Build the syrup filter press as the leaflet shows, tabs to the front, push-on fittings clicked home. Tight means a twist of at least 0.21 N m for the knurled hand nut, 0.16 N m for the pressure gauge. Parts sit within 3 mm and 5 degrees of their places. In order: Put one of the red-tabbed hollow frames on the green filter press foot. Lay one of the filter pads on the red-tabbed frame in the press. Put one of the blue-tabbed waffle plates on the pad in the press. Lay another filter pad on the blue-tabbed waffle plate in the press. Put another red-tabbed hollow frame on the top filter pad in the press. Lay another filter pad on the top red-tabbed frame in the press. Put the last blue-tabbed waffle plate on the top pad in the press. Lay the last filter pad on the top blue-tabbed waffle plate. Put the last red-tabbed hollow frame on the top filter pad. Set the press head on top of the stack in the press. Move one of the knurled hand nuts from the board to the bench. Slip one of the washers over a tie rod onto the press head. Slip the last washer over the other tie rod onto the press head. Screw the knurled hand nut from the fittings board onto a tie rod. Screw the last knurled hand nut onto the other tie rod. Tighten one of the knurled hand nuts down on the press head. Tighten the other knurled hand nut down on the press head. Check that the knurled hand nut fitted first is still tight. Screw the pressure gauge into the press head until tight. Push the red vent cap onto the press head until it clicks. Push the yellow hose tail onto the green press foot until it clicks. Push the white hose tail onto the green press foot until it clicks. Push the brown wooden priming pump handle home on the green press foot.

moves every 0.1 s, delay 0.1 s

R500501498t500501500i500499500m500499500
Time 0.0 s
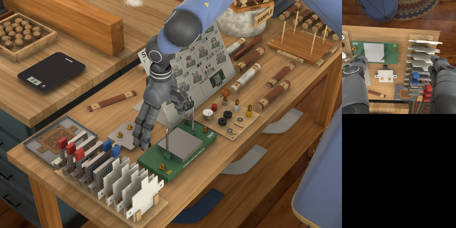C541 R498753531499600500436500423152t500408677i515590678m485590678e576648606

R500498498t500509500i500491500m500491500
R500493498t500512500i500488500m500488500
R501492498t500511499i500489499m500489499
Rt500508499i500490499m500490499
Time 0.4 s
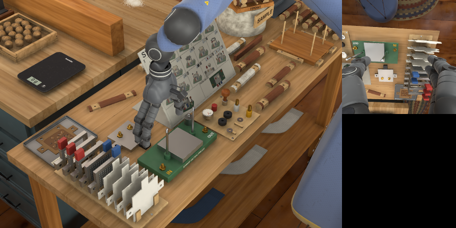C541 R498751531499600500436500423136t500420677i515578678m485578678e577646606

Rt500507500i500489500m500489500
Rt500506500i500488500m500488500
Rt500506500i500488500m500488500
Rt500507500i500488500m500488500
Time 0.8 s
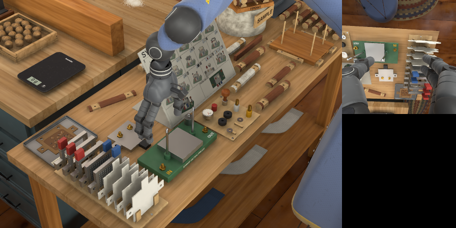C541 R498751531499600500436500423114t500428677i515565678m485565678e577646606

Rt500508500i500488500m500488500
R500501498t500508500i500488500m500488500
R500501497t500509500i500488500m500488500
Rt500509500i500488500m500488500
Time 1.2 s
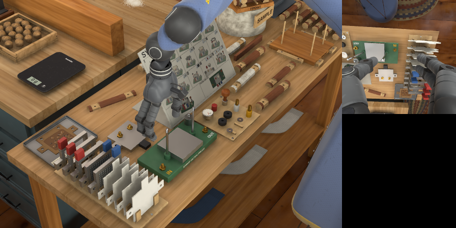C541 R498751531499600500436500423091t500437677i515550678m485550678e577646606

Rt500510500i500488500m500488500
Rt500510500i500488500m500488500
Rt500510500i500488500m500488500
Rt500511500i500488500m500488500
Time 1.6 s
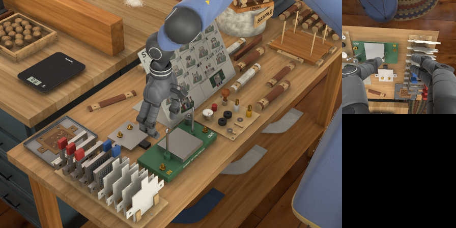C541 R498751531499600500436500423065t500449677i515536678m485536678e577646606

Rt500512500i500488500m500488500
R500496499t500512500i500488500m500488500e500496503
R500489499t500512500i500495500m500495500e500489503
R501482498t500512500i500495500m500495500e500482503
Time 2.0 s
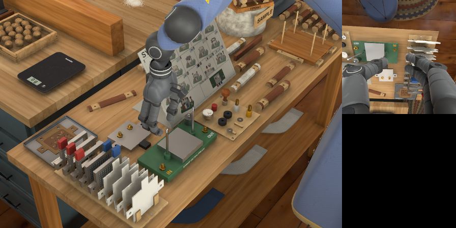C541 R498749531499600500436500423037t500464677i515523678m485523678e577644606

R501477498t500513500i500497500m500497500e501479502
R500473498t500502500i500498500m500498500e502477501
R500476498t500507498i500492498m500492498e501478502
R500478498t500514494i500487495m500487495e500479503
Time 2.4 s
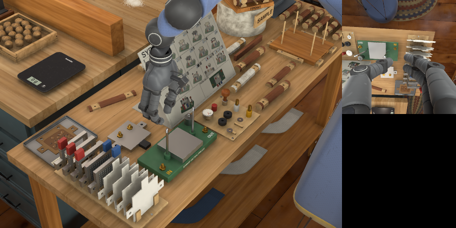C541 R498738531499600500436500423025t500473677i515520678m485520678e578634605

R500479499t500505500i500500501m500500501e500479503
R500480499t500498502i500504502m500504502e500480503
R501481498t500501501i500501501m500501501e499481503
R501480498t500499501i500503500m500503500e499481503
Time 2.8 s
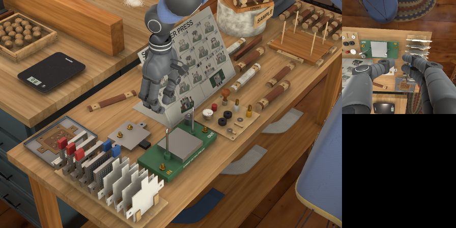C541 R498729531499600500436500423017t500478676i515518678m485518678e578625605

R500480498i500502500m500502500e500480503
R500480498e500480503
R500482498e499481503
R500487498e498484505
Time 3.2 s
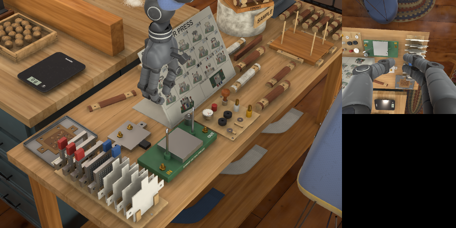C541 R498721531499600500436500423018t500479676i515519678m485519678e577617605

R500494498e498491504
Re499498504
hold
hold
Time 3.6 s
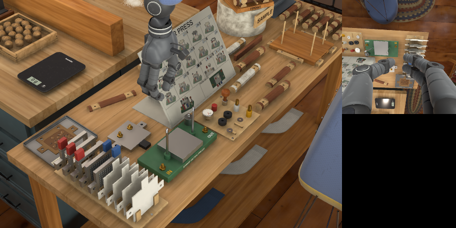C541 R498719531499600500436500423018t500479676i515519678m485519678e577614605

hold
R501500499
B499502499
B498506497
B497511495
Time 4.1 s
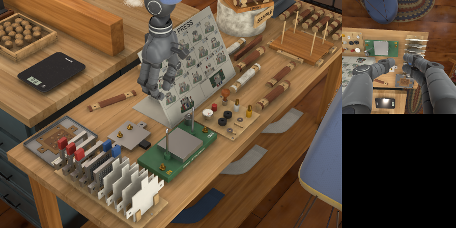C541 R498719531499600500436500424018t500479676i515519678m485519678e577614605

B495516493
B494521490
B493527488
B492532486
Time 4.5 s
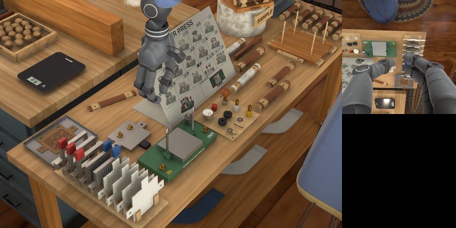C541 R495719526499600500434500425018t500479676i515519678m485519678e576614599

B491536484
B490540482
B488545480
B487549478
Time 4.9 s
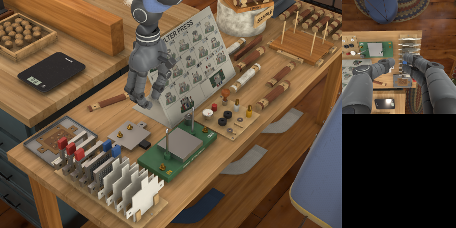C541 R489719520499600500430500429018t500479676i515519678m485519678e574614588

B486553476
B485557475
B483561473
B483564471
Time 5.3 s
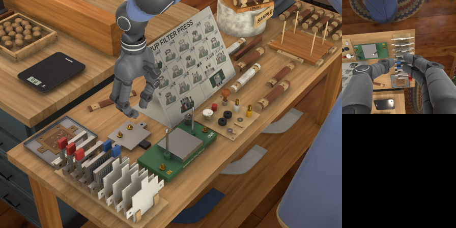C541 R480719510499600500425500434018t500479676i515519678m485519678e569614572

B483566471
B482570469
B481571468
B481572468
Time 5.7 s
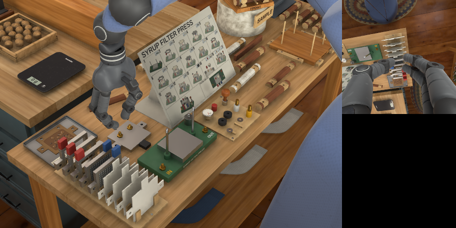C541 R468719499500600500419500441018t500479676i515519678m485519678e562614553

B480575467
B480575467
B480575466
B480576466
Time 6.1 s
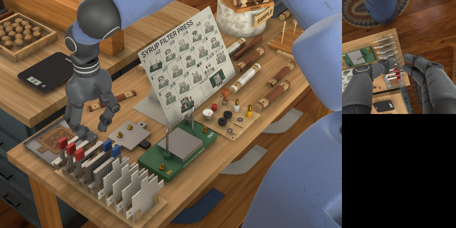C541 R453719488500600500414500449018t500479676i515519678m485519678e553614532

B481575466
B481575466
B480575467
B480573468
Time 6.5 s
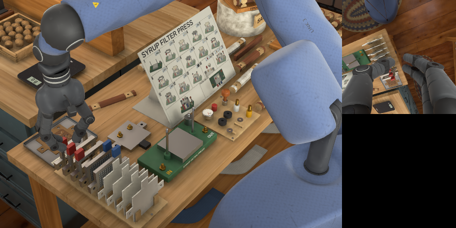C541 R437720479500600500409500458018t500479676i515519678m485519678e542614513

B482571468
B483569469
B482567470
B483564471
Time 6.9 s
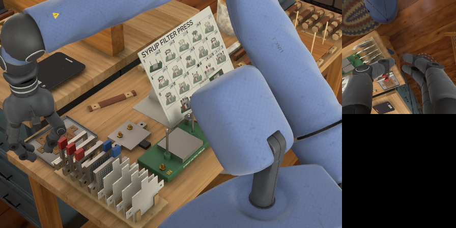C541 R423719471500600501406500466018t500479676i515519678m485519678e532613497

B484562472
B485558475
B485555476
B486550477
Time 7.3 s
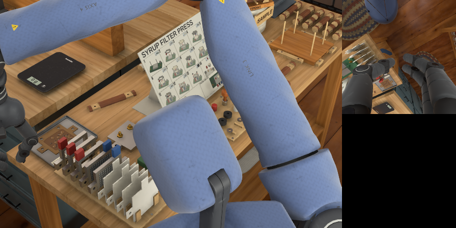C541 R408719464500600501404500473018t500479676i515519678m485519678e522613485

B487546479
B488542481
B490538483
B491533485
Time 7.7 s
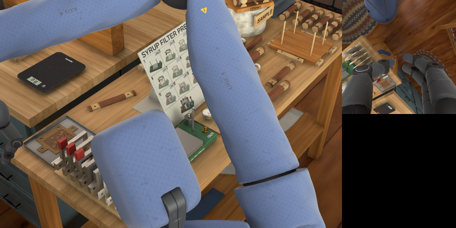C541 R400719463500600501402500479018t500479676i515519678m485519678e514613476

B492528488
B493523490
B495518492
B496513494
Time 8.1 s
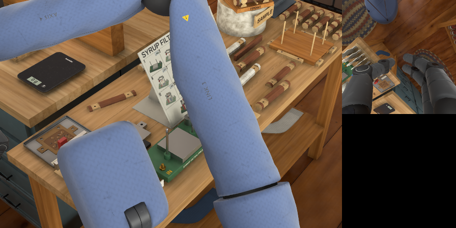C541 R394719461500600501402500482018t500479676i515519678m485519678e509613471

B498508496
hold
hold
hold
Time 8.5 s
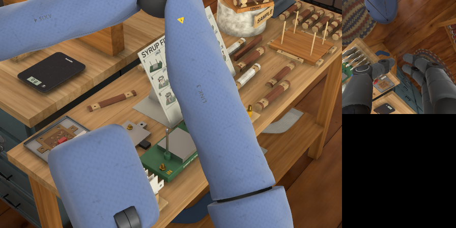C541 R393719461500600501402500482018t500479676i515519678m485519678e507613470

hold
hold
hold
hold
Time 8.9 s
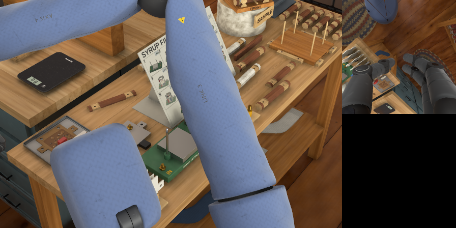C541 R393719461500600501402500482018t500479676i515519678m485519678e507613469

hold
R505504507498502500500
R507509516495505500500
R510514527492509500500
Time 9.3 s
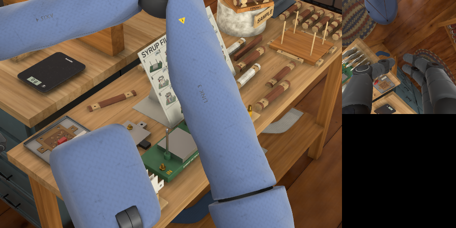C541 R394721464500600498401500486018t500479676i515519678m485519678e509616472

R513518534490511500500
R515521539489513501500
R516522542488514501500e502534525
R517523544488514500500e501534523
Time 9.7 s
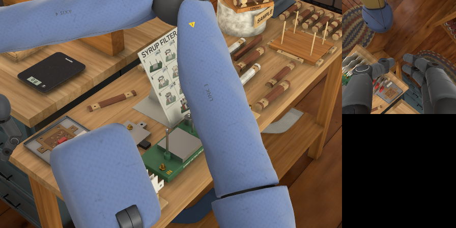C541 R399729479497598482400498504018t500479676i515519678m485519678e516629485

R517523544488514500500e499535521
R516525544488514500500e499538521
R517525545488514500500e498538519
R517525546488514500500e497535516
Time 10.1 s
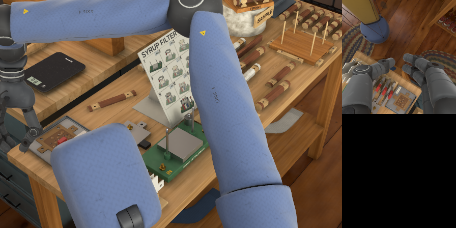C541 R405738498492594466403500524018t500479676i515519678m485519678e523643495

R518526547488515501500e495533514
R518525546489514501500e492525509
R518525545489514500500e489526508
R518525546489514500500e487532509
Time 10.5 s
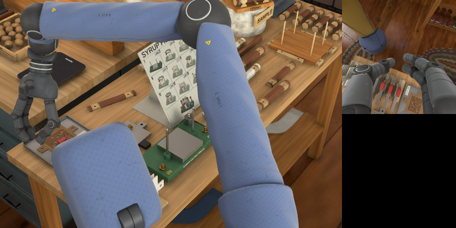C541 R412748518483586452410506543018t500479676i515519678m485519678e528654501

R517526546490514500500e483534508
R518527546490514500500
R517527542491513500500
R512530529493509500500
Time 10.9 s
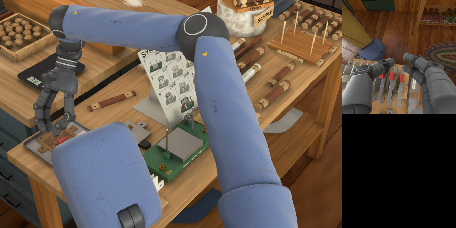C541 R419759537473578444420514558018t500479676i515519678m485519678e527667505

R508531517496506500500
R504527506
R503519501
R502510498
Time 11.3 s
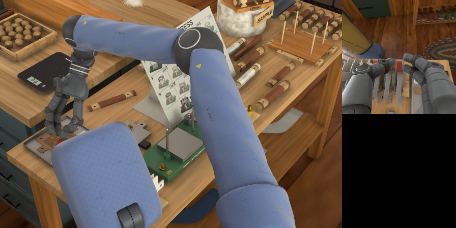C541 R420769542470576442423516561018t500479676i515519678m485519678e525676507

hold
hold
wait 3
R503501498
R504501498
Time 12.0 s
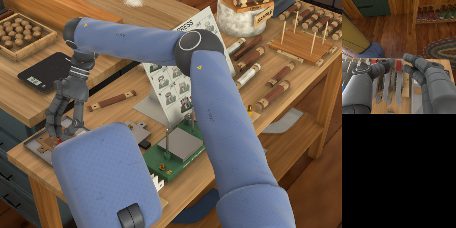C541 R420770542470576442423516562018t500479676i515519678m485519678e526677507

hold
hold
hold
R501506499500500501500
R500512500
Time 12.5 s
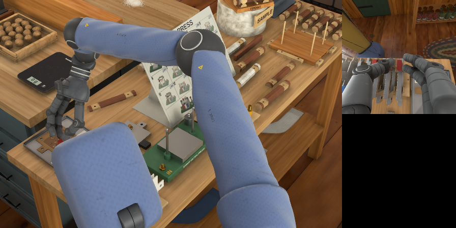C541 R421770542470576442423516562018t500479676i515519678m485519678e527677507

R501516500499500501500
R501514499
R502512498
R502509498
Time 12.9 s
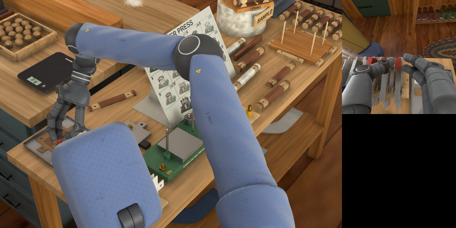C541 R420776543469575442423516561018t500478676i515519678m485519678e525682508

R502506498
hold
hold
hold
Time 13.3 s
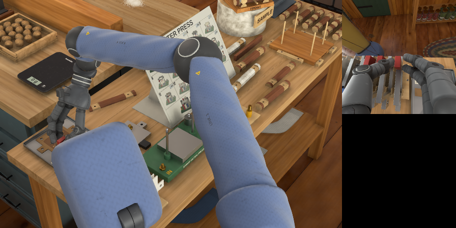C541 R421778542469575442423516561018t500479676i515519678m485519678e525682508

Rt500504500i500496500m500496500
hold
Rt500501500i500496500m500496500
Rt500498500i500496500m500501500
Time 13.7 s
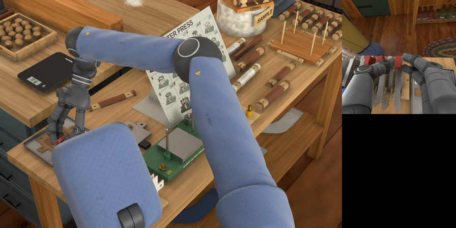C541 R421778542469575442423515561013t500481677i515516678m485517678e525683508

Ri500496500m500501500
Ri500496500
Rt500501500i500501500m500499500
Rt500511496i500494497m500492497
Rt500521492i500486494m500484494
Rt500522490i500482492m500483493
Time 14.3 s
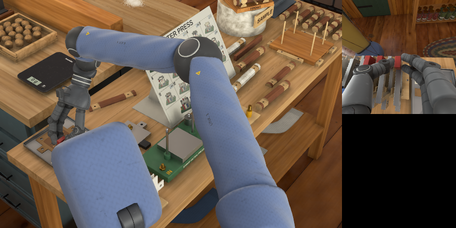C541 R421778542469575442423515561010t500482676i515513678m485516677e525683508

Rt500516493i500486494m500487495
Rt500517493i500485494m500486495
R502495498501500502500
R503487498503500504500
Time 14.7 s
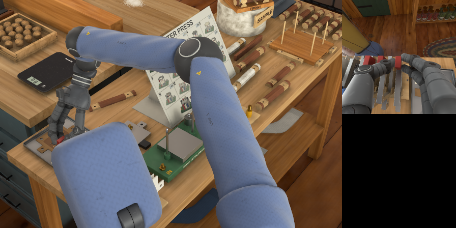C541 R420777542468575442422514562009t500483676i515513677m485515678e527683508

R503477498505500507500t500518492i500484494m500485494
R503468498507500509500e527492503
R503460498506500508500t500521490i500481492m500484493e520486500
R504452499503500506500t500523488i500479490m500482492e505477496
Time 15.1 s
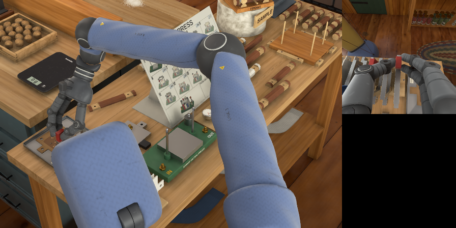C541 R421765542460576449422501562008t500483676i515514678m485514678e543679509

R509449500502499505500t500524488i500478490e505477496
R519449501503499508500m500481491e521482497
R532455500504498512500e542491498
R542460501505497515500
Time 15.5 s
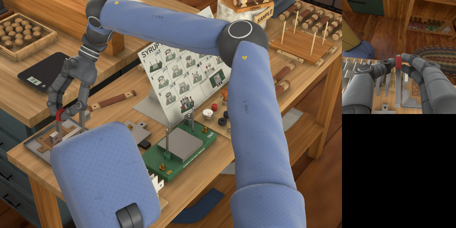C541 R427745542453574452421489561008t500483675i515513678m485514677e559671508

R545471501506497517500
R545483501507498518500
R545496500507498518500
R545503501507498518500e560532490
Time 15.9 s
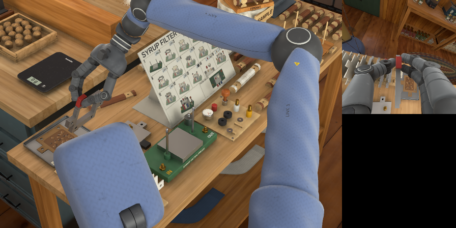C541 R445736543438565457425464555008t500483675i515513678m485514677e590678504

R545509501508499518500e558532486
R546512500509500518500
R545514500509500518500
R545516500509501518500
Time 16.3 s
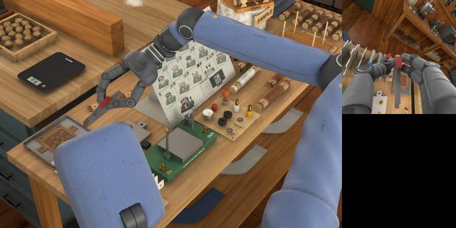C541 R463740543423554464436441548008t500483675i515513678m485514677e617692495

R545518501510501518500
R545517500511502517500e545533473
R544517500511502517500e540529470
R544518500511503516500i500477489e538527471
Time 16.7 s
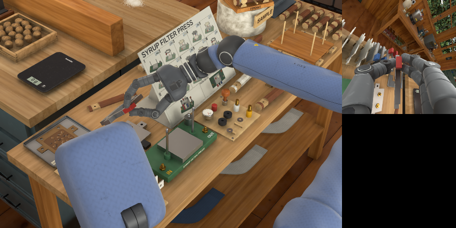C541 R480746544412539473453420539008t500484675i515513678m485514677e639706481

R544519500511503516500e534529469
R545519500512504516500e532530469
R545518500513505516500e530524468
R544519500513505515500
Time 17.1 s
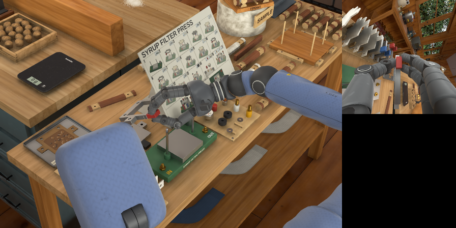C541 R498754544404523483473407525007t500484675i515513678m485514677e655717466

R543519500513505515500
R543518500513505515500
R540519500512505513500
R536517500511505511500
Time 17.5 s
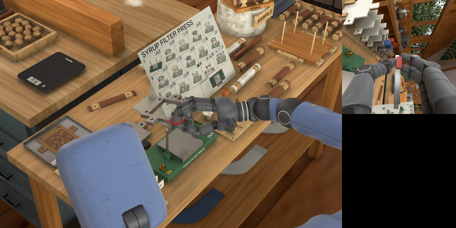C541 R515761545400507493493401509007t500484675i515514678m485514677e664725453

R526517500508504509500
R515517499505503506500
R506514499
hold
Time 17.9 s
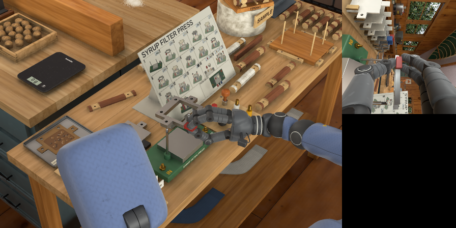C541 R522767545400499497501400501007t500484675i515514678m485514677e666730448

R501501499501500501500
hold
hold
hold
R501501500
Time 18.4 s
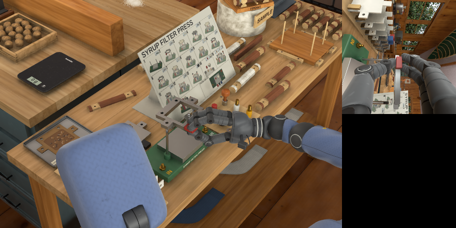C541 R522767545400499498501400501007t500484675i515514678m485514677e666730448

R500500501t500523489i500476488m500482492
hold
hold
hold
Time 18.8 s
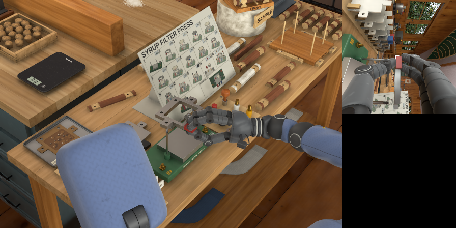C541 R522767545400499497501400501007t500484675i515514678m485514677e666730449

R502503498501501501500
R502505497500503502500
R502506497500504502500e500502499
R502506497500503501500
R501506498
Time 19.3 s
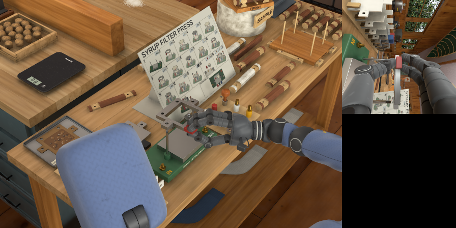C541 R522769545400497501503400501007t500484675i515514678m485514677e667731447

R500508499
R500509499
R501511499
R502516499500500499500
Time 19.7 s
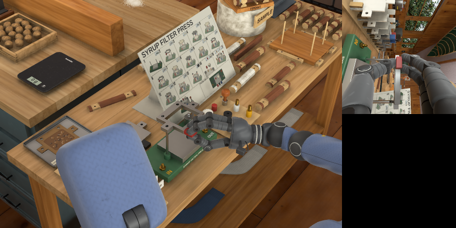C541 R522772544400497502503400502007t500484675i515514678m485514677e666733447

R502522499499500498500
R502528499499500496500
R501533499498501495500
R501532499498500494500e493500510
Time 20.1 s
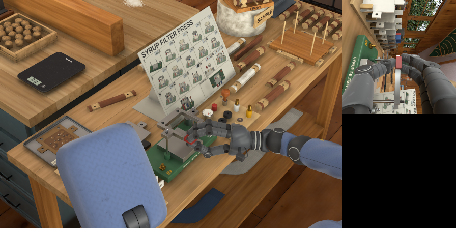C541 R522782545400501502499400503007t500483675i515513678m485514677e665735449

R501531499499500494500e493499510
R502524499499500495500e494498509
R502518498
R502509499
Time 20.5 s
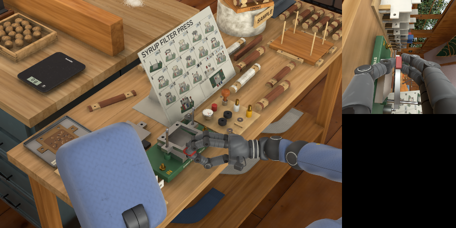C541 R522794545400508502492401506007t500483675i515513678m485514677e663735451

R502503499500500499500
hold
hold
R509499493t500517492i500482491m500487494
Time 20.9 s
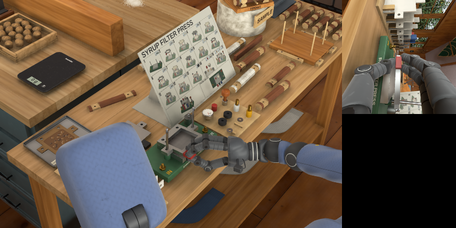C541 R522795545400509502491401506008t500483676i515513678m485514677e663735451

R517496487t500506498i500494498m500495499
R522485481499499499500t500499500i500501500m500501500
R520473480498499498500t500498500i500503501m500502500
R503470485494497494500t500496500i500508502m500505500
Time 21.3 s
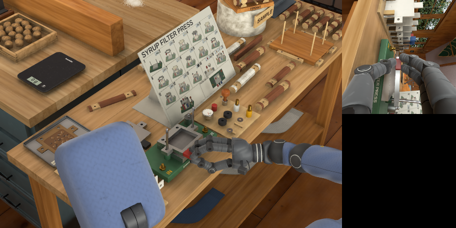C541 R527791540401510502490401507006t500483676i515510677m485513677e669730444

R484477490489495490500i500508500m500506500
R473482493487494488500t500498500i500506500
R472483493487494486500t500499501m500503501
R475483493489495484500t500499501e483478528
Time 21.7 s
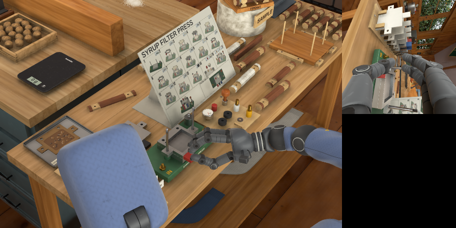C541 R521782535403523494476405521017t500479676i515519678m485519677e667723449

R475482492491496483500e480474533
R476483493493496482500
R477485493494497482500
R477485493495498481500
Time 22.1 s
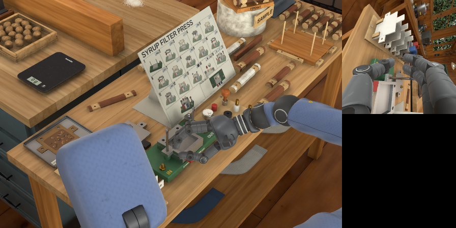C541 R510776532411544485454417531019t500478677i515520678m485520678e660713460

R477486493496499480500
R478485493497500480500
R479486493499500480500
R479487493500501481500
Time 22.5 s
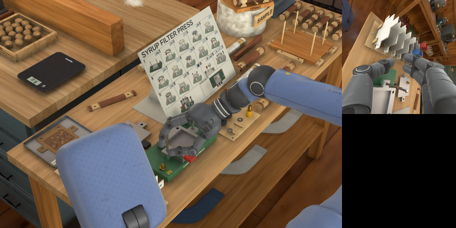C541 R501771530426565482434434535019t500478677i515520678m485520678e650703472

R479488493501502481500e457465535
R479489493502503481500
R480489493503503481500
R480491493504504481500
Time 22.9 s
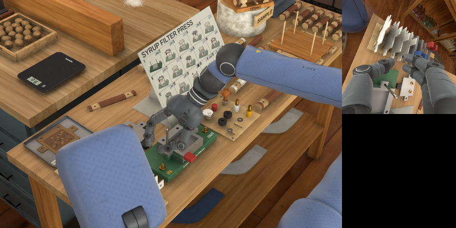C541 R493766527445582485420453537019t500478677i515520678m485520678e635690484

R480493493505504481500
R480494492506505482500
R481495492506505483500e437462526
R481497492507506483500e432455523
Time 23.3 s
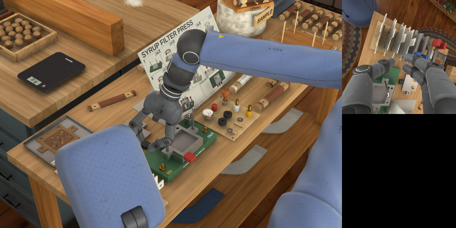C541 R485764525467594494413472541019t500478677i515520678m485520678e616676493

R480496492509506483500e427447518
R480498492510506484500e424446512
R481497492510506485500e419447507
R482497492511507485500e415446502
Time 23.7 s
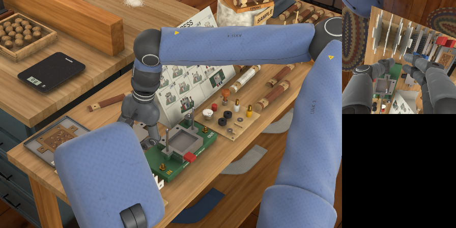C541 R477762523490599508412487546019t500478677i515520678m485520678e590655497

R482497492511507486500e411449496
R482497492512507487500e409453491
R482497492513507487500e405456485
R483498492513507487500e403462481
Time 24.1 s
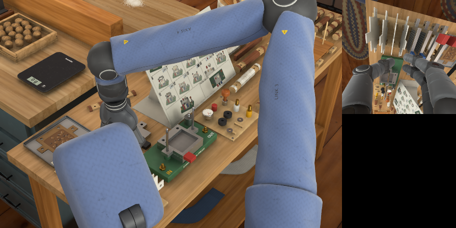C541 R470761520511597524416496554019t500478677i515520678m485520678e559635494

R484501493513507488500e406475481
R487511494511506490500e414487483
R491520495509504493500e423494483
R496523497505502496500e440496485
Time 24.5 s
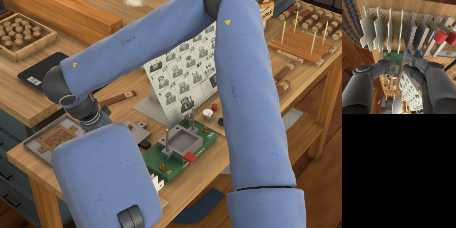C541 R463763518528588537421500561019t500478677i515520678m485520678e529627487

R499518498e461502491
R501510499e478505497
hold
hold
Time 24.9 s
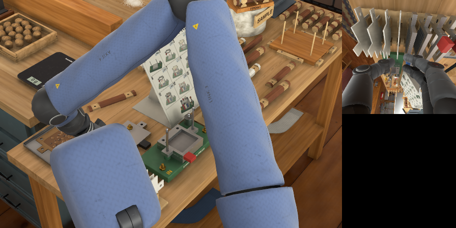C541 R462769518531587539422500562019t500478677i515520678m485520678e523627485

hold
R501507498t500501500m500499500
R501513498500501500500t500504499i500498499m500497499
R501516499t500501500i500501500m500499500
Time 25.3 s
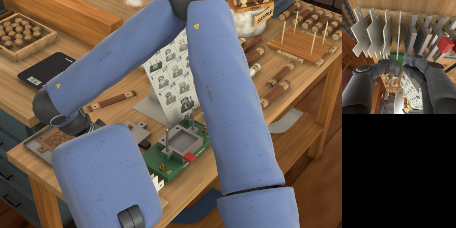C541 R462771518531587539422500562018t500479677i515520678m485520678e522628486

R502514500t500503499i500498499m500497499
R502512499t500499500i500499500m500500501
R502510499m500500501
Ri500500501m500501501
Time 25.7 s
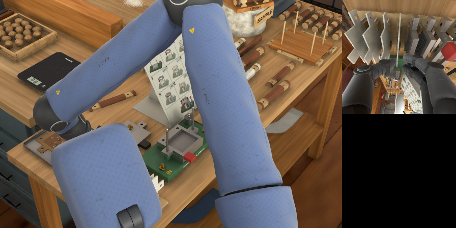C541 R462777518531587539422500563015t500481676i515519677m485518678e520632488

R501502499m500500499
Rm500500499
hold
Rt500503500i500496500m500496500
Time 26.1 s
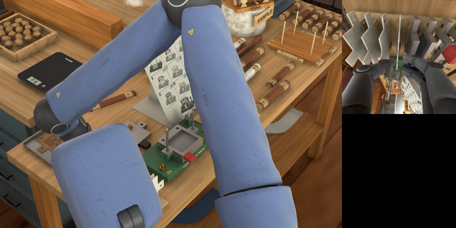C541 R462777518531587539422500563016t500480676i515519678m485518678e520632488

Rt500504500i500495500
Rt500504500i500494500m500495500
Rt500504500i500494500m500495500
Rt500504500i500494500m500495500
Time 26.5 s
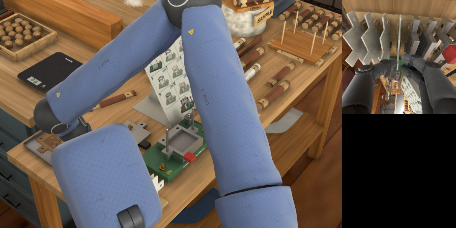C541 R462777518531587539422500563007t500484676i515513678m485513678e520632488

Rt500504500i500494499m500495500
Rt500504500m500495500
Rt500501499i500498499m500499499
Rt500505497i500495498m500496498
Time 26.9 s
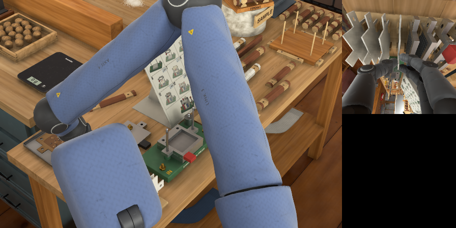C541 R462777518531587539422500563001t500487677i515510678m485510678e520632488

Rt500510495i500492496m500493496
Rt500511495i500491496
Rt500510496m500493497
R502499499i500492497
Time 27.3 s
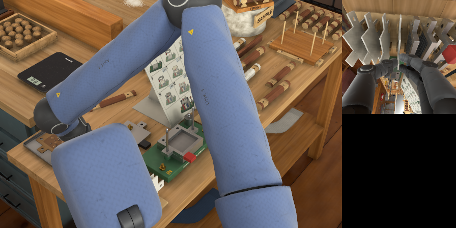C541 R462777518531587539422500563000t500488676i515509678m485509677e520632488

R502490499
R501479500e491488490
R501467500e494480486
R501460499e498477484
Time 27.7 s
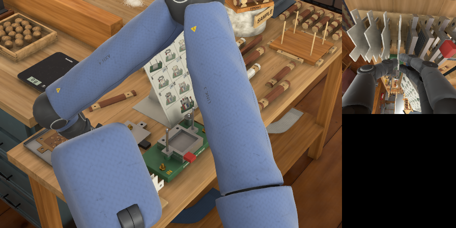C541 R462770518531587539422500563000t500488676i515509678m485509677e523627485

R504453500499499502500e509474484
R507451502498497504500e521472483
R513457506496493508500e537472485
R517469508494490511500e553482492
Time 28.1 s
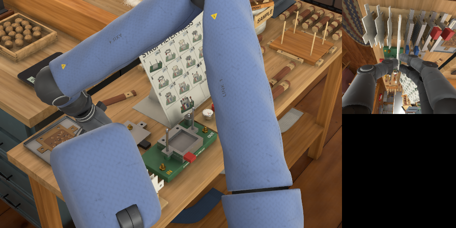C541 R464750519524589538419497559000t500488676i515509678m485509677e538614478

R520477509493489513500e563494500
R520481510493489514500e569503502
R520483509495490515500e568509502
R520484509496491516500e569514500
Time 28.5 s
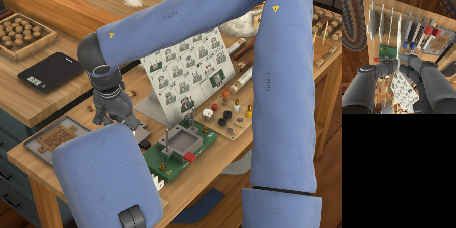C541 R471742522501595532413485546000t500488676i515509678m485509677e570613477

R521485509497491517500e570519499
R521487509498492517500e567524498
R521491509499492518500e567530497
R522497509499493519500e565537496
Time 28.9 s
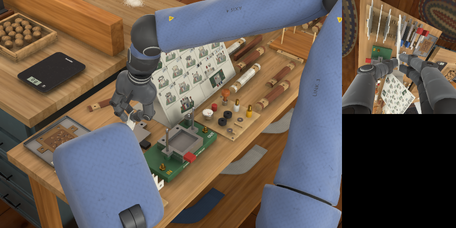C541 R478736526475593528413465536000t500488676i515509678m485509677e603623474

R522502509501494519500
R522506509502496520500
R522509508503497520500
R523512509504498520500
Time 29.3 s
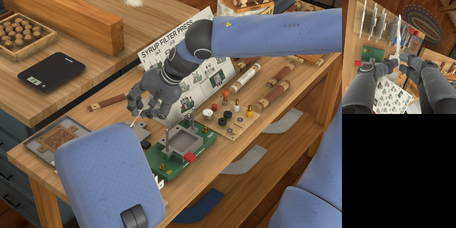C541 R486737530449582528424443529000t500488676i515509678m485509677e633643469

R522514508505500520500e549552486
R522515508506501520500e544553484
R522515507507502520500e540553482
R522516508507504519500
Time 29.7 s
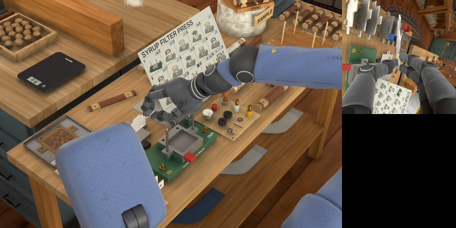C541 R494742533430563535442422524000t500488676i515509678m485509677e654666460

R522516508508506518500
R521517508509507517500
R522518508509509517500
R522517508509510516500
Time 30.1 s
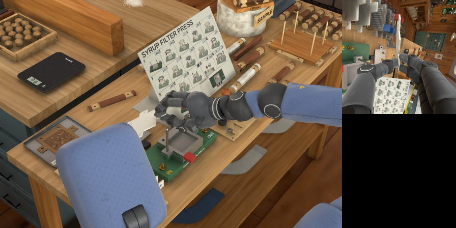C541 R502747538422540548464409518000t500488676i515509678m485509677e667685450

R522517507509512515500e507532494
R521517507509513513500
R520518508509514512500
R521517509510515511500
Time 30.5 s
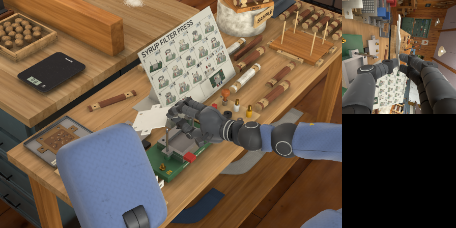C541 R511753542426520565484402511000t500488676i515509678m485509677e671698446

R521518509509516509500
R521518508508517508500
R520517508508518507500e479530529
R520518509508519505500e474533533
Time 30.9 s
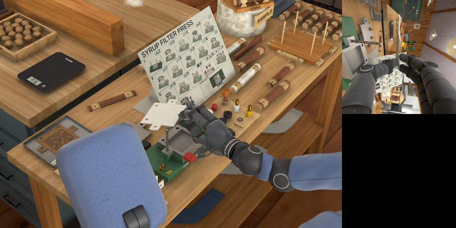C541 R520759546442504581496400502000t500488676i515509678m485509677e668709450

R518517509506518504500e472533533
R516517507505517503500e470534533
R512517504504513502500e472531529
R507518502503508502500e479528520
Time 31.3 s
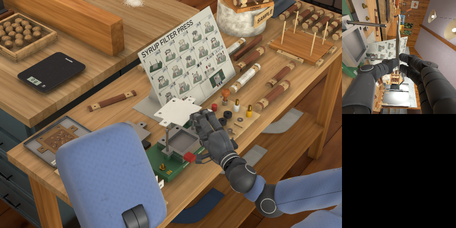C541 R527765550461497592499400496000t500488676i515509678m485509677e661721458

R503514501e487522511
hold
hold
hold
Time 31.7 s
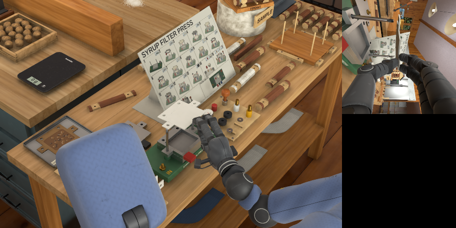C541 R528768550464495593500400495000t500488676i515509678m485509677e659726460

hold
hold
R500506499501500501500
R500511499501500502500
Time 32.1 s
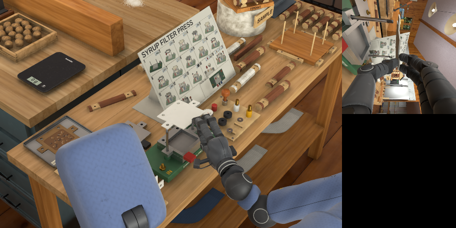C541 R527769550464494593500400494000t500488676i515509678m485509677e658727460

R500512499501500502500
R501510500
R501510499500500500500
R501512499499500499500
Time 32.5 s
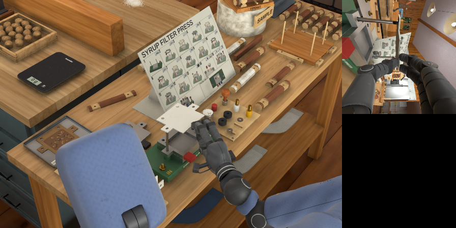C541 R527773550464493593502400494000t500488676i515509678m485509677e657730461

R501519499498500498500e491504509
R501526500497500497500e491506508
R501531500496500496500e494514502
R501533499496500495500e496519498
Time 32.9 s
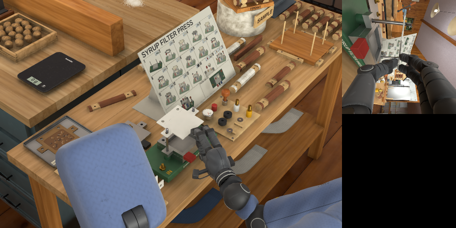C541 R527783551464499593498400497000t500488676i515509678m485509677e656733462

R501527499497500496500e494515501
R501519499498500497500e493507505
R501510499
hold
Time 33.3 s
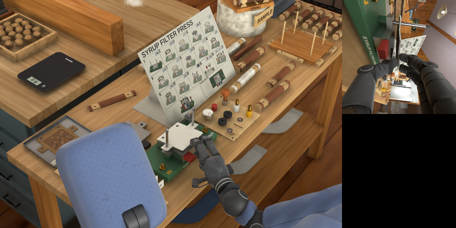C541 R527792550464503593493400500000t500488676i515509678m485509677e655737461

hold
hold
hold
R509499494t500507497i500494497m500495498
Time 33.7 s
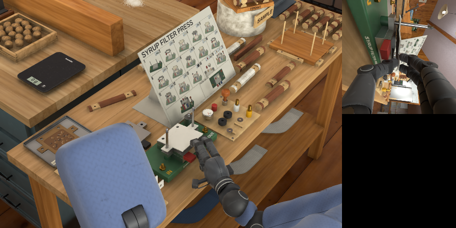C541 R527792550464503593493400501000t500488676i515509678m485509677e655737461

R516496488t500502499i500498499m500498499
R520485483500498500500t500499500i500501500m500501500
R516474483499496500500t500498500i500502500m500503500
R502474489498490499500t500495500i500505500m500507501e521467483
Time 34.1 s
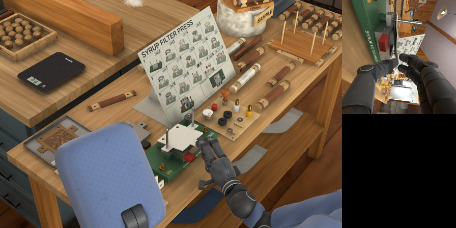C541 R533786545462504592493400501000t500487676i515510678m485509677e663731453

R487481496497484498500t500494500i500509500m500509500
R480487500496481497500t500495501m500507501
R479488499495481497500m500505501
R480487499493481497500t500498501
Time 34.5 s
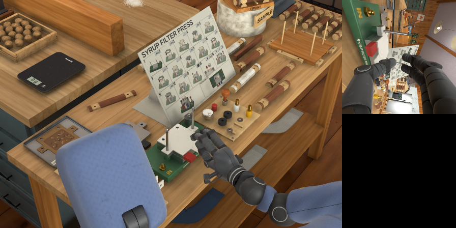C541 R525779544442509581489401503014t500481676i515518678m485517678e669719447

R480487499492481496500
R480487499491481496500
R480488499490482495500e496472509
R480488500490483494500
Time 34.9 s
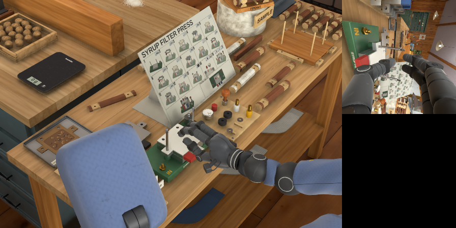C541 R515774543425521562482402511016t500480677i515518678m485518678e671709446

R479487500489484494500
R480488500488485493500
R479488500488485493500
R479491501487486492500
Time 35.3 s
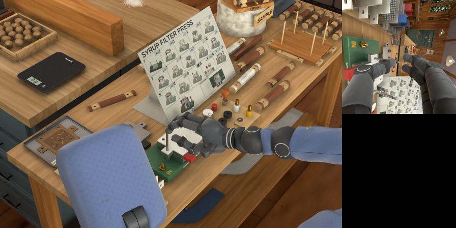C541 R506769542416535541471407520016t500480677i515519678m485518678e667700452

R479493500487487491500
R479494500487488491500e467470537
R479494500486488491500
R479495500486489490500
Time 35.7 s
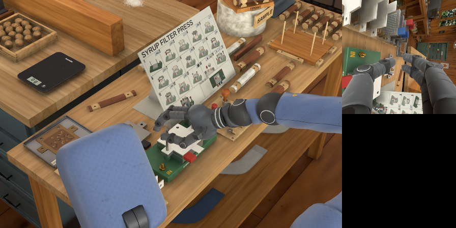C541 R497767542416551518456416531016t500480677i515519678m485518678e657690464

R479496500486491489500
R478496499486492489500
R478495499485492489500e449469538
R478496500485493489500
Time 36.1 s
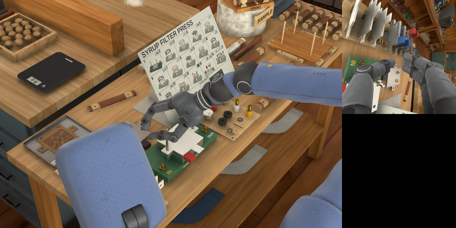C541 R488766541423564496440431540016t500480677i515519678m485518678e641680477

R478495500486494488500
R478497499486496487500
R478496499486496487500
R478497499485497487500
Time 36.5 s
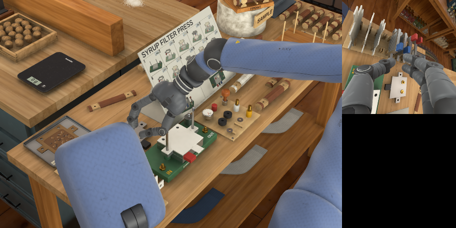C541 R479764541436573477427452548016t500480677i515519678m485518678e621671489

R477497499485498487500e431481528
R477497499486499487500e431483525
R477497499486500487500e430484522
R477496499486501487500
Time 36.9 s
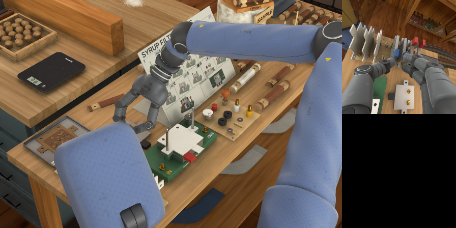C541 R469763541450577460420477555016t500480677i515519678m485518678e598664498

R477497498486502487500
R478498498486503487500
R479501498487503488500
R482509498490503490500
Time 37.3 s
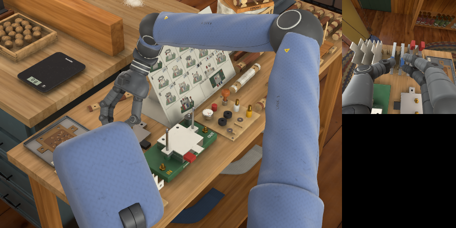C541 R460762540462575446420503561016t500480677i515519678m485518678e574661504

R486519498492503492500
R494522499
R499519499498500498500
R502511499
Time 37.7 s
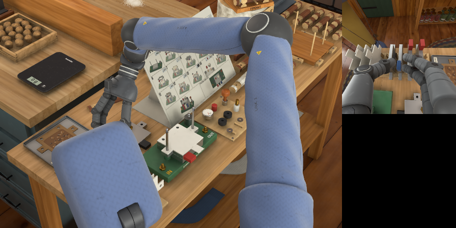C541 R456769540466573441423514562016t500480677i515519678m485518678e563666506

R501504498
hold
hold
hold
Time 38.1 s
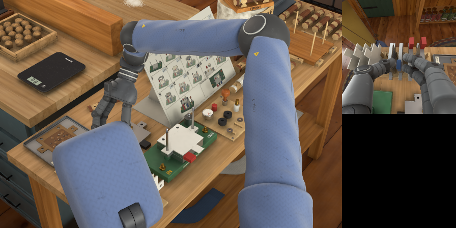C541 R456770540467574441423514562016t500480677i515519678m485518678e563666506

hold
hold
R502500499
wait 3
R502507499500500501500
R502513498
R502516498500501501500
R501513498
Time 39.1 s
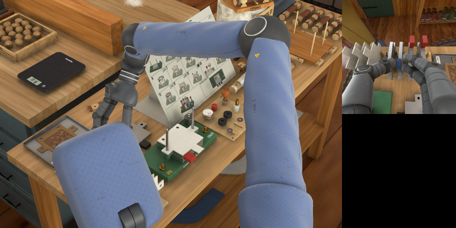C541 R456773540466573441422514562016t500480677i515519678m485518678e564670507

R502512498
R501510498e486505502
R501506499
Rt500498500
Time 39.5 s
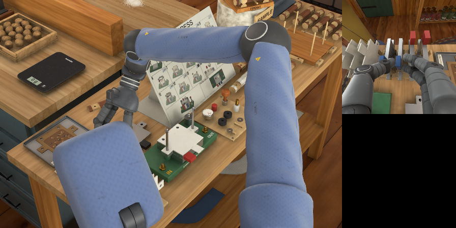C541 R456778540465573441423513562014t500482676i515519678m485518678e564671508

hold
hold
Rt500503501i500495500m500495500
hold
Rt500498501m500499500
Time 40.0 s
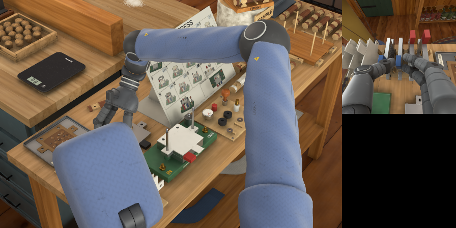C541 R456778540465573441423513562011t500483676i515517678m485516678e564671507

Ri500495500m500501500
Ri500495500
Rt500505499i500497499m500496499
Rt500516494i500491496m500488496
Rt500525488i500484492m500481492
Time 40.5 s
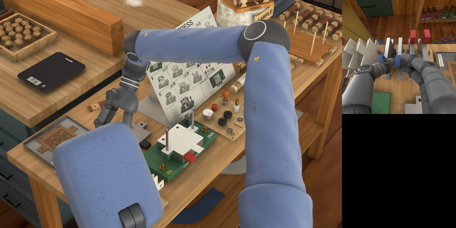C541 R456778540465573441423513562009t500483677i515513678m485515678e564671507

Rt500527486i500480490m500479490
Rt500521490i500484493m500482493
R502495499502500502500t500520490i500485493m500483493
R502484499504500504500t500523489i500483492m500481492
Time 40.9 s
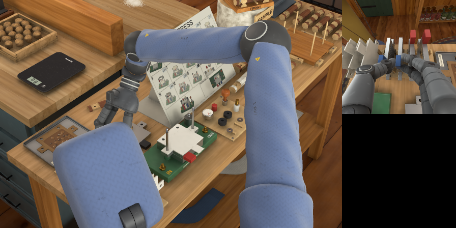C541 R456778540465573442423513562006t500485676i515512678m485515678e566671507

R503471500505500506500t500525487i500481491m500479491
R502461500506500508500i500480490
R502454500504500507500m500480491
R502447500502500504500e500475493
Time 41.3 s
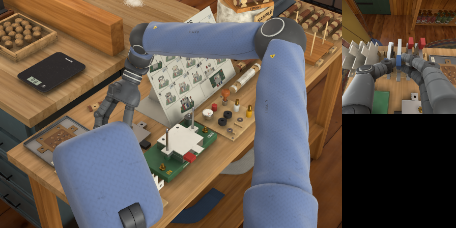C541 R456766540459575448422501563006t500485676i515513678m485514678e577666504

R503445500500500503500e494471492
R506443501501500504500
R516455503501499508500
R526472506503499514500
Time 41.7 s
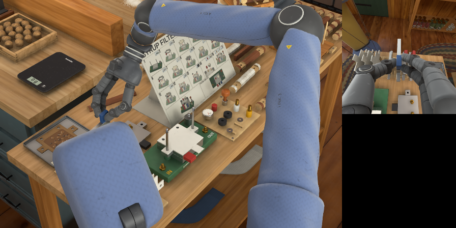C541 R458743540455574450422495563006t500485676i515513678m485514678e584656499

R533489508504499519500
R535496508504500521500
R533499507505500520500
R532502507506501520500e546535489
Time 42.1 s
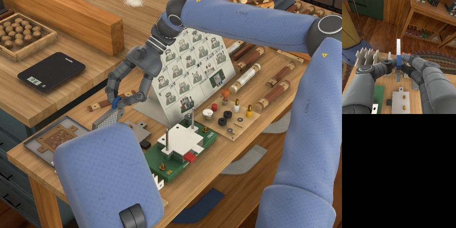C541 R470738543438564454426472561005t500485675i515513678m485514678e609668495

R531505506506502519500
R533507507506502519500
R534510507507502520500
R534513508508503520500i500478489
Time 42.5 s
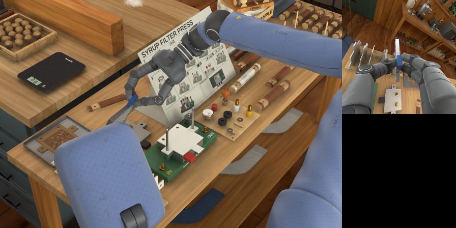C541 R482740546423550460437448558005t500486675i515513678m485514678e629682487

R534514507508504519500
R533514506508504519500e531538481
R533515506509504519500t500522489e527538480
R533516507510504518500
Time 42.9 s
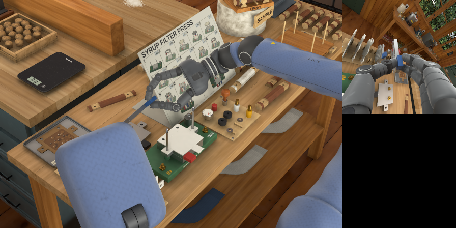C541 R495745550411533469455427552005t500486675i515514678m485515678e644698477

R534517507510505518500
R534516507510505518500
R533516507510505518500
R532517507511506517500i500476488m500479490
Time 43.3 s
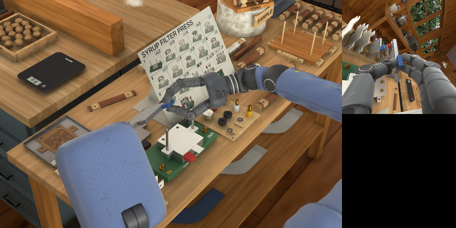C541 R508751553403515479477412542005t500487675i515514678m485515678e654713467

R532518507512506516500e510533485
R533517507512506516500e507532487
R533516507512507516500e504534488
R533517507512507516500
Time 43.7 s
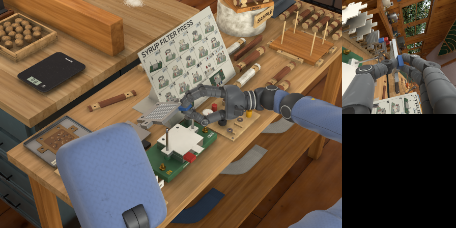C541 R521757557401498488499404526005t500487674i515514679m485515678e659725460

R531517507512506515500t500521491i500475487m500478490
R527517506511506513500
R520516504509505510500
R511516502505503507500
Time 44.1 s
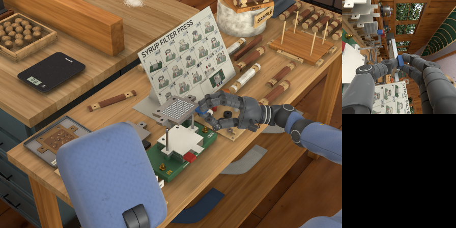C541 R533763560402482495517402509005t500487674i515514679m485515679e659738456

R504513500502501504500
R501508500
R501501499
hold
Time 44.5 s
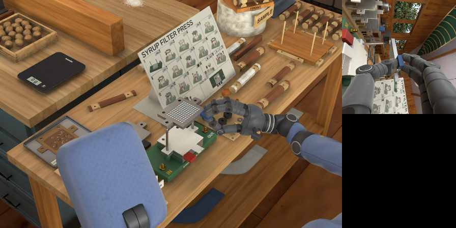C541 R535768561402479496521402506005t500487674i515514679m485515679e658742456

R501499499500500502500
hold
Rt500520491i500475486m500477488
R501502500500499502500
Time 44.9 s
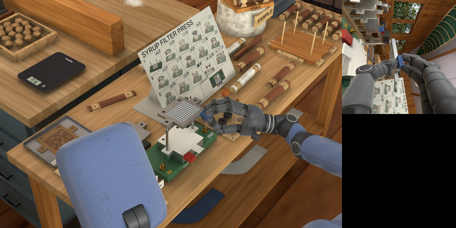C541 R535767561402478496521403506005t500487674i515514679m485515679e657742456

R500505500500497504500
R499508500500496505500
R499508500500496505500
R500508500500497504500
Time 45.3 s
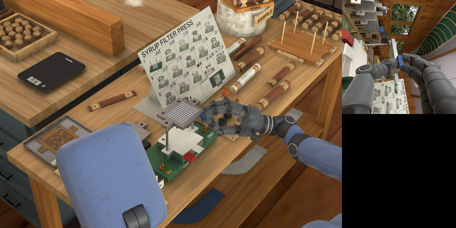C541 R535769561404475492525403507005t500487674i515514678m485515678e653749457

R500508500
R502509499
R501510499t500519492i500474486m500477489
R501514499499500500500
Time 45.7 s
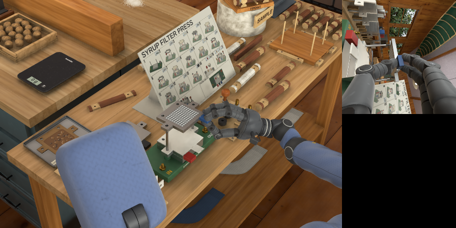C541 R535773561404473490526404508005t500487674i515514678m485515678e651753458

R501519499499500497500
R502522499500500493500
R501522499501500490500
R501521499501500489500e502463516
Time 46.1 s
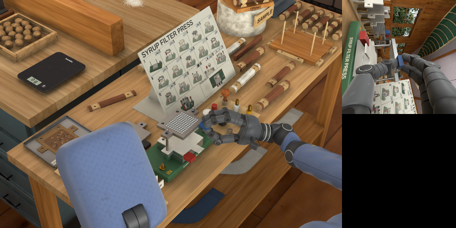C541 R535781561403480490519402509005t500487675i515514678m485515678e652748460

R501521499501501488500e501463515
R501519500501500489500e501469512
R502515499501500491500
R502509499500500495500
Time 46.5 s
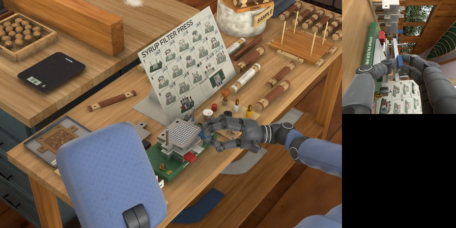C541 R535790561401495491504400508005t500486675i515513678m485515678e653737463

hold
R501501499500500499500
hold
hold
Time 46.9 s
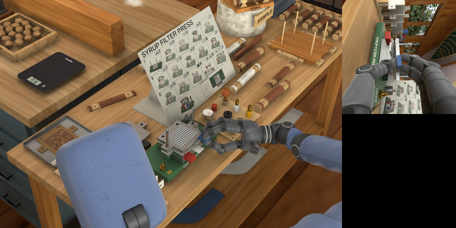C541 R535792561400499491500400508005t500485676i515513677m485514678e653735463

R509500493t500511496i500487494m500489495
R516497487500499500500t500501500i500499500m500500501
R520485481499499499500t500499499i500502500m500502500
R518474479497499498500t500498499i500505501m500503500
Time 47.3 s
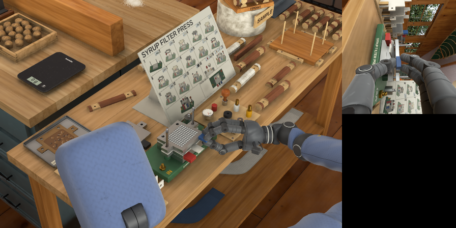C541 R538791558400499491500400508006t500484677i515510676m485515679e657732460

R500474480492497495500t500497499i500507501m500504499
R480482482487495491500t500498500i500506501m500505500
R469487483484494488500t500498500m500503500e494464515
R470489482485495487500t500499501
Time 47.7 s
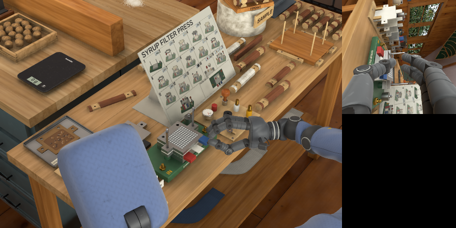C541 R535781550401507486491403521014t500481676i515517678m485519678e661720459

R471488482486495487500t500498501
R472488482486495486500i500501500
R472487483487495485500
R471487483488495484500e481468523
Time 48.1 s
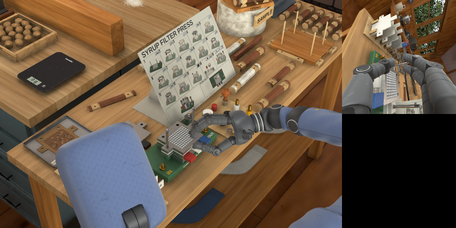C541 R522777542405521477471413540017t500479677i515519678m485519678e658709464

R471488483489495484500e477466525
R471488484489496483500e474465526
R471488484490497483500e473467525
R472488484490497483500
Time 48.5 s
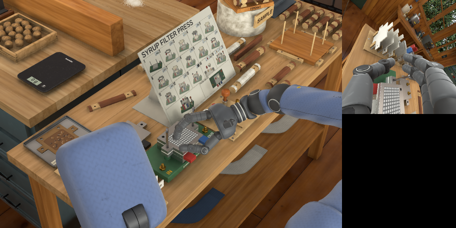C541 R510772536413537468451430552018t500479677i515519678m485519678e650696472

R472488483491497482500
R471487484492497481500
R472489484493498481500
R472490484493498481500e455465528
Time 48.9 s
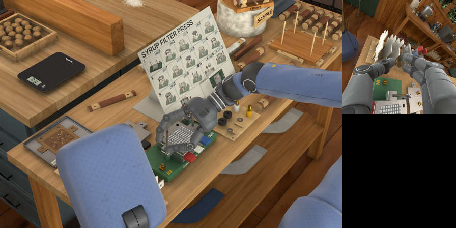C541 R498768529426553459434452558018t500479677i515519678m485519678e638684480

R473490484494499481500e450465527
R472490483495499481500e449463525
R472492483496500481500
R472492483497500480500
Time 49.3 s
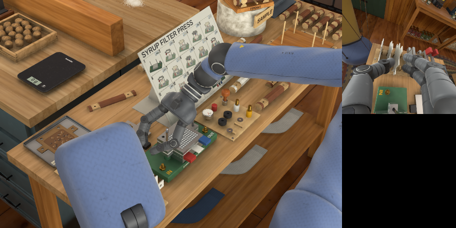C541 R486764522442567454424476561018t500479677i515519678m485519678e621670489

R472492484498500480500
R473494484498501481500
R478505486498501484500e439479517
R483516489499501487500
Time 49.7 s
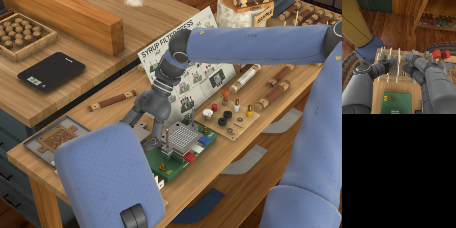C541 R475762516461578451422500562018t500479677i515519678m485519678e601659495

R491520493500500492500
R498518497
R502511499
hold
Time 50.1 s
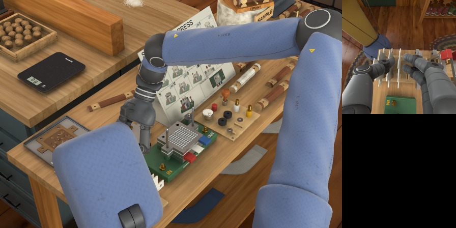C541 R472769514469581451422508563018t500479677i515519678m485519678e593660498

hold
hold
hold
hold
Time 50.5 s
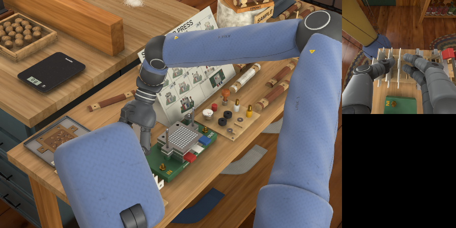C541 R471770514469581451422508563018t500479677i515519678m485519678e593660498

R502507500t500501500i500499500m500499500
R501513500499500500500
R501516499
R501515499e483507507
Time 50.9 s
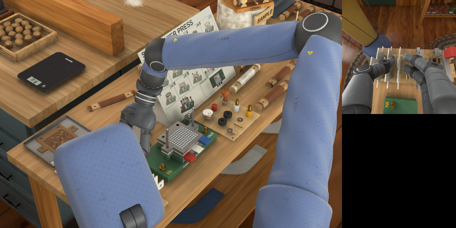C541 R471774514469581450422509562016t500480677i515519678m485518678e592663499

R502513499e486503505
R501510499e487504505
Re488505505
hold
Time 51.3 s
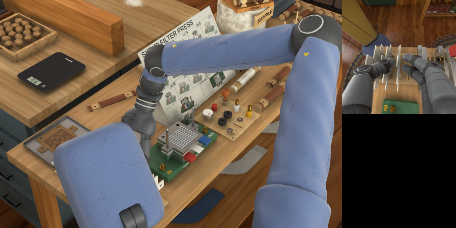C541 R471778514469581450422509562016t500480677i515518678m485518678e592664500

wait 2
Rt500504500i500496500m500496500
Rt500505500i500495500m500495500
Rt500505500i500495500m500495500
Rt500505500i500495500m500495500
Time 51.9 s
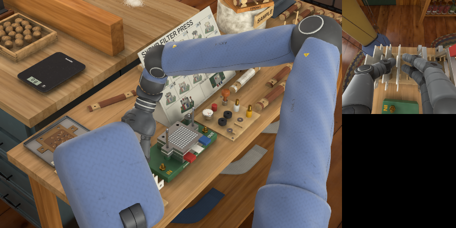C541 R471778514469581450422508562009t500484677i515515678m485515678e592664500

Rt500505500i500495500m500495500
Rt500505500i500495500m500495500
Rt500501500i500498500m500499500
Rt500504498i500497498m500497498
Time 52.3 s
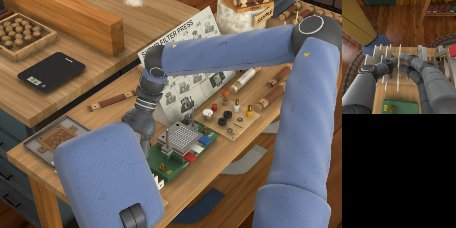C541 R471778514469581450422508562001t500488677i515511679m485511679e592664500

R502500499t500509496i500494497m500493497
R502491499502500502500t500512494i500492496m500491496
R502480499503500504500
R502468499503500505500t500511495i500491497m500491496
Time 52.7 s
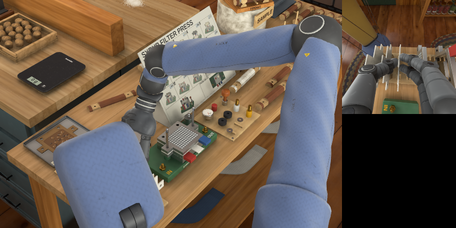C541 R471775514467581452422506563000t500489676i515510678m485510678e595663499

R502462500503500505500e506483492
R504455502503500505500e506479490
R507454504502499506500i500491496e509482490
R515466508502498511500e522497490
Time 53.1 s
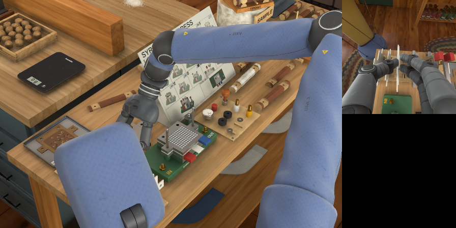C541 R472758515462581455422498563000t500489676i515510678m485510678e603655493

R522483512503498515500e533512490
R526493515504498518500e540522489
R525495515504498519500e537525489
R525496514505499519500
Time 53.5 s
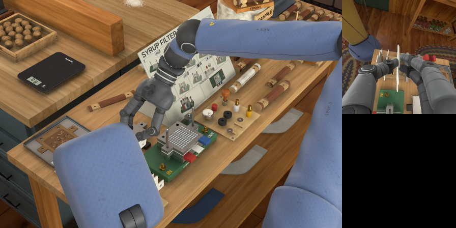C541 R480751520447574458423478559000t500489676i515510678m485510678e621662486

R524495514506500519500
R525495514507500518500
R525497514507500518500
R524499514508501518500
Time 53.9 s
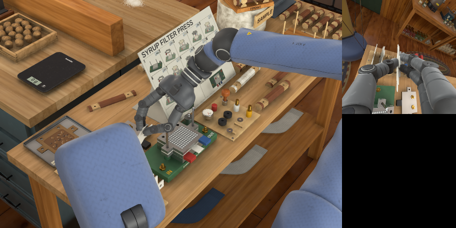C541 R489748526430561464431453555000t500489676i515510678m485510678e639674478

R525503514508502518500e527527484
R525505514509502517500
R525507513509503517500
R525512513510503517500
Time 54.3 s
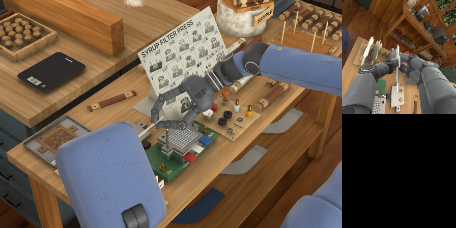C541 R498748532416547472445432549000t500489676i515510678m485510678e651685469

R526514514511504516500
R525514514511505516500
R525515514511505515500
R525515514512505515500
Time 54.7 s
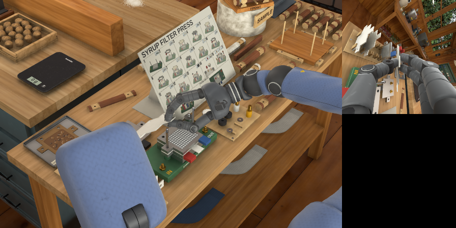C541 R508753539406531483465415539000t500489676i515510678m485510678e660698461

R525515514513506514500e510523490
R524515513513506514500e506521492
R525515514513507513500
R524516514513507512500
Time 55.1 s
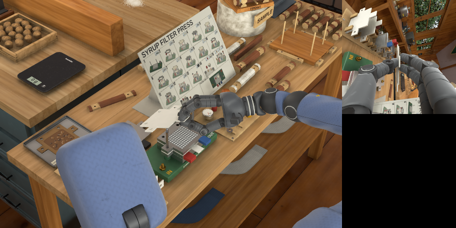C541 R518758545401514494485404524000t500489676i515510678m485510678e665707455

R524516514514507512500
R522515512513506511500
R518515510510505509500
R511515506506504505500
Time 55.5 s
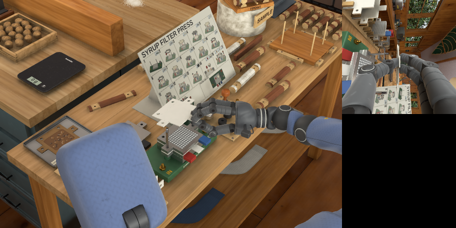C541 R527764551400500504500400506000t500489676i515510678m485510678e666717453

R505515503503503503500
R502510500
hold
hold
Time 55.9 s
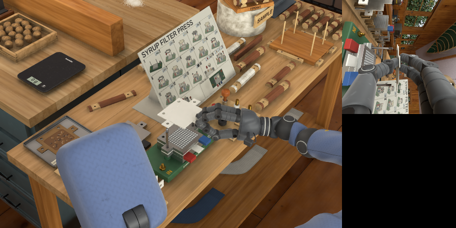C541 R529768553400496507504400502000t500489676i515510678m485510678e665720453

R501501499
hold
hold
hold
R501501499
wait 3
R500505499500499500500
R500510499499498500500
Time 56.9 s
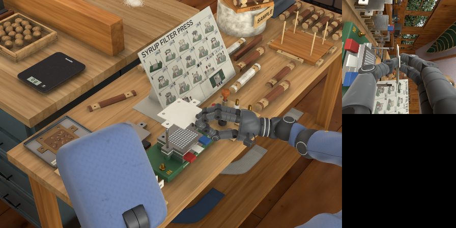C541 R529768553400496507504400502000t500489676i515510678m485510678e665720453

R500512500
R501510500
R501508499e494501507
R501509499499500500500e495499507
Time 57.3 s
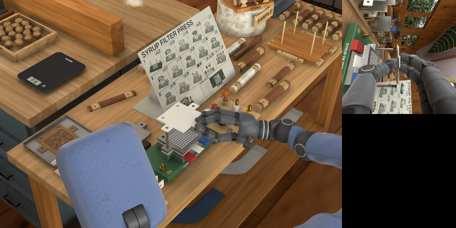C541 R529773553400496505504400503000t500489676i515510678m485510678e664722455

R501514499498500498500
R501520499497500497500
R501524499497500496500
R501527500497500495500
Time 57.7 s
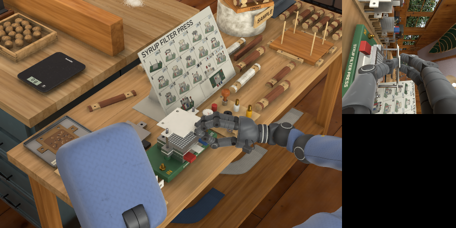C541 R528779553400499505501400506000t500489676i515510678m485510678e662723456

R501523500497500496500
R501517499498500497500
R501509499499500498500
R501503499
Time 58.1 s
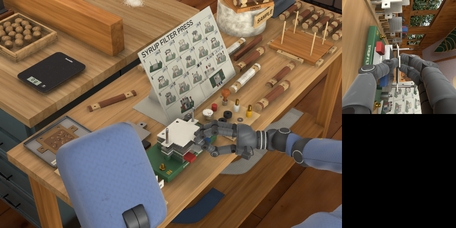C541 R528788553400504505496401510000t500489676i515510678m485510678e661723457

hold
hold
R509499493t500507497i500493497m500493498
R516496487t500503499i500498499m500498499e508490492
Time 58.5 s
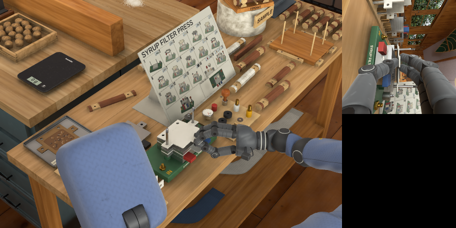C541 R528788553400505505495401510000t500489676i515510678m485510678e662723457

R518484483498499499500t500499500i500501500m500501500
R512472483497498498500t500498500i500503501m500502500
R491470488493495494500t500496500i500506501m500504500
R470474493488493490500t500491500i500510500m500509500
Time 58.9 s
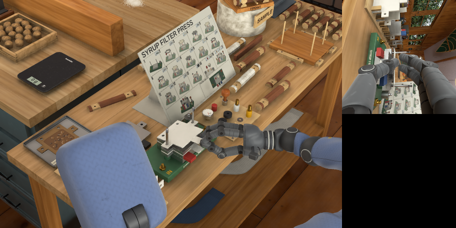C541 R533780546400507504493401513001t500488676i515510678m485512678e667715451

R457477497486492488500t500492500e479472530
R455479497486492487500i500506500e474470535
R457481496487493487500t500497500e472471535
R458482495487493487500e467470537
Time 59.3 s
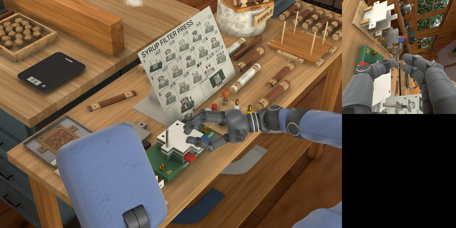C541 R516771545403523490475408530017t500480676i515519678m485520678e659705462

R458485495487493486500e463472539
R457489496488494485500e458473540
R457492496488495485500e453473540
R456493496488495484500e448470541
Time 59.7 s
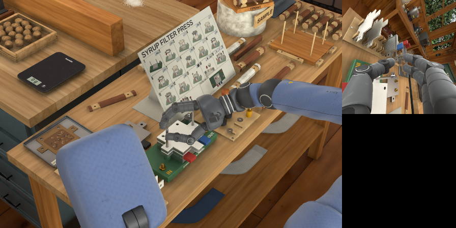C541 R498766543411538477455422543018t500479676i515519678m485520678e645694476

R457496496489496484500e442472540
R456494496489496484500
R456495495489497483500
R456496495490497483500
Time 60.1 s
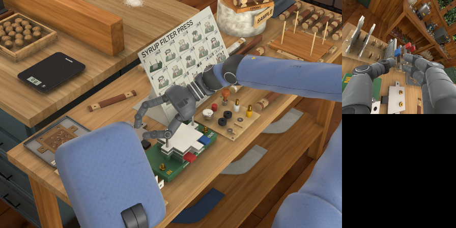C541 R480764541422552464437442552018t500479676i515519678m485520678e623684491

R455495495491498483500e426474531
R456496495491498483500e425472527
R455495495492499482500
R455496495492500482500
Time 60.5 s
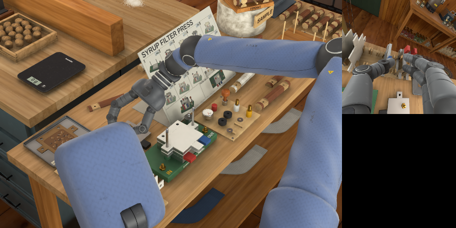C541 R461763539438563453425467557018t500479676i515519678m485520678e597673501

R455495494492500482500
R456497494493501482500
R456496495494501482500
R457498495495501483500
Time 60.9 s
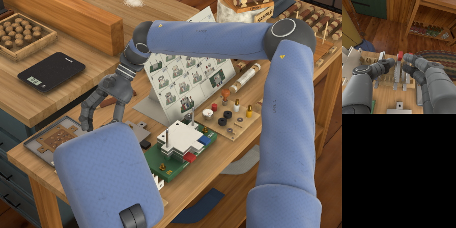C541 R443762538454571446420494560018t500479676i515519678m485520678e566666506

R464507495495502485500
R472518495497502488500
R486522497498501493500
R496520498
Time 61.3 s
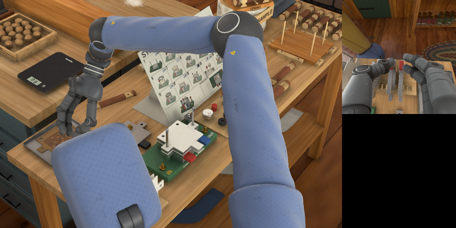C541 R428766536468575442423514562018t500479676i515519678m485520678e542666506

R502512500
hold
hold
hold
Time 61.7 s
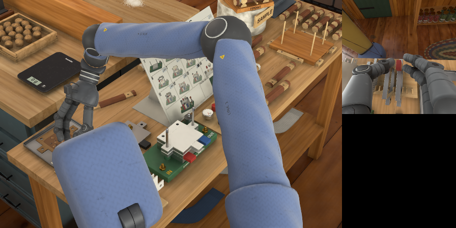C541 R428770536468575442423515561018t500479676i515519678m485520678e541668507

R501507498501500499500
R501514498
R501517498
R502515499
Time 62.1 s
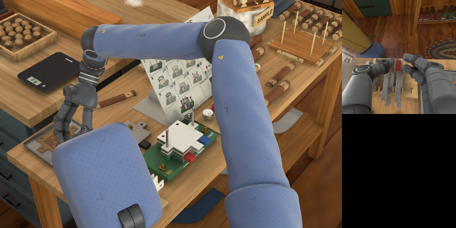C541 R428773536469576442423515561018t500479676i515519678m485520678e540670507

R502512499
R502510499
hold
Rt500500501
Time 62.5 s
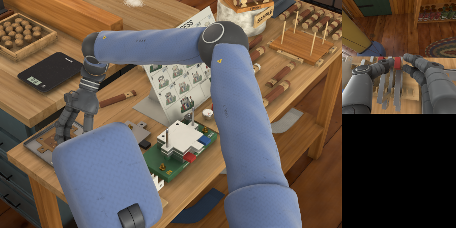C541 R428778536469575442423515562018t500479676i515519678m485520678e540672508

Rt500499501
hold
Ri500496500m500496500
Rm500495500
Ri500496500
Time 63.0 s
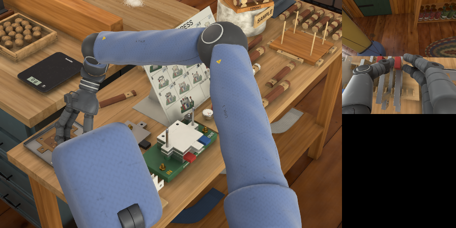C541 R428778536469576442423516562016t500479676i515518678m485519678e539672508

Ri500495500m500495500
Rm500499500
Ri500495500
Ri500495500m500501500
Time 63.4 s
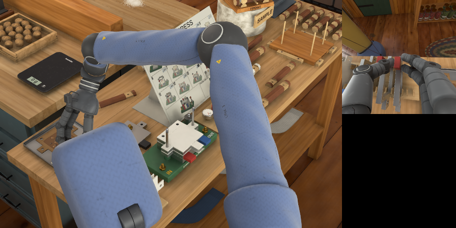C541 R428778536469576442423516562013t500479677i515513678m485516678e539672508

Rt500504499i500497499m500496499
Rt500515494i500490495m500488495
Rt500525489i500483492m500481492
R501501499t500525488i500482491m500481491
Rt500518492i500487494m500486494
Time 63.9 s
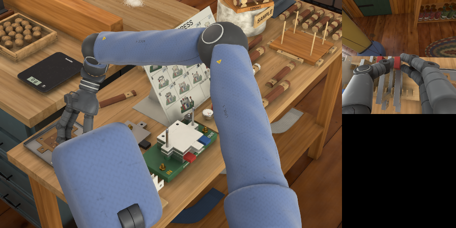C541 R428778536469576442423515562008t500481676i515511678m485514678e540673508

R502499499
R502492499502500503500
R502482499505500506500i500486494
R503471498507500508500t500520491i500484493m500484493
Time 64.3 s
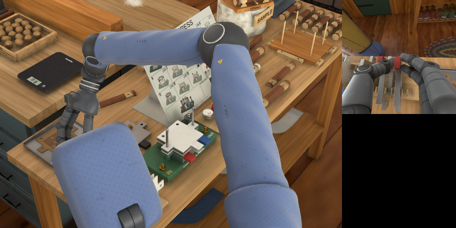C541 R428776536467576444422512562009t500482676i515512678m485514678e545672508

R503463498507500508500t500522489i500481491m500482492
R503454499505500507500t500525488i500479490m500481492
R505450500502499505500
R515449501502498507500m500481491e513477493
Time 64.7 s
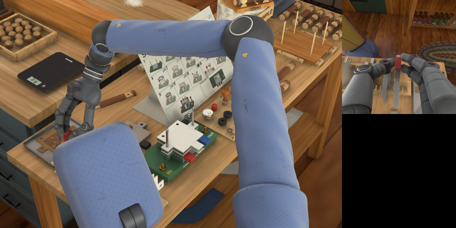C541 R428760536459577450422499562008t500482675i515512678m485513678e557665506

R526452502503498510500
R537458503505498515500
R542467503506497517500
R543479504506497518500
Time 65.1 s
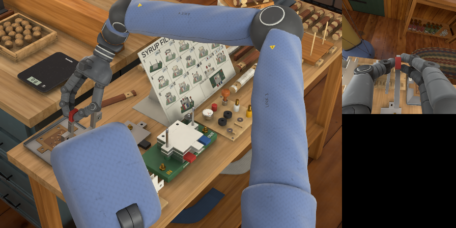C541 R439741537449572453421483559008t500482675i515512678m485513677e581661502

R541490504506498518500e554520492
R541499503507499518500e554526490
R542504503508499518500e553529488
R543508503508499518500e550533487
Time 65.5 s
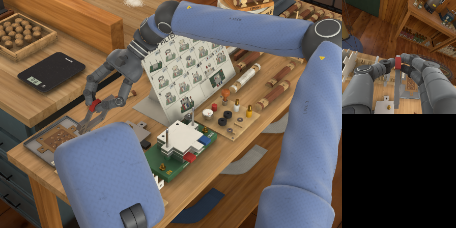C541 R455737538433562459427458554008t500482675i515512678m485513677e608670496

R542511503509500518500e547535485
R541514502509501518500e546534482
R542517502510502518500
R542517502510502517500
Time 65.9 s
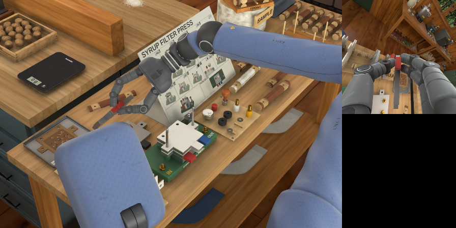C541 R471742540419549466441434547008t500482675i515512678m485513677e631684486

R541517503511502517500
R540517503511503516500e534529477
R541519502512503516500
R541518502512504516500
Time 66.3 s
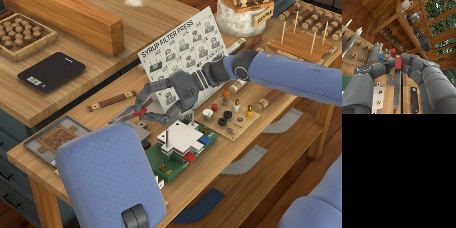C541 R488748541409534476459416536008t500482675i515512678m485512677e648697474

R541519502512504516500i500478489m500482492
R541518502513505515500
R541519502513506514500e520524477
R540518502513506514500e518522478
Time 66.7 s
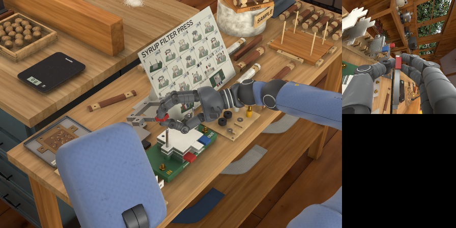C541 R504755543403518487480404521007t500482675i515512678m485512677e660709461

R539518502513506514500e514523481
R535518502512505512500
R530517502510505510500
R518516501507503507500
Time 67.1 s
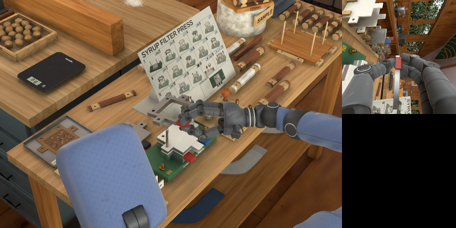C541 R519762544400503496497400505007t500482675i515512678m485512677e665717453

R510517500504502504500
R503510499
hold
hold
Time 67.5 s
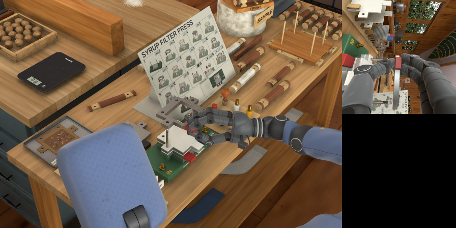C541 R522767545400498499502400501007t500482675i515512678m485512677e666720452

R501501499t500523489i500477488
R501501499
R501502499
R500503499501502500500
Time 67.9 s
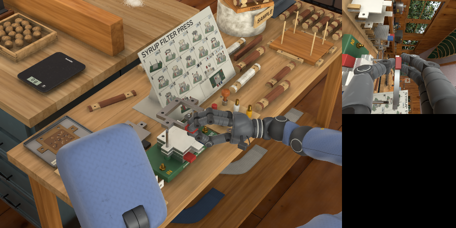C541 R522767544400498499502400501007t500482675i515512678m485512677e666720452

R500505499501503500500
R500505498500503500500
R500505498500502500500
R500506499
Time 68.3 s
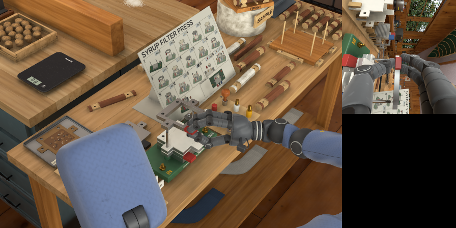C541 R522769544400499502501400501007t500482675i515512678m485512677e666721451

R501509500
R502510500
R502512499500500499500
R501517499499500498500e494497509
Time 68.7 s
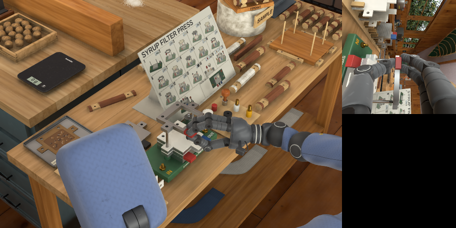C541 R522773544400499503501400501007t500482675i515512678m485512677e665722452

R501522499498500497500e494498509
R501526499498500495500
R501526499498500494500
R501521499498500495500
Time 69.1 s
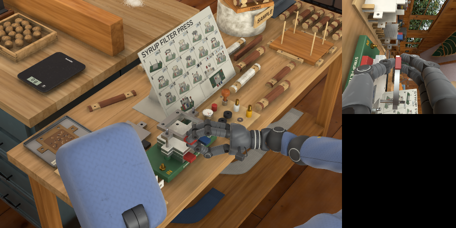C541 R522782544400505503495400504007t500482675i515512678m485512677e664722454

R501513499499500497500
hold
hold
hold
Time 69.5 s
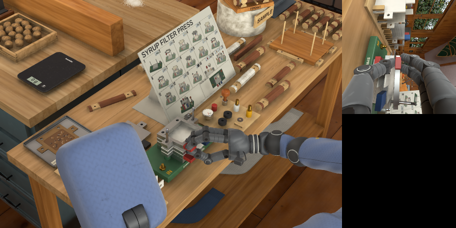C541 R522787545400509503492401506007t500482675i515512678m485512677e663722455

R509500493t500512495i500488494m500491496
R516496487499500499500t500501500i500499500m500499500
R522486481t500499500i500502500m500502500
R521475481498499498500t500498500i500504501m500503500
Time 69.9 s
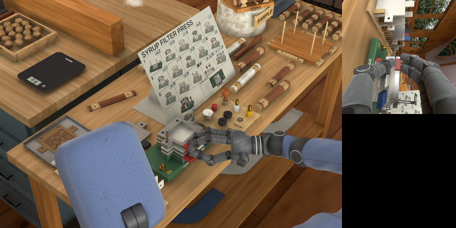C541 R526785540401510503491401507009t500480676i515511677m485513677e667720450

R505474483493496495500t500498499i500506501m500504500
R487482486488494492500t500498500i500507500m500506500e496480509
R478487488485493490500i500506500m500505500e489479519
R478489489486494488500
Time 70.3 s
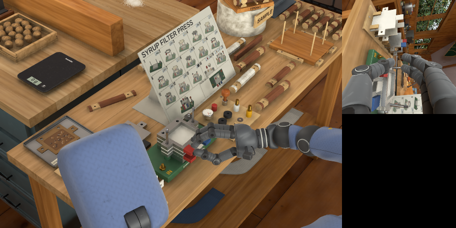C541 R523776534402519495481404520017t500478676i515518678m485518677e669712449

R480489487486494487500t500500501
R480488486486494487500
R480488487487495487500
R479488488488495486500
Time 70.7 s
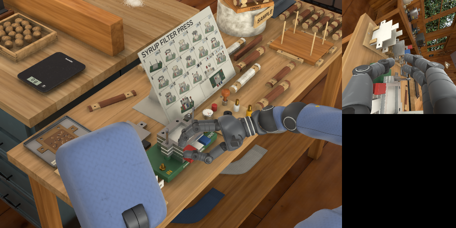C541 R514772529407533483462415537019t500478677i515520678m485520678e664705456

R479489488488496485500
R479489488488496485500e472473531
R479489488489496484500
R480490488490497484500
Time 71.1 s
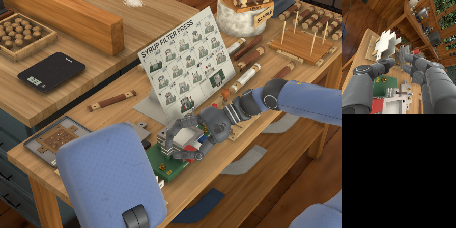C541 R506768524417548471444432548019t500478677i515520678m485520678e656695466

R479490488490498484500
R480492488491498483500
R480493488492498483500
R479493487492499482500
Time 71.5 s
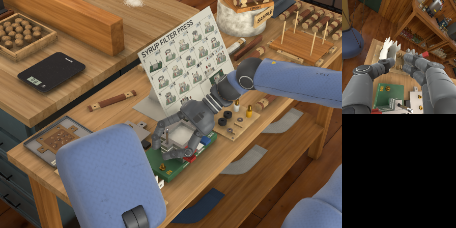C541 R497765519431561462430454554019t500478677i515520678m485520678e644686476

R480494487492500482500e452470531
R479494487493500482500e450468530
R480495488494501482500
R479495487495501482500
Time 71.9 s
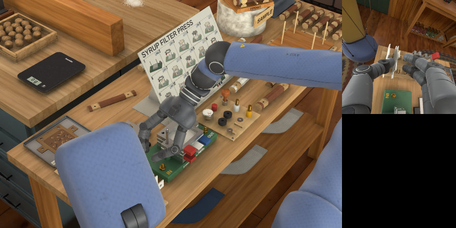C541 R488762514447572456422479559019t500478677i515520678m485520678e628674486

R480496487495502482500
R480498487496502482500
R484508489497502485500
R488518492498501489500e454492518
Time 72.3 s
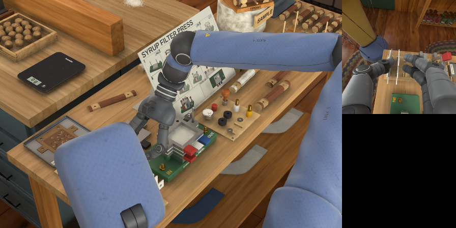C541 R480763509464580452422502562019t500478677i515520678m485520678e610667494

R495522495498501494500
R499518498499500497500
R502511499
hold
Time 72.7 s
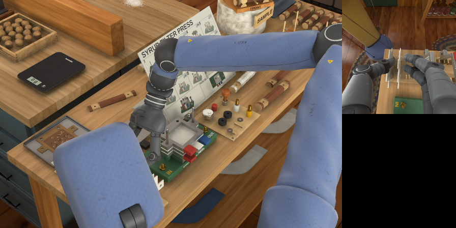C541 R479770508469581450422508562019t500478677i515520678m485520678e604668497

hold
R501500499
R501502499t500501500m500501501
R501507499t500504499i500497499m500499500
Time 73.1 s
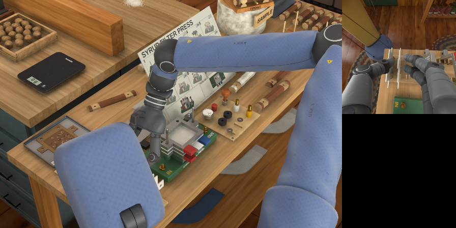C541 R479770508469581451422508562019t500479677i515520678m485520678e604668497

R501512499t500501500i500498500
R501515498t500504499i500497499m500497499
R501514498t500499500i500500501m500499500
R502513499
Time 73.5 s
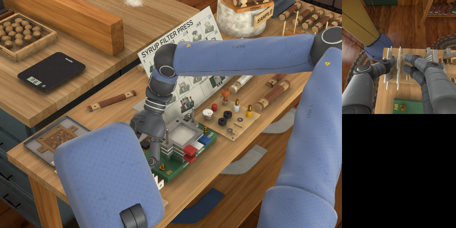C541 R479775507469581451422508562014t500482676i515518678m485519677e603671498

R502510500
R501506499
Re489498504
hold
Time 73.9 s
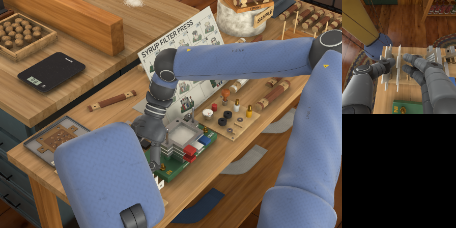C541 R479778508469581451422508562017t500480676i515519679m485519678e603672498

hold
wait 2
Rt500504500i500494499m500496500
hold
Rt500504500i500494499m500496500
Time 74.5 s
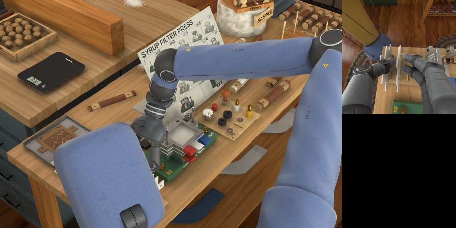C541 R479778508469581451422508562013t500481676i515516678m485517678e603672498

Rt500504500i500495500m500496500
Rt500504500m500496500
Rt500504500i500496500m500496500
Rt500504500i500495500m500495500
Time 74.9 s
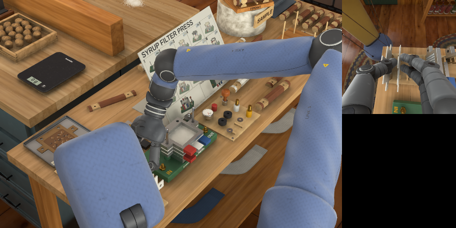C541 R479778507469581451422508562003t500486676i515511678m485513678e603672498

Rt500499500i500500501m500495500
Rt500501500i500499500m500499500
Rt500506497i500496498m500498498
Rt500511495i500493496m500495497
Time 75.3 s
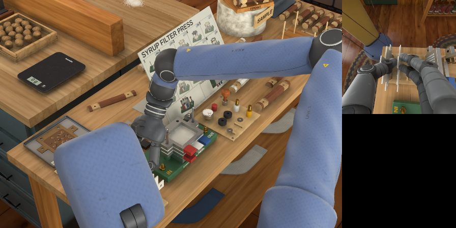C541 R479778508469581451422508562001t500486677i515510679m485510678e603672498

Rt500513494i500491496m500492496
Rt500511495
hold
R502495499501500501500
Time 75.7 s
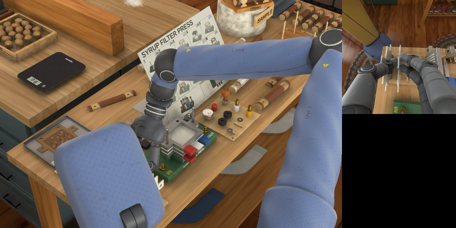C541 R479778507469581451422508562000t500488676i515509678m485510677e603672498

R502486499502500503500
R501474499504500504500
R501465498504500505500e508485493
R502458500503500505500e507482492
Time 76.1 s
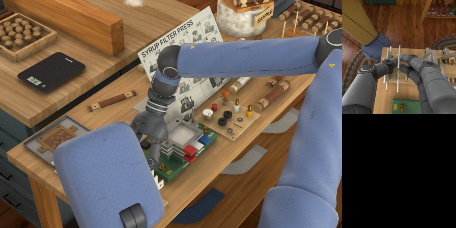C541 R478770507466582454422502563000t500488676i515509678m485510677e609668495

R505454502502500506500e507483491
R509460507502499508500e515489490
R516475513503499513500e525504488
R521489516503499517500e533518487
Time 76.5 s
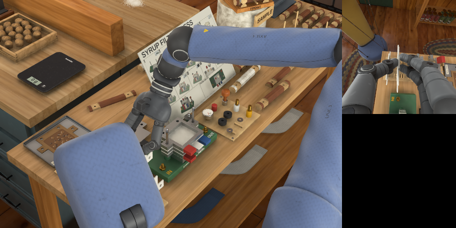C541 R481753509458580457422492562000t500488676i515509678m485510677e620665488

R524495517504499519500
R523496517505499519500
R521497516506500518500
R520497516507501518500
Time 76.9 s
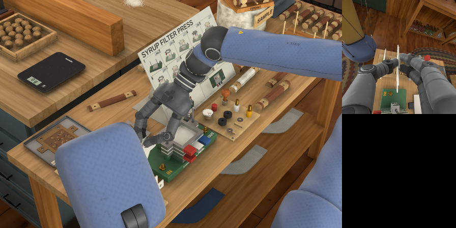C541 R489750517439569461426468559000t500488676i515509678m485510677e637675480

R521497516507501518500
R522497516508501518500
R523499517508502518500e526523481
R522501517509502517500
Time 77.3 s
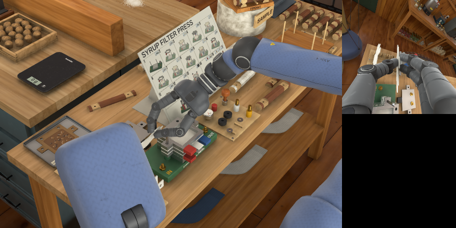C541 R497748524423556469437445555000t500488676i515509678m485510677e651686469

R522503516509503517500
R521506516510503516500
R523510517511504516500
R522513516511504516500
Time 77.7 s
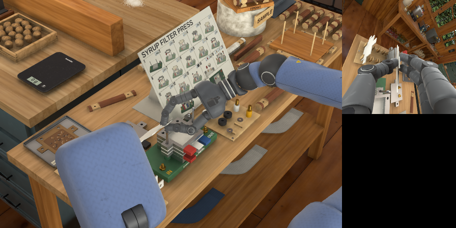C541 R505749531411541478454425547000t500489676i515509678m485510677e660696461

R522516516511504516500
R521516516512505515500
R522516517513505514500e507520490
R522516516513506514500e504520494
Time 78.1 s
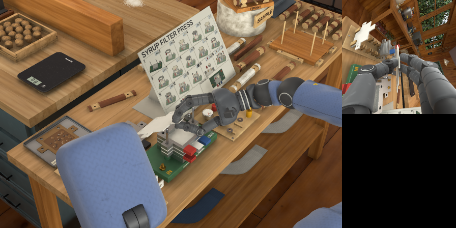C541 R513754539404524489473410535000t500489676i515509678m485510677e665706454

R521516516513506513500
R521517516513506513500
R521516516514506512500
R520517515513506511500
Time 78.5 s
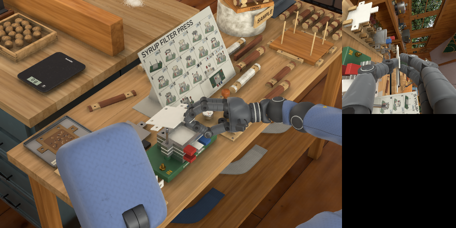C541 R522760546400508499492402518000t500489676i515509678m485510677e667715451

R517515513512506510500
R512515509509504507500
R508517505505503504500
R503513502
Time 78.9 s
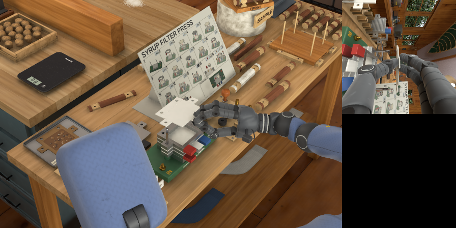C541 R528766551400497506503400503000t500489676i515509678m485510677e666722451

hold
R501502499500500501500
R501501499
hold
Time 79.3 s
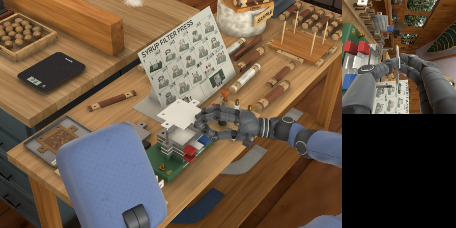C541 R528768552400495507505400503000t500489676i515509678m485510677e666723451

R501503500
R501508500500499501500
R501511501499498501500
R501511501
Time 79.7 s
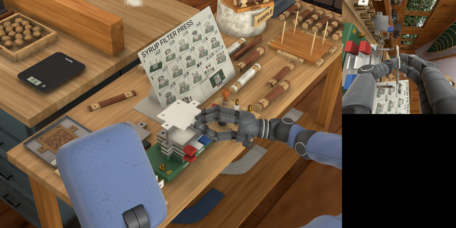C541 R528770552400495506505400503000t500489676i515509678m485510677e665725452

R501511500e494501508
R501511498
R501513499498500498500
R501520499496500495500
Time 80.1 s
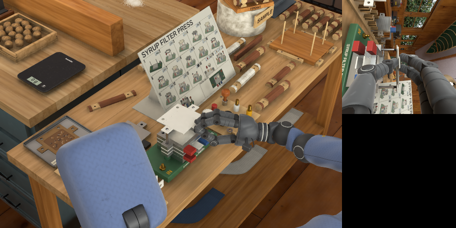C541 R528775552400495505505400504000t500489676i515509678m485510677e664726454

R501522500496500494500
R501520499496500495500
R501513500497501496500
R501507499
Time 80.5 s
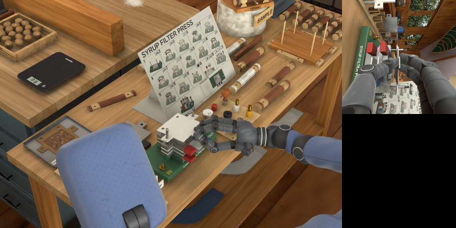C541 R528783552400502505498401510000t500489676i515509678m485510677e663725454

hold
hold
hold
hold
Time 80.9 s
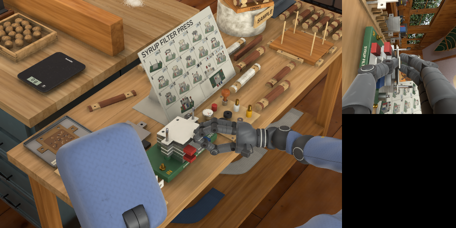C541 R528784552400504506497401511000t500489676i515509678m485510677e663725454

R509499494t500505498i500496498m500496498
R516495488500499500500t500499500i500499500m500499500
R519484483499499500500t500499500i500502500m500501500
R514474482497498498500t500498500i500504500m500503500e512479487
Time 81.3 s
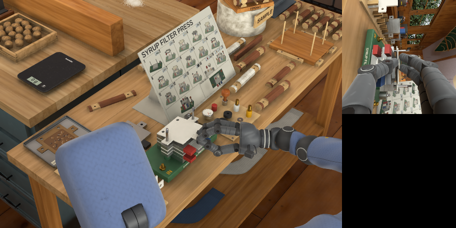C541 R532781549400504505496401511000t500488676i515509678m485511678e667722450

R497476486492496495500t500495500i500508500m500505500e503477500
R478483492488493492500t500494500i500508500m500507500
R467489495485492489500t500494500
R466489496485492488500
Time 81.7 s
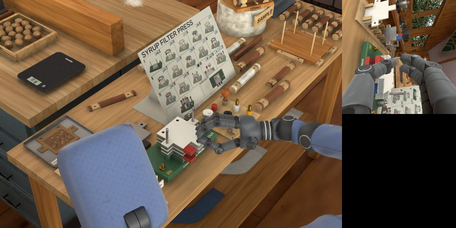C541 R526773544401514497485404526012t500482676i515517678m485517677e666715452

R468489494486493488500
R469489494487493487500i500501500e475477534
R469489494487493486500e470473535
R468490495487494486500e468472537
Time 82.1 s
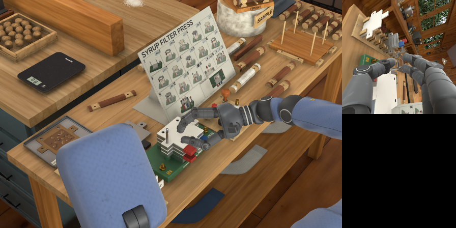C541 R512769542406529483466416542016t500480676i515519678m485518678e658706463

R467491495488495485500m500501500
R468493494489495485500
R468492494489495484500
R469494494489496484500
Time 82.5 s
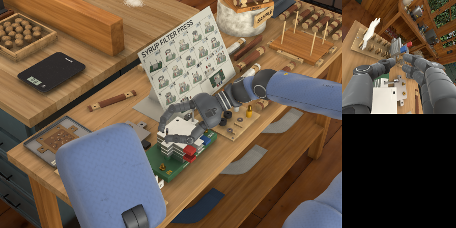C541 R498767539415544470447433552016t500480676i515519678m485519678e645696476

R469493495490496483500
R468495494490497483500e446468535
R467494494491498482500
R468495494491498482500
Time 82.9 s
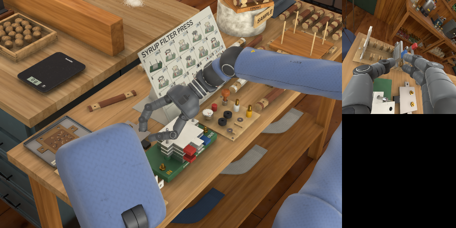C541 R485764537429558460432456558016t500480676i515519678m485519678e627685488

R469494494492498482500
R469495494493499482500
R468495494494500482500
R469496493494500482500e428472521
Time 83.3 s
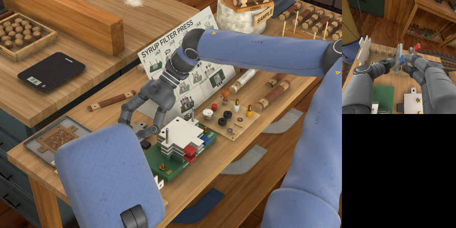C541 R472762535445568452423482561016t500480676i515519678m485519678e605674498

R474507494495501485500e434482518
R481518496497501488500e445493515
R491523497498500493500e463503511
R498519499
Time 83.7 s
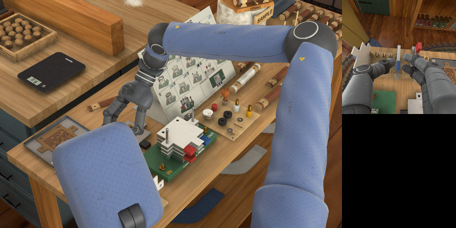C541 R463768534457574448422499563016t500480676i515519678m485519678e587670503

R502511499
hold
hold
hold
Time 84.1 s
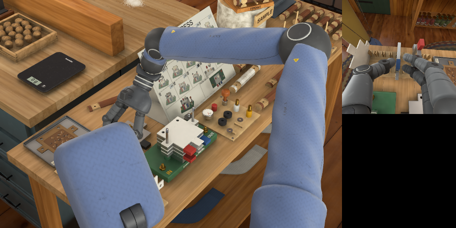C541 R464771534458574448422499562016t500480676i515519678m485519678e586671503

hold
R501507499
R501513498
R501516498
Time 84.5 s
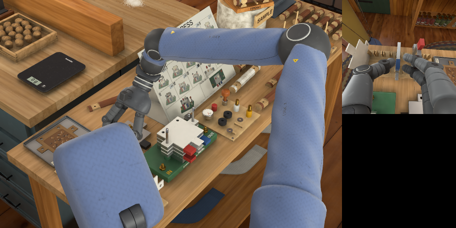C541 R463773533458574448422499562016t500480676i515519678m485519678e586672504

R501514499
R501512499
R501510499
R501506499
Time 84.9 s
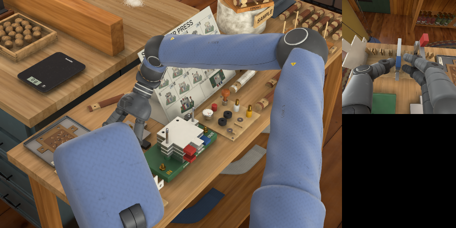C541 R463778533458574448422499562016t500480676i515519678m485519678e585676505

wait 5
R502500499
hold
hold
hold
R501500499t500504500i500495500m500496500
hold
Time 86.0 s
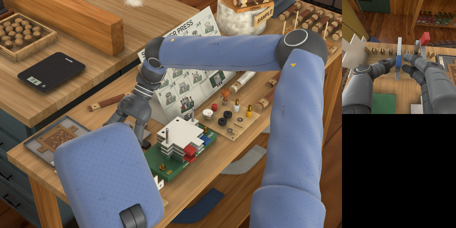C541 R463779533458574448422499563015t500481676i515518678m485518678e586676505

hold
Rt500499500i500495500m500496500
Ri500499500m500496500
hold
Ri500501499m500499500
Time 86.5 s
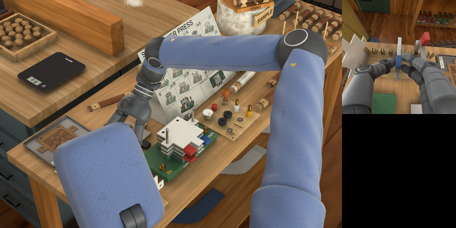C541 R463778533458574448422499563010t500481676i515514678m485513678e586676505

Rt500510497i500491497m500494498
Rt500520492i500484494m500486494
Rt500527487i500478491m500480491
Rt500525487m500480490
Rt500525487i500478490
R502495499
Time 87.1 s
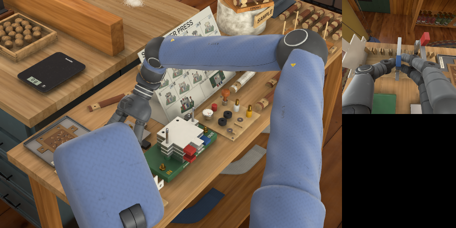C541 R463779533457574448422499563006t500484676i515512678m485512677e586676505

R502485499
R502473500m500480491e490483499
R502464500e491477497
R503456501500500501500
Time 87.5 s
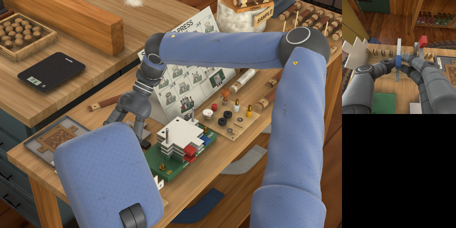C541 R463771533457574448422499563006t500484676i515512678m485512677e587670503

R506453501500500503500
R513460504501500508500
R521480507503500514500
R527497509504500517500
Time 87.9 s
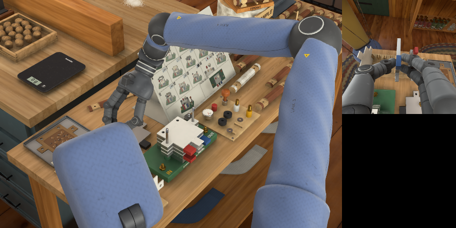C541 R466754534452572450423492563006t500484676i515512678m485512677e598667499

R529504509504500519500e541528491
R528504509505500519500e540530490
R527504508505501519500e539532488
R527504509506501519500e538533487
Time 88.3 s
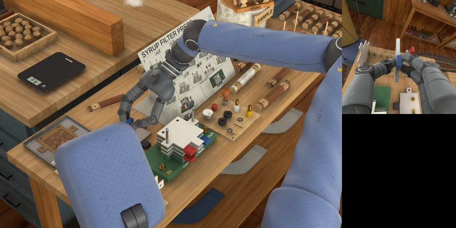C541 R477755539435562455427468561005t500484675i515512678m485512677e618678493

R528505508506502519500
R528505508507502518500
R528505509507503518500
R527504509507503518500t500523488i500476488
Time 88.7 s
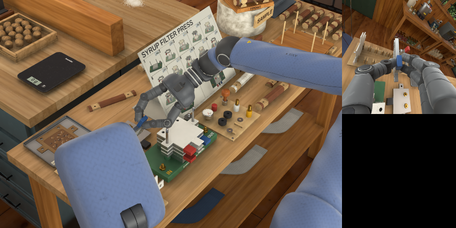C541 R487756542421548462439445557005t500485675i515513679m485512678e635691484

R527505509508503518500
R528505509509503518500
R528505508509504518500e522530482
R528504508509505518500
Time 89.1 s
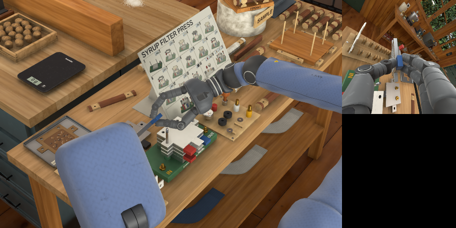C541 R498758547410532470457426551005t500485675i515513679m485513678e647704475

R528505508509505517500
R528506509510505517500t500522490m500478490
R528505509510505517500
R528506509511505516500
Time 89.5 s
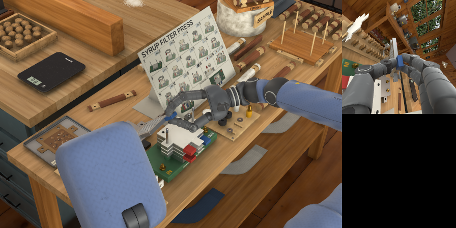C541 R509759551403515479478412541005t500485675i515513679m485513678e655716466

R528505509511505516500
R527506509511506516500
R528507509512506515500e502530491
R528507509513506515500e500529493
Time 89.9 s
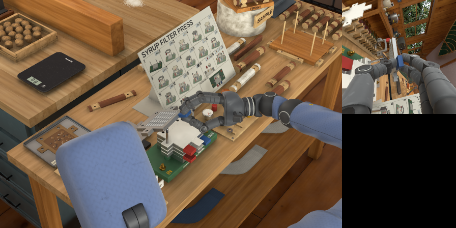C541 R520761555401497488499404527005t500485675i515513679m485513678e658727460

R527506509513506515500
R525507509511506514500t500521491i500474487m500478489
R523507508510505512500
R517510505508504509500
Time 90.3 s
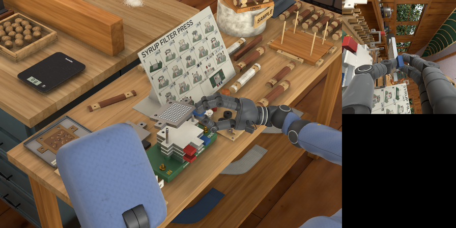C541 R531763559402482494517402509005t500485675i515513679m485513679e658738457

R509513502505503506500
R504512500
hold
R501502500500500502500
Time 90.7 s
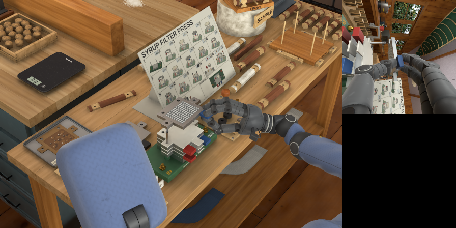C541 R535767561403477495523403502005t500485675i515513679m485513679e657744456

hold
Ri500474486m500477488
R501501499500499502500
R500504500500499504500
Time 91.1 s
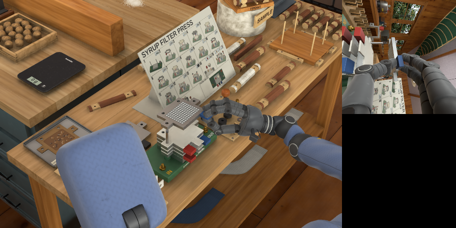C541 R534768561403476495524403502005t500485675i515513679m485513679e656745456

R500507500500499505500
R500508500500499505500
R501507499500499504500
R501508499
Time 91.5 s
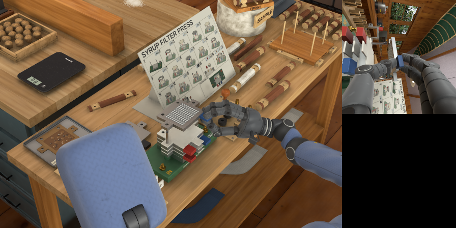C541 R534770561404472494528404503005t500485675i515513679m485513678e653751457

R501508499t500520492
R500510499500500501500
R501513499499500499500
R502515499499500496500
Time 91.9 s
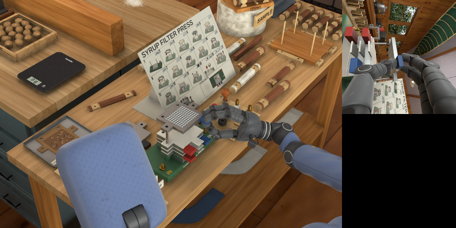C541 R534774561404471494528404504006t500485675i515513679m485513678e652753457

R501513500499500492500
R501511499499500490500
R501508499499500488500e506458512
R501509499500500488500e505458512
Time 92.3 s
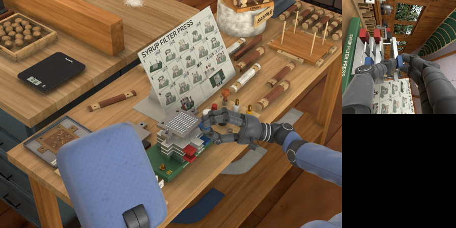C541 R534780561402483494517402505005t500485675i515513678m485513678e655743459

R501507500500500489500e505463509
R501507500499500492500
R501505499499500495500
hold
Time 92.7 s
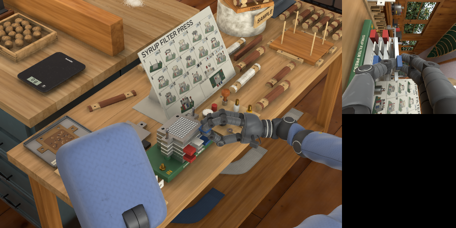C541 R534782561400497495503400506005t500484676i515512678m485512678e657732461

R501503499500500499500
hold
hold
R508501493500500500500t500511496i500487494m500488495
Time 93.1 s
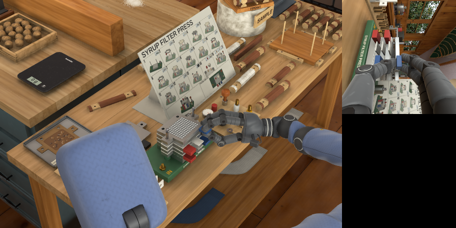C541 R534783561400499495501400506005t500484676i515512678m485512678e657731461

R515498487t500501500i500500501m500499500
R521488482t500499499i500502500m500502500
R522478479498499500500t500499499i500504500m500503500
R508477478494497497500t500498499i500506500m500504500
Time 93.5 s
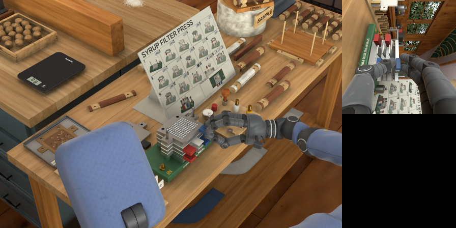C541 R539780556400500495500400507009t500481677i515512678m485513678e663726454

R490483478489495493500i500507500m500506500
R479491478486494490500t500499500
R478493479485494489500
R479493479486494488500
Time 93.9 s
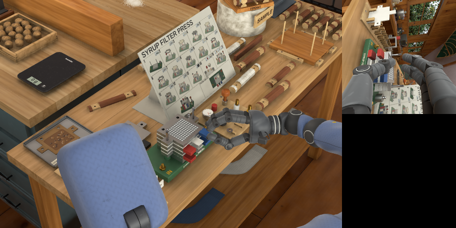C541 R535774547401508489489403523016t500480676i515519678m485519678e665717453

R479492479487494487500t500499500e491472516
R480492479487494487500e489472517
R479493479487495486500
R479494480489495486500
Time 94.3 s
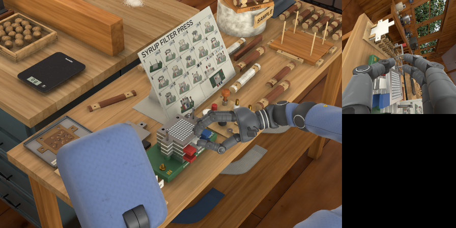C541 R526771538405522478471413540018t500479676i515519678m485519678e663707457

R478493480489495485500
R479493480489496484500
R478493479490496484500
R479493480491496484500e475471525
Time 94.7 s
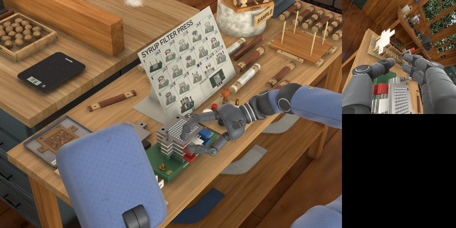C541 R517769530412537469452428551018t500479676i515519678m485519678e658699463

R479493480492496483500
R480493481492497482500
R479493480493498482500
R479493480494499482500
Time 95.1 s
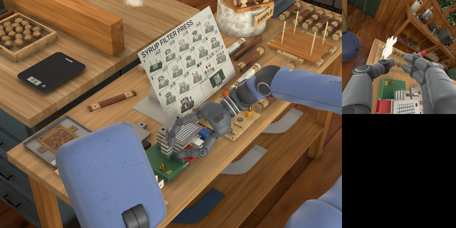C541 R508766522424552460435449556018t500479676i515519678m485519678e649688472

R480493480494499482500
R480493480494499482500
R480494481495499482500e457469527
R479494480496500481500e454467526
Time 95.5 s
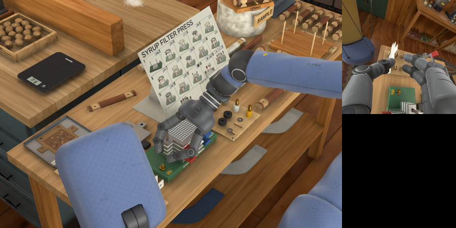C541 R499764514439565455425472560018t500479676i515519678m485519678e637677480

R479493480497500481500e452468525
R480494480498501482500e451471523
R481497481498501482500
R485507484498501485500
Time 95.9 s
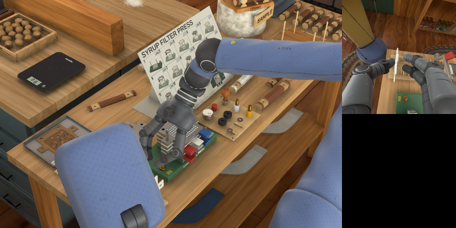C541 R491762506457577452422495562018t500479676i515519678m485519678e621666487

R488518488499501489500
R495521493499500494500
R499517497500500498500
R502510499
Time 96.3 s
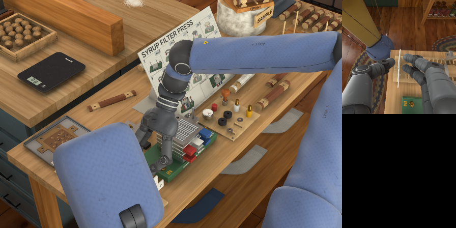C541 R486768502468581451422507562018t500479676i515519678m485519678e613666492

R502504499
hold
hold
R500507500500500499500t500499500
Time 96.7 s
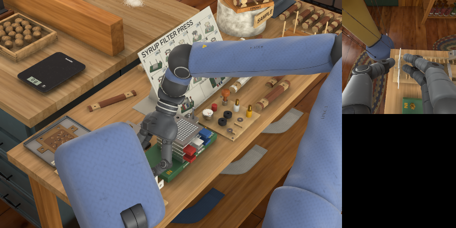C541 R486770502468581451422507563018t500479676i515519678m485519678e613667492

R500513500499500499500t500502499i500498499m500497499e482502509
R501516499499500499500t500501500i500499500m500499500
R502514499t500503499i500498499m500497499
R502512498t500507498i500495498m500494498
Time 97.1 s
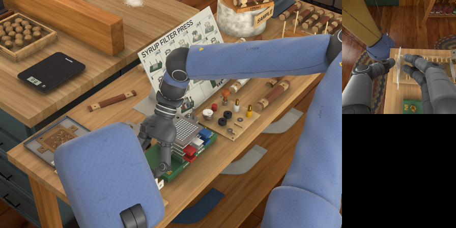C541 R486775502469581450422509563016t500480676i515519677m485518678e611668494

R501510499t500510496i500492497m500492497
R501506499t500508497i500494498
Rt500495503i500504502m500505502
Rt500491504m500507503
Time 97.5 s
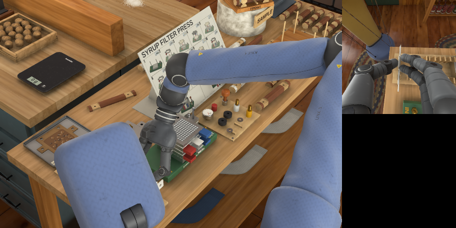C541 R486778502469581450422509563002t500488673i515512675m485512675e610670495

Rt500491504m500508503
Rt500501501i500498501m500498501
Rt500505500m500495500
Rt500506500
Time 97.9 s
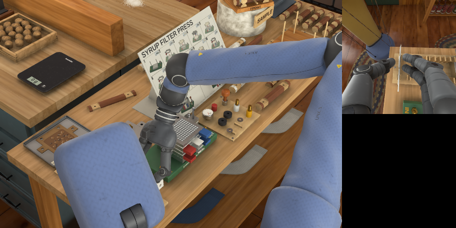C541 R486778502469581450422509563014t500481677i515517678m485517679e610670495

Rt500505500i500495500m500494500
Rt500505500i500495500m500495500
Rt500506500i500495500m500495500
Rt500501500i500495500m500499500
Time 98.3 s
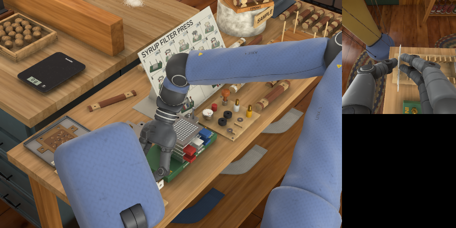C541 R486778502469581450422509563002t500487677i515511678m485512679e610670495

Rt500503499i500499500m500497499
R501499499t500507497i500496498m500493497
R501491499501500502500t500512494i500493496m500490495
R501481499503500503500t500512494i500492496m500490495
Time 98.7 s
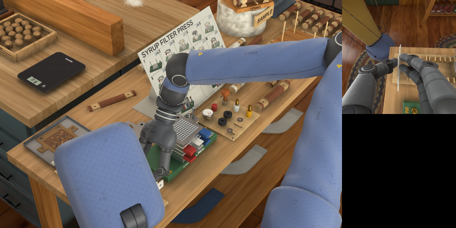C541 R486777502469581451422509563000t500488677i515510678m485511679e611670494

R502470499504500504500t500512495i500491497m500489496e505485493
R502462500504500505500m500490496e506482491
R504455502503500505500i500491496e507481490
R506454505501500506500e509484490
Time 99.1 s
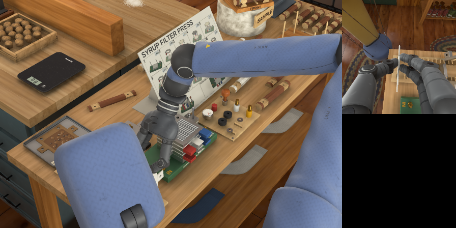C541 R486764502464582455422500563000t500489677i515510678m485510678e618663488

R511467511502499510500
R516483516503499515500
R520493519504499518500
R521496520505500519500
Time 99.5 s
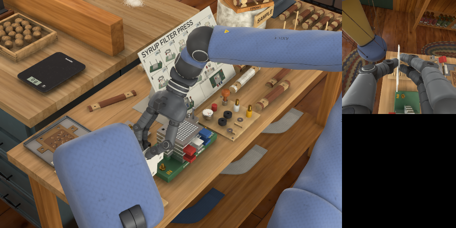C541 R490752507452577458423485562000t500489677i515510678m485510678e632666480

R519497519506500519500
R518497519506500519500
R519497519507501518500
R519498519508502518500e525521482
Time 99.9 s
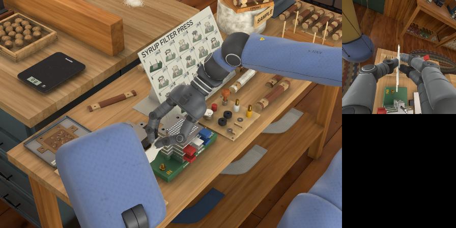C541 R497749515433565464429460559000t500489677i515510678m485510678e647678472

R520498518508502518500e523522482
R519498518509502517500
R519500519509503517500
R519502519510503517500
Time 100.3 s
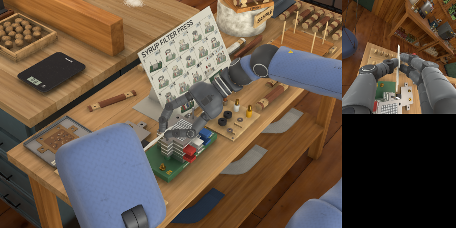C541 R504748524419551473443438553000t500489677i515510678m485510678e658687462

R520505519511503516500
R519508518511504516500
R518512518511504516500
R519514519512505515500
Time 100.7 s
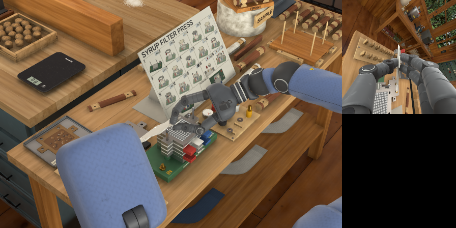C541 R511749532408535483461419544000t500489677i515510678m485510678e665698455

R519516519512505514500e507520494
R519518518513505514500e504520496
R518519518513505514500e501522498
R518519518513506513500e500524499
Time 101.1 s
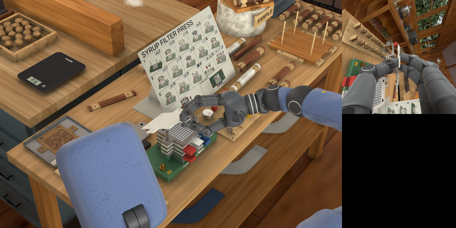C541 R519755540402519493480407530000t500489677i515510678m485510678e667707451

R518518519514507513500e498523501
R518519518514506512500
R516517517512506510500
R513517514510505509500
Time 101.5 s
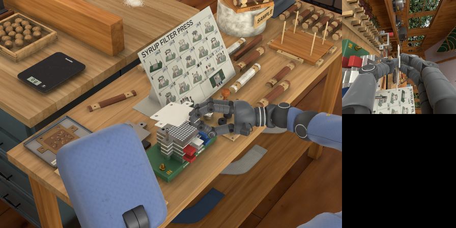C541 R526762549400503503497401512000t500489677i515510678m485510678e667715451

R508517508507503506500
R504517503504502503500
R501510501
hold
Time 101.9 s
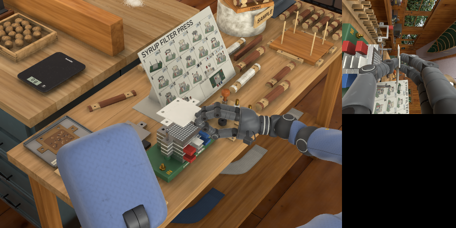C541 R528768552400496507504400503000t500489677i515510678m485510678e666721452

hold
hold
R502506499501499499500
R503510499501498498500
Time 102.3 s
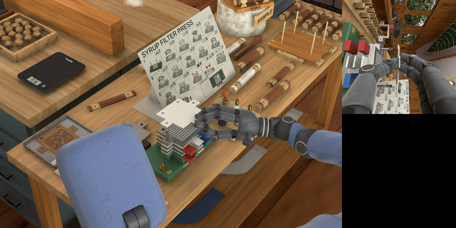C541 R528769552400497507504400503000t500489677i515510678m485510678e665721452

R502511499501499498500
R501510499
R501510499500500499500
R501511500499500498500
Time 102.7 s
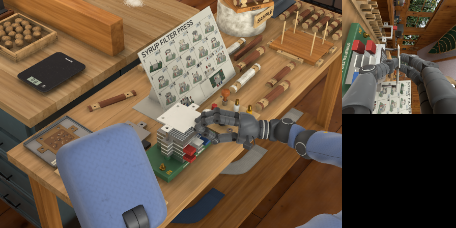C541 R529773552400499506501400502000t500489677i515510678m485510678e665722453

R501513500497500496500e495495507
R501514499495500495500e496491507
R501511500496500495500
R501510499497500495500
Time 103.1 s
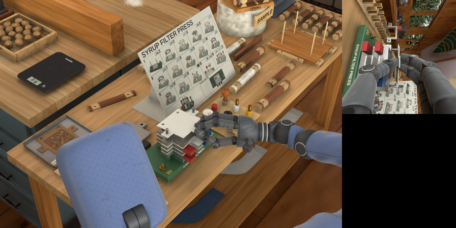C541 R528778552400505506495400507000t500489677i515510678m485510678e664720454

R501505499498500497500
hold
hold
R509500493t500509496i500493497m500493497
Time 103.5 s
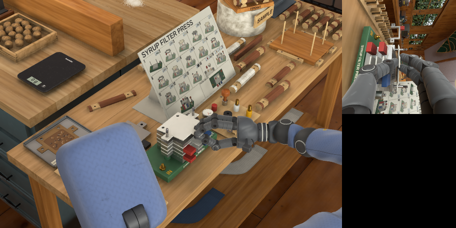C541 R528780552400508506493401509000t500489677i515510678m485510678e664719454

R516496487t500503499i500497499m500498499
R519485482499499499500t500499500i500501500m500501500
R513475482497498498500t500498500i500503500m500502500
R491477486492496495500t500495500i500506501m500503500
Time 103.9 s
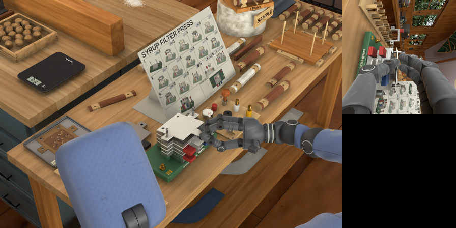C541 R534774547401509505491401511000t500489677i515510677m485511678e669715447

R467486490487494492500t500490500i500510501m500509500e486481522
R454491493485493489500
R455493494486493488500i500506500
R457493492486494488500
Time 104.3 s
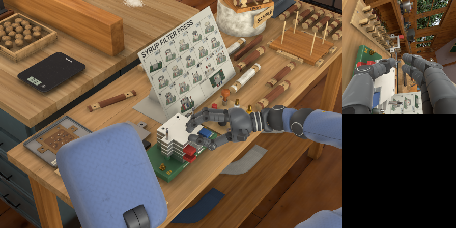C541 R517770543403522493477407528017t500479677i515519678m485519678e663708457

R457492491486494487500
R456492492487494486500e464475542
R455493493487495486500e458473542
R455495493488496485500e453472542
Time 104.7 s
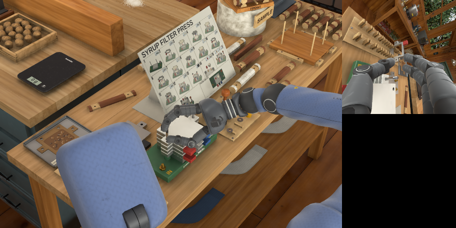C541 R499767540409537480458420543019t500479677i515520678m485520678e651700471

R456496493488496485500e451475541
R455492493489496485500
R456497492489497484500
R455493492490498483500
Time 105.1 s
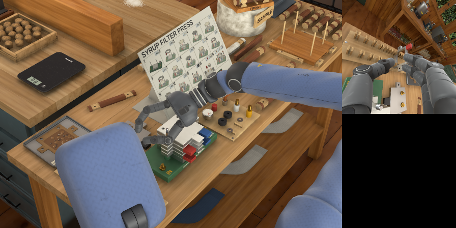C541 R480765537420551468441439553019t500479677i515520678m485520678e633690485

R455495491490498483500e433471536
R455494492491498483500e430469533
R455494492491499482500e426471530
R455494492492500482500e421475527
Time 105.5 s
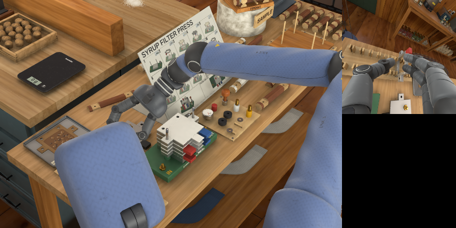C541 R461764534435563458428464559019t500479677i515520678m485520678e608679498

R455494492493500482500e418474523
R455495492494500482500e414475519
R457498492495501482500e414478514
R465507493496501485500e424487510
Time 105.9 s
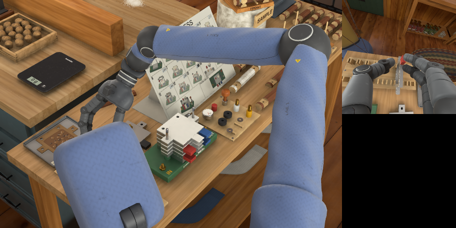C541 R443762531452573452422490562019t500479677i515520678m485520678e579669505

R475518494497501490500e438499508
R487522497498501494500e458506506
R497518498
R502511499
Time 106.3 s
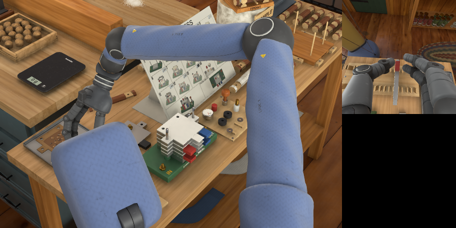C541 R435769530459576450422500563019t500479677i515520678m485520678e565670507

hold
R501500499
hold
R501501499
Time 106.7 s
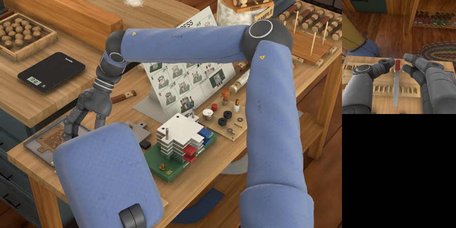C541 R435770530459576450422500563019t500479677i515520678m485520678e565670507

R501507500
R501513500500499501500
R501515500
R501513500
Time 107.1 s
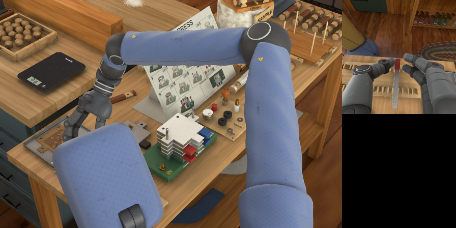C541 R435774530459576449422500562019t500478677i515520678m485520678e564673508

R501512499
R501510498
R501506499
hold
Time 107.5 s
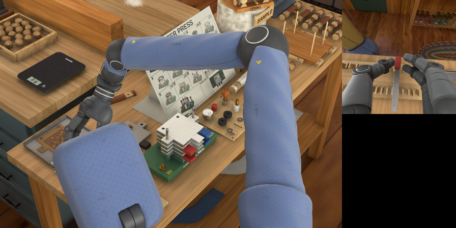C541 R435778530459576449422500562019t500478677i515520678m485520678e564676508

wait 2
Ri500495500m500495500
hold
Ri500495500m500495500
Ri500495500m500494500
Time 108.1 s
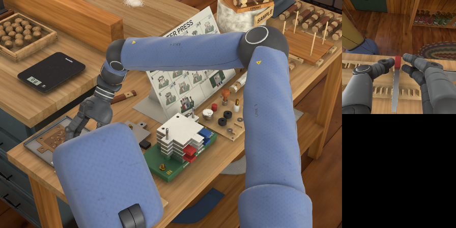C541 R435778530459576449422499562015t500478677i515516678m485516678e564676508

Ri500495500m500495500
Ri500495500m500494500
Ri500495500m500499500
Rt500511496i500494497m500493497
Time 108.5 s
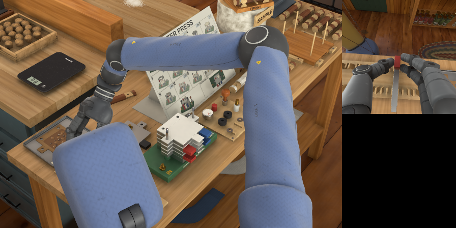C541 R435778530459576449422499562012t500477677i515512678m485511679e564676508

Rt500521491i500487493m500486493
Rt500529486i500481490m500479490
Rt500527487m500480490
Rm500480490
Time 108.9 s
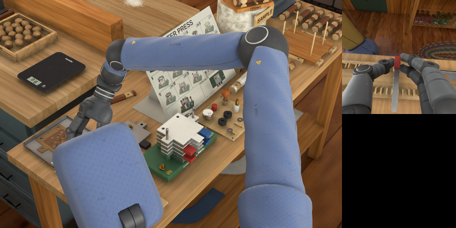C541 R435778530459576449422499562008t500480676i515511678m485510678e564676508

R502494499i500480491
R501485499
R501474499e489485498
R501465499e488479496
R503457500501500501500e493477495
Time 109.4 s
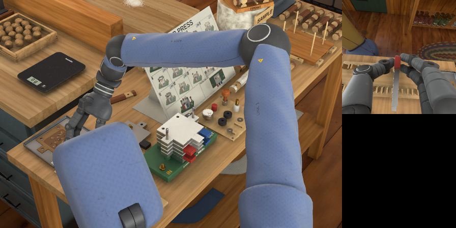C541 R435771530459576449422499563008t500480676i515511677m485510678e565670507

R507454501501499503500e501478494
R517462502502498507500
R528481504504497513500
R536498505505497517500
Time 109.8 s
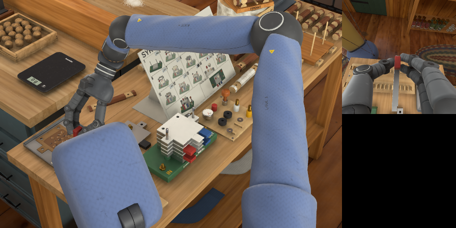C541 R439755531454574451421492561008t500480676i515511678m485510678e577665504

R539504506506498518500
R537505506507498518500e547525493
R536504505507498518500e546523490
R536505505507499517500e546524488
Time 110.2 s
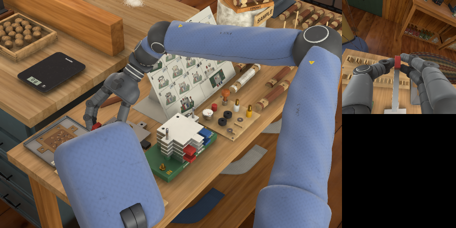C541 R453755533438565456424466556008t500480676i515511678m485510678e603675499

R537505505508500517500e544527486
R537505505509500517500e542527485
R538506505509500517500e541527483
R536505505509501517500e537526482
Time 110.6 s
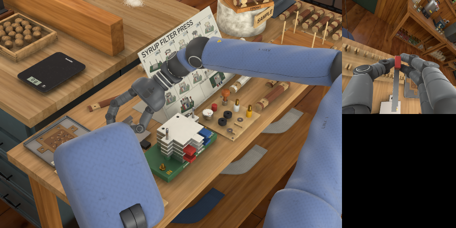C541 R468757536425554462434443550008t500481676i515511678m485510678e624685491

R536505505510501517500
R536504505511502516500
R537506505511502516500
R536506504511503516500
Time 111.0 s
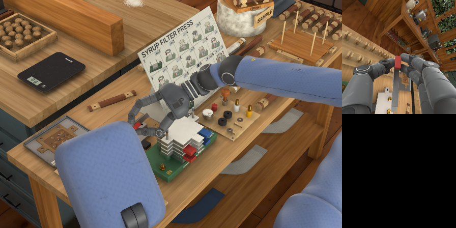C541 R482759538413541471450423541007t500481676i515511678m485510678e641696480

R536506504512503516500e528523478
R536505505512504515500e525519479
R536505504512504514500
R536506504513504514500
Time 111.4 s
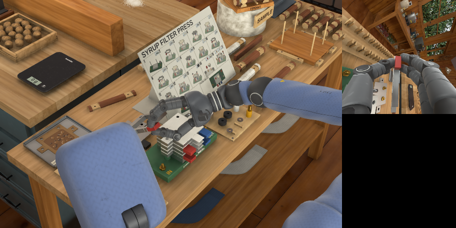C541 R496760540405526481469409528007t500481676i515511678m485510678e653704468

R536506504513505514500
R535505505513505514500t500525488i500479489m500480490
R536506505514506513500
R533506504513506512500e511515485
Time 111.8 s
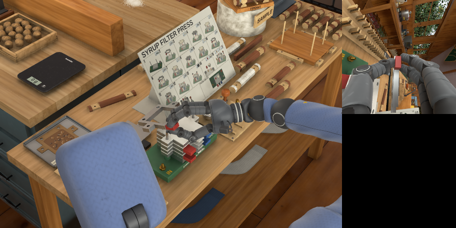C541 R510762543401511490488401512007t500481675i515511678m485510678e662713458

R529506503511505510500
R521509502508503508500
R513512502505502505500
R506513500503501503500
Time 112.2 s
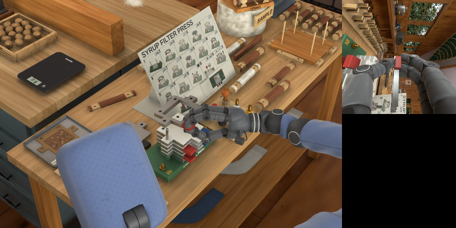C541 R521765544400500497500400498007t500481675i515512678m485510678e665718454

hold
R501502499
hold
hold
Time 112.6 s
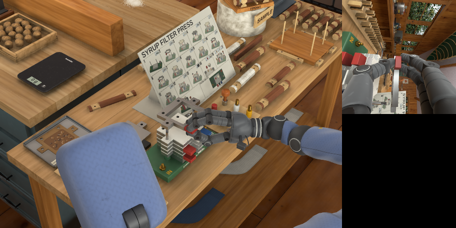C541 R522767545400498498502400496007t500481675i515512678m485510678e665719454

R501503500500500502500
R500507500500500503500
R500510500
R501509500500500501500
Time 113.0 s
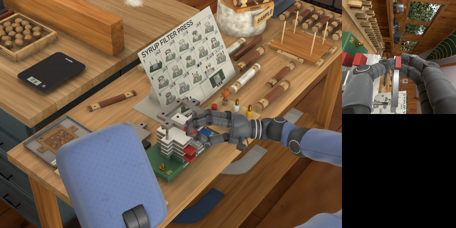C541 R521769545400496498504400497007t500481675i515512678m485510678e664722454

R501509499
R501511499
R501513499499500498500
R502514499498500496500
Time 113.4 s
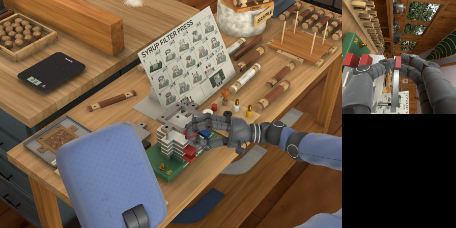C541 R521773545400496498504400498007t500481675i515512678m485510678e663723455

R501511500497500493500
R501508500496500491500
R502504499496500492500
R502503499497500494500
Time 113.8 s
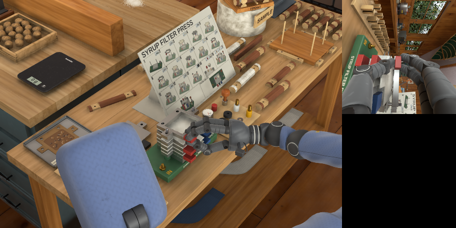C541 R521777545400506498494400503007t500481675i515511677m485511678e663719455

hold
hold
hold
hold
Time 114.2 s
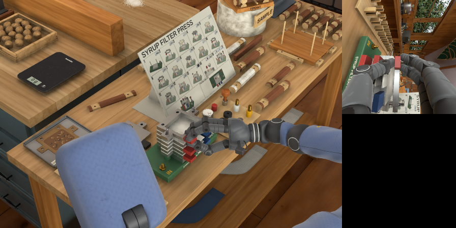C541 R521778545400509498490401505007t500481675i515511677m485511678e663718455

R509500493499500499500t500513495i500489495m500489495e501494499
R516497487t500501500i500499500m500499500e507490492
R521485483500499499500t500499500i500502500m500501500
R520474485501498498500t500498499i500503500m500503500
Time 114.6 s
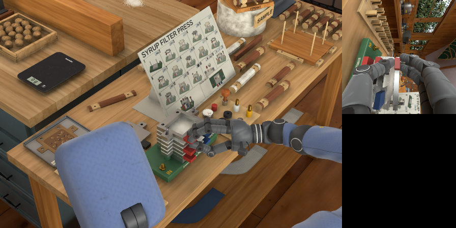C541 R525776541401511498489401506011t500478677i515510677m485511678e667715451

R502471499504496493500t500499499i500505500m500504500
R483478513506493487500i500508501m500507500
R471482522507491484500t500500501m500507500
R471485522507491483500t500501501
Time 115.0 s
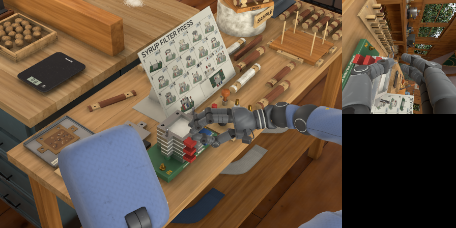C541 R521766544404525492475403497018t500477676i515518678m485517678e664705456

R473484519508492483500i500503500e462456541
R476485517508492484500e461452539
R477486517509492484500
R476490518509491484500
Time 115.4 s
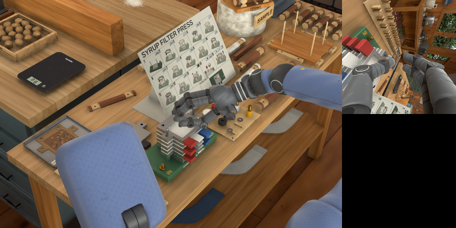C541 R511761552413547485455412483020t500478677i515520678m485520678e650688470

R474494518508491484500
R474499517508491484500
R476503516509491484500
R477507516509491484500
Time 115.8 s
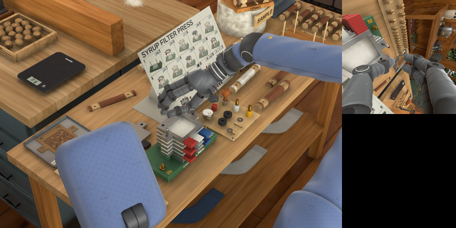C541 R500760560428567481441427466020t500478677i515521678m485520678e630671483

R477511515509492485500e436472529
R476514515509491485500e435478527
R477517515509491485500e433487527
R476518515509491485500e429489526
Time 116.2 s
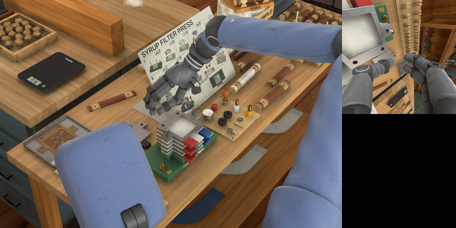C541 R491766567446582482433445450020t500478677i515521678m485520678e607662493

R477520514509491485500e430495524
R476520514509491485500e427495521
R476522513509491485500e424496518
R477522513509491485500e424501516
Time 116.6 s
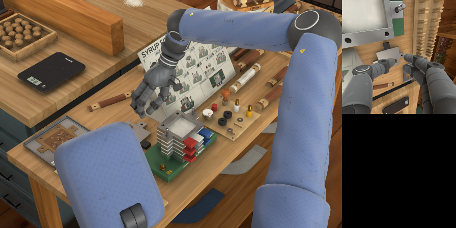C541 R482774574466593487431466436020t500478677i515521678m485520678e583660501

R477522513509491484500e424510515
R477523513508491484500e422513512
R476524513508491485500e422519510
R477526512508491486500e427526508
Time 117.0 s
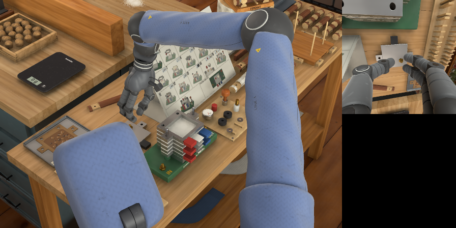C541 R473783581488599495435488425020t500478677i515521678m485520678e558663506

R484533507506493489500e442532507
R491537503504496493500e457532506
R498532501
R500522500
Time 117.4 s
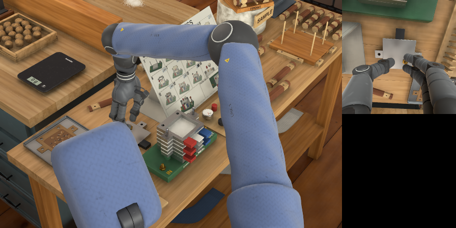C541 R468796583500600499440499420020t500478677i515521678m485520678e545674508

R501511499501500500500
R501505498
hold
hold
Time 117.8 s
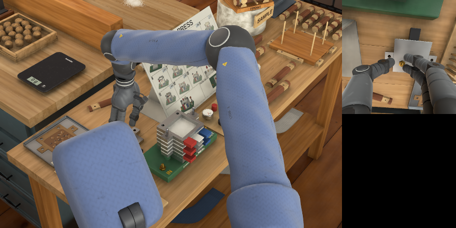C541 R468799583500600500440500420020t500478677i515521678m485520678e544676509

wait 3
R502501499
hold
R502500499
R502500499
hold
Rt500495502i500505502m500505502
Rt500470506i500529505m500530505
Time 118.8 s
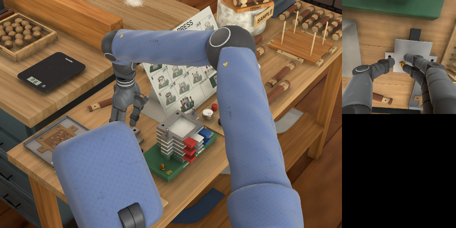C541 R468799584500600500440500420020t500478677i515521678m485520678e545676509

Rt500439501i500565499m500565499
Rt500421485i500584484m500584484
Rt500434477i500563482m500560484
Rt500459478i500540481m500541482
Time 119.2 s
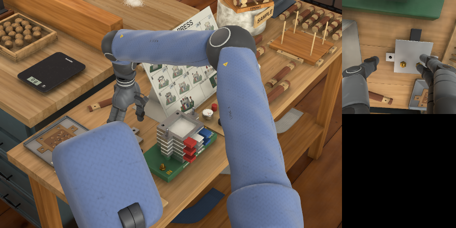C541 R468799584500600500440500420152t500410675i515591676m485589677e545676509

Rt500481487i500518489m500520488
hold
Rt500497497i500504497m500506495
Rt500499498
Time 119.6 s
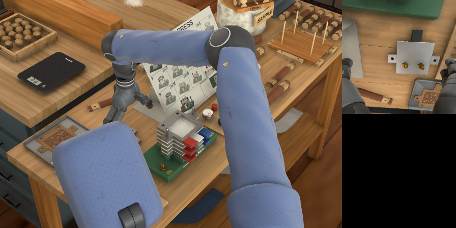C541 R468799584500600500440500420152t500381657i515618661m485618661e545676509

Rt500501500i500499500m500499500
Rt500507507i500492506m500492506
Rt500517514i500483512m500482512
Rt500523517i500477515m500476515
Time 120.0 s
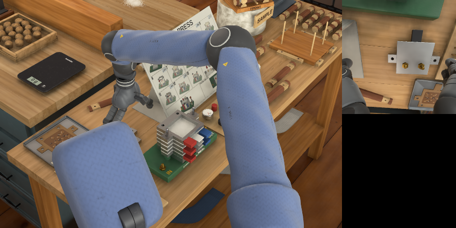C541 R468799584500600500440500420152t500388663i515611666m485611665e545676509

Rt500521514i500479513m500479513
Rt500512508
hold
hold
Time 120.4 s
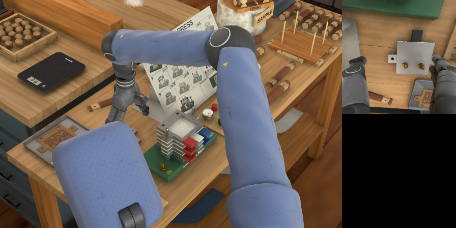C541 R468799584500600500440500420152t500407677i515591678m485591678e545676509

Rt500501500i500499500
R501500498500503500500t500505500i500495500m500495500
R501500497500509500500
R500500495500516500500i500496500
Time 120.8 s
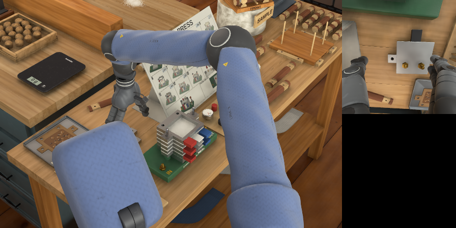C541 R468799583500600500435500424152t500412677i515586679m485586679e545676509

R499500493500523500500t500503499i500497499m500497499
R498501492500528500500t500502501i500498501m500498501
R498501491500532500500t500511503i500492502m500492502
R498500490500534500500t500502501i500498501m500498501e491511501
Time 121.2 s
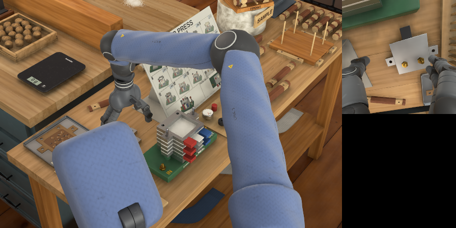C541 R467799580500600501411500454144t500416678i515583679m485583679e548680510

R497500490500534500500t500507501i500493501m500493501
R497500490500534500500t500496497i500503498m500503498
R497500490500535500500t500501500i500500499m500499500e488513502
R498500491500534500500t500495498i500505498m500505498e486502500
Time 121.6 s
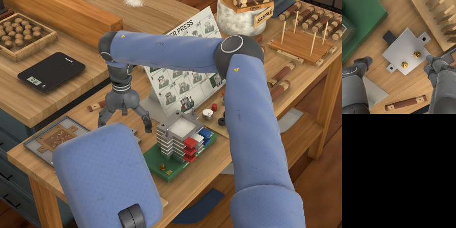C541 R465799577500600501400500502139t500418677i515580679m485580679e551684510

R497500491500534500500m500503499e485499499
R498500491500531500500e486499499
R499499492499526500500e484498499
R500499495499520500500e484498499
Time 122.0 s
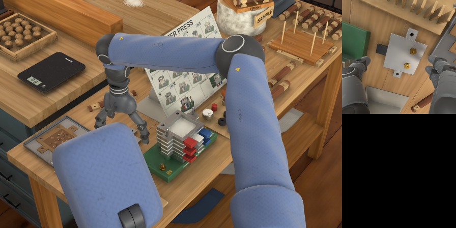C541 R464798574500600501411500546145t500416677i515583678m485583678e551682510

R500501495500515500500
R500501496500509500500
R501501498500504500500
hold
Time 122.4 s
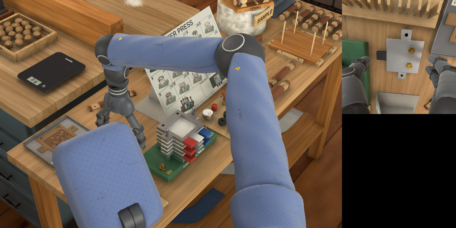C541 R463798572500600500419500559145t500416677i515583678m485583678e551682510

R501500499
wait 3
R501500499
hold
hold
R501501499
R501504499
R502506499
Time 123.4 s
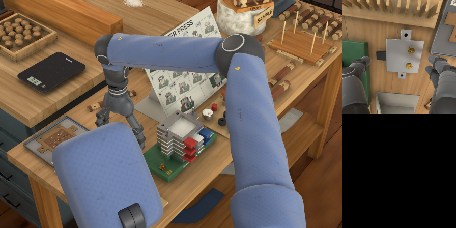C541 R463798572500600500419500559145t500416677i515583678m485583678e550682510

R502506499
R502506500
R502506499
R502506499
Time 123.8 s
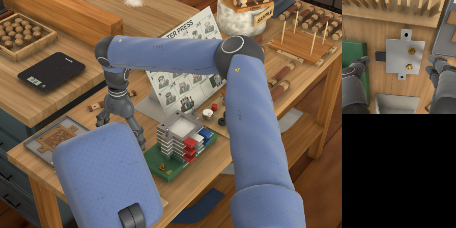C541 R463801573500600500419500559145t500416677i515583678m485583678e550684510

R501506499
R501507499
R501507499
R502506499
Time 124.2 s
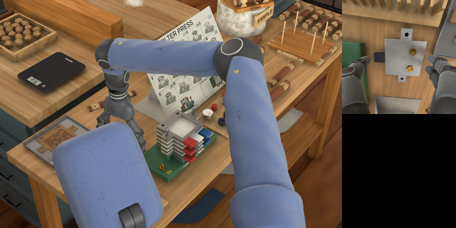C541 R463803573500600500419500559145t500416677i515583678m485583678e550686511

R502506499
R502506499
R501506499
R501506499
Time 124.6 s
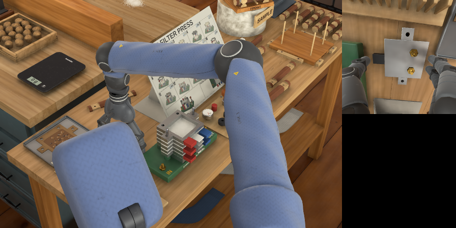C541 R463806573500600500419500559145t500416677i515583678m485583678e550687511

R501506499
R501506499
R501506499
hold
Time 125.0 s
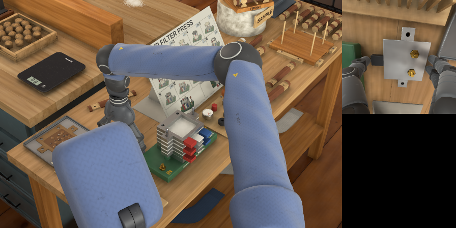C541 R463808573500600500419500559145t500416677i515583678m485583678e550689511

R501500499
hold
hold
hold
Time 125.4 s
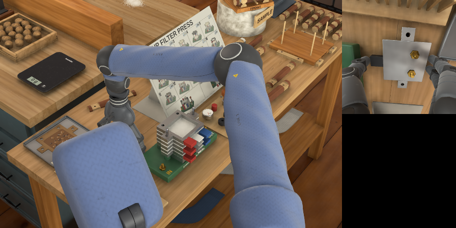C541 R463809573500600500419500559145t500416677i515583678m485583678e550689511

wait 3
R502501500
R503502500
hold
R502501499499500500500
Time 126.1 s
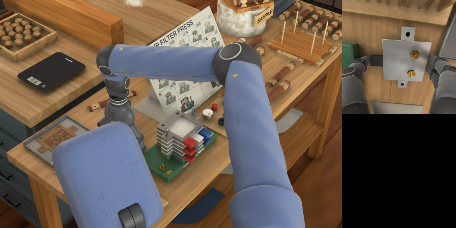C541 R463809573500600500419500558145t500416677i515583678m485584678e550689511

R502501499
Ri500500501
R502501499500500500500m500499501
hold
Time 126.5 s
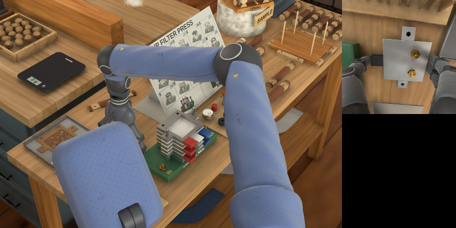C541 R463809573500600500419500558146t500415676i515584678m485584678e550689511

Rt500505500i500495500m500494500
R501501499i500496500m500495500
Ri500496500m500495500
Rt500498500i500495500m500494500
hold
Rt500500501i500499501m500498501
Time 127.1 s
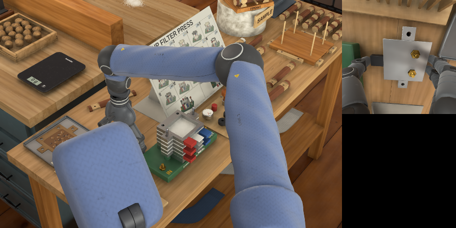C541 R463809573499600500419499558140t500416676i515580678m485579677e551689511

Rt500513503i500491503m500491503
Rt500525504i500482504m500481504
Rt500533504i500473504m500473504
Rt500532503m500473503
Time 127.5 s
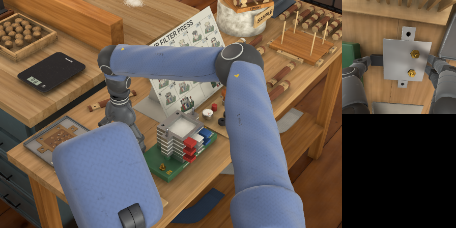C541 R463808573499600500419499558136t500420677i515578679m485578678e551689511

R501501499t500532503i500474503m500473503
R502494499
R502485499
R501473500
R502464499e486479497
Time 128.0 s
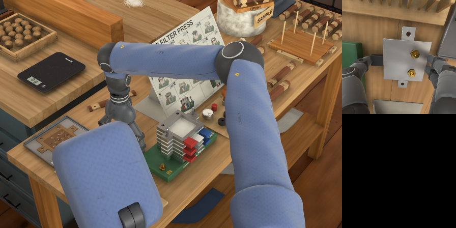C541 R463804573500600500419500558136t500420677i515578679m485578678e551686511

R507454498e488463494
R511450497e492458492
R515445498e497462492
R518448497500501500500e497460490
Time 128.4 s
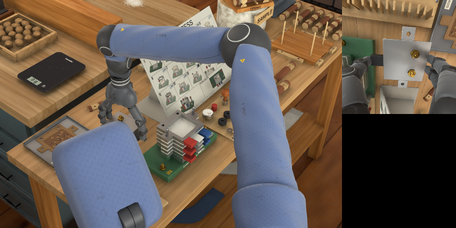C541 R467784572500600500419500558136t500420677i515578679m485578678e555670508

R525451496e503458488
R532456494499501500500e511466489
R540463492499501500500e521477491
R545470491499502500500e526483491
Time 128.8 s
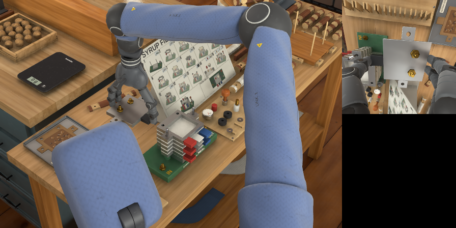C541 R479766569500600500420500560136t500420677i515578679m485578678e566655503

R550480491e530488491
R552489490499502500500e532493491
R553498490e533498492
R551502490500502500500e531500492
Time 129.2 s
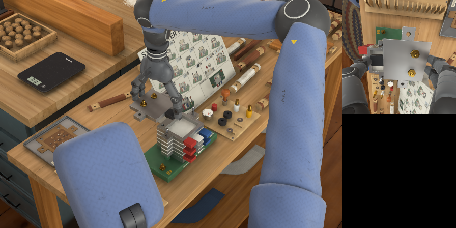C541 R499761565499600500421500561136t500420677i515578679m485578678e586652497

R546505491e526501493
R538506492e519503495
R524508495499501500500e506504500
R512511497e496505504
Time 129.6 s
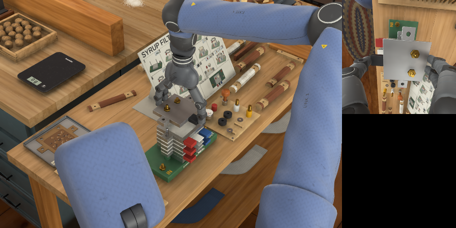C541 R515764562499600500422499563135t500420677i515578679m485578678e599653494

R505508499e490503505
Re489501504
hold
hold
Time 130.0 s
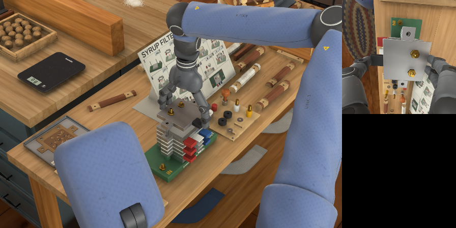C541 R516766562500600499422500563135t500420677i515578679m485578678e600654494

hold
R501501499
R500504499501499501500
R500505499
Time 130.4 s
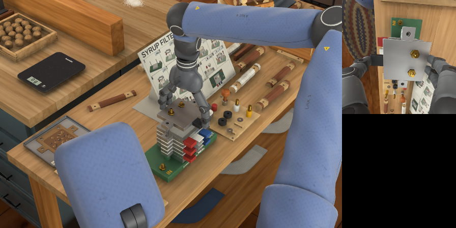C541 R516767562499600500422500563135t500420677i515578679m485578678e600655494

R501505498
R501505498
R502505498
R502505499
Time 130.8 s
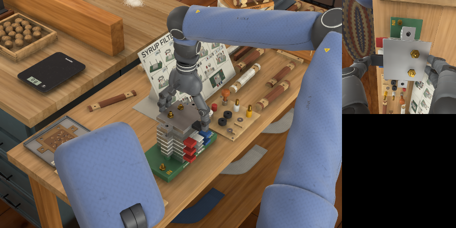C541 R515770562499600500422499562135t500420677i515578679m485578678e601657494

R502505499501500500500
R501505499
R501504499
R501504499
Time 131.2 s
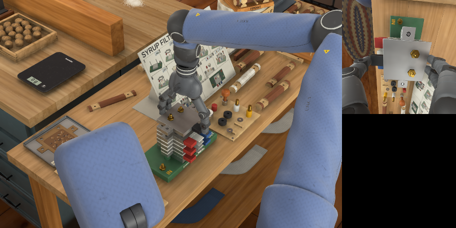C541 R515772562499600501422499562135t500420677i515578679m485578678e601658495

R502504499
R502505499
R501505499
R501505499e487500505
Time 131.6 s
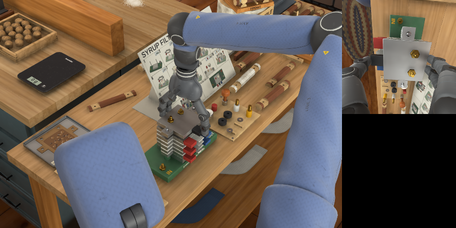C541 R516775562499600501422499562135t500420677i515578679m485578678e601659495

R501505499e487500505
R501504499e488501505
R501502499e488502505
Re489500504
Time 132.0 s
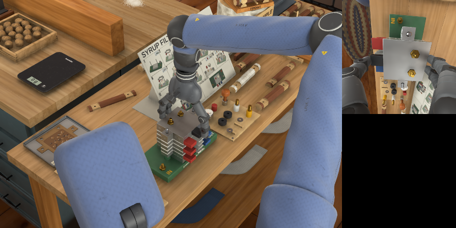C541 R515776562499600500422499562136t500420677i515578679m485578678e600660496

hold
hold
R501499499
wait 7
R501500499t500529503i500477503m500476503
Rt500513502i500490502m500489502
Rt500499500i500501500m500501500
R501500499500500500500t500498500i500502500m500502500
Rt500498500i500503500m500503500
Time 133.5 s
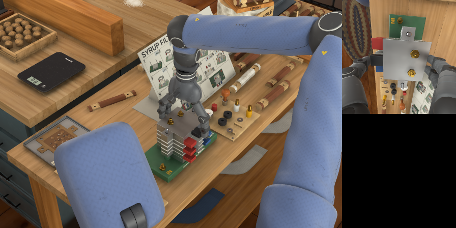C541 R515776562499600501422499562139t500418677i515579679m485579678e600659496

Rt500497500i500504500m500504500
Rt500495500i500505500m500506500
R502501499t500496500
Rt500498500
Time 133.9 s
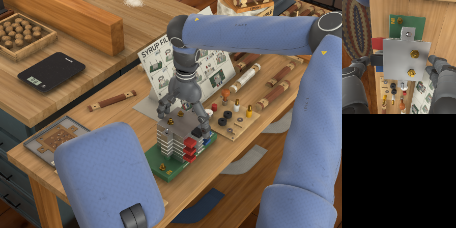C541 R515776562499600500422499562151t500412677i515585678m485586678e600659496

hold
hold
R501496499
R502490499
R502483500
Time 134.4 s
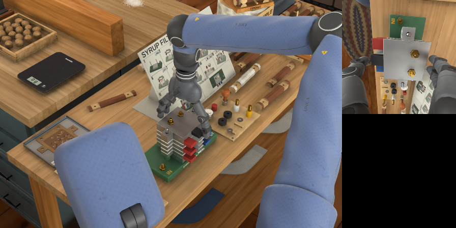C541 R515774562499600500422499562151t500412677i515586678m485586678e600659495

R502478500
R501479500
R501484499
R501492499
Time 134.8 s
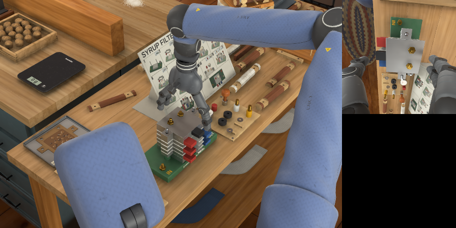C541 R515766562499600501422499562151t500412677i515586678m485586678e601655494

hold
hold
hold
hold
R507497505t500506500i500495500m500494500
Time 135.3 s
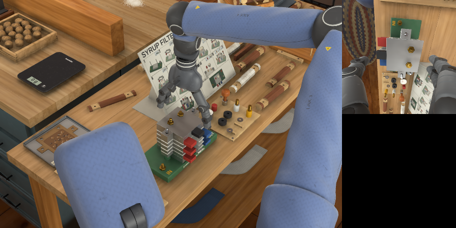C541 R515765562499600500422499562151t500412677i515586678m485586678e601655494

R512495511500501500500t500512500i500489500m500488500e488495502
R516496515t500512500i500489500m500488500e488496503
R517498517500501500500t500509500i500490500m500489500e488499504
R517499518t500505500i500490500m500489500e489501505
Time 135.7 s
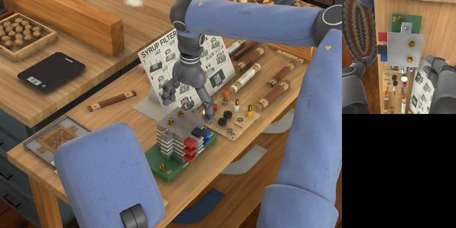C541 R520764567499600500422499563128t500424677i515575679m485574678e601654493

R518501518500501500500t500505500i500490500m500488500e488501505
R518501518t500506500i500490500m500489500
R518501518501501500500t500507500i500490500m500488500
R517502518501502500500t500508500i500490500m500488500
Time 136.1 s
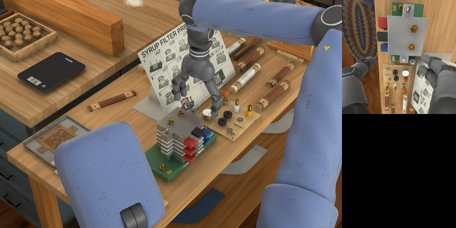C541 R527764575499600500423500564109t500431677i515563679m485561678e600655494

R517504517t500508500i500489500m500488500
R517507517t500509500i500489500m500488500
R517510517501501499500t500509500i500489500m500488500
R516512516t500509500i500488500m500488500
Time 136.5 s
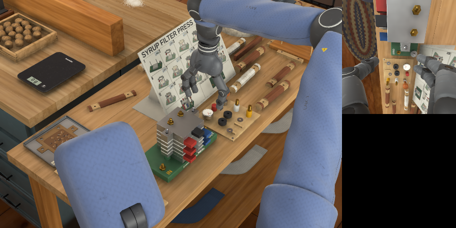C541 R533766582499600500424499565085t500441677i515550679m485547678e599657495

R515513516t500509500i500488500m500488500
R515513515500501500500t500509500i500488500m500488500
R515514515t500511500i500487500m500489500e483508508
R516514515501501500500t500512500i500488500m500495500e484507508
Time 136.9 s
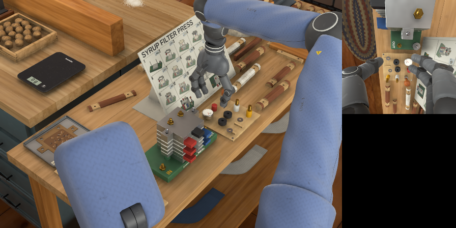C541 R539771589500600500425500567060t500451677i515536679m485532678e597661497

R515513515501501500500t500512500i500494500m500496500
R516513515t500513500i500496500
R516514515501501500500t500503499i500496499m500497499
R515514515t500510497i500490497m500491498
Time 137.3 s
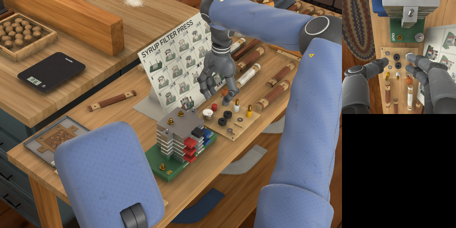C541 R546776596500600500426500567038t500466677i515528679m485527678e595666500

R514513515501501500500t500502500i500499500m500499500
R515514515t500510498i500496499m500495499
R515514516t500500501i500505501m500504501
R516517515500501500500t500501501
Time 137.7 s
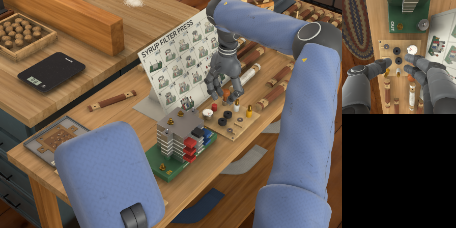C541 R551782603500600500427499568027t500473676i515523677m485523677e592671502

R515521514
R510528509501501499500
R506533505
R503530501e491523506
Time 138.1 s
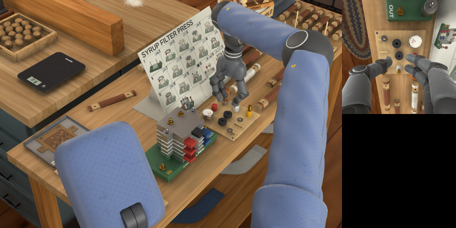C541 R556791608500600500428500569032t500472677i515526678m485526678e588679505

R502521500e492519505
R502511499
R501503499
hold
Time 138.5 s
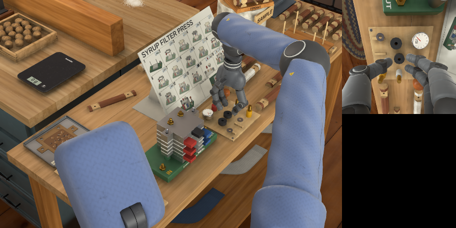C541 R556799608500600500428500569032t500472677i515526678m485526678e589684505

hold
R502508499
R503516498500501501500
R503518498
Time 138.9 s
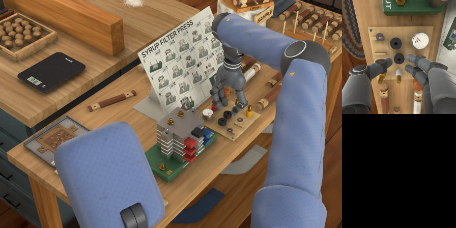C541 R557801608500600501428500569032t500472677i515526678m485526678e589686506

R502514499
R500507499
hold
hold
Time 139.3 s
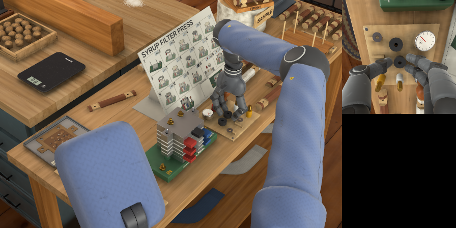C541 R557805608500600501428499570032t500472677i515526678m485526678e589688506

hold
Rt500505500i500496500m500496500
Rt500506500m500495500
Rt500506500i500495500m500495500
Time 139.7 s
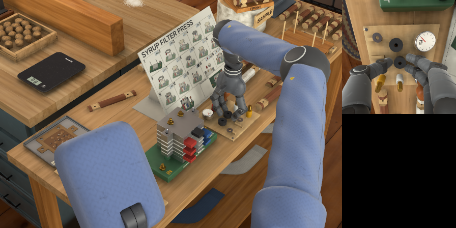C541 R557805608500600501428499570026t500476677i515524678m485524678e589688506

Rt500502500i500495500m500495500
Rt500500499i500495500m500500499
Rt500506498i500498499m500497499
Rt500511496i500496498m500494498
Rt500513496i500495498m500492498
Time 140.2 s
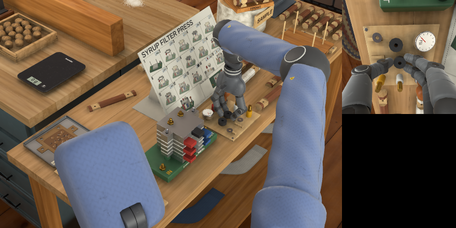C541 R557805608500600501428499570023t500477677i515522678m485523678e589688506

R501499499t500509497m500493498
R501493499i500494498m500492498
R501485498500499500500
R501476495500494500500i500493498
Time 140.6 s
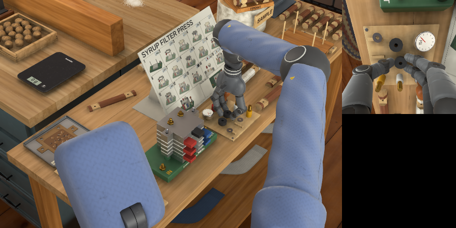C541 R557804608500600501428499570021t500479676i515522678m485523678e590686505

R500470491500487500500
R499469482499474500500t500509497e502467493
R498471474499463500500m500491497e507465491
R497472470499457500500t500511496i500492497m500490497e513472489
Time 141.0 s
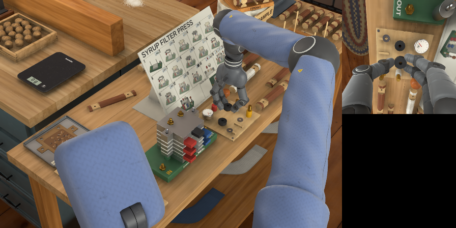C541 R556792603500600501412500548021t500479676i515522678m485523678e596674501

R496471469499455500500i500491497
R496471469499454500500
R496470469499455500500e509472488
R497471468499455501500e511477488
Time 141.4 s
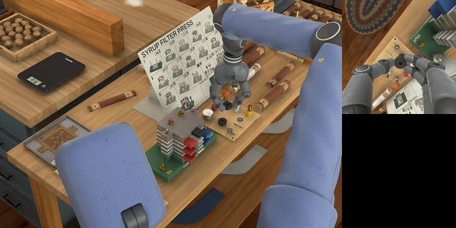C541 R554780590501600501401501486021t500479676i515522678m485522678e605662494

R497472469499454501500
R497475469499454500500
R496480469499455500500
R497498470498458500500e504494495
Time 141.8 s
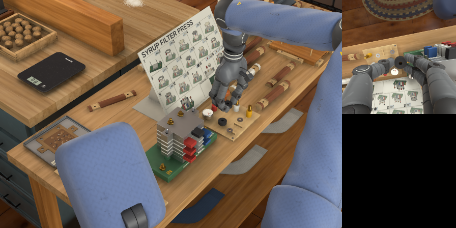C541 R551768577500600501431501428021t500479676i515522678m485522678e613652487

R498519475499464500500e503508502
R500540484499478500500e499520509
R500550493499491500500e498534515
R501555497e496540517
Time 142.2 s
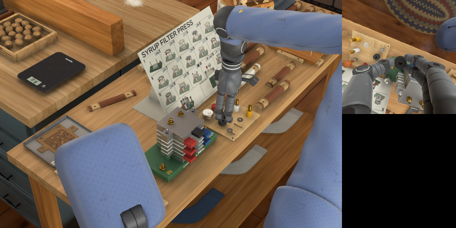C541 R550778569501600500466501406021t500479676i515522678m485522678e617660488

R501553499e494536515
R501546499e496536512
R501539498e497533510
R502530499e496525508
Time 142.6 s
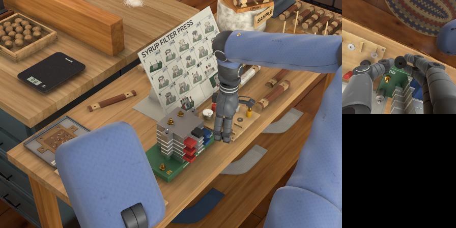C541 R550798569501600500467500406021t500479676i515522678m485522678e618675492

R501520499e492512507
R501511499
R501504499
hold
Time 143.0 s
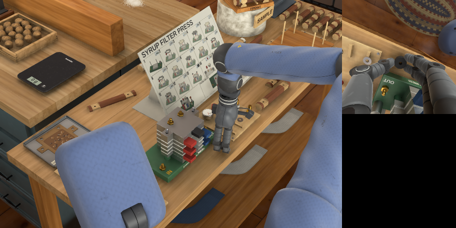C541 R550806569501600500467500406021t500479676i515522678m485522678e618679493

hold
R501503500500499501500
R500505500
R500506500500500502500
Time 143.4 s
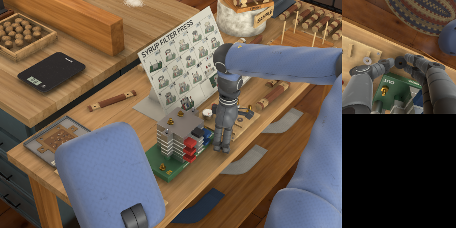C541 R550806569500600500468500405021t500479676i515522678m485522678e618679493

R500505500
hold
hold
hold
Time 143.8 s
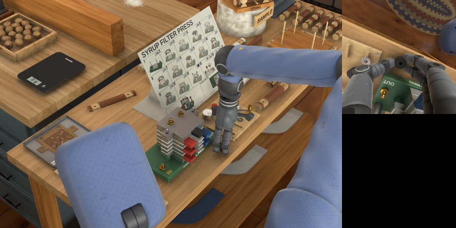C541 R550808569499600500467499405021t500479676i515522678m485522678e619680493

Rt500505498i500496498m500495498
Rt500501500i500499500m500499500
Rt500499500i500502500m500502500
Rt500498500i500503500m500503500
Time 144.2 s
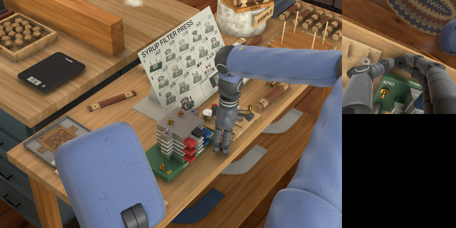C541 R550808569499600500467499405023t500477677i515523678m485523678e619680493

Rt500497500i500504500m500504500
Rt500497500
Rt500497500i500501500m500501500
hold
R501498499
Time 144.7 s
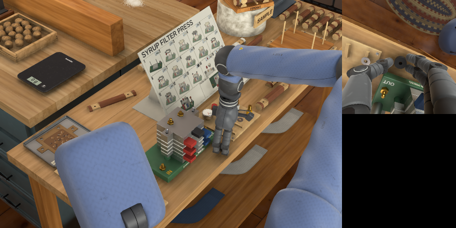C541 R550808569499600500467499405030t500473677i515526678m485527678e619680493

R501492500t500499500
R501486500
R501482500
R501483499i500501500
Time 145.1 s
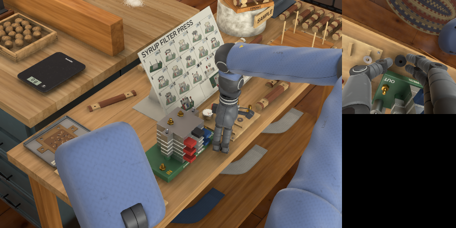C541 R550804569499600500467500405031t500472677i515526678m485527678e619678492

R501487500
R502492500
hold
hold
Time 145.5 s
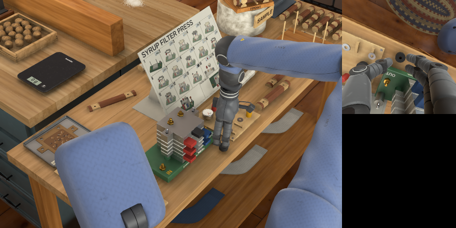C541 R550799569499600500467500405032t500472677i515527678m485527678e620676491

hold
R501500499t500497501i500503501m500503501
Rt500481505i500518505m500518504
Rt500463506i500541505m500538505
Rt500447501i500549501m500555500
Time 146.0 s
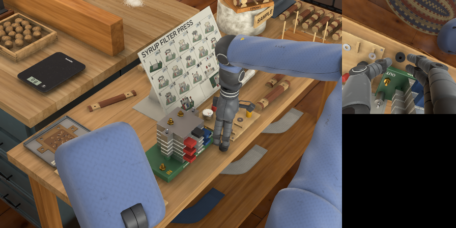C541 R550798569499600500467499405052t500462680i515537681m485536681e620676491

Rt500456496i500545495m500543496
Ri500528494m500529494
Rt500485495
hold
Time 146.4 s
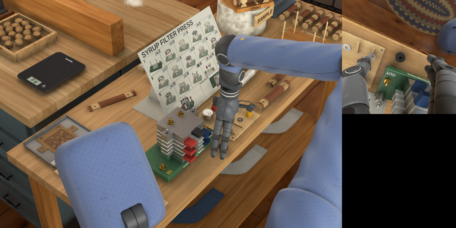C541 R550798569499600500467499405152t500412678i515587679m485587679e620676491

hold
R501491499t500509500i500491500m500492500
R501480499t500513500i500488500m500488500
R501472500t500512500i500488500m500489500e492482500
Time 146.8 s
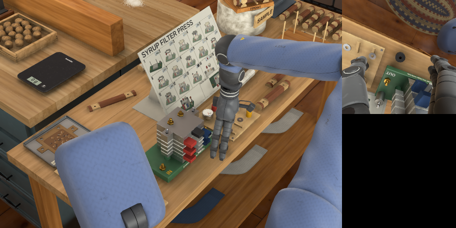C541 R550796569499600500467500405150t500412677i515584679m485585679e620674490

R501471500t500509499i500489499m500490499e491482500
R501471500t500507500i500489500m500490500e491483500
R501472499t500507500i500489500m500489500e491484500
R501470500500501500500t500506500i500488500m500489500e490482500
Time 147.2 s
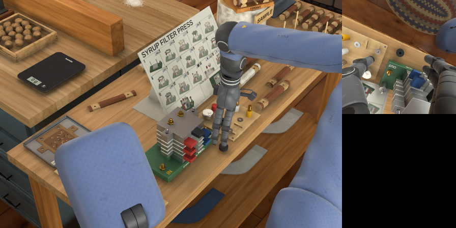C541 R550784569499600500467500405123t500425677i515570678m485571678e621667488

R502470501499503500500t500507500i500488500m500489500
R504471504500506500500t500507500i500488500m500489500
R505473507500510500500t500508500i500488500m500489500
R507477511500516500500t500509500i500488498m500489500
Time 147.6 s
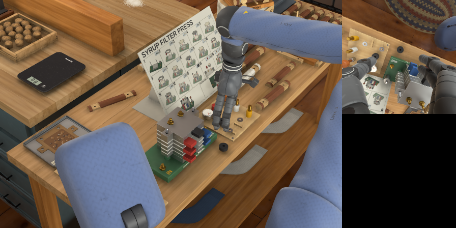C541 R550771570498600501462500408101t500433677i515556678m485558678e621662486

R508481514500520500500t500509500i500488493m500488498e482486505
R509488515500522500500t500509499i500488487m500488492e479484506
R509494515500522500500t500509500i500487485m500488487e480490507
R510499515500522499500t500509500i500489489m500488485
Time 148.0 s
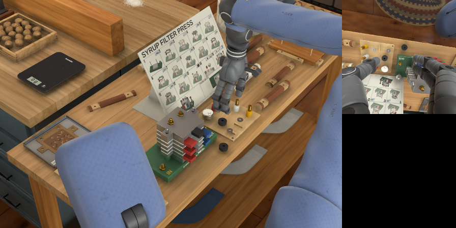C541 R553764576498600501437499422075t500444677i515539669m485543674e617658487

R510501515500523499500t500512493i500489494m500489489
R509503515501523500500t500512489i500491498m500490494
R509506515501522500500t500512485i500494499m500491498
R510511515500522499500t500512488i500495500
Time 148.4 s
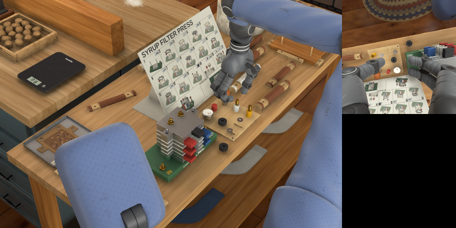C541 R557764583499600501415499447047t500459669i515526660m485529660e615661489

R509515515500522499500t500510492i500495500m500495500
R509520515501522500500t500507497m500495500
R510523514501522500500t500505499
R510525514500522500500t500505500e483515512
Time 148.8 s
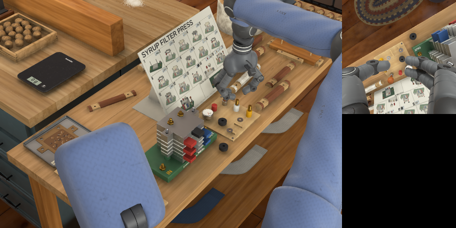C541 R560771590499600501403500477029t500470658i515521660m485522660e612668493

R509525515500522499500t500506500
R509525515501522499500t500505500
R509525514501521499500t500501500i500499500m500499500
R510525514501522500500t500502499i500497499m500497499
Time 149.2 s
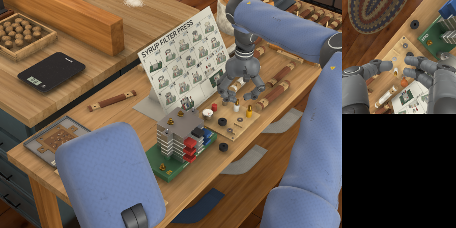C541 R564781596500600501400500509022t500476659i515521660m485521660e607676497

R509525514501522500500t500501500i500499500m500499500
R509527514501521500500t500504499i500498499m500498499
R508529513501519500500t500501500i500501500m500501500
R506535509500514499500
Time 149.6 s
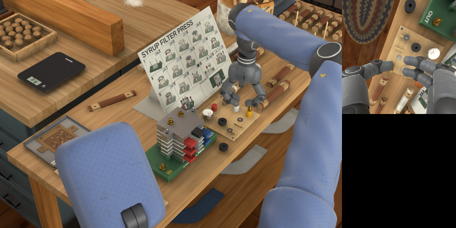C541 R567792603500600500408500539018t500478658i515519659m485519659e603686501

R504537504500507499500
R502532501501503500500e488517506
R503521500e493508503
R502511499
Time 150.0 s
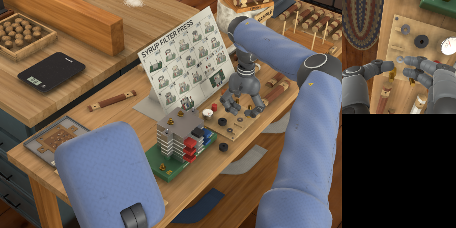C541 R568805605501600500413501549019t500478658i515520660m485520660e600693503

hold
hold
hold
R500503499
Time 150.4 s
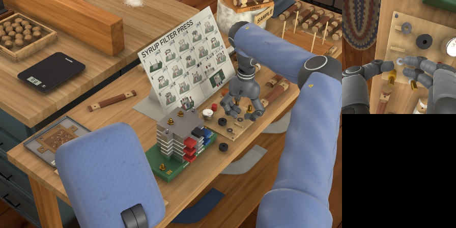C541 R568807605501600501412500548019t500478658i515520660m485520660e600693503

R500505499
R500507499
R500506500500500501500
R500506500
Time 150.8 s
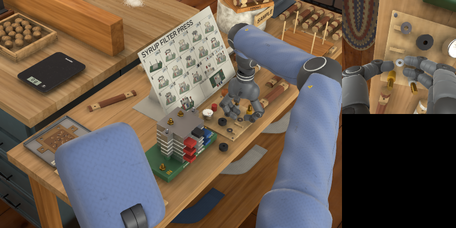C541 R568809605500600501412500548019t500478658i515520660m485520660e600695503

R500506500
R501506499
R501507499
R501507499
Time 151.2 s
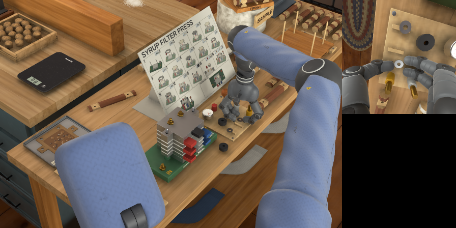C541 R568811605500600501412500548019t500478658i515520659m485520659e599696503

R501500499t500500501i500501501m500501501
hold
hold
hold
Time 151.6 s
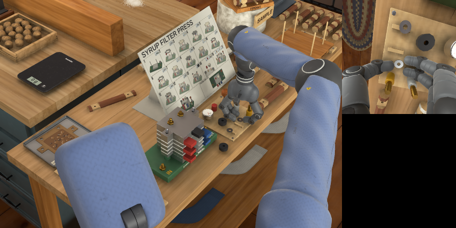C541 R567811605500600501412500548020t500478659i515520660m485520660e599696503

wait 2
Rt500504500i500497500m500497500
Rt500505500i500495500m500495500
R501502499t500505500
Rt500504500i500495500m500495500
Rt500503500i500495500m500495500
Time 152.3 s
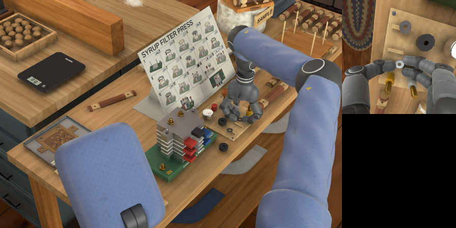C541 R567811605500600501412500548011t500483659i515516660m485516660e599696503

Rt500503500i500495500m500495500
Rt500498500i500495500m500495500
R502502498i500494499m500494499
Ri500494499m500494499
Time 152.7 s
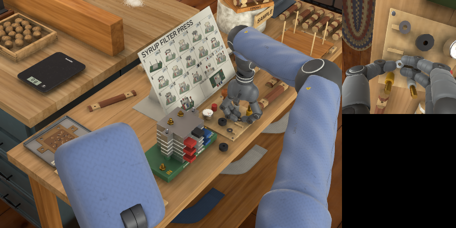C541 R567811605500600501412500548008t500481659i515512661m485512661e599696503

Rt500502499i500499499m500499499
R502501499t500505498i500499498m500499498
Rt500506498i500498498m500498498
hold
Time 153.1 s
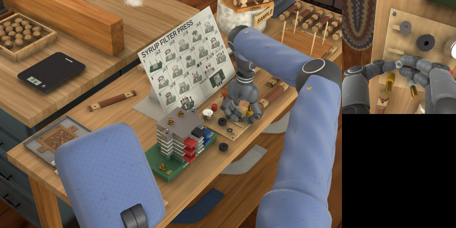C541 R568811605500600501412500548008t500482659i515512660m485512660e600696503

R501502499
hold
hold
R501493499
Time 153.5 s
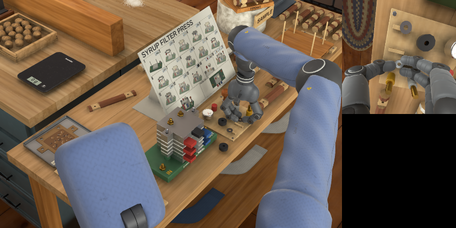C541 R568811605500600501412500548008t500482659i515512660m485512660e600696503

R500484499
R496474496
R490469491500499501500
R480465482e499474498
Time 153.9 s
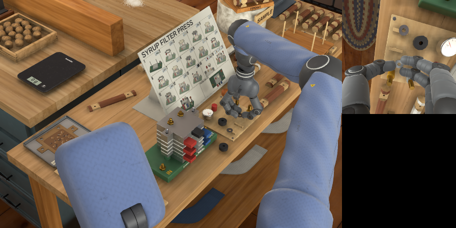C541 R565802603500600501412499548008t500482660i515512660m485512660e602691502

R473464476499499500500e497465496
R468463472499499500500e495464496
R467463472499498500500e494468496
R467464472e489464496
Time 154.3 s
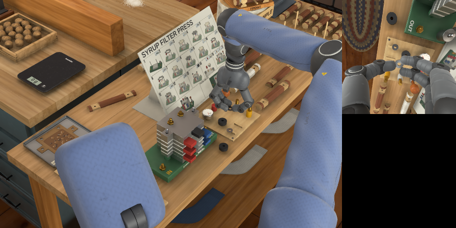C541 R553786593500600501411500546008t500482660i515512660m485512660e606677498

R467463471499499500500e487466497
R466464470499499500500e486469497
R465468470499498501500e482466497
R462476467e479470499
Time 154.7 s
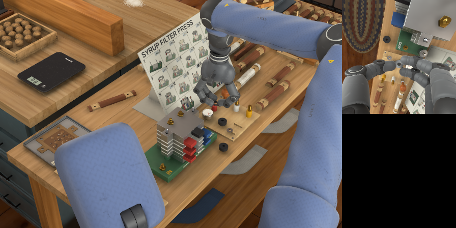C541 R538772581500600501411500545008t500482660i515512660m485512660e605663495

R459484465499498500500e480481501
R458494463499498500500e480492505
R458498463e479495506
R458500463499498501500e477496507
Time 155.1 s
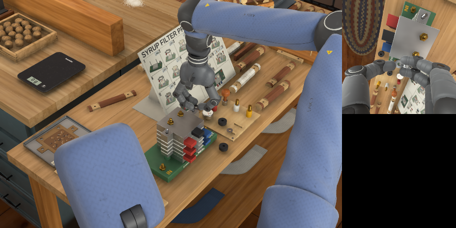C541 R520768567501600501410500543008t500482660i515512660m485512660e601657494

R458501464e475497508
R462502467499498501500e474498509
R469504472e472493507
R481509482e474489504
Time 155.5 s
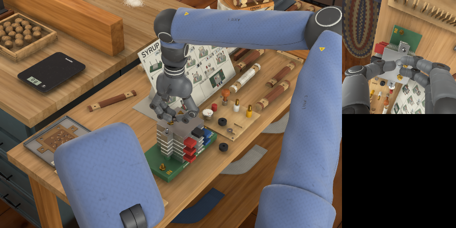C541 R504768553500600501409500540008t500482660i515512660m485512660e596655496

R491512491e479494504
R498509496
R502504499
hold
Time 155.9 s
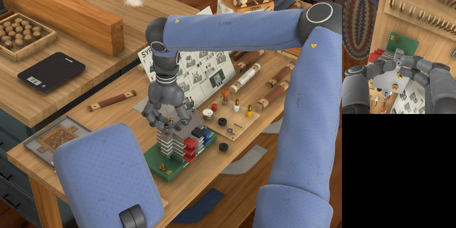C541 R501771551500600500409500540008t500482660i515512660m485512660e593654496

hold
R501502499
R502505499
R502506499
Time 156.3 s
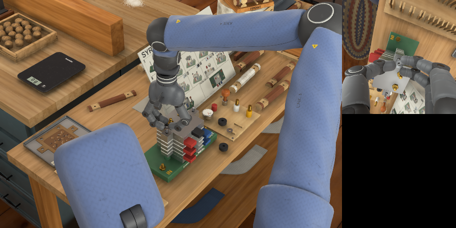C541 R501772551500600500409500540008t500482660i515512660m485512660e593654496

R502506499
R502505499
R502506499
R501507499
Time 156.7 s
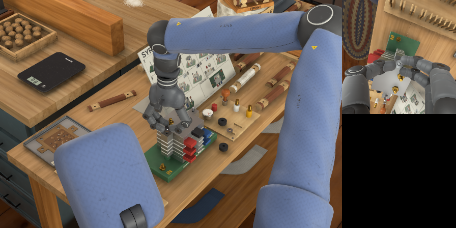C541 R502774551500600500409500540008t500482660i515512660m485512660e594656496

R501508499
hold
hold
hold
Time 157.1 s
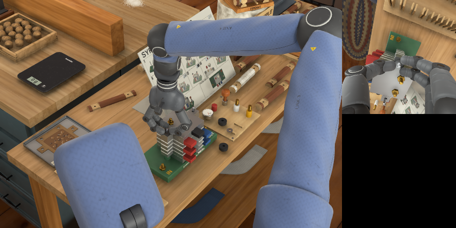C541 R502776551500600500409500540008t500482660i515512660m485512660e593657497

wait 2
Rt500502498i500499499m500500499
Rt500499498i500504499m500505499
Rt500496500i500508500m500508500
Rt500496500i500508500m500508500
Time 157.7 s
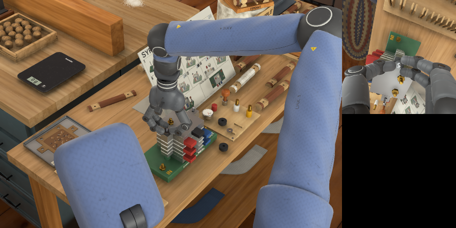C541 R502776551500600500409500540012t500481658i515516660m485516660e593657497

hold
Ri500502500
hold
R502499499
R501491499
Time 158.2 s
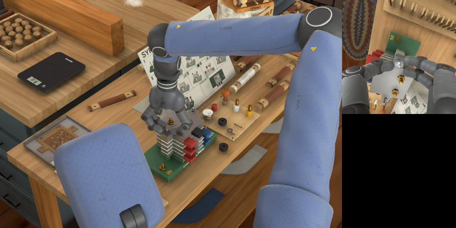C541 R502776551500600500409500540020t500478659i515521660m485521660e594657497

R503482501500498500500
R513479508500492500500e492485497
R526484516500486500500e495486496
R539492525500479500500e500490496
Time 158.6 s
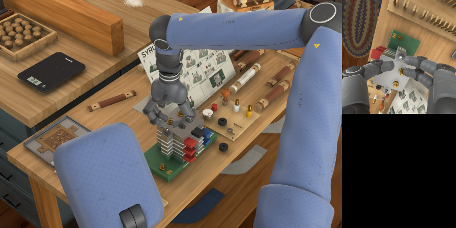C541 R506769554500600500405500531020t500478659i515521660m485521660e596652494

R545498529500475500500e502493496
R548500532500473500500e500495498
R547500532500472500500e497494498
R547500532501472500500e499503502
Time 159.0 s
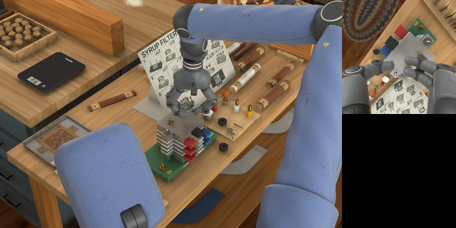C541 R525768567500600499400500493020t500478659i515521660m485521660e601650491

R547503531501473499500e502511504
R547511530501474499500e500514506
R543521529501475499500e498521509
R536532524501479500500e497526511
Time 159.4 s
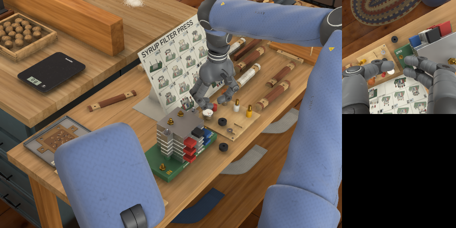C541 R544772580500600500410500456020t500478659i515521660m485521660e605656492

R530543520501483500500e498534513
R524549515501486500500e497536513
R520551512501488500500e497540513
R515548508501492499500e497542512
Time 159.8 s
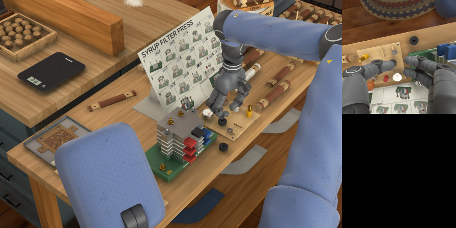C541 R555790588500600500422500438020t500478659i515521660m485521660e607670496

R510542504501495499500e496533509
R504531501e492519507
R502522500501499500500
R500511499
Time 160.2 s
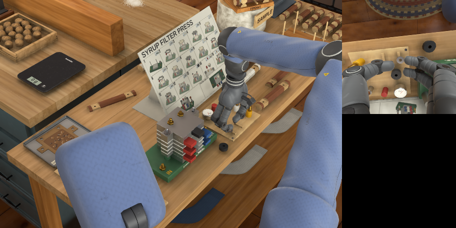C541 R557804589501600500425501434020t500478659i515521660m485521660e607680498

R501505499
hold
hold
R501505499501500501500
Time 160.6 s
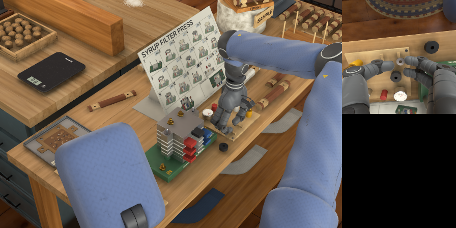C541 R557805589501600500425501434020t500478659i515521660m485521660e608681498

R501510499
R502512499501501501500
R501510499
R501506499
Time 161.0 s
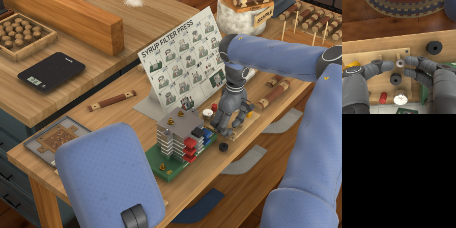C541 R557809589500600502424501435020t500478659i515521660m485521660e609684498

hold
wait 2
Rt500506500i500495500m500495500
hold
Ri500495500
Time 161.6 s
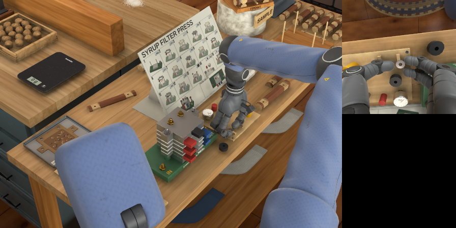C541 R557809589500600502424501435016t500481659i515519660m485519660e609684498

Rt500504500i500495500m500495500
Ri500495500m500495500
Rt500503500i500495500m500495500
Rt500498500i500495500m500495500
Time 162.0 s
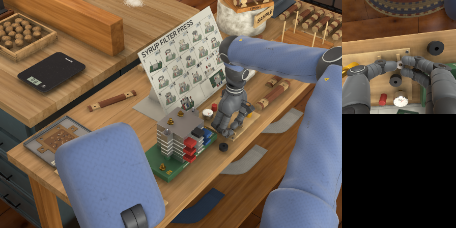C541 R557809589500600502424501435006t500485659i515513660m485514660e609684498

Ri500494500m500494500
Rm500497499
Rt500503499i500499499
Rt500506497i500500498m500498497
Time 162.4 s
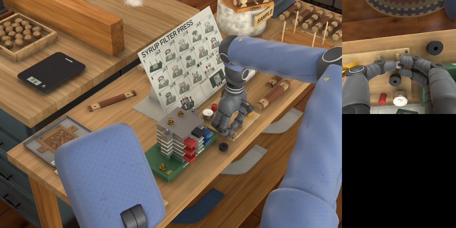C541 R557809589500600502424501435005t500483659i515509661m485512661e609684498

hold
R502498499t500505498i500499499m500496498
R501490499
R500480499500499500500i500498499
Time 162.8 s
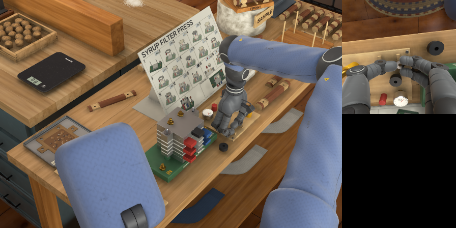C541 R557809589500600502424501435004t500485658i515510660m485513661e609683498

R498472499
R495465498500497500500e489477500
R490457496500495500500
R485452495500493500500
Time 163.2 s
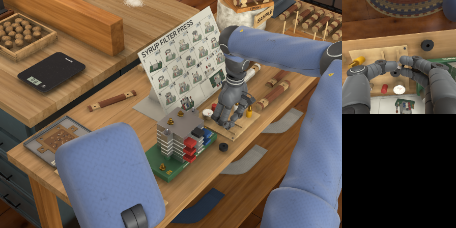C541 R555796589500600502426501432004t500485659i515510660m485513661e610674496

R482451493499492500500
R477455492499489499500
R471460490499486499500e473471502
R463467487500483500500e470473504
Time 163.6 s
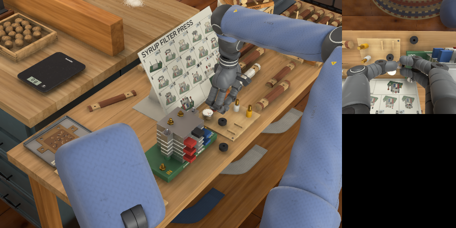C541 R546776586500600502437502423004t500485659i515510660m485513661e606663494

R458477485500481500500e468479506
R458489485499481500500e466487508
R462497487499483500500
R473505490499487500500
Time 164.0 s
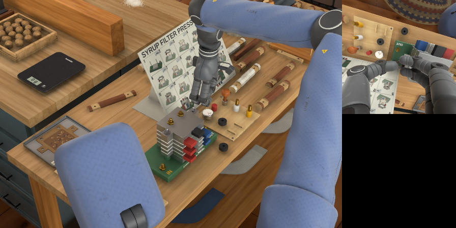C541 R529768580500600502459502409004t500485659i515510660m485513661e597656495

R487510494500493500500
R497511497
hold
R501502499500500501500
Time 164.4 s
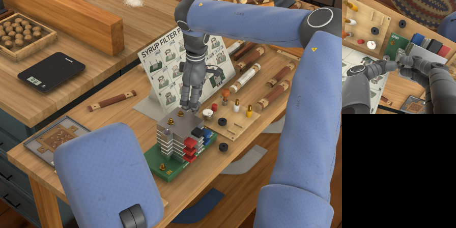C541 R523771578501600502467502406004t500485659i515510660m485513661e595657497

R500500499
hold
hold
R502503499
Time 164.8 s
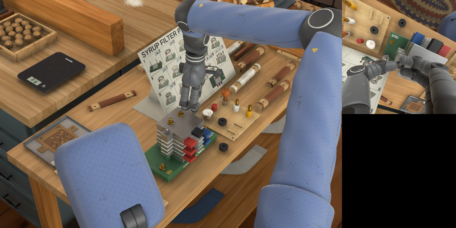C541 R523771578500600502467501405004t500485659i515510660m485513661e595658497

R503505498
R503505497
R502505498
R502506499
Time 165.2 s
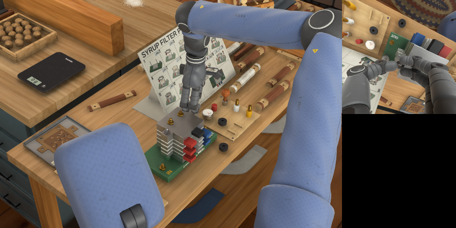C541 R523773578500600502467501405004t500485659i515510660m485513661e596659497

R502507499
R502507499
R501507499
R502505499
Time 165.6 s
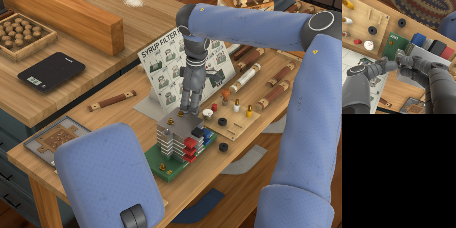C541 R524775578500600501467501405004t500485659i515510660m485513661e596660497

hold
hold
hold
Rt500502498i500499499m500496498
R501501500t500499499i500504500m500501499
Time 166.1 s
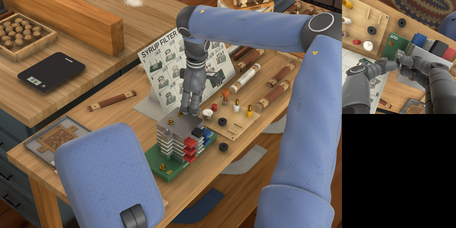C541 R524776578500600502467501405004t500485659i515510660m485513661e596660497

Rt500494500i500509500m500506499
Rt500493501i500510501m500507500
Rt500494501i500508501m500507500
Rt500497500i500504500
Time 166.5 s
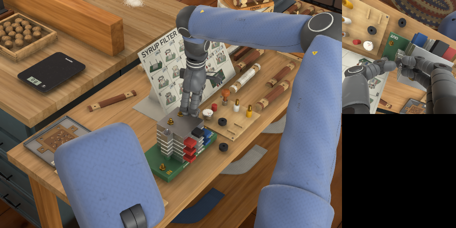C541 R524777578500600502467501406016t500480659i515518660m485518660e596661497

hold
hold
R501496499
R502490499
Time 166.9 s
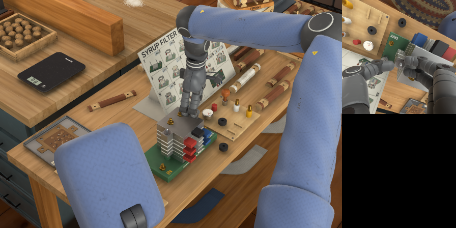C541 R524776578500600502467501406020t500478659i515521660m485521660e596660497

R502483499
R502480499e487488500
R502481499e486487500
R501485499
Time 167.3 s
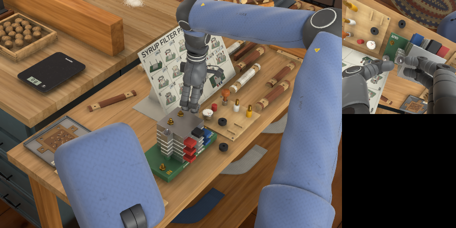C541 R524768578500600502467502406020t500478659i515521660m485521660e596656496

R501491499
hold
hold
hold
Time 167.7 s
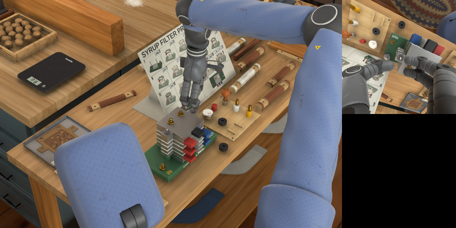C541 R524766578500600502467501406020t500478659i515521660m485521660e596654495

Rt500497503i500503503m500502503
Rt500483514i500517513m500517513
Rt500461520i500543520m500542520
Rt500440515i500557515m500557515
Ri500551505m500551505
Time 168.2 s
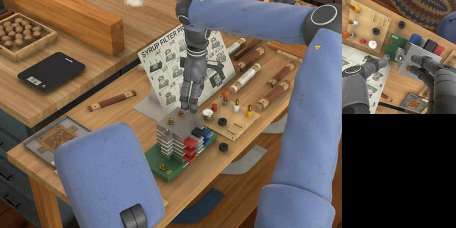C541 R524766578500600502467501406095t500441679i515559680m485559680e596654495

Rt500472499
Rt500486496i500514497m500514497
Rt500493498
hold
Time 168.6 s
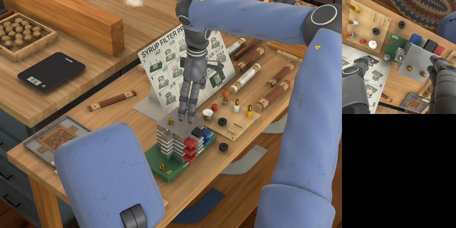C541 R524766578500600502467501406152t500409677i515590678m485590678e596654495

Ri500501500
R503499500500497500500t500509500i500491500m500492500
R506495502500491500500t500512500i500487500m500488500
R508494505500485500500t500511499m500488500
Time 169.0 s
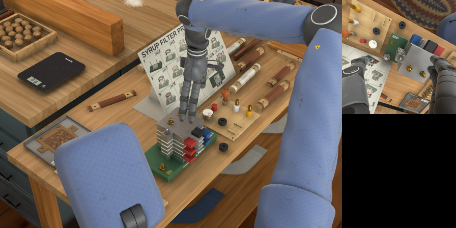C541 R525765578500600501473501404144t500416677i515582679m485583679e596654495

R510495506500481500500t500508499i500489499m500489499
R511498507500479500500t500507500i500488500m500489500
R511499507500479500500t500507500i500488500m500489500
R511500507500479500500t500506500i500487500m500488500
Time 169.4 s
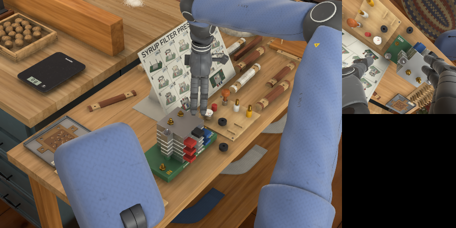C541 R528763581500600501501501400120t500426677i515568678m485569678e595651494

R511501507500479500500t500507500i500488500m500488500e484493502
R511501507500479500500t500507500i500488500m500488500
R511501507501478500500t500508500i500488500m500488500e489501504
R512502506501479500500t500509500i500488500m500488500e493508506
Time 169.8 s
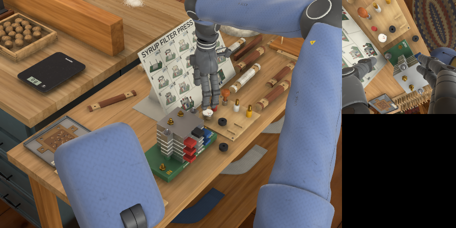C541 R532764585500600501532501405097t500434677i515553678m485555678e594650494

R512504506500479500500t500509500i500488500m500488500e490506506
R512506507500479500500t500510500i500488500m500488500e489507507
R511509507500479500500t500510500i500488500m500488500e491512508
R511512507500479500500t500510500i500488500m500488500e491512507
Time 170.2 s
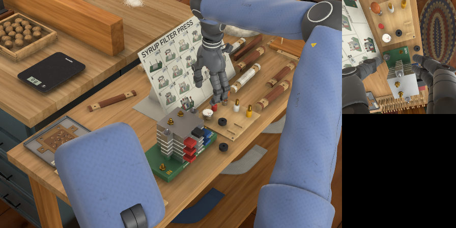C541 R537766588500600501559501420071t500446677i515539678m485540678e595653495

R512514507500479500500t500511500i500488500m500488500e489509507
R511514507501478500500t500512500i500495500m500489500e491512508
R511515507501479500500t500512500i500495500m500495500e492514508
R512516507500479500500t500512500i500497500m500496500e489512508
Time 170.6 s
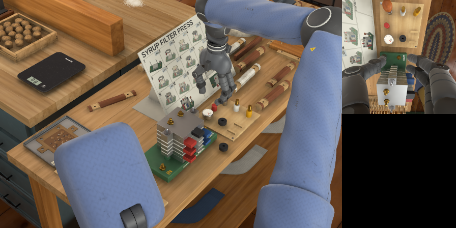C541 R541772591500600501581501442047t500460677i515530678m485528678e596658497

R511515507500479500500t500512500i500497500e490513508
R510516506500479500500t500506498i500495499m500494499e491515508
R511517506500479500500t500503500i500499500m500499500
R511515507501479500500t500505498i500497499m500497499e489511507
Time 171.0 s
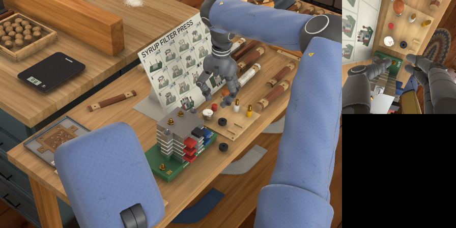C541 R545778594500600500595500469033t500470676i515525678m485524678e595663499

R511515507501478500500t500512497i500492498m500493498e492515507
R512518506500478500500t500501500i500499500m500501500e491516507
R512521507500479500500t500498502i500503501m500504501e490518508
R510526505500483500500t500495502e491523509
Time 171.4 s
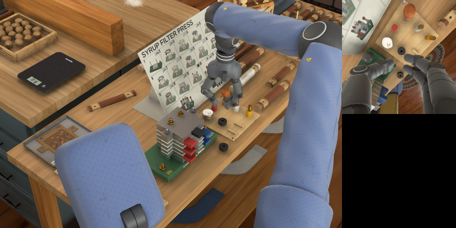C541 R549785597500600500600500500027t500474676i515523677m485523677e596669500

R506533503500489500500
R504533501501495500500
R502525500
R502514499
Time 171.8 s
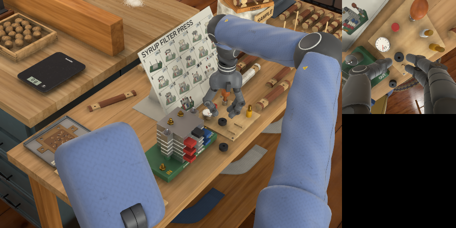C541 R551797599500600501599500510031t500472676i515526678m485526678e596677502

R501506498
hold
hold
hold
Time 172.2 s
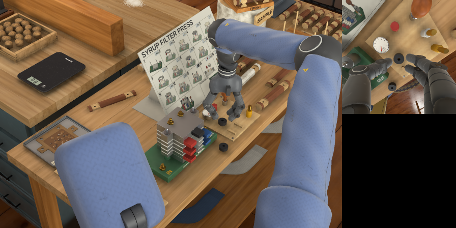C541 R551799599500600501599500510031t500472676i515526678m485526678e596678502

R500508499500500501500
R499515499
R500518499
R501513500
R501508499
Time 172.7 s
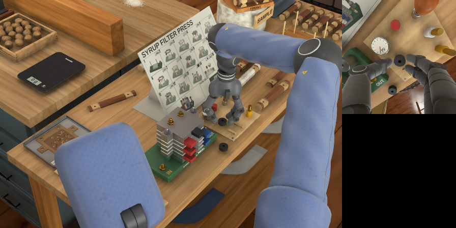C541 R550804599499600501599500510031t500472676i515526678m485526678e596682503

hold
hold
hold
Rt500505500i500496500m500495500
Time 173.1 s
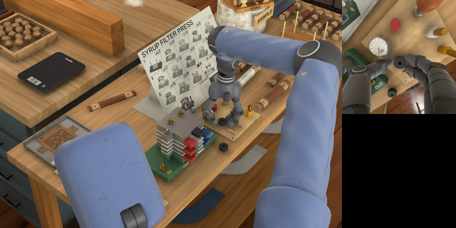C541 R550805598499600501599501510031t500472676i515526678m485526678e596682503

hold
Ri500495500m500495500
Rt500501500i500495500m500495500
Ri500499500m500499500
Rt500506498i500498499m500496498
Rt500511497i500495498m500494498
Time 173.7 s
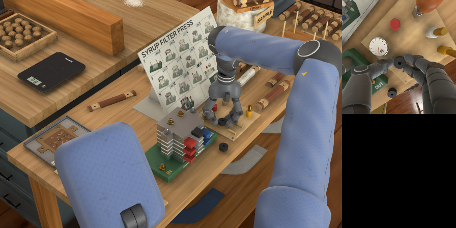C541 R550805598499600501599501510024t500476677i515522678m485522678e596682503

Rt500513496i500492497m500491497
R501496499t500511496
R501488499t500511496i500491497m500490497
R500478498500499500500
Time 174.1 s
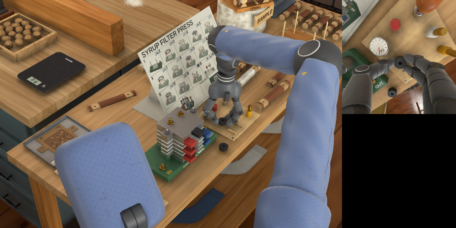C541 R550803598499600501599500510021t500478676i515522678m485522678e596681503

R497470495499498500500
R491462490499495500500
R485456483500491500500
R481453479500489500500
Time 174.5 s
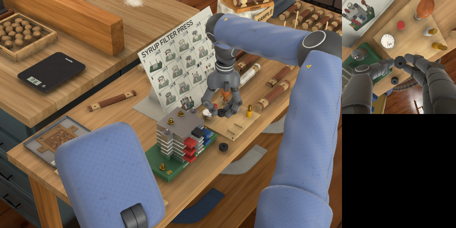C541 R546788595499600501598500518021t500478676i515522678m485522678e598671500

R480452477499489500500
R477453476499488500500
R475456474499487500500
R471464470499484500500e484469494
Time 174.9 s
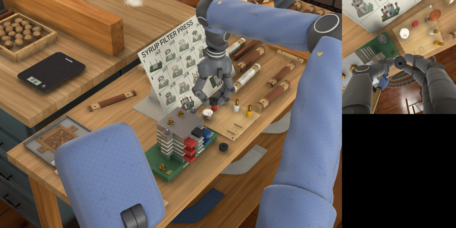C541 R537769585500600501594500534021t500478676i515522678m485522678e600658495

R466474465499482500500
R462485461499480500500
R461494459499479500500
R461499459499479501500
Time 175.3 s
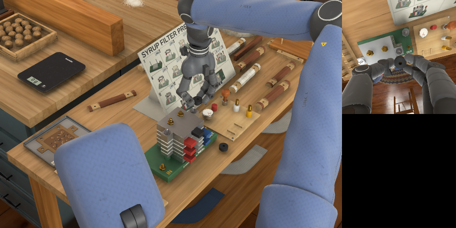C541 R521761570500600501581499559021t500478676i515522678m485522678e598649492

R461501458498479501500
R463501461499480501500
R467502466499482500500e473490504
R476506474499487500500
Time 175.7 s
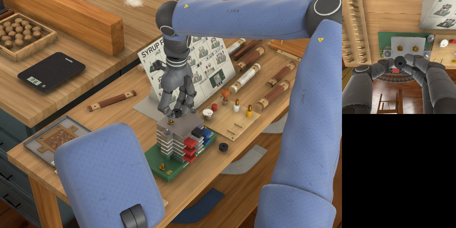C541 R505762554500600501561499579021t500478676i515522678m485522678e593645492

R487511485499493501500
R496512493499497501500
R501508498
R501502499
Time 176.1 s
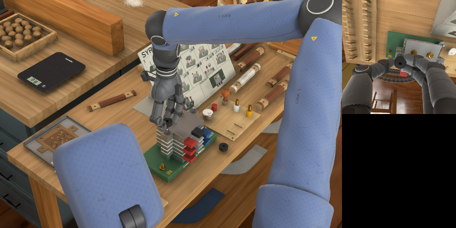C541 R501765550500600500556500583021t500478676i515522678m485522678e591646493

hold
hold
R501503498501500501500
R501506498502500501500
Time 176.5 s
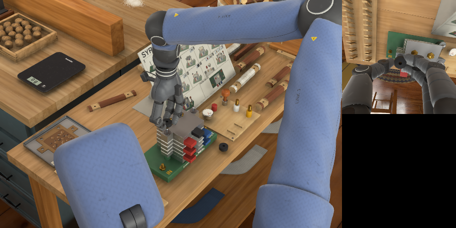C541 R501766550500600500556500583021t500478676i515522678m485522678e592646493

R501507498502500500500
R501507499
R501508499
R502509499
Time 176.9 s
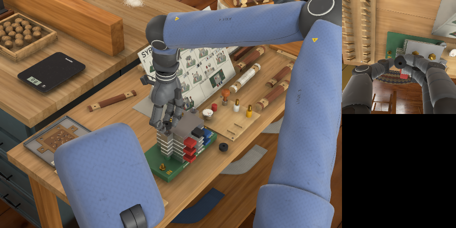C541 R501768550500600502556498583021t500478676i515522678m485522678e592647493

hold
hold
hold
R501500499500515500500
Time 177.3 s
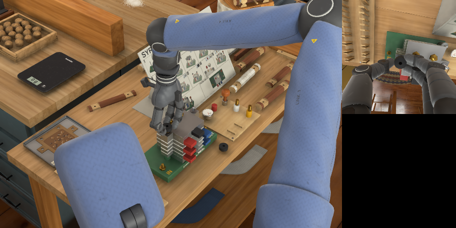C541 R501770550500600502556499583021t500478676i515522678m485522678e592648494

R500500499500531500500
R500500500500543500500
R500500500500548500500e490511508
R501500500500551500500
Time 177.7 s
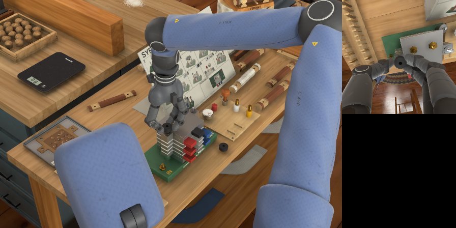C541 R501770550501600502591499542021t500478676i515522678m485522678e593653495

R501500500500551500500
R501500500500551500500
R501500500500551500500e489511507
R502500500500552500500
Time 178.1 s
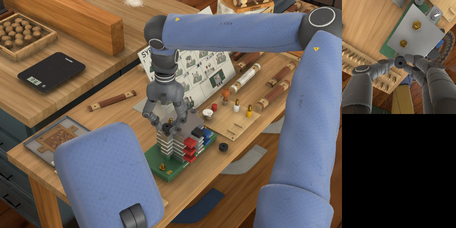C541 R501770551501600501595499470021t500478676i515522678m485522678e594658497

R502499500500551500500
R502500500500551500500
R502500500500551500500e490510507
R502499500500550500500
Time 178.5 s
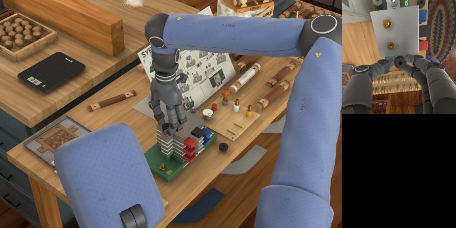C541 R501770552501600500551500414021t500478676i515521678m485522678e596663498

R502500499500551500500
R502500499500551500500e490510506
R503500499500550500500
R502500499500549500500e488498503
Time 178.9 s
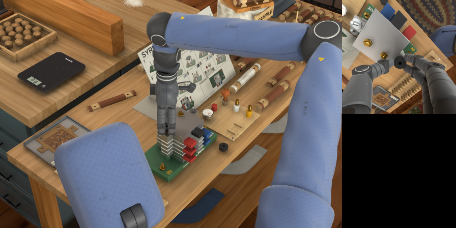C541 R502770552500600500480500402021t500478676i515521678m485522678e598668499

R503500499500546500500e487492502
R502500498500546500500
R502500498500549500500
R503500498500550500500e492508505
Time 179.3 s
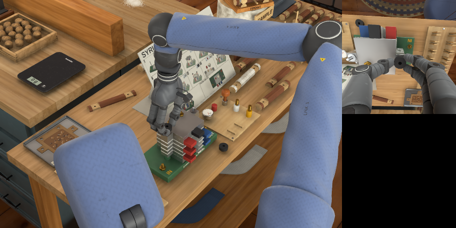C541 R502770551499600500423499437021t500477676i515521678m485521678e599668499

R502500498500548500500e488495503
R502500498500546500500e487491502
R502500498500546500500
R501500497500547500500e491507505
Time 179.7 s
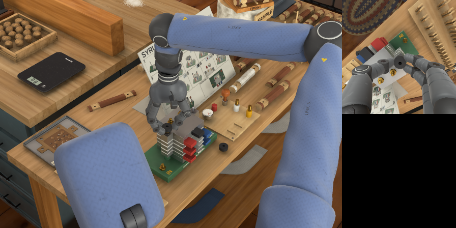C541 R502770551499600500400499500021t500478676i515521678m485522678e600668498

R501501497499547500500e490505505
R500500497499547500500e486493503
R500500497500546500500e486493503
R500500497500546500500
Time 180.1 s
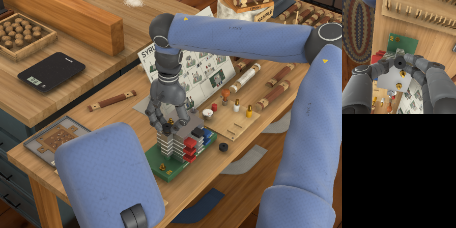C541 R502770550499600501422499563021t500478676i515521678m485522678e600667498

R500500497500547500500e490509506
R500501497500549500500e489508506
R499501497500550500500
R499501498500542501500
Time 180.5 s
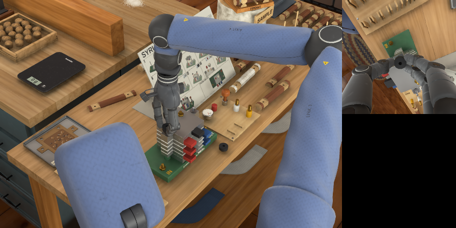C541 R502770550499600501481499598021t500478676i515521678m485522678e600671499

R500501498500523501500
R500501498500508500500
hold
hold
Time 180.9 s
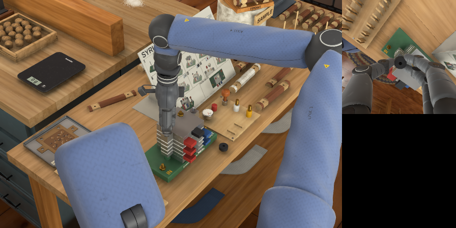C541 R502770550499600502503498600021t500478676i515522678m485522678e600673499

R501500499m500489496
hold
hold
R501500499500500500500
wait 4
R501500498500499500500t500508497i500493498m500491497e488495503
R500500498500496500500t500503499i500497499m500497499e486488502
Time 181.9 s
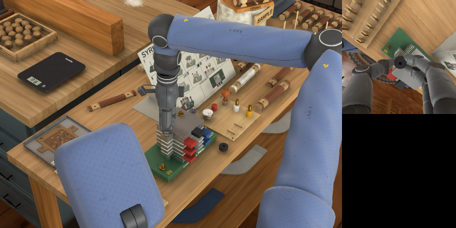C541 R502770550499600502502498600021t500478676i515522678m485522678e600672499

R501500499500484500500t500499500i500501500m500501500e486488502
R501499499499470501500t500498500i500502500m500502500
R502499500499458501500t500497500i500503500m500503500
R502499500500453500500t500497500e485489502
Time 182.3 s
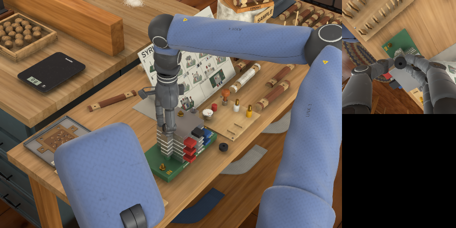C541 R502770550499600501465499594026t500476676i515524678m485525678e600669499

R502499501500451500500m500502500
R502499501500450500500t500498500
R503498501500450500500i500501500e482487502
R503499500500450499500t500499500
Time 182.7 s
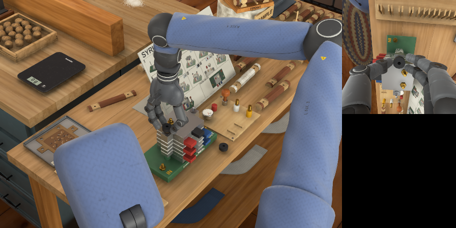C541 R502769551499600500412500548030t500473676i515526678m485526678e598664498

R501499500500450500500
R501500500500449500500e482487502
R502501500500449500500
R501500500501449500500e482484500
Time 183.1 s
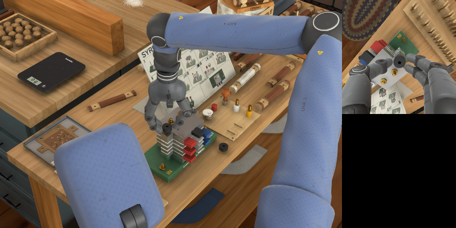C541 R502769551500600500403500477031t500473676i515526678m485526678e596659497

R501500500500449500500
R500499500500449500500
R500500499500448500500e482485500
R501500499500448500500
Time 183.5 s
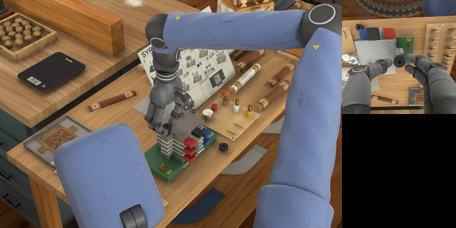C541 R502769551501600501444501417031t500473676i515526678m485526678e593653496

R501500499500449500500
R501500499500448501500e482486499
R501501499500448501500
R501500499500449500500
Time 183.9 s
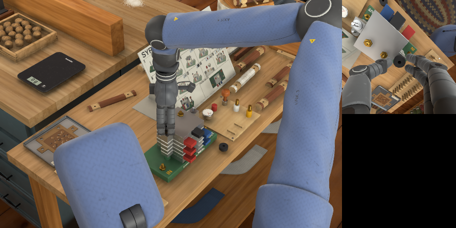C541 R501769551500600501515501401031t500473676i515526678m485526678e591647494

R501500498500449500500e479484498
R501500498500448500500
R501499499500448501500
R501500499500448501500e480484497
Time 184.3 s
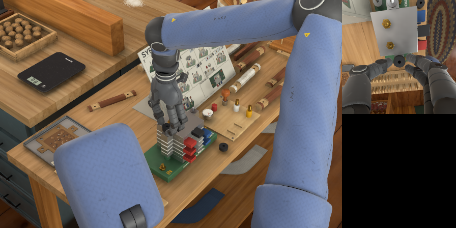C541 R501769551500600501578500437031t500473676i515526678m485526678e587641492

R502500499500449501500
R502501498500448500500
R502501499501447501500e477484496
R501501499500446501500
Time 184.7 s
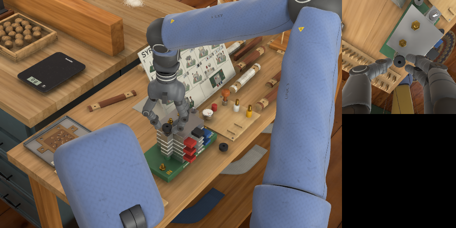C541 R501769551500600501600500508031t500473676i515526678m485526678e583634489

R502501498500447501500
R502502498501447500500
R502502499501447500500
R501502499500456500500
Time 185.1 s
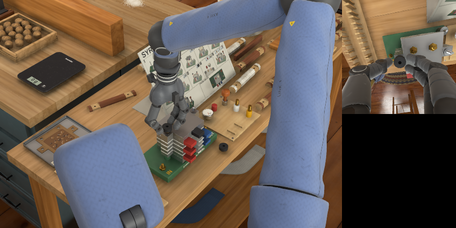C541 R501770550499600501566500575031t500473676i515526678m485526678e578627486

R501501499500476500500
R502500500
hold
hold
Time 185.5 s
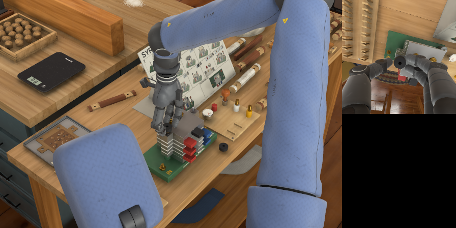C541 R501770550499600501549499587031t500473676i515526678m485526678e576625485

R501501499500501501500t500505500i500495500m500494500
Re494506506
R502500499500502500500i500495500m500494500e496509507
R502500499500504500500t500499500i500495500m500498500e498512509
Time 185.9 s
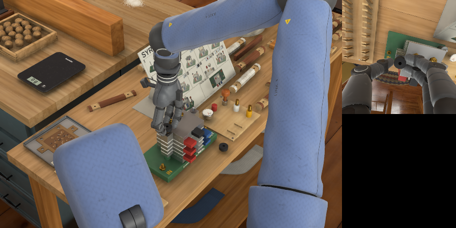C541 R501770550499600501550500587024t500476677i515523678m485522679e578627486

R501501499500515500500t500504499i500497499m500496499e502518511
R502501499500528500500t500513496i500492497m500490497
R502501499500541500500t500521492i500486495m500484494
R501500499499549500500t500522491i500485494m500484493
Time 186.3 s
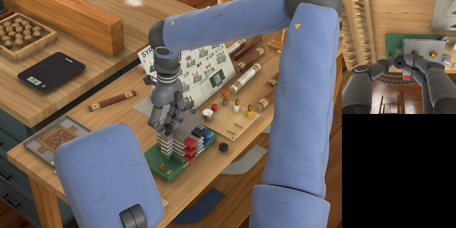C541 R501770550499600501578500563021t500477676i515521678m485521678e584634489

R502500499499552500500t500522491i500484494m500483493
R502500499500553500500t500521491e497515509
R502500499500553500500
R502500499500553499500
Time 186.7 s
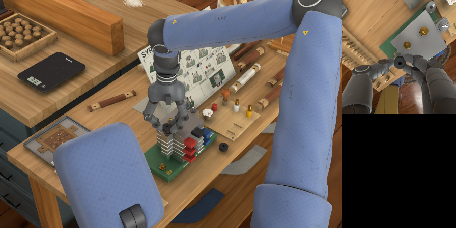C541 R501770551499600501600501493020t500478676i515520678m485520678e588641491

R502499499500553499500e493515510
R502499499500553500500
R502500499500553500500e493515509
R502499498500552500500
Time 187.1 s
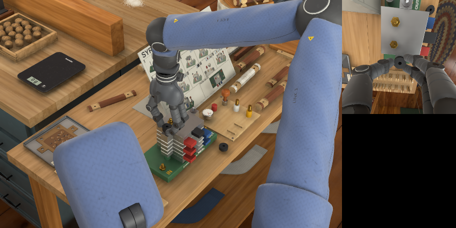C541 R501770551500600502567501426020t500478676i515520678m485520678e591648494

R501499498500553500500e491513508
R501500498500552500500
R501500498500551500500
R501499498500551500500e491513508
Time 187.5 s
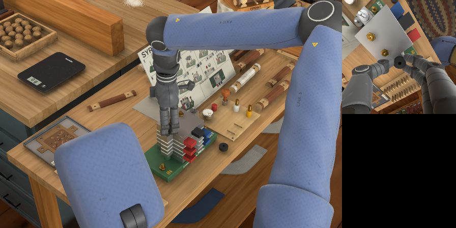C541 R502770551501600502499502400020t500478676i515520678m485520678e594654496

R501500498500550500500
R501500498500550500500e491511507
R501500498500550500500
R501500498500550500500
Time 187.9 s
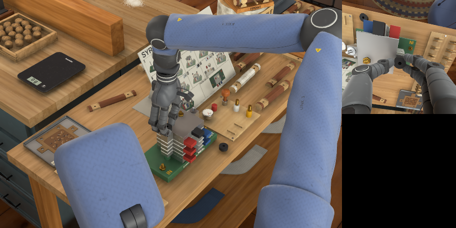C541 R502770551501600501432501426020t500478676i515520678m485520678e596659497

R501500498500550501500e491511507
R501500498500550501500
R501500498500550500500
R500500498499551500500e489511507
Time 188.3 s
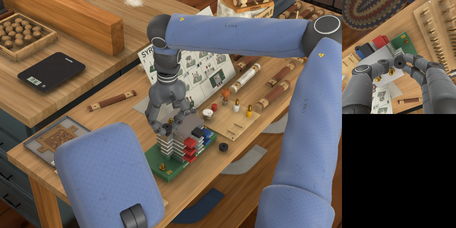C541 R502770551501600500401501490020t500478676i515520678m485520678e598664498

R500500498499550500500
R500500498500551500500
R500500498500550500500e491507505
R500501499500548500500e488493502
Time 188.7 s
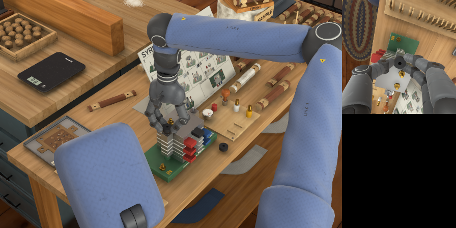C541 R502770551500600499419500559020t500478676i515520678m485520678e599669499

R500500499500546500500e487491502
R500500498500546500500
R500501499500547500500e492508505
R500500499501536500500
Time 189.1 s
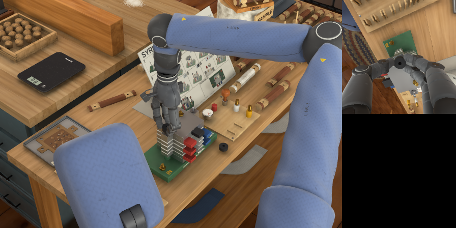C541 R502770550499600500473500596020t500478676i515520678m485520678e599668499

R501500499501518500500
hold
R501500499
Ri500486495m500485495
Rt500510497i500493498m500493498
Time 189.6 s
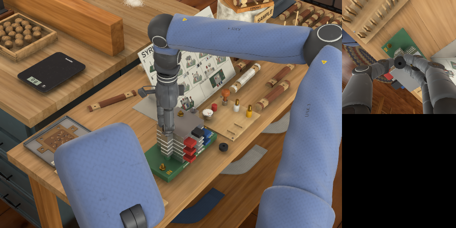C541 R502770550499600500489500599020t500478676i515520678m485520678e599669499

R501500499500499500500t500499500i500500501m500500501e485492503
R501500499500490500500t500498500i500501500m500501500e484485501
R501500499500476500500t500497500i500502500m500503500
R501500500500463501500t500497500i500503499m500504499
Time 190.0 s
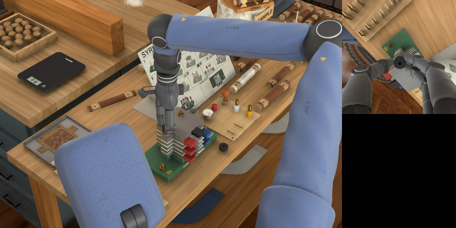C541 R501770550500600500473500596024t500475677i515522678m485522679e598665498

R502499500499455501500
R503499500500451500500e483488502
R502499500500449500500i500502500m500502500
R502499500500449500500e482485501
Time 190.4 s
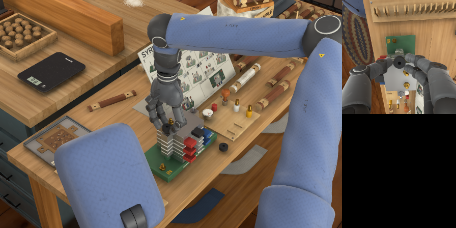C541 R502770551500600500418500557030t500473677i515525678m485525678e597661497

R502499500500450500500t500499500
R502499500501450500500e483485500
R502500500501450500500
R502500500500450500500e482486500
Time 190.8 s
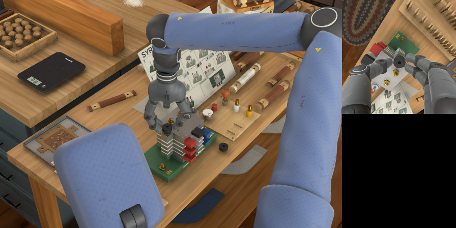C541 R502769551501600500401501488031t500472677i515526678m485526678e595656496

R501500500500450500500
R501500500500449500500e481485500
R501500500500447500500
R500499499500447500500e480483499
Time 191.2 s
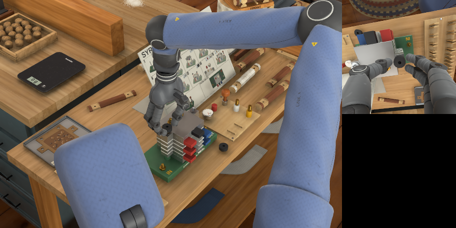C541 R502769551501600501434501424031t500472677i515526678m485526678e592650495

R500501498500447500500
R500499499500447500500e479483498
R501500499500447500500
R501500499500448501500e479483497
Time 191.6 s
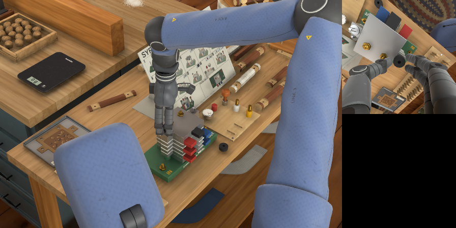C541 R501769551501600501505501400031t500472677i515526678m485526678e588643493

R501501499499448501500
R501500499500447500500
R502500499500447500500
R502500498500448501500e478483496
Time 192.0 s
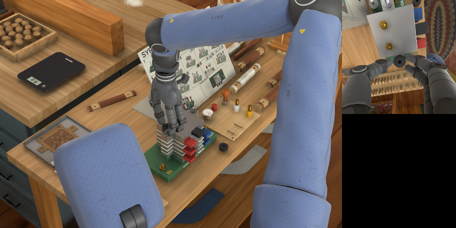C541 R501769551501600501573500431031t500472677i515526678m485526678e584637490

R502500499500448501500
R501500498500448501500
R501500498500447501500
R502501499501447501500e474484495
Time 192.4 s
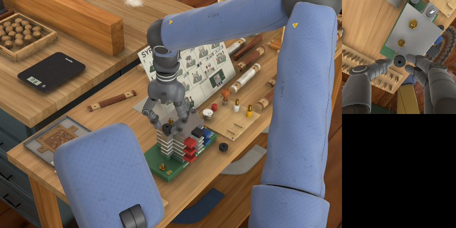C541 R501769550500600501600500499031t500472677i515526678m485526678e580630487

R502501499501447501500
R501501498501447500500
R502502499500449500500
R502503499500451500500e482497501
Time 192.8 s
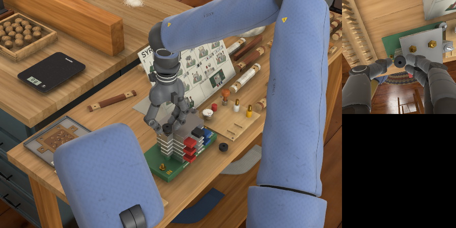C541 R501770550499600501573500568031t500472677i515526678m485526678e573623484

R502502499500467500500
R502501499500486501500
hold
hold
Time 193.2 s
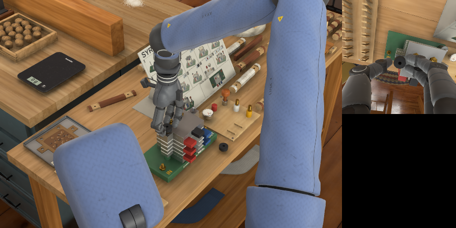C541 R501770550498600501549500587031t500472677i515526678m485526678e573623484

R501500499500501500500t500503500i500498500m500498500e492506506
Rt500505500i500496500m500495500e496509507
R502501500500502500500t500505500e497511508
R502501500500504500500t500505500i500496500m500495500e499513509
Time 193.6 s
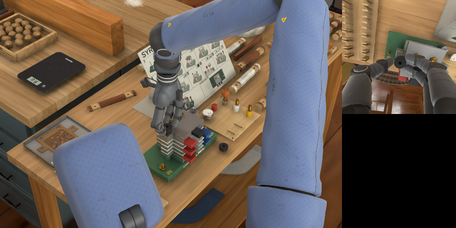C541 R501770550499600500551500586024t500476677i515523678m485523678e576625485

R501500499500515500500t500501500i500501500m500495500e503517511
R502501499500528500500i500501500m500499500
R502501499500540500500t500509497i500494498m500495498
R501500500500549500500t500517494i500487496m500489496
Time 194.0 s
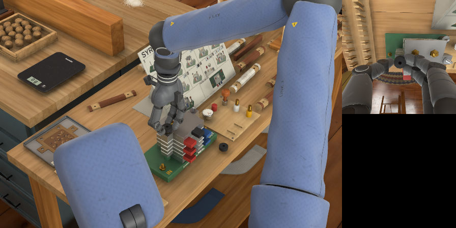C541 R501770550499600501578501563023t500476677i515523678m485521678e582632488

R500500500500552500500t500523490i500484494m500485494
R501500501500552499500e495516510
R502500501500552499500i500483495m500485495
R502500501500553500500e495514509
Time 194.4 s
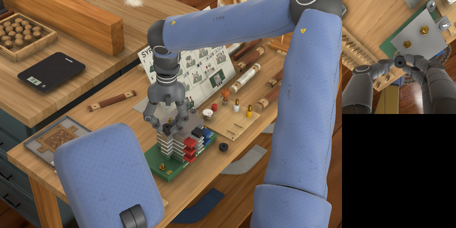C541 R501770551500600501600500493020t500479676i515522677m485519677e586639491

R502500500500553500500t500521491
R502500500500552500500
R502500500500552500500
R503500500500553500500e493514508
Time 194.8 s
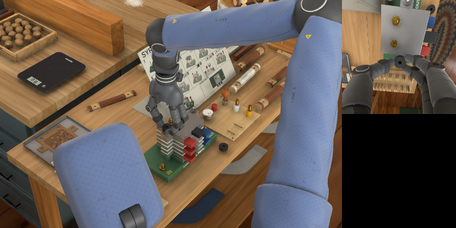C541 R501770551500600501568501427019t500478676i515522678m485519678e590646493

R503500499500553500500
R503500499500552500500
R503500499500552500500e493515509
R503500498500552500500
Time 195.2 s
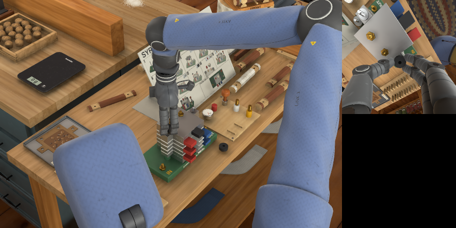C541 R501770551500600501498501400019t500478676i515522678m485519678e593652495

R503500498500552500500e491512508
R503500498500552500500
R503500497500551499500
R502500497500550500500e491512507
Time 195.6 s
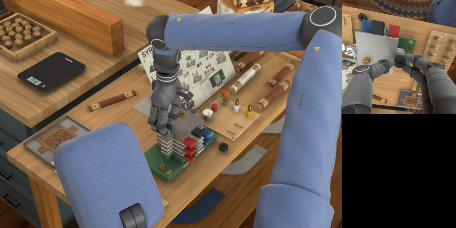C541 R502770552500600501431501428019t500478676i515522678m485519678e595658497

R502501497500550500500
R502500497500551500500
R501501497500551500500e490511507
R501501497500550500500
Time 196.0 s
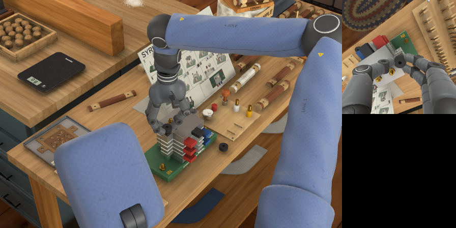C541 R502770551500600500400500492019t500478676i515522678m485519678e598663498

R500500497499550500500
R500501497499550500500e488510507
R499501497499549500500
R499501497500548500500
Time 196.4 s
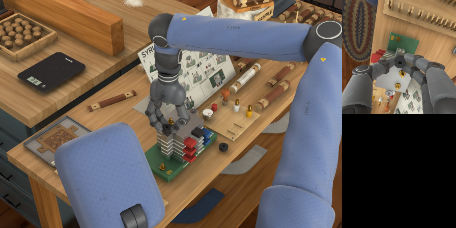C541 R502770551500600500420500560019t500478676i515522678m485519678e599668499

R499501497500547500500e488500504
R499501497500545500500e484490503
R498501498500544500500
R499501498500532500500
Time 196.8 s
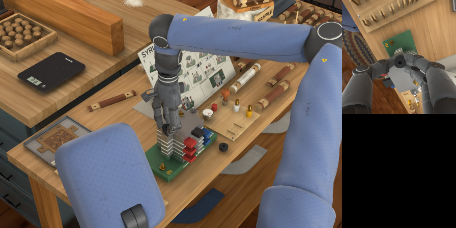C541 R502770550499600500473500596019t500478676i515522678m485519678e599668499

Re487500504
hold
hold
R501500499500500500500
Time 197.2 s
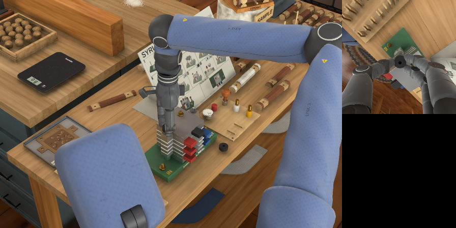C541 R502770550499600500487499599019t500478676i515522678m485519678e599668498

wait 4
R501500499500500500500
hold
hold
Ri500483493m500486494
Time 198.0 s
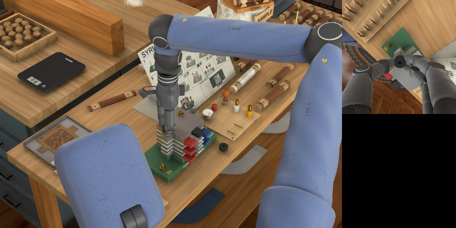C541 R502770550499600501487499599019t500478676i515522678m485519678e599668498

Rt500513495i500489496m500491497
R500501499500499500500t500502500i500498500m500498500e486494503
R499500499499493501500t500499500i500501500m500501500e483490503
R499500499499480500500t500498500i500502500m500503500
R500500499499467500500t500497500i500503500m500504500
R501500499500456500500t500497500i500504500m500504500e484489502
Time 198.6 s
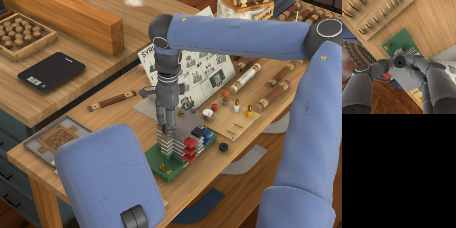C541 R502770550500600500469500595024t500476677i515524678m485522678e598664498

R502499500500451501500i500503500
R503498500500450500500e483484500
R503499500500450500500m500502500
R502499500500450500500
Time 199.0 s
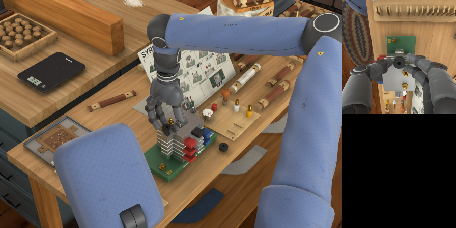C541 R502770551500600499415500553030t500473677i515527678m485525678e596658497

R502500500500450500500t500499500e483486500
R502500500500449501500
R501500500501448500500e482484499
R501500500501448500500
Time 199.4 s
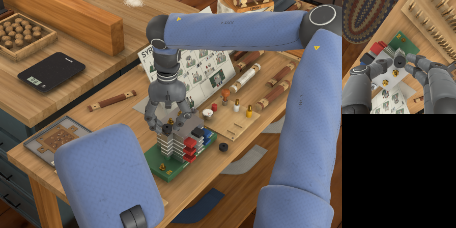C541 R502769551500600500401500483032t500472677i515527678m485526678e594653495

R501499500500448500500e480483499
R501500499500448500500
R501500499500447500500e479484499
R501500499500447500500
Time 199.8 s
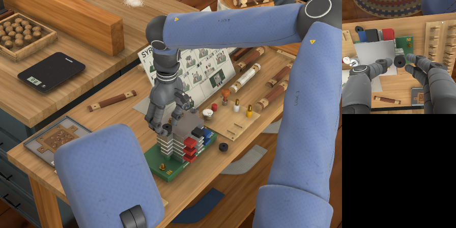C541 R502769551501600501440501420032t500472677i515527678m485526678e590647494

R500500499500448500500e479483498
R500500499500448500500
R501500499500448500500e478483497
R502500499500448501500
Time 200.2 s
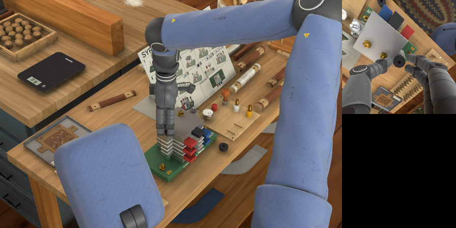C541 R501769551501600501512501401032t500472677i515527678m485526678e586640491

R502500499500448501500
R501500499500447500500e476483497
R501500499500447500500
R501500498500448500500e475483495
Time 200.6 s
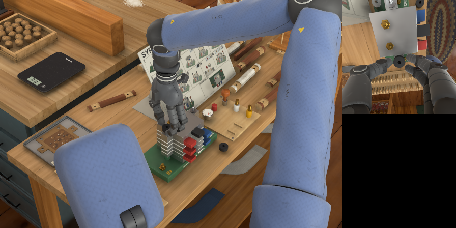C541 R501769551500600501577501436032t500472677i515527678m485526678e582633489

R502501498500447501500
R502501498500448501500
R502500499500447501500e474484495
R501501499500449501500
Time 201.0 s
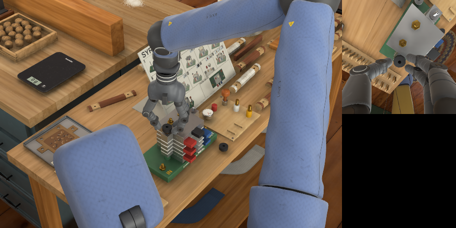C541 R501770550499600501600501506032t500472677i515527678m485526678e577626486

R501501499501449500500
R502502499501450500500e483497501
R502502498500450500500e489503504
R503503499500462501500
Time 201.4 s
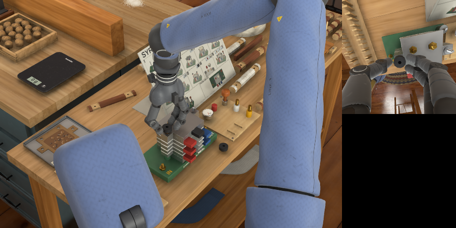C541 R501770550499600501570500571032t500472677i515527678m485526678e573623484

R502502499500480501500
hold
hold
hold
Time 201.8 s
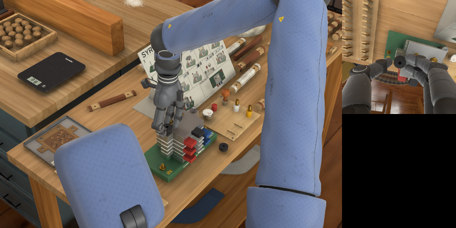C541 R501771550498600501549500587032t500472677i515527678m485526678e573623484

R501500500500501500500t500506500i500495500m500494500e493507506
R502500500500502500500e497510508
R502501499t500506500i500495500m500494500e497511508
R502501499500504500500t500501500i500495500m500494500e498512509
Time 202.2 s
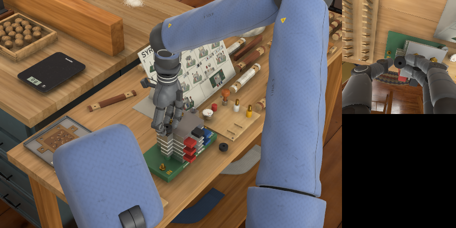C541 R501770550498600501550500587024t500476677i515523678m485522678e576626485

R501501499500515500500t500502499i500499500m500499500e502517511
R501501499500528500500t500510497i500494498m500493498
R501501499500540500500t500518493i500488496m500488495
R501500500500549500500t500523490i500483493m500483493
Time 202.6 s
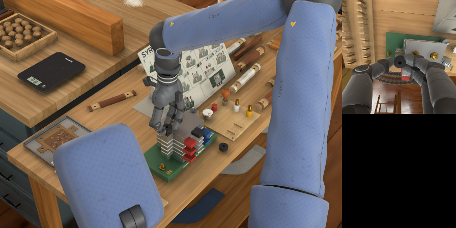C541 R501770550498600501572500570021t500478677i515522678m485520679e582632488

R501500500500552500500
R502500500500552500500i500483494m500484494
R502500500500553500500t500522491e495516510
R502499500499552500500
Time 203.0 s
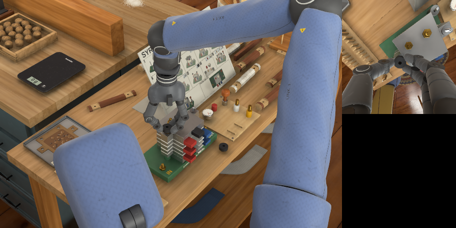C541 R501771551499600502600501503019t500479676i515521678m485519678e587639491

R502499499499553500500
R502500499500552499500e493515509
R502500499500552499500
R502499499500552500500e492514509
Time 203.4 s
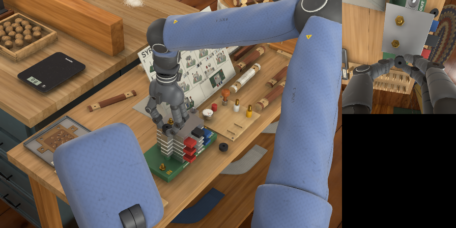C541 R501771551500600501575501433019t500479677i515521678m485519678e590646493

R503499499500553500500
R503500498500553500500
R502500498500552500500e491513508
R502500498500552500500
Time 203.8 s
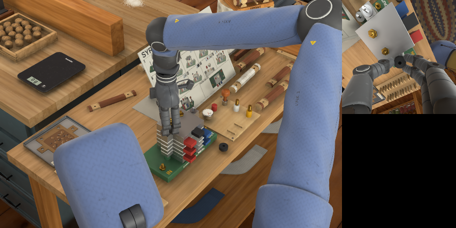C541 R501771551500600501508501400018t500478677i515520678m485519678e593652495

R502500498500552500500
R503500498500552500500e491513508
R502500498500551500500
R502500497500551500500e490510507
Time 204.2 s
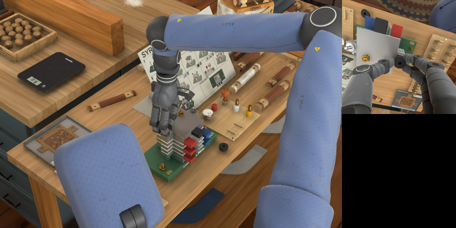C541 R502771551501600501438501422018t500479677i515521678m485519678e595658497

R502500497499550500500
R502500497499550500500
R501500497500550500500e490511507
R501501497500550500500
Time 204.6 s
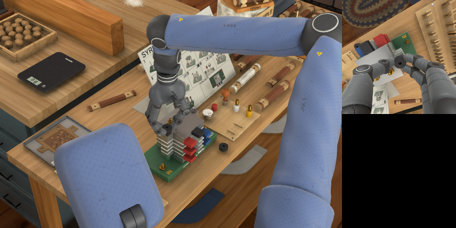C541 R502771551501600500401501483018t500479677i515521678m485519678e597663498

R500500497500550500500
R500500497500550500500e491510506
R500501498500549500500
R499500498500548500500e489508506
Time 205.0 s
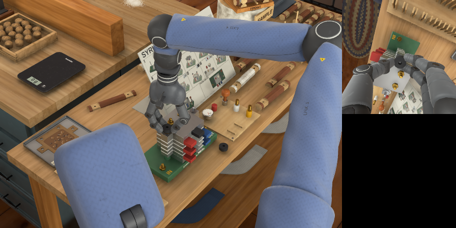C541 R502771551500600500415500552018t500479677i515521678m485519678e599668499

R499500498500547501500e488500504
R499501498500546501500e487492502
R500501498500544500500
R500500498500532500500
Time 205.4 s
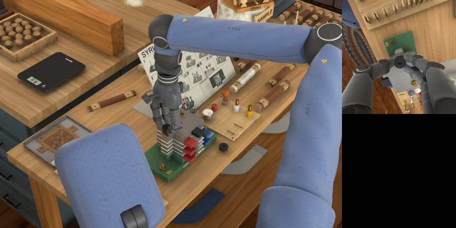C541 R502771550499600500466500594018t500479677i515521678m485519678e599668498

hold
R500501499500503501500
hold
Rt500519492i500485495m500485494
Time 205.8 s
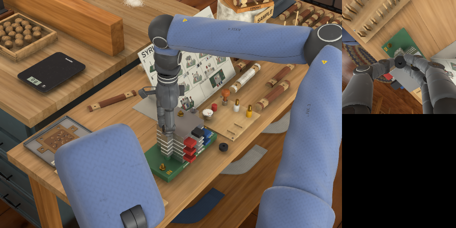C541 R502771550499600500487500599018t500479677i515521678m485519678e600669499

Rt500509497i500493498m500493498
Rt500499500i500501500m500501500
Rt500498500i500502500m500502500
Rt500497500i500503500m500503500
Rt500497500i500503500m500504500
Rt500495500i500505500m500505500
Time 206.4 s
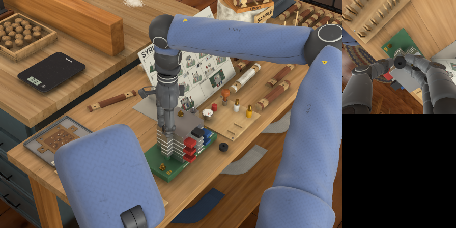C541 R501771550499600500487500599026t500475677i515524678m485523678e600669499

Ri500502500m500505500
R502500499t500498500m500503500
hold
Rm500501500
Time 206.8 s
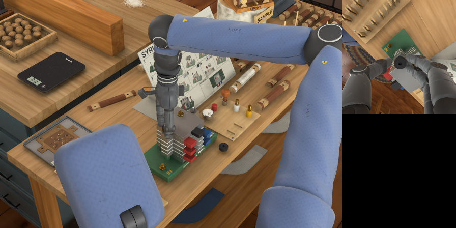C541 R502771550499600500486500599032t500472677i515526678m485526678e600669499

R501493499e484486502
R502484499e484471497
R507480501500491500500e484464494
R516484503500478500500e489470493
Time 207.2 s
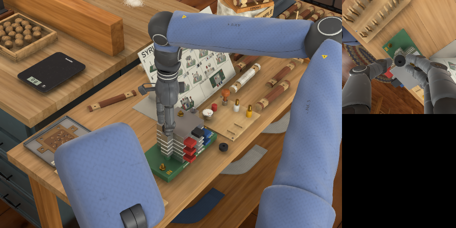C541 R502766550499600500482500598032t500472677i515526678m485527678e599660496

R522490507500467500500
R525496509500462500500
R527499510500459500500e497490497
R527500509500459500500e496488497
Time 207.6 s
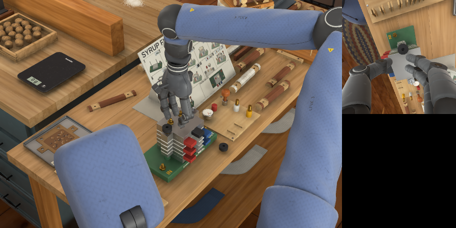C541 R512763554499600500435500576032t500472677i515526678m485527678e602654492

R526500508500459500500e496488497
R526501508500458500500e496490497
R526501509501459500500e496491497
R527501510501459500500e496490497
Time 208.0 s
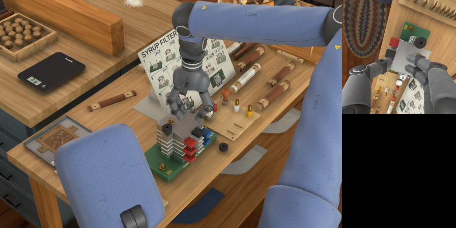C541 R522763558500600500403500526032t500472677i515526678m485527678e606650489

R527501509501459500500e496489497
R527501509500458500500e495489497
R526501508500459500500e494490498
R525500509501459500500e494490498
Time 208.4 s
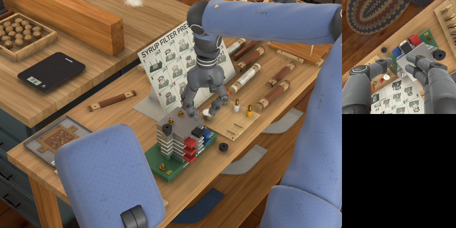C541 R533763562500600500405500468032t500472677i515526678m485527678e609646486

R525501509501458500500e494490498
R526502508501459500500e493490498
R526505509501459500500e500502501
R525510508501460500500e501509504
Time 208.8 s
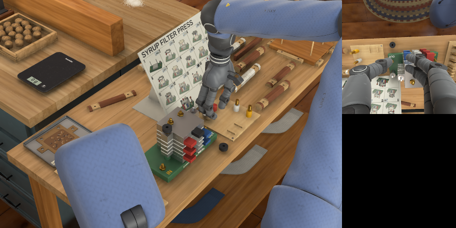C541 R543764566500600501440501420032t500472677i515526678m485527678e612644483

R521525507500466499500e502521510
R516540505500474499500e505538515
R510552502500485500500e507550518
R506556500e501545517
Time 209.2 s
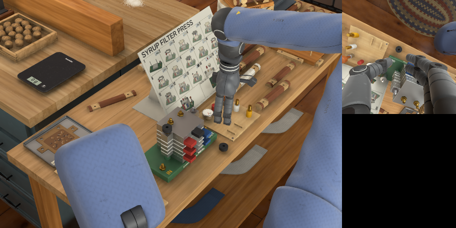C541 R549779568500600500475501403032t500472677i515526678m485527678e617658487

R502551499501499500500e495534515
R500544498e495533513
R500534499e496531511
R502526499e494522509
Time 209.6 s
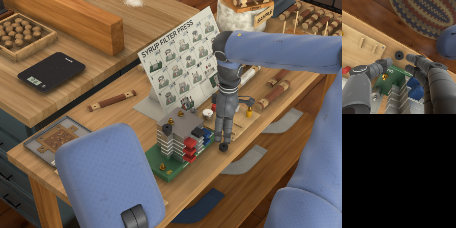C541 R549797568501600501475501403032t500472677i515526678m485527678e619673491

R502514499e493509506
Re492503505
R501501499
hold
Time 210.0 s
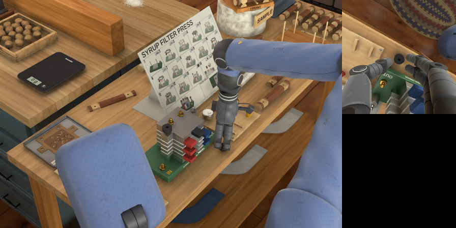C541 R550801568501600501475501403032t500472677i515526678m485527678e619675491

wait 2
R500508500
R500515501
R500518500
R501514500
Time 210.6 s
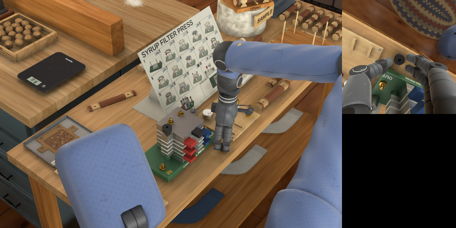C541 R549805569501600501475501403032t500472677i515526678m485527678e618678492

R501509499
hold
hold
hold
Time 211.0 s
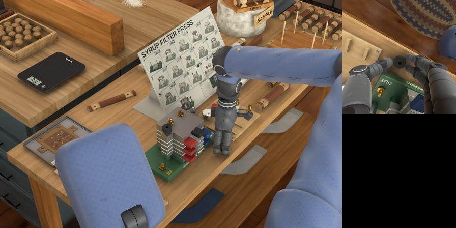C541 R549807569501600501475501403032t500472677i515526678m485527678e618679493

Rt500506500i500495500m500495500
hold
Rt500506500i500495500m500495500
Rt500501500i500499500m500495500
Rt500502499m500499499
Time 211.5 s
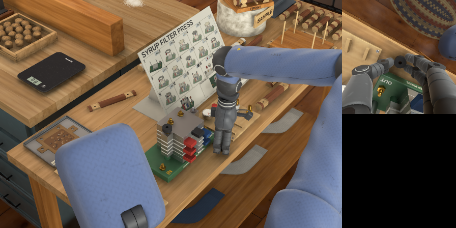C541 R549807569501600501475501403024t500477677i515523679m485523678e618679493

Rt500506498i500495499m500496499
Rt500511496i500492497m500494497
Rt500512496i500491497m500492498
R502497499i500491497
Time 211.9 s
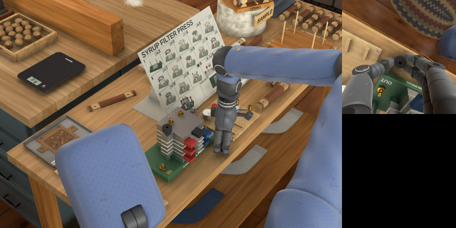C541 R549807569501600501475501403022t500478677i515522678m485522678e618679493

R502489499m500492498
R501480500i500491497
R501472499t500511496m500492497
R501465499500499500500e492478499
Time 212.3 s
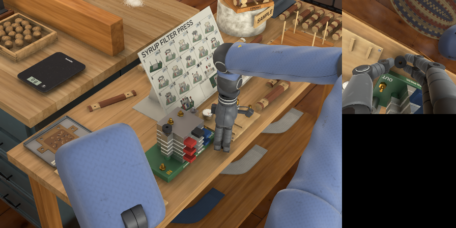C541 R549802569500600501475502403021t500478677i515522678m485522678e619676491

R501455500i500490497e491473498
R499450500499496500500t500512496m500492497e489472498
R497447501499490500500e486470498
R495448501499483500500e482468499
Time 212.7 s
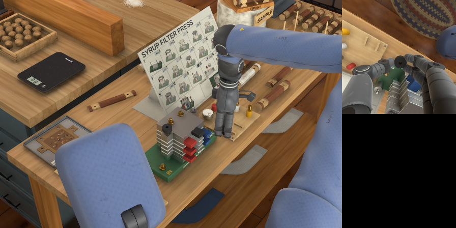C541 R549783569500600501480501402021t500478677i515522678m485521678e619665488

R492448502500475499500e478466499
R488457504500467499500e473469502
R486473504499461500500e470475505
R485488504499457500500e469481508
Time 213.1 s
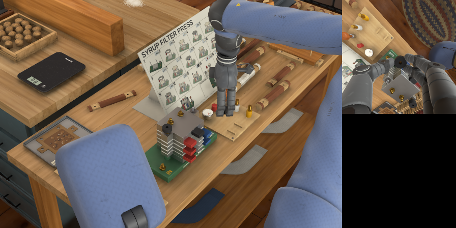C541 R544763570500600502519502402021t500478677i515522678m485521678e614653486

R486497505499456500500e470486508
R485499505500455500500e470487508
R485500504500455500500e470487507
R485500503500456501500
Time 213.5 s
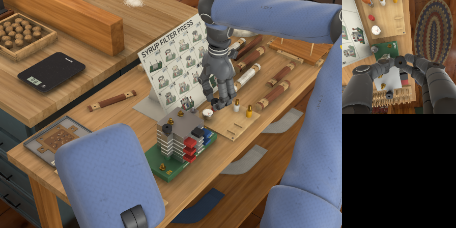C541 R538761572500600501574500433021t500478677i515522678m485521678e605647488

R485500503500456501500e476498509
R485501504500455501500e477502510
R486501505501456500500e477503510
R485501504501456500500e476502510
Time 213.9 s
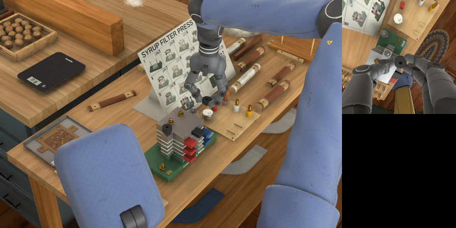C541 R531761574500600500600500491021t500478677i515522678m485521678e599647490

R485501503500457501500e474499509
R486501504500459501500e473495507
R489502504501465500500e472493506
R492506502501474500500
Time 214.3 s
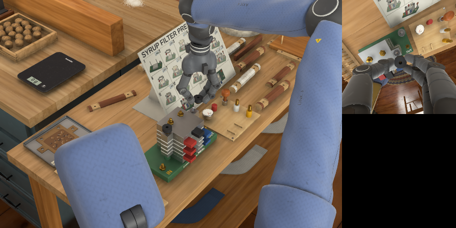C541 R524762576499600501587500549021t500478677i515522678m485521678e593645492

R496511500500485500500
R499512499500493501500
hold
hold
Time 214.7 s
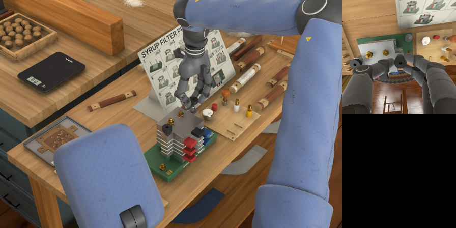C541 R522766577499600501575500566021t500478677i515522678m485521678e591646493

hold
hold
R502503498501500500500
R503505497
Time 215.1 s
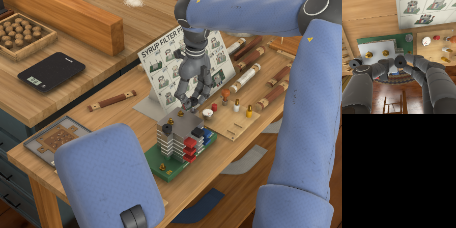C541 R522765577499600501576500565021t500478677i515522678m485521678e592646493

R503507497501500500500
R502507498
R502508499
R501508499
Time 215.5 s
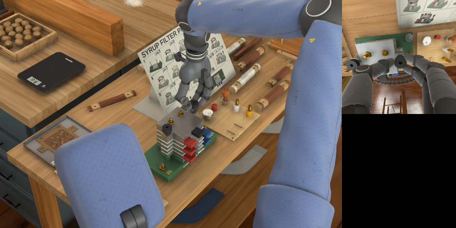C541 R523768576499600502576499565021t500478677i515522678m485521678e593647493

hold
R501502499
hold
hold
R502500499500515501500
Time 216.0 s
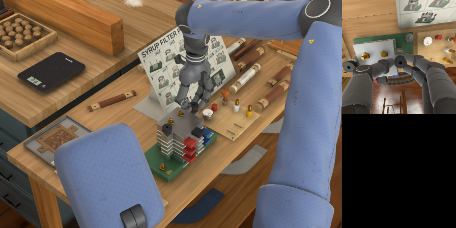C541 R523770576499600502576499565021t500478677i515522678m485521678e593648493

R501500499500531501500
R501501500500543500500e495519510
R501500500500550500500
R500500501500553500500
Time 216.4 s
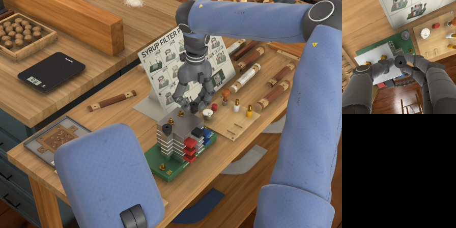C541 R522770577500600503597500525021t500478677i515522678m485521678e596655495

R501500501499553500500
R501501501499553500500
R501501501500553499500
R501500501500553499500e486511508
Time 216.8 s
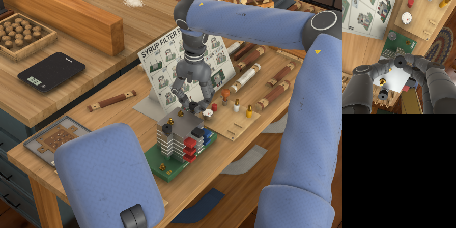C541 R522770577501600502587500451021t500478677i515522678m485521678e597662497

R502501501500553500500
R502501500500552500500
R503501500500553500500
R502501500500553500500e489511507
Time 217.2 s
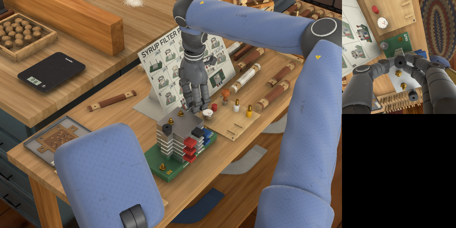C541 R522770578501600501529500404021t500478677i515522678m485521678e598667499

R503501500500553500500
R503501499500551500500
R503501499500550500500
R503501499500550500500e493509504
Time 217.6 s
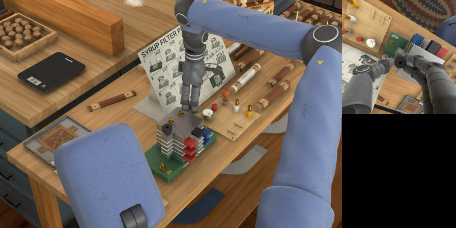C541 R523770578501600500456500410021t500478677i515522678m485521678e599672500

R503502498500551500500e492506504
R503501498500551500500e491503504
R503501498500551500500e491503504
R502502498500550500500e491501503
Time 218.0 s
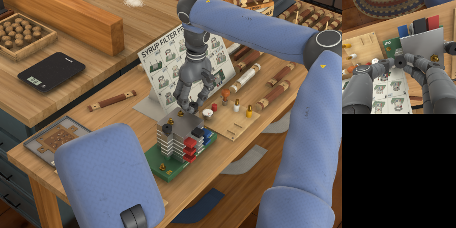C541 R524770578500600499407500462021t500478677i515522678m485521678e600674500

R502502498500549500500e491501503
R502501498500548500500e492501503
R501502497499548500500e490501504
R501502497499549500500e490501504
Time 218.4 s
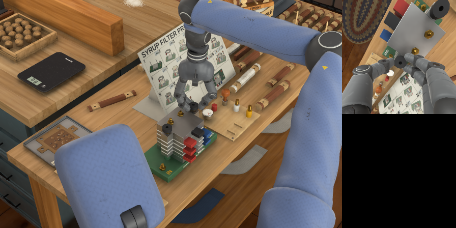C541 R524770577499600500405499531021t500478677i515522678m485521678e602674499

R500501497500549500500e492501503
R500501497501548500500
R500501497500549500500e493503503
R500501498500549500500e490501504
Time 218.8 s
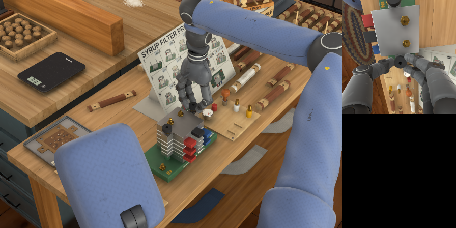C541 R524770577499600500448499586021t500478677i515522678m485521677e603676499

R500501498500549500500i500489496m500492498e491499503
R500501498500549500500e492501503
R500501498500538500500
R501501498500520500500
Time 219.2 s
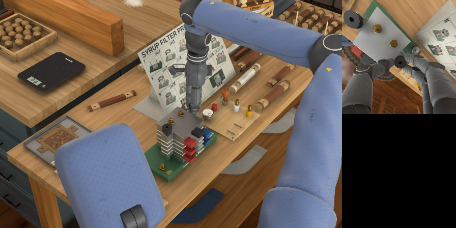C541 R523770576499600501516499599021t500478677i515522678m485521678e603676499

hold
R501501499
hold
Rt500506498i500494498m500496499e489496503
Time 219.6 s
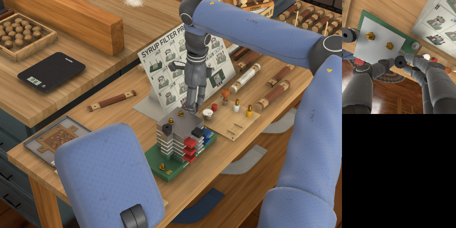C541 R523770576499600501525499597021t500479677i515522678m485521678e604677499

R501501499500499501500t500501500i500500501m500499500e489492502
R501501499500491500500t500498500i500502500m500502500e487485501
R502501500500477500500t500497500i500503500m500503500
R501500500500464500500t500496500i500503500m500504500
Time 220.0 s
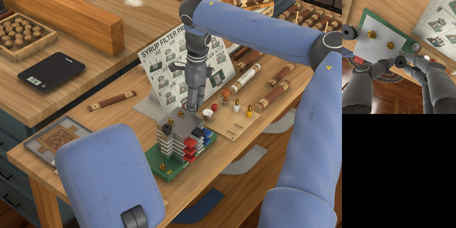C541 R523770576499600501511499599025t500476677i515525678m485524678e603672498

R501500501500456500500i500503500
R502498501500452499500t500497500i500502500
R502498501500450499500i500500499e481487503
R501498500500450500500
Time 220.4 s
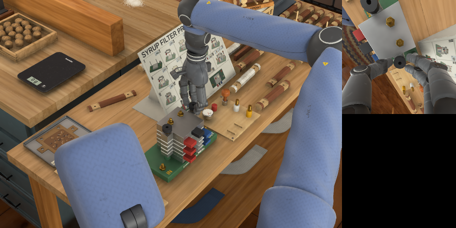C541 R523770577499600500447499585031t500473677i515527678m485526678e601669498

R501499499500449500500i500499500e483486502
R502500500501449500500
R502500500501449500500
R502500500500449500500e483486501
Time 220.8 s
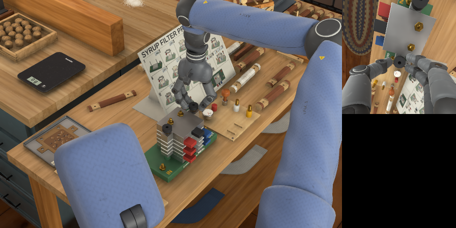C541 R523769577500600501404500527031t500472677i515526678m485526678e599664497

R502500500500449500500
R501500500501448500500
R501500500501447500500e482484500
R501499500500447500500
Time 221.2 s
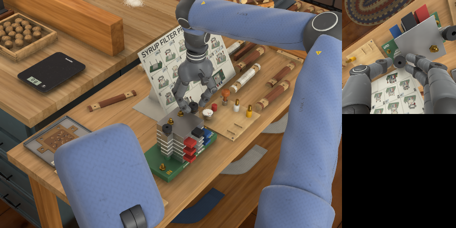C541 R523769578500600501411500454031t500472677i515526678m485526678e596658496

R500500499500447500500
R500500500500447500500e480484500
R501500499500447500500
R501499500500447500500
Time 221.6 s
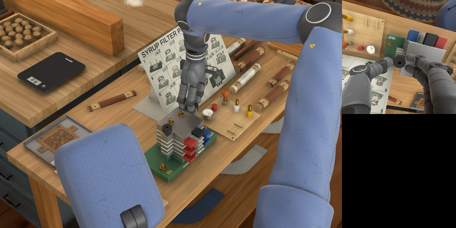C541 R523769578500600501468501405031t500472677i515526678m485526678e592651495

R500501499500447500500e477483499
R500500499500447500500
R501500498500447500500
R501500498500447501500e477483498
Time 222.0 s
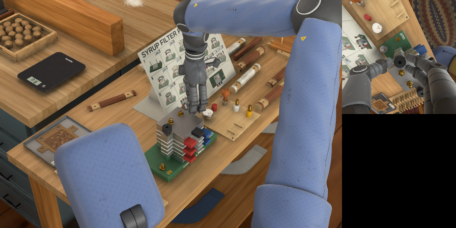C541 R523769578500600500543500410031t500472677i515526678m485526678e587644493

R502500499500445501500
R502499499500445501500
R501500498501447501500
R502500498501449501500e482491499
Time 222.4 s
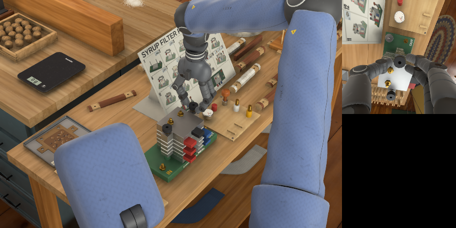C541 R523769577499600500594501466031t500472677i515526678m485526678e582636491

R502501498500449500500e486498502
R502502498500449500500e489503504
R501502499500450500500e490503504
R502503498500450500500e490502503
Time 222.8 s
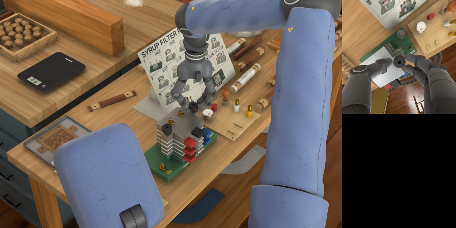C541 R523769577500600500592500538031t500472677i515526678m485526678e581636491

R501502499500461500500
R501502499500480500500e489502503
R501500499
hold
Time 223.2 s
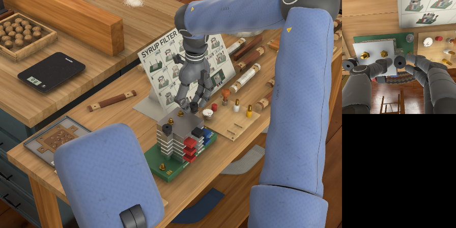C541 R523770577500600500573500568031t500472677i515526678m485526678e581636491

hold
R501500499500501501500t500506500i500495500m500495500
R501500499500502501500e495507505
Rt500506500i500495500m500495500e494507505
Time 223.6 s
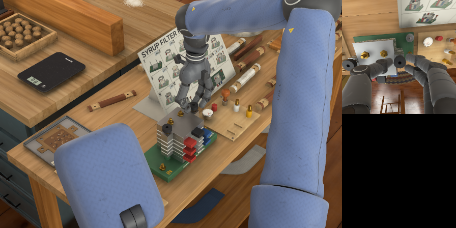C541 R523770577499600500574500567025t500476677i515523678m485523678e583637491

R502501500500504500500t500500499i500499500m500495500
R502501500500515500500t500500499m500495500
R501501500500528500500t500506498i500496499m500497499
R501501500500541500500t500515495i500490497m500493497
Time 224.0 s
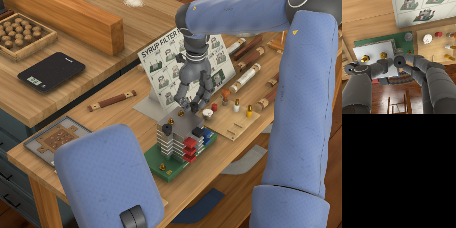C541 R523770577499600500587501550024t500475677i515522678m485520679e585640492

R501501500500550500500t500523492i500485495m500487495
R501501500500554500500t500524490i500484494m500485494
R502501501500554500500i500483494m500485494
R502501500500554499500t500522491e496517509
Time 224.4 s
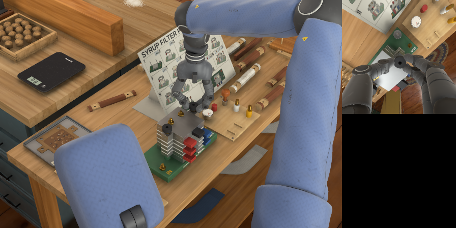C541 R522770577499600501598501479020t500478676i515521678m485520678e591648494

R502501500500554499500
R502501500500553500500
R502501500500553500500e496516508
R503501500500552500500
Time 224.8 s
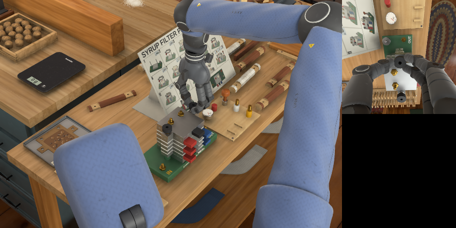C541 R523770578500600501555501417020t500478676i515521678m485520678e594654496

R502501499500552500500
R502501499500552500500e494515507
R502501499500552500500
R502501499500553500500
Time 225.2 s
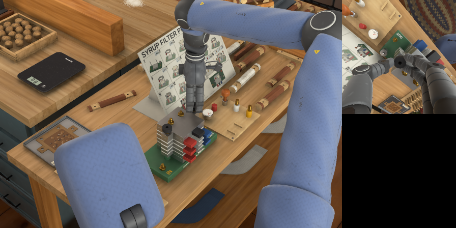C541 R523770578500600501483501401020t500478676i515521678m485520678e597661497

R502501499500552501500e495513506
R502501498500552501500
R502501498500552500500
R502502498500553500500
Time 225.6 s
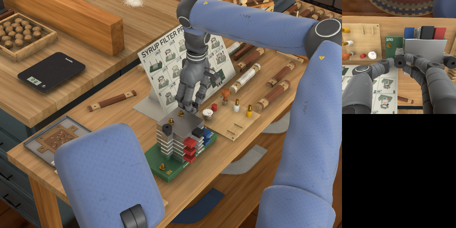C541 R523770578500600501420500439020t500478676i515521678m485520678e600667498

R501502498500552500500e491511506
R501502498500550500500
R501502498500551500500
R500502498499550500500e490510506
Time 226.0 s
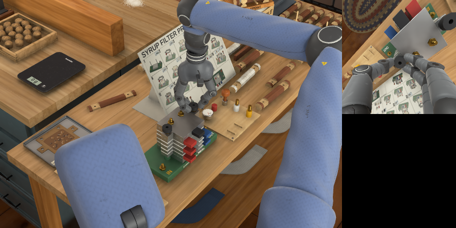C541 R524770577500600501400500509020t500478676i515521678m485520678e601672499

R500502498499550500500
R500502498500550500500e487507507
R499502498500550500500e488503505
R499501498500551500500e487500505
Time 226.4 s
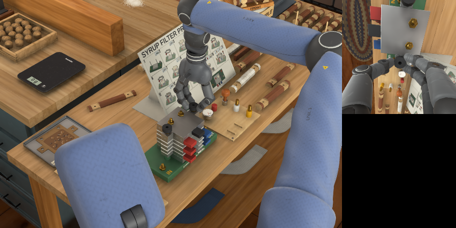C541 R524770577500600500432500573020t500478676i515521678m485520677e601674499

R499501499500550500500e487501505
R499502499500550500500e488500504
R500501499501550500500e489500504
R500501499501541500500
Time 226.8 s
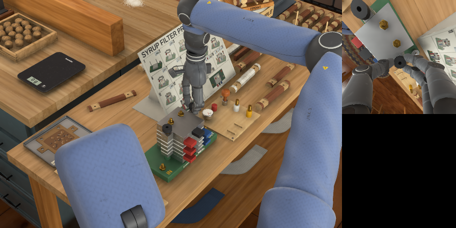C541 R523770577500600500497500600020t500478676i515521678m485520677e601675499

R500501499500522500500e489500504
hold
hold
hold
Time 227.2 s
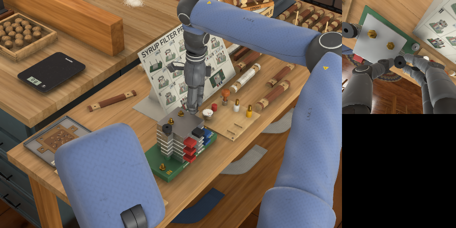C541 R523770577500600500517500599020t500478676i515521678m485520678e601675499

R501500499500500500500
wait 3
R501501499500499500500t500514495i500488496m500490497
R500501499500496500500t500503499i500497499m500498499e485490503
R500501500500484500500t500499500i500501500m500501500e485488502
R501501500500470500500t500498500i500502500m500502500
R502500500500459500500t500497500i500503500m500503500
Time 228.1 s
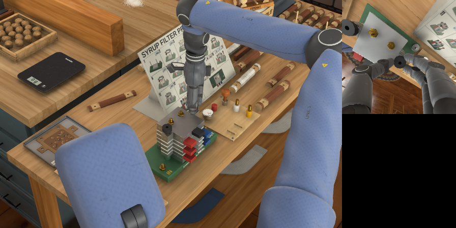C541 R523770577500600500502500600023t500476677i515522678m485521678e600671499

R502499500500453500500t500496500i500504500m500504500
R502499500500451500500e485487502
R502500499500450500500
R502499499500449501500e486486501
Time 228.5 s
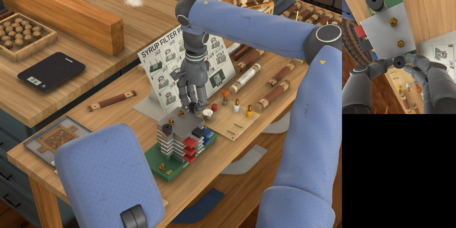C541 R523770577501600500439500579031t500472677i515526678m485525678e599667498

R502499500500448501500m500501500
R503500501500448500500m500501500
R502500500500448500500e483486501
R501500500500448500500
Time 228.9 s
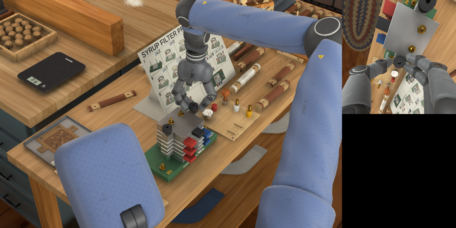C541 R523770577500600501401500516032t500472677i515527678m485526678e598662497

R501500499500448500500e483484500
R502500500501448500500
R502500500501448500500
R501500500500448500500e480484500
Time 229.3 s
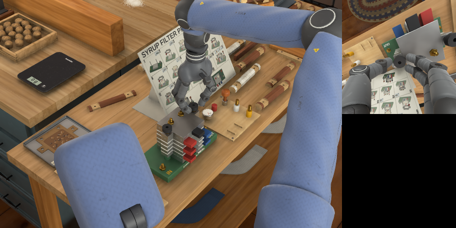C541 R523769578500600501417501445032t500472677i515527678m485526678e596656496

R500500500500447500500
R499500499500448500500
R501500499500448500500e478483499
R501500499500446500500
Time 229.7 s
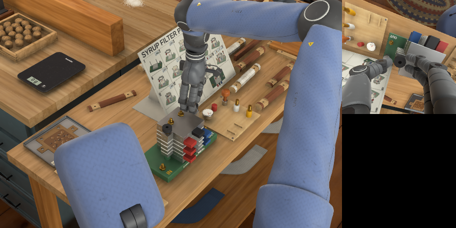C541 R523770578500600501477501403032t500472677i515527678m485526678e591649494

R501499499500446500500
R501500498500445500500e475482498
R500500499500445500500
R501500498500445500500
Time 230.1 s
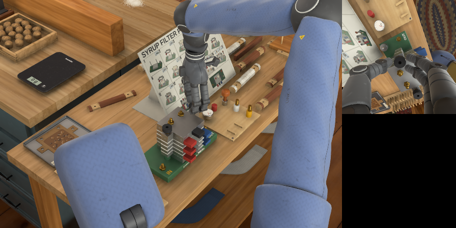C541 R523769578500600501554500416032t500472677i515527678m485526678e585641492

R502500498500446501500
R503500498500448501500
R502500498500449501500e484495501
R501501498500450500500e489501503
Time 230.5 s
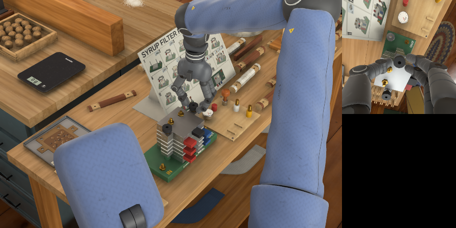C541 R523769577500600500597500476032t500472677i515527678m485526678e581635490

R502502499500450500500e491504504
R502502499500450501500e490502503
R502503499500451501500e490502503
R501502498501461500500e490502504
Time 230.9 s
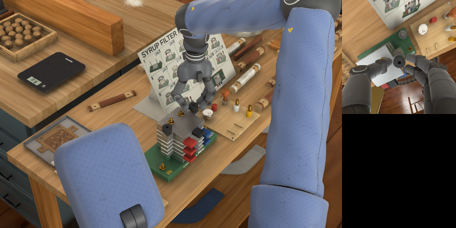C541 R523770577499600500589501546032t500472677i515527678m485526678e581636491

R501501498501480500500
R501501499500495500500
hold
hold
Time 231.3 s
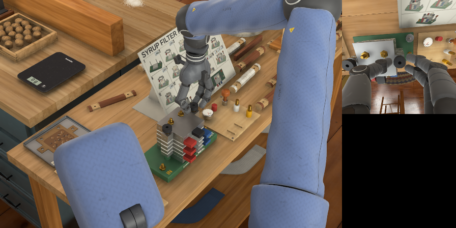C541 R523770577499600501573500568032t500472677i515527678m485526678e582636491

hold
Rt500505500i500495500m500496500
R502500499500501500500t500506500i500494500m500495500e494507505
R502500499500502500500
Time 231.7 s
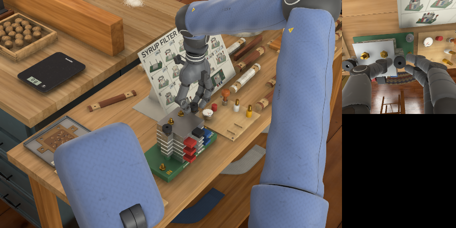C541 R523770577500600501574500567026t500475677i515524678m485523678e582637491

R502501499500504500500t500501500i500494500m500495500
R501500500500515500500i500499499m500495500
R501501500500528500500i500500499m500495500
R501501500500541500500t500507498i500495498m500497499
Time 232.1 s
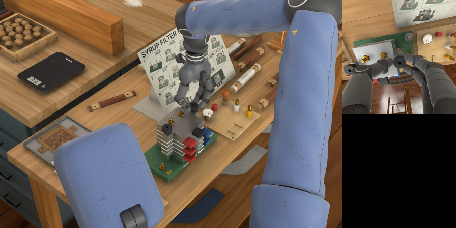C541 R523770577500600500586500550023t500475677i515522678m485520678e585640492

R501501500500550500500t500515495i500488497m500492497
R501501500500554500500t500523491i500483494m500487494
R501501500500555500500t500523490i500482494m500485494
R501501500500554500500m500485494e498517508
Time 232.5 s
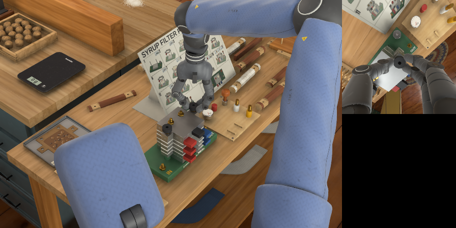C541 R523770577500600501598500478020t500478677i515521678m485519678e590648494

R502500500500553500500
R502500500500552500500
R502501500500553500500
R502501500500553500500e494515508
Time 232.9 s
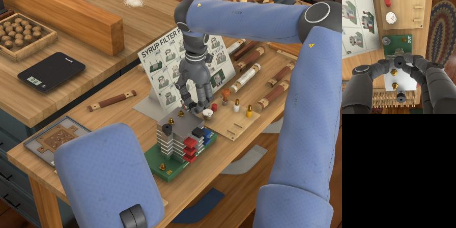C541 R523770578500600501556501417019t500478676i515521678m485519678e594655496

R502501500500553500500
R502501500501552500500
R502501499501552500500
R502501499500552501500e495513506
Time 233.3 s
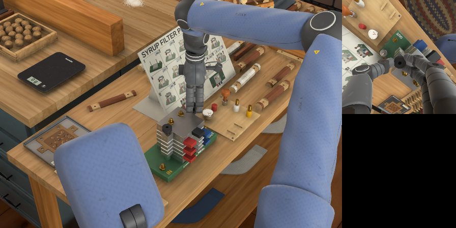C541 R523770578500600501483501401019t500478676i515521678m485519678e597661497

R502501499500552501500
R502501499500552500500
R502501499500552500500e492511506
R502501498500553500500
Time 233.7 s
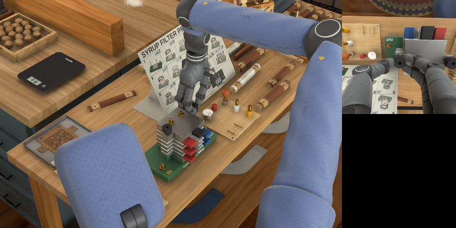C541 R523770578500600501421500439019t500478676i515521678m485519678e599666498

R502501498500552500500
R502501498500551500500
R501502498500550500500e490509506
R501502498500550499500
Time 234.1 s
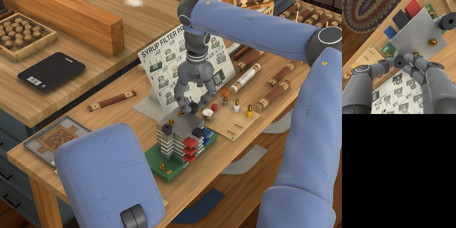C541 R524770577500600501400500509019t500478676i515521678m485519678e601671499

R500501498500550499500
R500501498500550500500e489508506
R500501499500550500500e488503505
R500501498500550500500e487501505
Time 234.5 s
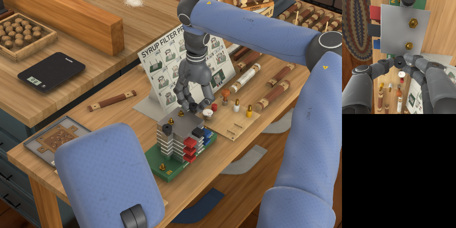C541 R524770577500600501431500573019t500478676i515521678m485519677e601674499

R500501498500550500500e487500505
R500501499500550500500e488500504
R500501499500550500500e488500504
R500501499500541500500
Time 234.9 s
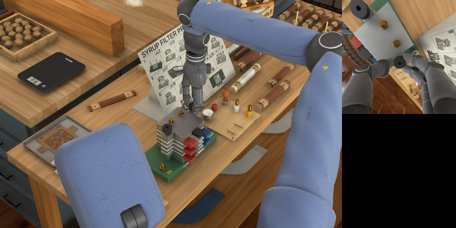C541 R523770577500600501496499600019t500478676i515521678m485519677e601675499

R500501499500522500500
hold
R501501499
hold
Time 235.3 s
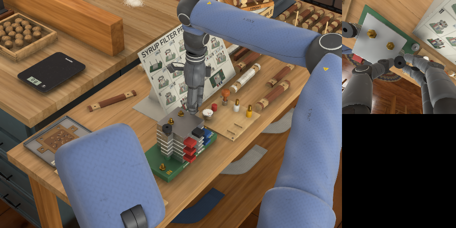C541 R523770577500600501516499599021t500477677i515521678m485519678e602676500

Rt500512496i500490497m500491497
Rt500501500i500499500m500499500
Rt500499500i500501500m500501500
Rt500498500i500502500m500503500
Rt500497500i500503500m500504500
Rt500497500i500504500
Rm500503500
Rm500503500
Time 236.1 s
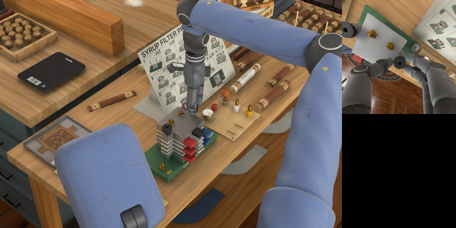C541 R523771577500600500515500599028t500473677i515525678m485523678e601676500

hold
hold
R501496499e487492503
R501486500e486479500
R500480499500494501500e482466498
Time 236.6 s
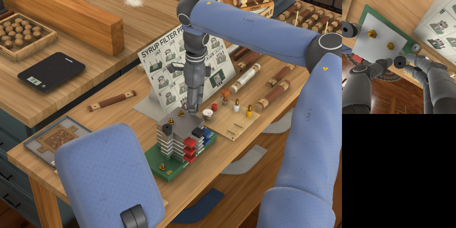C541 R523770577500600500515500599031t500473677i515526678m485526678e601672499

R499485496500480500500e478457495
R498492494500467500500e473451493
R497494494500460500500e473456493
R497495493500458500500e477469495
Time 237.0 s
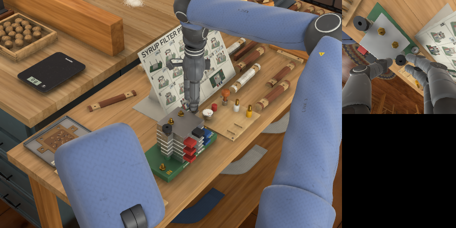C541 R522764575500600500482500598031t500473677i515526678m485526678e595654495

R497497493500458500500e484488500
R497499493500458501500e487493501
R497500494500457501500
R497500493500457500500
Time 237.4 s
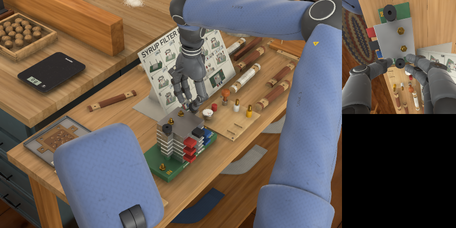C541 R520763573500600500429500570031t500473677i515526678m485526678e594649493

R496500492500458500500
R496500492500458500500e487497503
R496500493500457500500e488498503
R497501493500457500500e487496502
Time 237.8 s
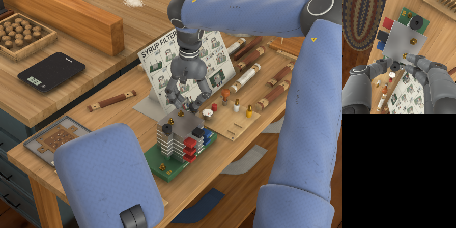C541 R518763570500600501401500517031t500473677i515526678m485526678e593646493

R496500493500457500500e490502504
R496500493500458500500e489500503
R496501492500458500500e488498503
R496500492500458500500e489501504
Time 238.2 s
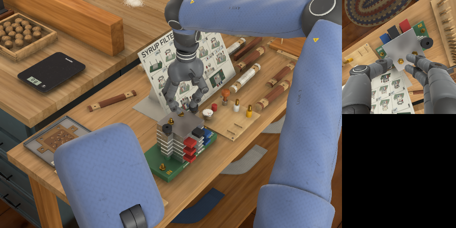C541 R516763568500600501410501457031t500473677i515526678m485526678e593645492

R495500492500457500500e488499503
R496501493500458500500e485495502
R495500493500458500500e484494502
R495500492500458500500e487501505
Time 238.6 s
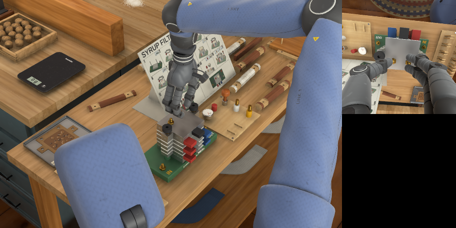C541 R513763565500600501452501412031t500473677i515526678m485526678e593644492

R496501493499458500500e489505506
R496501493499457500500e486499504
R496501493500457500500e485496503
R495500492500458500500e488500504
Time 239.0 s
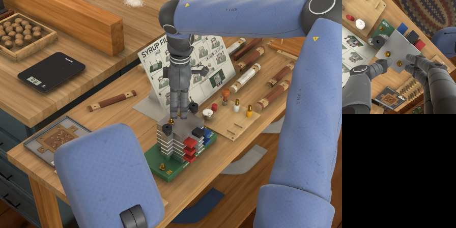C541 R511763562500600501511501401031t500473677i515526678m485526678e592644492

R496501491500458500500
R496501492499457500500
R496500493500458501500e488501504
R496500492500458501500e490503504
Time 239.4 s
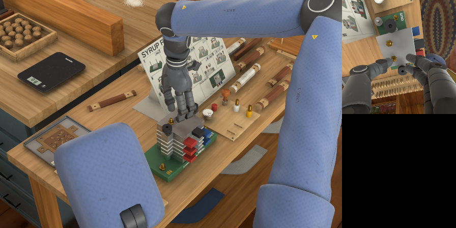C541 R508763559500600500567500425031t500473677i515526678m485526678e592643492

R498501492500458501500e487497502
R496500492500458500500e486501505
R496500492500458500500e488502505
R496501492500458500500
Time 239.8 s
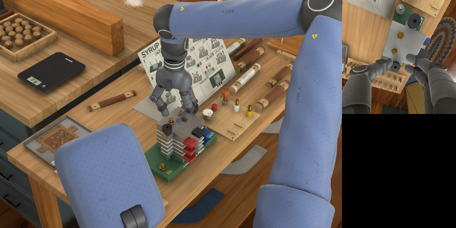C541 R506763556500600501597500477031t500473677i515526678m485526678e592644492

R496501492500458501500e485495502
R496501491500458501500e489503505
R497501492500457501500e488501504
R497502493500458500500
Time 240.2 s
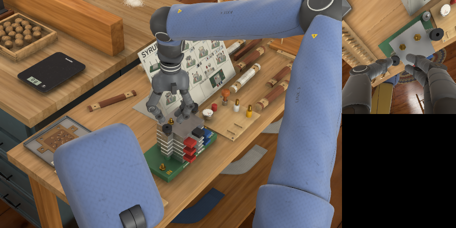C541 R504763553499600501593500538031t500473677i515526678m485526678e592643491

R496502493500461500500
R496504494500467500500
R499511495500478500500
R500516497500487501500
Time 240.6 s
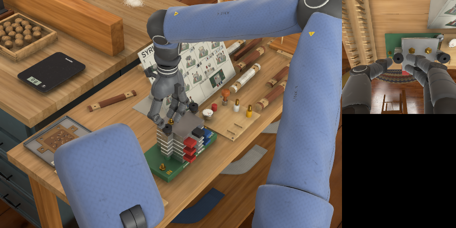C541 R502765551500600500562500579031t500473677i515526678m485526678e589640491

R502518499
R502514500
R501507499
hold
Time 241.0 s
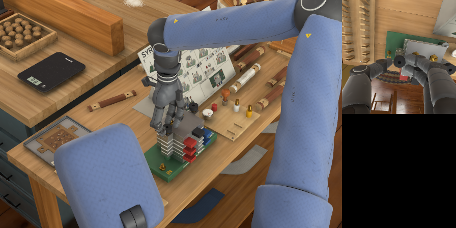C541 R501771551499600500556500583031t500473677i515525678m485526678e589643492

R502501499i500501500
hold
hold
hold
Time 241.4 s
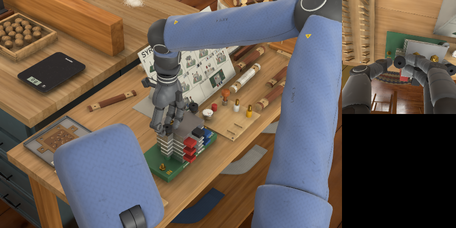C541 R502771551499600500556500583030t500473677i515525678m485526678e589643492

R502501500
hold
Ri500502500
hold
Ri500503501
Rt500504500i500499501m500497500
Rt500506500i500497501m500495500
R502501499500501500500i500496500
R502501499500502500500t500501500i500495500m500495500
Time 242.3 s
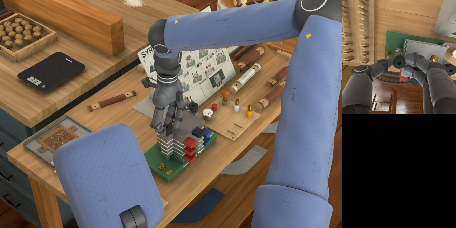C541 R502771551499600500556500583024t500476677i515523678m485522678e589643492

R502501500500503500500t500500499i500495500m500495500
R502501500500514500500i500499500m500495500
R501501499500527500500i500501500m500495500
R501501499500540500500t500504499i500497499m500498499e492510507
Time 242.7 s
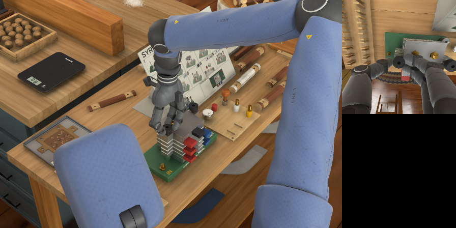C541 R502771551499600500572500570022t500474677i515521678m485518678e590645493

R501500499500548500500t500512496i500490497m500493497
R500500500500551500500t500519493i500484495m500487495
R501500500500551500500t500522491i500482493m500484493
R501500501500551500500m500485494e490513509
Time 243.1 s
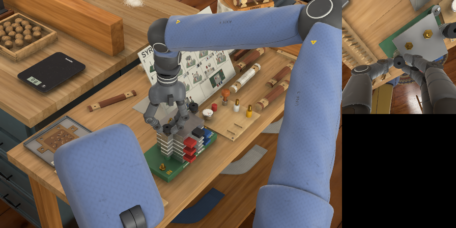C541 R502771551499600501600501506019t500477676i515519678m485517678e593651495

R501500501500550500500i500484494
R501499501500551499500
R502500501500551500500m500485494
R501500501500551500500e491511507
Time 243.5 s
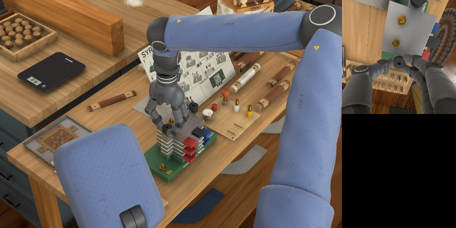C541 R501771551500600500578501438018t500477676i515519678m485517678e595657496

R502499501500550500500
R502500501501551500500
R502500501501551500500
R503500501500551500500e490509506
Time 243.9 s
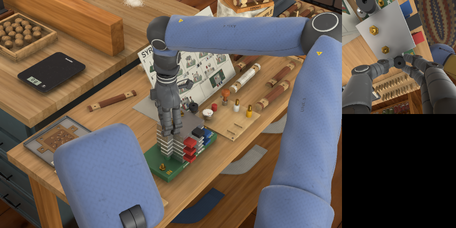C541 R501771551500600501516501401018t500477676i515519678m485517678e597662498

R503500501500550500500
R503500501501551500500
R503500500501551500500
R503500500500550500500e490508506
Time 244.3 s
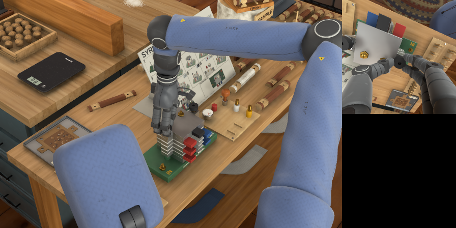C541 R502771551500600501446501416018t500478676i515519678m485518678e599667499

R503500500500551500500
R503500500500550500500e487505506
R503500499500547500500t500519492i500482493m500483493e486493503
R503500499500546499500e484491503
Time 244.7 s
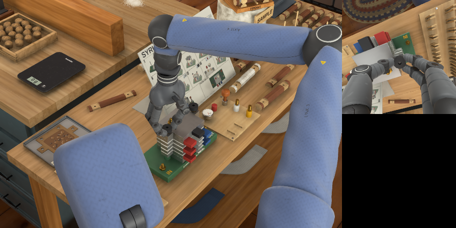C541 R502771551500600501404500471018t500478676i515519678m485518678e599669499

R502500499500547499500
R502500499500549500500e489505505
R502501499500549500500e486494503
R502500499500547499500e484491503
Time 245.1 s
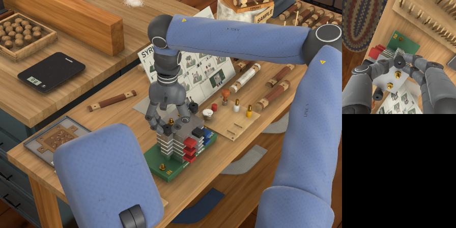C541 R502771551500600500408500538018t500478676i515519678m485518678e599668499

R501500499500547499500
R501500499500548500500e488507506
R501500499500550500500
R501500499500549500500e486494503
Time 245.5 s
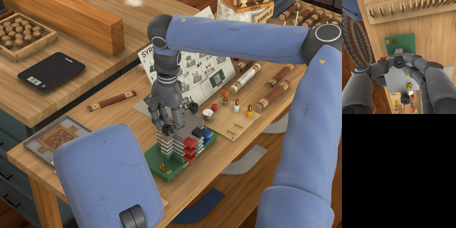C541 R502771551500600500453500588018t500477676i515519678m485517677e599670499

R501500499500548500500e486490502
R501500499501535500500
R501500499500517500500
R501500499500505500500
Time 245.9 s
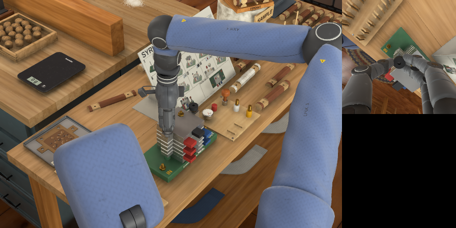C541 R502771551500600500499500600018t500477676i515518678m485517677e599668499

hold
R501500499500500500500
hold
hold
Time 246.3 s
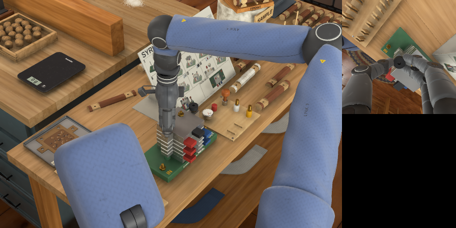C541 R502771551500600500499500600018t500477676i515518678m485517677e599668499

hold
hold
hold
hold
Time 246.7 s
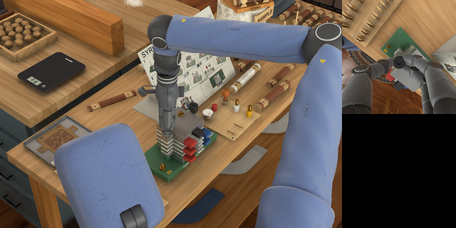C541 R502771551500600500499500600018t500477676i515518678m485517677e599668499

hold
hold
hold
hold
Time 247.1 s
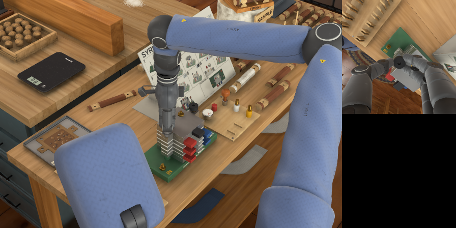C541 R502771551500600500499500600018t500477676i515518678m485517677e599668499

Rt500514495i500488496m500489496e487495503
R501500499500498500500t500504499i500496499m500497499e484488502
R501498498500488500500t500499500i500501500m500501500e481473498
R501496498500475501500t500498500i500502500m500502500e480465495
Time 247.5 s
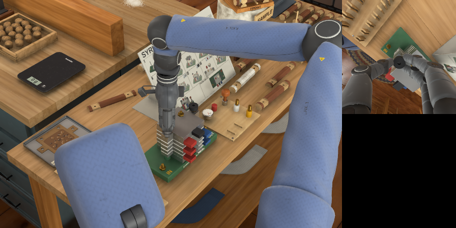C541 R502771551500600500492500600020t500476676i515520678m485518678e597663498

R501496499500463501500t500497500i500503500m500503500e480472497
R501498499500456500500t500496500i500503500m500503500e481482499
R501501499500456500500
R502503500500460500500m500501499e483491502
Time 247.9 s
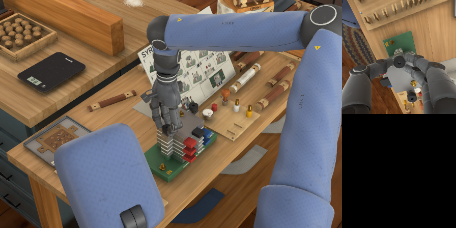C541 R502770550500600500439500579028t500472676i515523678m485522678e594654496

R502503500500475501500t500501499
R502502499500490500500t500501500i500502500m500503500
R503501499
Ri500502500m500503501
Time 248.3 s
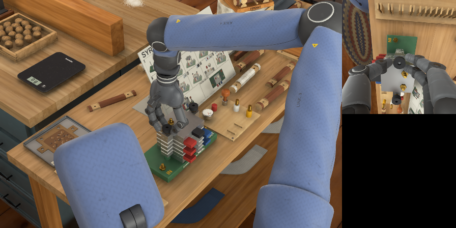C541 R502771551500600500422500563029t500473676i515525678m485524678e593653496

hold
R501500499
Rt500501500i500498500m500498500
Rt500505500i500494500m500495500
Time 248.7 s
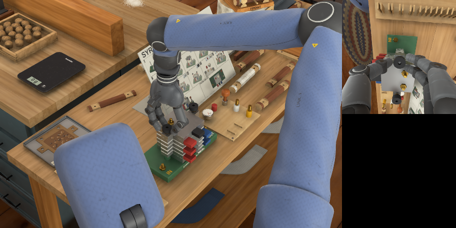C541 R502771551500600500423500563030t500473676i515526678m485525678e593653495

hold
Rt500505500i500494500m500495500
Rt500499500i500494500m500495500
Rt500501499i500498499m500499499
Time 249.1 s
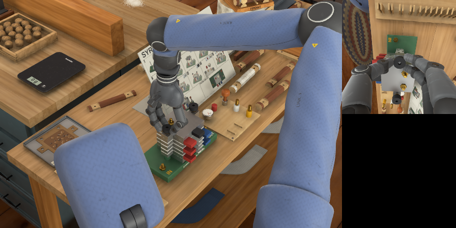C541 R502771551500600500423500563022t500476677i515520679m485521679e593653495

Rt500511496i500492497m500492497
Rt500521492i500486494m500486494
Rt500525489i500482492m500482493
Rt500523490
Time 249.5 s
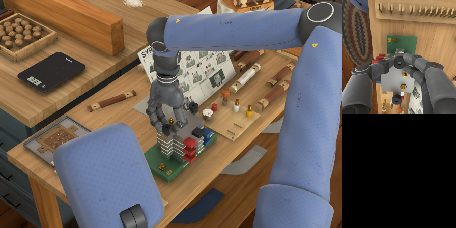C541 R502771551500600500423500563018t500478676i515519678m485519677e593653495

Rt500523490i500482493
R501499500500505500500
R501499499500510500500
R501500499500514501500
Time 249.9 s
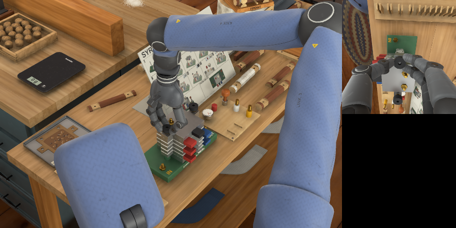C541 R502771551500600500427500568018t500478676i515518678m485519677e594654496

R501500499500515501500
R501499499500516500500e488501504
R501500499500516500500
R500500499500512500500
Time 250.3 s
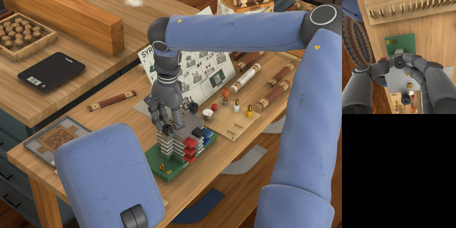C541 R502771550500600500442500582018t500478676i515518678m485519678e595655496

hold
hold
hold
hold
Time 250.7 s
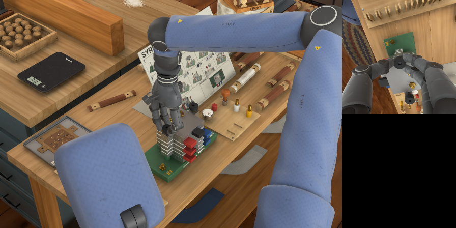C541 R502771550499600500446500584018t500478676i515518678m485519678e595656496

hold
R501499499500506500500
R501499499500510500500
R501500499500508500500
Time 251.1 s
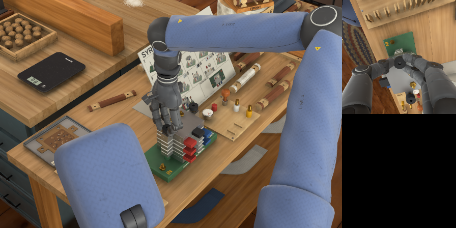C541 R502771550499600500451500587018t500478676i515518678m485519678e595656496

hold
hold
hold
hold
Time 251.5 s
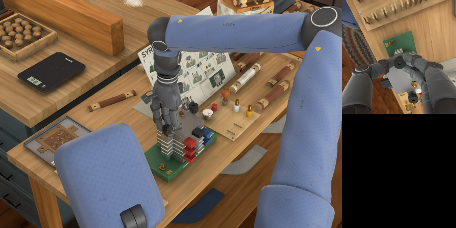C541 R502771550499600500453500588018t500478676i515518678m485519678e595656496

hold
hold
hold
hold
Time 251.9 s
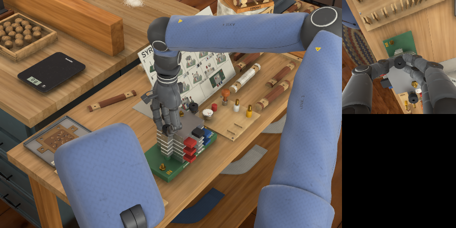C541 R502771550499600500453500588018t500478676i515518678m485519678e595656496

hold
hold
hold
hold
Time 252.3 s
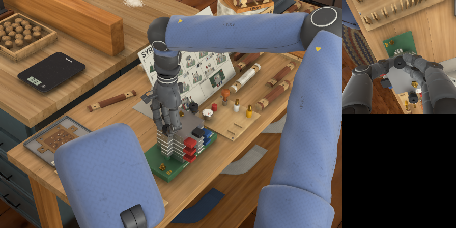C541 R502771550499600500454500589018t500478676i515518678m485519678e595656496

hold
hold
hold
hold
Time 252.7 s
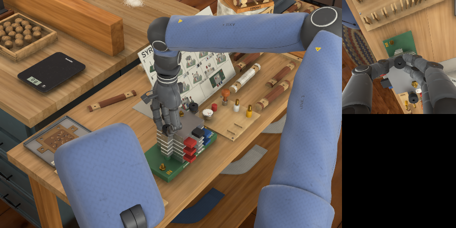C541 R502771550499600500454500589018t500478676i515518678m485519677e595656496

hold
hold
hold
hold
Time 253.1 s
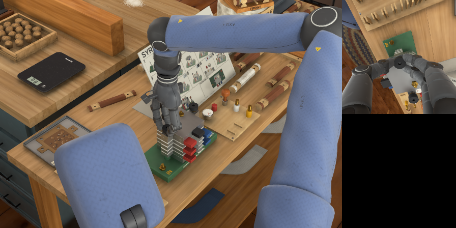C541 R502771550499600500454500589018t500478676i515518678m485519677e595656496

hold
hold
hold
hold
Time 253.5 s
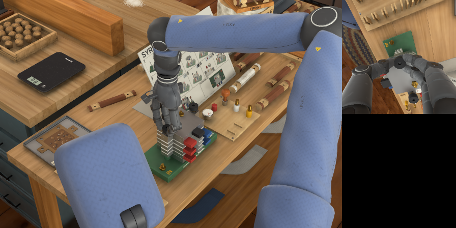C541 R502771550499600500454500589018t500478676i515518678m485519677e595656496

hold
hold
hold
hold
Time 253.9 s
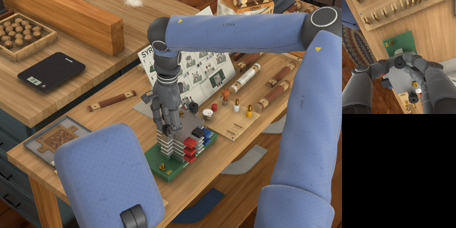C541 R502771550499600500454500589018t500478676i515518678m485519677e595656496

hold
hold
hold
hold
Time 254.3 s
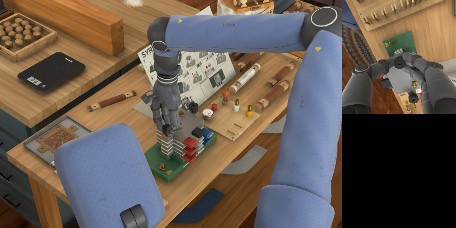C541 R502771550499600500454500589018t500478676i515518678m485519677e595656496

hold
hold
hold
hold
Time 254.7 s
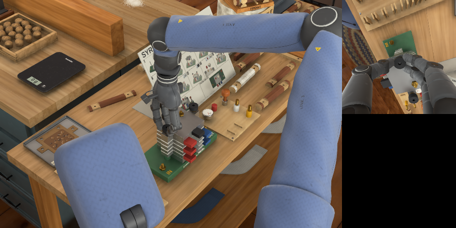C541 R502771550500600500454500589018t500478676i515518678m485519677e595656496

hold
hold
hold
hold
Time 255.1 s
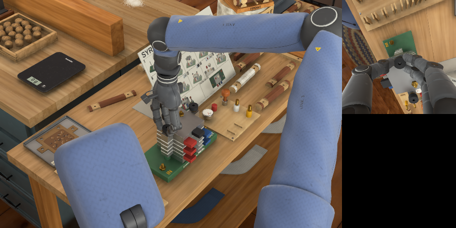C541 R502771550500600500454500589018t500478676i515518678m485519677e595656496

hold
hold
hold
hold
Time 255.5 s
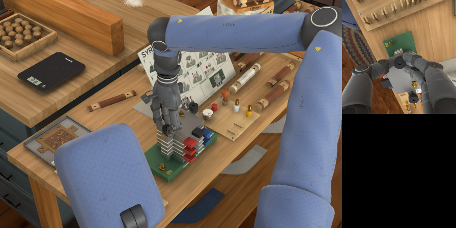C541 R502771550500600500454500589018t500478676i515518678m485519677e595656496

Rt500512496i500491497m500491497
Rt500499500i500499500m500499500
Rt500499500i500501500m500501500
Rt500498500i500503500m500503500
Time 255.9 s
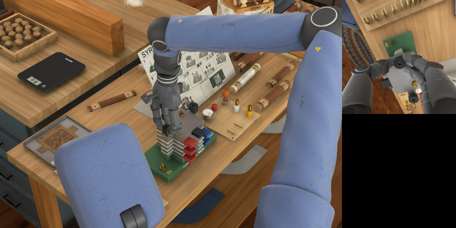C541 R502771550499600500454500589021t500476676i515519678m485520678e595656496

Rt500497500i500504500m500504500
hold
Rt500498500i500503500m500503500
Ri500504500
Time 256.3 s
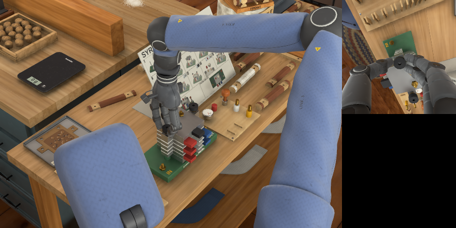C541 R502771550500600500454500589028t500473676i515523678m485524678e595656496

Rm500502500
Rt500499500
R502494499
R502484499
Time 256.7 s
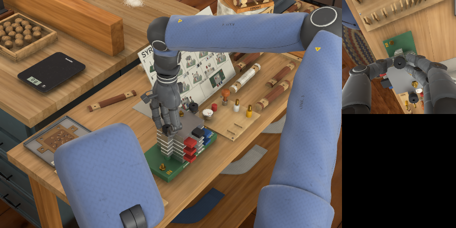C541 R502770550500600500454500589031t500473676i515526678m485526678e595656496

R502480501500493500500e486484498
R504486503500479500500
R506493506500467500500
R508496508500461500500e483488500
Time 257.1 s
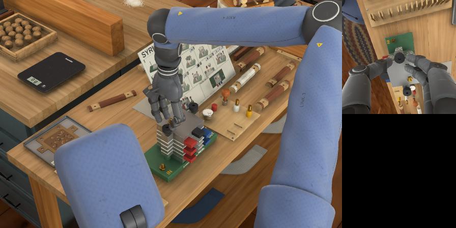C541 R503764552500600500433500574031t500472676i515526678m485526678e595651494

R508497508500458500500e482485499
R509498508500456500500e482485499
R508499507500457500500e483488500
R508500507501457500500e483489500
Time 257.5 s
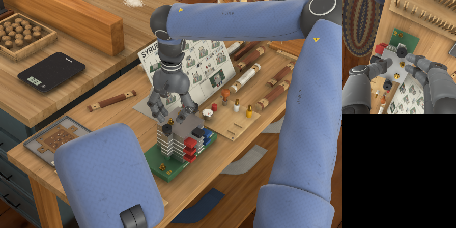C541 R506763555500600499402500521031t500472676i515526678m485526678e592645492

R508499508501458501500e483488499
R508500508500458500500e482487499
R508500508500458500500e480487499
R507500507501457500500e481489500
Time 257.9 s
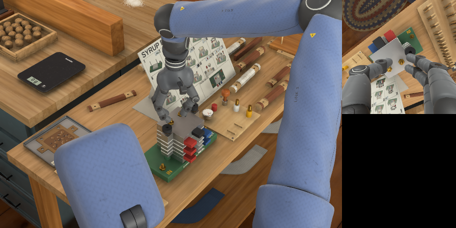C541 R508763559500600500408500461031t500472676i515526678m485526678e590640491

R507500507501457500500e489500503
R507499507501457500500e489501504
R508500507500458500500e487499503
R507500507500458500500e488503505
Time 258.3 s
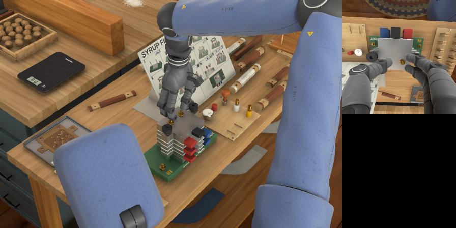C541 R511763562500600501447501415031t500472676i515526678m485526678e589639490

R506500507500459500500
R507500506500460500500
R507499506500459500500e487500504
R507500506500459500500e488502504
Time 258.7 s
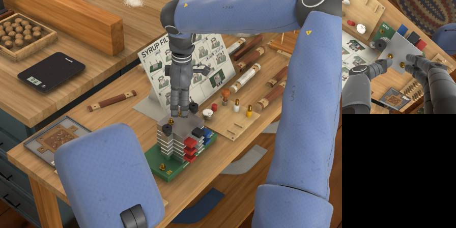C541 R513762565500600501504501400031t500472676i515526678m485526678e589639490

R508501507500460500500e485498503
R508500507500459500500e488501504
R507499507501459500500e489501504
R507501506500460500500e492507506
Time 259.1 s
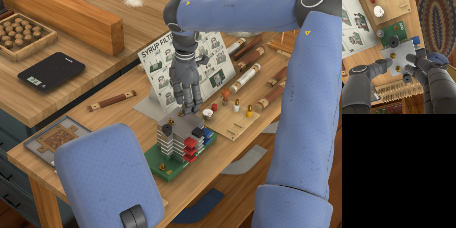C541 R516763568500600501559501419031t500472676i515526678m485526678e589639490

R507500506500459500500e490504505
R508501506500459501500e489502504
R508500507500459501500e490503504
R508500506500460500500e490504505
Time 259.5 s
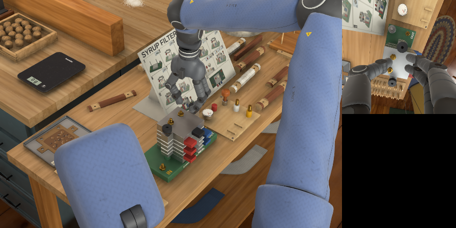C541 R518762571499600501594501465031t500472676i515526678m485526678e590641491

R508501506501459500500e492506506
R507502506501459500500e490504505
R508502506500460500500e492508506
R507501507500460500500e494512508
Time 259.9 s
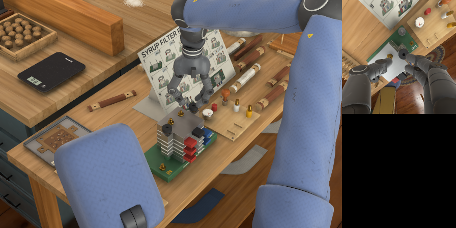C541 R521763574500600501597500523031t500472676i515526678m485526678e591643491

R507503506500462501500e493510507
R506508504500470500500e488505506
R504513503501480500500e486504506
R503517501501490500500
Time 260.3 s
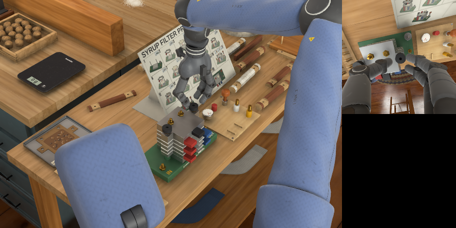C541 R522765577499600501578500563031t500472676i515526678m485526678e592646493

R503518500
R502512499
R501505499500500500500
hold
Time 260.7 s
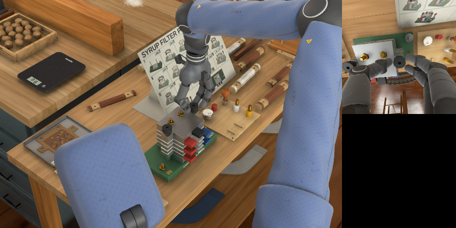C541 R523771577499600501576500565031t500472676i515526678m485526678e592648494

hold
hold
hold
hold
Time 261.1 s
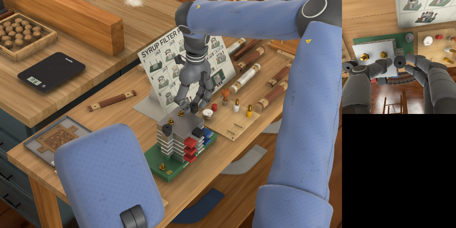C541 R523770577499600501576500565031t500472676i515526678m485526678e591648494

hold
hold
R501500499500501500500t500504500i500495500m500496500
Rm500495500
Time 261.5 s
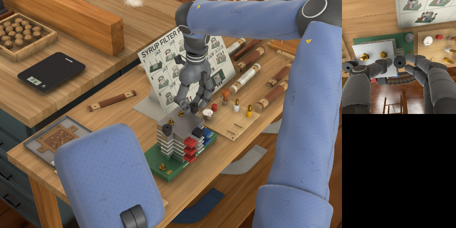C541 R523770577499600501576500565030t500473676i515526678m485525678e591648494

R502500499500501500500t500504500i500495500m500495500
R502501499500504500500t500504500i500499500m500495500
R501501499500515501500t500499500m500495500
R501501500500528501500t500499500m500495500
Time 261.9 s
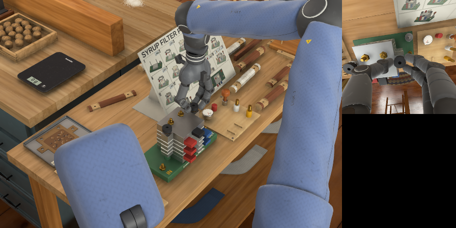C541 R523770577499600501582500557023t500476677i515523679m485521678e592649494

R501501500500541500500t500507498i500492498m500494498e498519509
R501500500500549500500t500516494i500487495m500490495
R501501500500552500500t500523491i500483494m500485494
R501500500500552500500m500485494
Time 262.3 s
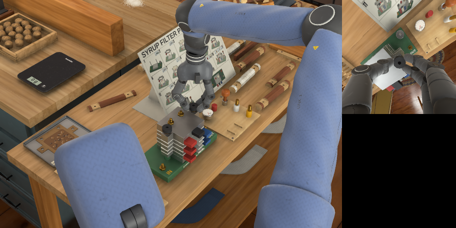C541 R523771577499600501600501495020t500477676i515521678m485519678e596657496

R501500500500553499500
R501500500500553500500i500484494
R501500500500552500500e490512507
R502500500500552500500
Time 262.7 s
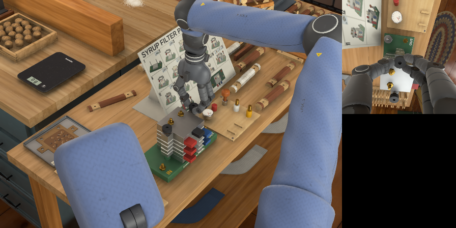C541 R523770578500600501569501428019t500478676i515521678m485519678e598663497

R502500500500552500500
R502500499500551500500
R502501499500551500500e491510506
R502501499500551500500
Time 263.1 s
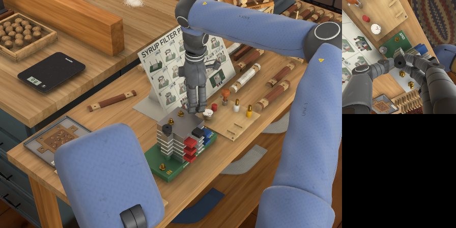C541 R523771578501600501503501400019t500478676i515521678m485519678e599668499

R502501499500551500500
R502501499500551500500
R502501498501551500500e492509505
R502501498501550500500
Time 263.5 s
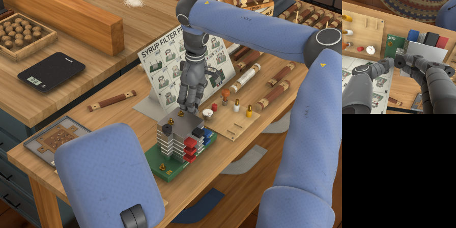C541 R523771578501600501435501424019t500478676i515521678m485519678e601673499

R502501498500550500500e490507505
R502501498499551501500e489504505
R501501498500551500500e488500504
R501501498500550500500e488499504
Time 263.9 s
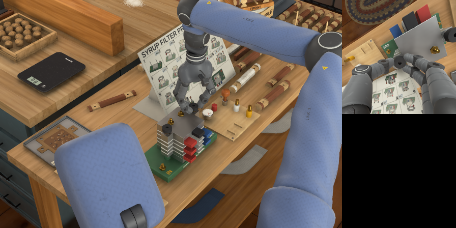C541 R524771578500600500401500486019t500478676i515521678m485519678e601675500

R501501498500550500500e488499504
R500501498500550500500e488499504
R500501498500549500500e487500505
R500501498500549500500e487500505
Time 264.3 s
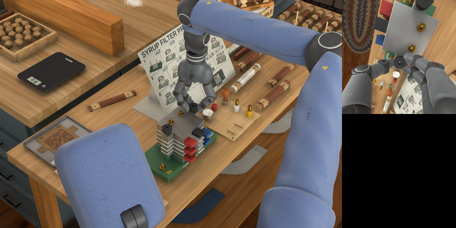C541 R524771577500600500417500555019t500478676i515521678m485519678e601675499

R500501498500549500500e487500505
R500501498500548500500e489501504
R500501498500549500500e491501503
R500501498500548501500e490501504
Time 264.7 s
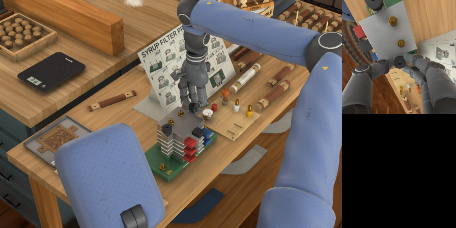C541 R523771577500600500472500596019t500478676i515521678m485519678e601675499

R500501498500549501500e490500504
R500501499500541500500
R500501499500522500500
hold
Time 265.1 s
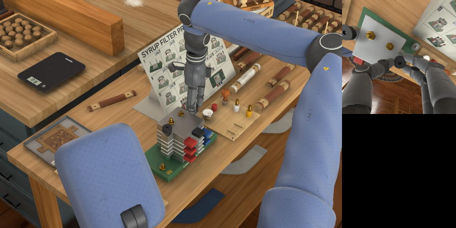C541 R523771577499600500526500597019t500478676i515521678m485519678e602676499

hold
hold
hold
hold
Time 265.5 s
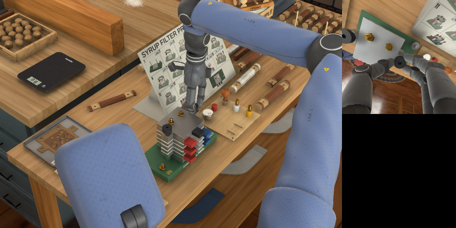C541 R523771577499600500526500596019t500478676i515521678m485519678e602676499

hold
Rt500513495i500490497m500490496e488494503
R500501499500496500500t500503499i500497499m500498499e486488502
R500500499500484500500t500499500i500501500m500501500e486488502
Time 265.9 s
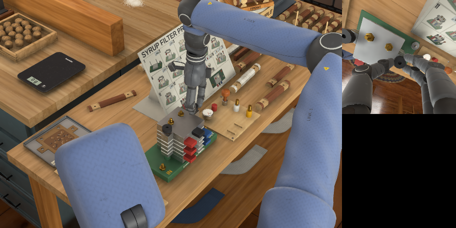C541 R523771577499600500525500597020t500478676i515521678m485519678e602674499

R501500499500470500500t500497500i500502500m500502500
R501500499500458500500t500497500i500503500m500503500
R501499500500451500500t500497500i500503500m500503500
R501498500500448500500i500502500e484487502
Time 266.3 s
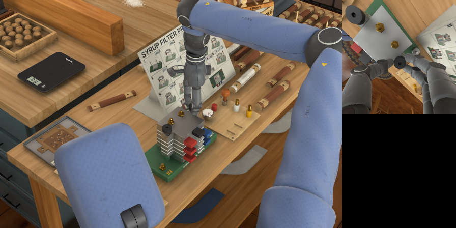C541 R523771577500600500471500596027t500474676i515524678m485523678e600670499

R502499500500449500500t500499500m500502500
R503499500500449500500m500501500e484485501
R503500500500449501500m500502500
R503500500500448501500i500501500
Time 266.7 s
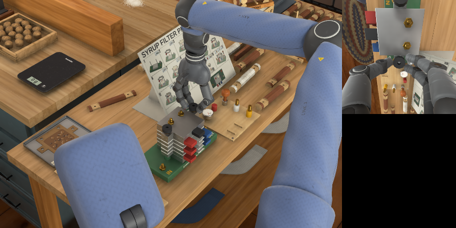C541 R523770577500600500414500551029t500473676i515525678m485525678e599665498

R502501500500449500500t500499500m500502500e482487502
R501499500500449500500
R500499500500448500500e481485501
R502500500501448500500
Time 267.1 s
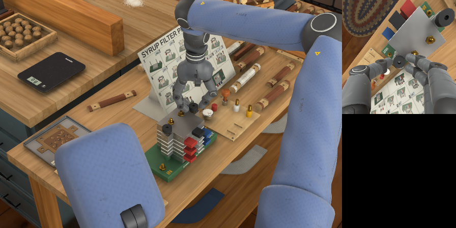C541 R523770577500600500402500480031t500472676i515526678m485526678e596659497

R502500500501447500500e481483500
R501501499500447500500
R500499500500447500500e478482500
R500500499500447500500
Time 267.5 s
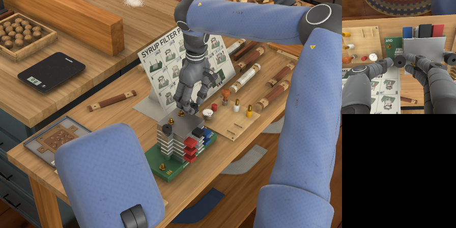C541 R523770578501600501443501418031t500472676i515526678m485526678e593653496

R500499500500446500500
R500501499500446500500e477484499
R501500499500447500500
R501500498500446500500e476481497
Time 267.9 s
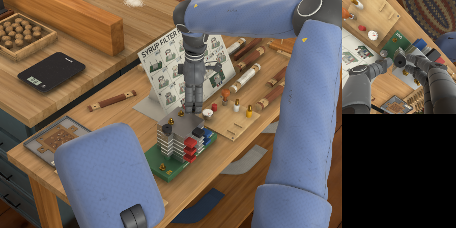C541 R523770578501600501517501401031t500472676i515526678m485526678e588645494

R501499499500445501500
R501500499500445501500
R502500498500445501500
R502500498500446500500
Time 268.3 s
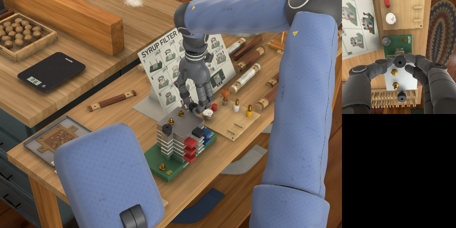C541 R523770577500600501582501443031t500472676i515526678m485526678e583638491

R502499498500448500500e483493500
R501501498500448501500e489500502
R503503498500449501500e493503503
R502503499501450501500e491502503
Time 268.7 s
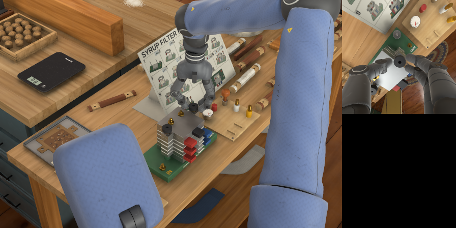C541 R523770577499600501599501514031t500472676i515526678m485526678e581636490

R501502499501450500500e491503504
R501502498500456500500e490503504
R501501498500474500500
hold
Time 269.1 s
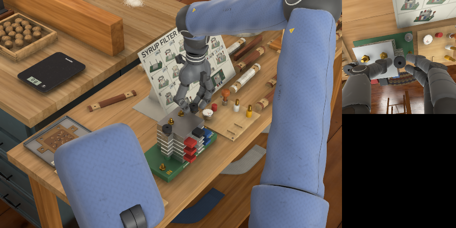C541 R523771577499600501574500567031t500472676i515526678m485526678e582636491

hold
hold
Rt500504500i500495500m500495500e492506505
R501501500500501500500
R502501500500502500500t500504500i500495500m500495500
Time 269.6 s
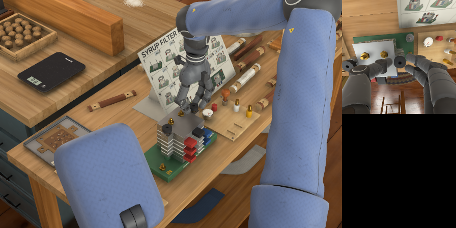C541 R523771577499600501574500567028t500474676i515524678m485524678e583637491

R502500499500504500500t500504500i500495500m500495500
R501500499500515500500t500499500i500499500m500495500
R501501499500528500500t500499500m500495500
R501501500500541500500t500505498i500495498m500497498
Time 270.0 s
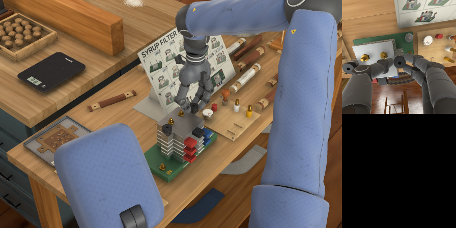C541 R523771577499600501583500555023t500476677i515522679m485521679e584639492

R501501500500550500500t500514495i500489496m500491496
R501501499500554500500t500521492i500484494m500486494
R501500500500554500500t500521492i500483494m500484494
R501500500500554500500
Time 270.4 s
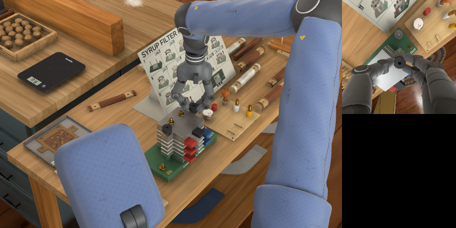C541 R523771577500600501599500488020t500478676i515520678m485519678e590647494

R501500500500555500500
R501500500500554500500e495516508
R501500500500553500500
R501500500500552500500
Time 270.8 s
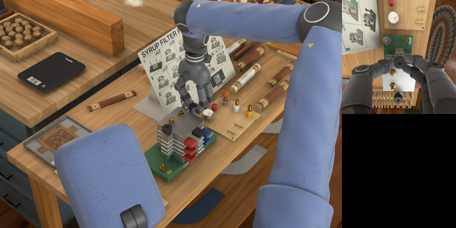C541 R523771578500600501562501421019t500478676i515520678m485519678e594655496

R502500499500553500500
R502500499501552500500e495514507
R502500499501552500500
R502501499500552501500
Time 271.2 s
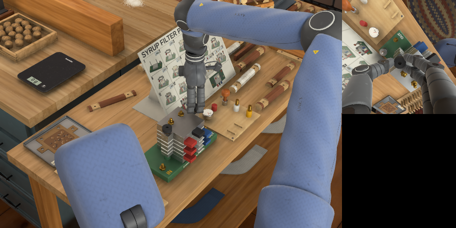C541 R523771578501600501491501400019t500478676i515520678m485519678e597661497

R502501499500553501500e493513507
R502501499500553500500
R501501499500553500500
R501501499500552500500e492513506
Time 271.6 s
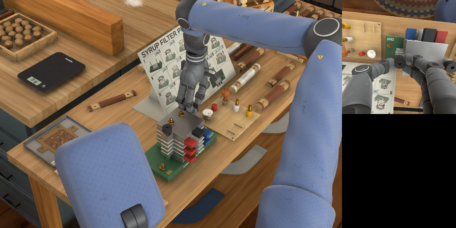C541 R523771578500600501425501433020t500477676i515520678m485520678e599667498

R501500500500487500500
Ri500489496m500481493
hold
hold
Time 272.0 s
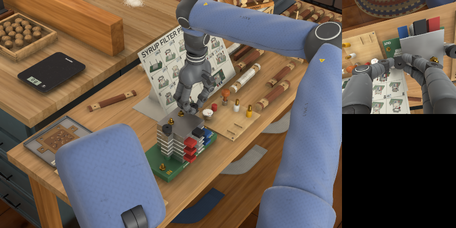C541 R524771577501600501426501433018t500478676i515517677m485521678e599666498

hold
hold
hold
R500500500501505500500t500521491i500488495e486492503
R500500500501511500500t500522490i500487494m500480492e484485501
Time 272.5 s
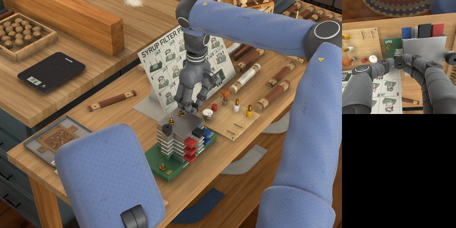C541 R524771577501600501424501435018t500478676i515517677m485521678e599666498

R500500500500514500500e482484501
R500500501500514500500i500487495e482487501
R500500501500514500500
R500500500501514501500
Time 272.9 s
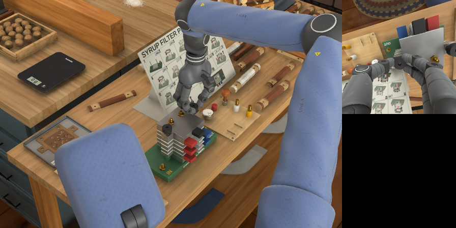C541 R524771577501600500413501451018t500478676i515517677m485521678e596661497

R500500501501509501500
hold
R500500501500500500500
hold
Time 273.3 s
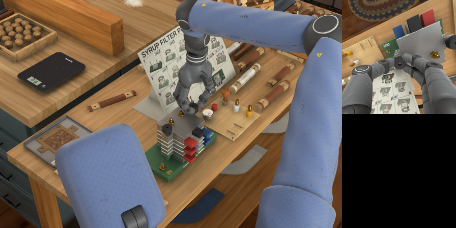C541 R524771577500600501409501458017t500479676i515516677m485521678e597662497

hold
hold
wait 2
R500500501500506500500e487498504
R500500501500511500500
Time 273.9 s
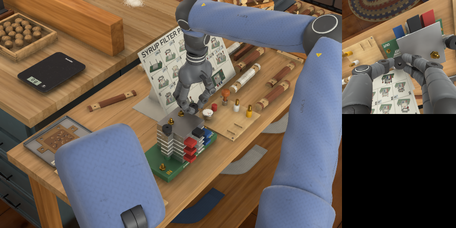C541 R524771577500600500408500461017t500479676i515516677m485521678e597662497

R500500501501509500500
hold
hold
R501501499500500500500
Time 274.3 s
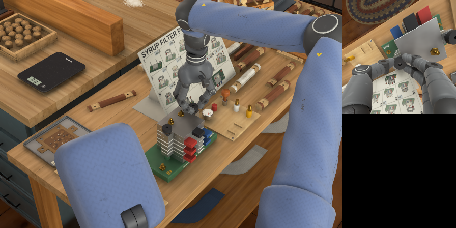C541 R524771577501600501405501467017t500479676i515516677m485521678e597662497

hold
Rt500522490i500489496m500479492
hold
R501500499500500500500
hold
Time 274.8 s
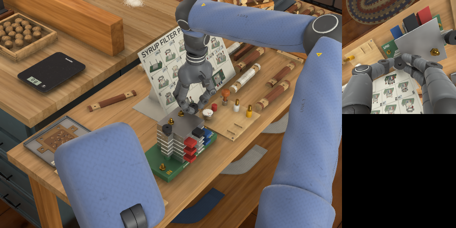C541 R524771577501600501406501467017t500479676i515516677m485521678e598662497

hold
hold
R501500499500500500500
hold
hold
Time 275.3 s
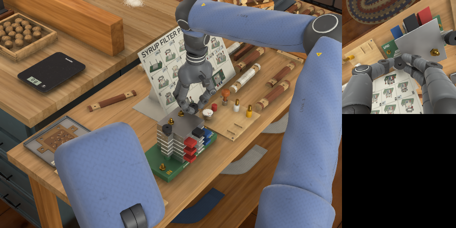C541 R524771577501600500406501466017t500479676i515516677m485521678e598662497

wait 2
Rt500513495i500494498m500488496
Rt500501500i500499500m500499500
Rt500499500i500501500m500501500
Rt500498500i500503500m500502500
Rt500497500i500504500m500503500
Rt500497500i500504500m500504500
Ri500503500
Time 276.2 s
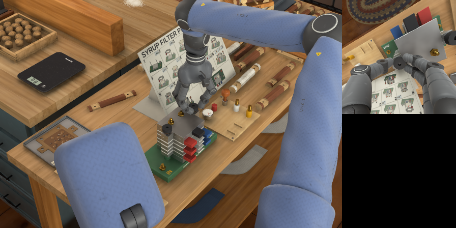C541 R524771577501600500406501466025t500474676i515520677m485524678e597662497

Rt500500499i500503500
Rt500499500i500504500
Ri500504501
R501496499500501500500i500504501
R501486500500502501500e484484500
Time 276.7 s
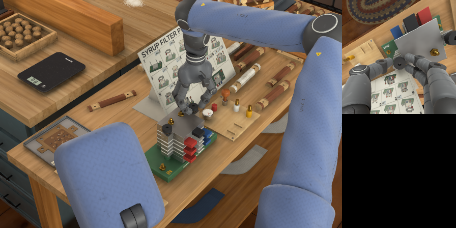C541 R524771577501600500406501466030t500473676i515524678m485526678e597661497

R495480495500499501500e482475497
R485482482501494500500e484478497
R475490468501489500500e487486499
R469495460501485500500e487489500
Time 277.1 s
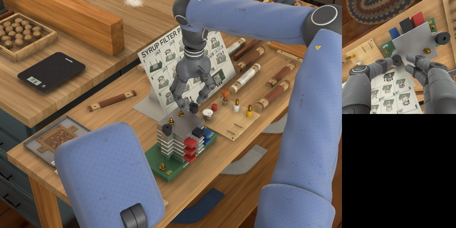C541 R519764572501600501407501462031t500473676i515526678m485526678e596653495

R468498458500484500500e484490501
R469500459500485500500e483492502
R474505466499488501500e482496504
R483512477499492501500e483503507
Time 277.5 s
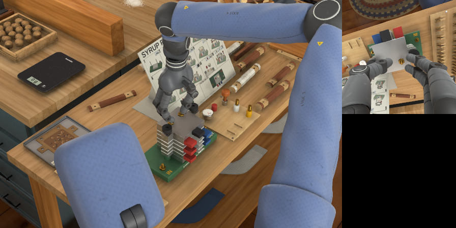C541 R505763556501600503418502443031t500473676i515526678m485526678e594649494

R492518488499496500500
R498518496
R501514499500499501500
R502507499
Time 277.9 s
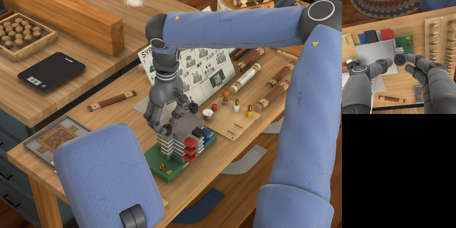C541 R502770552501600502421502439031t500473676i515526678m485526678e593653496

hold
hold
hold
Rt500505500i500495500m500495500
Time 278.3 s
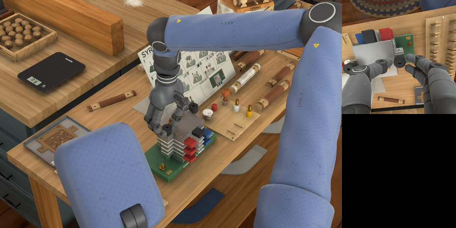C541 R502771551500600502421501438031t500473676i515526678m485526678e594653495

hold
Ri500495500m500495500
Rt500499500i500494500m500494500
Rt500499500i500499500m500495500
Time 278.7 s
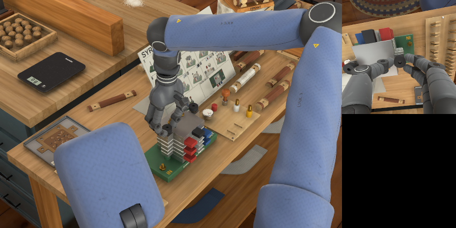C541 R502771552500600502421501438023t500476677i515522679m485521678e594653495

Rm500494500
Rt500503499i500496498m500497499
R502501500t500512496i500489496m500491496
Rt500518493i500484494m500487494
Rt500518493m500486494
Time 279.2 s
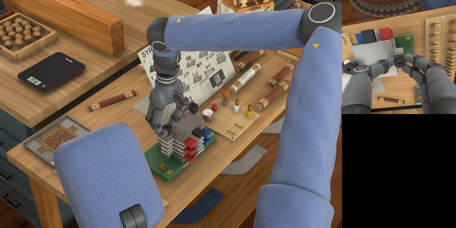C541 R502771552500600502421501438018t500478676i515520678m485517678e594653496

Rt500519492i500483494m500485494
Rt500521491i500481493m500484493
R502500499500503500500t500520492
R502500499500509500500t500514494i500486495m500488495
R502500499500513500500m500488496
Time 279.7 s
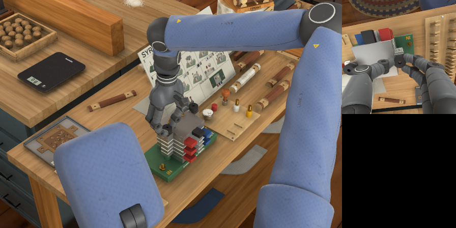C541 R502771551500600502418501443018t500478676i515520678m485517677e594654496

R502500499500515500500t500517494i500484495m500486495
R502500500500515500500t500519492i500482494m500484494
R501500500500515500500t500521491i500481493m500481492e486501505
R501500500500513500500t500522491i500482493
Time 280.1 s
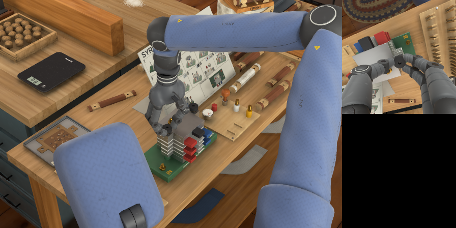C541 R502771551500600501408501460018t500478676i515519678m485518678e595655496

hold
R501500501501504500500
hold
hold
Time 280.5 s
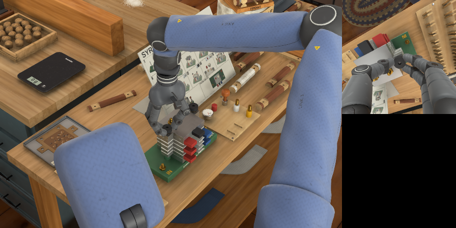C541 R502771551500600501406501465018t500478676i515519678m485519678e595656496

R501501499500500500500
hold
hold
hold
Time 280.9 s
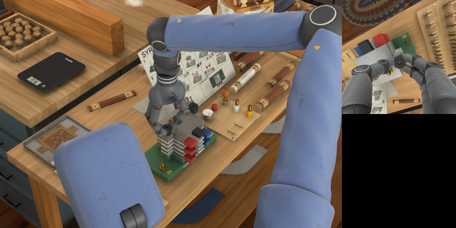C541 R502771551500600501407501463018t500478676i515518678m485518678e595655496

R501500499500500500500
hold
hold
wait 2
Rt500512496i500492497m500490497
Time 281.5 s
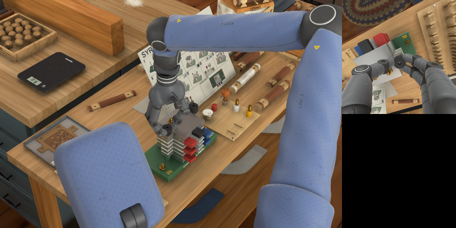C541 R502771551500600501408501462019t500477676i515519678m485519678e594655496

Rt500501500i500499500m500499500
Rt500499500i500501500m500501500
Rt500498500i500503500m500503500
Rt500497500i500504500m500504500
Rt500492500i500511500m500510500
Rt500489500i500513500m500511500
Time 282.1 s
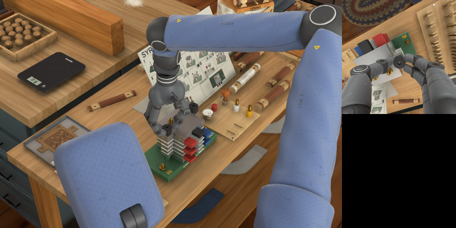C541 R502771551500600501407501463029t500472677i515523678m485524678e594655496

Rt500494500i500510500m500508500
Rt500499500i500504500
hold
R502495499500502500500i500499500
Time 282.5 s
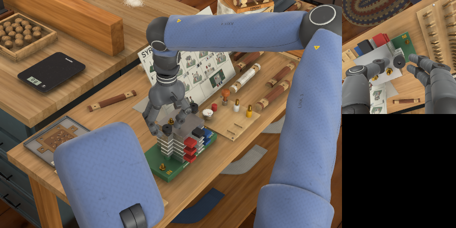C541 R502771551500600501407501463043t500467677i515533678m485532678e594655496

R501486500501504500500
R505481508501499500500
R513483520500489500500
R521489532500481500500
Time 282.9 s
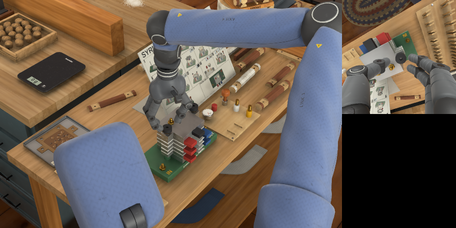C541 R504764555501600502409501460042t500467677i515532678m485532678e595652495

R527495540500476500500e484493502
R530499544500474500500e481493503
R530500545501473500500
R530500545501473500500
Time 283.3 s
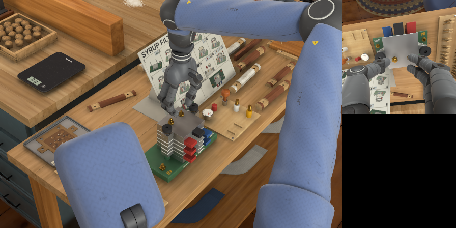C541 R515763573500600501429501430042t500467677i515532678m485532678e592650495

R529501544501473500500
R529506543501474500500
R529513542501475500500e475517513
R526524538501477500500e475525516
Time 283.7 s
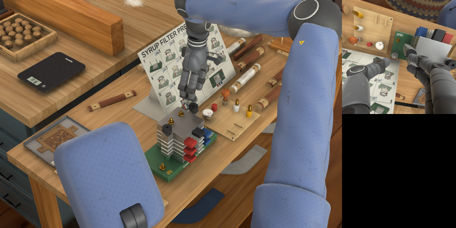C541 R527765591499600501460500408042t500467677i515532678m485532678e586653498

R522535533502479499500e477534518
R519543528502482499500e479538517
R516547523501485500500e481543516
R513545518501489500500e482542514
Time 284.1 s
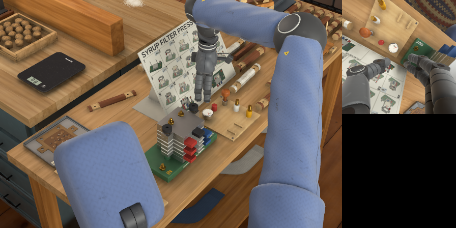C541 R535780604499600501486501401042t500467677i515532678m485532678e581668504

R510542512501493500500e484536511
R506534506501496500500
R503525501
R501515499e492515504
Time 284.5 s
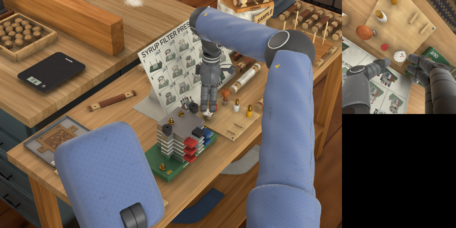C541 R537795608499600501493500400042t500467677i515532678m485532678e579679507

R501507499501500500500e492510503
Re490507503
hold
hold
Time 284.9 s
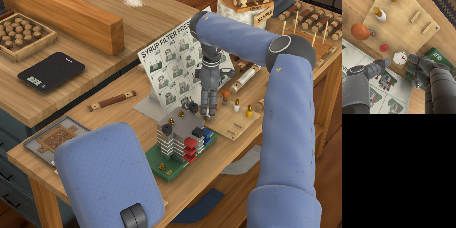C541 R537796608499600501493501400042t500467677i515532678m485532678e580681507

R503507498
R504514497501501499500
R503517497
R501514498
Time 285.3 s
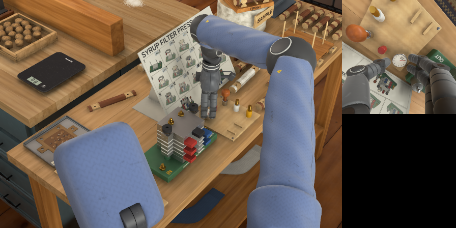C541 R538801607500600502492502400042t500467677i515532678m485532678e581683507

hold
R501503499
R501501499
hold
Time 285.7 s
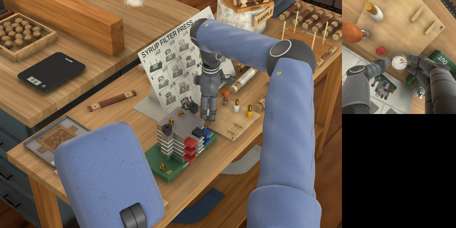C541 R538803607500600502493502400042t500467677i515532678m485532678e581685507

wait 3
R501500498
hold
R501500499
hold
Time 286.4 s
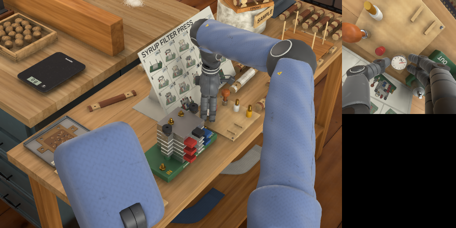C541 R538803607500600502493502400042t500467677i515532678m485532678e581684507

hold
Rt500505500i500495500m500494500
hold
Rt500505500i500495500m500494500
Rt500501500i500499500m500499500
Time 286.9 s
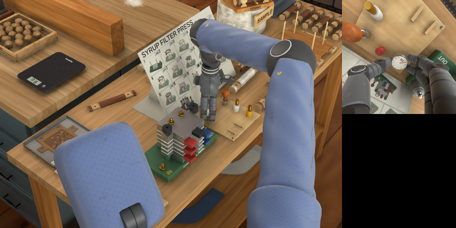C541 R538803607500600502493502400035t500470677i515529678m485528679e581685507

Rt500505499i500496499m500496499
Rt500510497i500493498m500493498
Rt500513496i500491497m500490497
hold
R501496499t500512496i500490497m500489497
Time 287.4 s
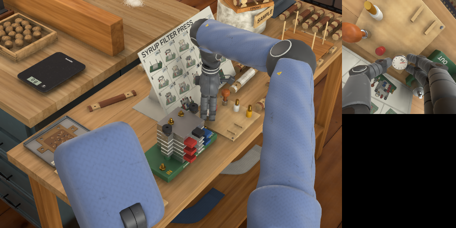C541 R538803607500600502493502400033t500472677i515527678m485527678e581685507

R501488499
R500478497500496500500
R498470494500490500500
R494462489500480500500
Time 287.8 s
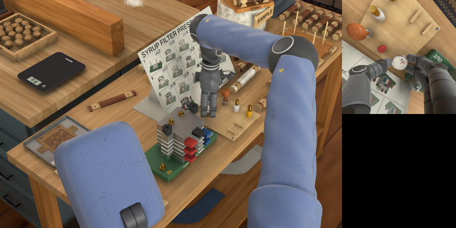C541 R537795606500600502499502400032t500472676i515527678m485527678e582679506

R489458482499466500500
R486455477499457500500e495465493
R484454476499454500500
R485456476499453500500
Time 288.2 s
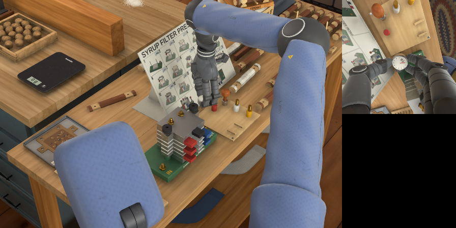C541 R531776598500600502552502415032t500472676i515527678m485527678e586663502

R484457476499452500500
R484462475499452500500e491471491
R484470475499453500500e491477492
R485481475499453500500
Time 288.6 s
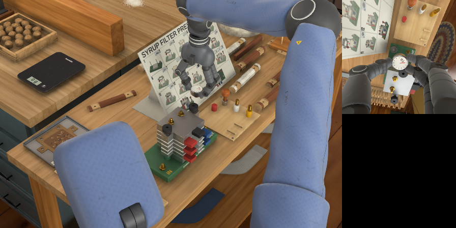C541 R524761588499600502594501467032t500472676i515527678m485527678e587650496

R484489476499453500500e489487497
R484495475499453500500e491493499
R485501475499453501500e489490498
R486502477499456501500
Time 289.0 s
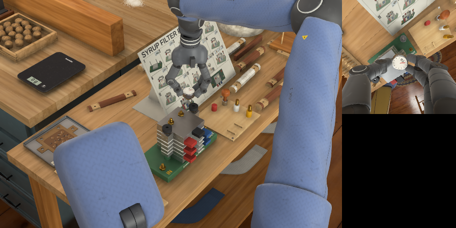C541 R517758578499600501594501534032t500472676i515527678m485527678e588644493

R487503480500461500500
R491508485500471500500
R496512491500483501500
R500513496499493501500
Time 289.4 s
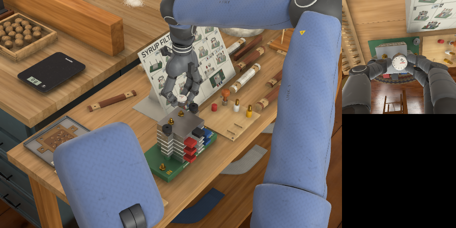C541 R512761572499600501571500570032t500472676i515527678m485527678e586640492

hold
hold
hold
hold
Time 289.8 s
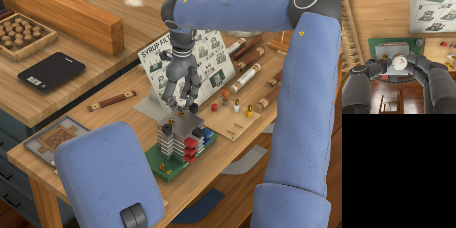C541 R512763571499600500570501572032t500472676i515527678m485527678e586641492

hold
R502502499501500500500
R503504499502500499500
R503504499503500499500
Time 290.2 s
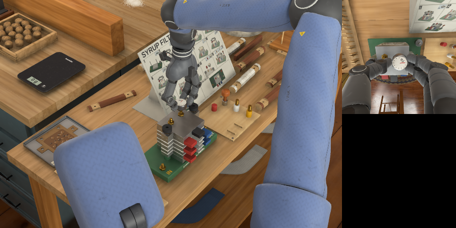C541 R512763572499600501570500572032t500472676i515527678m485527678e586641492

R502504499502500499500
R502504499501500499500
R501505499
R501505499
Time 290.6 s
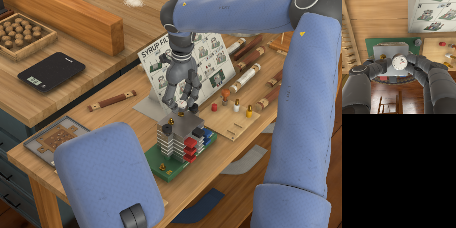C541 R513765572501600503570497572032t500472676i515527678m485527678e586642493

R502505499
R502503499
hold
hold
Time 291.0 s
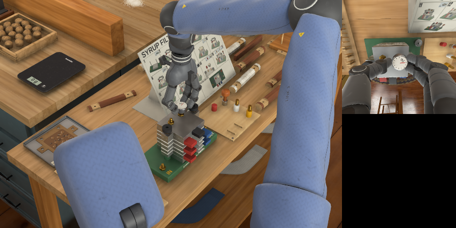C541 R512766572501600503570498572032t500472676i515527678m485527678e586642493

R501501499501515500500e492510507
R501501499501531500500
R501501499500543500500
R501501500500550500500
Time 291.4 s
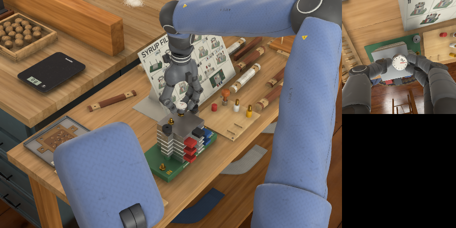C541 R512766572501600503591498541032t500472676i515527678m485527678e588647495

R501501500500553499500
R501500500500553499500
R501501500500553499500
R502501500500553500500
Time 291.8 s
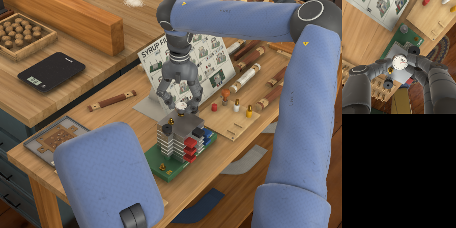C541 R512766572503600501594498467032t500472676i515527678m485527678e589654497

R502500500500553500500e488515509
R502501500500553499500
R501501500500552499500
R502501500500553500500e490513507
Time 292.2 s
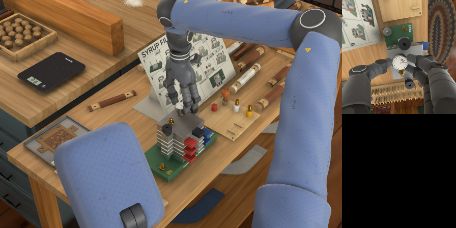C541 R512766573502600499545498411032t500472676i515527678m485527678e591661499

R502501499500553500500
R502501499500553500500
R502501500500552500500
R503501499500550500500e492511506
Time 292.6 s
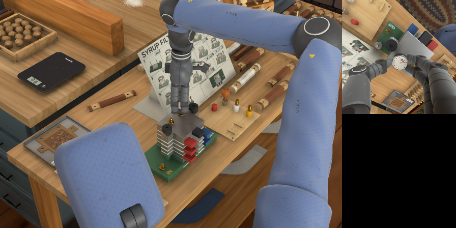C541 R513766573500600498472498404032t500472676i515527678m485527678e594667500

R503501499500550500500
R503501499500550500500
R503502499499549500500e493511505
R502502499499549500500e493508504
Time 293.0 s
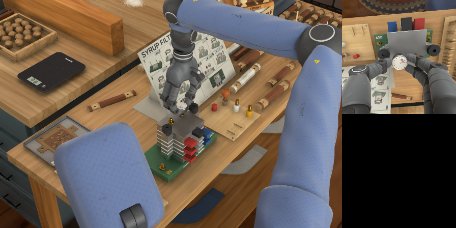C541 R513767573499600498416498446032t500472676i515527678m485527678e596671501

R502502499500549500500e494505503
R502502498500549500500e494504503
R502502498499548500500e493504503
R502502498499548500500e493504503
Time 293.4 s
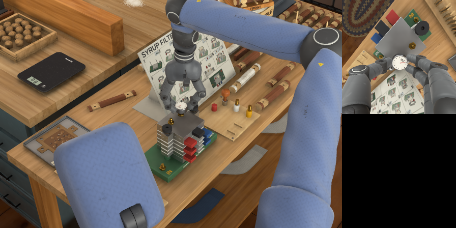C541 R513767572498600499401498514032t500472676i515527678m485527678e598673500

R501502498500548500500e492502503
R501502498500549500500e492501503
R501501498500549500500e492501503
R501502498500549500500e491501503
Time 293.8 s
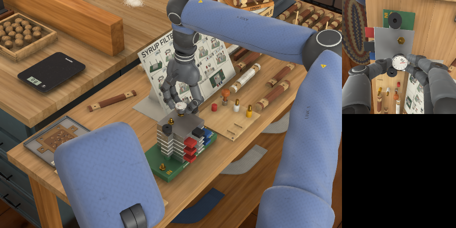C541 R513767572497600501433498574032t500472676i515527678m485526678e600674500

R501502498500548500500e490499503
R500501498500548500500e489501504
R500501498500550500500e488499504
R500502498500541500500
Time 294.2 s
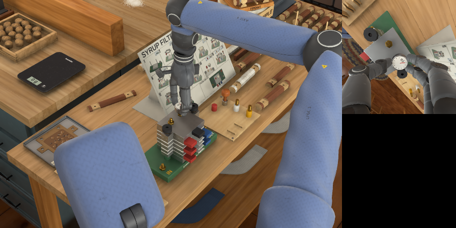C541 R513767572498600502497497600032t500472676i515527678m485526678e600674500

R501501498500522500500
hold
hold
hold
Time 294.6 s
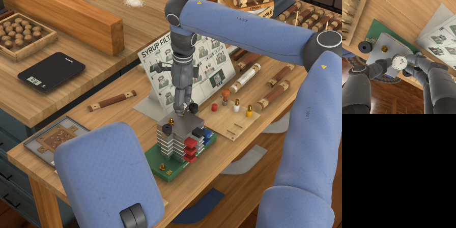C541 R513767572499600503516497599032t500472676i515527678m485527678e600674500

hold
R501501499500502500500t500514496i500489497m500487495e487494503
R501501499500503500500t500521493i500483495m500481493e487490502
R501501498500503500500t500523491i500481494m500479492e486492503
R501501499
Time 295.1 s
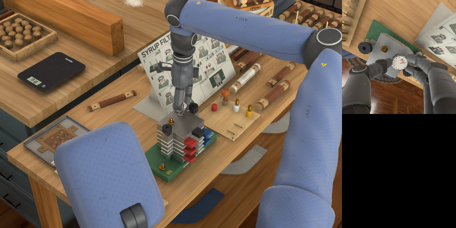C541 R513767572499600503520497598031t500473676i515527678m485526678e599672500

hold
hold
R501501499500504500500e486493503
R501501499500508500500e485485501
R501501499500506500500
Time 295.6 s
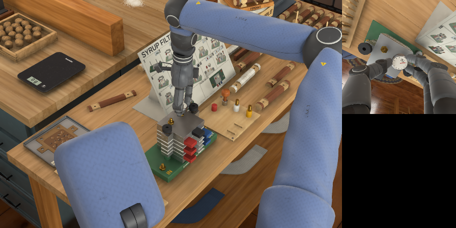C541 R513767572499600503524497597031t500473676i515527678m485526678e599669499

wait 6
R501500499
hold
hold
hold
R501501499t500516495i500487496m500485496e487496503
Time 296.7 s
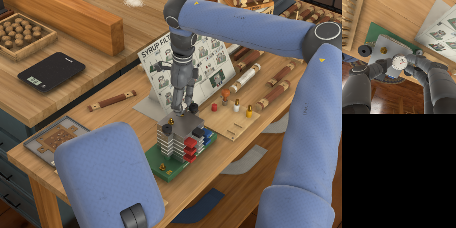C541 R513767572499600503527497596031t500473676i515527678m485526678e598668499

R502501499500498500500t500505499i500496499m500496499e487492502
R502501499500486500500t500499500i500501500m500501500e485491503
R502500500499471500500t500498500i500502500m500502500
R501500500498459500500t500497500i500503500m500503500
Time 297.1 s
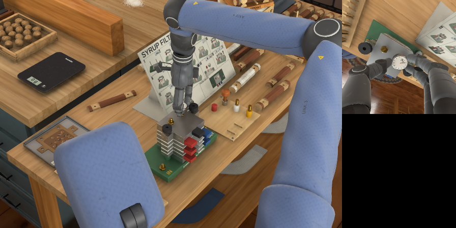C541 R513767572499600502507498600035t500471676i515529678m485528678e597665498

R501500500498453499500m500503500e476489504
R502500500499450499500t500498500
R502499500500449500500e479484501
R502499500500448500500m500501500
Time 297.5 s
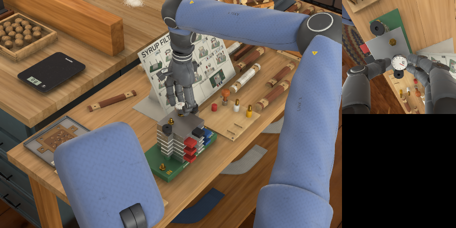C541 R513767572500600500441500581040t500469676i515531678m485531678e594660498

R502500500500448500500t500499500e480484500
R502500500500448500500
R502500500500448501500t500499500i500501500e481485500
R502500500500448501500
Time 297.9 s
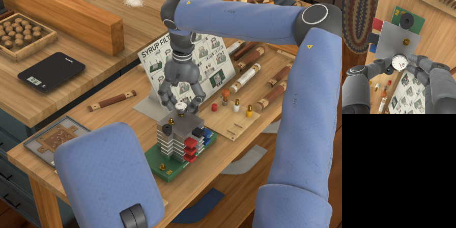C541 R513767572500600500402500519041t500468676i515531678m485531678e591653497

R502500500500450500500
R502500500501455500500e479485500
R501500499501473500500
R502500499500490500500
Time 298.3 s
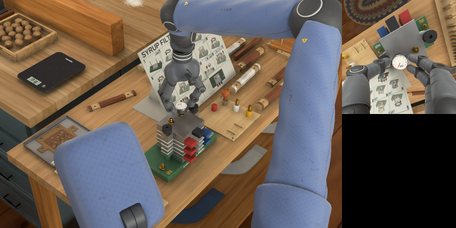C541 R513766573501600500408501460042t500467676i515532678m485531678e588648495

hold
hold
Rt500505500i500495500m500495500
hold
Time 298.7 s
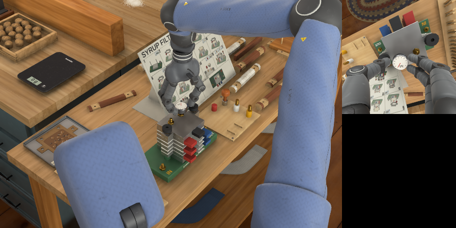C541 R513766573501600500409501459040t500468676i515531678m485531678e588648495

Ri500495500m500495500
R501500499500503500500t500505500i500501500m500500499
R501500499500515500500t500503499i500498499m500497499
R502501499500529500500t500507498i500494498m500494498
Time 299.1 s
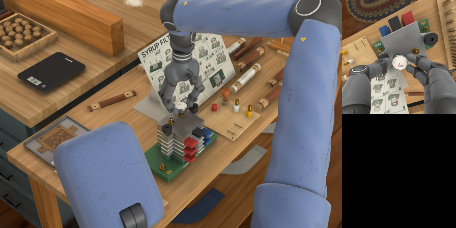C541 R513766573501600500406501467034t500472677i515529678m485529678e588648495

R501501498500541500500t500511496i500490497m500490497
R501501498500547500500
R501500498500550500500t500511496i500491498m500491498
R501500498500551500500
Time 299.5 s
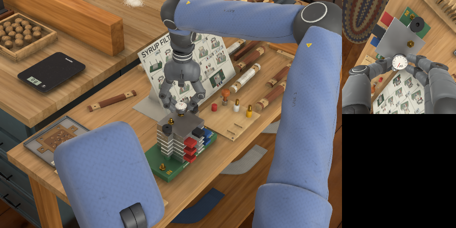C541 R513767572500600500405500530032t500472676i515527678m485527677e592656497

R500500498500551500500
R500500498500551500500e492513507
R500500498500551500500
R500500498500551500500e491511506
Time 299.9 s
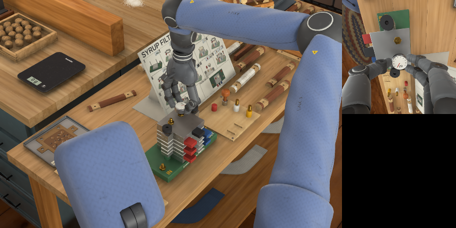C541 R513766572500600500449500586032t500472676i515527678m485526678e595662499

R500500499500551500500
R500500499500550500500
R500500499500542500500e490508506
R501500499500525500500
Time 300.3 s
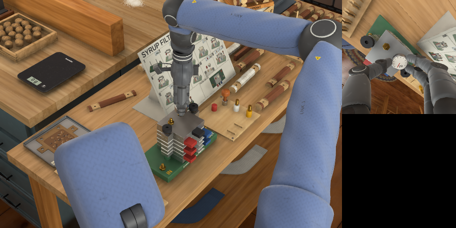C541 R513767572499600500516500599032t500472676i515527678m485526678e596667499

hold
R501500499
hold
Rt500508498i500495499m500495499
Rt500502500i500499500m500499500e486495503
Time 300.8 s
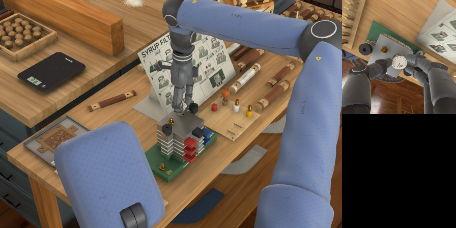C541 R513767572499600500523500597032t500472676i515527678m485526678e596667500

R501500499500495500500t500499500i500501500m500501500
R501500499500482500500t500498500i500502500m500502500e484490502
R502501499500468500500t500497500i500503500m500503500
R502500500500458501500
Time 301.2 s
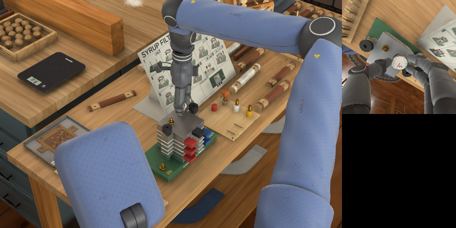C541 R513766572500600500500500600037t500470677i515529678m485529678e595663499

R503501499500453501500e483489502
R502500500500450500500m500501500
R502500500500448500500t500499500m500501500e479484501
R502500500500448500500i500501500m500501500
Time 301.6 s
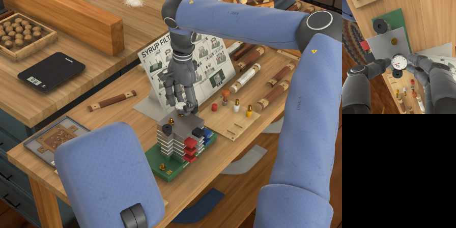C541 R513767572500600500435500576040t500468677i515531678m485531678e593658498

R503500500500448500500t500499500m500501500e481485500
R502501499500448501500t500499500
R502500500500448501500e480484499
R502500500500449500500
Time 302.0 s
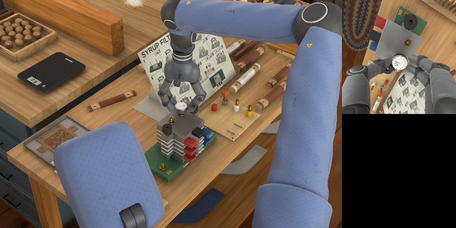C541 R513767572500600499401500510042t500467677i515532678m485531678e590652496

R501499500501450500500
R501500502501458501500e481487500
R502501500500476500500
hold
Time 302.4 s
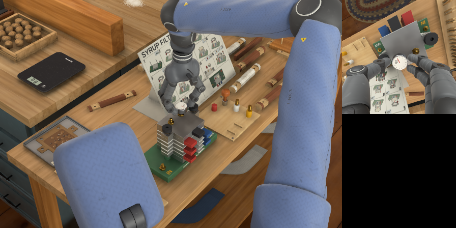C541 R513767573500600500410500456042t500467677i515532678m485531678e587647495

hold
hold
Rt500505500i500495500m500495500e491506505
hold
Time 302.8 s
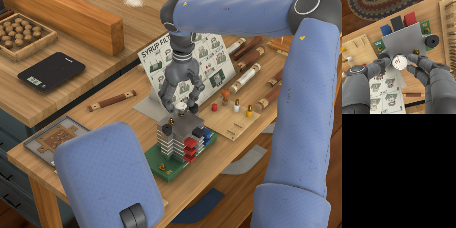C541 R513766572501600500411501455040t500468677i515531678m485531678e587647495

Rt500505500i500495500m500495500
R501500499500503500500t500505500i500499500m500499500
R501500499500515500500t500503499i500498499m500497499
R502501499500529500500t500507497i500494498m500494498
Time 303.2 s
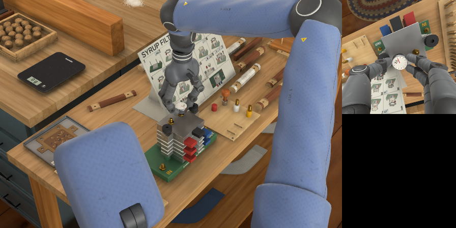C541 R513766572501600500407501463034t500472677i515528678m485528678e588649495

R502501499500541500500t500511496i500491497m500491497
R502501499500548500500t500512496m500491497
R501500498500551500500i500491498m500491498e495515507
R501500498500552500500
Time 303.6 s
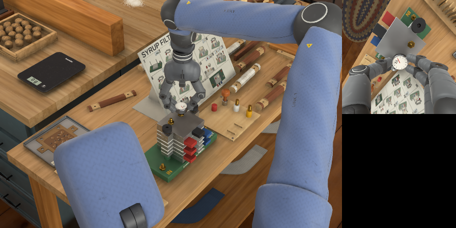C541 R513767572500600500404500527031t500473676i515527678m485527678e592655497

R500500499500552500500e492513507
R500500499500552500500
R500500498500552500500
R500500499500552500500e492513507
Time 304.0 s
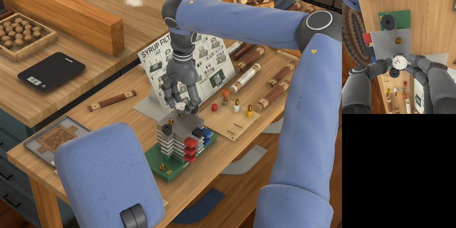C541 R513767572499600500448500585031t500472676i515526678m485526678e595662498

R500500499500552500500
R500500499500551500500e491510506
R501500499500543500500
R501500499500525500500
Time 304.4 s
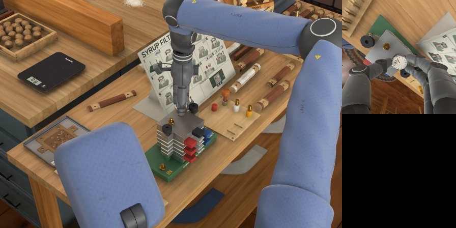C541 R513767572499600500515500599031t500472676i515526678m485526678e596666499

hold
R501500499500501500500
hold
Rt500508498i500495499m500495499
Rt500502500i500499500m500499500e486494503
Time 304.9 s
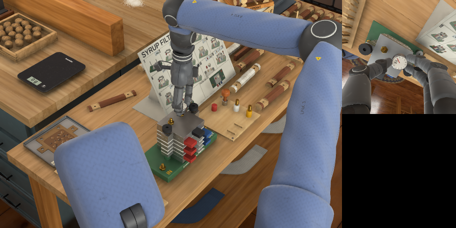C541 R513767572499600500522500597031t500472676i515526678m485526678e596667499

R501500499500495500500t500499500i500501500m500501500
R501500499500482500500t500498500i500502500m500502500e484490502
R502501499500468500500t500497500i500503500m500503500
R502500499500458500500t500497500i500503500m500503500e483487501
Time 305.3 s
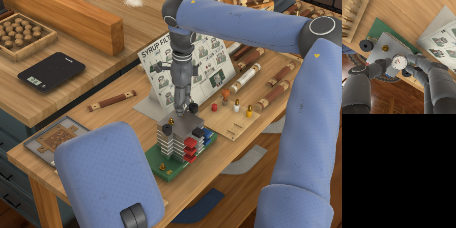C541 R513767572500600500499500600037t500469677i515529678m485529678e595663499

R502500499500453500500
R502500500500450500500m500502500e481486501
R503501500499449500500i500501500
R502500500499448501500e480484500
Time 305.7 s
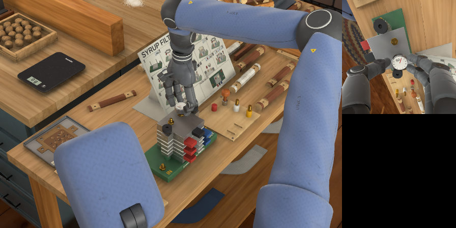C541 R513767572500600500434500575041t500468677i515531678m485531678e592658498

R502500500500448501500
R502500500501448501500t500499500
R502500500501448500500e480485500
R502500500500448500500
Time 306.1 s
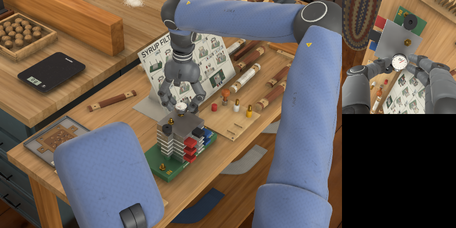C541 R513767572500600500401500510042t500467677i515531678m485531678e590651496

R501499500500449500500
R502501500500458500500e480487499
R502500500501476500500
hold
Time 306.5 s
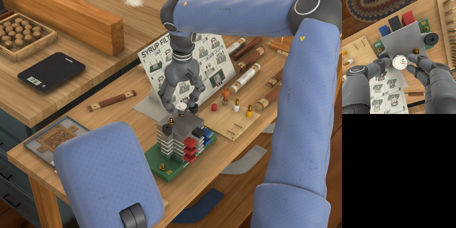C541 R513766573501600500411501455042t500467677i515531678m485532678e587646495

hold
hold
R501501499t500506500i500495500m500494500
R501501499500501500500e492508506
Rt500506500i500495500m500494500e494512507
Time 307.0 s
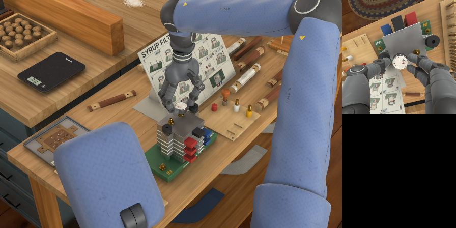C541 R513766573501600501411501454037t500469677i515530678m485529678e587647495

R502501499500503500500t500501500i500499500m500499500
R502501499500515500500t500505498i500496498m500496498
R502501498500529500500t500509497i500492498m500492498e491508506
R502501498500541500500t500512496i500490497m500490497e492509506
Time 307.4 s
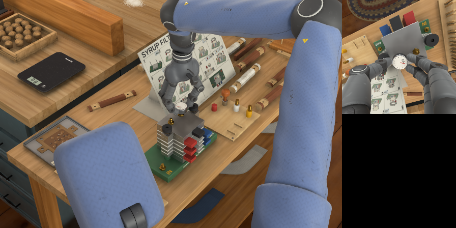C541 R513766572501600501405501468033t500472677i515528678m485527678e589650496

R501500498500548500500
R501500498500551500500t500512496m500490497e495515507
R501500499500552500500
R500500499500552500500e492513507
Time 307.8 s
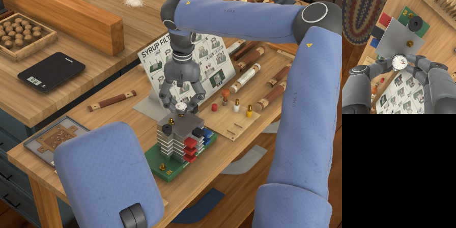C541 R513767572500600500406500535031t500473676i515527678m485526678e592656497

R500500499500552500500
R500500499500551500500
R500500499500551500500e493513506
R500500499500550500500
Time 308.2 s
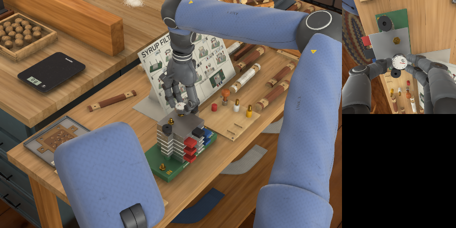C541 R513767572500600500455500589031t500472676i515526678m485526678e594662499

R500500499500549500500e491510506
R501500499500544500500
R501500499500528500500
hold
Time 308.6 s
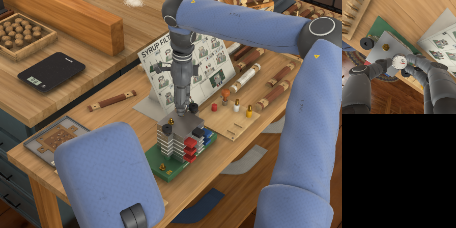C541 R513767572500600500519500598031t500472676i515526678m485526678e596666499

hold
Rt500511497m500492498
Rt500505498i500496499m500496499e486495503
R501500499500497500500t500499500i500501500m500501500e485491502
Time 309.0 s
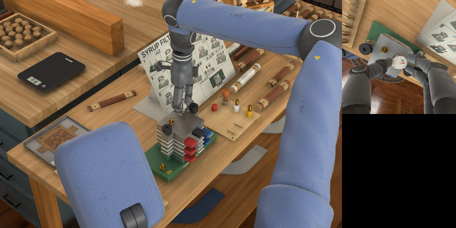C541 R513767572500600500522500598031t500472676i515527678m485526678e596666499

R501500499500485501500t500498500i500502500m500502500e486490501
R501500499500471501500t500498500i500503500m500503500
R502500499500459500500t500497500i500503500m500503500
R502500500500453500500e482486501
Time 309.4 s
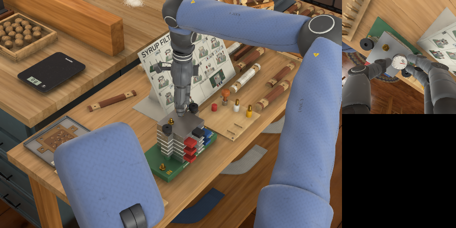C541 R513766572499600500495500600037t500470677i515529678m485529678e594662498

R502501500500450500500m500502500
R502500499500449500500t500499500i500501500
R502500499500448501500e482486500
R503500500500448501500
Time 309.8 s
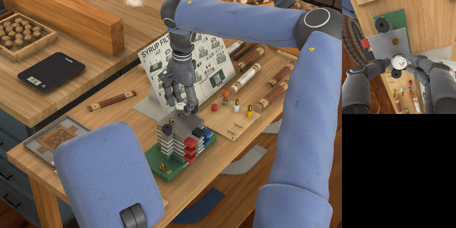C541 R513766572500600500430500571041t500467677i515531678m485531678e592656497

R503500500500448500500e480484499
R502500500500448500500
R501500500500448500500e479484499
R502500500501450501500
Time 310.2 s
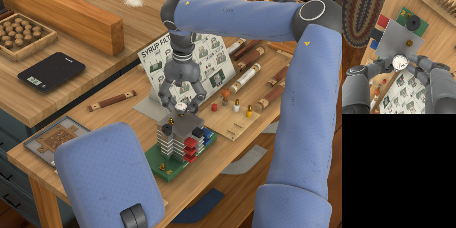C541 R513766572501600500400501504041t500467677i515531678m485531678e588649496

R501500500501455501500e480485499
R502500500500473500500
R501500499500490500500
hold
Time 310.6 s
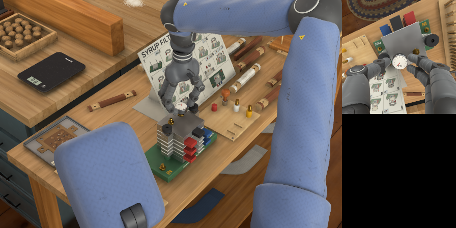C541 R513766573501600500411501454041t500467677i515531678m485531678e586645494

hold
Rt500505500i500495500m500495500
R501500499500501500500e491508506
Rt500505500i500495500m500495500e493511507
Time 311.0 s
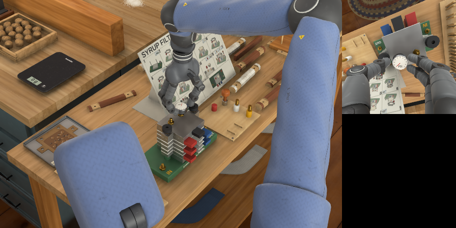C541 R513766572500600500411500454038t500469677i515529678m485530678e587646495

R502501499500503500500t500501500i500499500m500499500
R502501499500515500500t500505499i500497499m500496499
R501501499500529500500t500509497i500493498m500493498e491509506
R501501499500541500500t500512496i500491497m500490497e491509506
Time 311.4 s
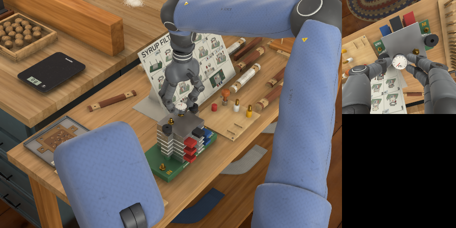C541 R513766572500600500406500467033t500472677i515528678m485528678e589650496

R501501499500548500500
R501500499500551500500t500512497i500491498m500490498
R501500498500552500500m500491498e494516508
R501501498500552500500
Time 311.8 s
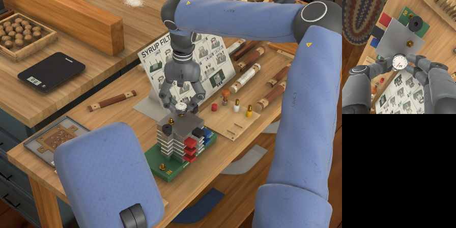C541 R513766572500600500406500534031t500473676i515527678m485526678e592655497

R500500499500552500500t500512496e492513507
R500501499500553500500
R500501499500552500500
R500500499500551500500e492512507
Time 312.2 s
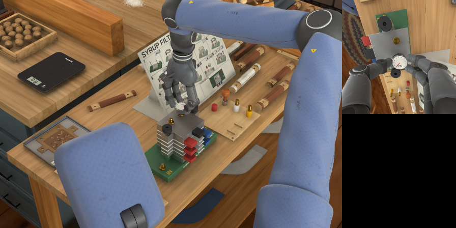C541 R513766572500600500456500590031t500472677i515526678m485526678e595662498

R500501499500550500500
R500500499500543500500
R501500499500526500500
hold
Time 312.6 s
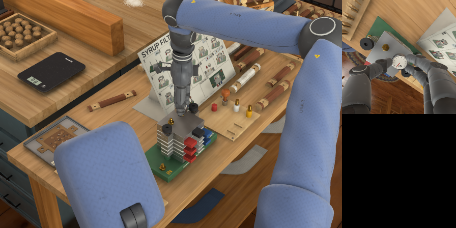C541 R513766572499600500519500598031t500472677i515526678m485526678e596666499

hold
Rt500511497i500493498m500492498e486493502
R501500499500497500500t500505499i500497499m500496499e485489501
R501500499500485500500t500499500i500501500m500501500e484488501
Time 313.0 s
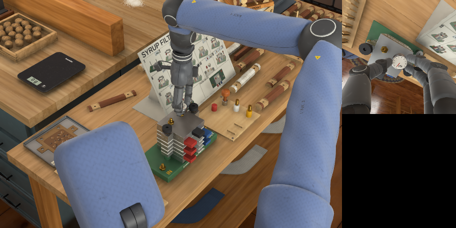C541 R513766572500600500522500598031t500472677i515526678m485526678e595664499

R502500499500470500500t500498500i500502500m500502500
R502501500500458501500t500497500i500503500m500503500
R502501500500452501500t500496500i500504500m500504500e483487501
R502501499500449500500i500503500
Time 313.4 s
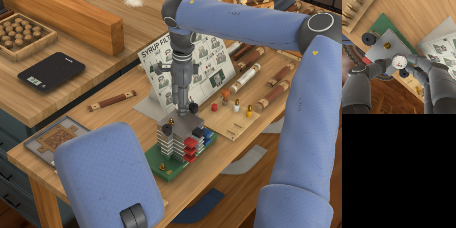C541 R513767572499600500476500597038t500469677i515529678m485529678e594660498

R501499499500448500500
R502500500500448500500e480487501
R503501501500448500500
R503500500500448500500e479483499
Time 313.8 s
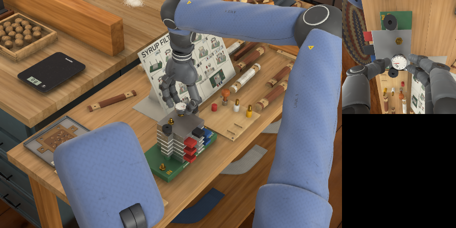C541 R513767572500600500416500554042t500467677i515532678m485531678e591654497

R502500499500449501500
R501499500500448501500e479483498
R502500500500450500500
R501500500501457500500
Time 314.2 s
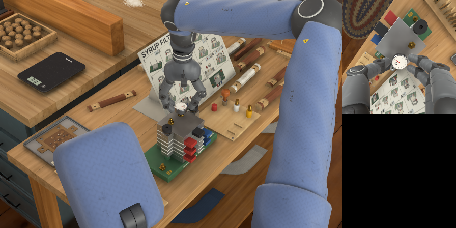C541 R513767572500600500401500483042t500467677i515532678m485532678e587647495

R501500499501475500500
hold
R502500499500499500500
hold
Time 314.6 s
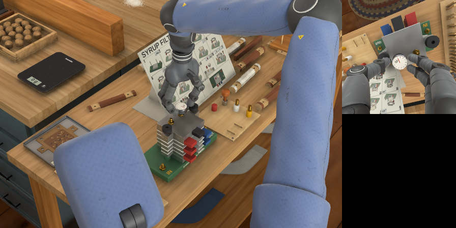C541 R513766572501600501411501454042t500467677i515532678m485532678e586645494

hold
Rt500506500i500495500m500494500
Re491505505
R501500499500501500500t500506500i500495500m500494500
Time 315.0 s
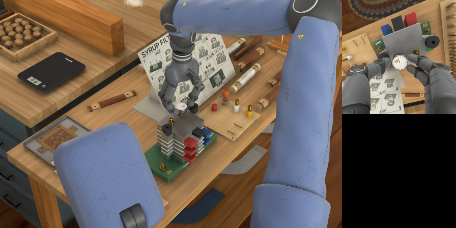C541 R513766572501600500412501453035t500471677i515529678m485528679e586645494

R502501499500504500500t500501500i500495500m500499500e493511507
R501501499500515500500t500503499i500498500m500496499e494513507
R502501499500528500500t500508497i500495498m500493497e492509506
R502501499500540500500t500512496i500493498m500490497e491506505
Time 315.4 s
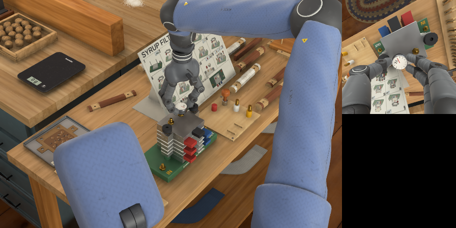C541 R513766572501600500404501473033t500472677i515527678m485527678e589649496

R501501499500548500500t500513496i500492497m500489497
R501500499500552500500m500490497e495516508
R501500499500552500500
R501500499500552500500i500492498e494514507
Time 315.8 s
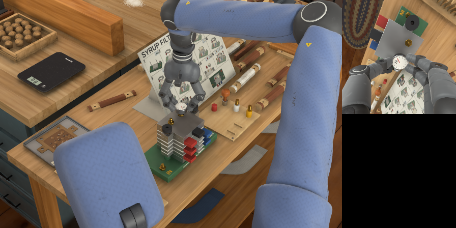C541 R513767572500600500410500543031t500473677i515526678m485526678e592655497

R500500499500552500500
R500500499500552500500e493514507
R500500499500552500500
R500500499500552500500e493512506
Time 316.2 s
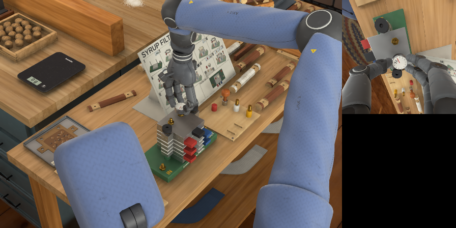C541 R513767572500600500463500593031t500472677i515526678m485526678e594661498

R501500499500550500500
R501500499501543500500
R501500499500525500500
R501500499500509500500
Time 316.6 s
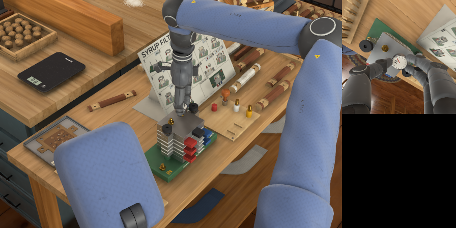C541 R513767572499600500520500598031t500472677i515526678m485526678e596665499

hold
hold
Rt500508498i500495499m500494499e486493502
R501500499500497500500t500502500i500499500m500499500e483486501
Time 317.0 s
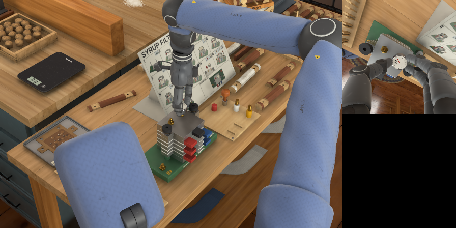C541 R513767572499600500521500598031t500472677i515526678m485526678e596665499

R501500499500485500500t500499500i500501500m500501500e482480499
R502500499500471500500t500498500i500502500m500502500e484488501
R502500499500458500500t500496500i500503500m500503500
R502501500500452501500i500503500m500504500
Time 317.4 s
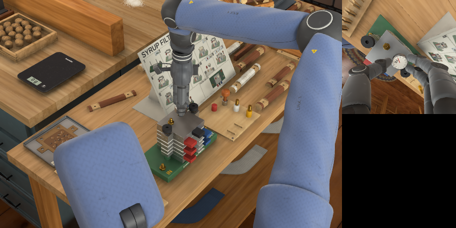C541 R513767572500600500485500599037t500470677i515529678m485529678e594659498

R502500500500448501500i500503499
R503500500500447500500i500501500e481485500
R502500500500447500500i500501500
R502500500500448500500e478484500
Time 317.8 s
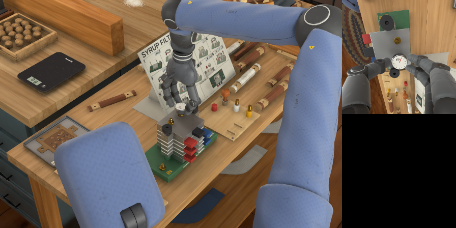C541 R513766572500600500421500561042t500467677i515531678m485532678e591654497

R502501500500449500500
R502500500500449500500e479483498
R502500500500449500500
R502500499500449501500e478483498
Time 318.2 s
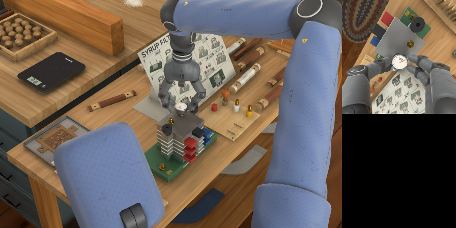C541 R513767572501600500400501492042t500467677i515531678m485532678e587647495

R501500499500457501500
R502500499501474500500
hold
hold
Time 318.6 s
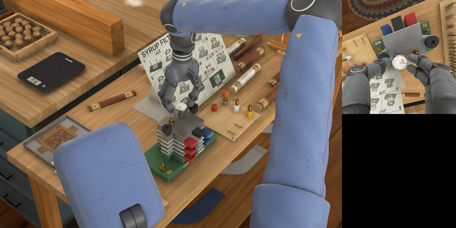C541 R513766572501600500412501453042t500467677i515531678m485532678e585643494

Rt500503499i500499500m500497499
R501500499t500506499i500495500m500494499e492508506
R501500499500501500500e494511507
R502501499500503500500t500505500i500495500m500496500e494512507
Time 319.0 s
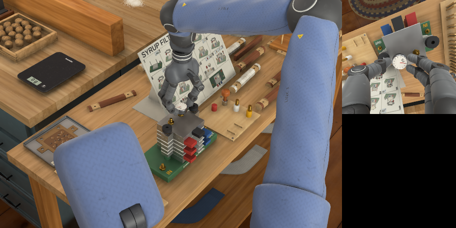C541 R513766572501600501412501453034t500471676i515528678m485528678e587646494

R501501499500511500500t500499500i500499500m500501500e492509506
R501501499500519500500t500504499i500497499m500497499
R501501499500527500500t500508497i500494498m500493498
R501501499500531500500t500510497i500493498m500492498
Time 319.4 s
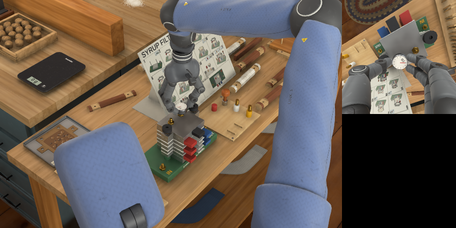C541 R513766572501600500403501476033t500472676i515527678m485528678e589649496

R502500499500529501500t500508498i500494499m500494499
R501500499500524501500t500509497i500494498m500494498e491506505
R501500499500521500500t500510497i500493498m500493498
R500500499500521500500t500510497i500492498m500492498e485499504
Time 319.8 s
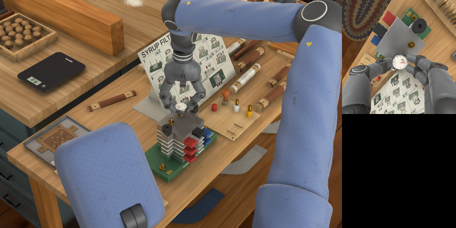C541 R513766572500600500401500513032t500473676i515527678m485527677e590652496

R501500499500521500500
R501500499500521500500
R501500499500521500500
R501500499500521500500e489505505
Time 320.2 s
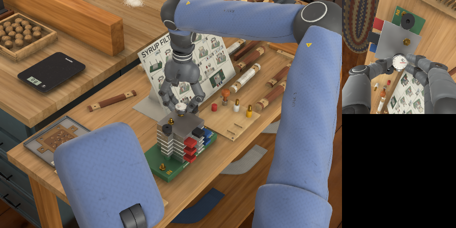C541 R513766572500600500410500543031t500473676i515527678m485527678e591654497

R501500499500521500500
R501500499500521500500
R501500499500521500500
R501500499500521500500
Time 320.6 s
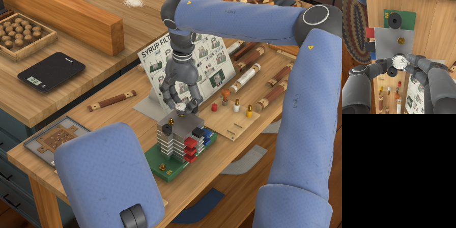C541 R513766572500600500427500568031t500472676i515526678m485527678e592656497

R501500499500521500500e490505505
R501500499500521500500e487497503
R501500499500521500500
R500500499500521500500
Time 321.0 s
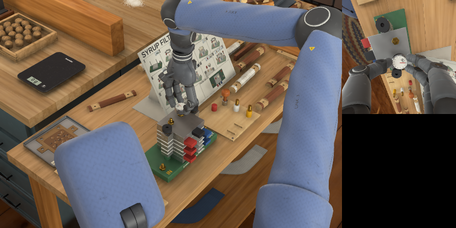C541 R513766572500600500450500587031t500472676i515526678m485526678e592657498

R501500499500521501500e489500503
R501500499500521501500e485491501
R501500499500521500500
R501500499501521500500e488500504
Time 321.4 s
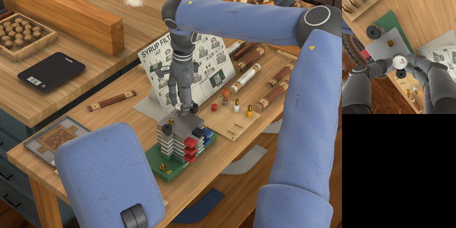C541 R513766572499600499479501598031t500472676i515526678m485527678e592656497

R501500499501521500500
R501500499500520500500
R501500499500521500500
R501500499500520500500
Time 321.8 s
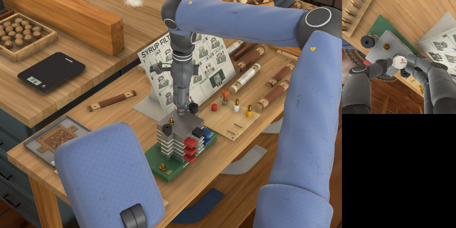C541 R513766572500600500509500600031t500472676i515526678m485527678e593658498

R501500499500512500500
hold
hold
Rt500508497i500495498m500495498
R501500499500498501500t500503499i500498499m500498499
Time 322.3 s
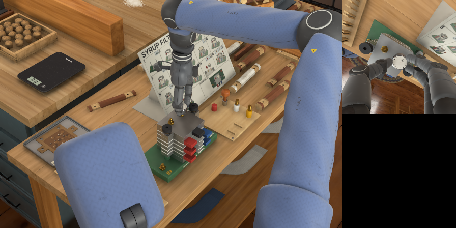C541 R513767572500600500520500598031t500472676i515526678m485527678e594659498

R501500499500485501500t500499500i500501500m500501500e486493502
R502500499500471500500t500498500i500502500m500502500e481486501
R502500500500458500500t500497500i500503500m500503500e477479499
R502501500500452500500t500497500i500503500m500503500
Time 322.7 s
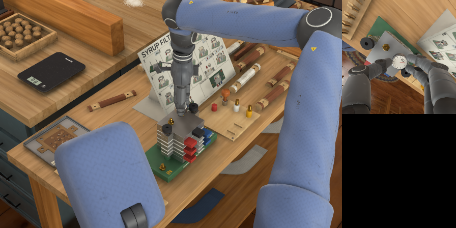C541 R513766572499600500492500600035t500471676i515529678m485529678e591654497

R502500500500449500500m500502500e478483499
R503501500500448500500m500501500
R503500500500448501500t500499500i500501500e478482498
R503500499500448501500
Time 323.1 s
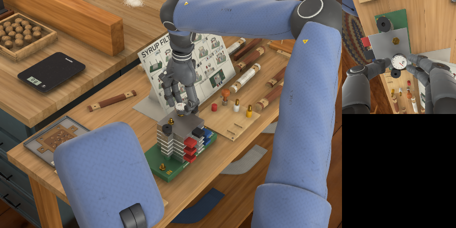C541 R513767572500600499427501568040t500468676i515531678m485531678e587647495

R502499500500447501500m500501500
R502500500501447500500e475483498
R502500500501447500500
R501500499501449500500e473482497
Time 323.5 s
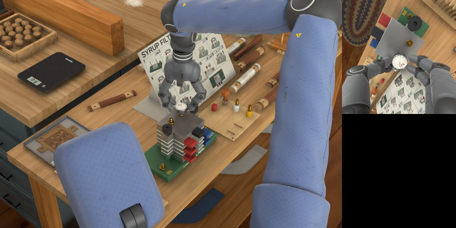C541 R513767572500600500400500499042t500467676i515531678m485531678e583640493

R502500500500458500500
R501500499500477500500
hold
R502501499500499501500
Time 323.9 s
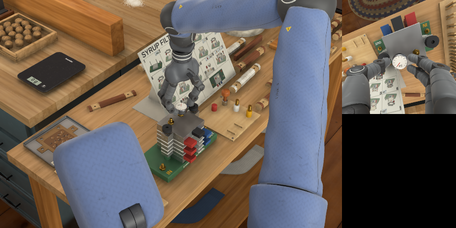C541 R513766572501600500412501452042t500467676i515531678m485532678e579636491

hold
hold
Rt500505500i500495500m500496500
R501500499500501500500e491506505
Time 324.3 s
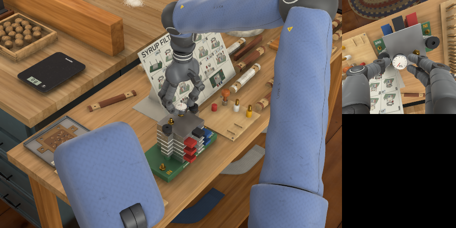C541 R513767572500600500412500452042t500467676i515531678m485532678e580636491

Rt500505500m500496500e493510507
R502501500500502500500t500499500i500495500m500496500e495511507
R501501499500508500500t500501500i500499500m500501500e497515509
R501501499500515500500t500505499i500497499m500498500e501522511
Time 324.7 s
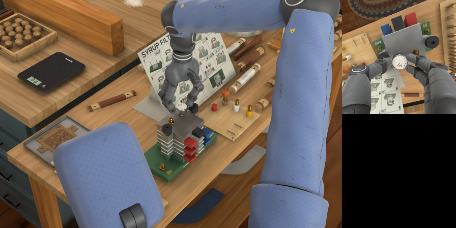C541 R513766572500600500411500454034t500470677i515527678m485528678e583640493

R502501499500519500500t500510497i500494498m500495498e504527512
R502501499500520500500t500513496i500491497m500492498e501524511
R501500499500521500500m500492498
R501500499500521500500i500490498m500491498
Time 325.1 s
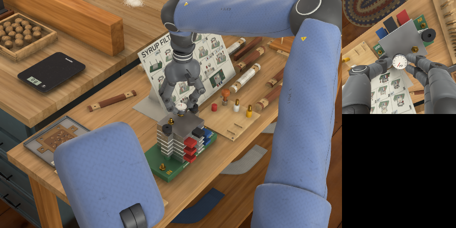C541 R513767572500600500402500480032t500473676i515527678m485527678e589649495

R501500499500520500500
R501500499500519500500m500492498
R501500499500494500500i500491497
hold
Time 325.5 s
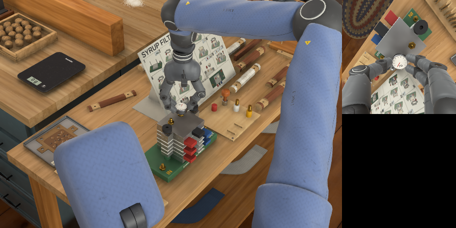C541 R513766572500600500400500505031t500473676i515526678m485527678e590651496

hold
hold
hold
R502501499500505500500t500514496i500489497m500491498
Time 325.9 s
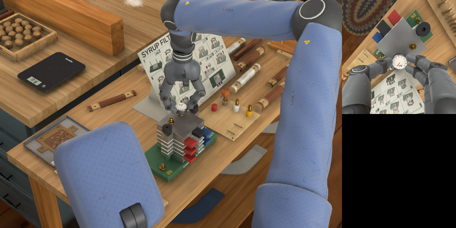C541 R513766572500600500400500493031t500473676i515526678m485526678e590651496

R501501499500509500500t500522492i500483494m500485495
R501501499500507500500t500524491i500481494m500484495
Rm500482494
hold
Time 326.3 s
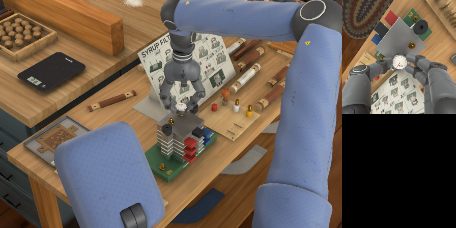C541 R513766572501600500400501501030t500473676i515526678m485526677e590652496

hold
R501500499500501501500t500512496i500490497m500491497
Rt500501500i500500501m500500501
Rt500499500i500502500m500502500
Rt500498500i500503500m500503500
Rt500497499i500504499m500504499
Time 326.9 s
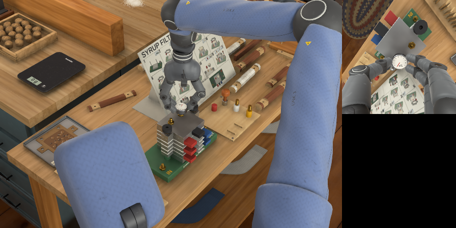C541 R513766572500600500400500501034t500471677i515527678m485528678e590652496

R502501499m500503500
Rt500498500
hold
R501495499t500499500i500501500e485494502
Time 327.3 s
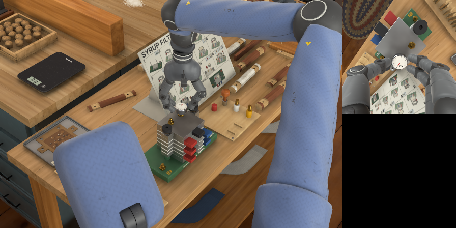C541 R513766572500600500400500502040t500468676i515531678m485531678e591652496

R501487499t500499500
R506483506m500501500
R516488519
R524496532500501500500
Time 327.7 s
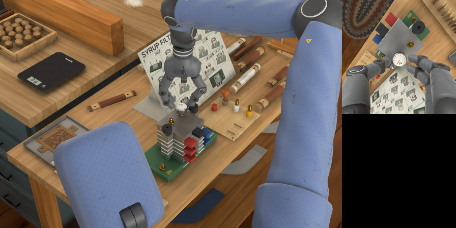C541 R515761574500600500400500502041t500468676i515531678m485531678e590649495

R528505540
R529514540501501500500
R528521538e474518514
R526526535501501500500e472520514
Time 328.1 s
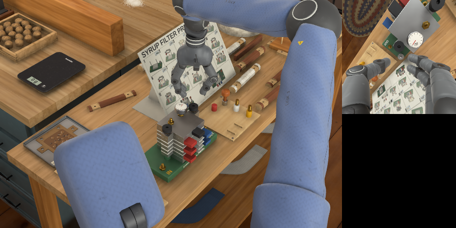C541 R526764590499600500400499503041t500467676i515531678m485532678e585655499

R525530534501501499500e471526515
R524533534502501499500e474537517
R523534533502501500500e474544518
R524535532e470542516
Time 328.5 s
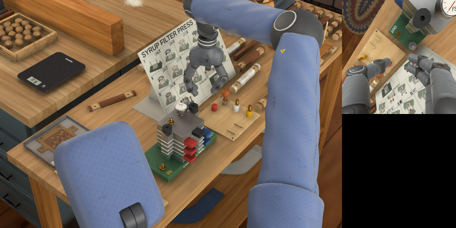C541 R536776605500600500400500505041t500467676i515531678m485532678e578668505

R523534531501501500500
R519533526
R513533518e468541510
R508529510502500499500e479536507
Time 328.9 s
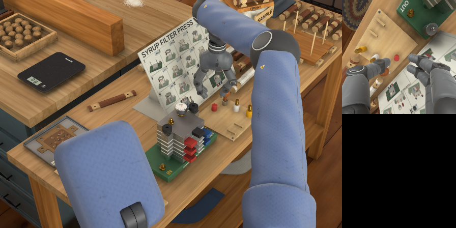C541 R544790617499600499400499506041t500467676i515531678m485532678e567684510

R505523503e484525504
R503514500
hold
hold
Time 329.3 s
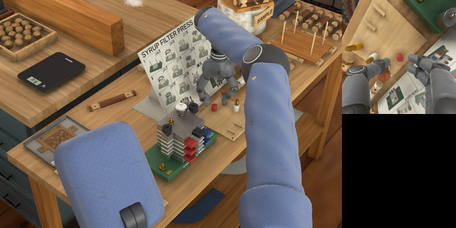C541 R546798619500600501400500506041t500467676i515531678m485532678e566690510

R501501498
hold
hold
hold
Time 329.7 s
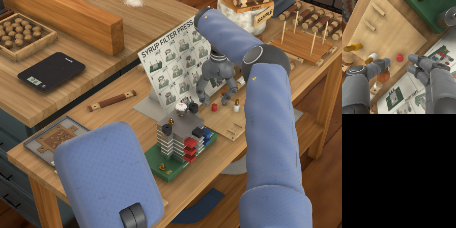C541 R545798619500600501400500506041t500467676i515531678m485532678e567690510

Rt500503500i500497500m500496500
Rt500510500i500489500m500489500
Rt500506499i500496499m500496499
Rt500501500i500499500m500498500
Rt500501500i500499500m500499500
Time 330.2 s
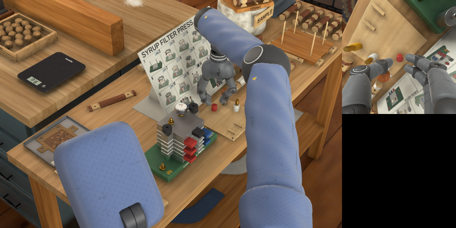C541 R545798619500600501400500506030t500473676i515526677m485526677e567690510

Rt500510497i500492498m500491498
Rt500502501i500498501m500498501
Rt500502501i500497501m500497501
Rt500505499i500496499m500496499
Rt500501500i500498500m500499500
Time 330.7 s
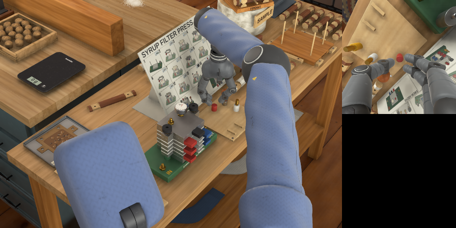C541 R545798619500600501400500506022t500477676i515522678m485522678e567690510

R501502498t500506499i500495499m500495499
R501508498500501500500t500497502i500501501m500502501
R501515498
R501518498500501500500t500496501
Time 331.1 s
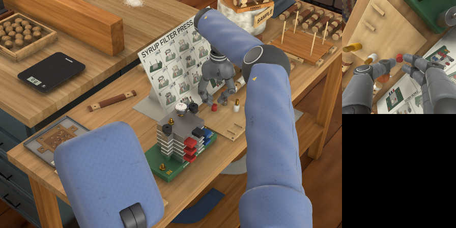C541 R545800619500600501400500507015t500481676i515519677m485519677e566692511

R501516498
R502510498
hold
R502500499
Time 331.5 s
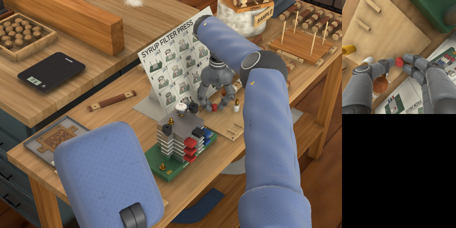C541 R545805619500600501400500507020t500478677i515520678m485521678e566695511

hold
hold
Rt500504500i500497500m500496500
Rt500505500i500496500
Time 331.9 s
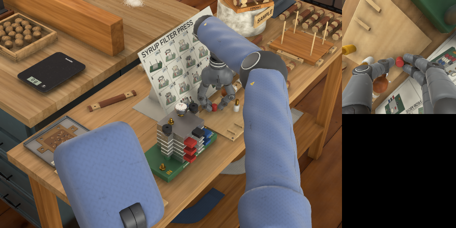C541 R545805619500600501400500507019t500478677i515520678m485520678e566695511

Rt500505500i500496500m500495500
Rt500505500i500496500m500495500
Rt500501500i500496500m500495500
Rt500503498i500498499m500498499
Rt500510495i500493497m500493497
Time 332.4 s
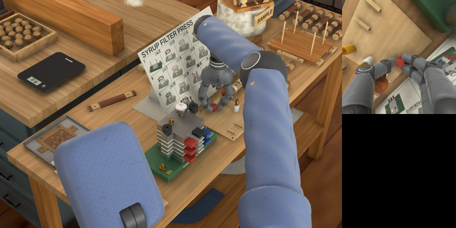C541 R545805619500600501400500507011t500482677i515516678m485515679e566695511

Rt500518492i500488495m500489495
R501499498t500519491i500486494m500487494
R501492498t500517492
R501484497t500516493m500487495
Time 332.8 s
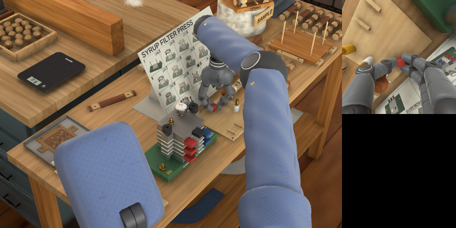C541 R545805619500600501400500507007t500485675i515516678m485514677e566694511

R499475494i500486494
R495469488
R488463479
R482462470e513463493
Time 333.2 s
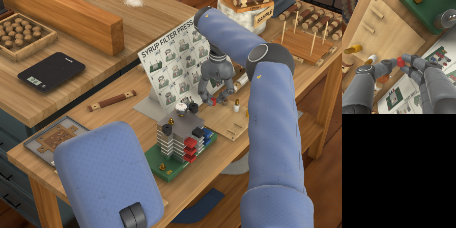C541 R543793616500600501400500507007t500485675i515515677m485514677e573683509

R479461466e512463492
R478462464e508467492
R477462464
R477463464
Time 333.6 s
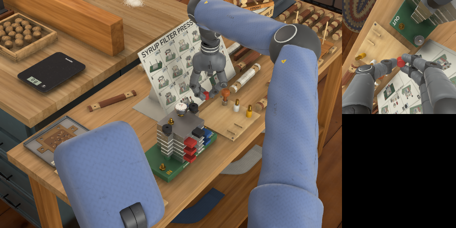C541 R534777603501600502400501507007t500485675i515515677m485514677e584668503

R477463463e498472493
R476466462e492465491
R473471459e491467491
R472478457e492477494
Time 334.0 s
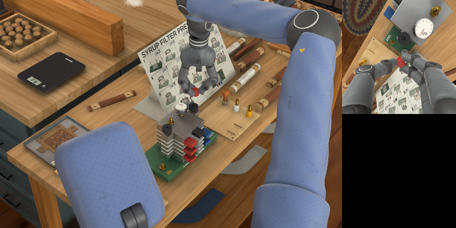C541 R523762588501600502400501507007t500485675i515515677m485514677e589654497

R471488455498500500500e493487497
R471497454e492494500
R474506459e491499502
R479513467
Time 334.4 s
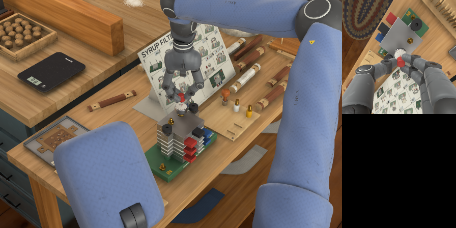C541 R511758569501600502400501507007t500485675i515515677m485514677e592650495

R487517479
R494517489
R499511496
hold
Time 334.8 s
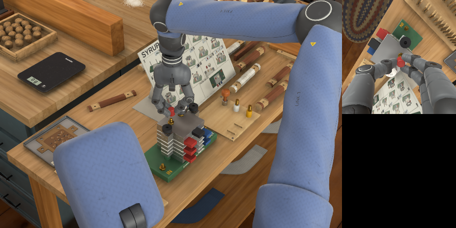C541 R506764562501600501400501507007t500485675i515515677m485514677e592653496

hold
hold
R502501499500500502500
R502503500500500503500
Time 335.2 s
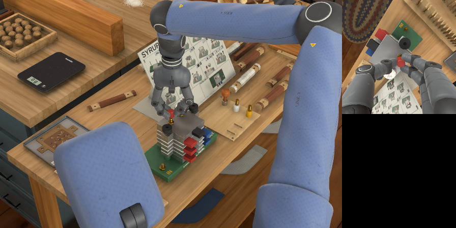C541 R505764562500600500400500507007t500485675i515515677m485514677e593654496

R503503500500500503500
R502503499500500503500
R501503499500500503500
R502504499500500503500
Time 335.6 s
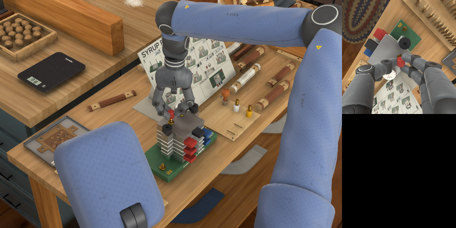C541 R506765562496600500400496507007t500485675i515515677m485514677e596656496

R502506499
R502510499
R501511499
R501511499
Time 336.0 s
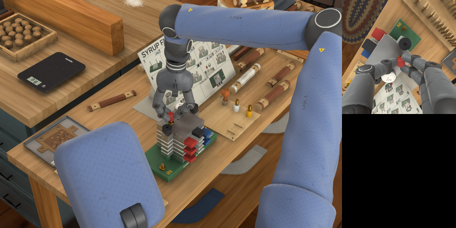C541 R506769562495600500400495507007t500485675i515515677m485514677e597658496

R502510499
R502509499e488502505
R502508499e488501504
hold
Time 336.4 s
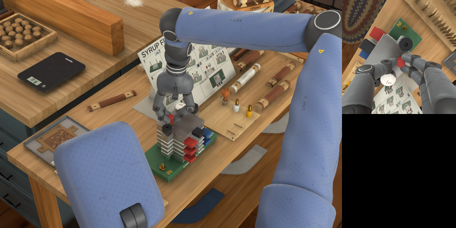C541 R506770562494600501400494507006t500485675i515515677m485514677e597658496

R502507499500500500500
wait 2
R501502499
R501498499
R501497499
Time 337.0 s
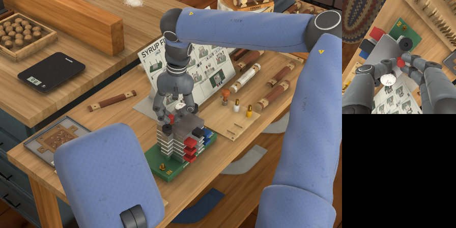C541 R506770562494600501400494507007t500485675i515515677m485514677e597659496

hold
hold
R501500498
hold
hold
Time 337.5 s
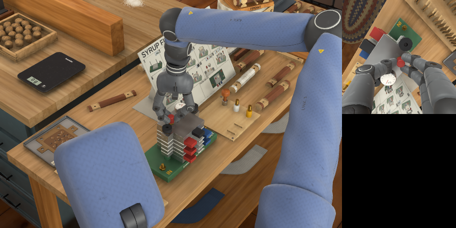C541 R506770562494600501400494507007t500485676i515515677m485514677e598658496

hold
Rt500510497i500491497m500492497
Rt500502500i500498500m500499500
Rt500499500i500501500m500501500
Rt500498500i500503500m500503500
Rt500497499i500504499m500503499
hold
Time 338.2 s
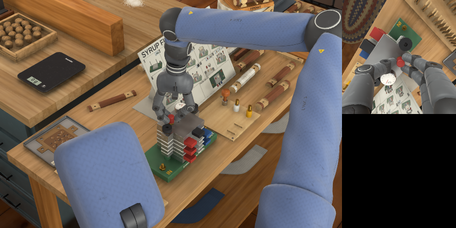C541 R506770562494600501400494507012t500482676i515518677m485516678e598658496

Rm500502500
Ri500499500m500502500
R502497499i500499500m500501500
R502487500
R506479503500499500500t500499500m500501500
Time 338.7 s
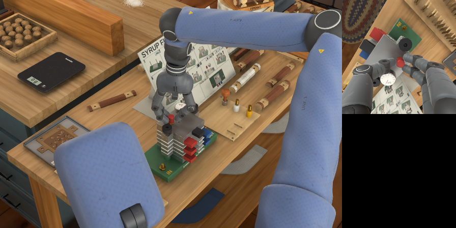C541 R506769562494600501400494507015t500481676i515519677m485519677e598657496

R516478510500498500500t500498501i500501501
R528483518500496499500m500502501
R538491525500495499500t500498501i500502501e493492499
R543498529500494499500e493495500
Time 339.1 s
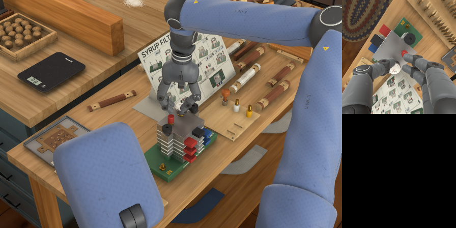C541 R513761567495600500400495503018t500479676i515520678m485520678e600654493

R545503530500494499500e494500502
R544508529501494499500e493504505
R544513529501494499500e492507506
R544517528501494499500e491509507
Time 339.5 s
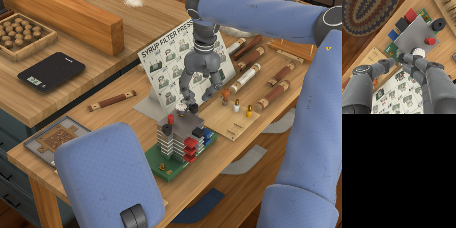C541 R531763580496600500400496494020t500478677i515520678m485521678e602655493

R542519528501494498500
R542520527501494498500
R542521527501494499500
R542521527502495499500
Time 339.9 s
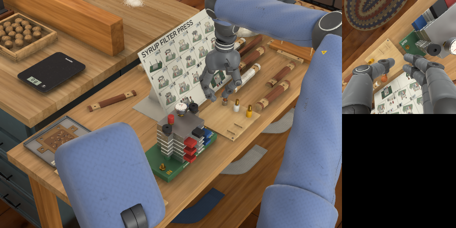C541 R549770592497600499401497485020t500478677i515521678m485521678e601661496

R542521528502495499500
R541521528501494499500
R541521527501494498500e480526514
R537523524501495498500e479527514
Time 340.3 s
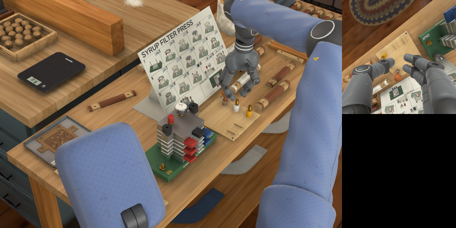C541 R566778603498600500403498477020t500478677i515521678m485521678e597670500

R529526518501496499500
R518526511e486526510
R508523505501499499500e492523506
R504517501
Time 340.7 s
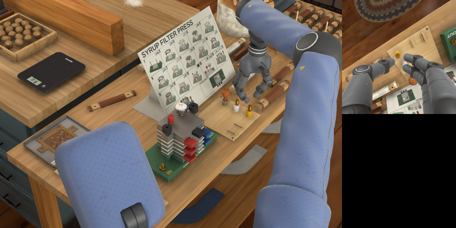C541 R576788611499600500404499473020t500478677i515521678m485521678e595680503

hold
R500502499501500500500
hold
hold
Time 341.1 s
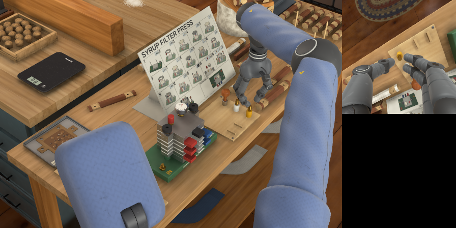C541 R576791611499600501404500472020t500478677i515521678m485521678e595681503

R502510498
R502519498500500499500
R501527498
R500528499
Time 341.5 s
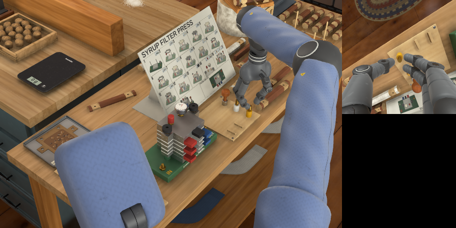C541 R577796611500600501404500472020t500478677i515521678m485521678e595685504

R501524499501500500500
R501517499e493518504
R501508499
R502505499
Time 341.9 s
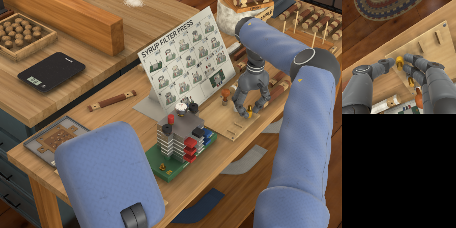C541 R576805611500600501404501472020t500478677i515521678m485521678e596691504

hold
R501500499
Rt500504500i500496500m500496500
Rt500505500i500495500m500495500
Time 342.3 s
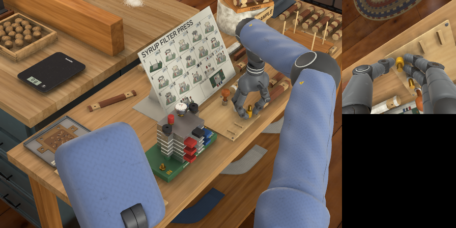C541 R576805611501600501404501472019t500479677i515520678m485520678e596691504

Rt500505500i500495500m500495500
Rt500505500i500495500m500495500
Rt500500499i500495500m500499500
Rt500501499i500499499m500498499
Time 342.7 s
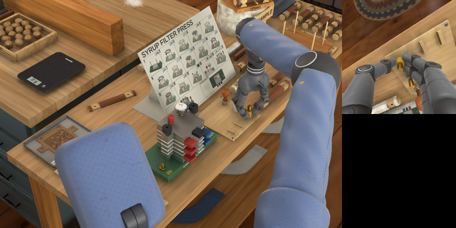C541 R577805611500600501404501472011t500482677i515515679m485517679e596691504

Rt500508497i500495498m500493497
Rt500516494i500491496m500488496
R501499499m500489496
R501493499i500491496
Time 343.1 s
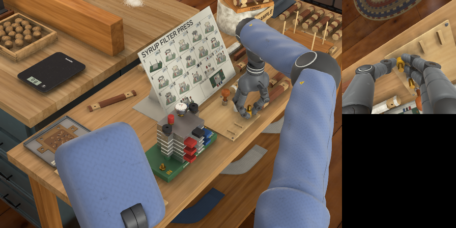C541 R577805611500600501404501472008t500485676i515514678m485516678e596691504

R500485499i500490496m500488495
R497477495m500487495
R492473489t500513494
R483470481500502500500t500514494
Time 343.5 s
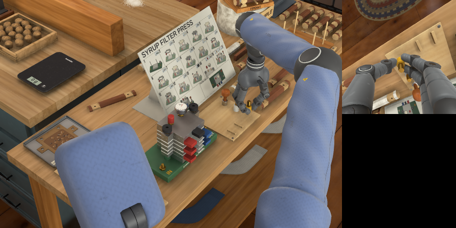C541 R575796609500600502404501473007t500485676i515514678m485516678e599685502

R474470474499503500500t500515494i500489496m500486495
R470470470499503500500t500516493i500488495m500485494
R468470468499503500500t500518492i500487495m500484494
R468471468499503500500e502476493
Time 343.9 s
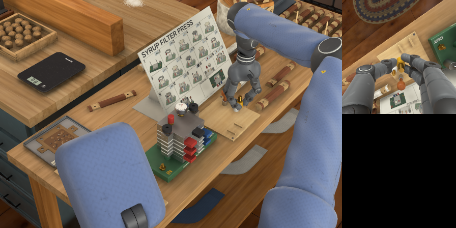C541 R563784598501600502403502477007t500485676i515513677m485516678e607676498

R467470468499503501500m500484493e496472495
R468470468499503501500e491467495
R468470467499504501500e490473497
R468471467499504500500e487471496
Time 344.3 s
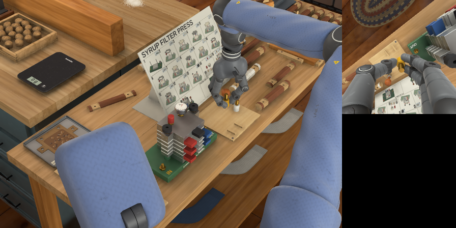C541 R548771585501600502402501481007t500485676i515513678m485516678e609664493

R468473467499503500500e484469496
R466478466498503500500e482474498
R464485464498504501500e484485501
R463493463499504501500e481484502
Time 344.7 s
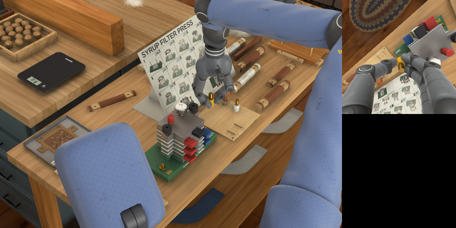C541 R534762571501600502401502486007t500485676i515513678m485516678e608654490

R462498462499504501500e477481502
R461499461499504500500e476485504
R461501461499504501500e477493506
R462505462499503501500
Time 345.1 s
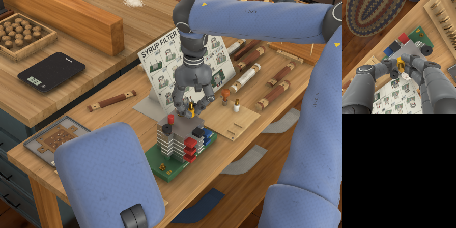C541 R517761555502600502400502492007t500485676i515513678m485516678e603648490

R464511463499503501500
R467521467499503501500
R471532471499503501500
R479542479499502501500e475520517
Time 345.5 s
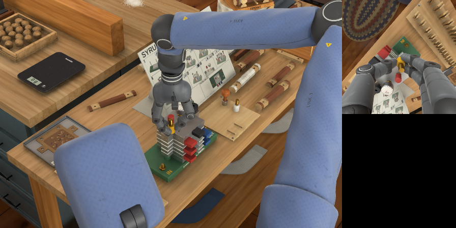C541 R503768542501600502400501497006t500484676i515513677m485513676e598652494

R489551485499501500500m500488496e477524517
R496548494m500485494e481524515
R500539497e488529514
R501529498500500501500e492525511
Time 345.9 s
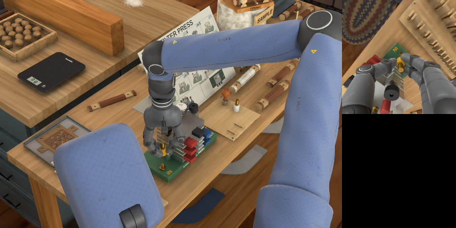C541 R499787539501600500400502498007t500485676i515513677m485515677e594662499

R502520498
R501510499
hold
hold
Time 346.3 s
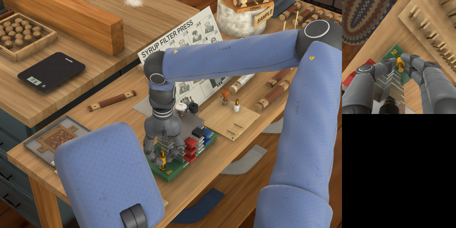C541 R499792538501600500400501498007t500485676i515513677m485515677e595667500

R502500500
hold
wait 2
R502500500
hold
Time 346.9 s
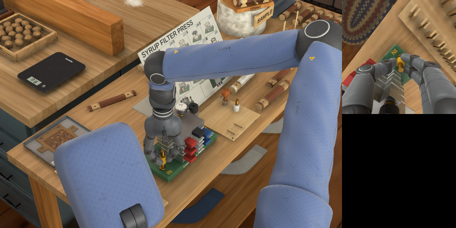C541 R499792539501600500400501498007t500485676i515513677m485515677e595667500

hold
hold
R501503499499500501500t500518492m500484494
R500506499499500502500
R501511499
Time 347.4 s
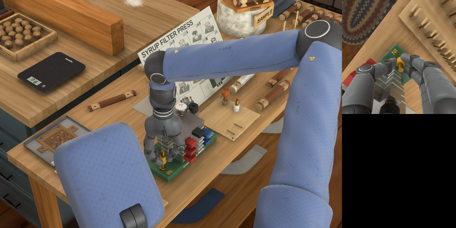C541 R499793539500600500400500498007t500485676i515513677m485515677e595668500

R501513499
R501514499
R501513499
R501512499m500483493
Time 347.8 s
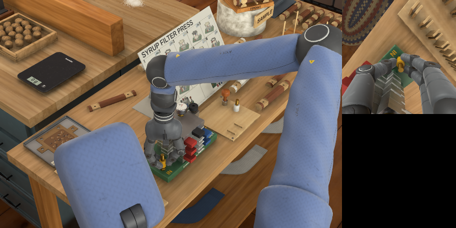C541 R499798539499600499400499498006t500485676i515513677m485515677e595671501

R501513499
Ri500488495m500486495
R502512500
hold
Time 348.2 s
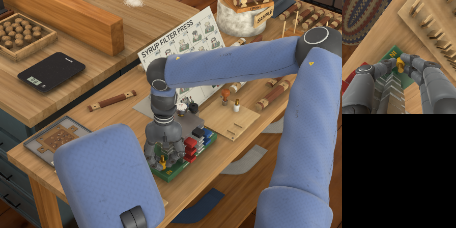C541 R499799539499600500400499497006t500485676i515512677m485514677e595672501

hold
R502507499
R501503499
R501500499
R501497499
R501497499
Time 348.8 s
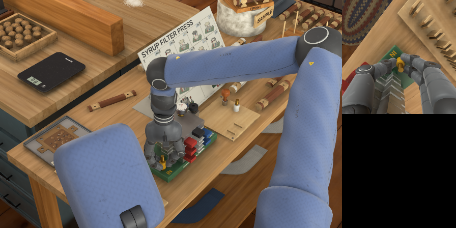C541 R499798539499600499400499497006t500485676i515513677m485514677e596672501

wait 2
Rt500509496i500493497m500493497
Rt500500499i500499500m500499500
Rt500499500i500501500m500501500
Rt500498500i500503500m500503500
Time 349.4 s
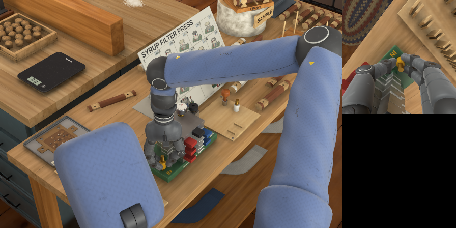C541 R499798539499600500400499498009t500483676i515514678m485515678e596672501

Rt500497500i500504500m500504500
Ri500504500
Rt500498500m500503500
Ri500503500m500501500
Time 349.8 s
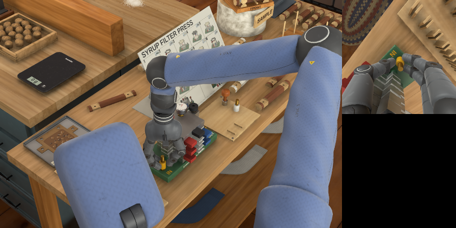C541 R499797539499600500400499498017t500479677i515519678m485520678e596671501

Rt500499500m500501500
Rt500499500
R502495499t500499500i500501500e488494502
R501486499e489490501
R501473500e492482498
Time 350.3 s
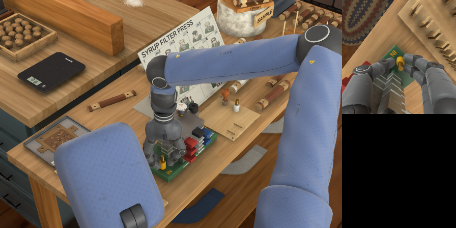C541 R499795539499600500400499498019t500478677i515520678m485520678e596669500

R501463499e492477496
R503454501e492473494
R505450504499498500500e492472493
R511451513499495500500
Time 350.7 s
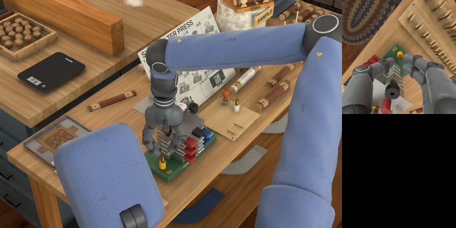C541 R500777539499600500400499497019t500478677i515520678m485520678e598659496

R521460524500490500500
R529472533500487499500
R533480539500485499500e491486498
R534486542500484500500e489488499
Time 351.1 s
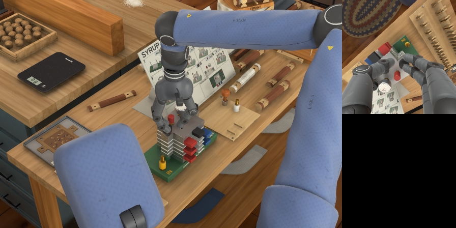C541 R510763552499600499402499479020t500478677i515520678m485521678e601652492

R536491542501483500500e488491501
R536497541501483499500e486495503
R536500542501483499500e484498505
R535507541501483500500e482503508
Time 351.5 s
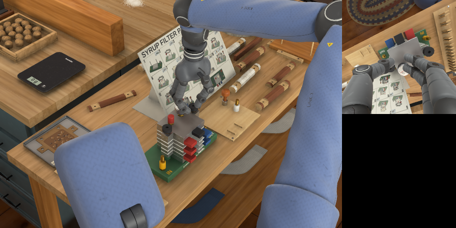C541 R524761569499600499410499456020t500478677i515520678m485521678e600650492

R535512542502483500500
R535517541502484499500
R534519539502484499500
R533521539502484500500e479519515
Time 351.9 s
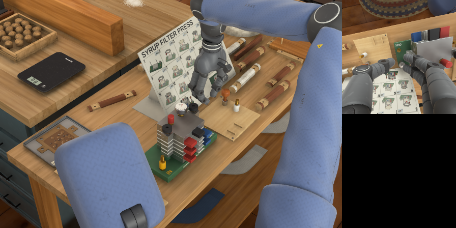C541 R539766587500600499423499436020t500478677i515520678m485521678e596654495

R533522539502484500500e480525516
R533523538501484500500
R533523539502484499500e472530518
R533523539502484499500e469534518
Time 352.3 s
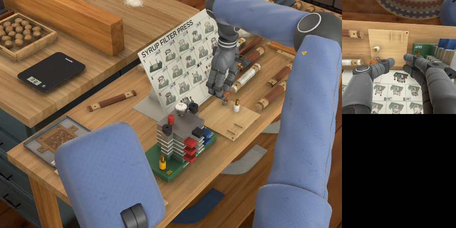C541 R552775604499600500440499420020t500478677i515520678m485521678e590664501

R533524538502485500500e464540520
R529525533501487500500e461542518
R521528525501490499500
R513528515502493499500
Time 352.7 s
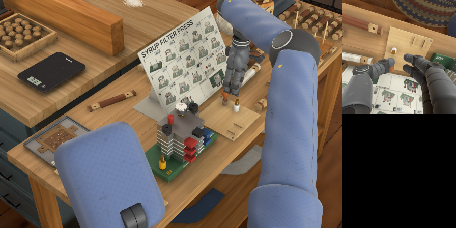C541 R564784618499600500456500410020t500478677i515520678m485521678e578680507

R507524506
R504516501
R501508499
hold
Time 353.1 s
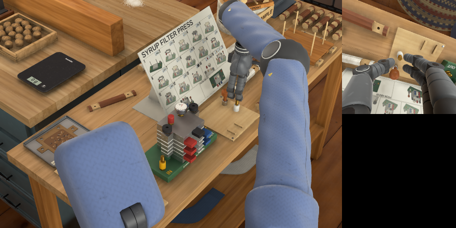C541 R566791620500600501459501409020t500478677i515520678m485521678e577685508

R500501498500500500500
R501501499
hold
hold
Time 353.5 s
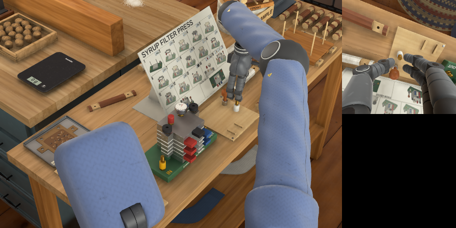C541 R565791620500600501459501409020t500478677i515520678m485521678e577685508

R502510497
R502519497500499500500
R502527497e488523504
R501527499e488526505
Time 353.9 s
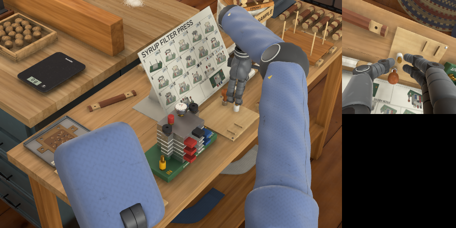C541 R566797619500600501460501408020t500478677i515520678m485521678e577690509

R502524498
R502516499
R501510498
hold
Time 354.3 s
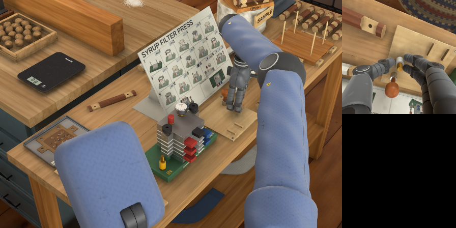C541 R566805619500600501460501409020t500478677i515520678m485521678e577696509

hold
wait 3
R500500498
hold
hold
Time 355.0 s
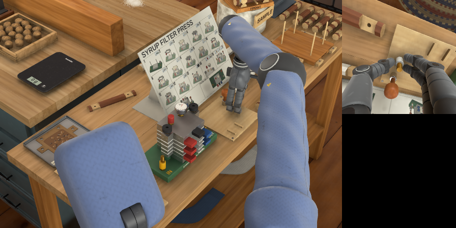C541 R565805619500600501460501409020t500478677i515520678m485521678e577695509

hold
Rt500505500i500495500m500495500
hold
Rt500505500i500495500m500495500
R501501498t500505500i500495500m500495500
Rt500503499i500498499m500497499
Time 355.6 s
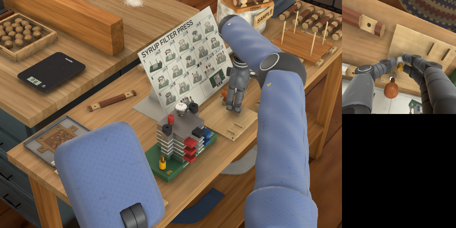C541 R565805619500600501460501409012t500482677i515516678m485517678e577695509

Rt500510496i500493497m500492497
Rt500517491i500488494m500487494
Rt500519491i500486494m500486494
R502496499i500486495m500485494
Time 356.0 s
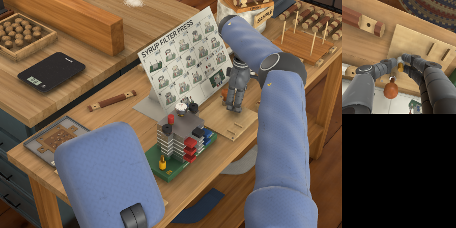C541 R565805619500600501460501409007t500485676i515515677m485515678e577695509

R502488499
R499479496500498500500
R494472490500495500500
R487469481500489500500
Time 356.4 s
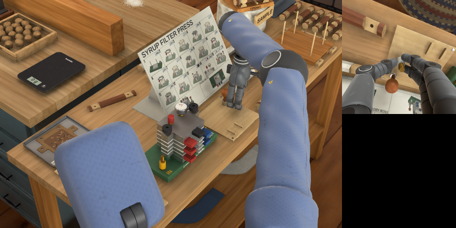C541 R565799619500600501461501408007t500485676i515514678m485515678e580689508

R479468472500481500500
R471470465500476500500
R468471462499474500500
R468472462499474500500
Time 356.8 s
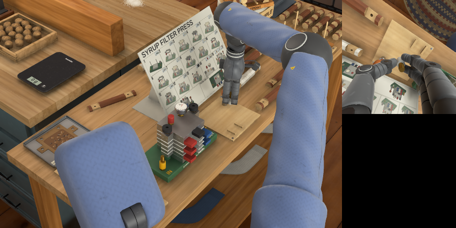C541 R555786607500600503488503401007t500485676i515514678m485515678e592672502

R468471461499473500500
R469471461498473500500e496465490
R468471461498473501500e492466491
R473488468498478501500
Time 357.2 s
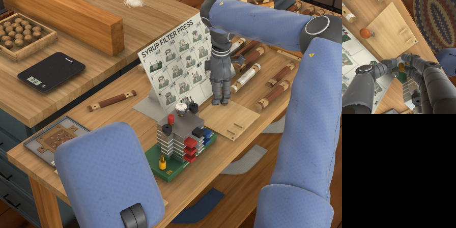C541 R541774591501600502526502403007t500485676i515514678m485515678e596657496

R483519478499485500500e492509506
R492543489499492500500e494532513
R498548496
R501539499
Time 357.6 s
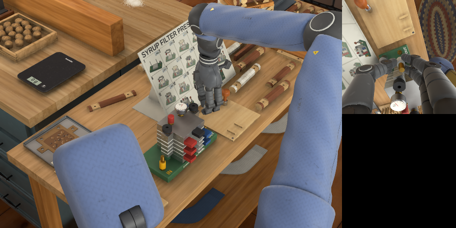C541 R534782584501600502544501410007t500485676i515514678m485515678e598665498

R501527498
R501514498
R501507498
hold
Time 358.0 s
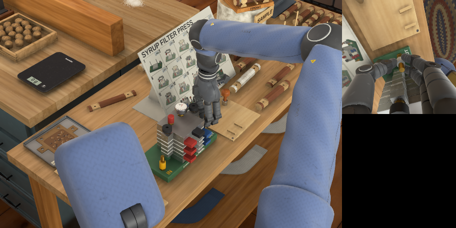C541 R534792584500600501544501410007t500485676i515514678m485515678e598669499

hold
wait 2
R502500500499500500500
R502501501497500500500
R501503501496500499500
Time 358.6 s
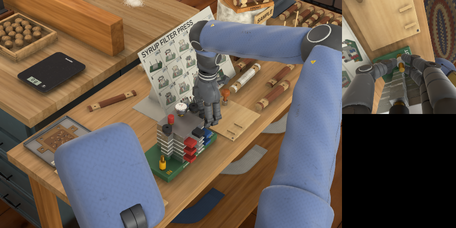C541 R534792584500600501544500410007t500485676i515514678m485515678e597670500

R501503501497500499500
R501503500497500499500
R502503500
R501507500498500500500
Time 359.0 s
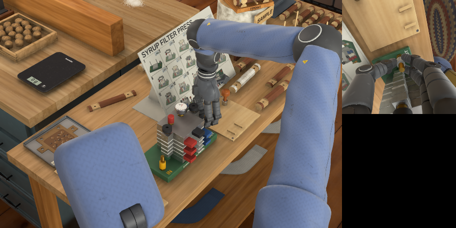C541 R534793584501600496544495410007t500485676i515514678m485515678e592671502

R502511500499500500500
R502514500
R501513499
R501512499
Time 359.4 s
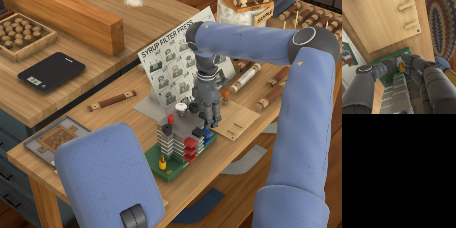C541 R534798585502600494544494410007t500485676i515514678m485515678e591674503

R501512498
hold
R502512499
R502511499
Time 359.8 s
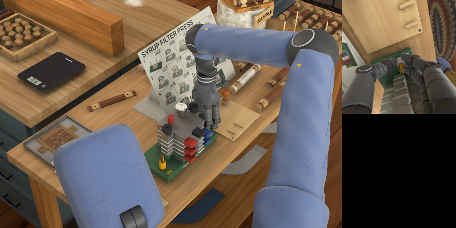C541 R534798585502600495544495410006t500486675i515514677m485515678e591675503

hold
hold
R502506498
R502502498
R502499499
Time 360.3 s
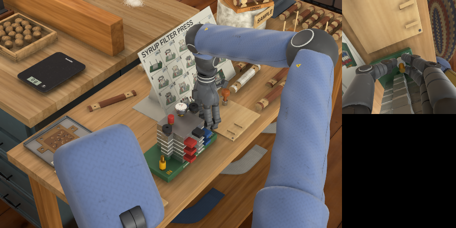C541 R534798585502600494544494410006t500486675i515514677m485515678e591674503

R502497499
R501497498
R501497499
hold
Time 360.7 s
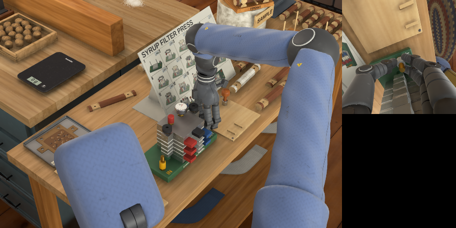C541 R534798585502600494544494410007t500485675i515514678m485515678e591674503

hold
R501500499
hold
hold
hold
R501500499
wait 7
Rt500514494i500489495m500488495
Rt500505498i500496498m500495498
Rt500499500i500501500m500501500
Rt500498500i500502500m500502500
Rt500497500i500503500m500503500
Rt500496500i500504500m500504500
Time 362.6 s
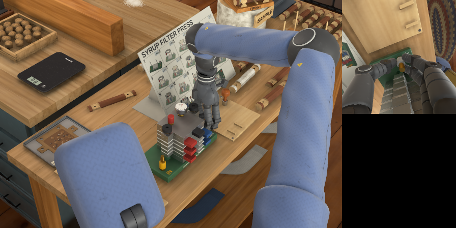C541 R534798585502600495544494410011t500483676i515516678m485517678e591674503

Rt500489500i500512500m500511500
Ri500512500m500511500
Rt500493501i500508500m500507500
Ri500502500m500502500
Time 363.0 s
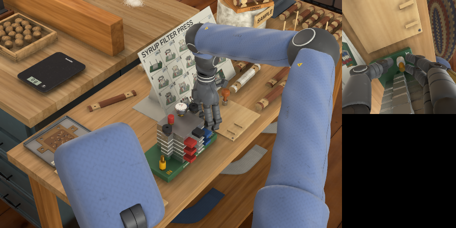C541 R534798585502600494544494410032t500473676i515528678m485528678e591674503

R501500499m500499500
R502491499
R502479500
R505468505501499500500
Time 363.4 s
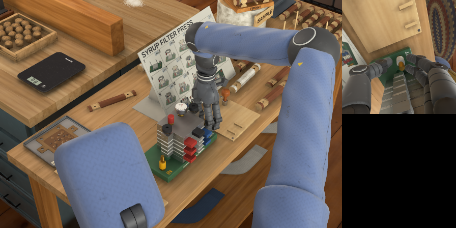C541 R534794585502600494544494410033t500472677i515527678m485527678e592672502

R508465512501498500500
R514472526502494500500
R520482539503490500500
R523492548504485500500
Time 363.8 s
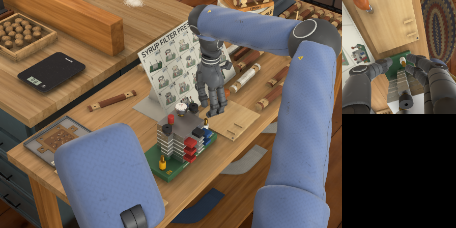C541 R539782595502600497551497414033t500472677i515527678m485527678e588667502

R525498549506482500500e471512510
R524501548508480500500e478520510
R525502547508479500500e479526510
R522506542508481500500e477530512
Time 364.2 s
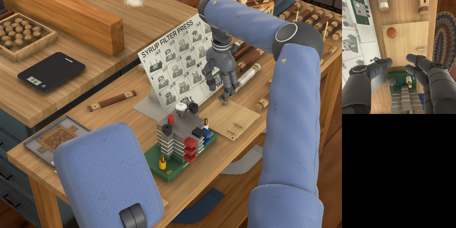C541 R549781615501600506572503431033t500472677i515527678m485527678e581674505

R518509535507485500500e478528510
R514512525505490500500e478523508
R509512515503494500500e481519506
R505508507502497499500e486514504
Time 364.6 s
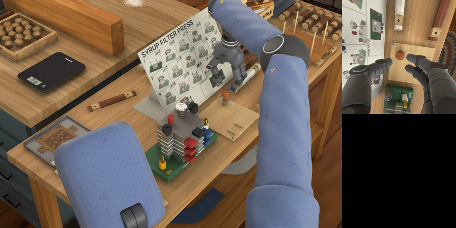C541 R554785627499599511582507444033t500472677i515527678m485527678e576683508

R503503502
R502501499501500500500
hold
hold
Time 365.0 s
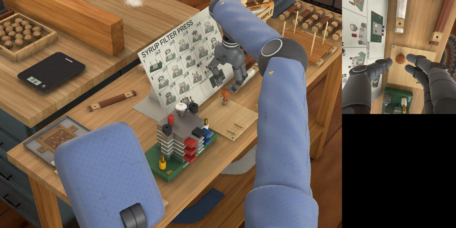C541 R555785628499599513583508445033t500472677i515527678m485527678e576684508

hold
hold
R500509497
R500515497501500500500
R501519497
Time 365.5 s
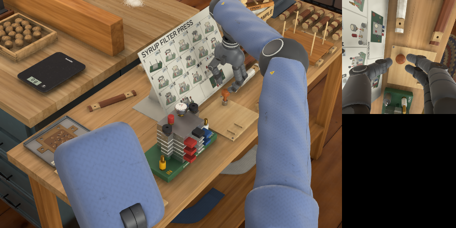C541 R555788627500599513583507445033t500472677i515527678m485527678e577685508

R502516498
R501515498
R501512499
R501508499
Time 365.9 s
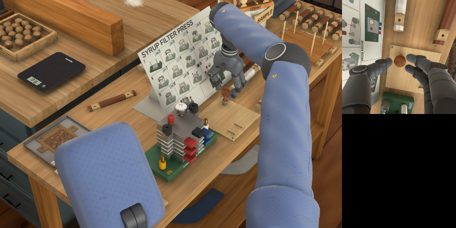C541 R554794627500599513583508445033t500472677i515527678m485527678e578689509

hold
hold
hold
Rt500506500i500495500m500495500
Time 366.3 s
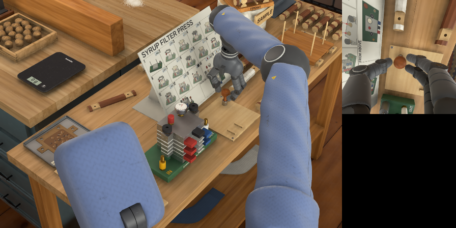C541 R555795627500599514583508445033t500472677i515527678m485527678e578689509

hold
Ri500495500m500494500
Rt500506500i500495500m500494500
Rt500502500i500499500m500499500
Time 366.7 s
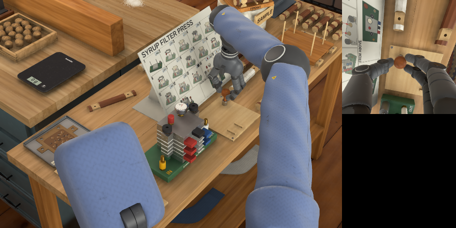C541 R555795627500599514583508445024t500477677i515523678m485522678e578689509

Rt500508497i500495498m500495498
Rt500515494i500489496m500489496
Rt500520491i500485494m500485494
R501496498
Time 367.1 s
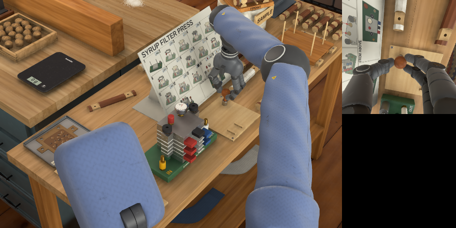C541 R555795627500599514583508445021t500479677i515523678m485521678e578689509

R501489497t500519492i500484494m500484494
R498480493500499500500
R492474486500497500500
R483471479500493500500
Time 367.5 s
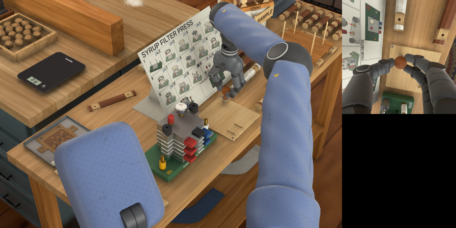C541 R554790626500599514584508446020t500480676i515522678m485521678e582683507

R473472471500488500500
R466474467499484500500
R463477465499483500500
R462482463499482501500
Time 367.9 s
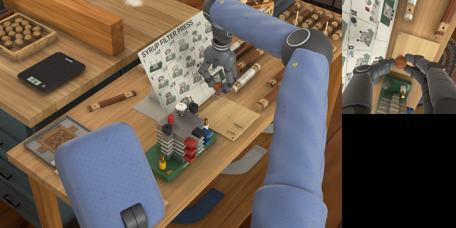C541 R541778614498599514592507462020t500480676i515522678m485521678e590671502

R461488462499482501500
R464494463499483501500
R467498467499485500500
R476504475499489500500
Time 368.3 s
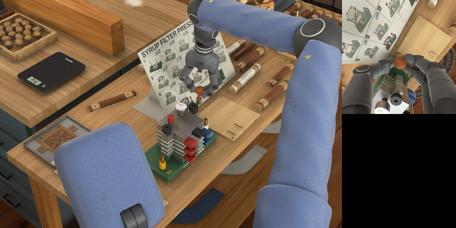C541 R525773599495599513599507485019t500480676i515522678m485521678e594664499

R486510485499494501500e486499504
R496512493499497501500e487503505
R500507497499499501500
hold
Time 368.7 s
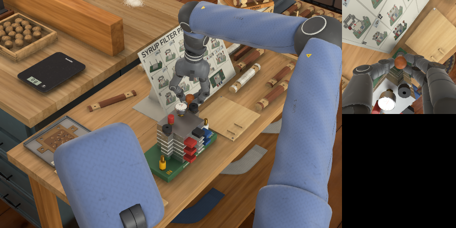C541 R519777594494599512600507494019t500480676i515522678m485521678e593665500

hold
R501500499
hold
R500503500499500498500
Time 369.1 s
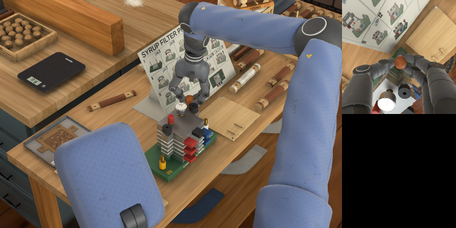C541 R519777594493599512599507493019t500480676i515522678m485521678e594665500

R500504500499500497500
R499504500499500497500
R502506500
R502509499
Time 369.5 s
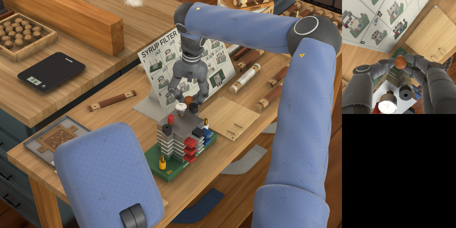C541 R519779594497599510600504493019t500480676i515522678m485521678e589665501

R502512498
R501512499
R501511499
R501509499
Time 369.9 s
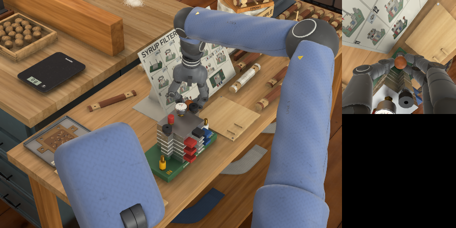C541 R519782594497599510600504493019t500480676i515522678m485521678e589667502

R501510499
hold
R501509499
R502509499
hold
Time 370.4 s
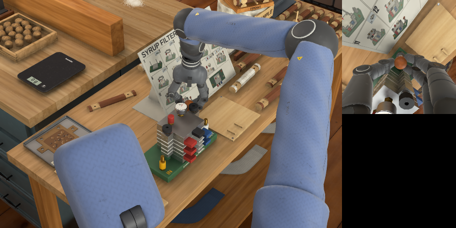C541 R519783594497599510600504493019t500480676i515522677m485521678e589668502

hold
R501505499
R501501499
R501499499
R501497499
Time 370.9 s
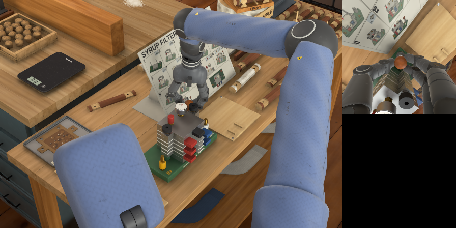C541 R519783594497599510600503493019t500480676i515522677m485521678e589667502

R501496499
hold
hold
R501500498
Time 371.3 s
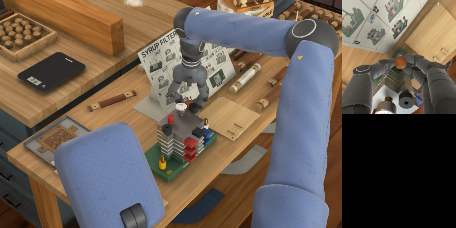C541 R519783594497599510600504493020t500480676i515523678m485521678e589667502

hold
hold
hold
R501500499
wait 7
Rt500515494i500487496m500488496
Rt500506498i500495499m500495499
Rt500499500i500501500m500501500
Rt500498500i500502500m500502500
Rt500497500i500503500m500503500
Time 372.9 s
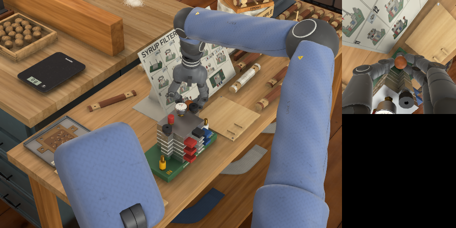C541 R519782594497599510600504493024t500478676i515525678m485523678e589667502

Rt500496500i500504500m500504500
Rt500492500i500507500m500507500
hold
Rt500495500i500502500m500503500
hold
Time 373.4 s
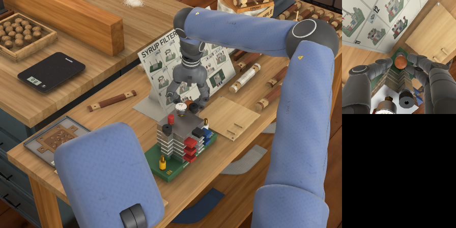C541 R519782594497599510600504493038t500470676i515531678m485530678e589667502

R501499499
R501490499i500499500
R501478500
R503465501
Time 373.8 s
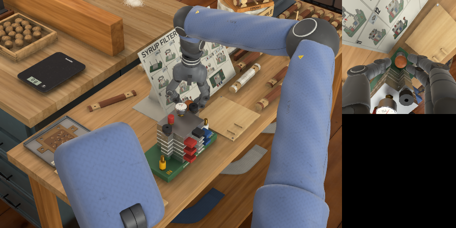C541 R519778594497599510600504493038t500469676i515530678m485530678e590665501

R505458502
R509452502
R514450499
R524453493
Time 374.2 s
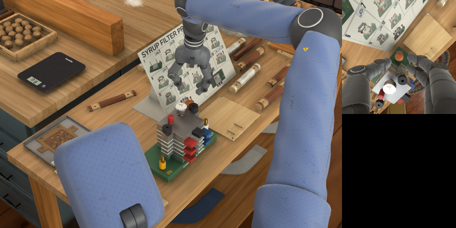C541 R522759594497599511600504493038t500469676i515530678m485530678e591655497

R533462487
R537469484
R533475486
R524482489e503486492
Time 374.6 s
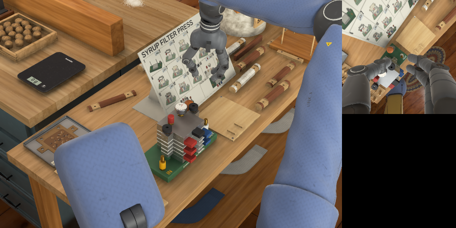C541 R535745589497599511600504493038t500469676i515530678m485530678e603648490

R517488492
R509494495
hold
hold
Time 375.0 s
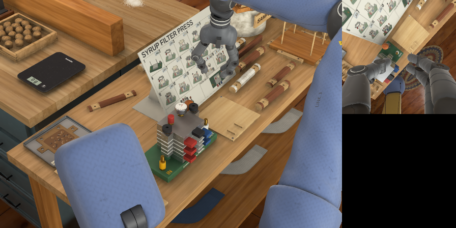C541 R539742587497599510600504493038t500469676i515530678m485530678e606645487

hold
hold
hold
hold
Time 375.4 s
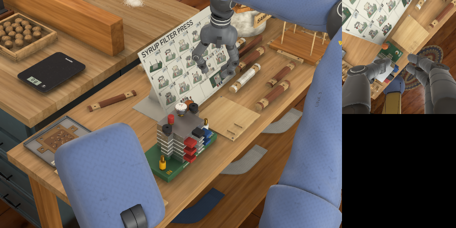C541 R539742587497599510600504493038t500469676i515530678m485530678e606645487

hold
hold
hold
hold
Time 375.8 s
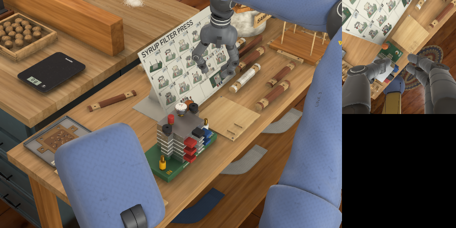C541 R539742587497599510600504493038t500469676i515530678m485530678e605645487

done
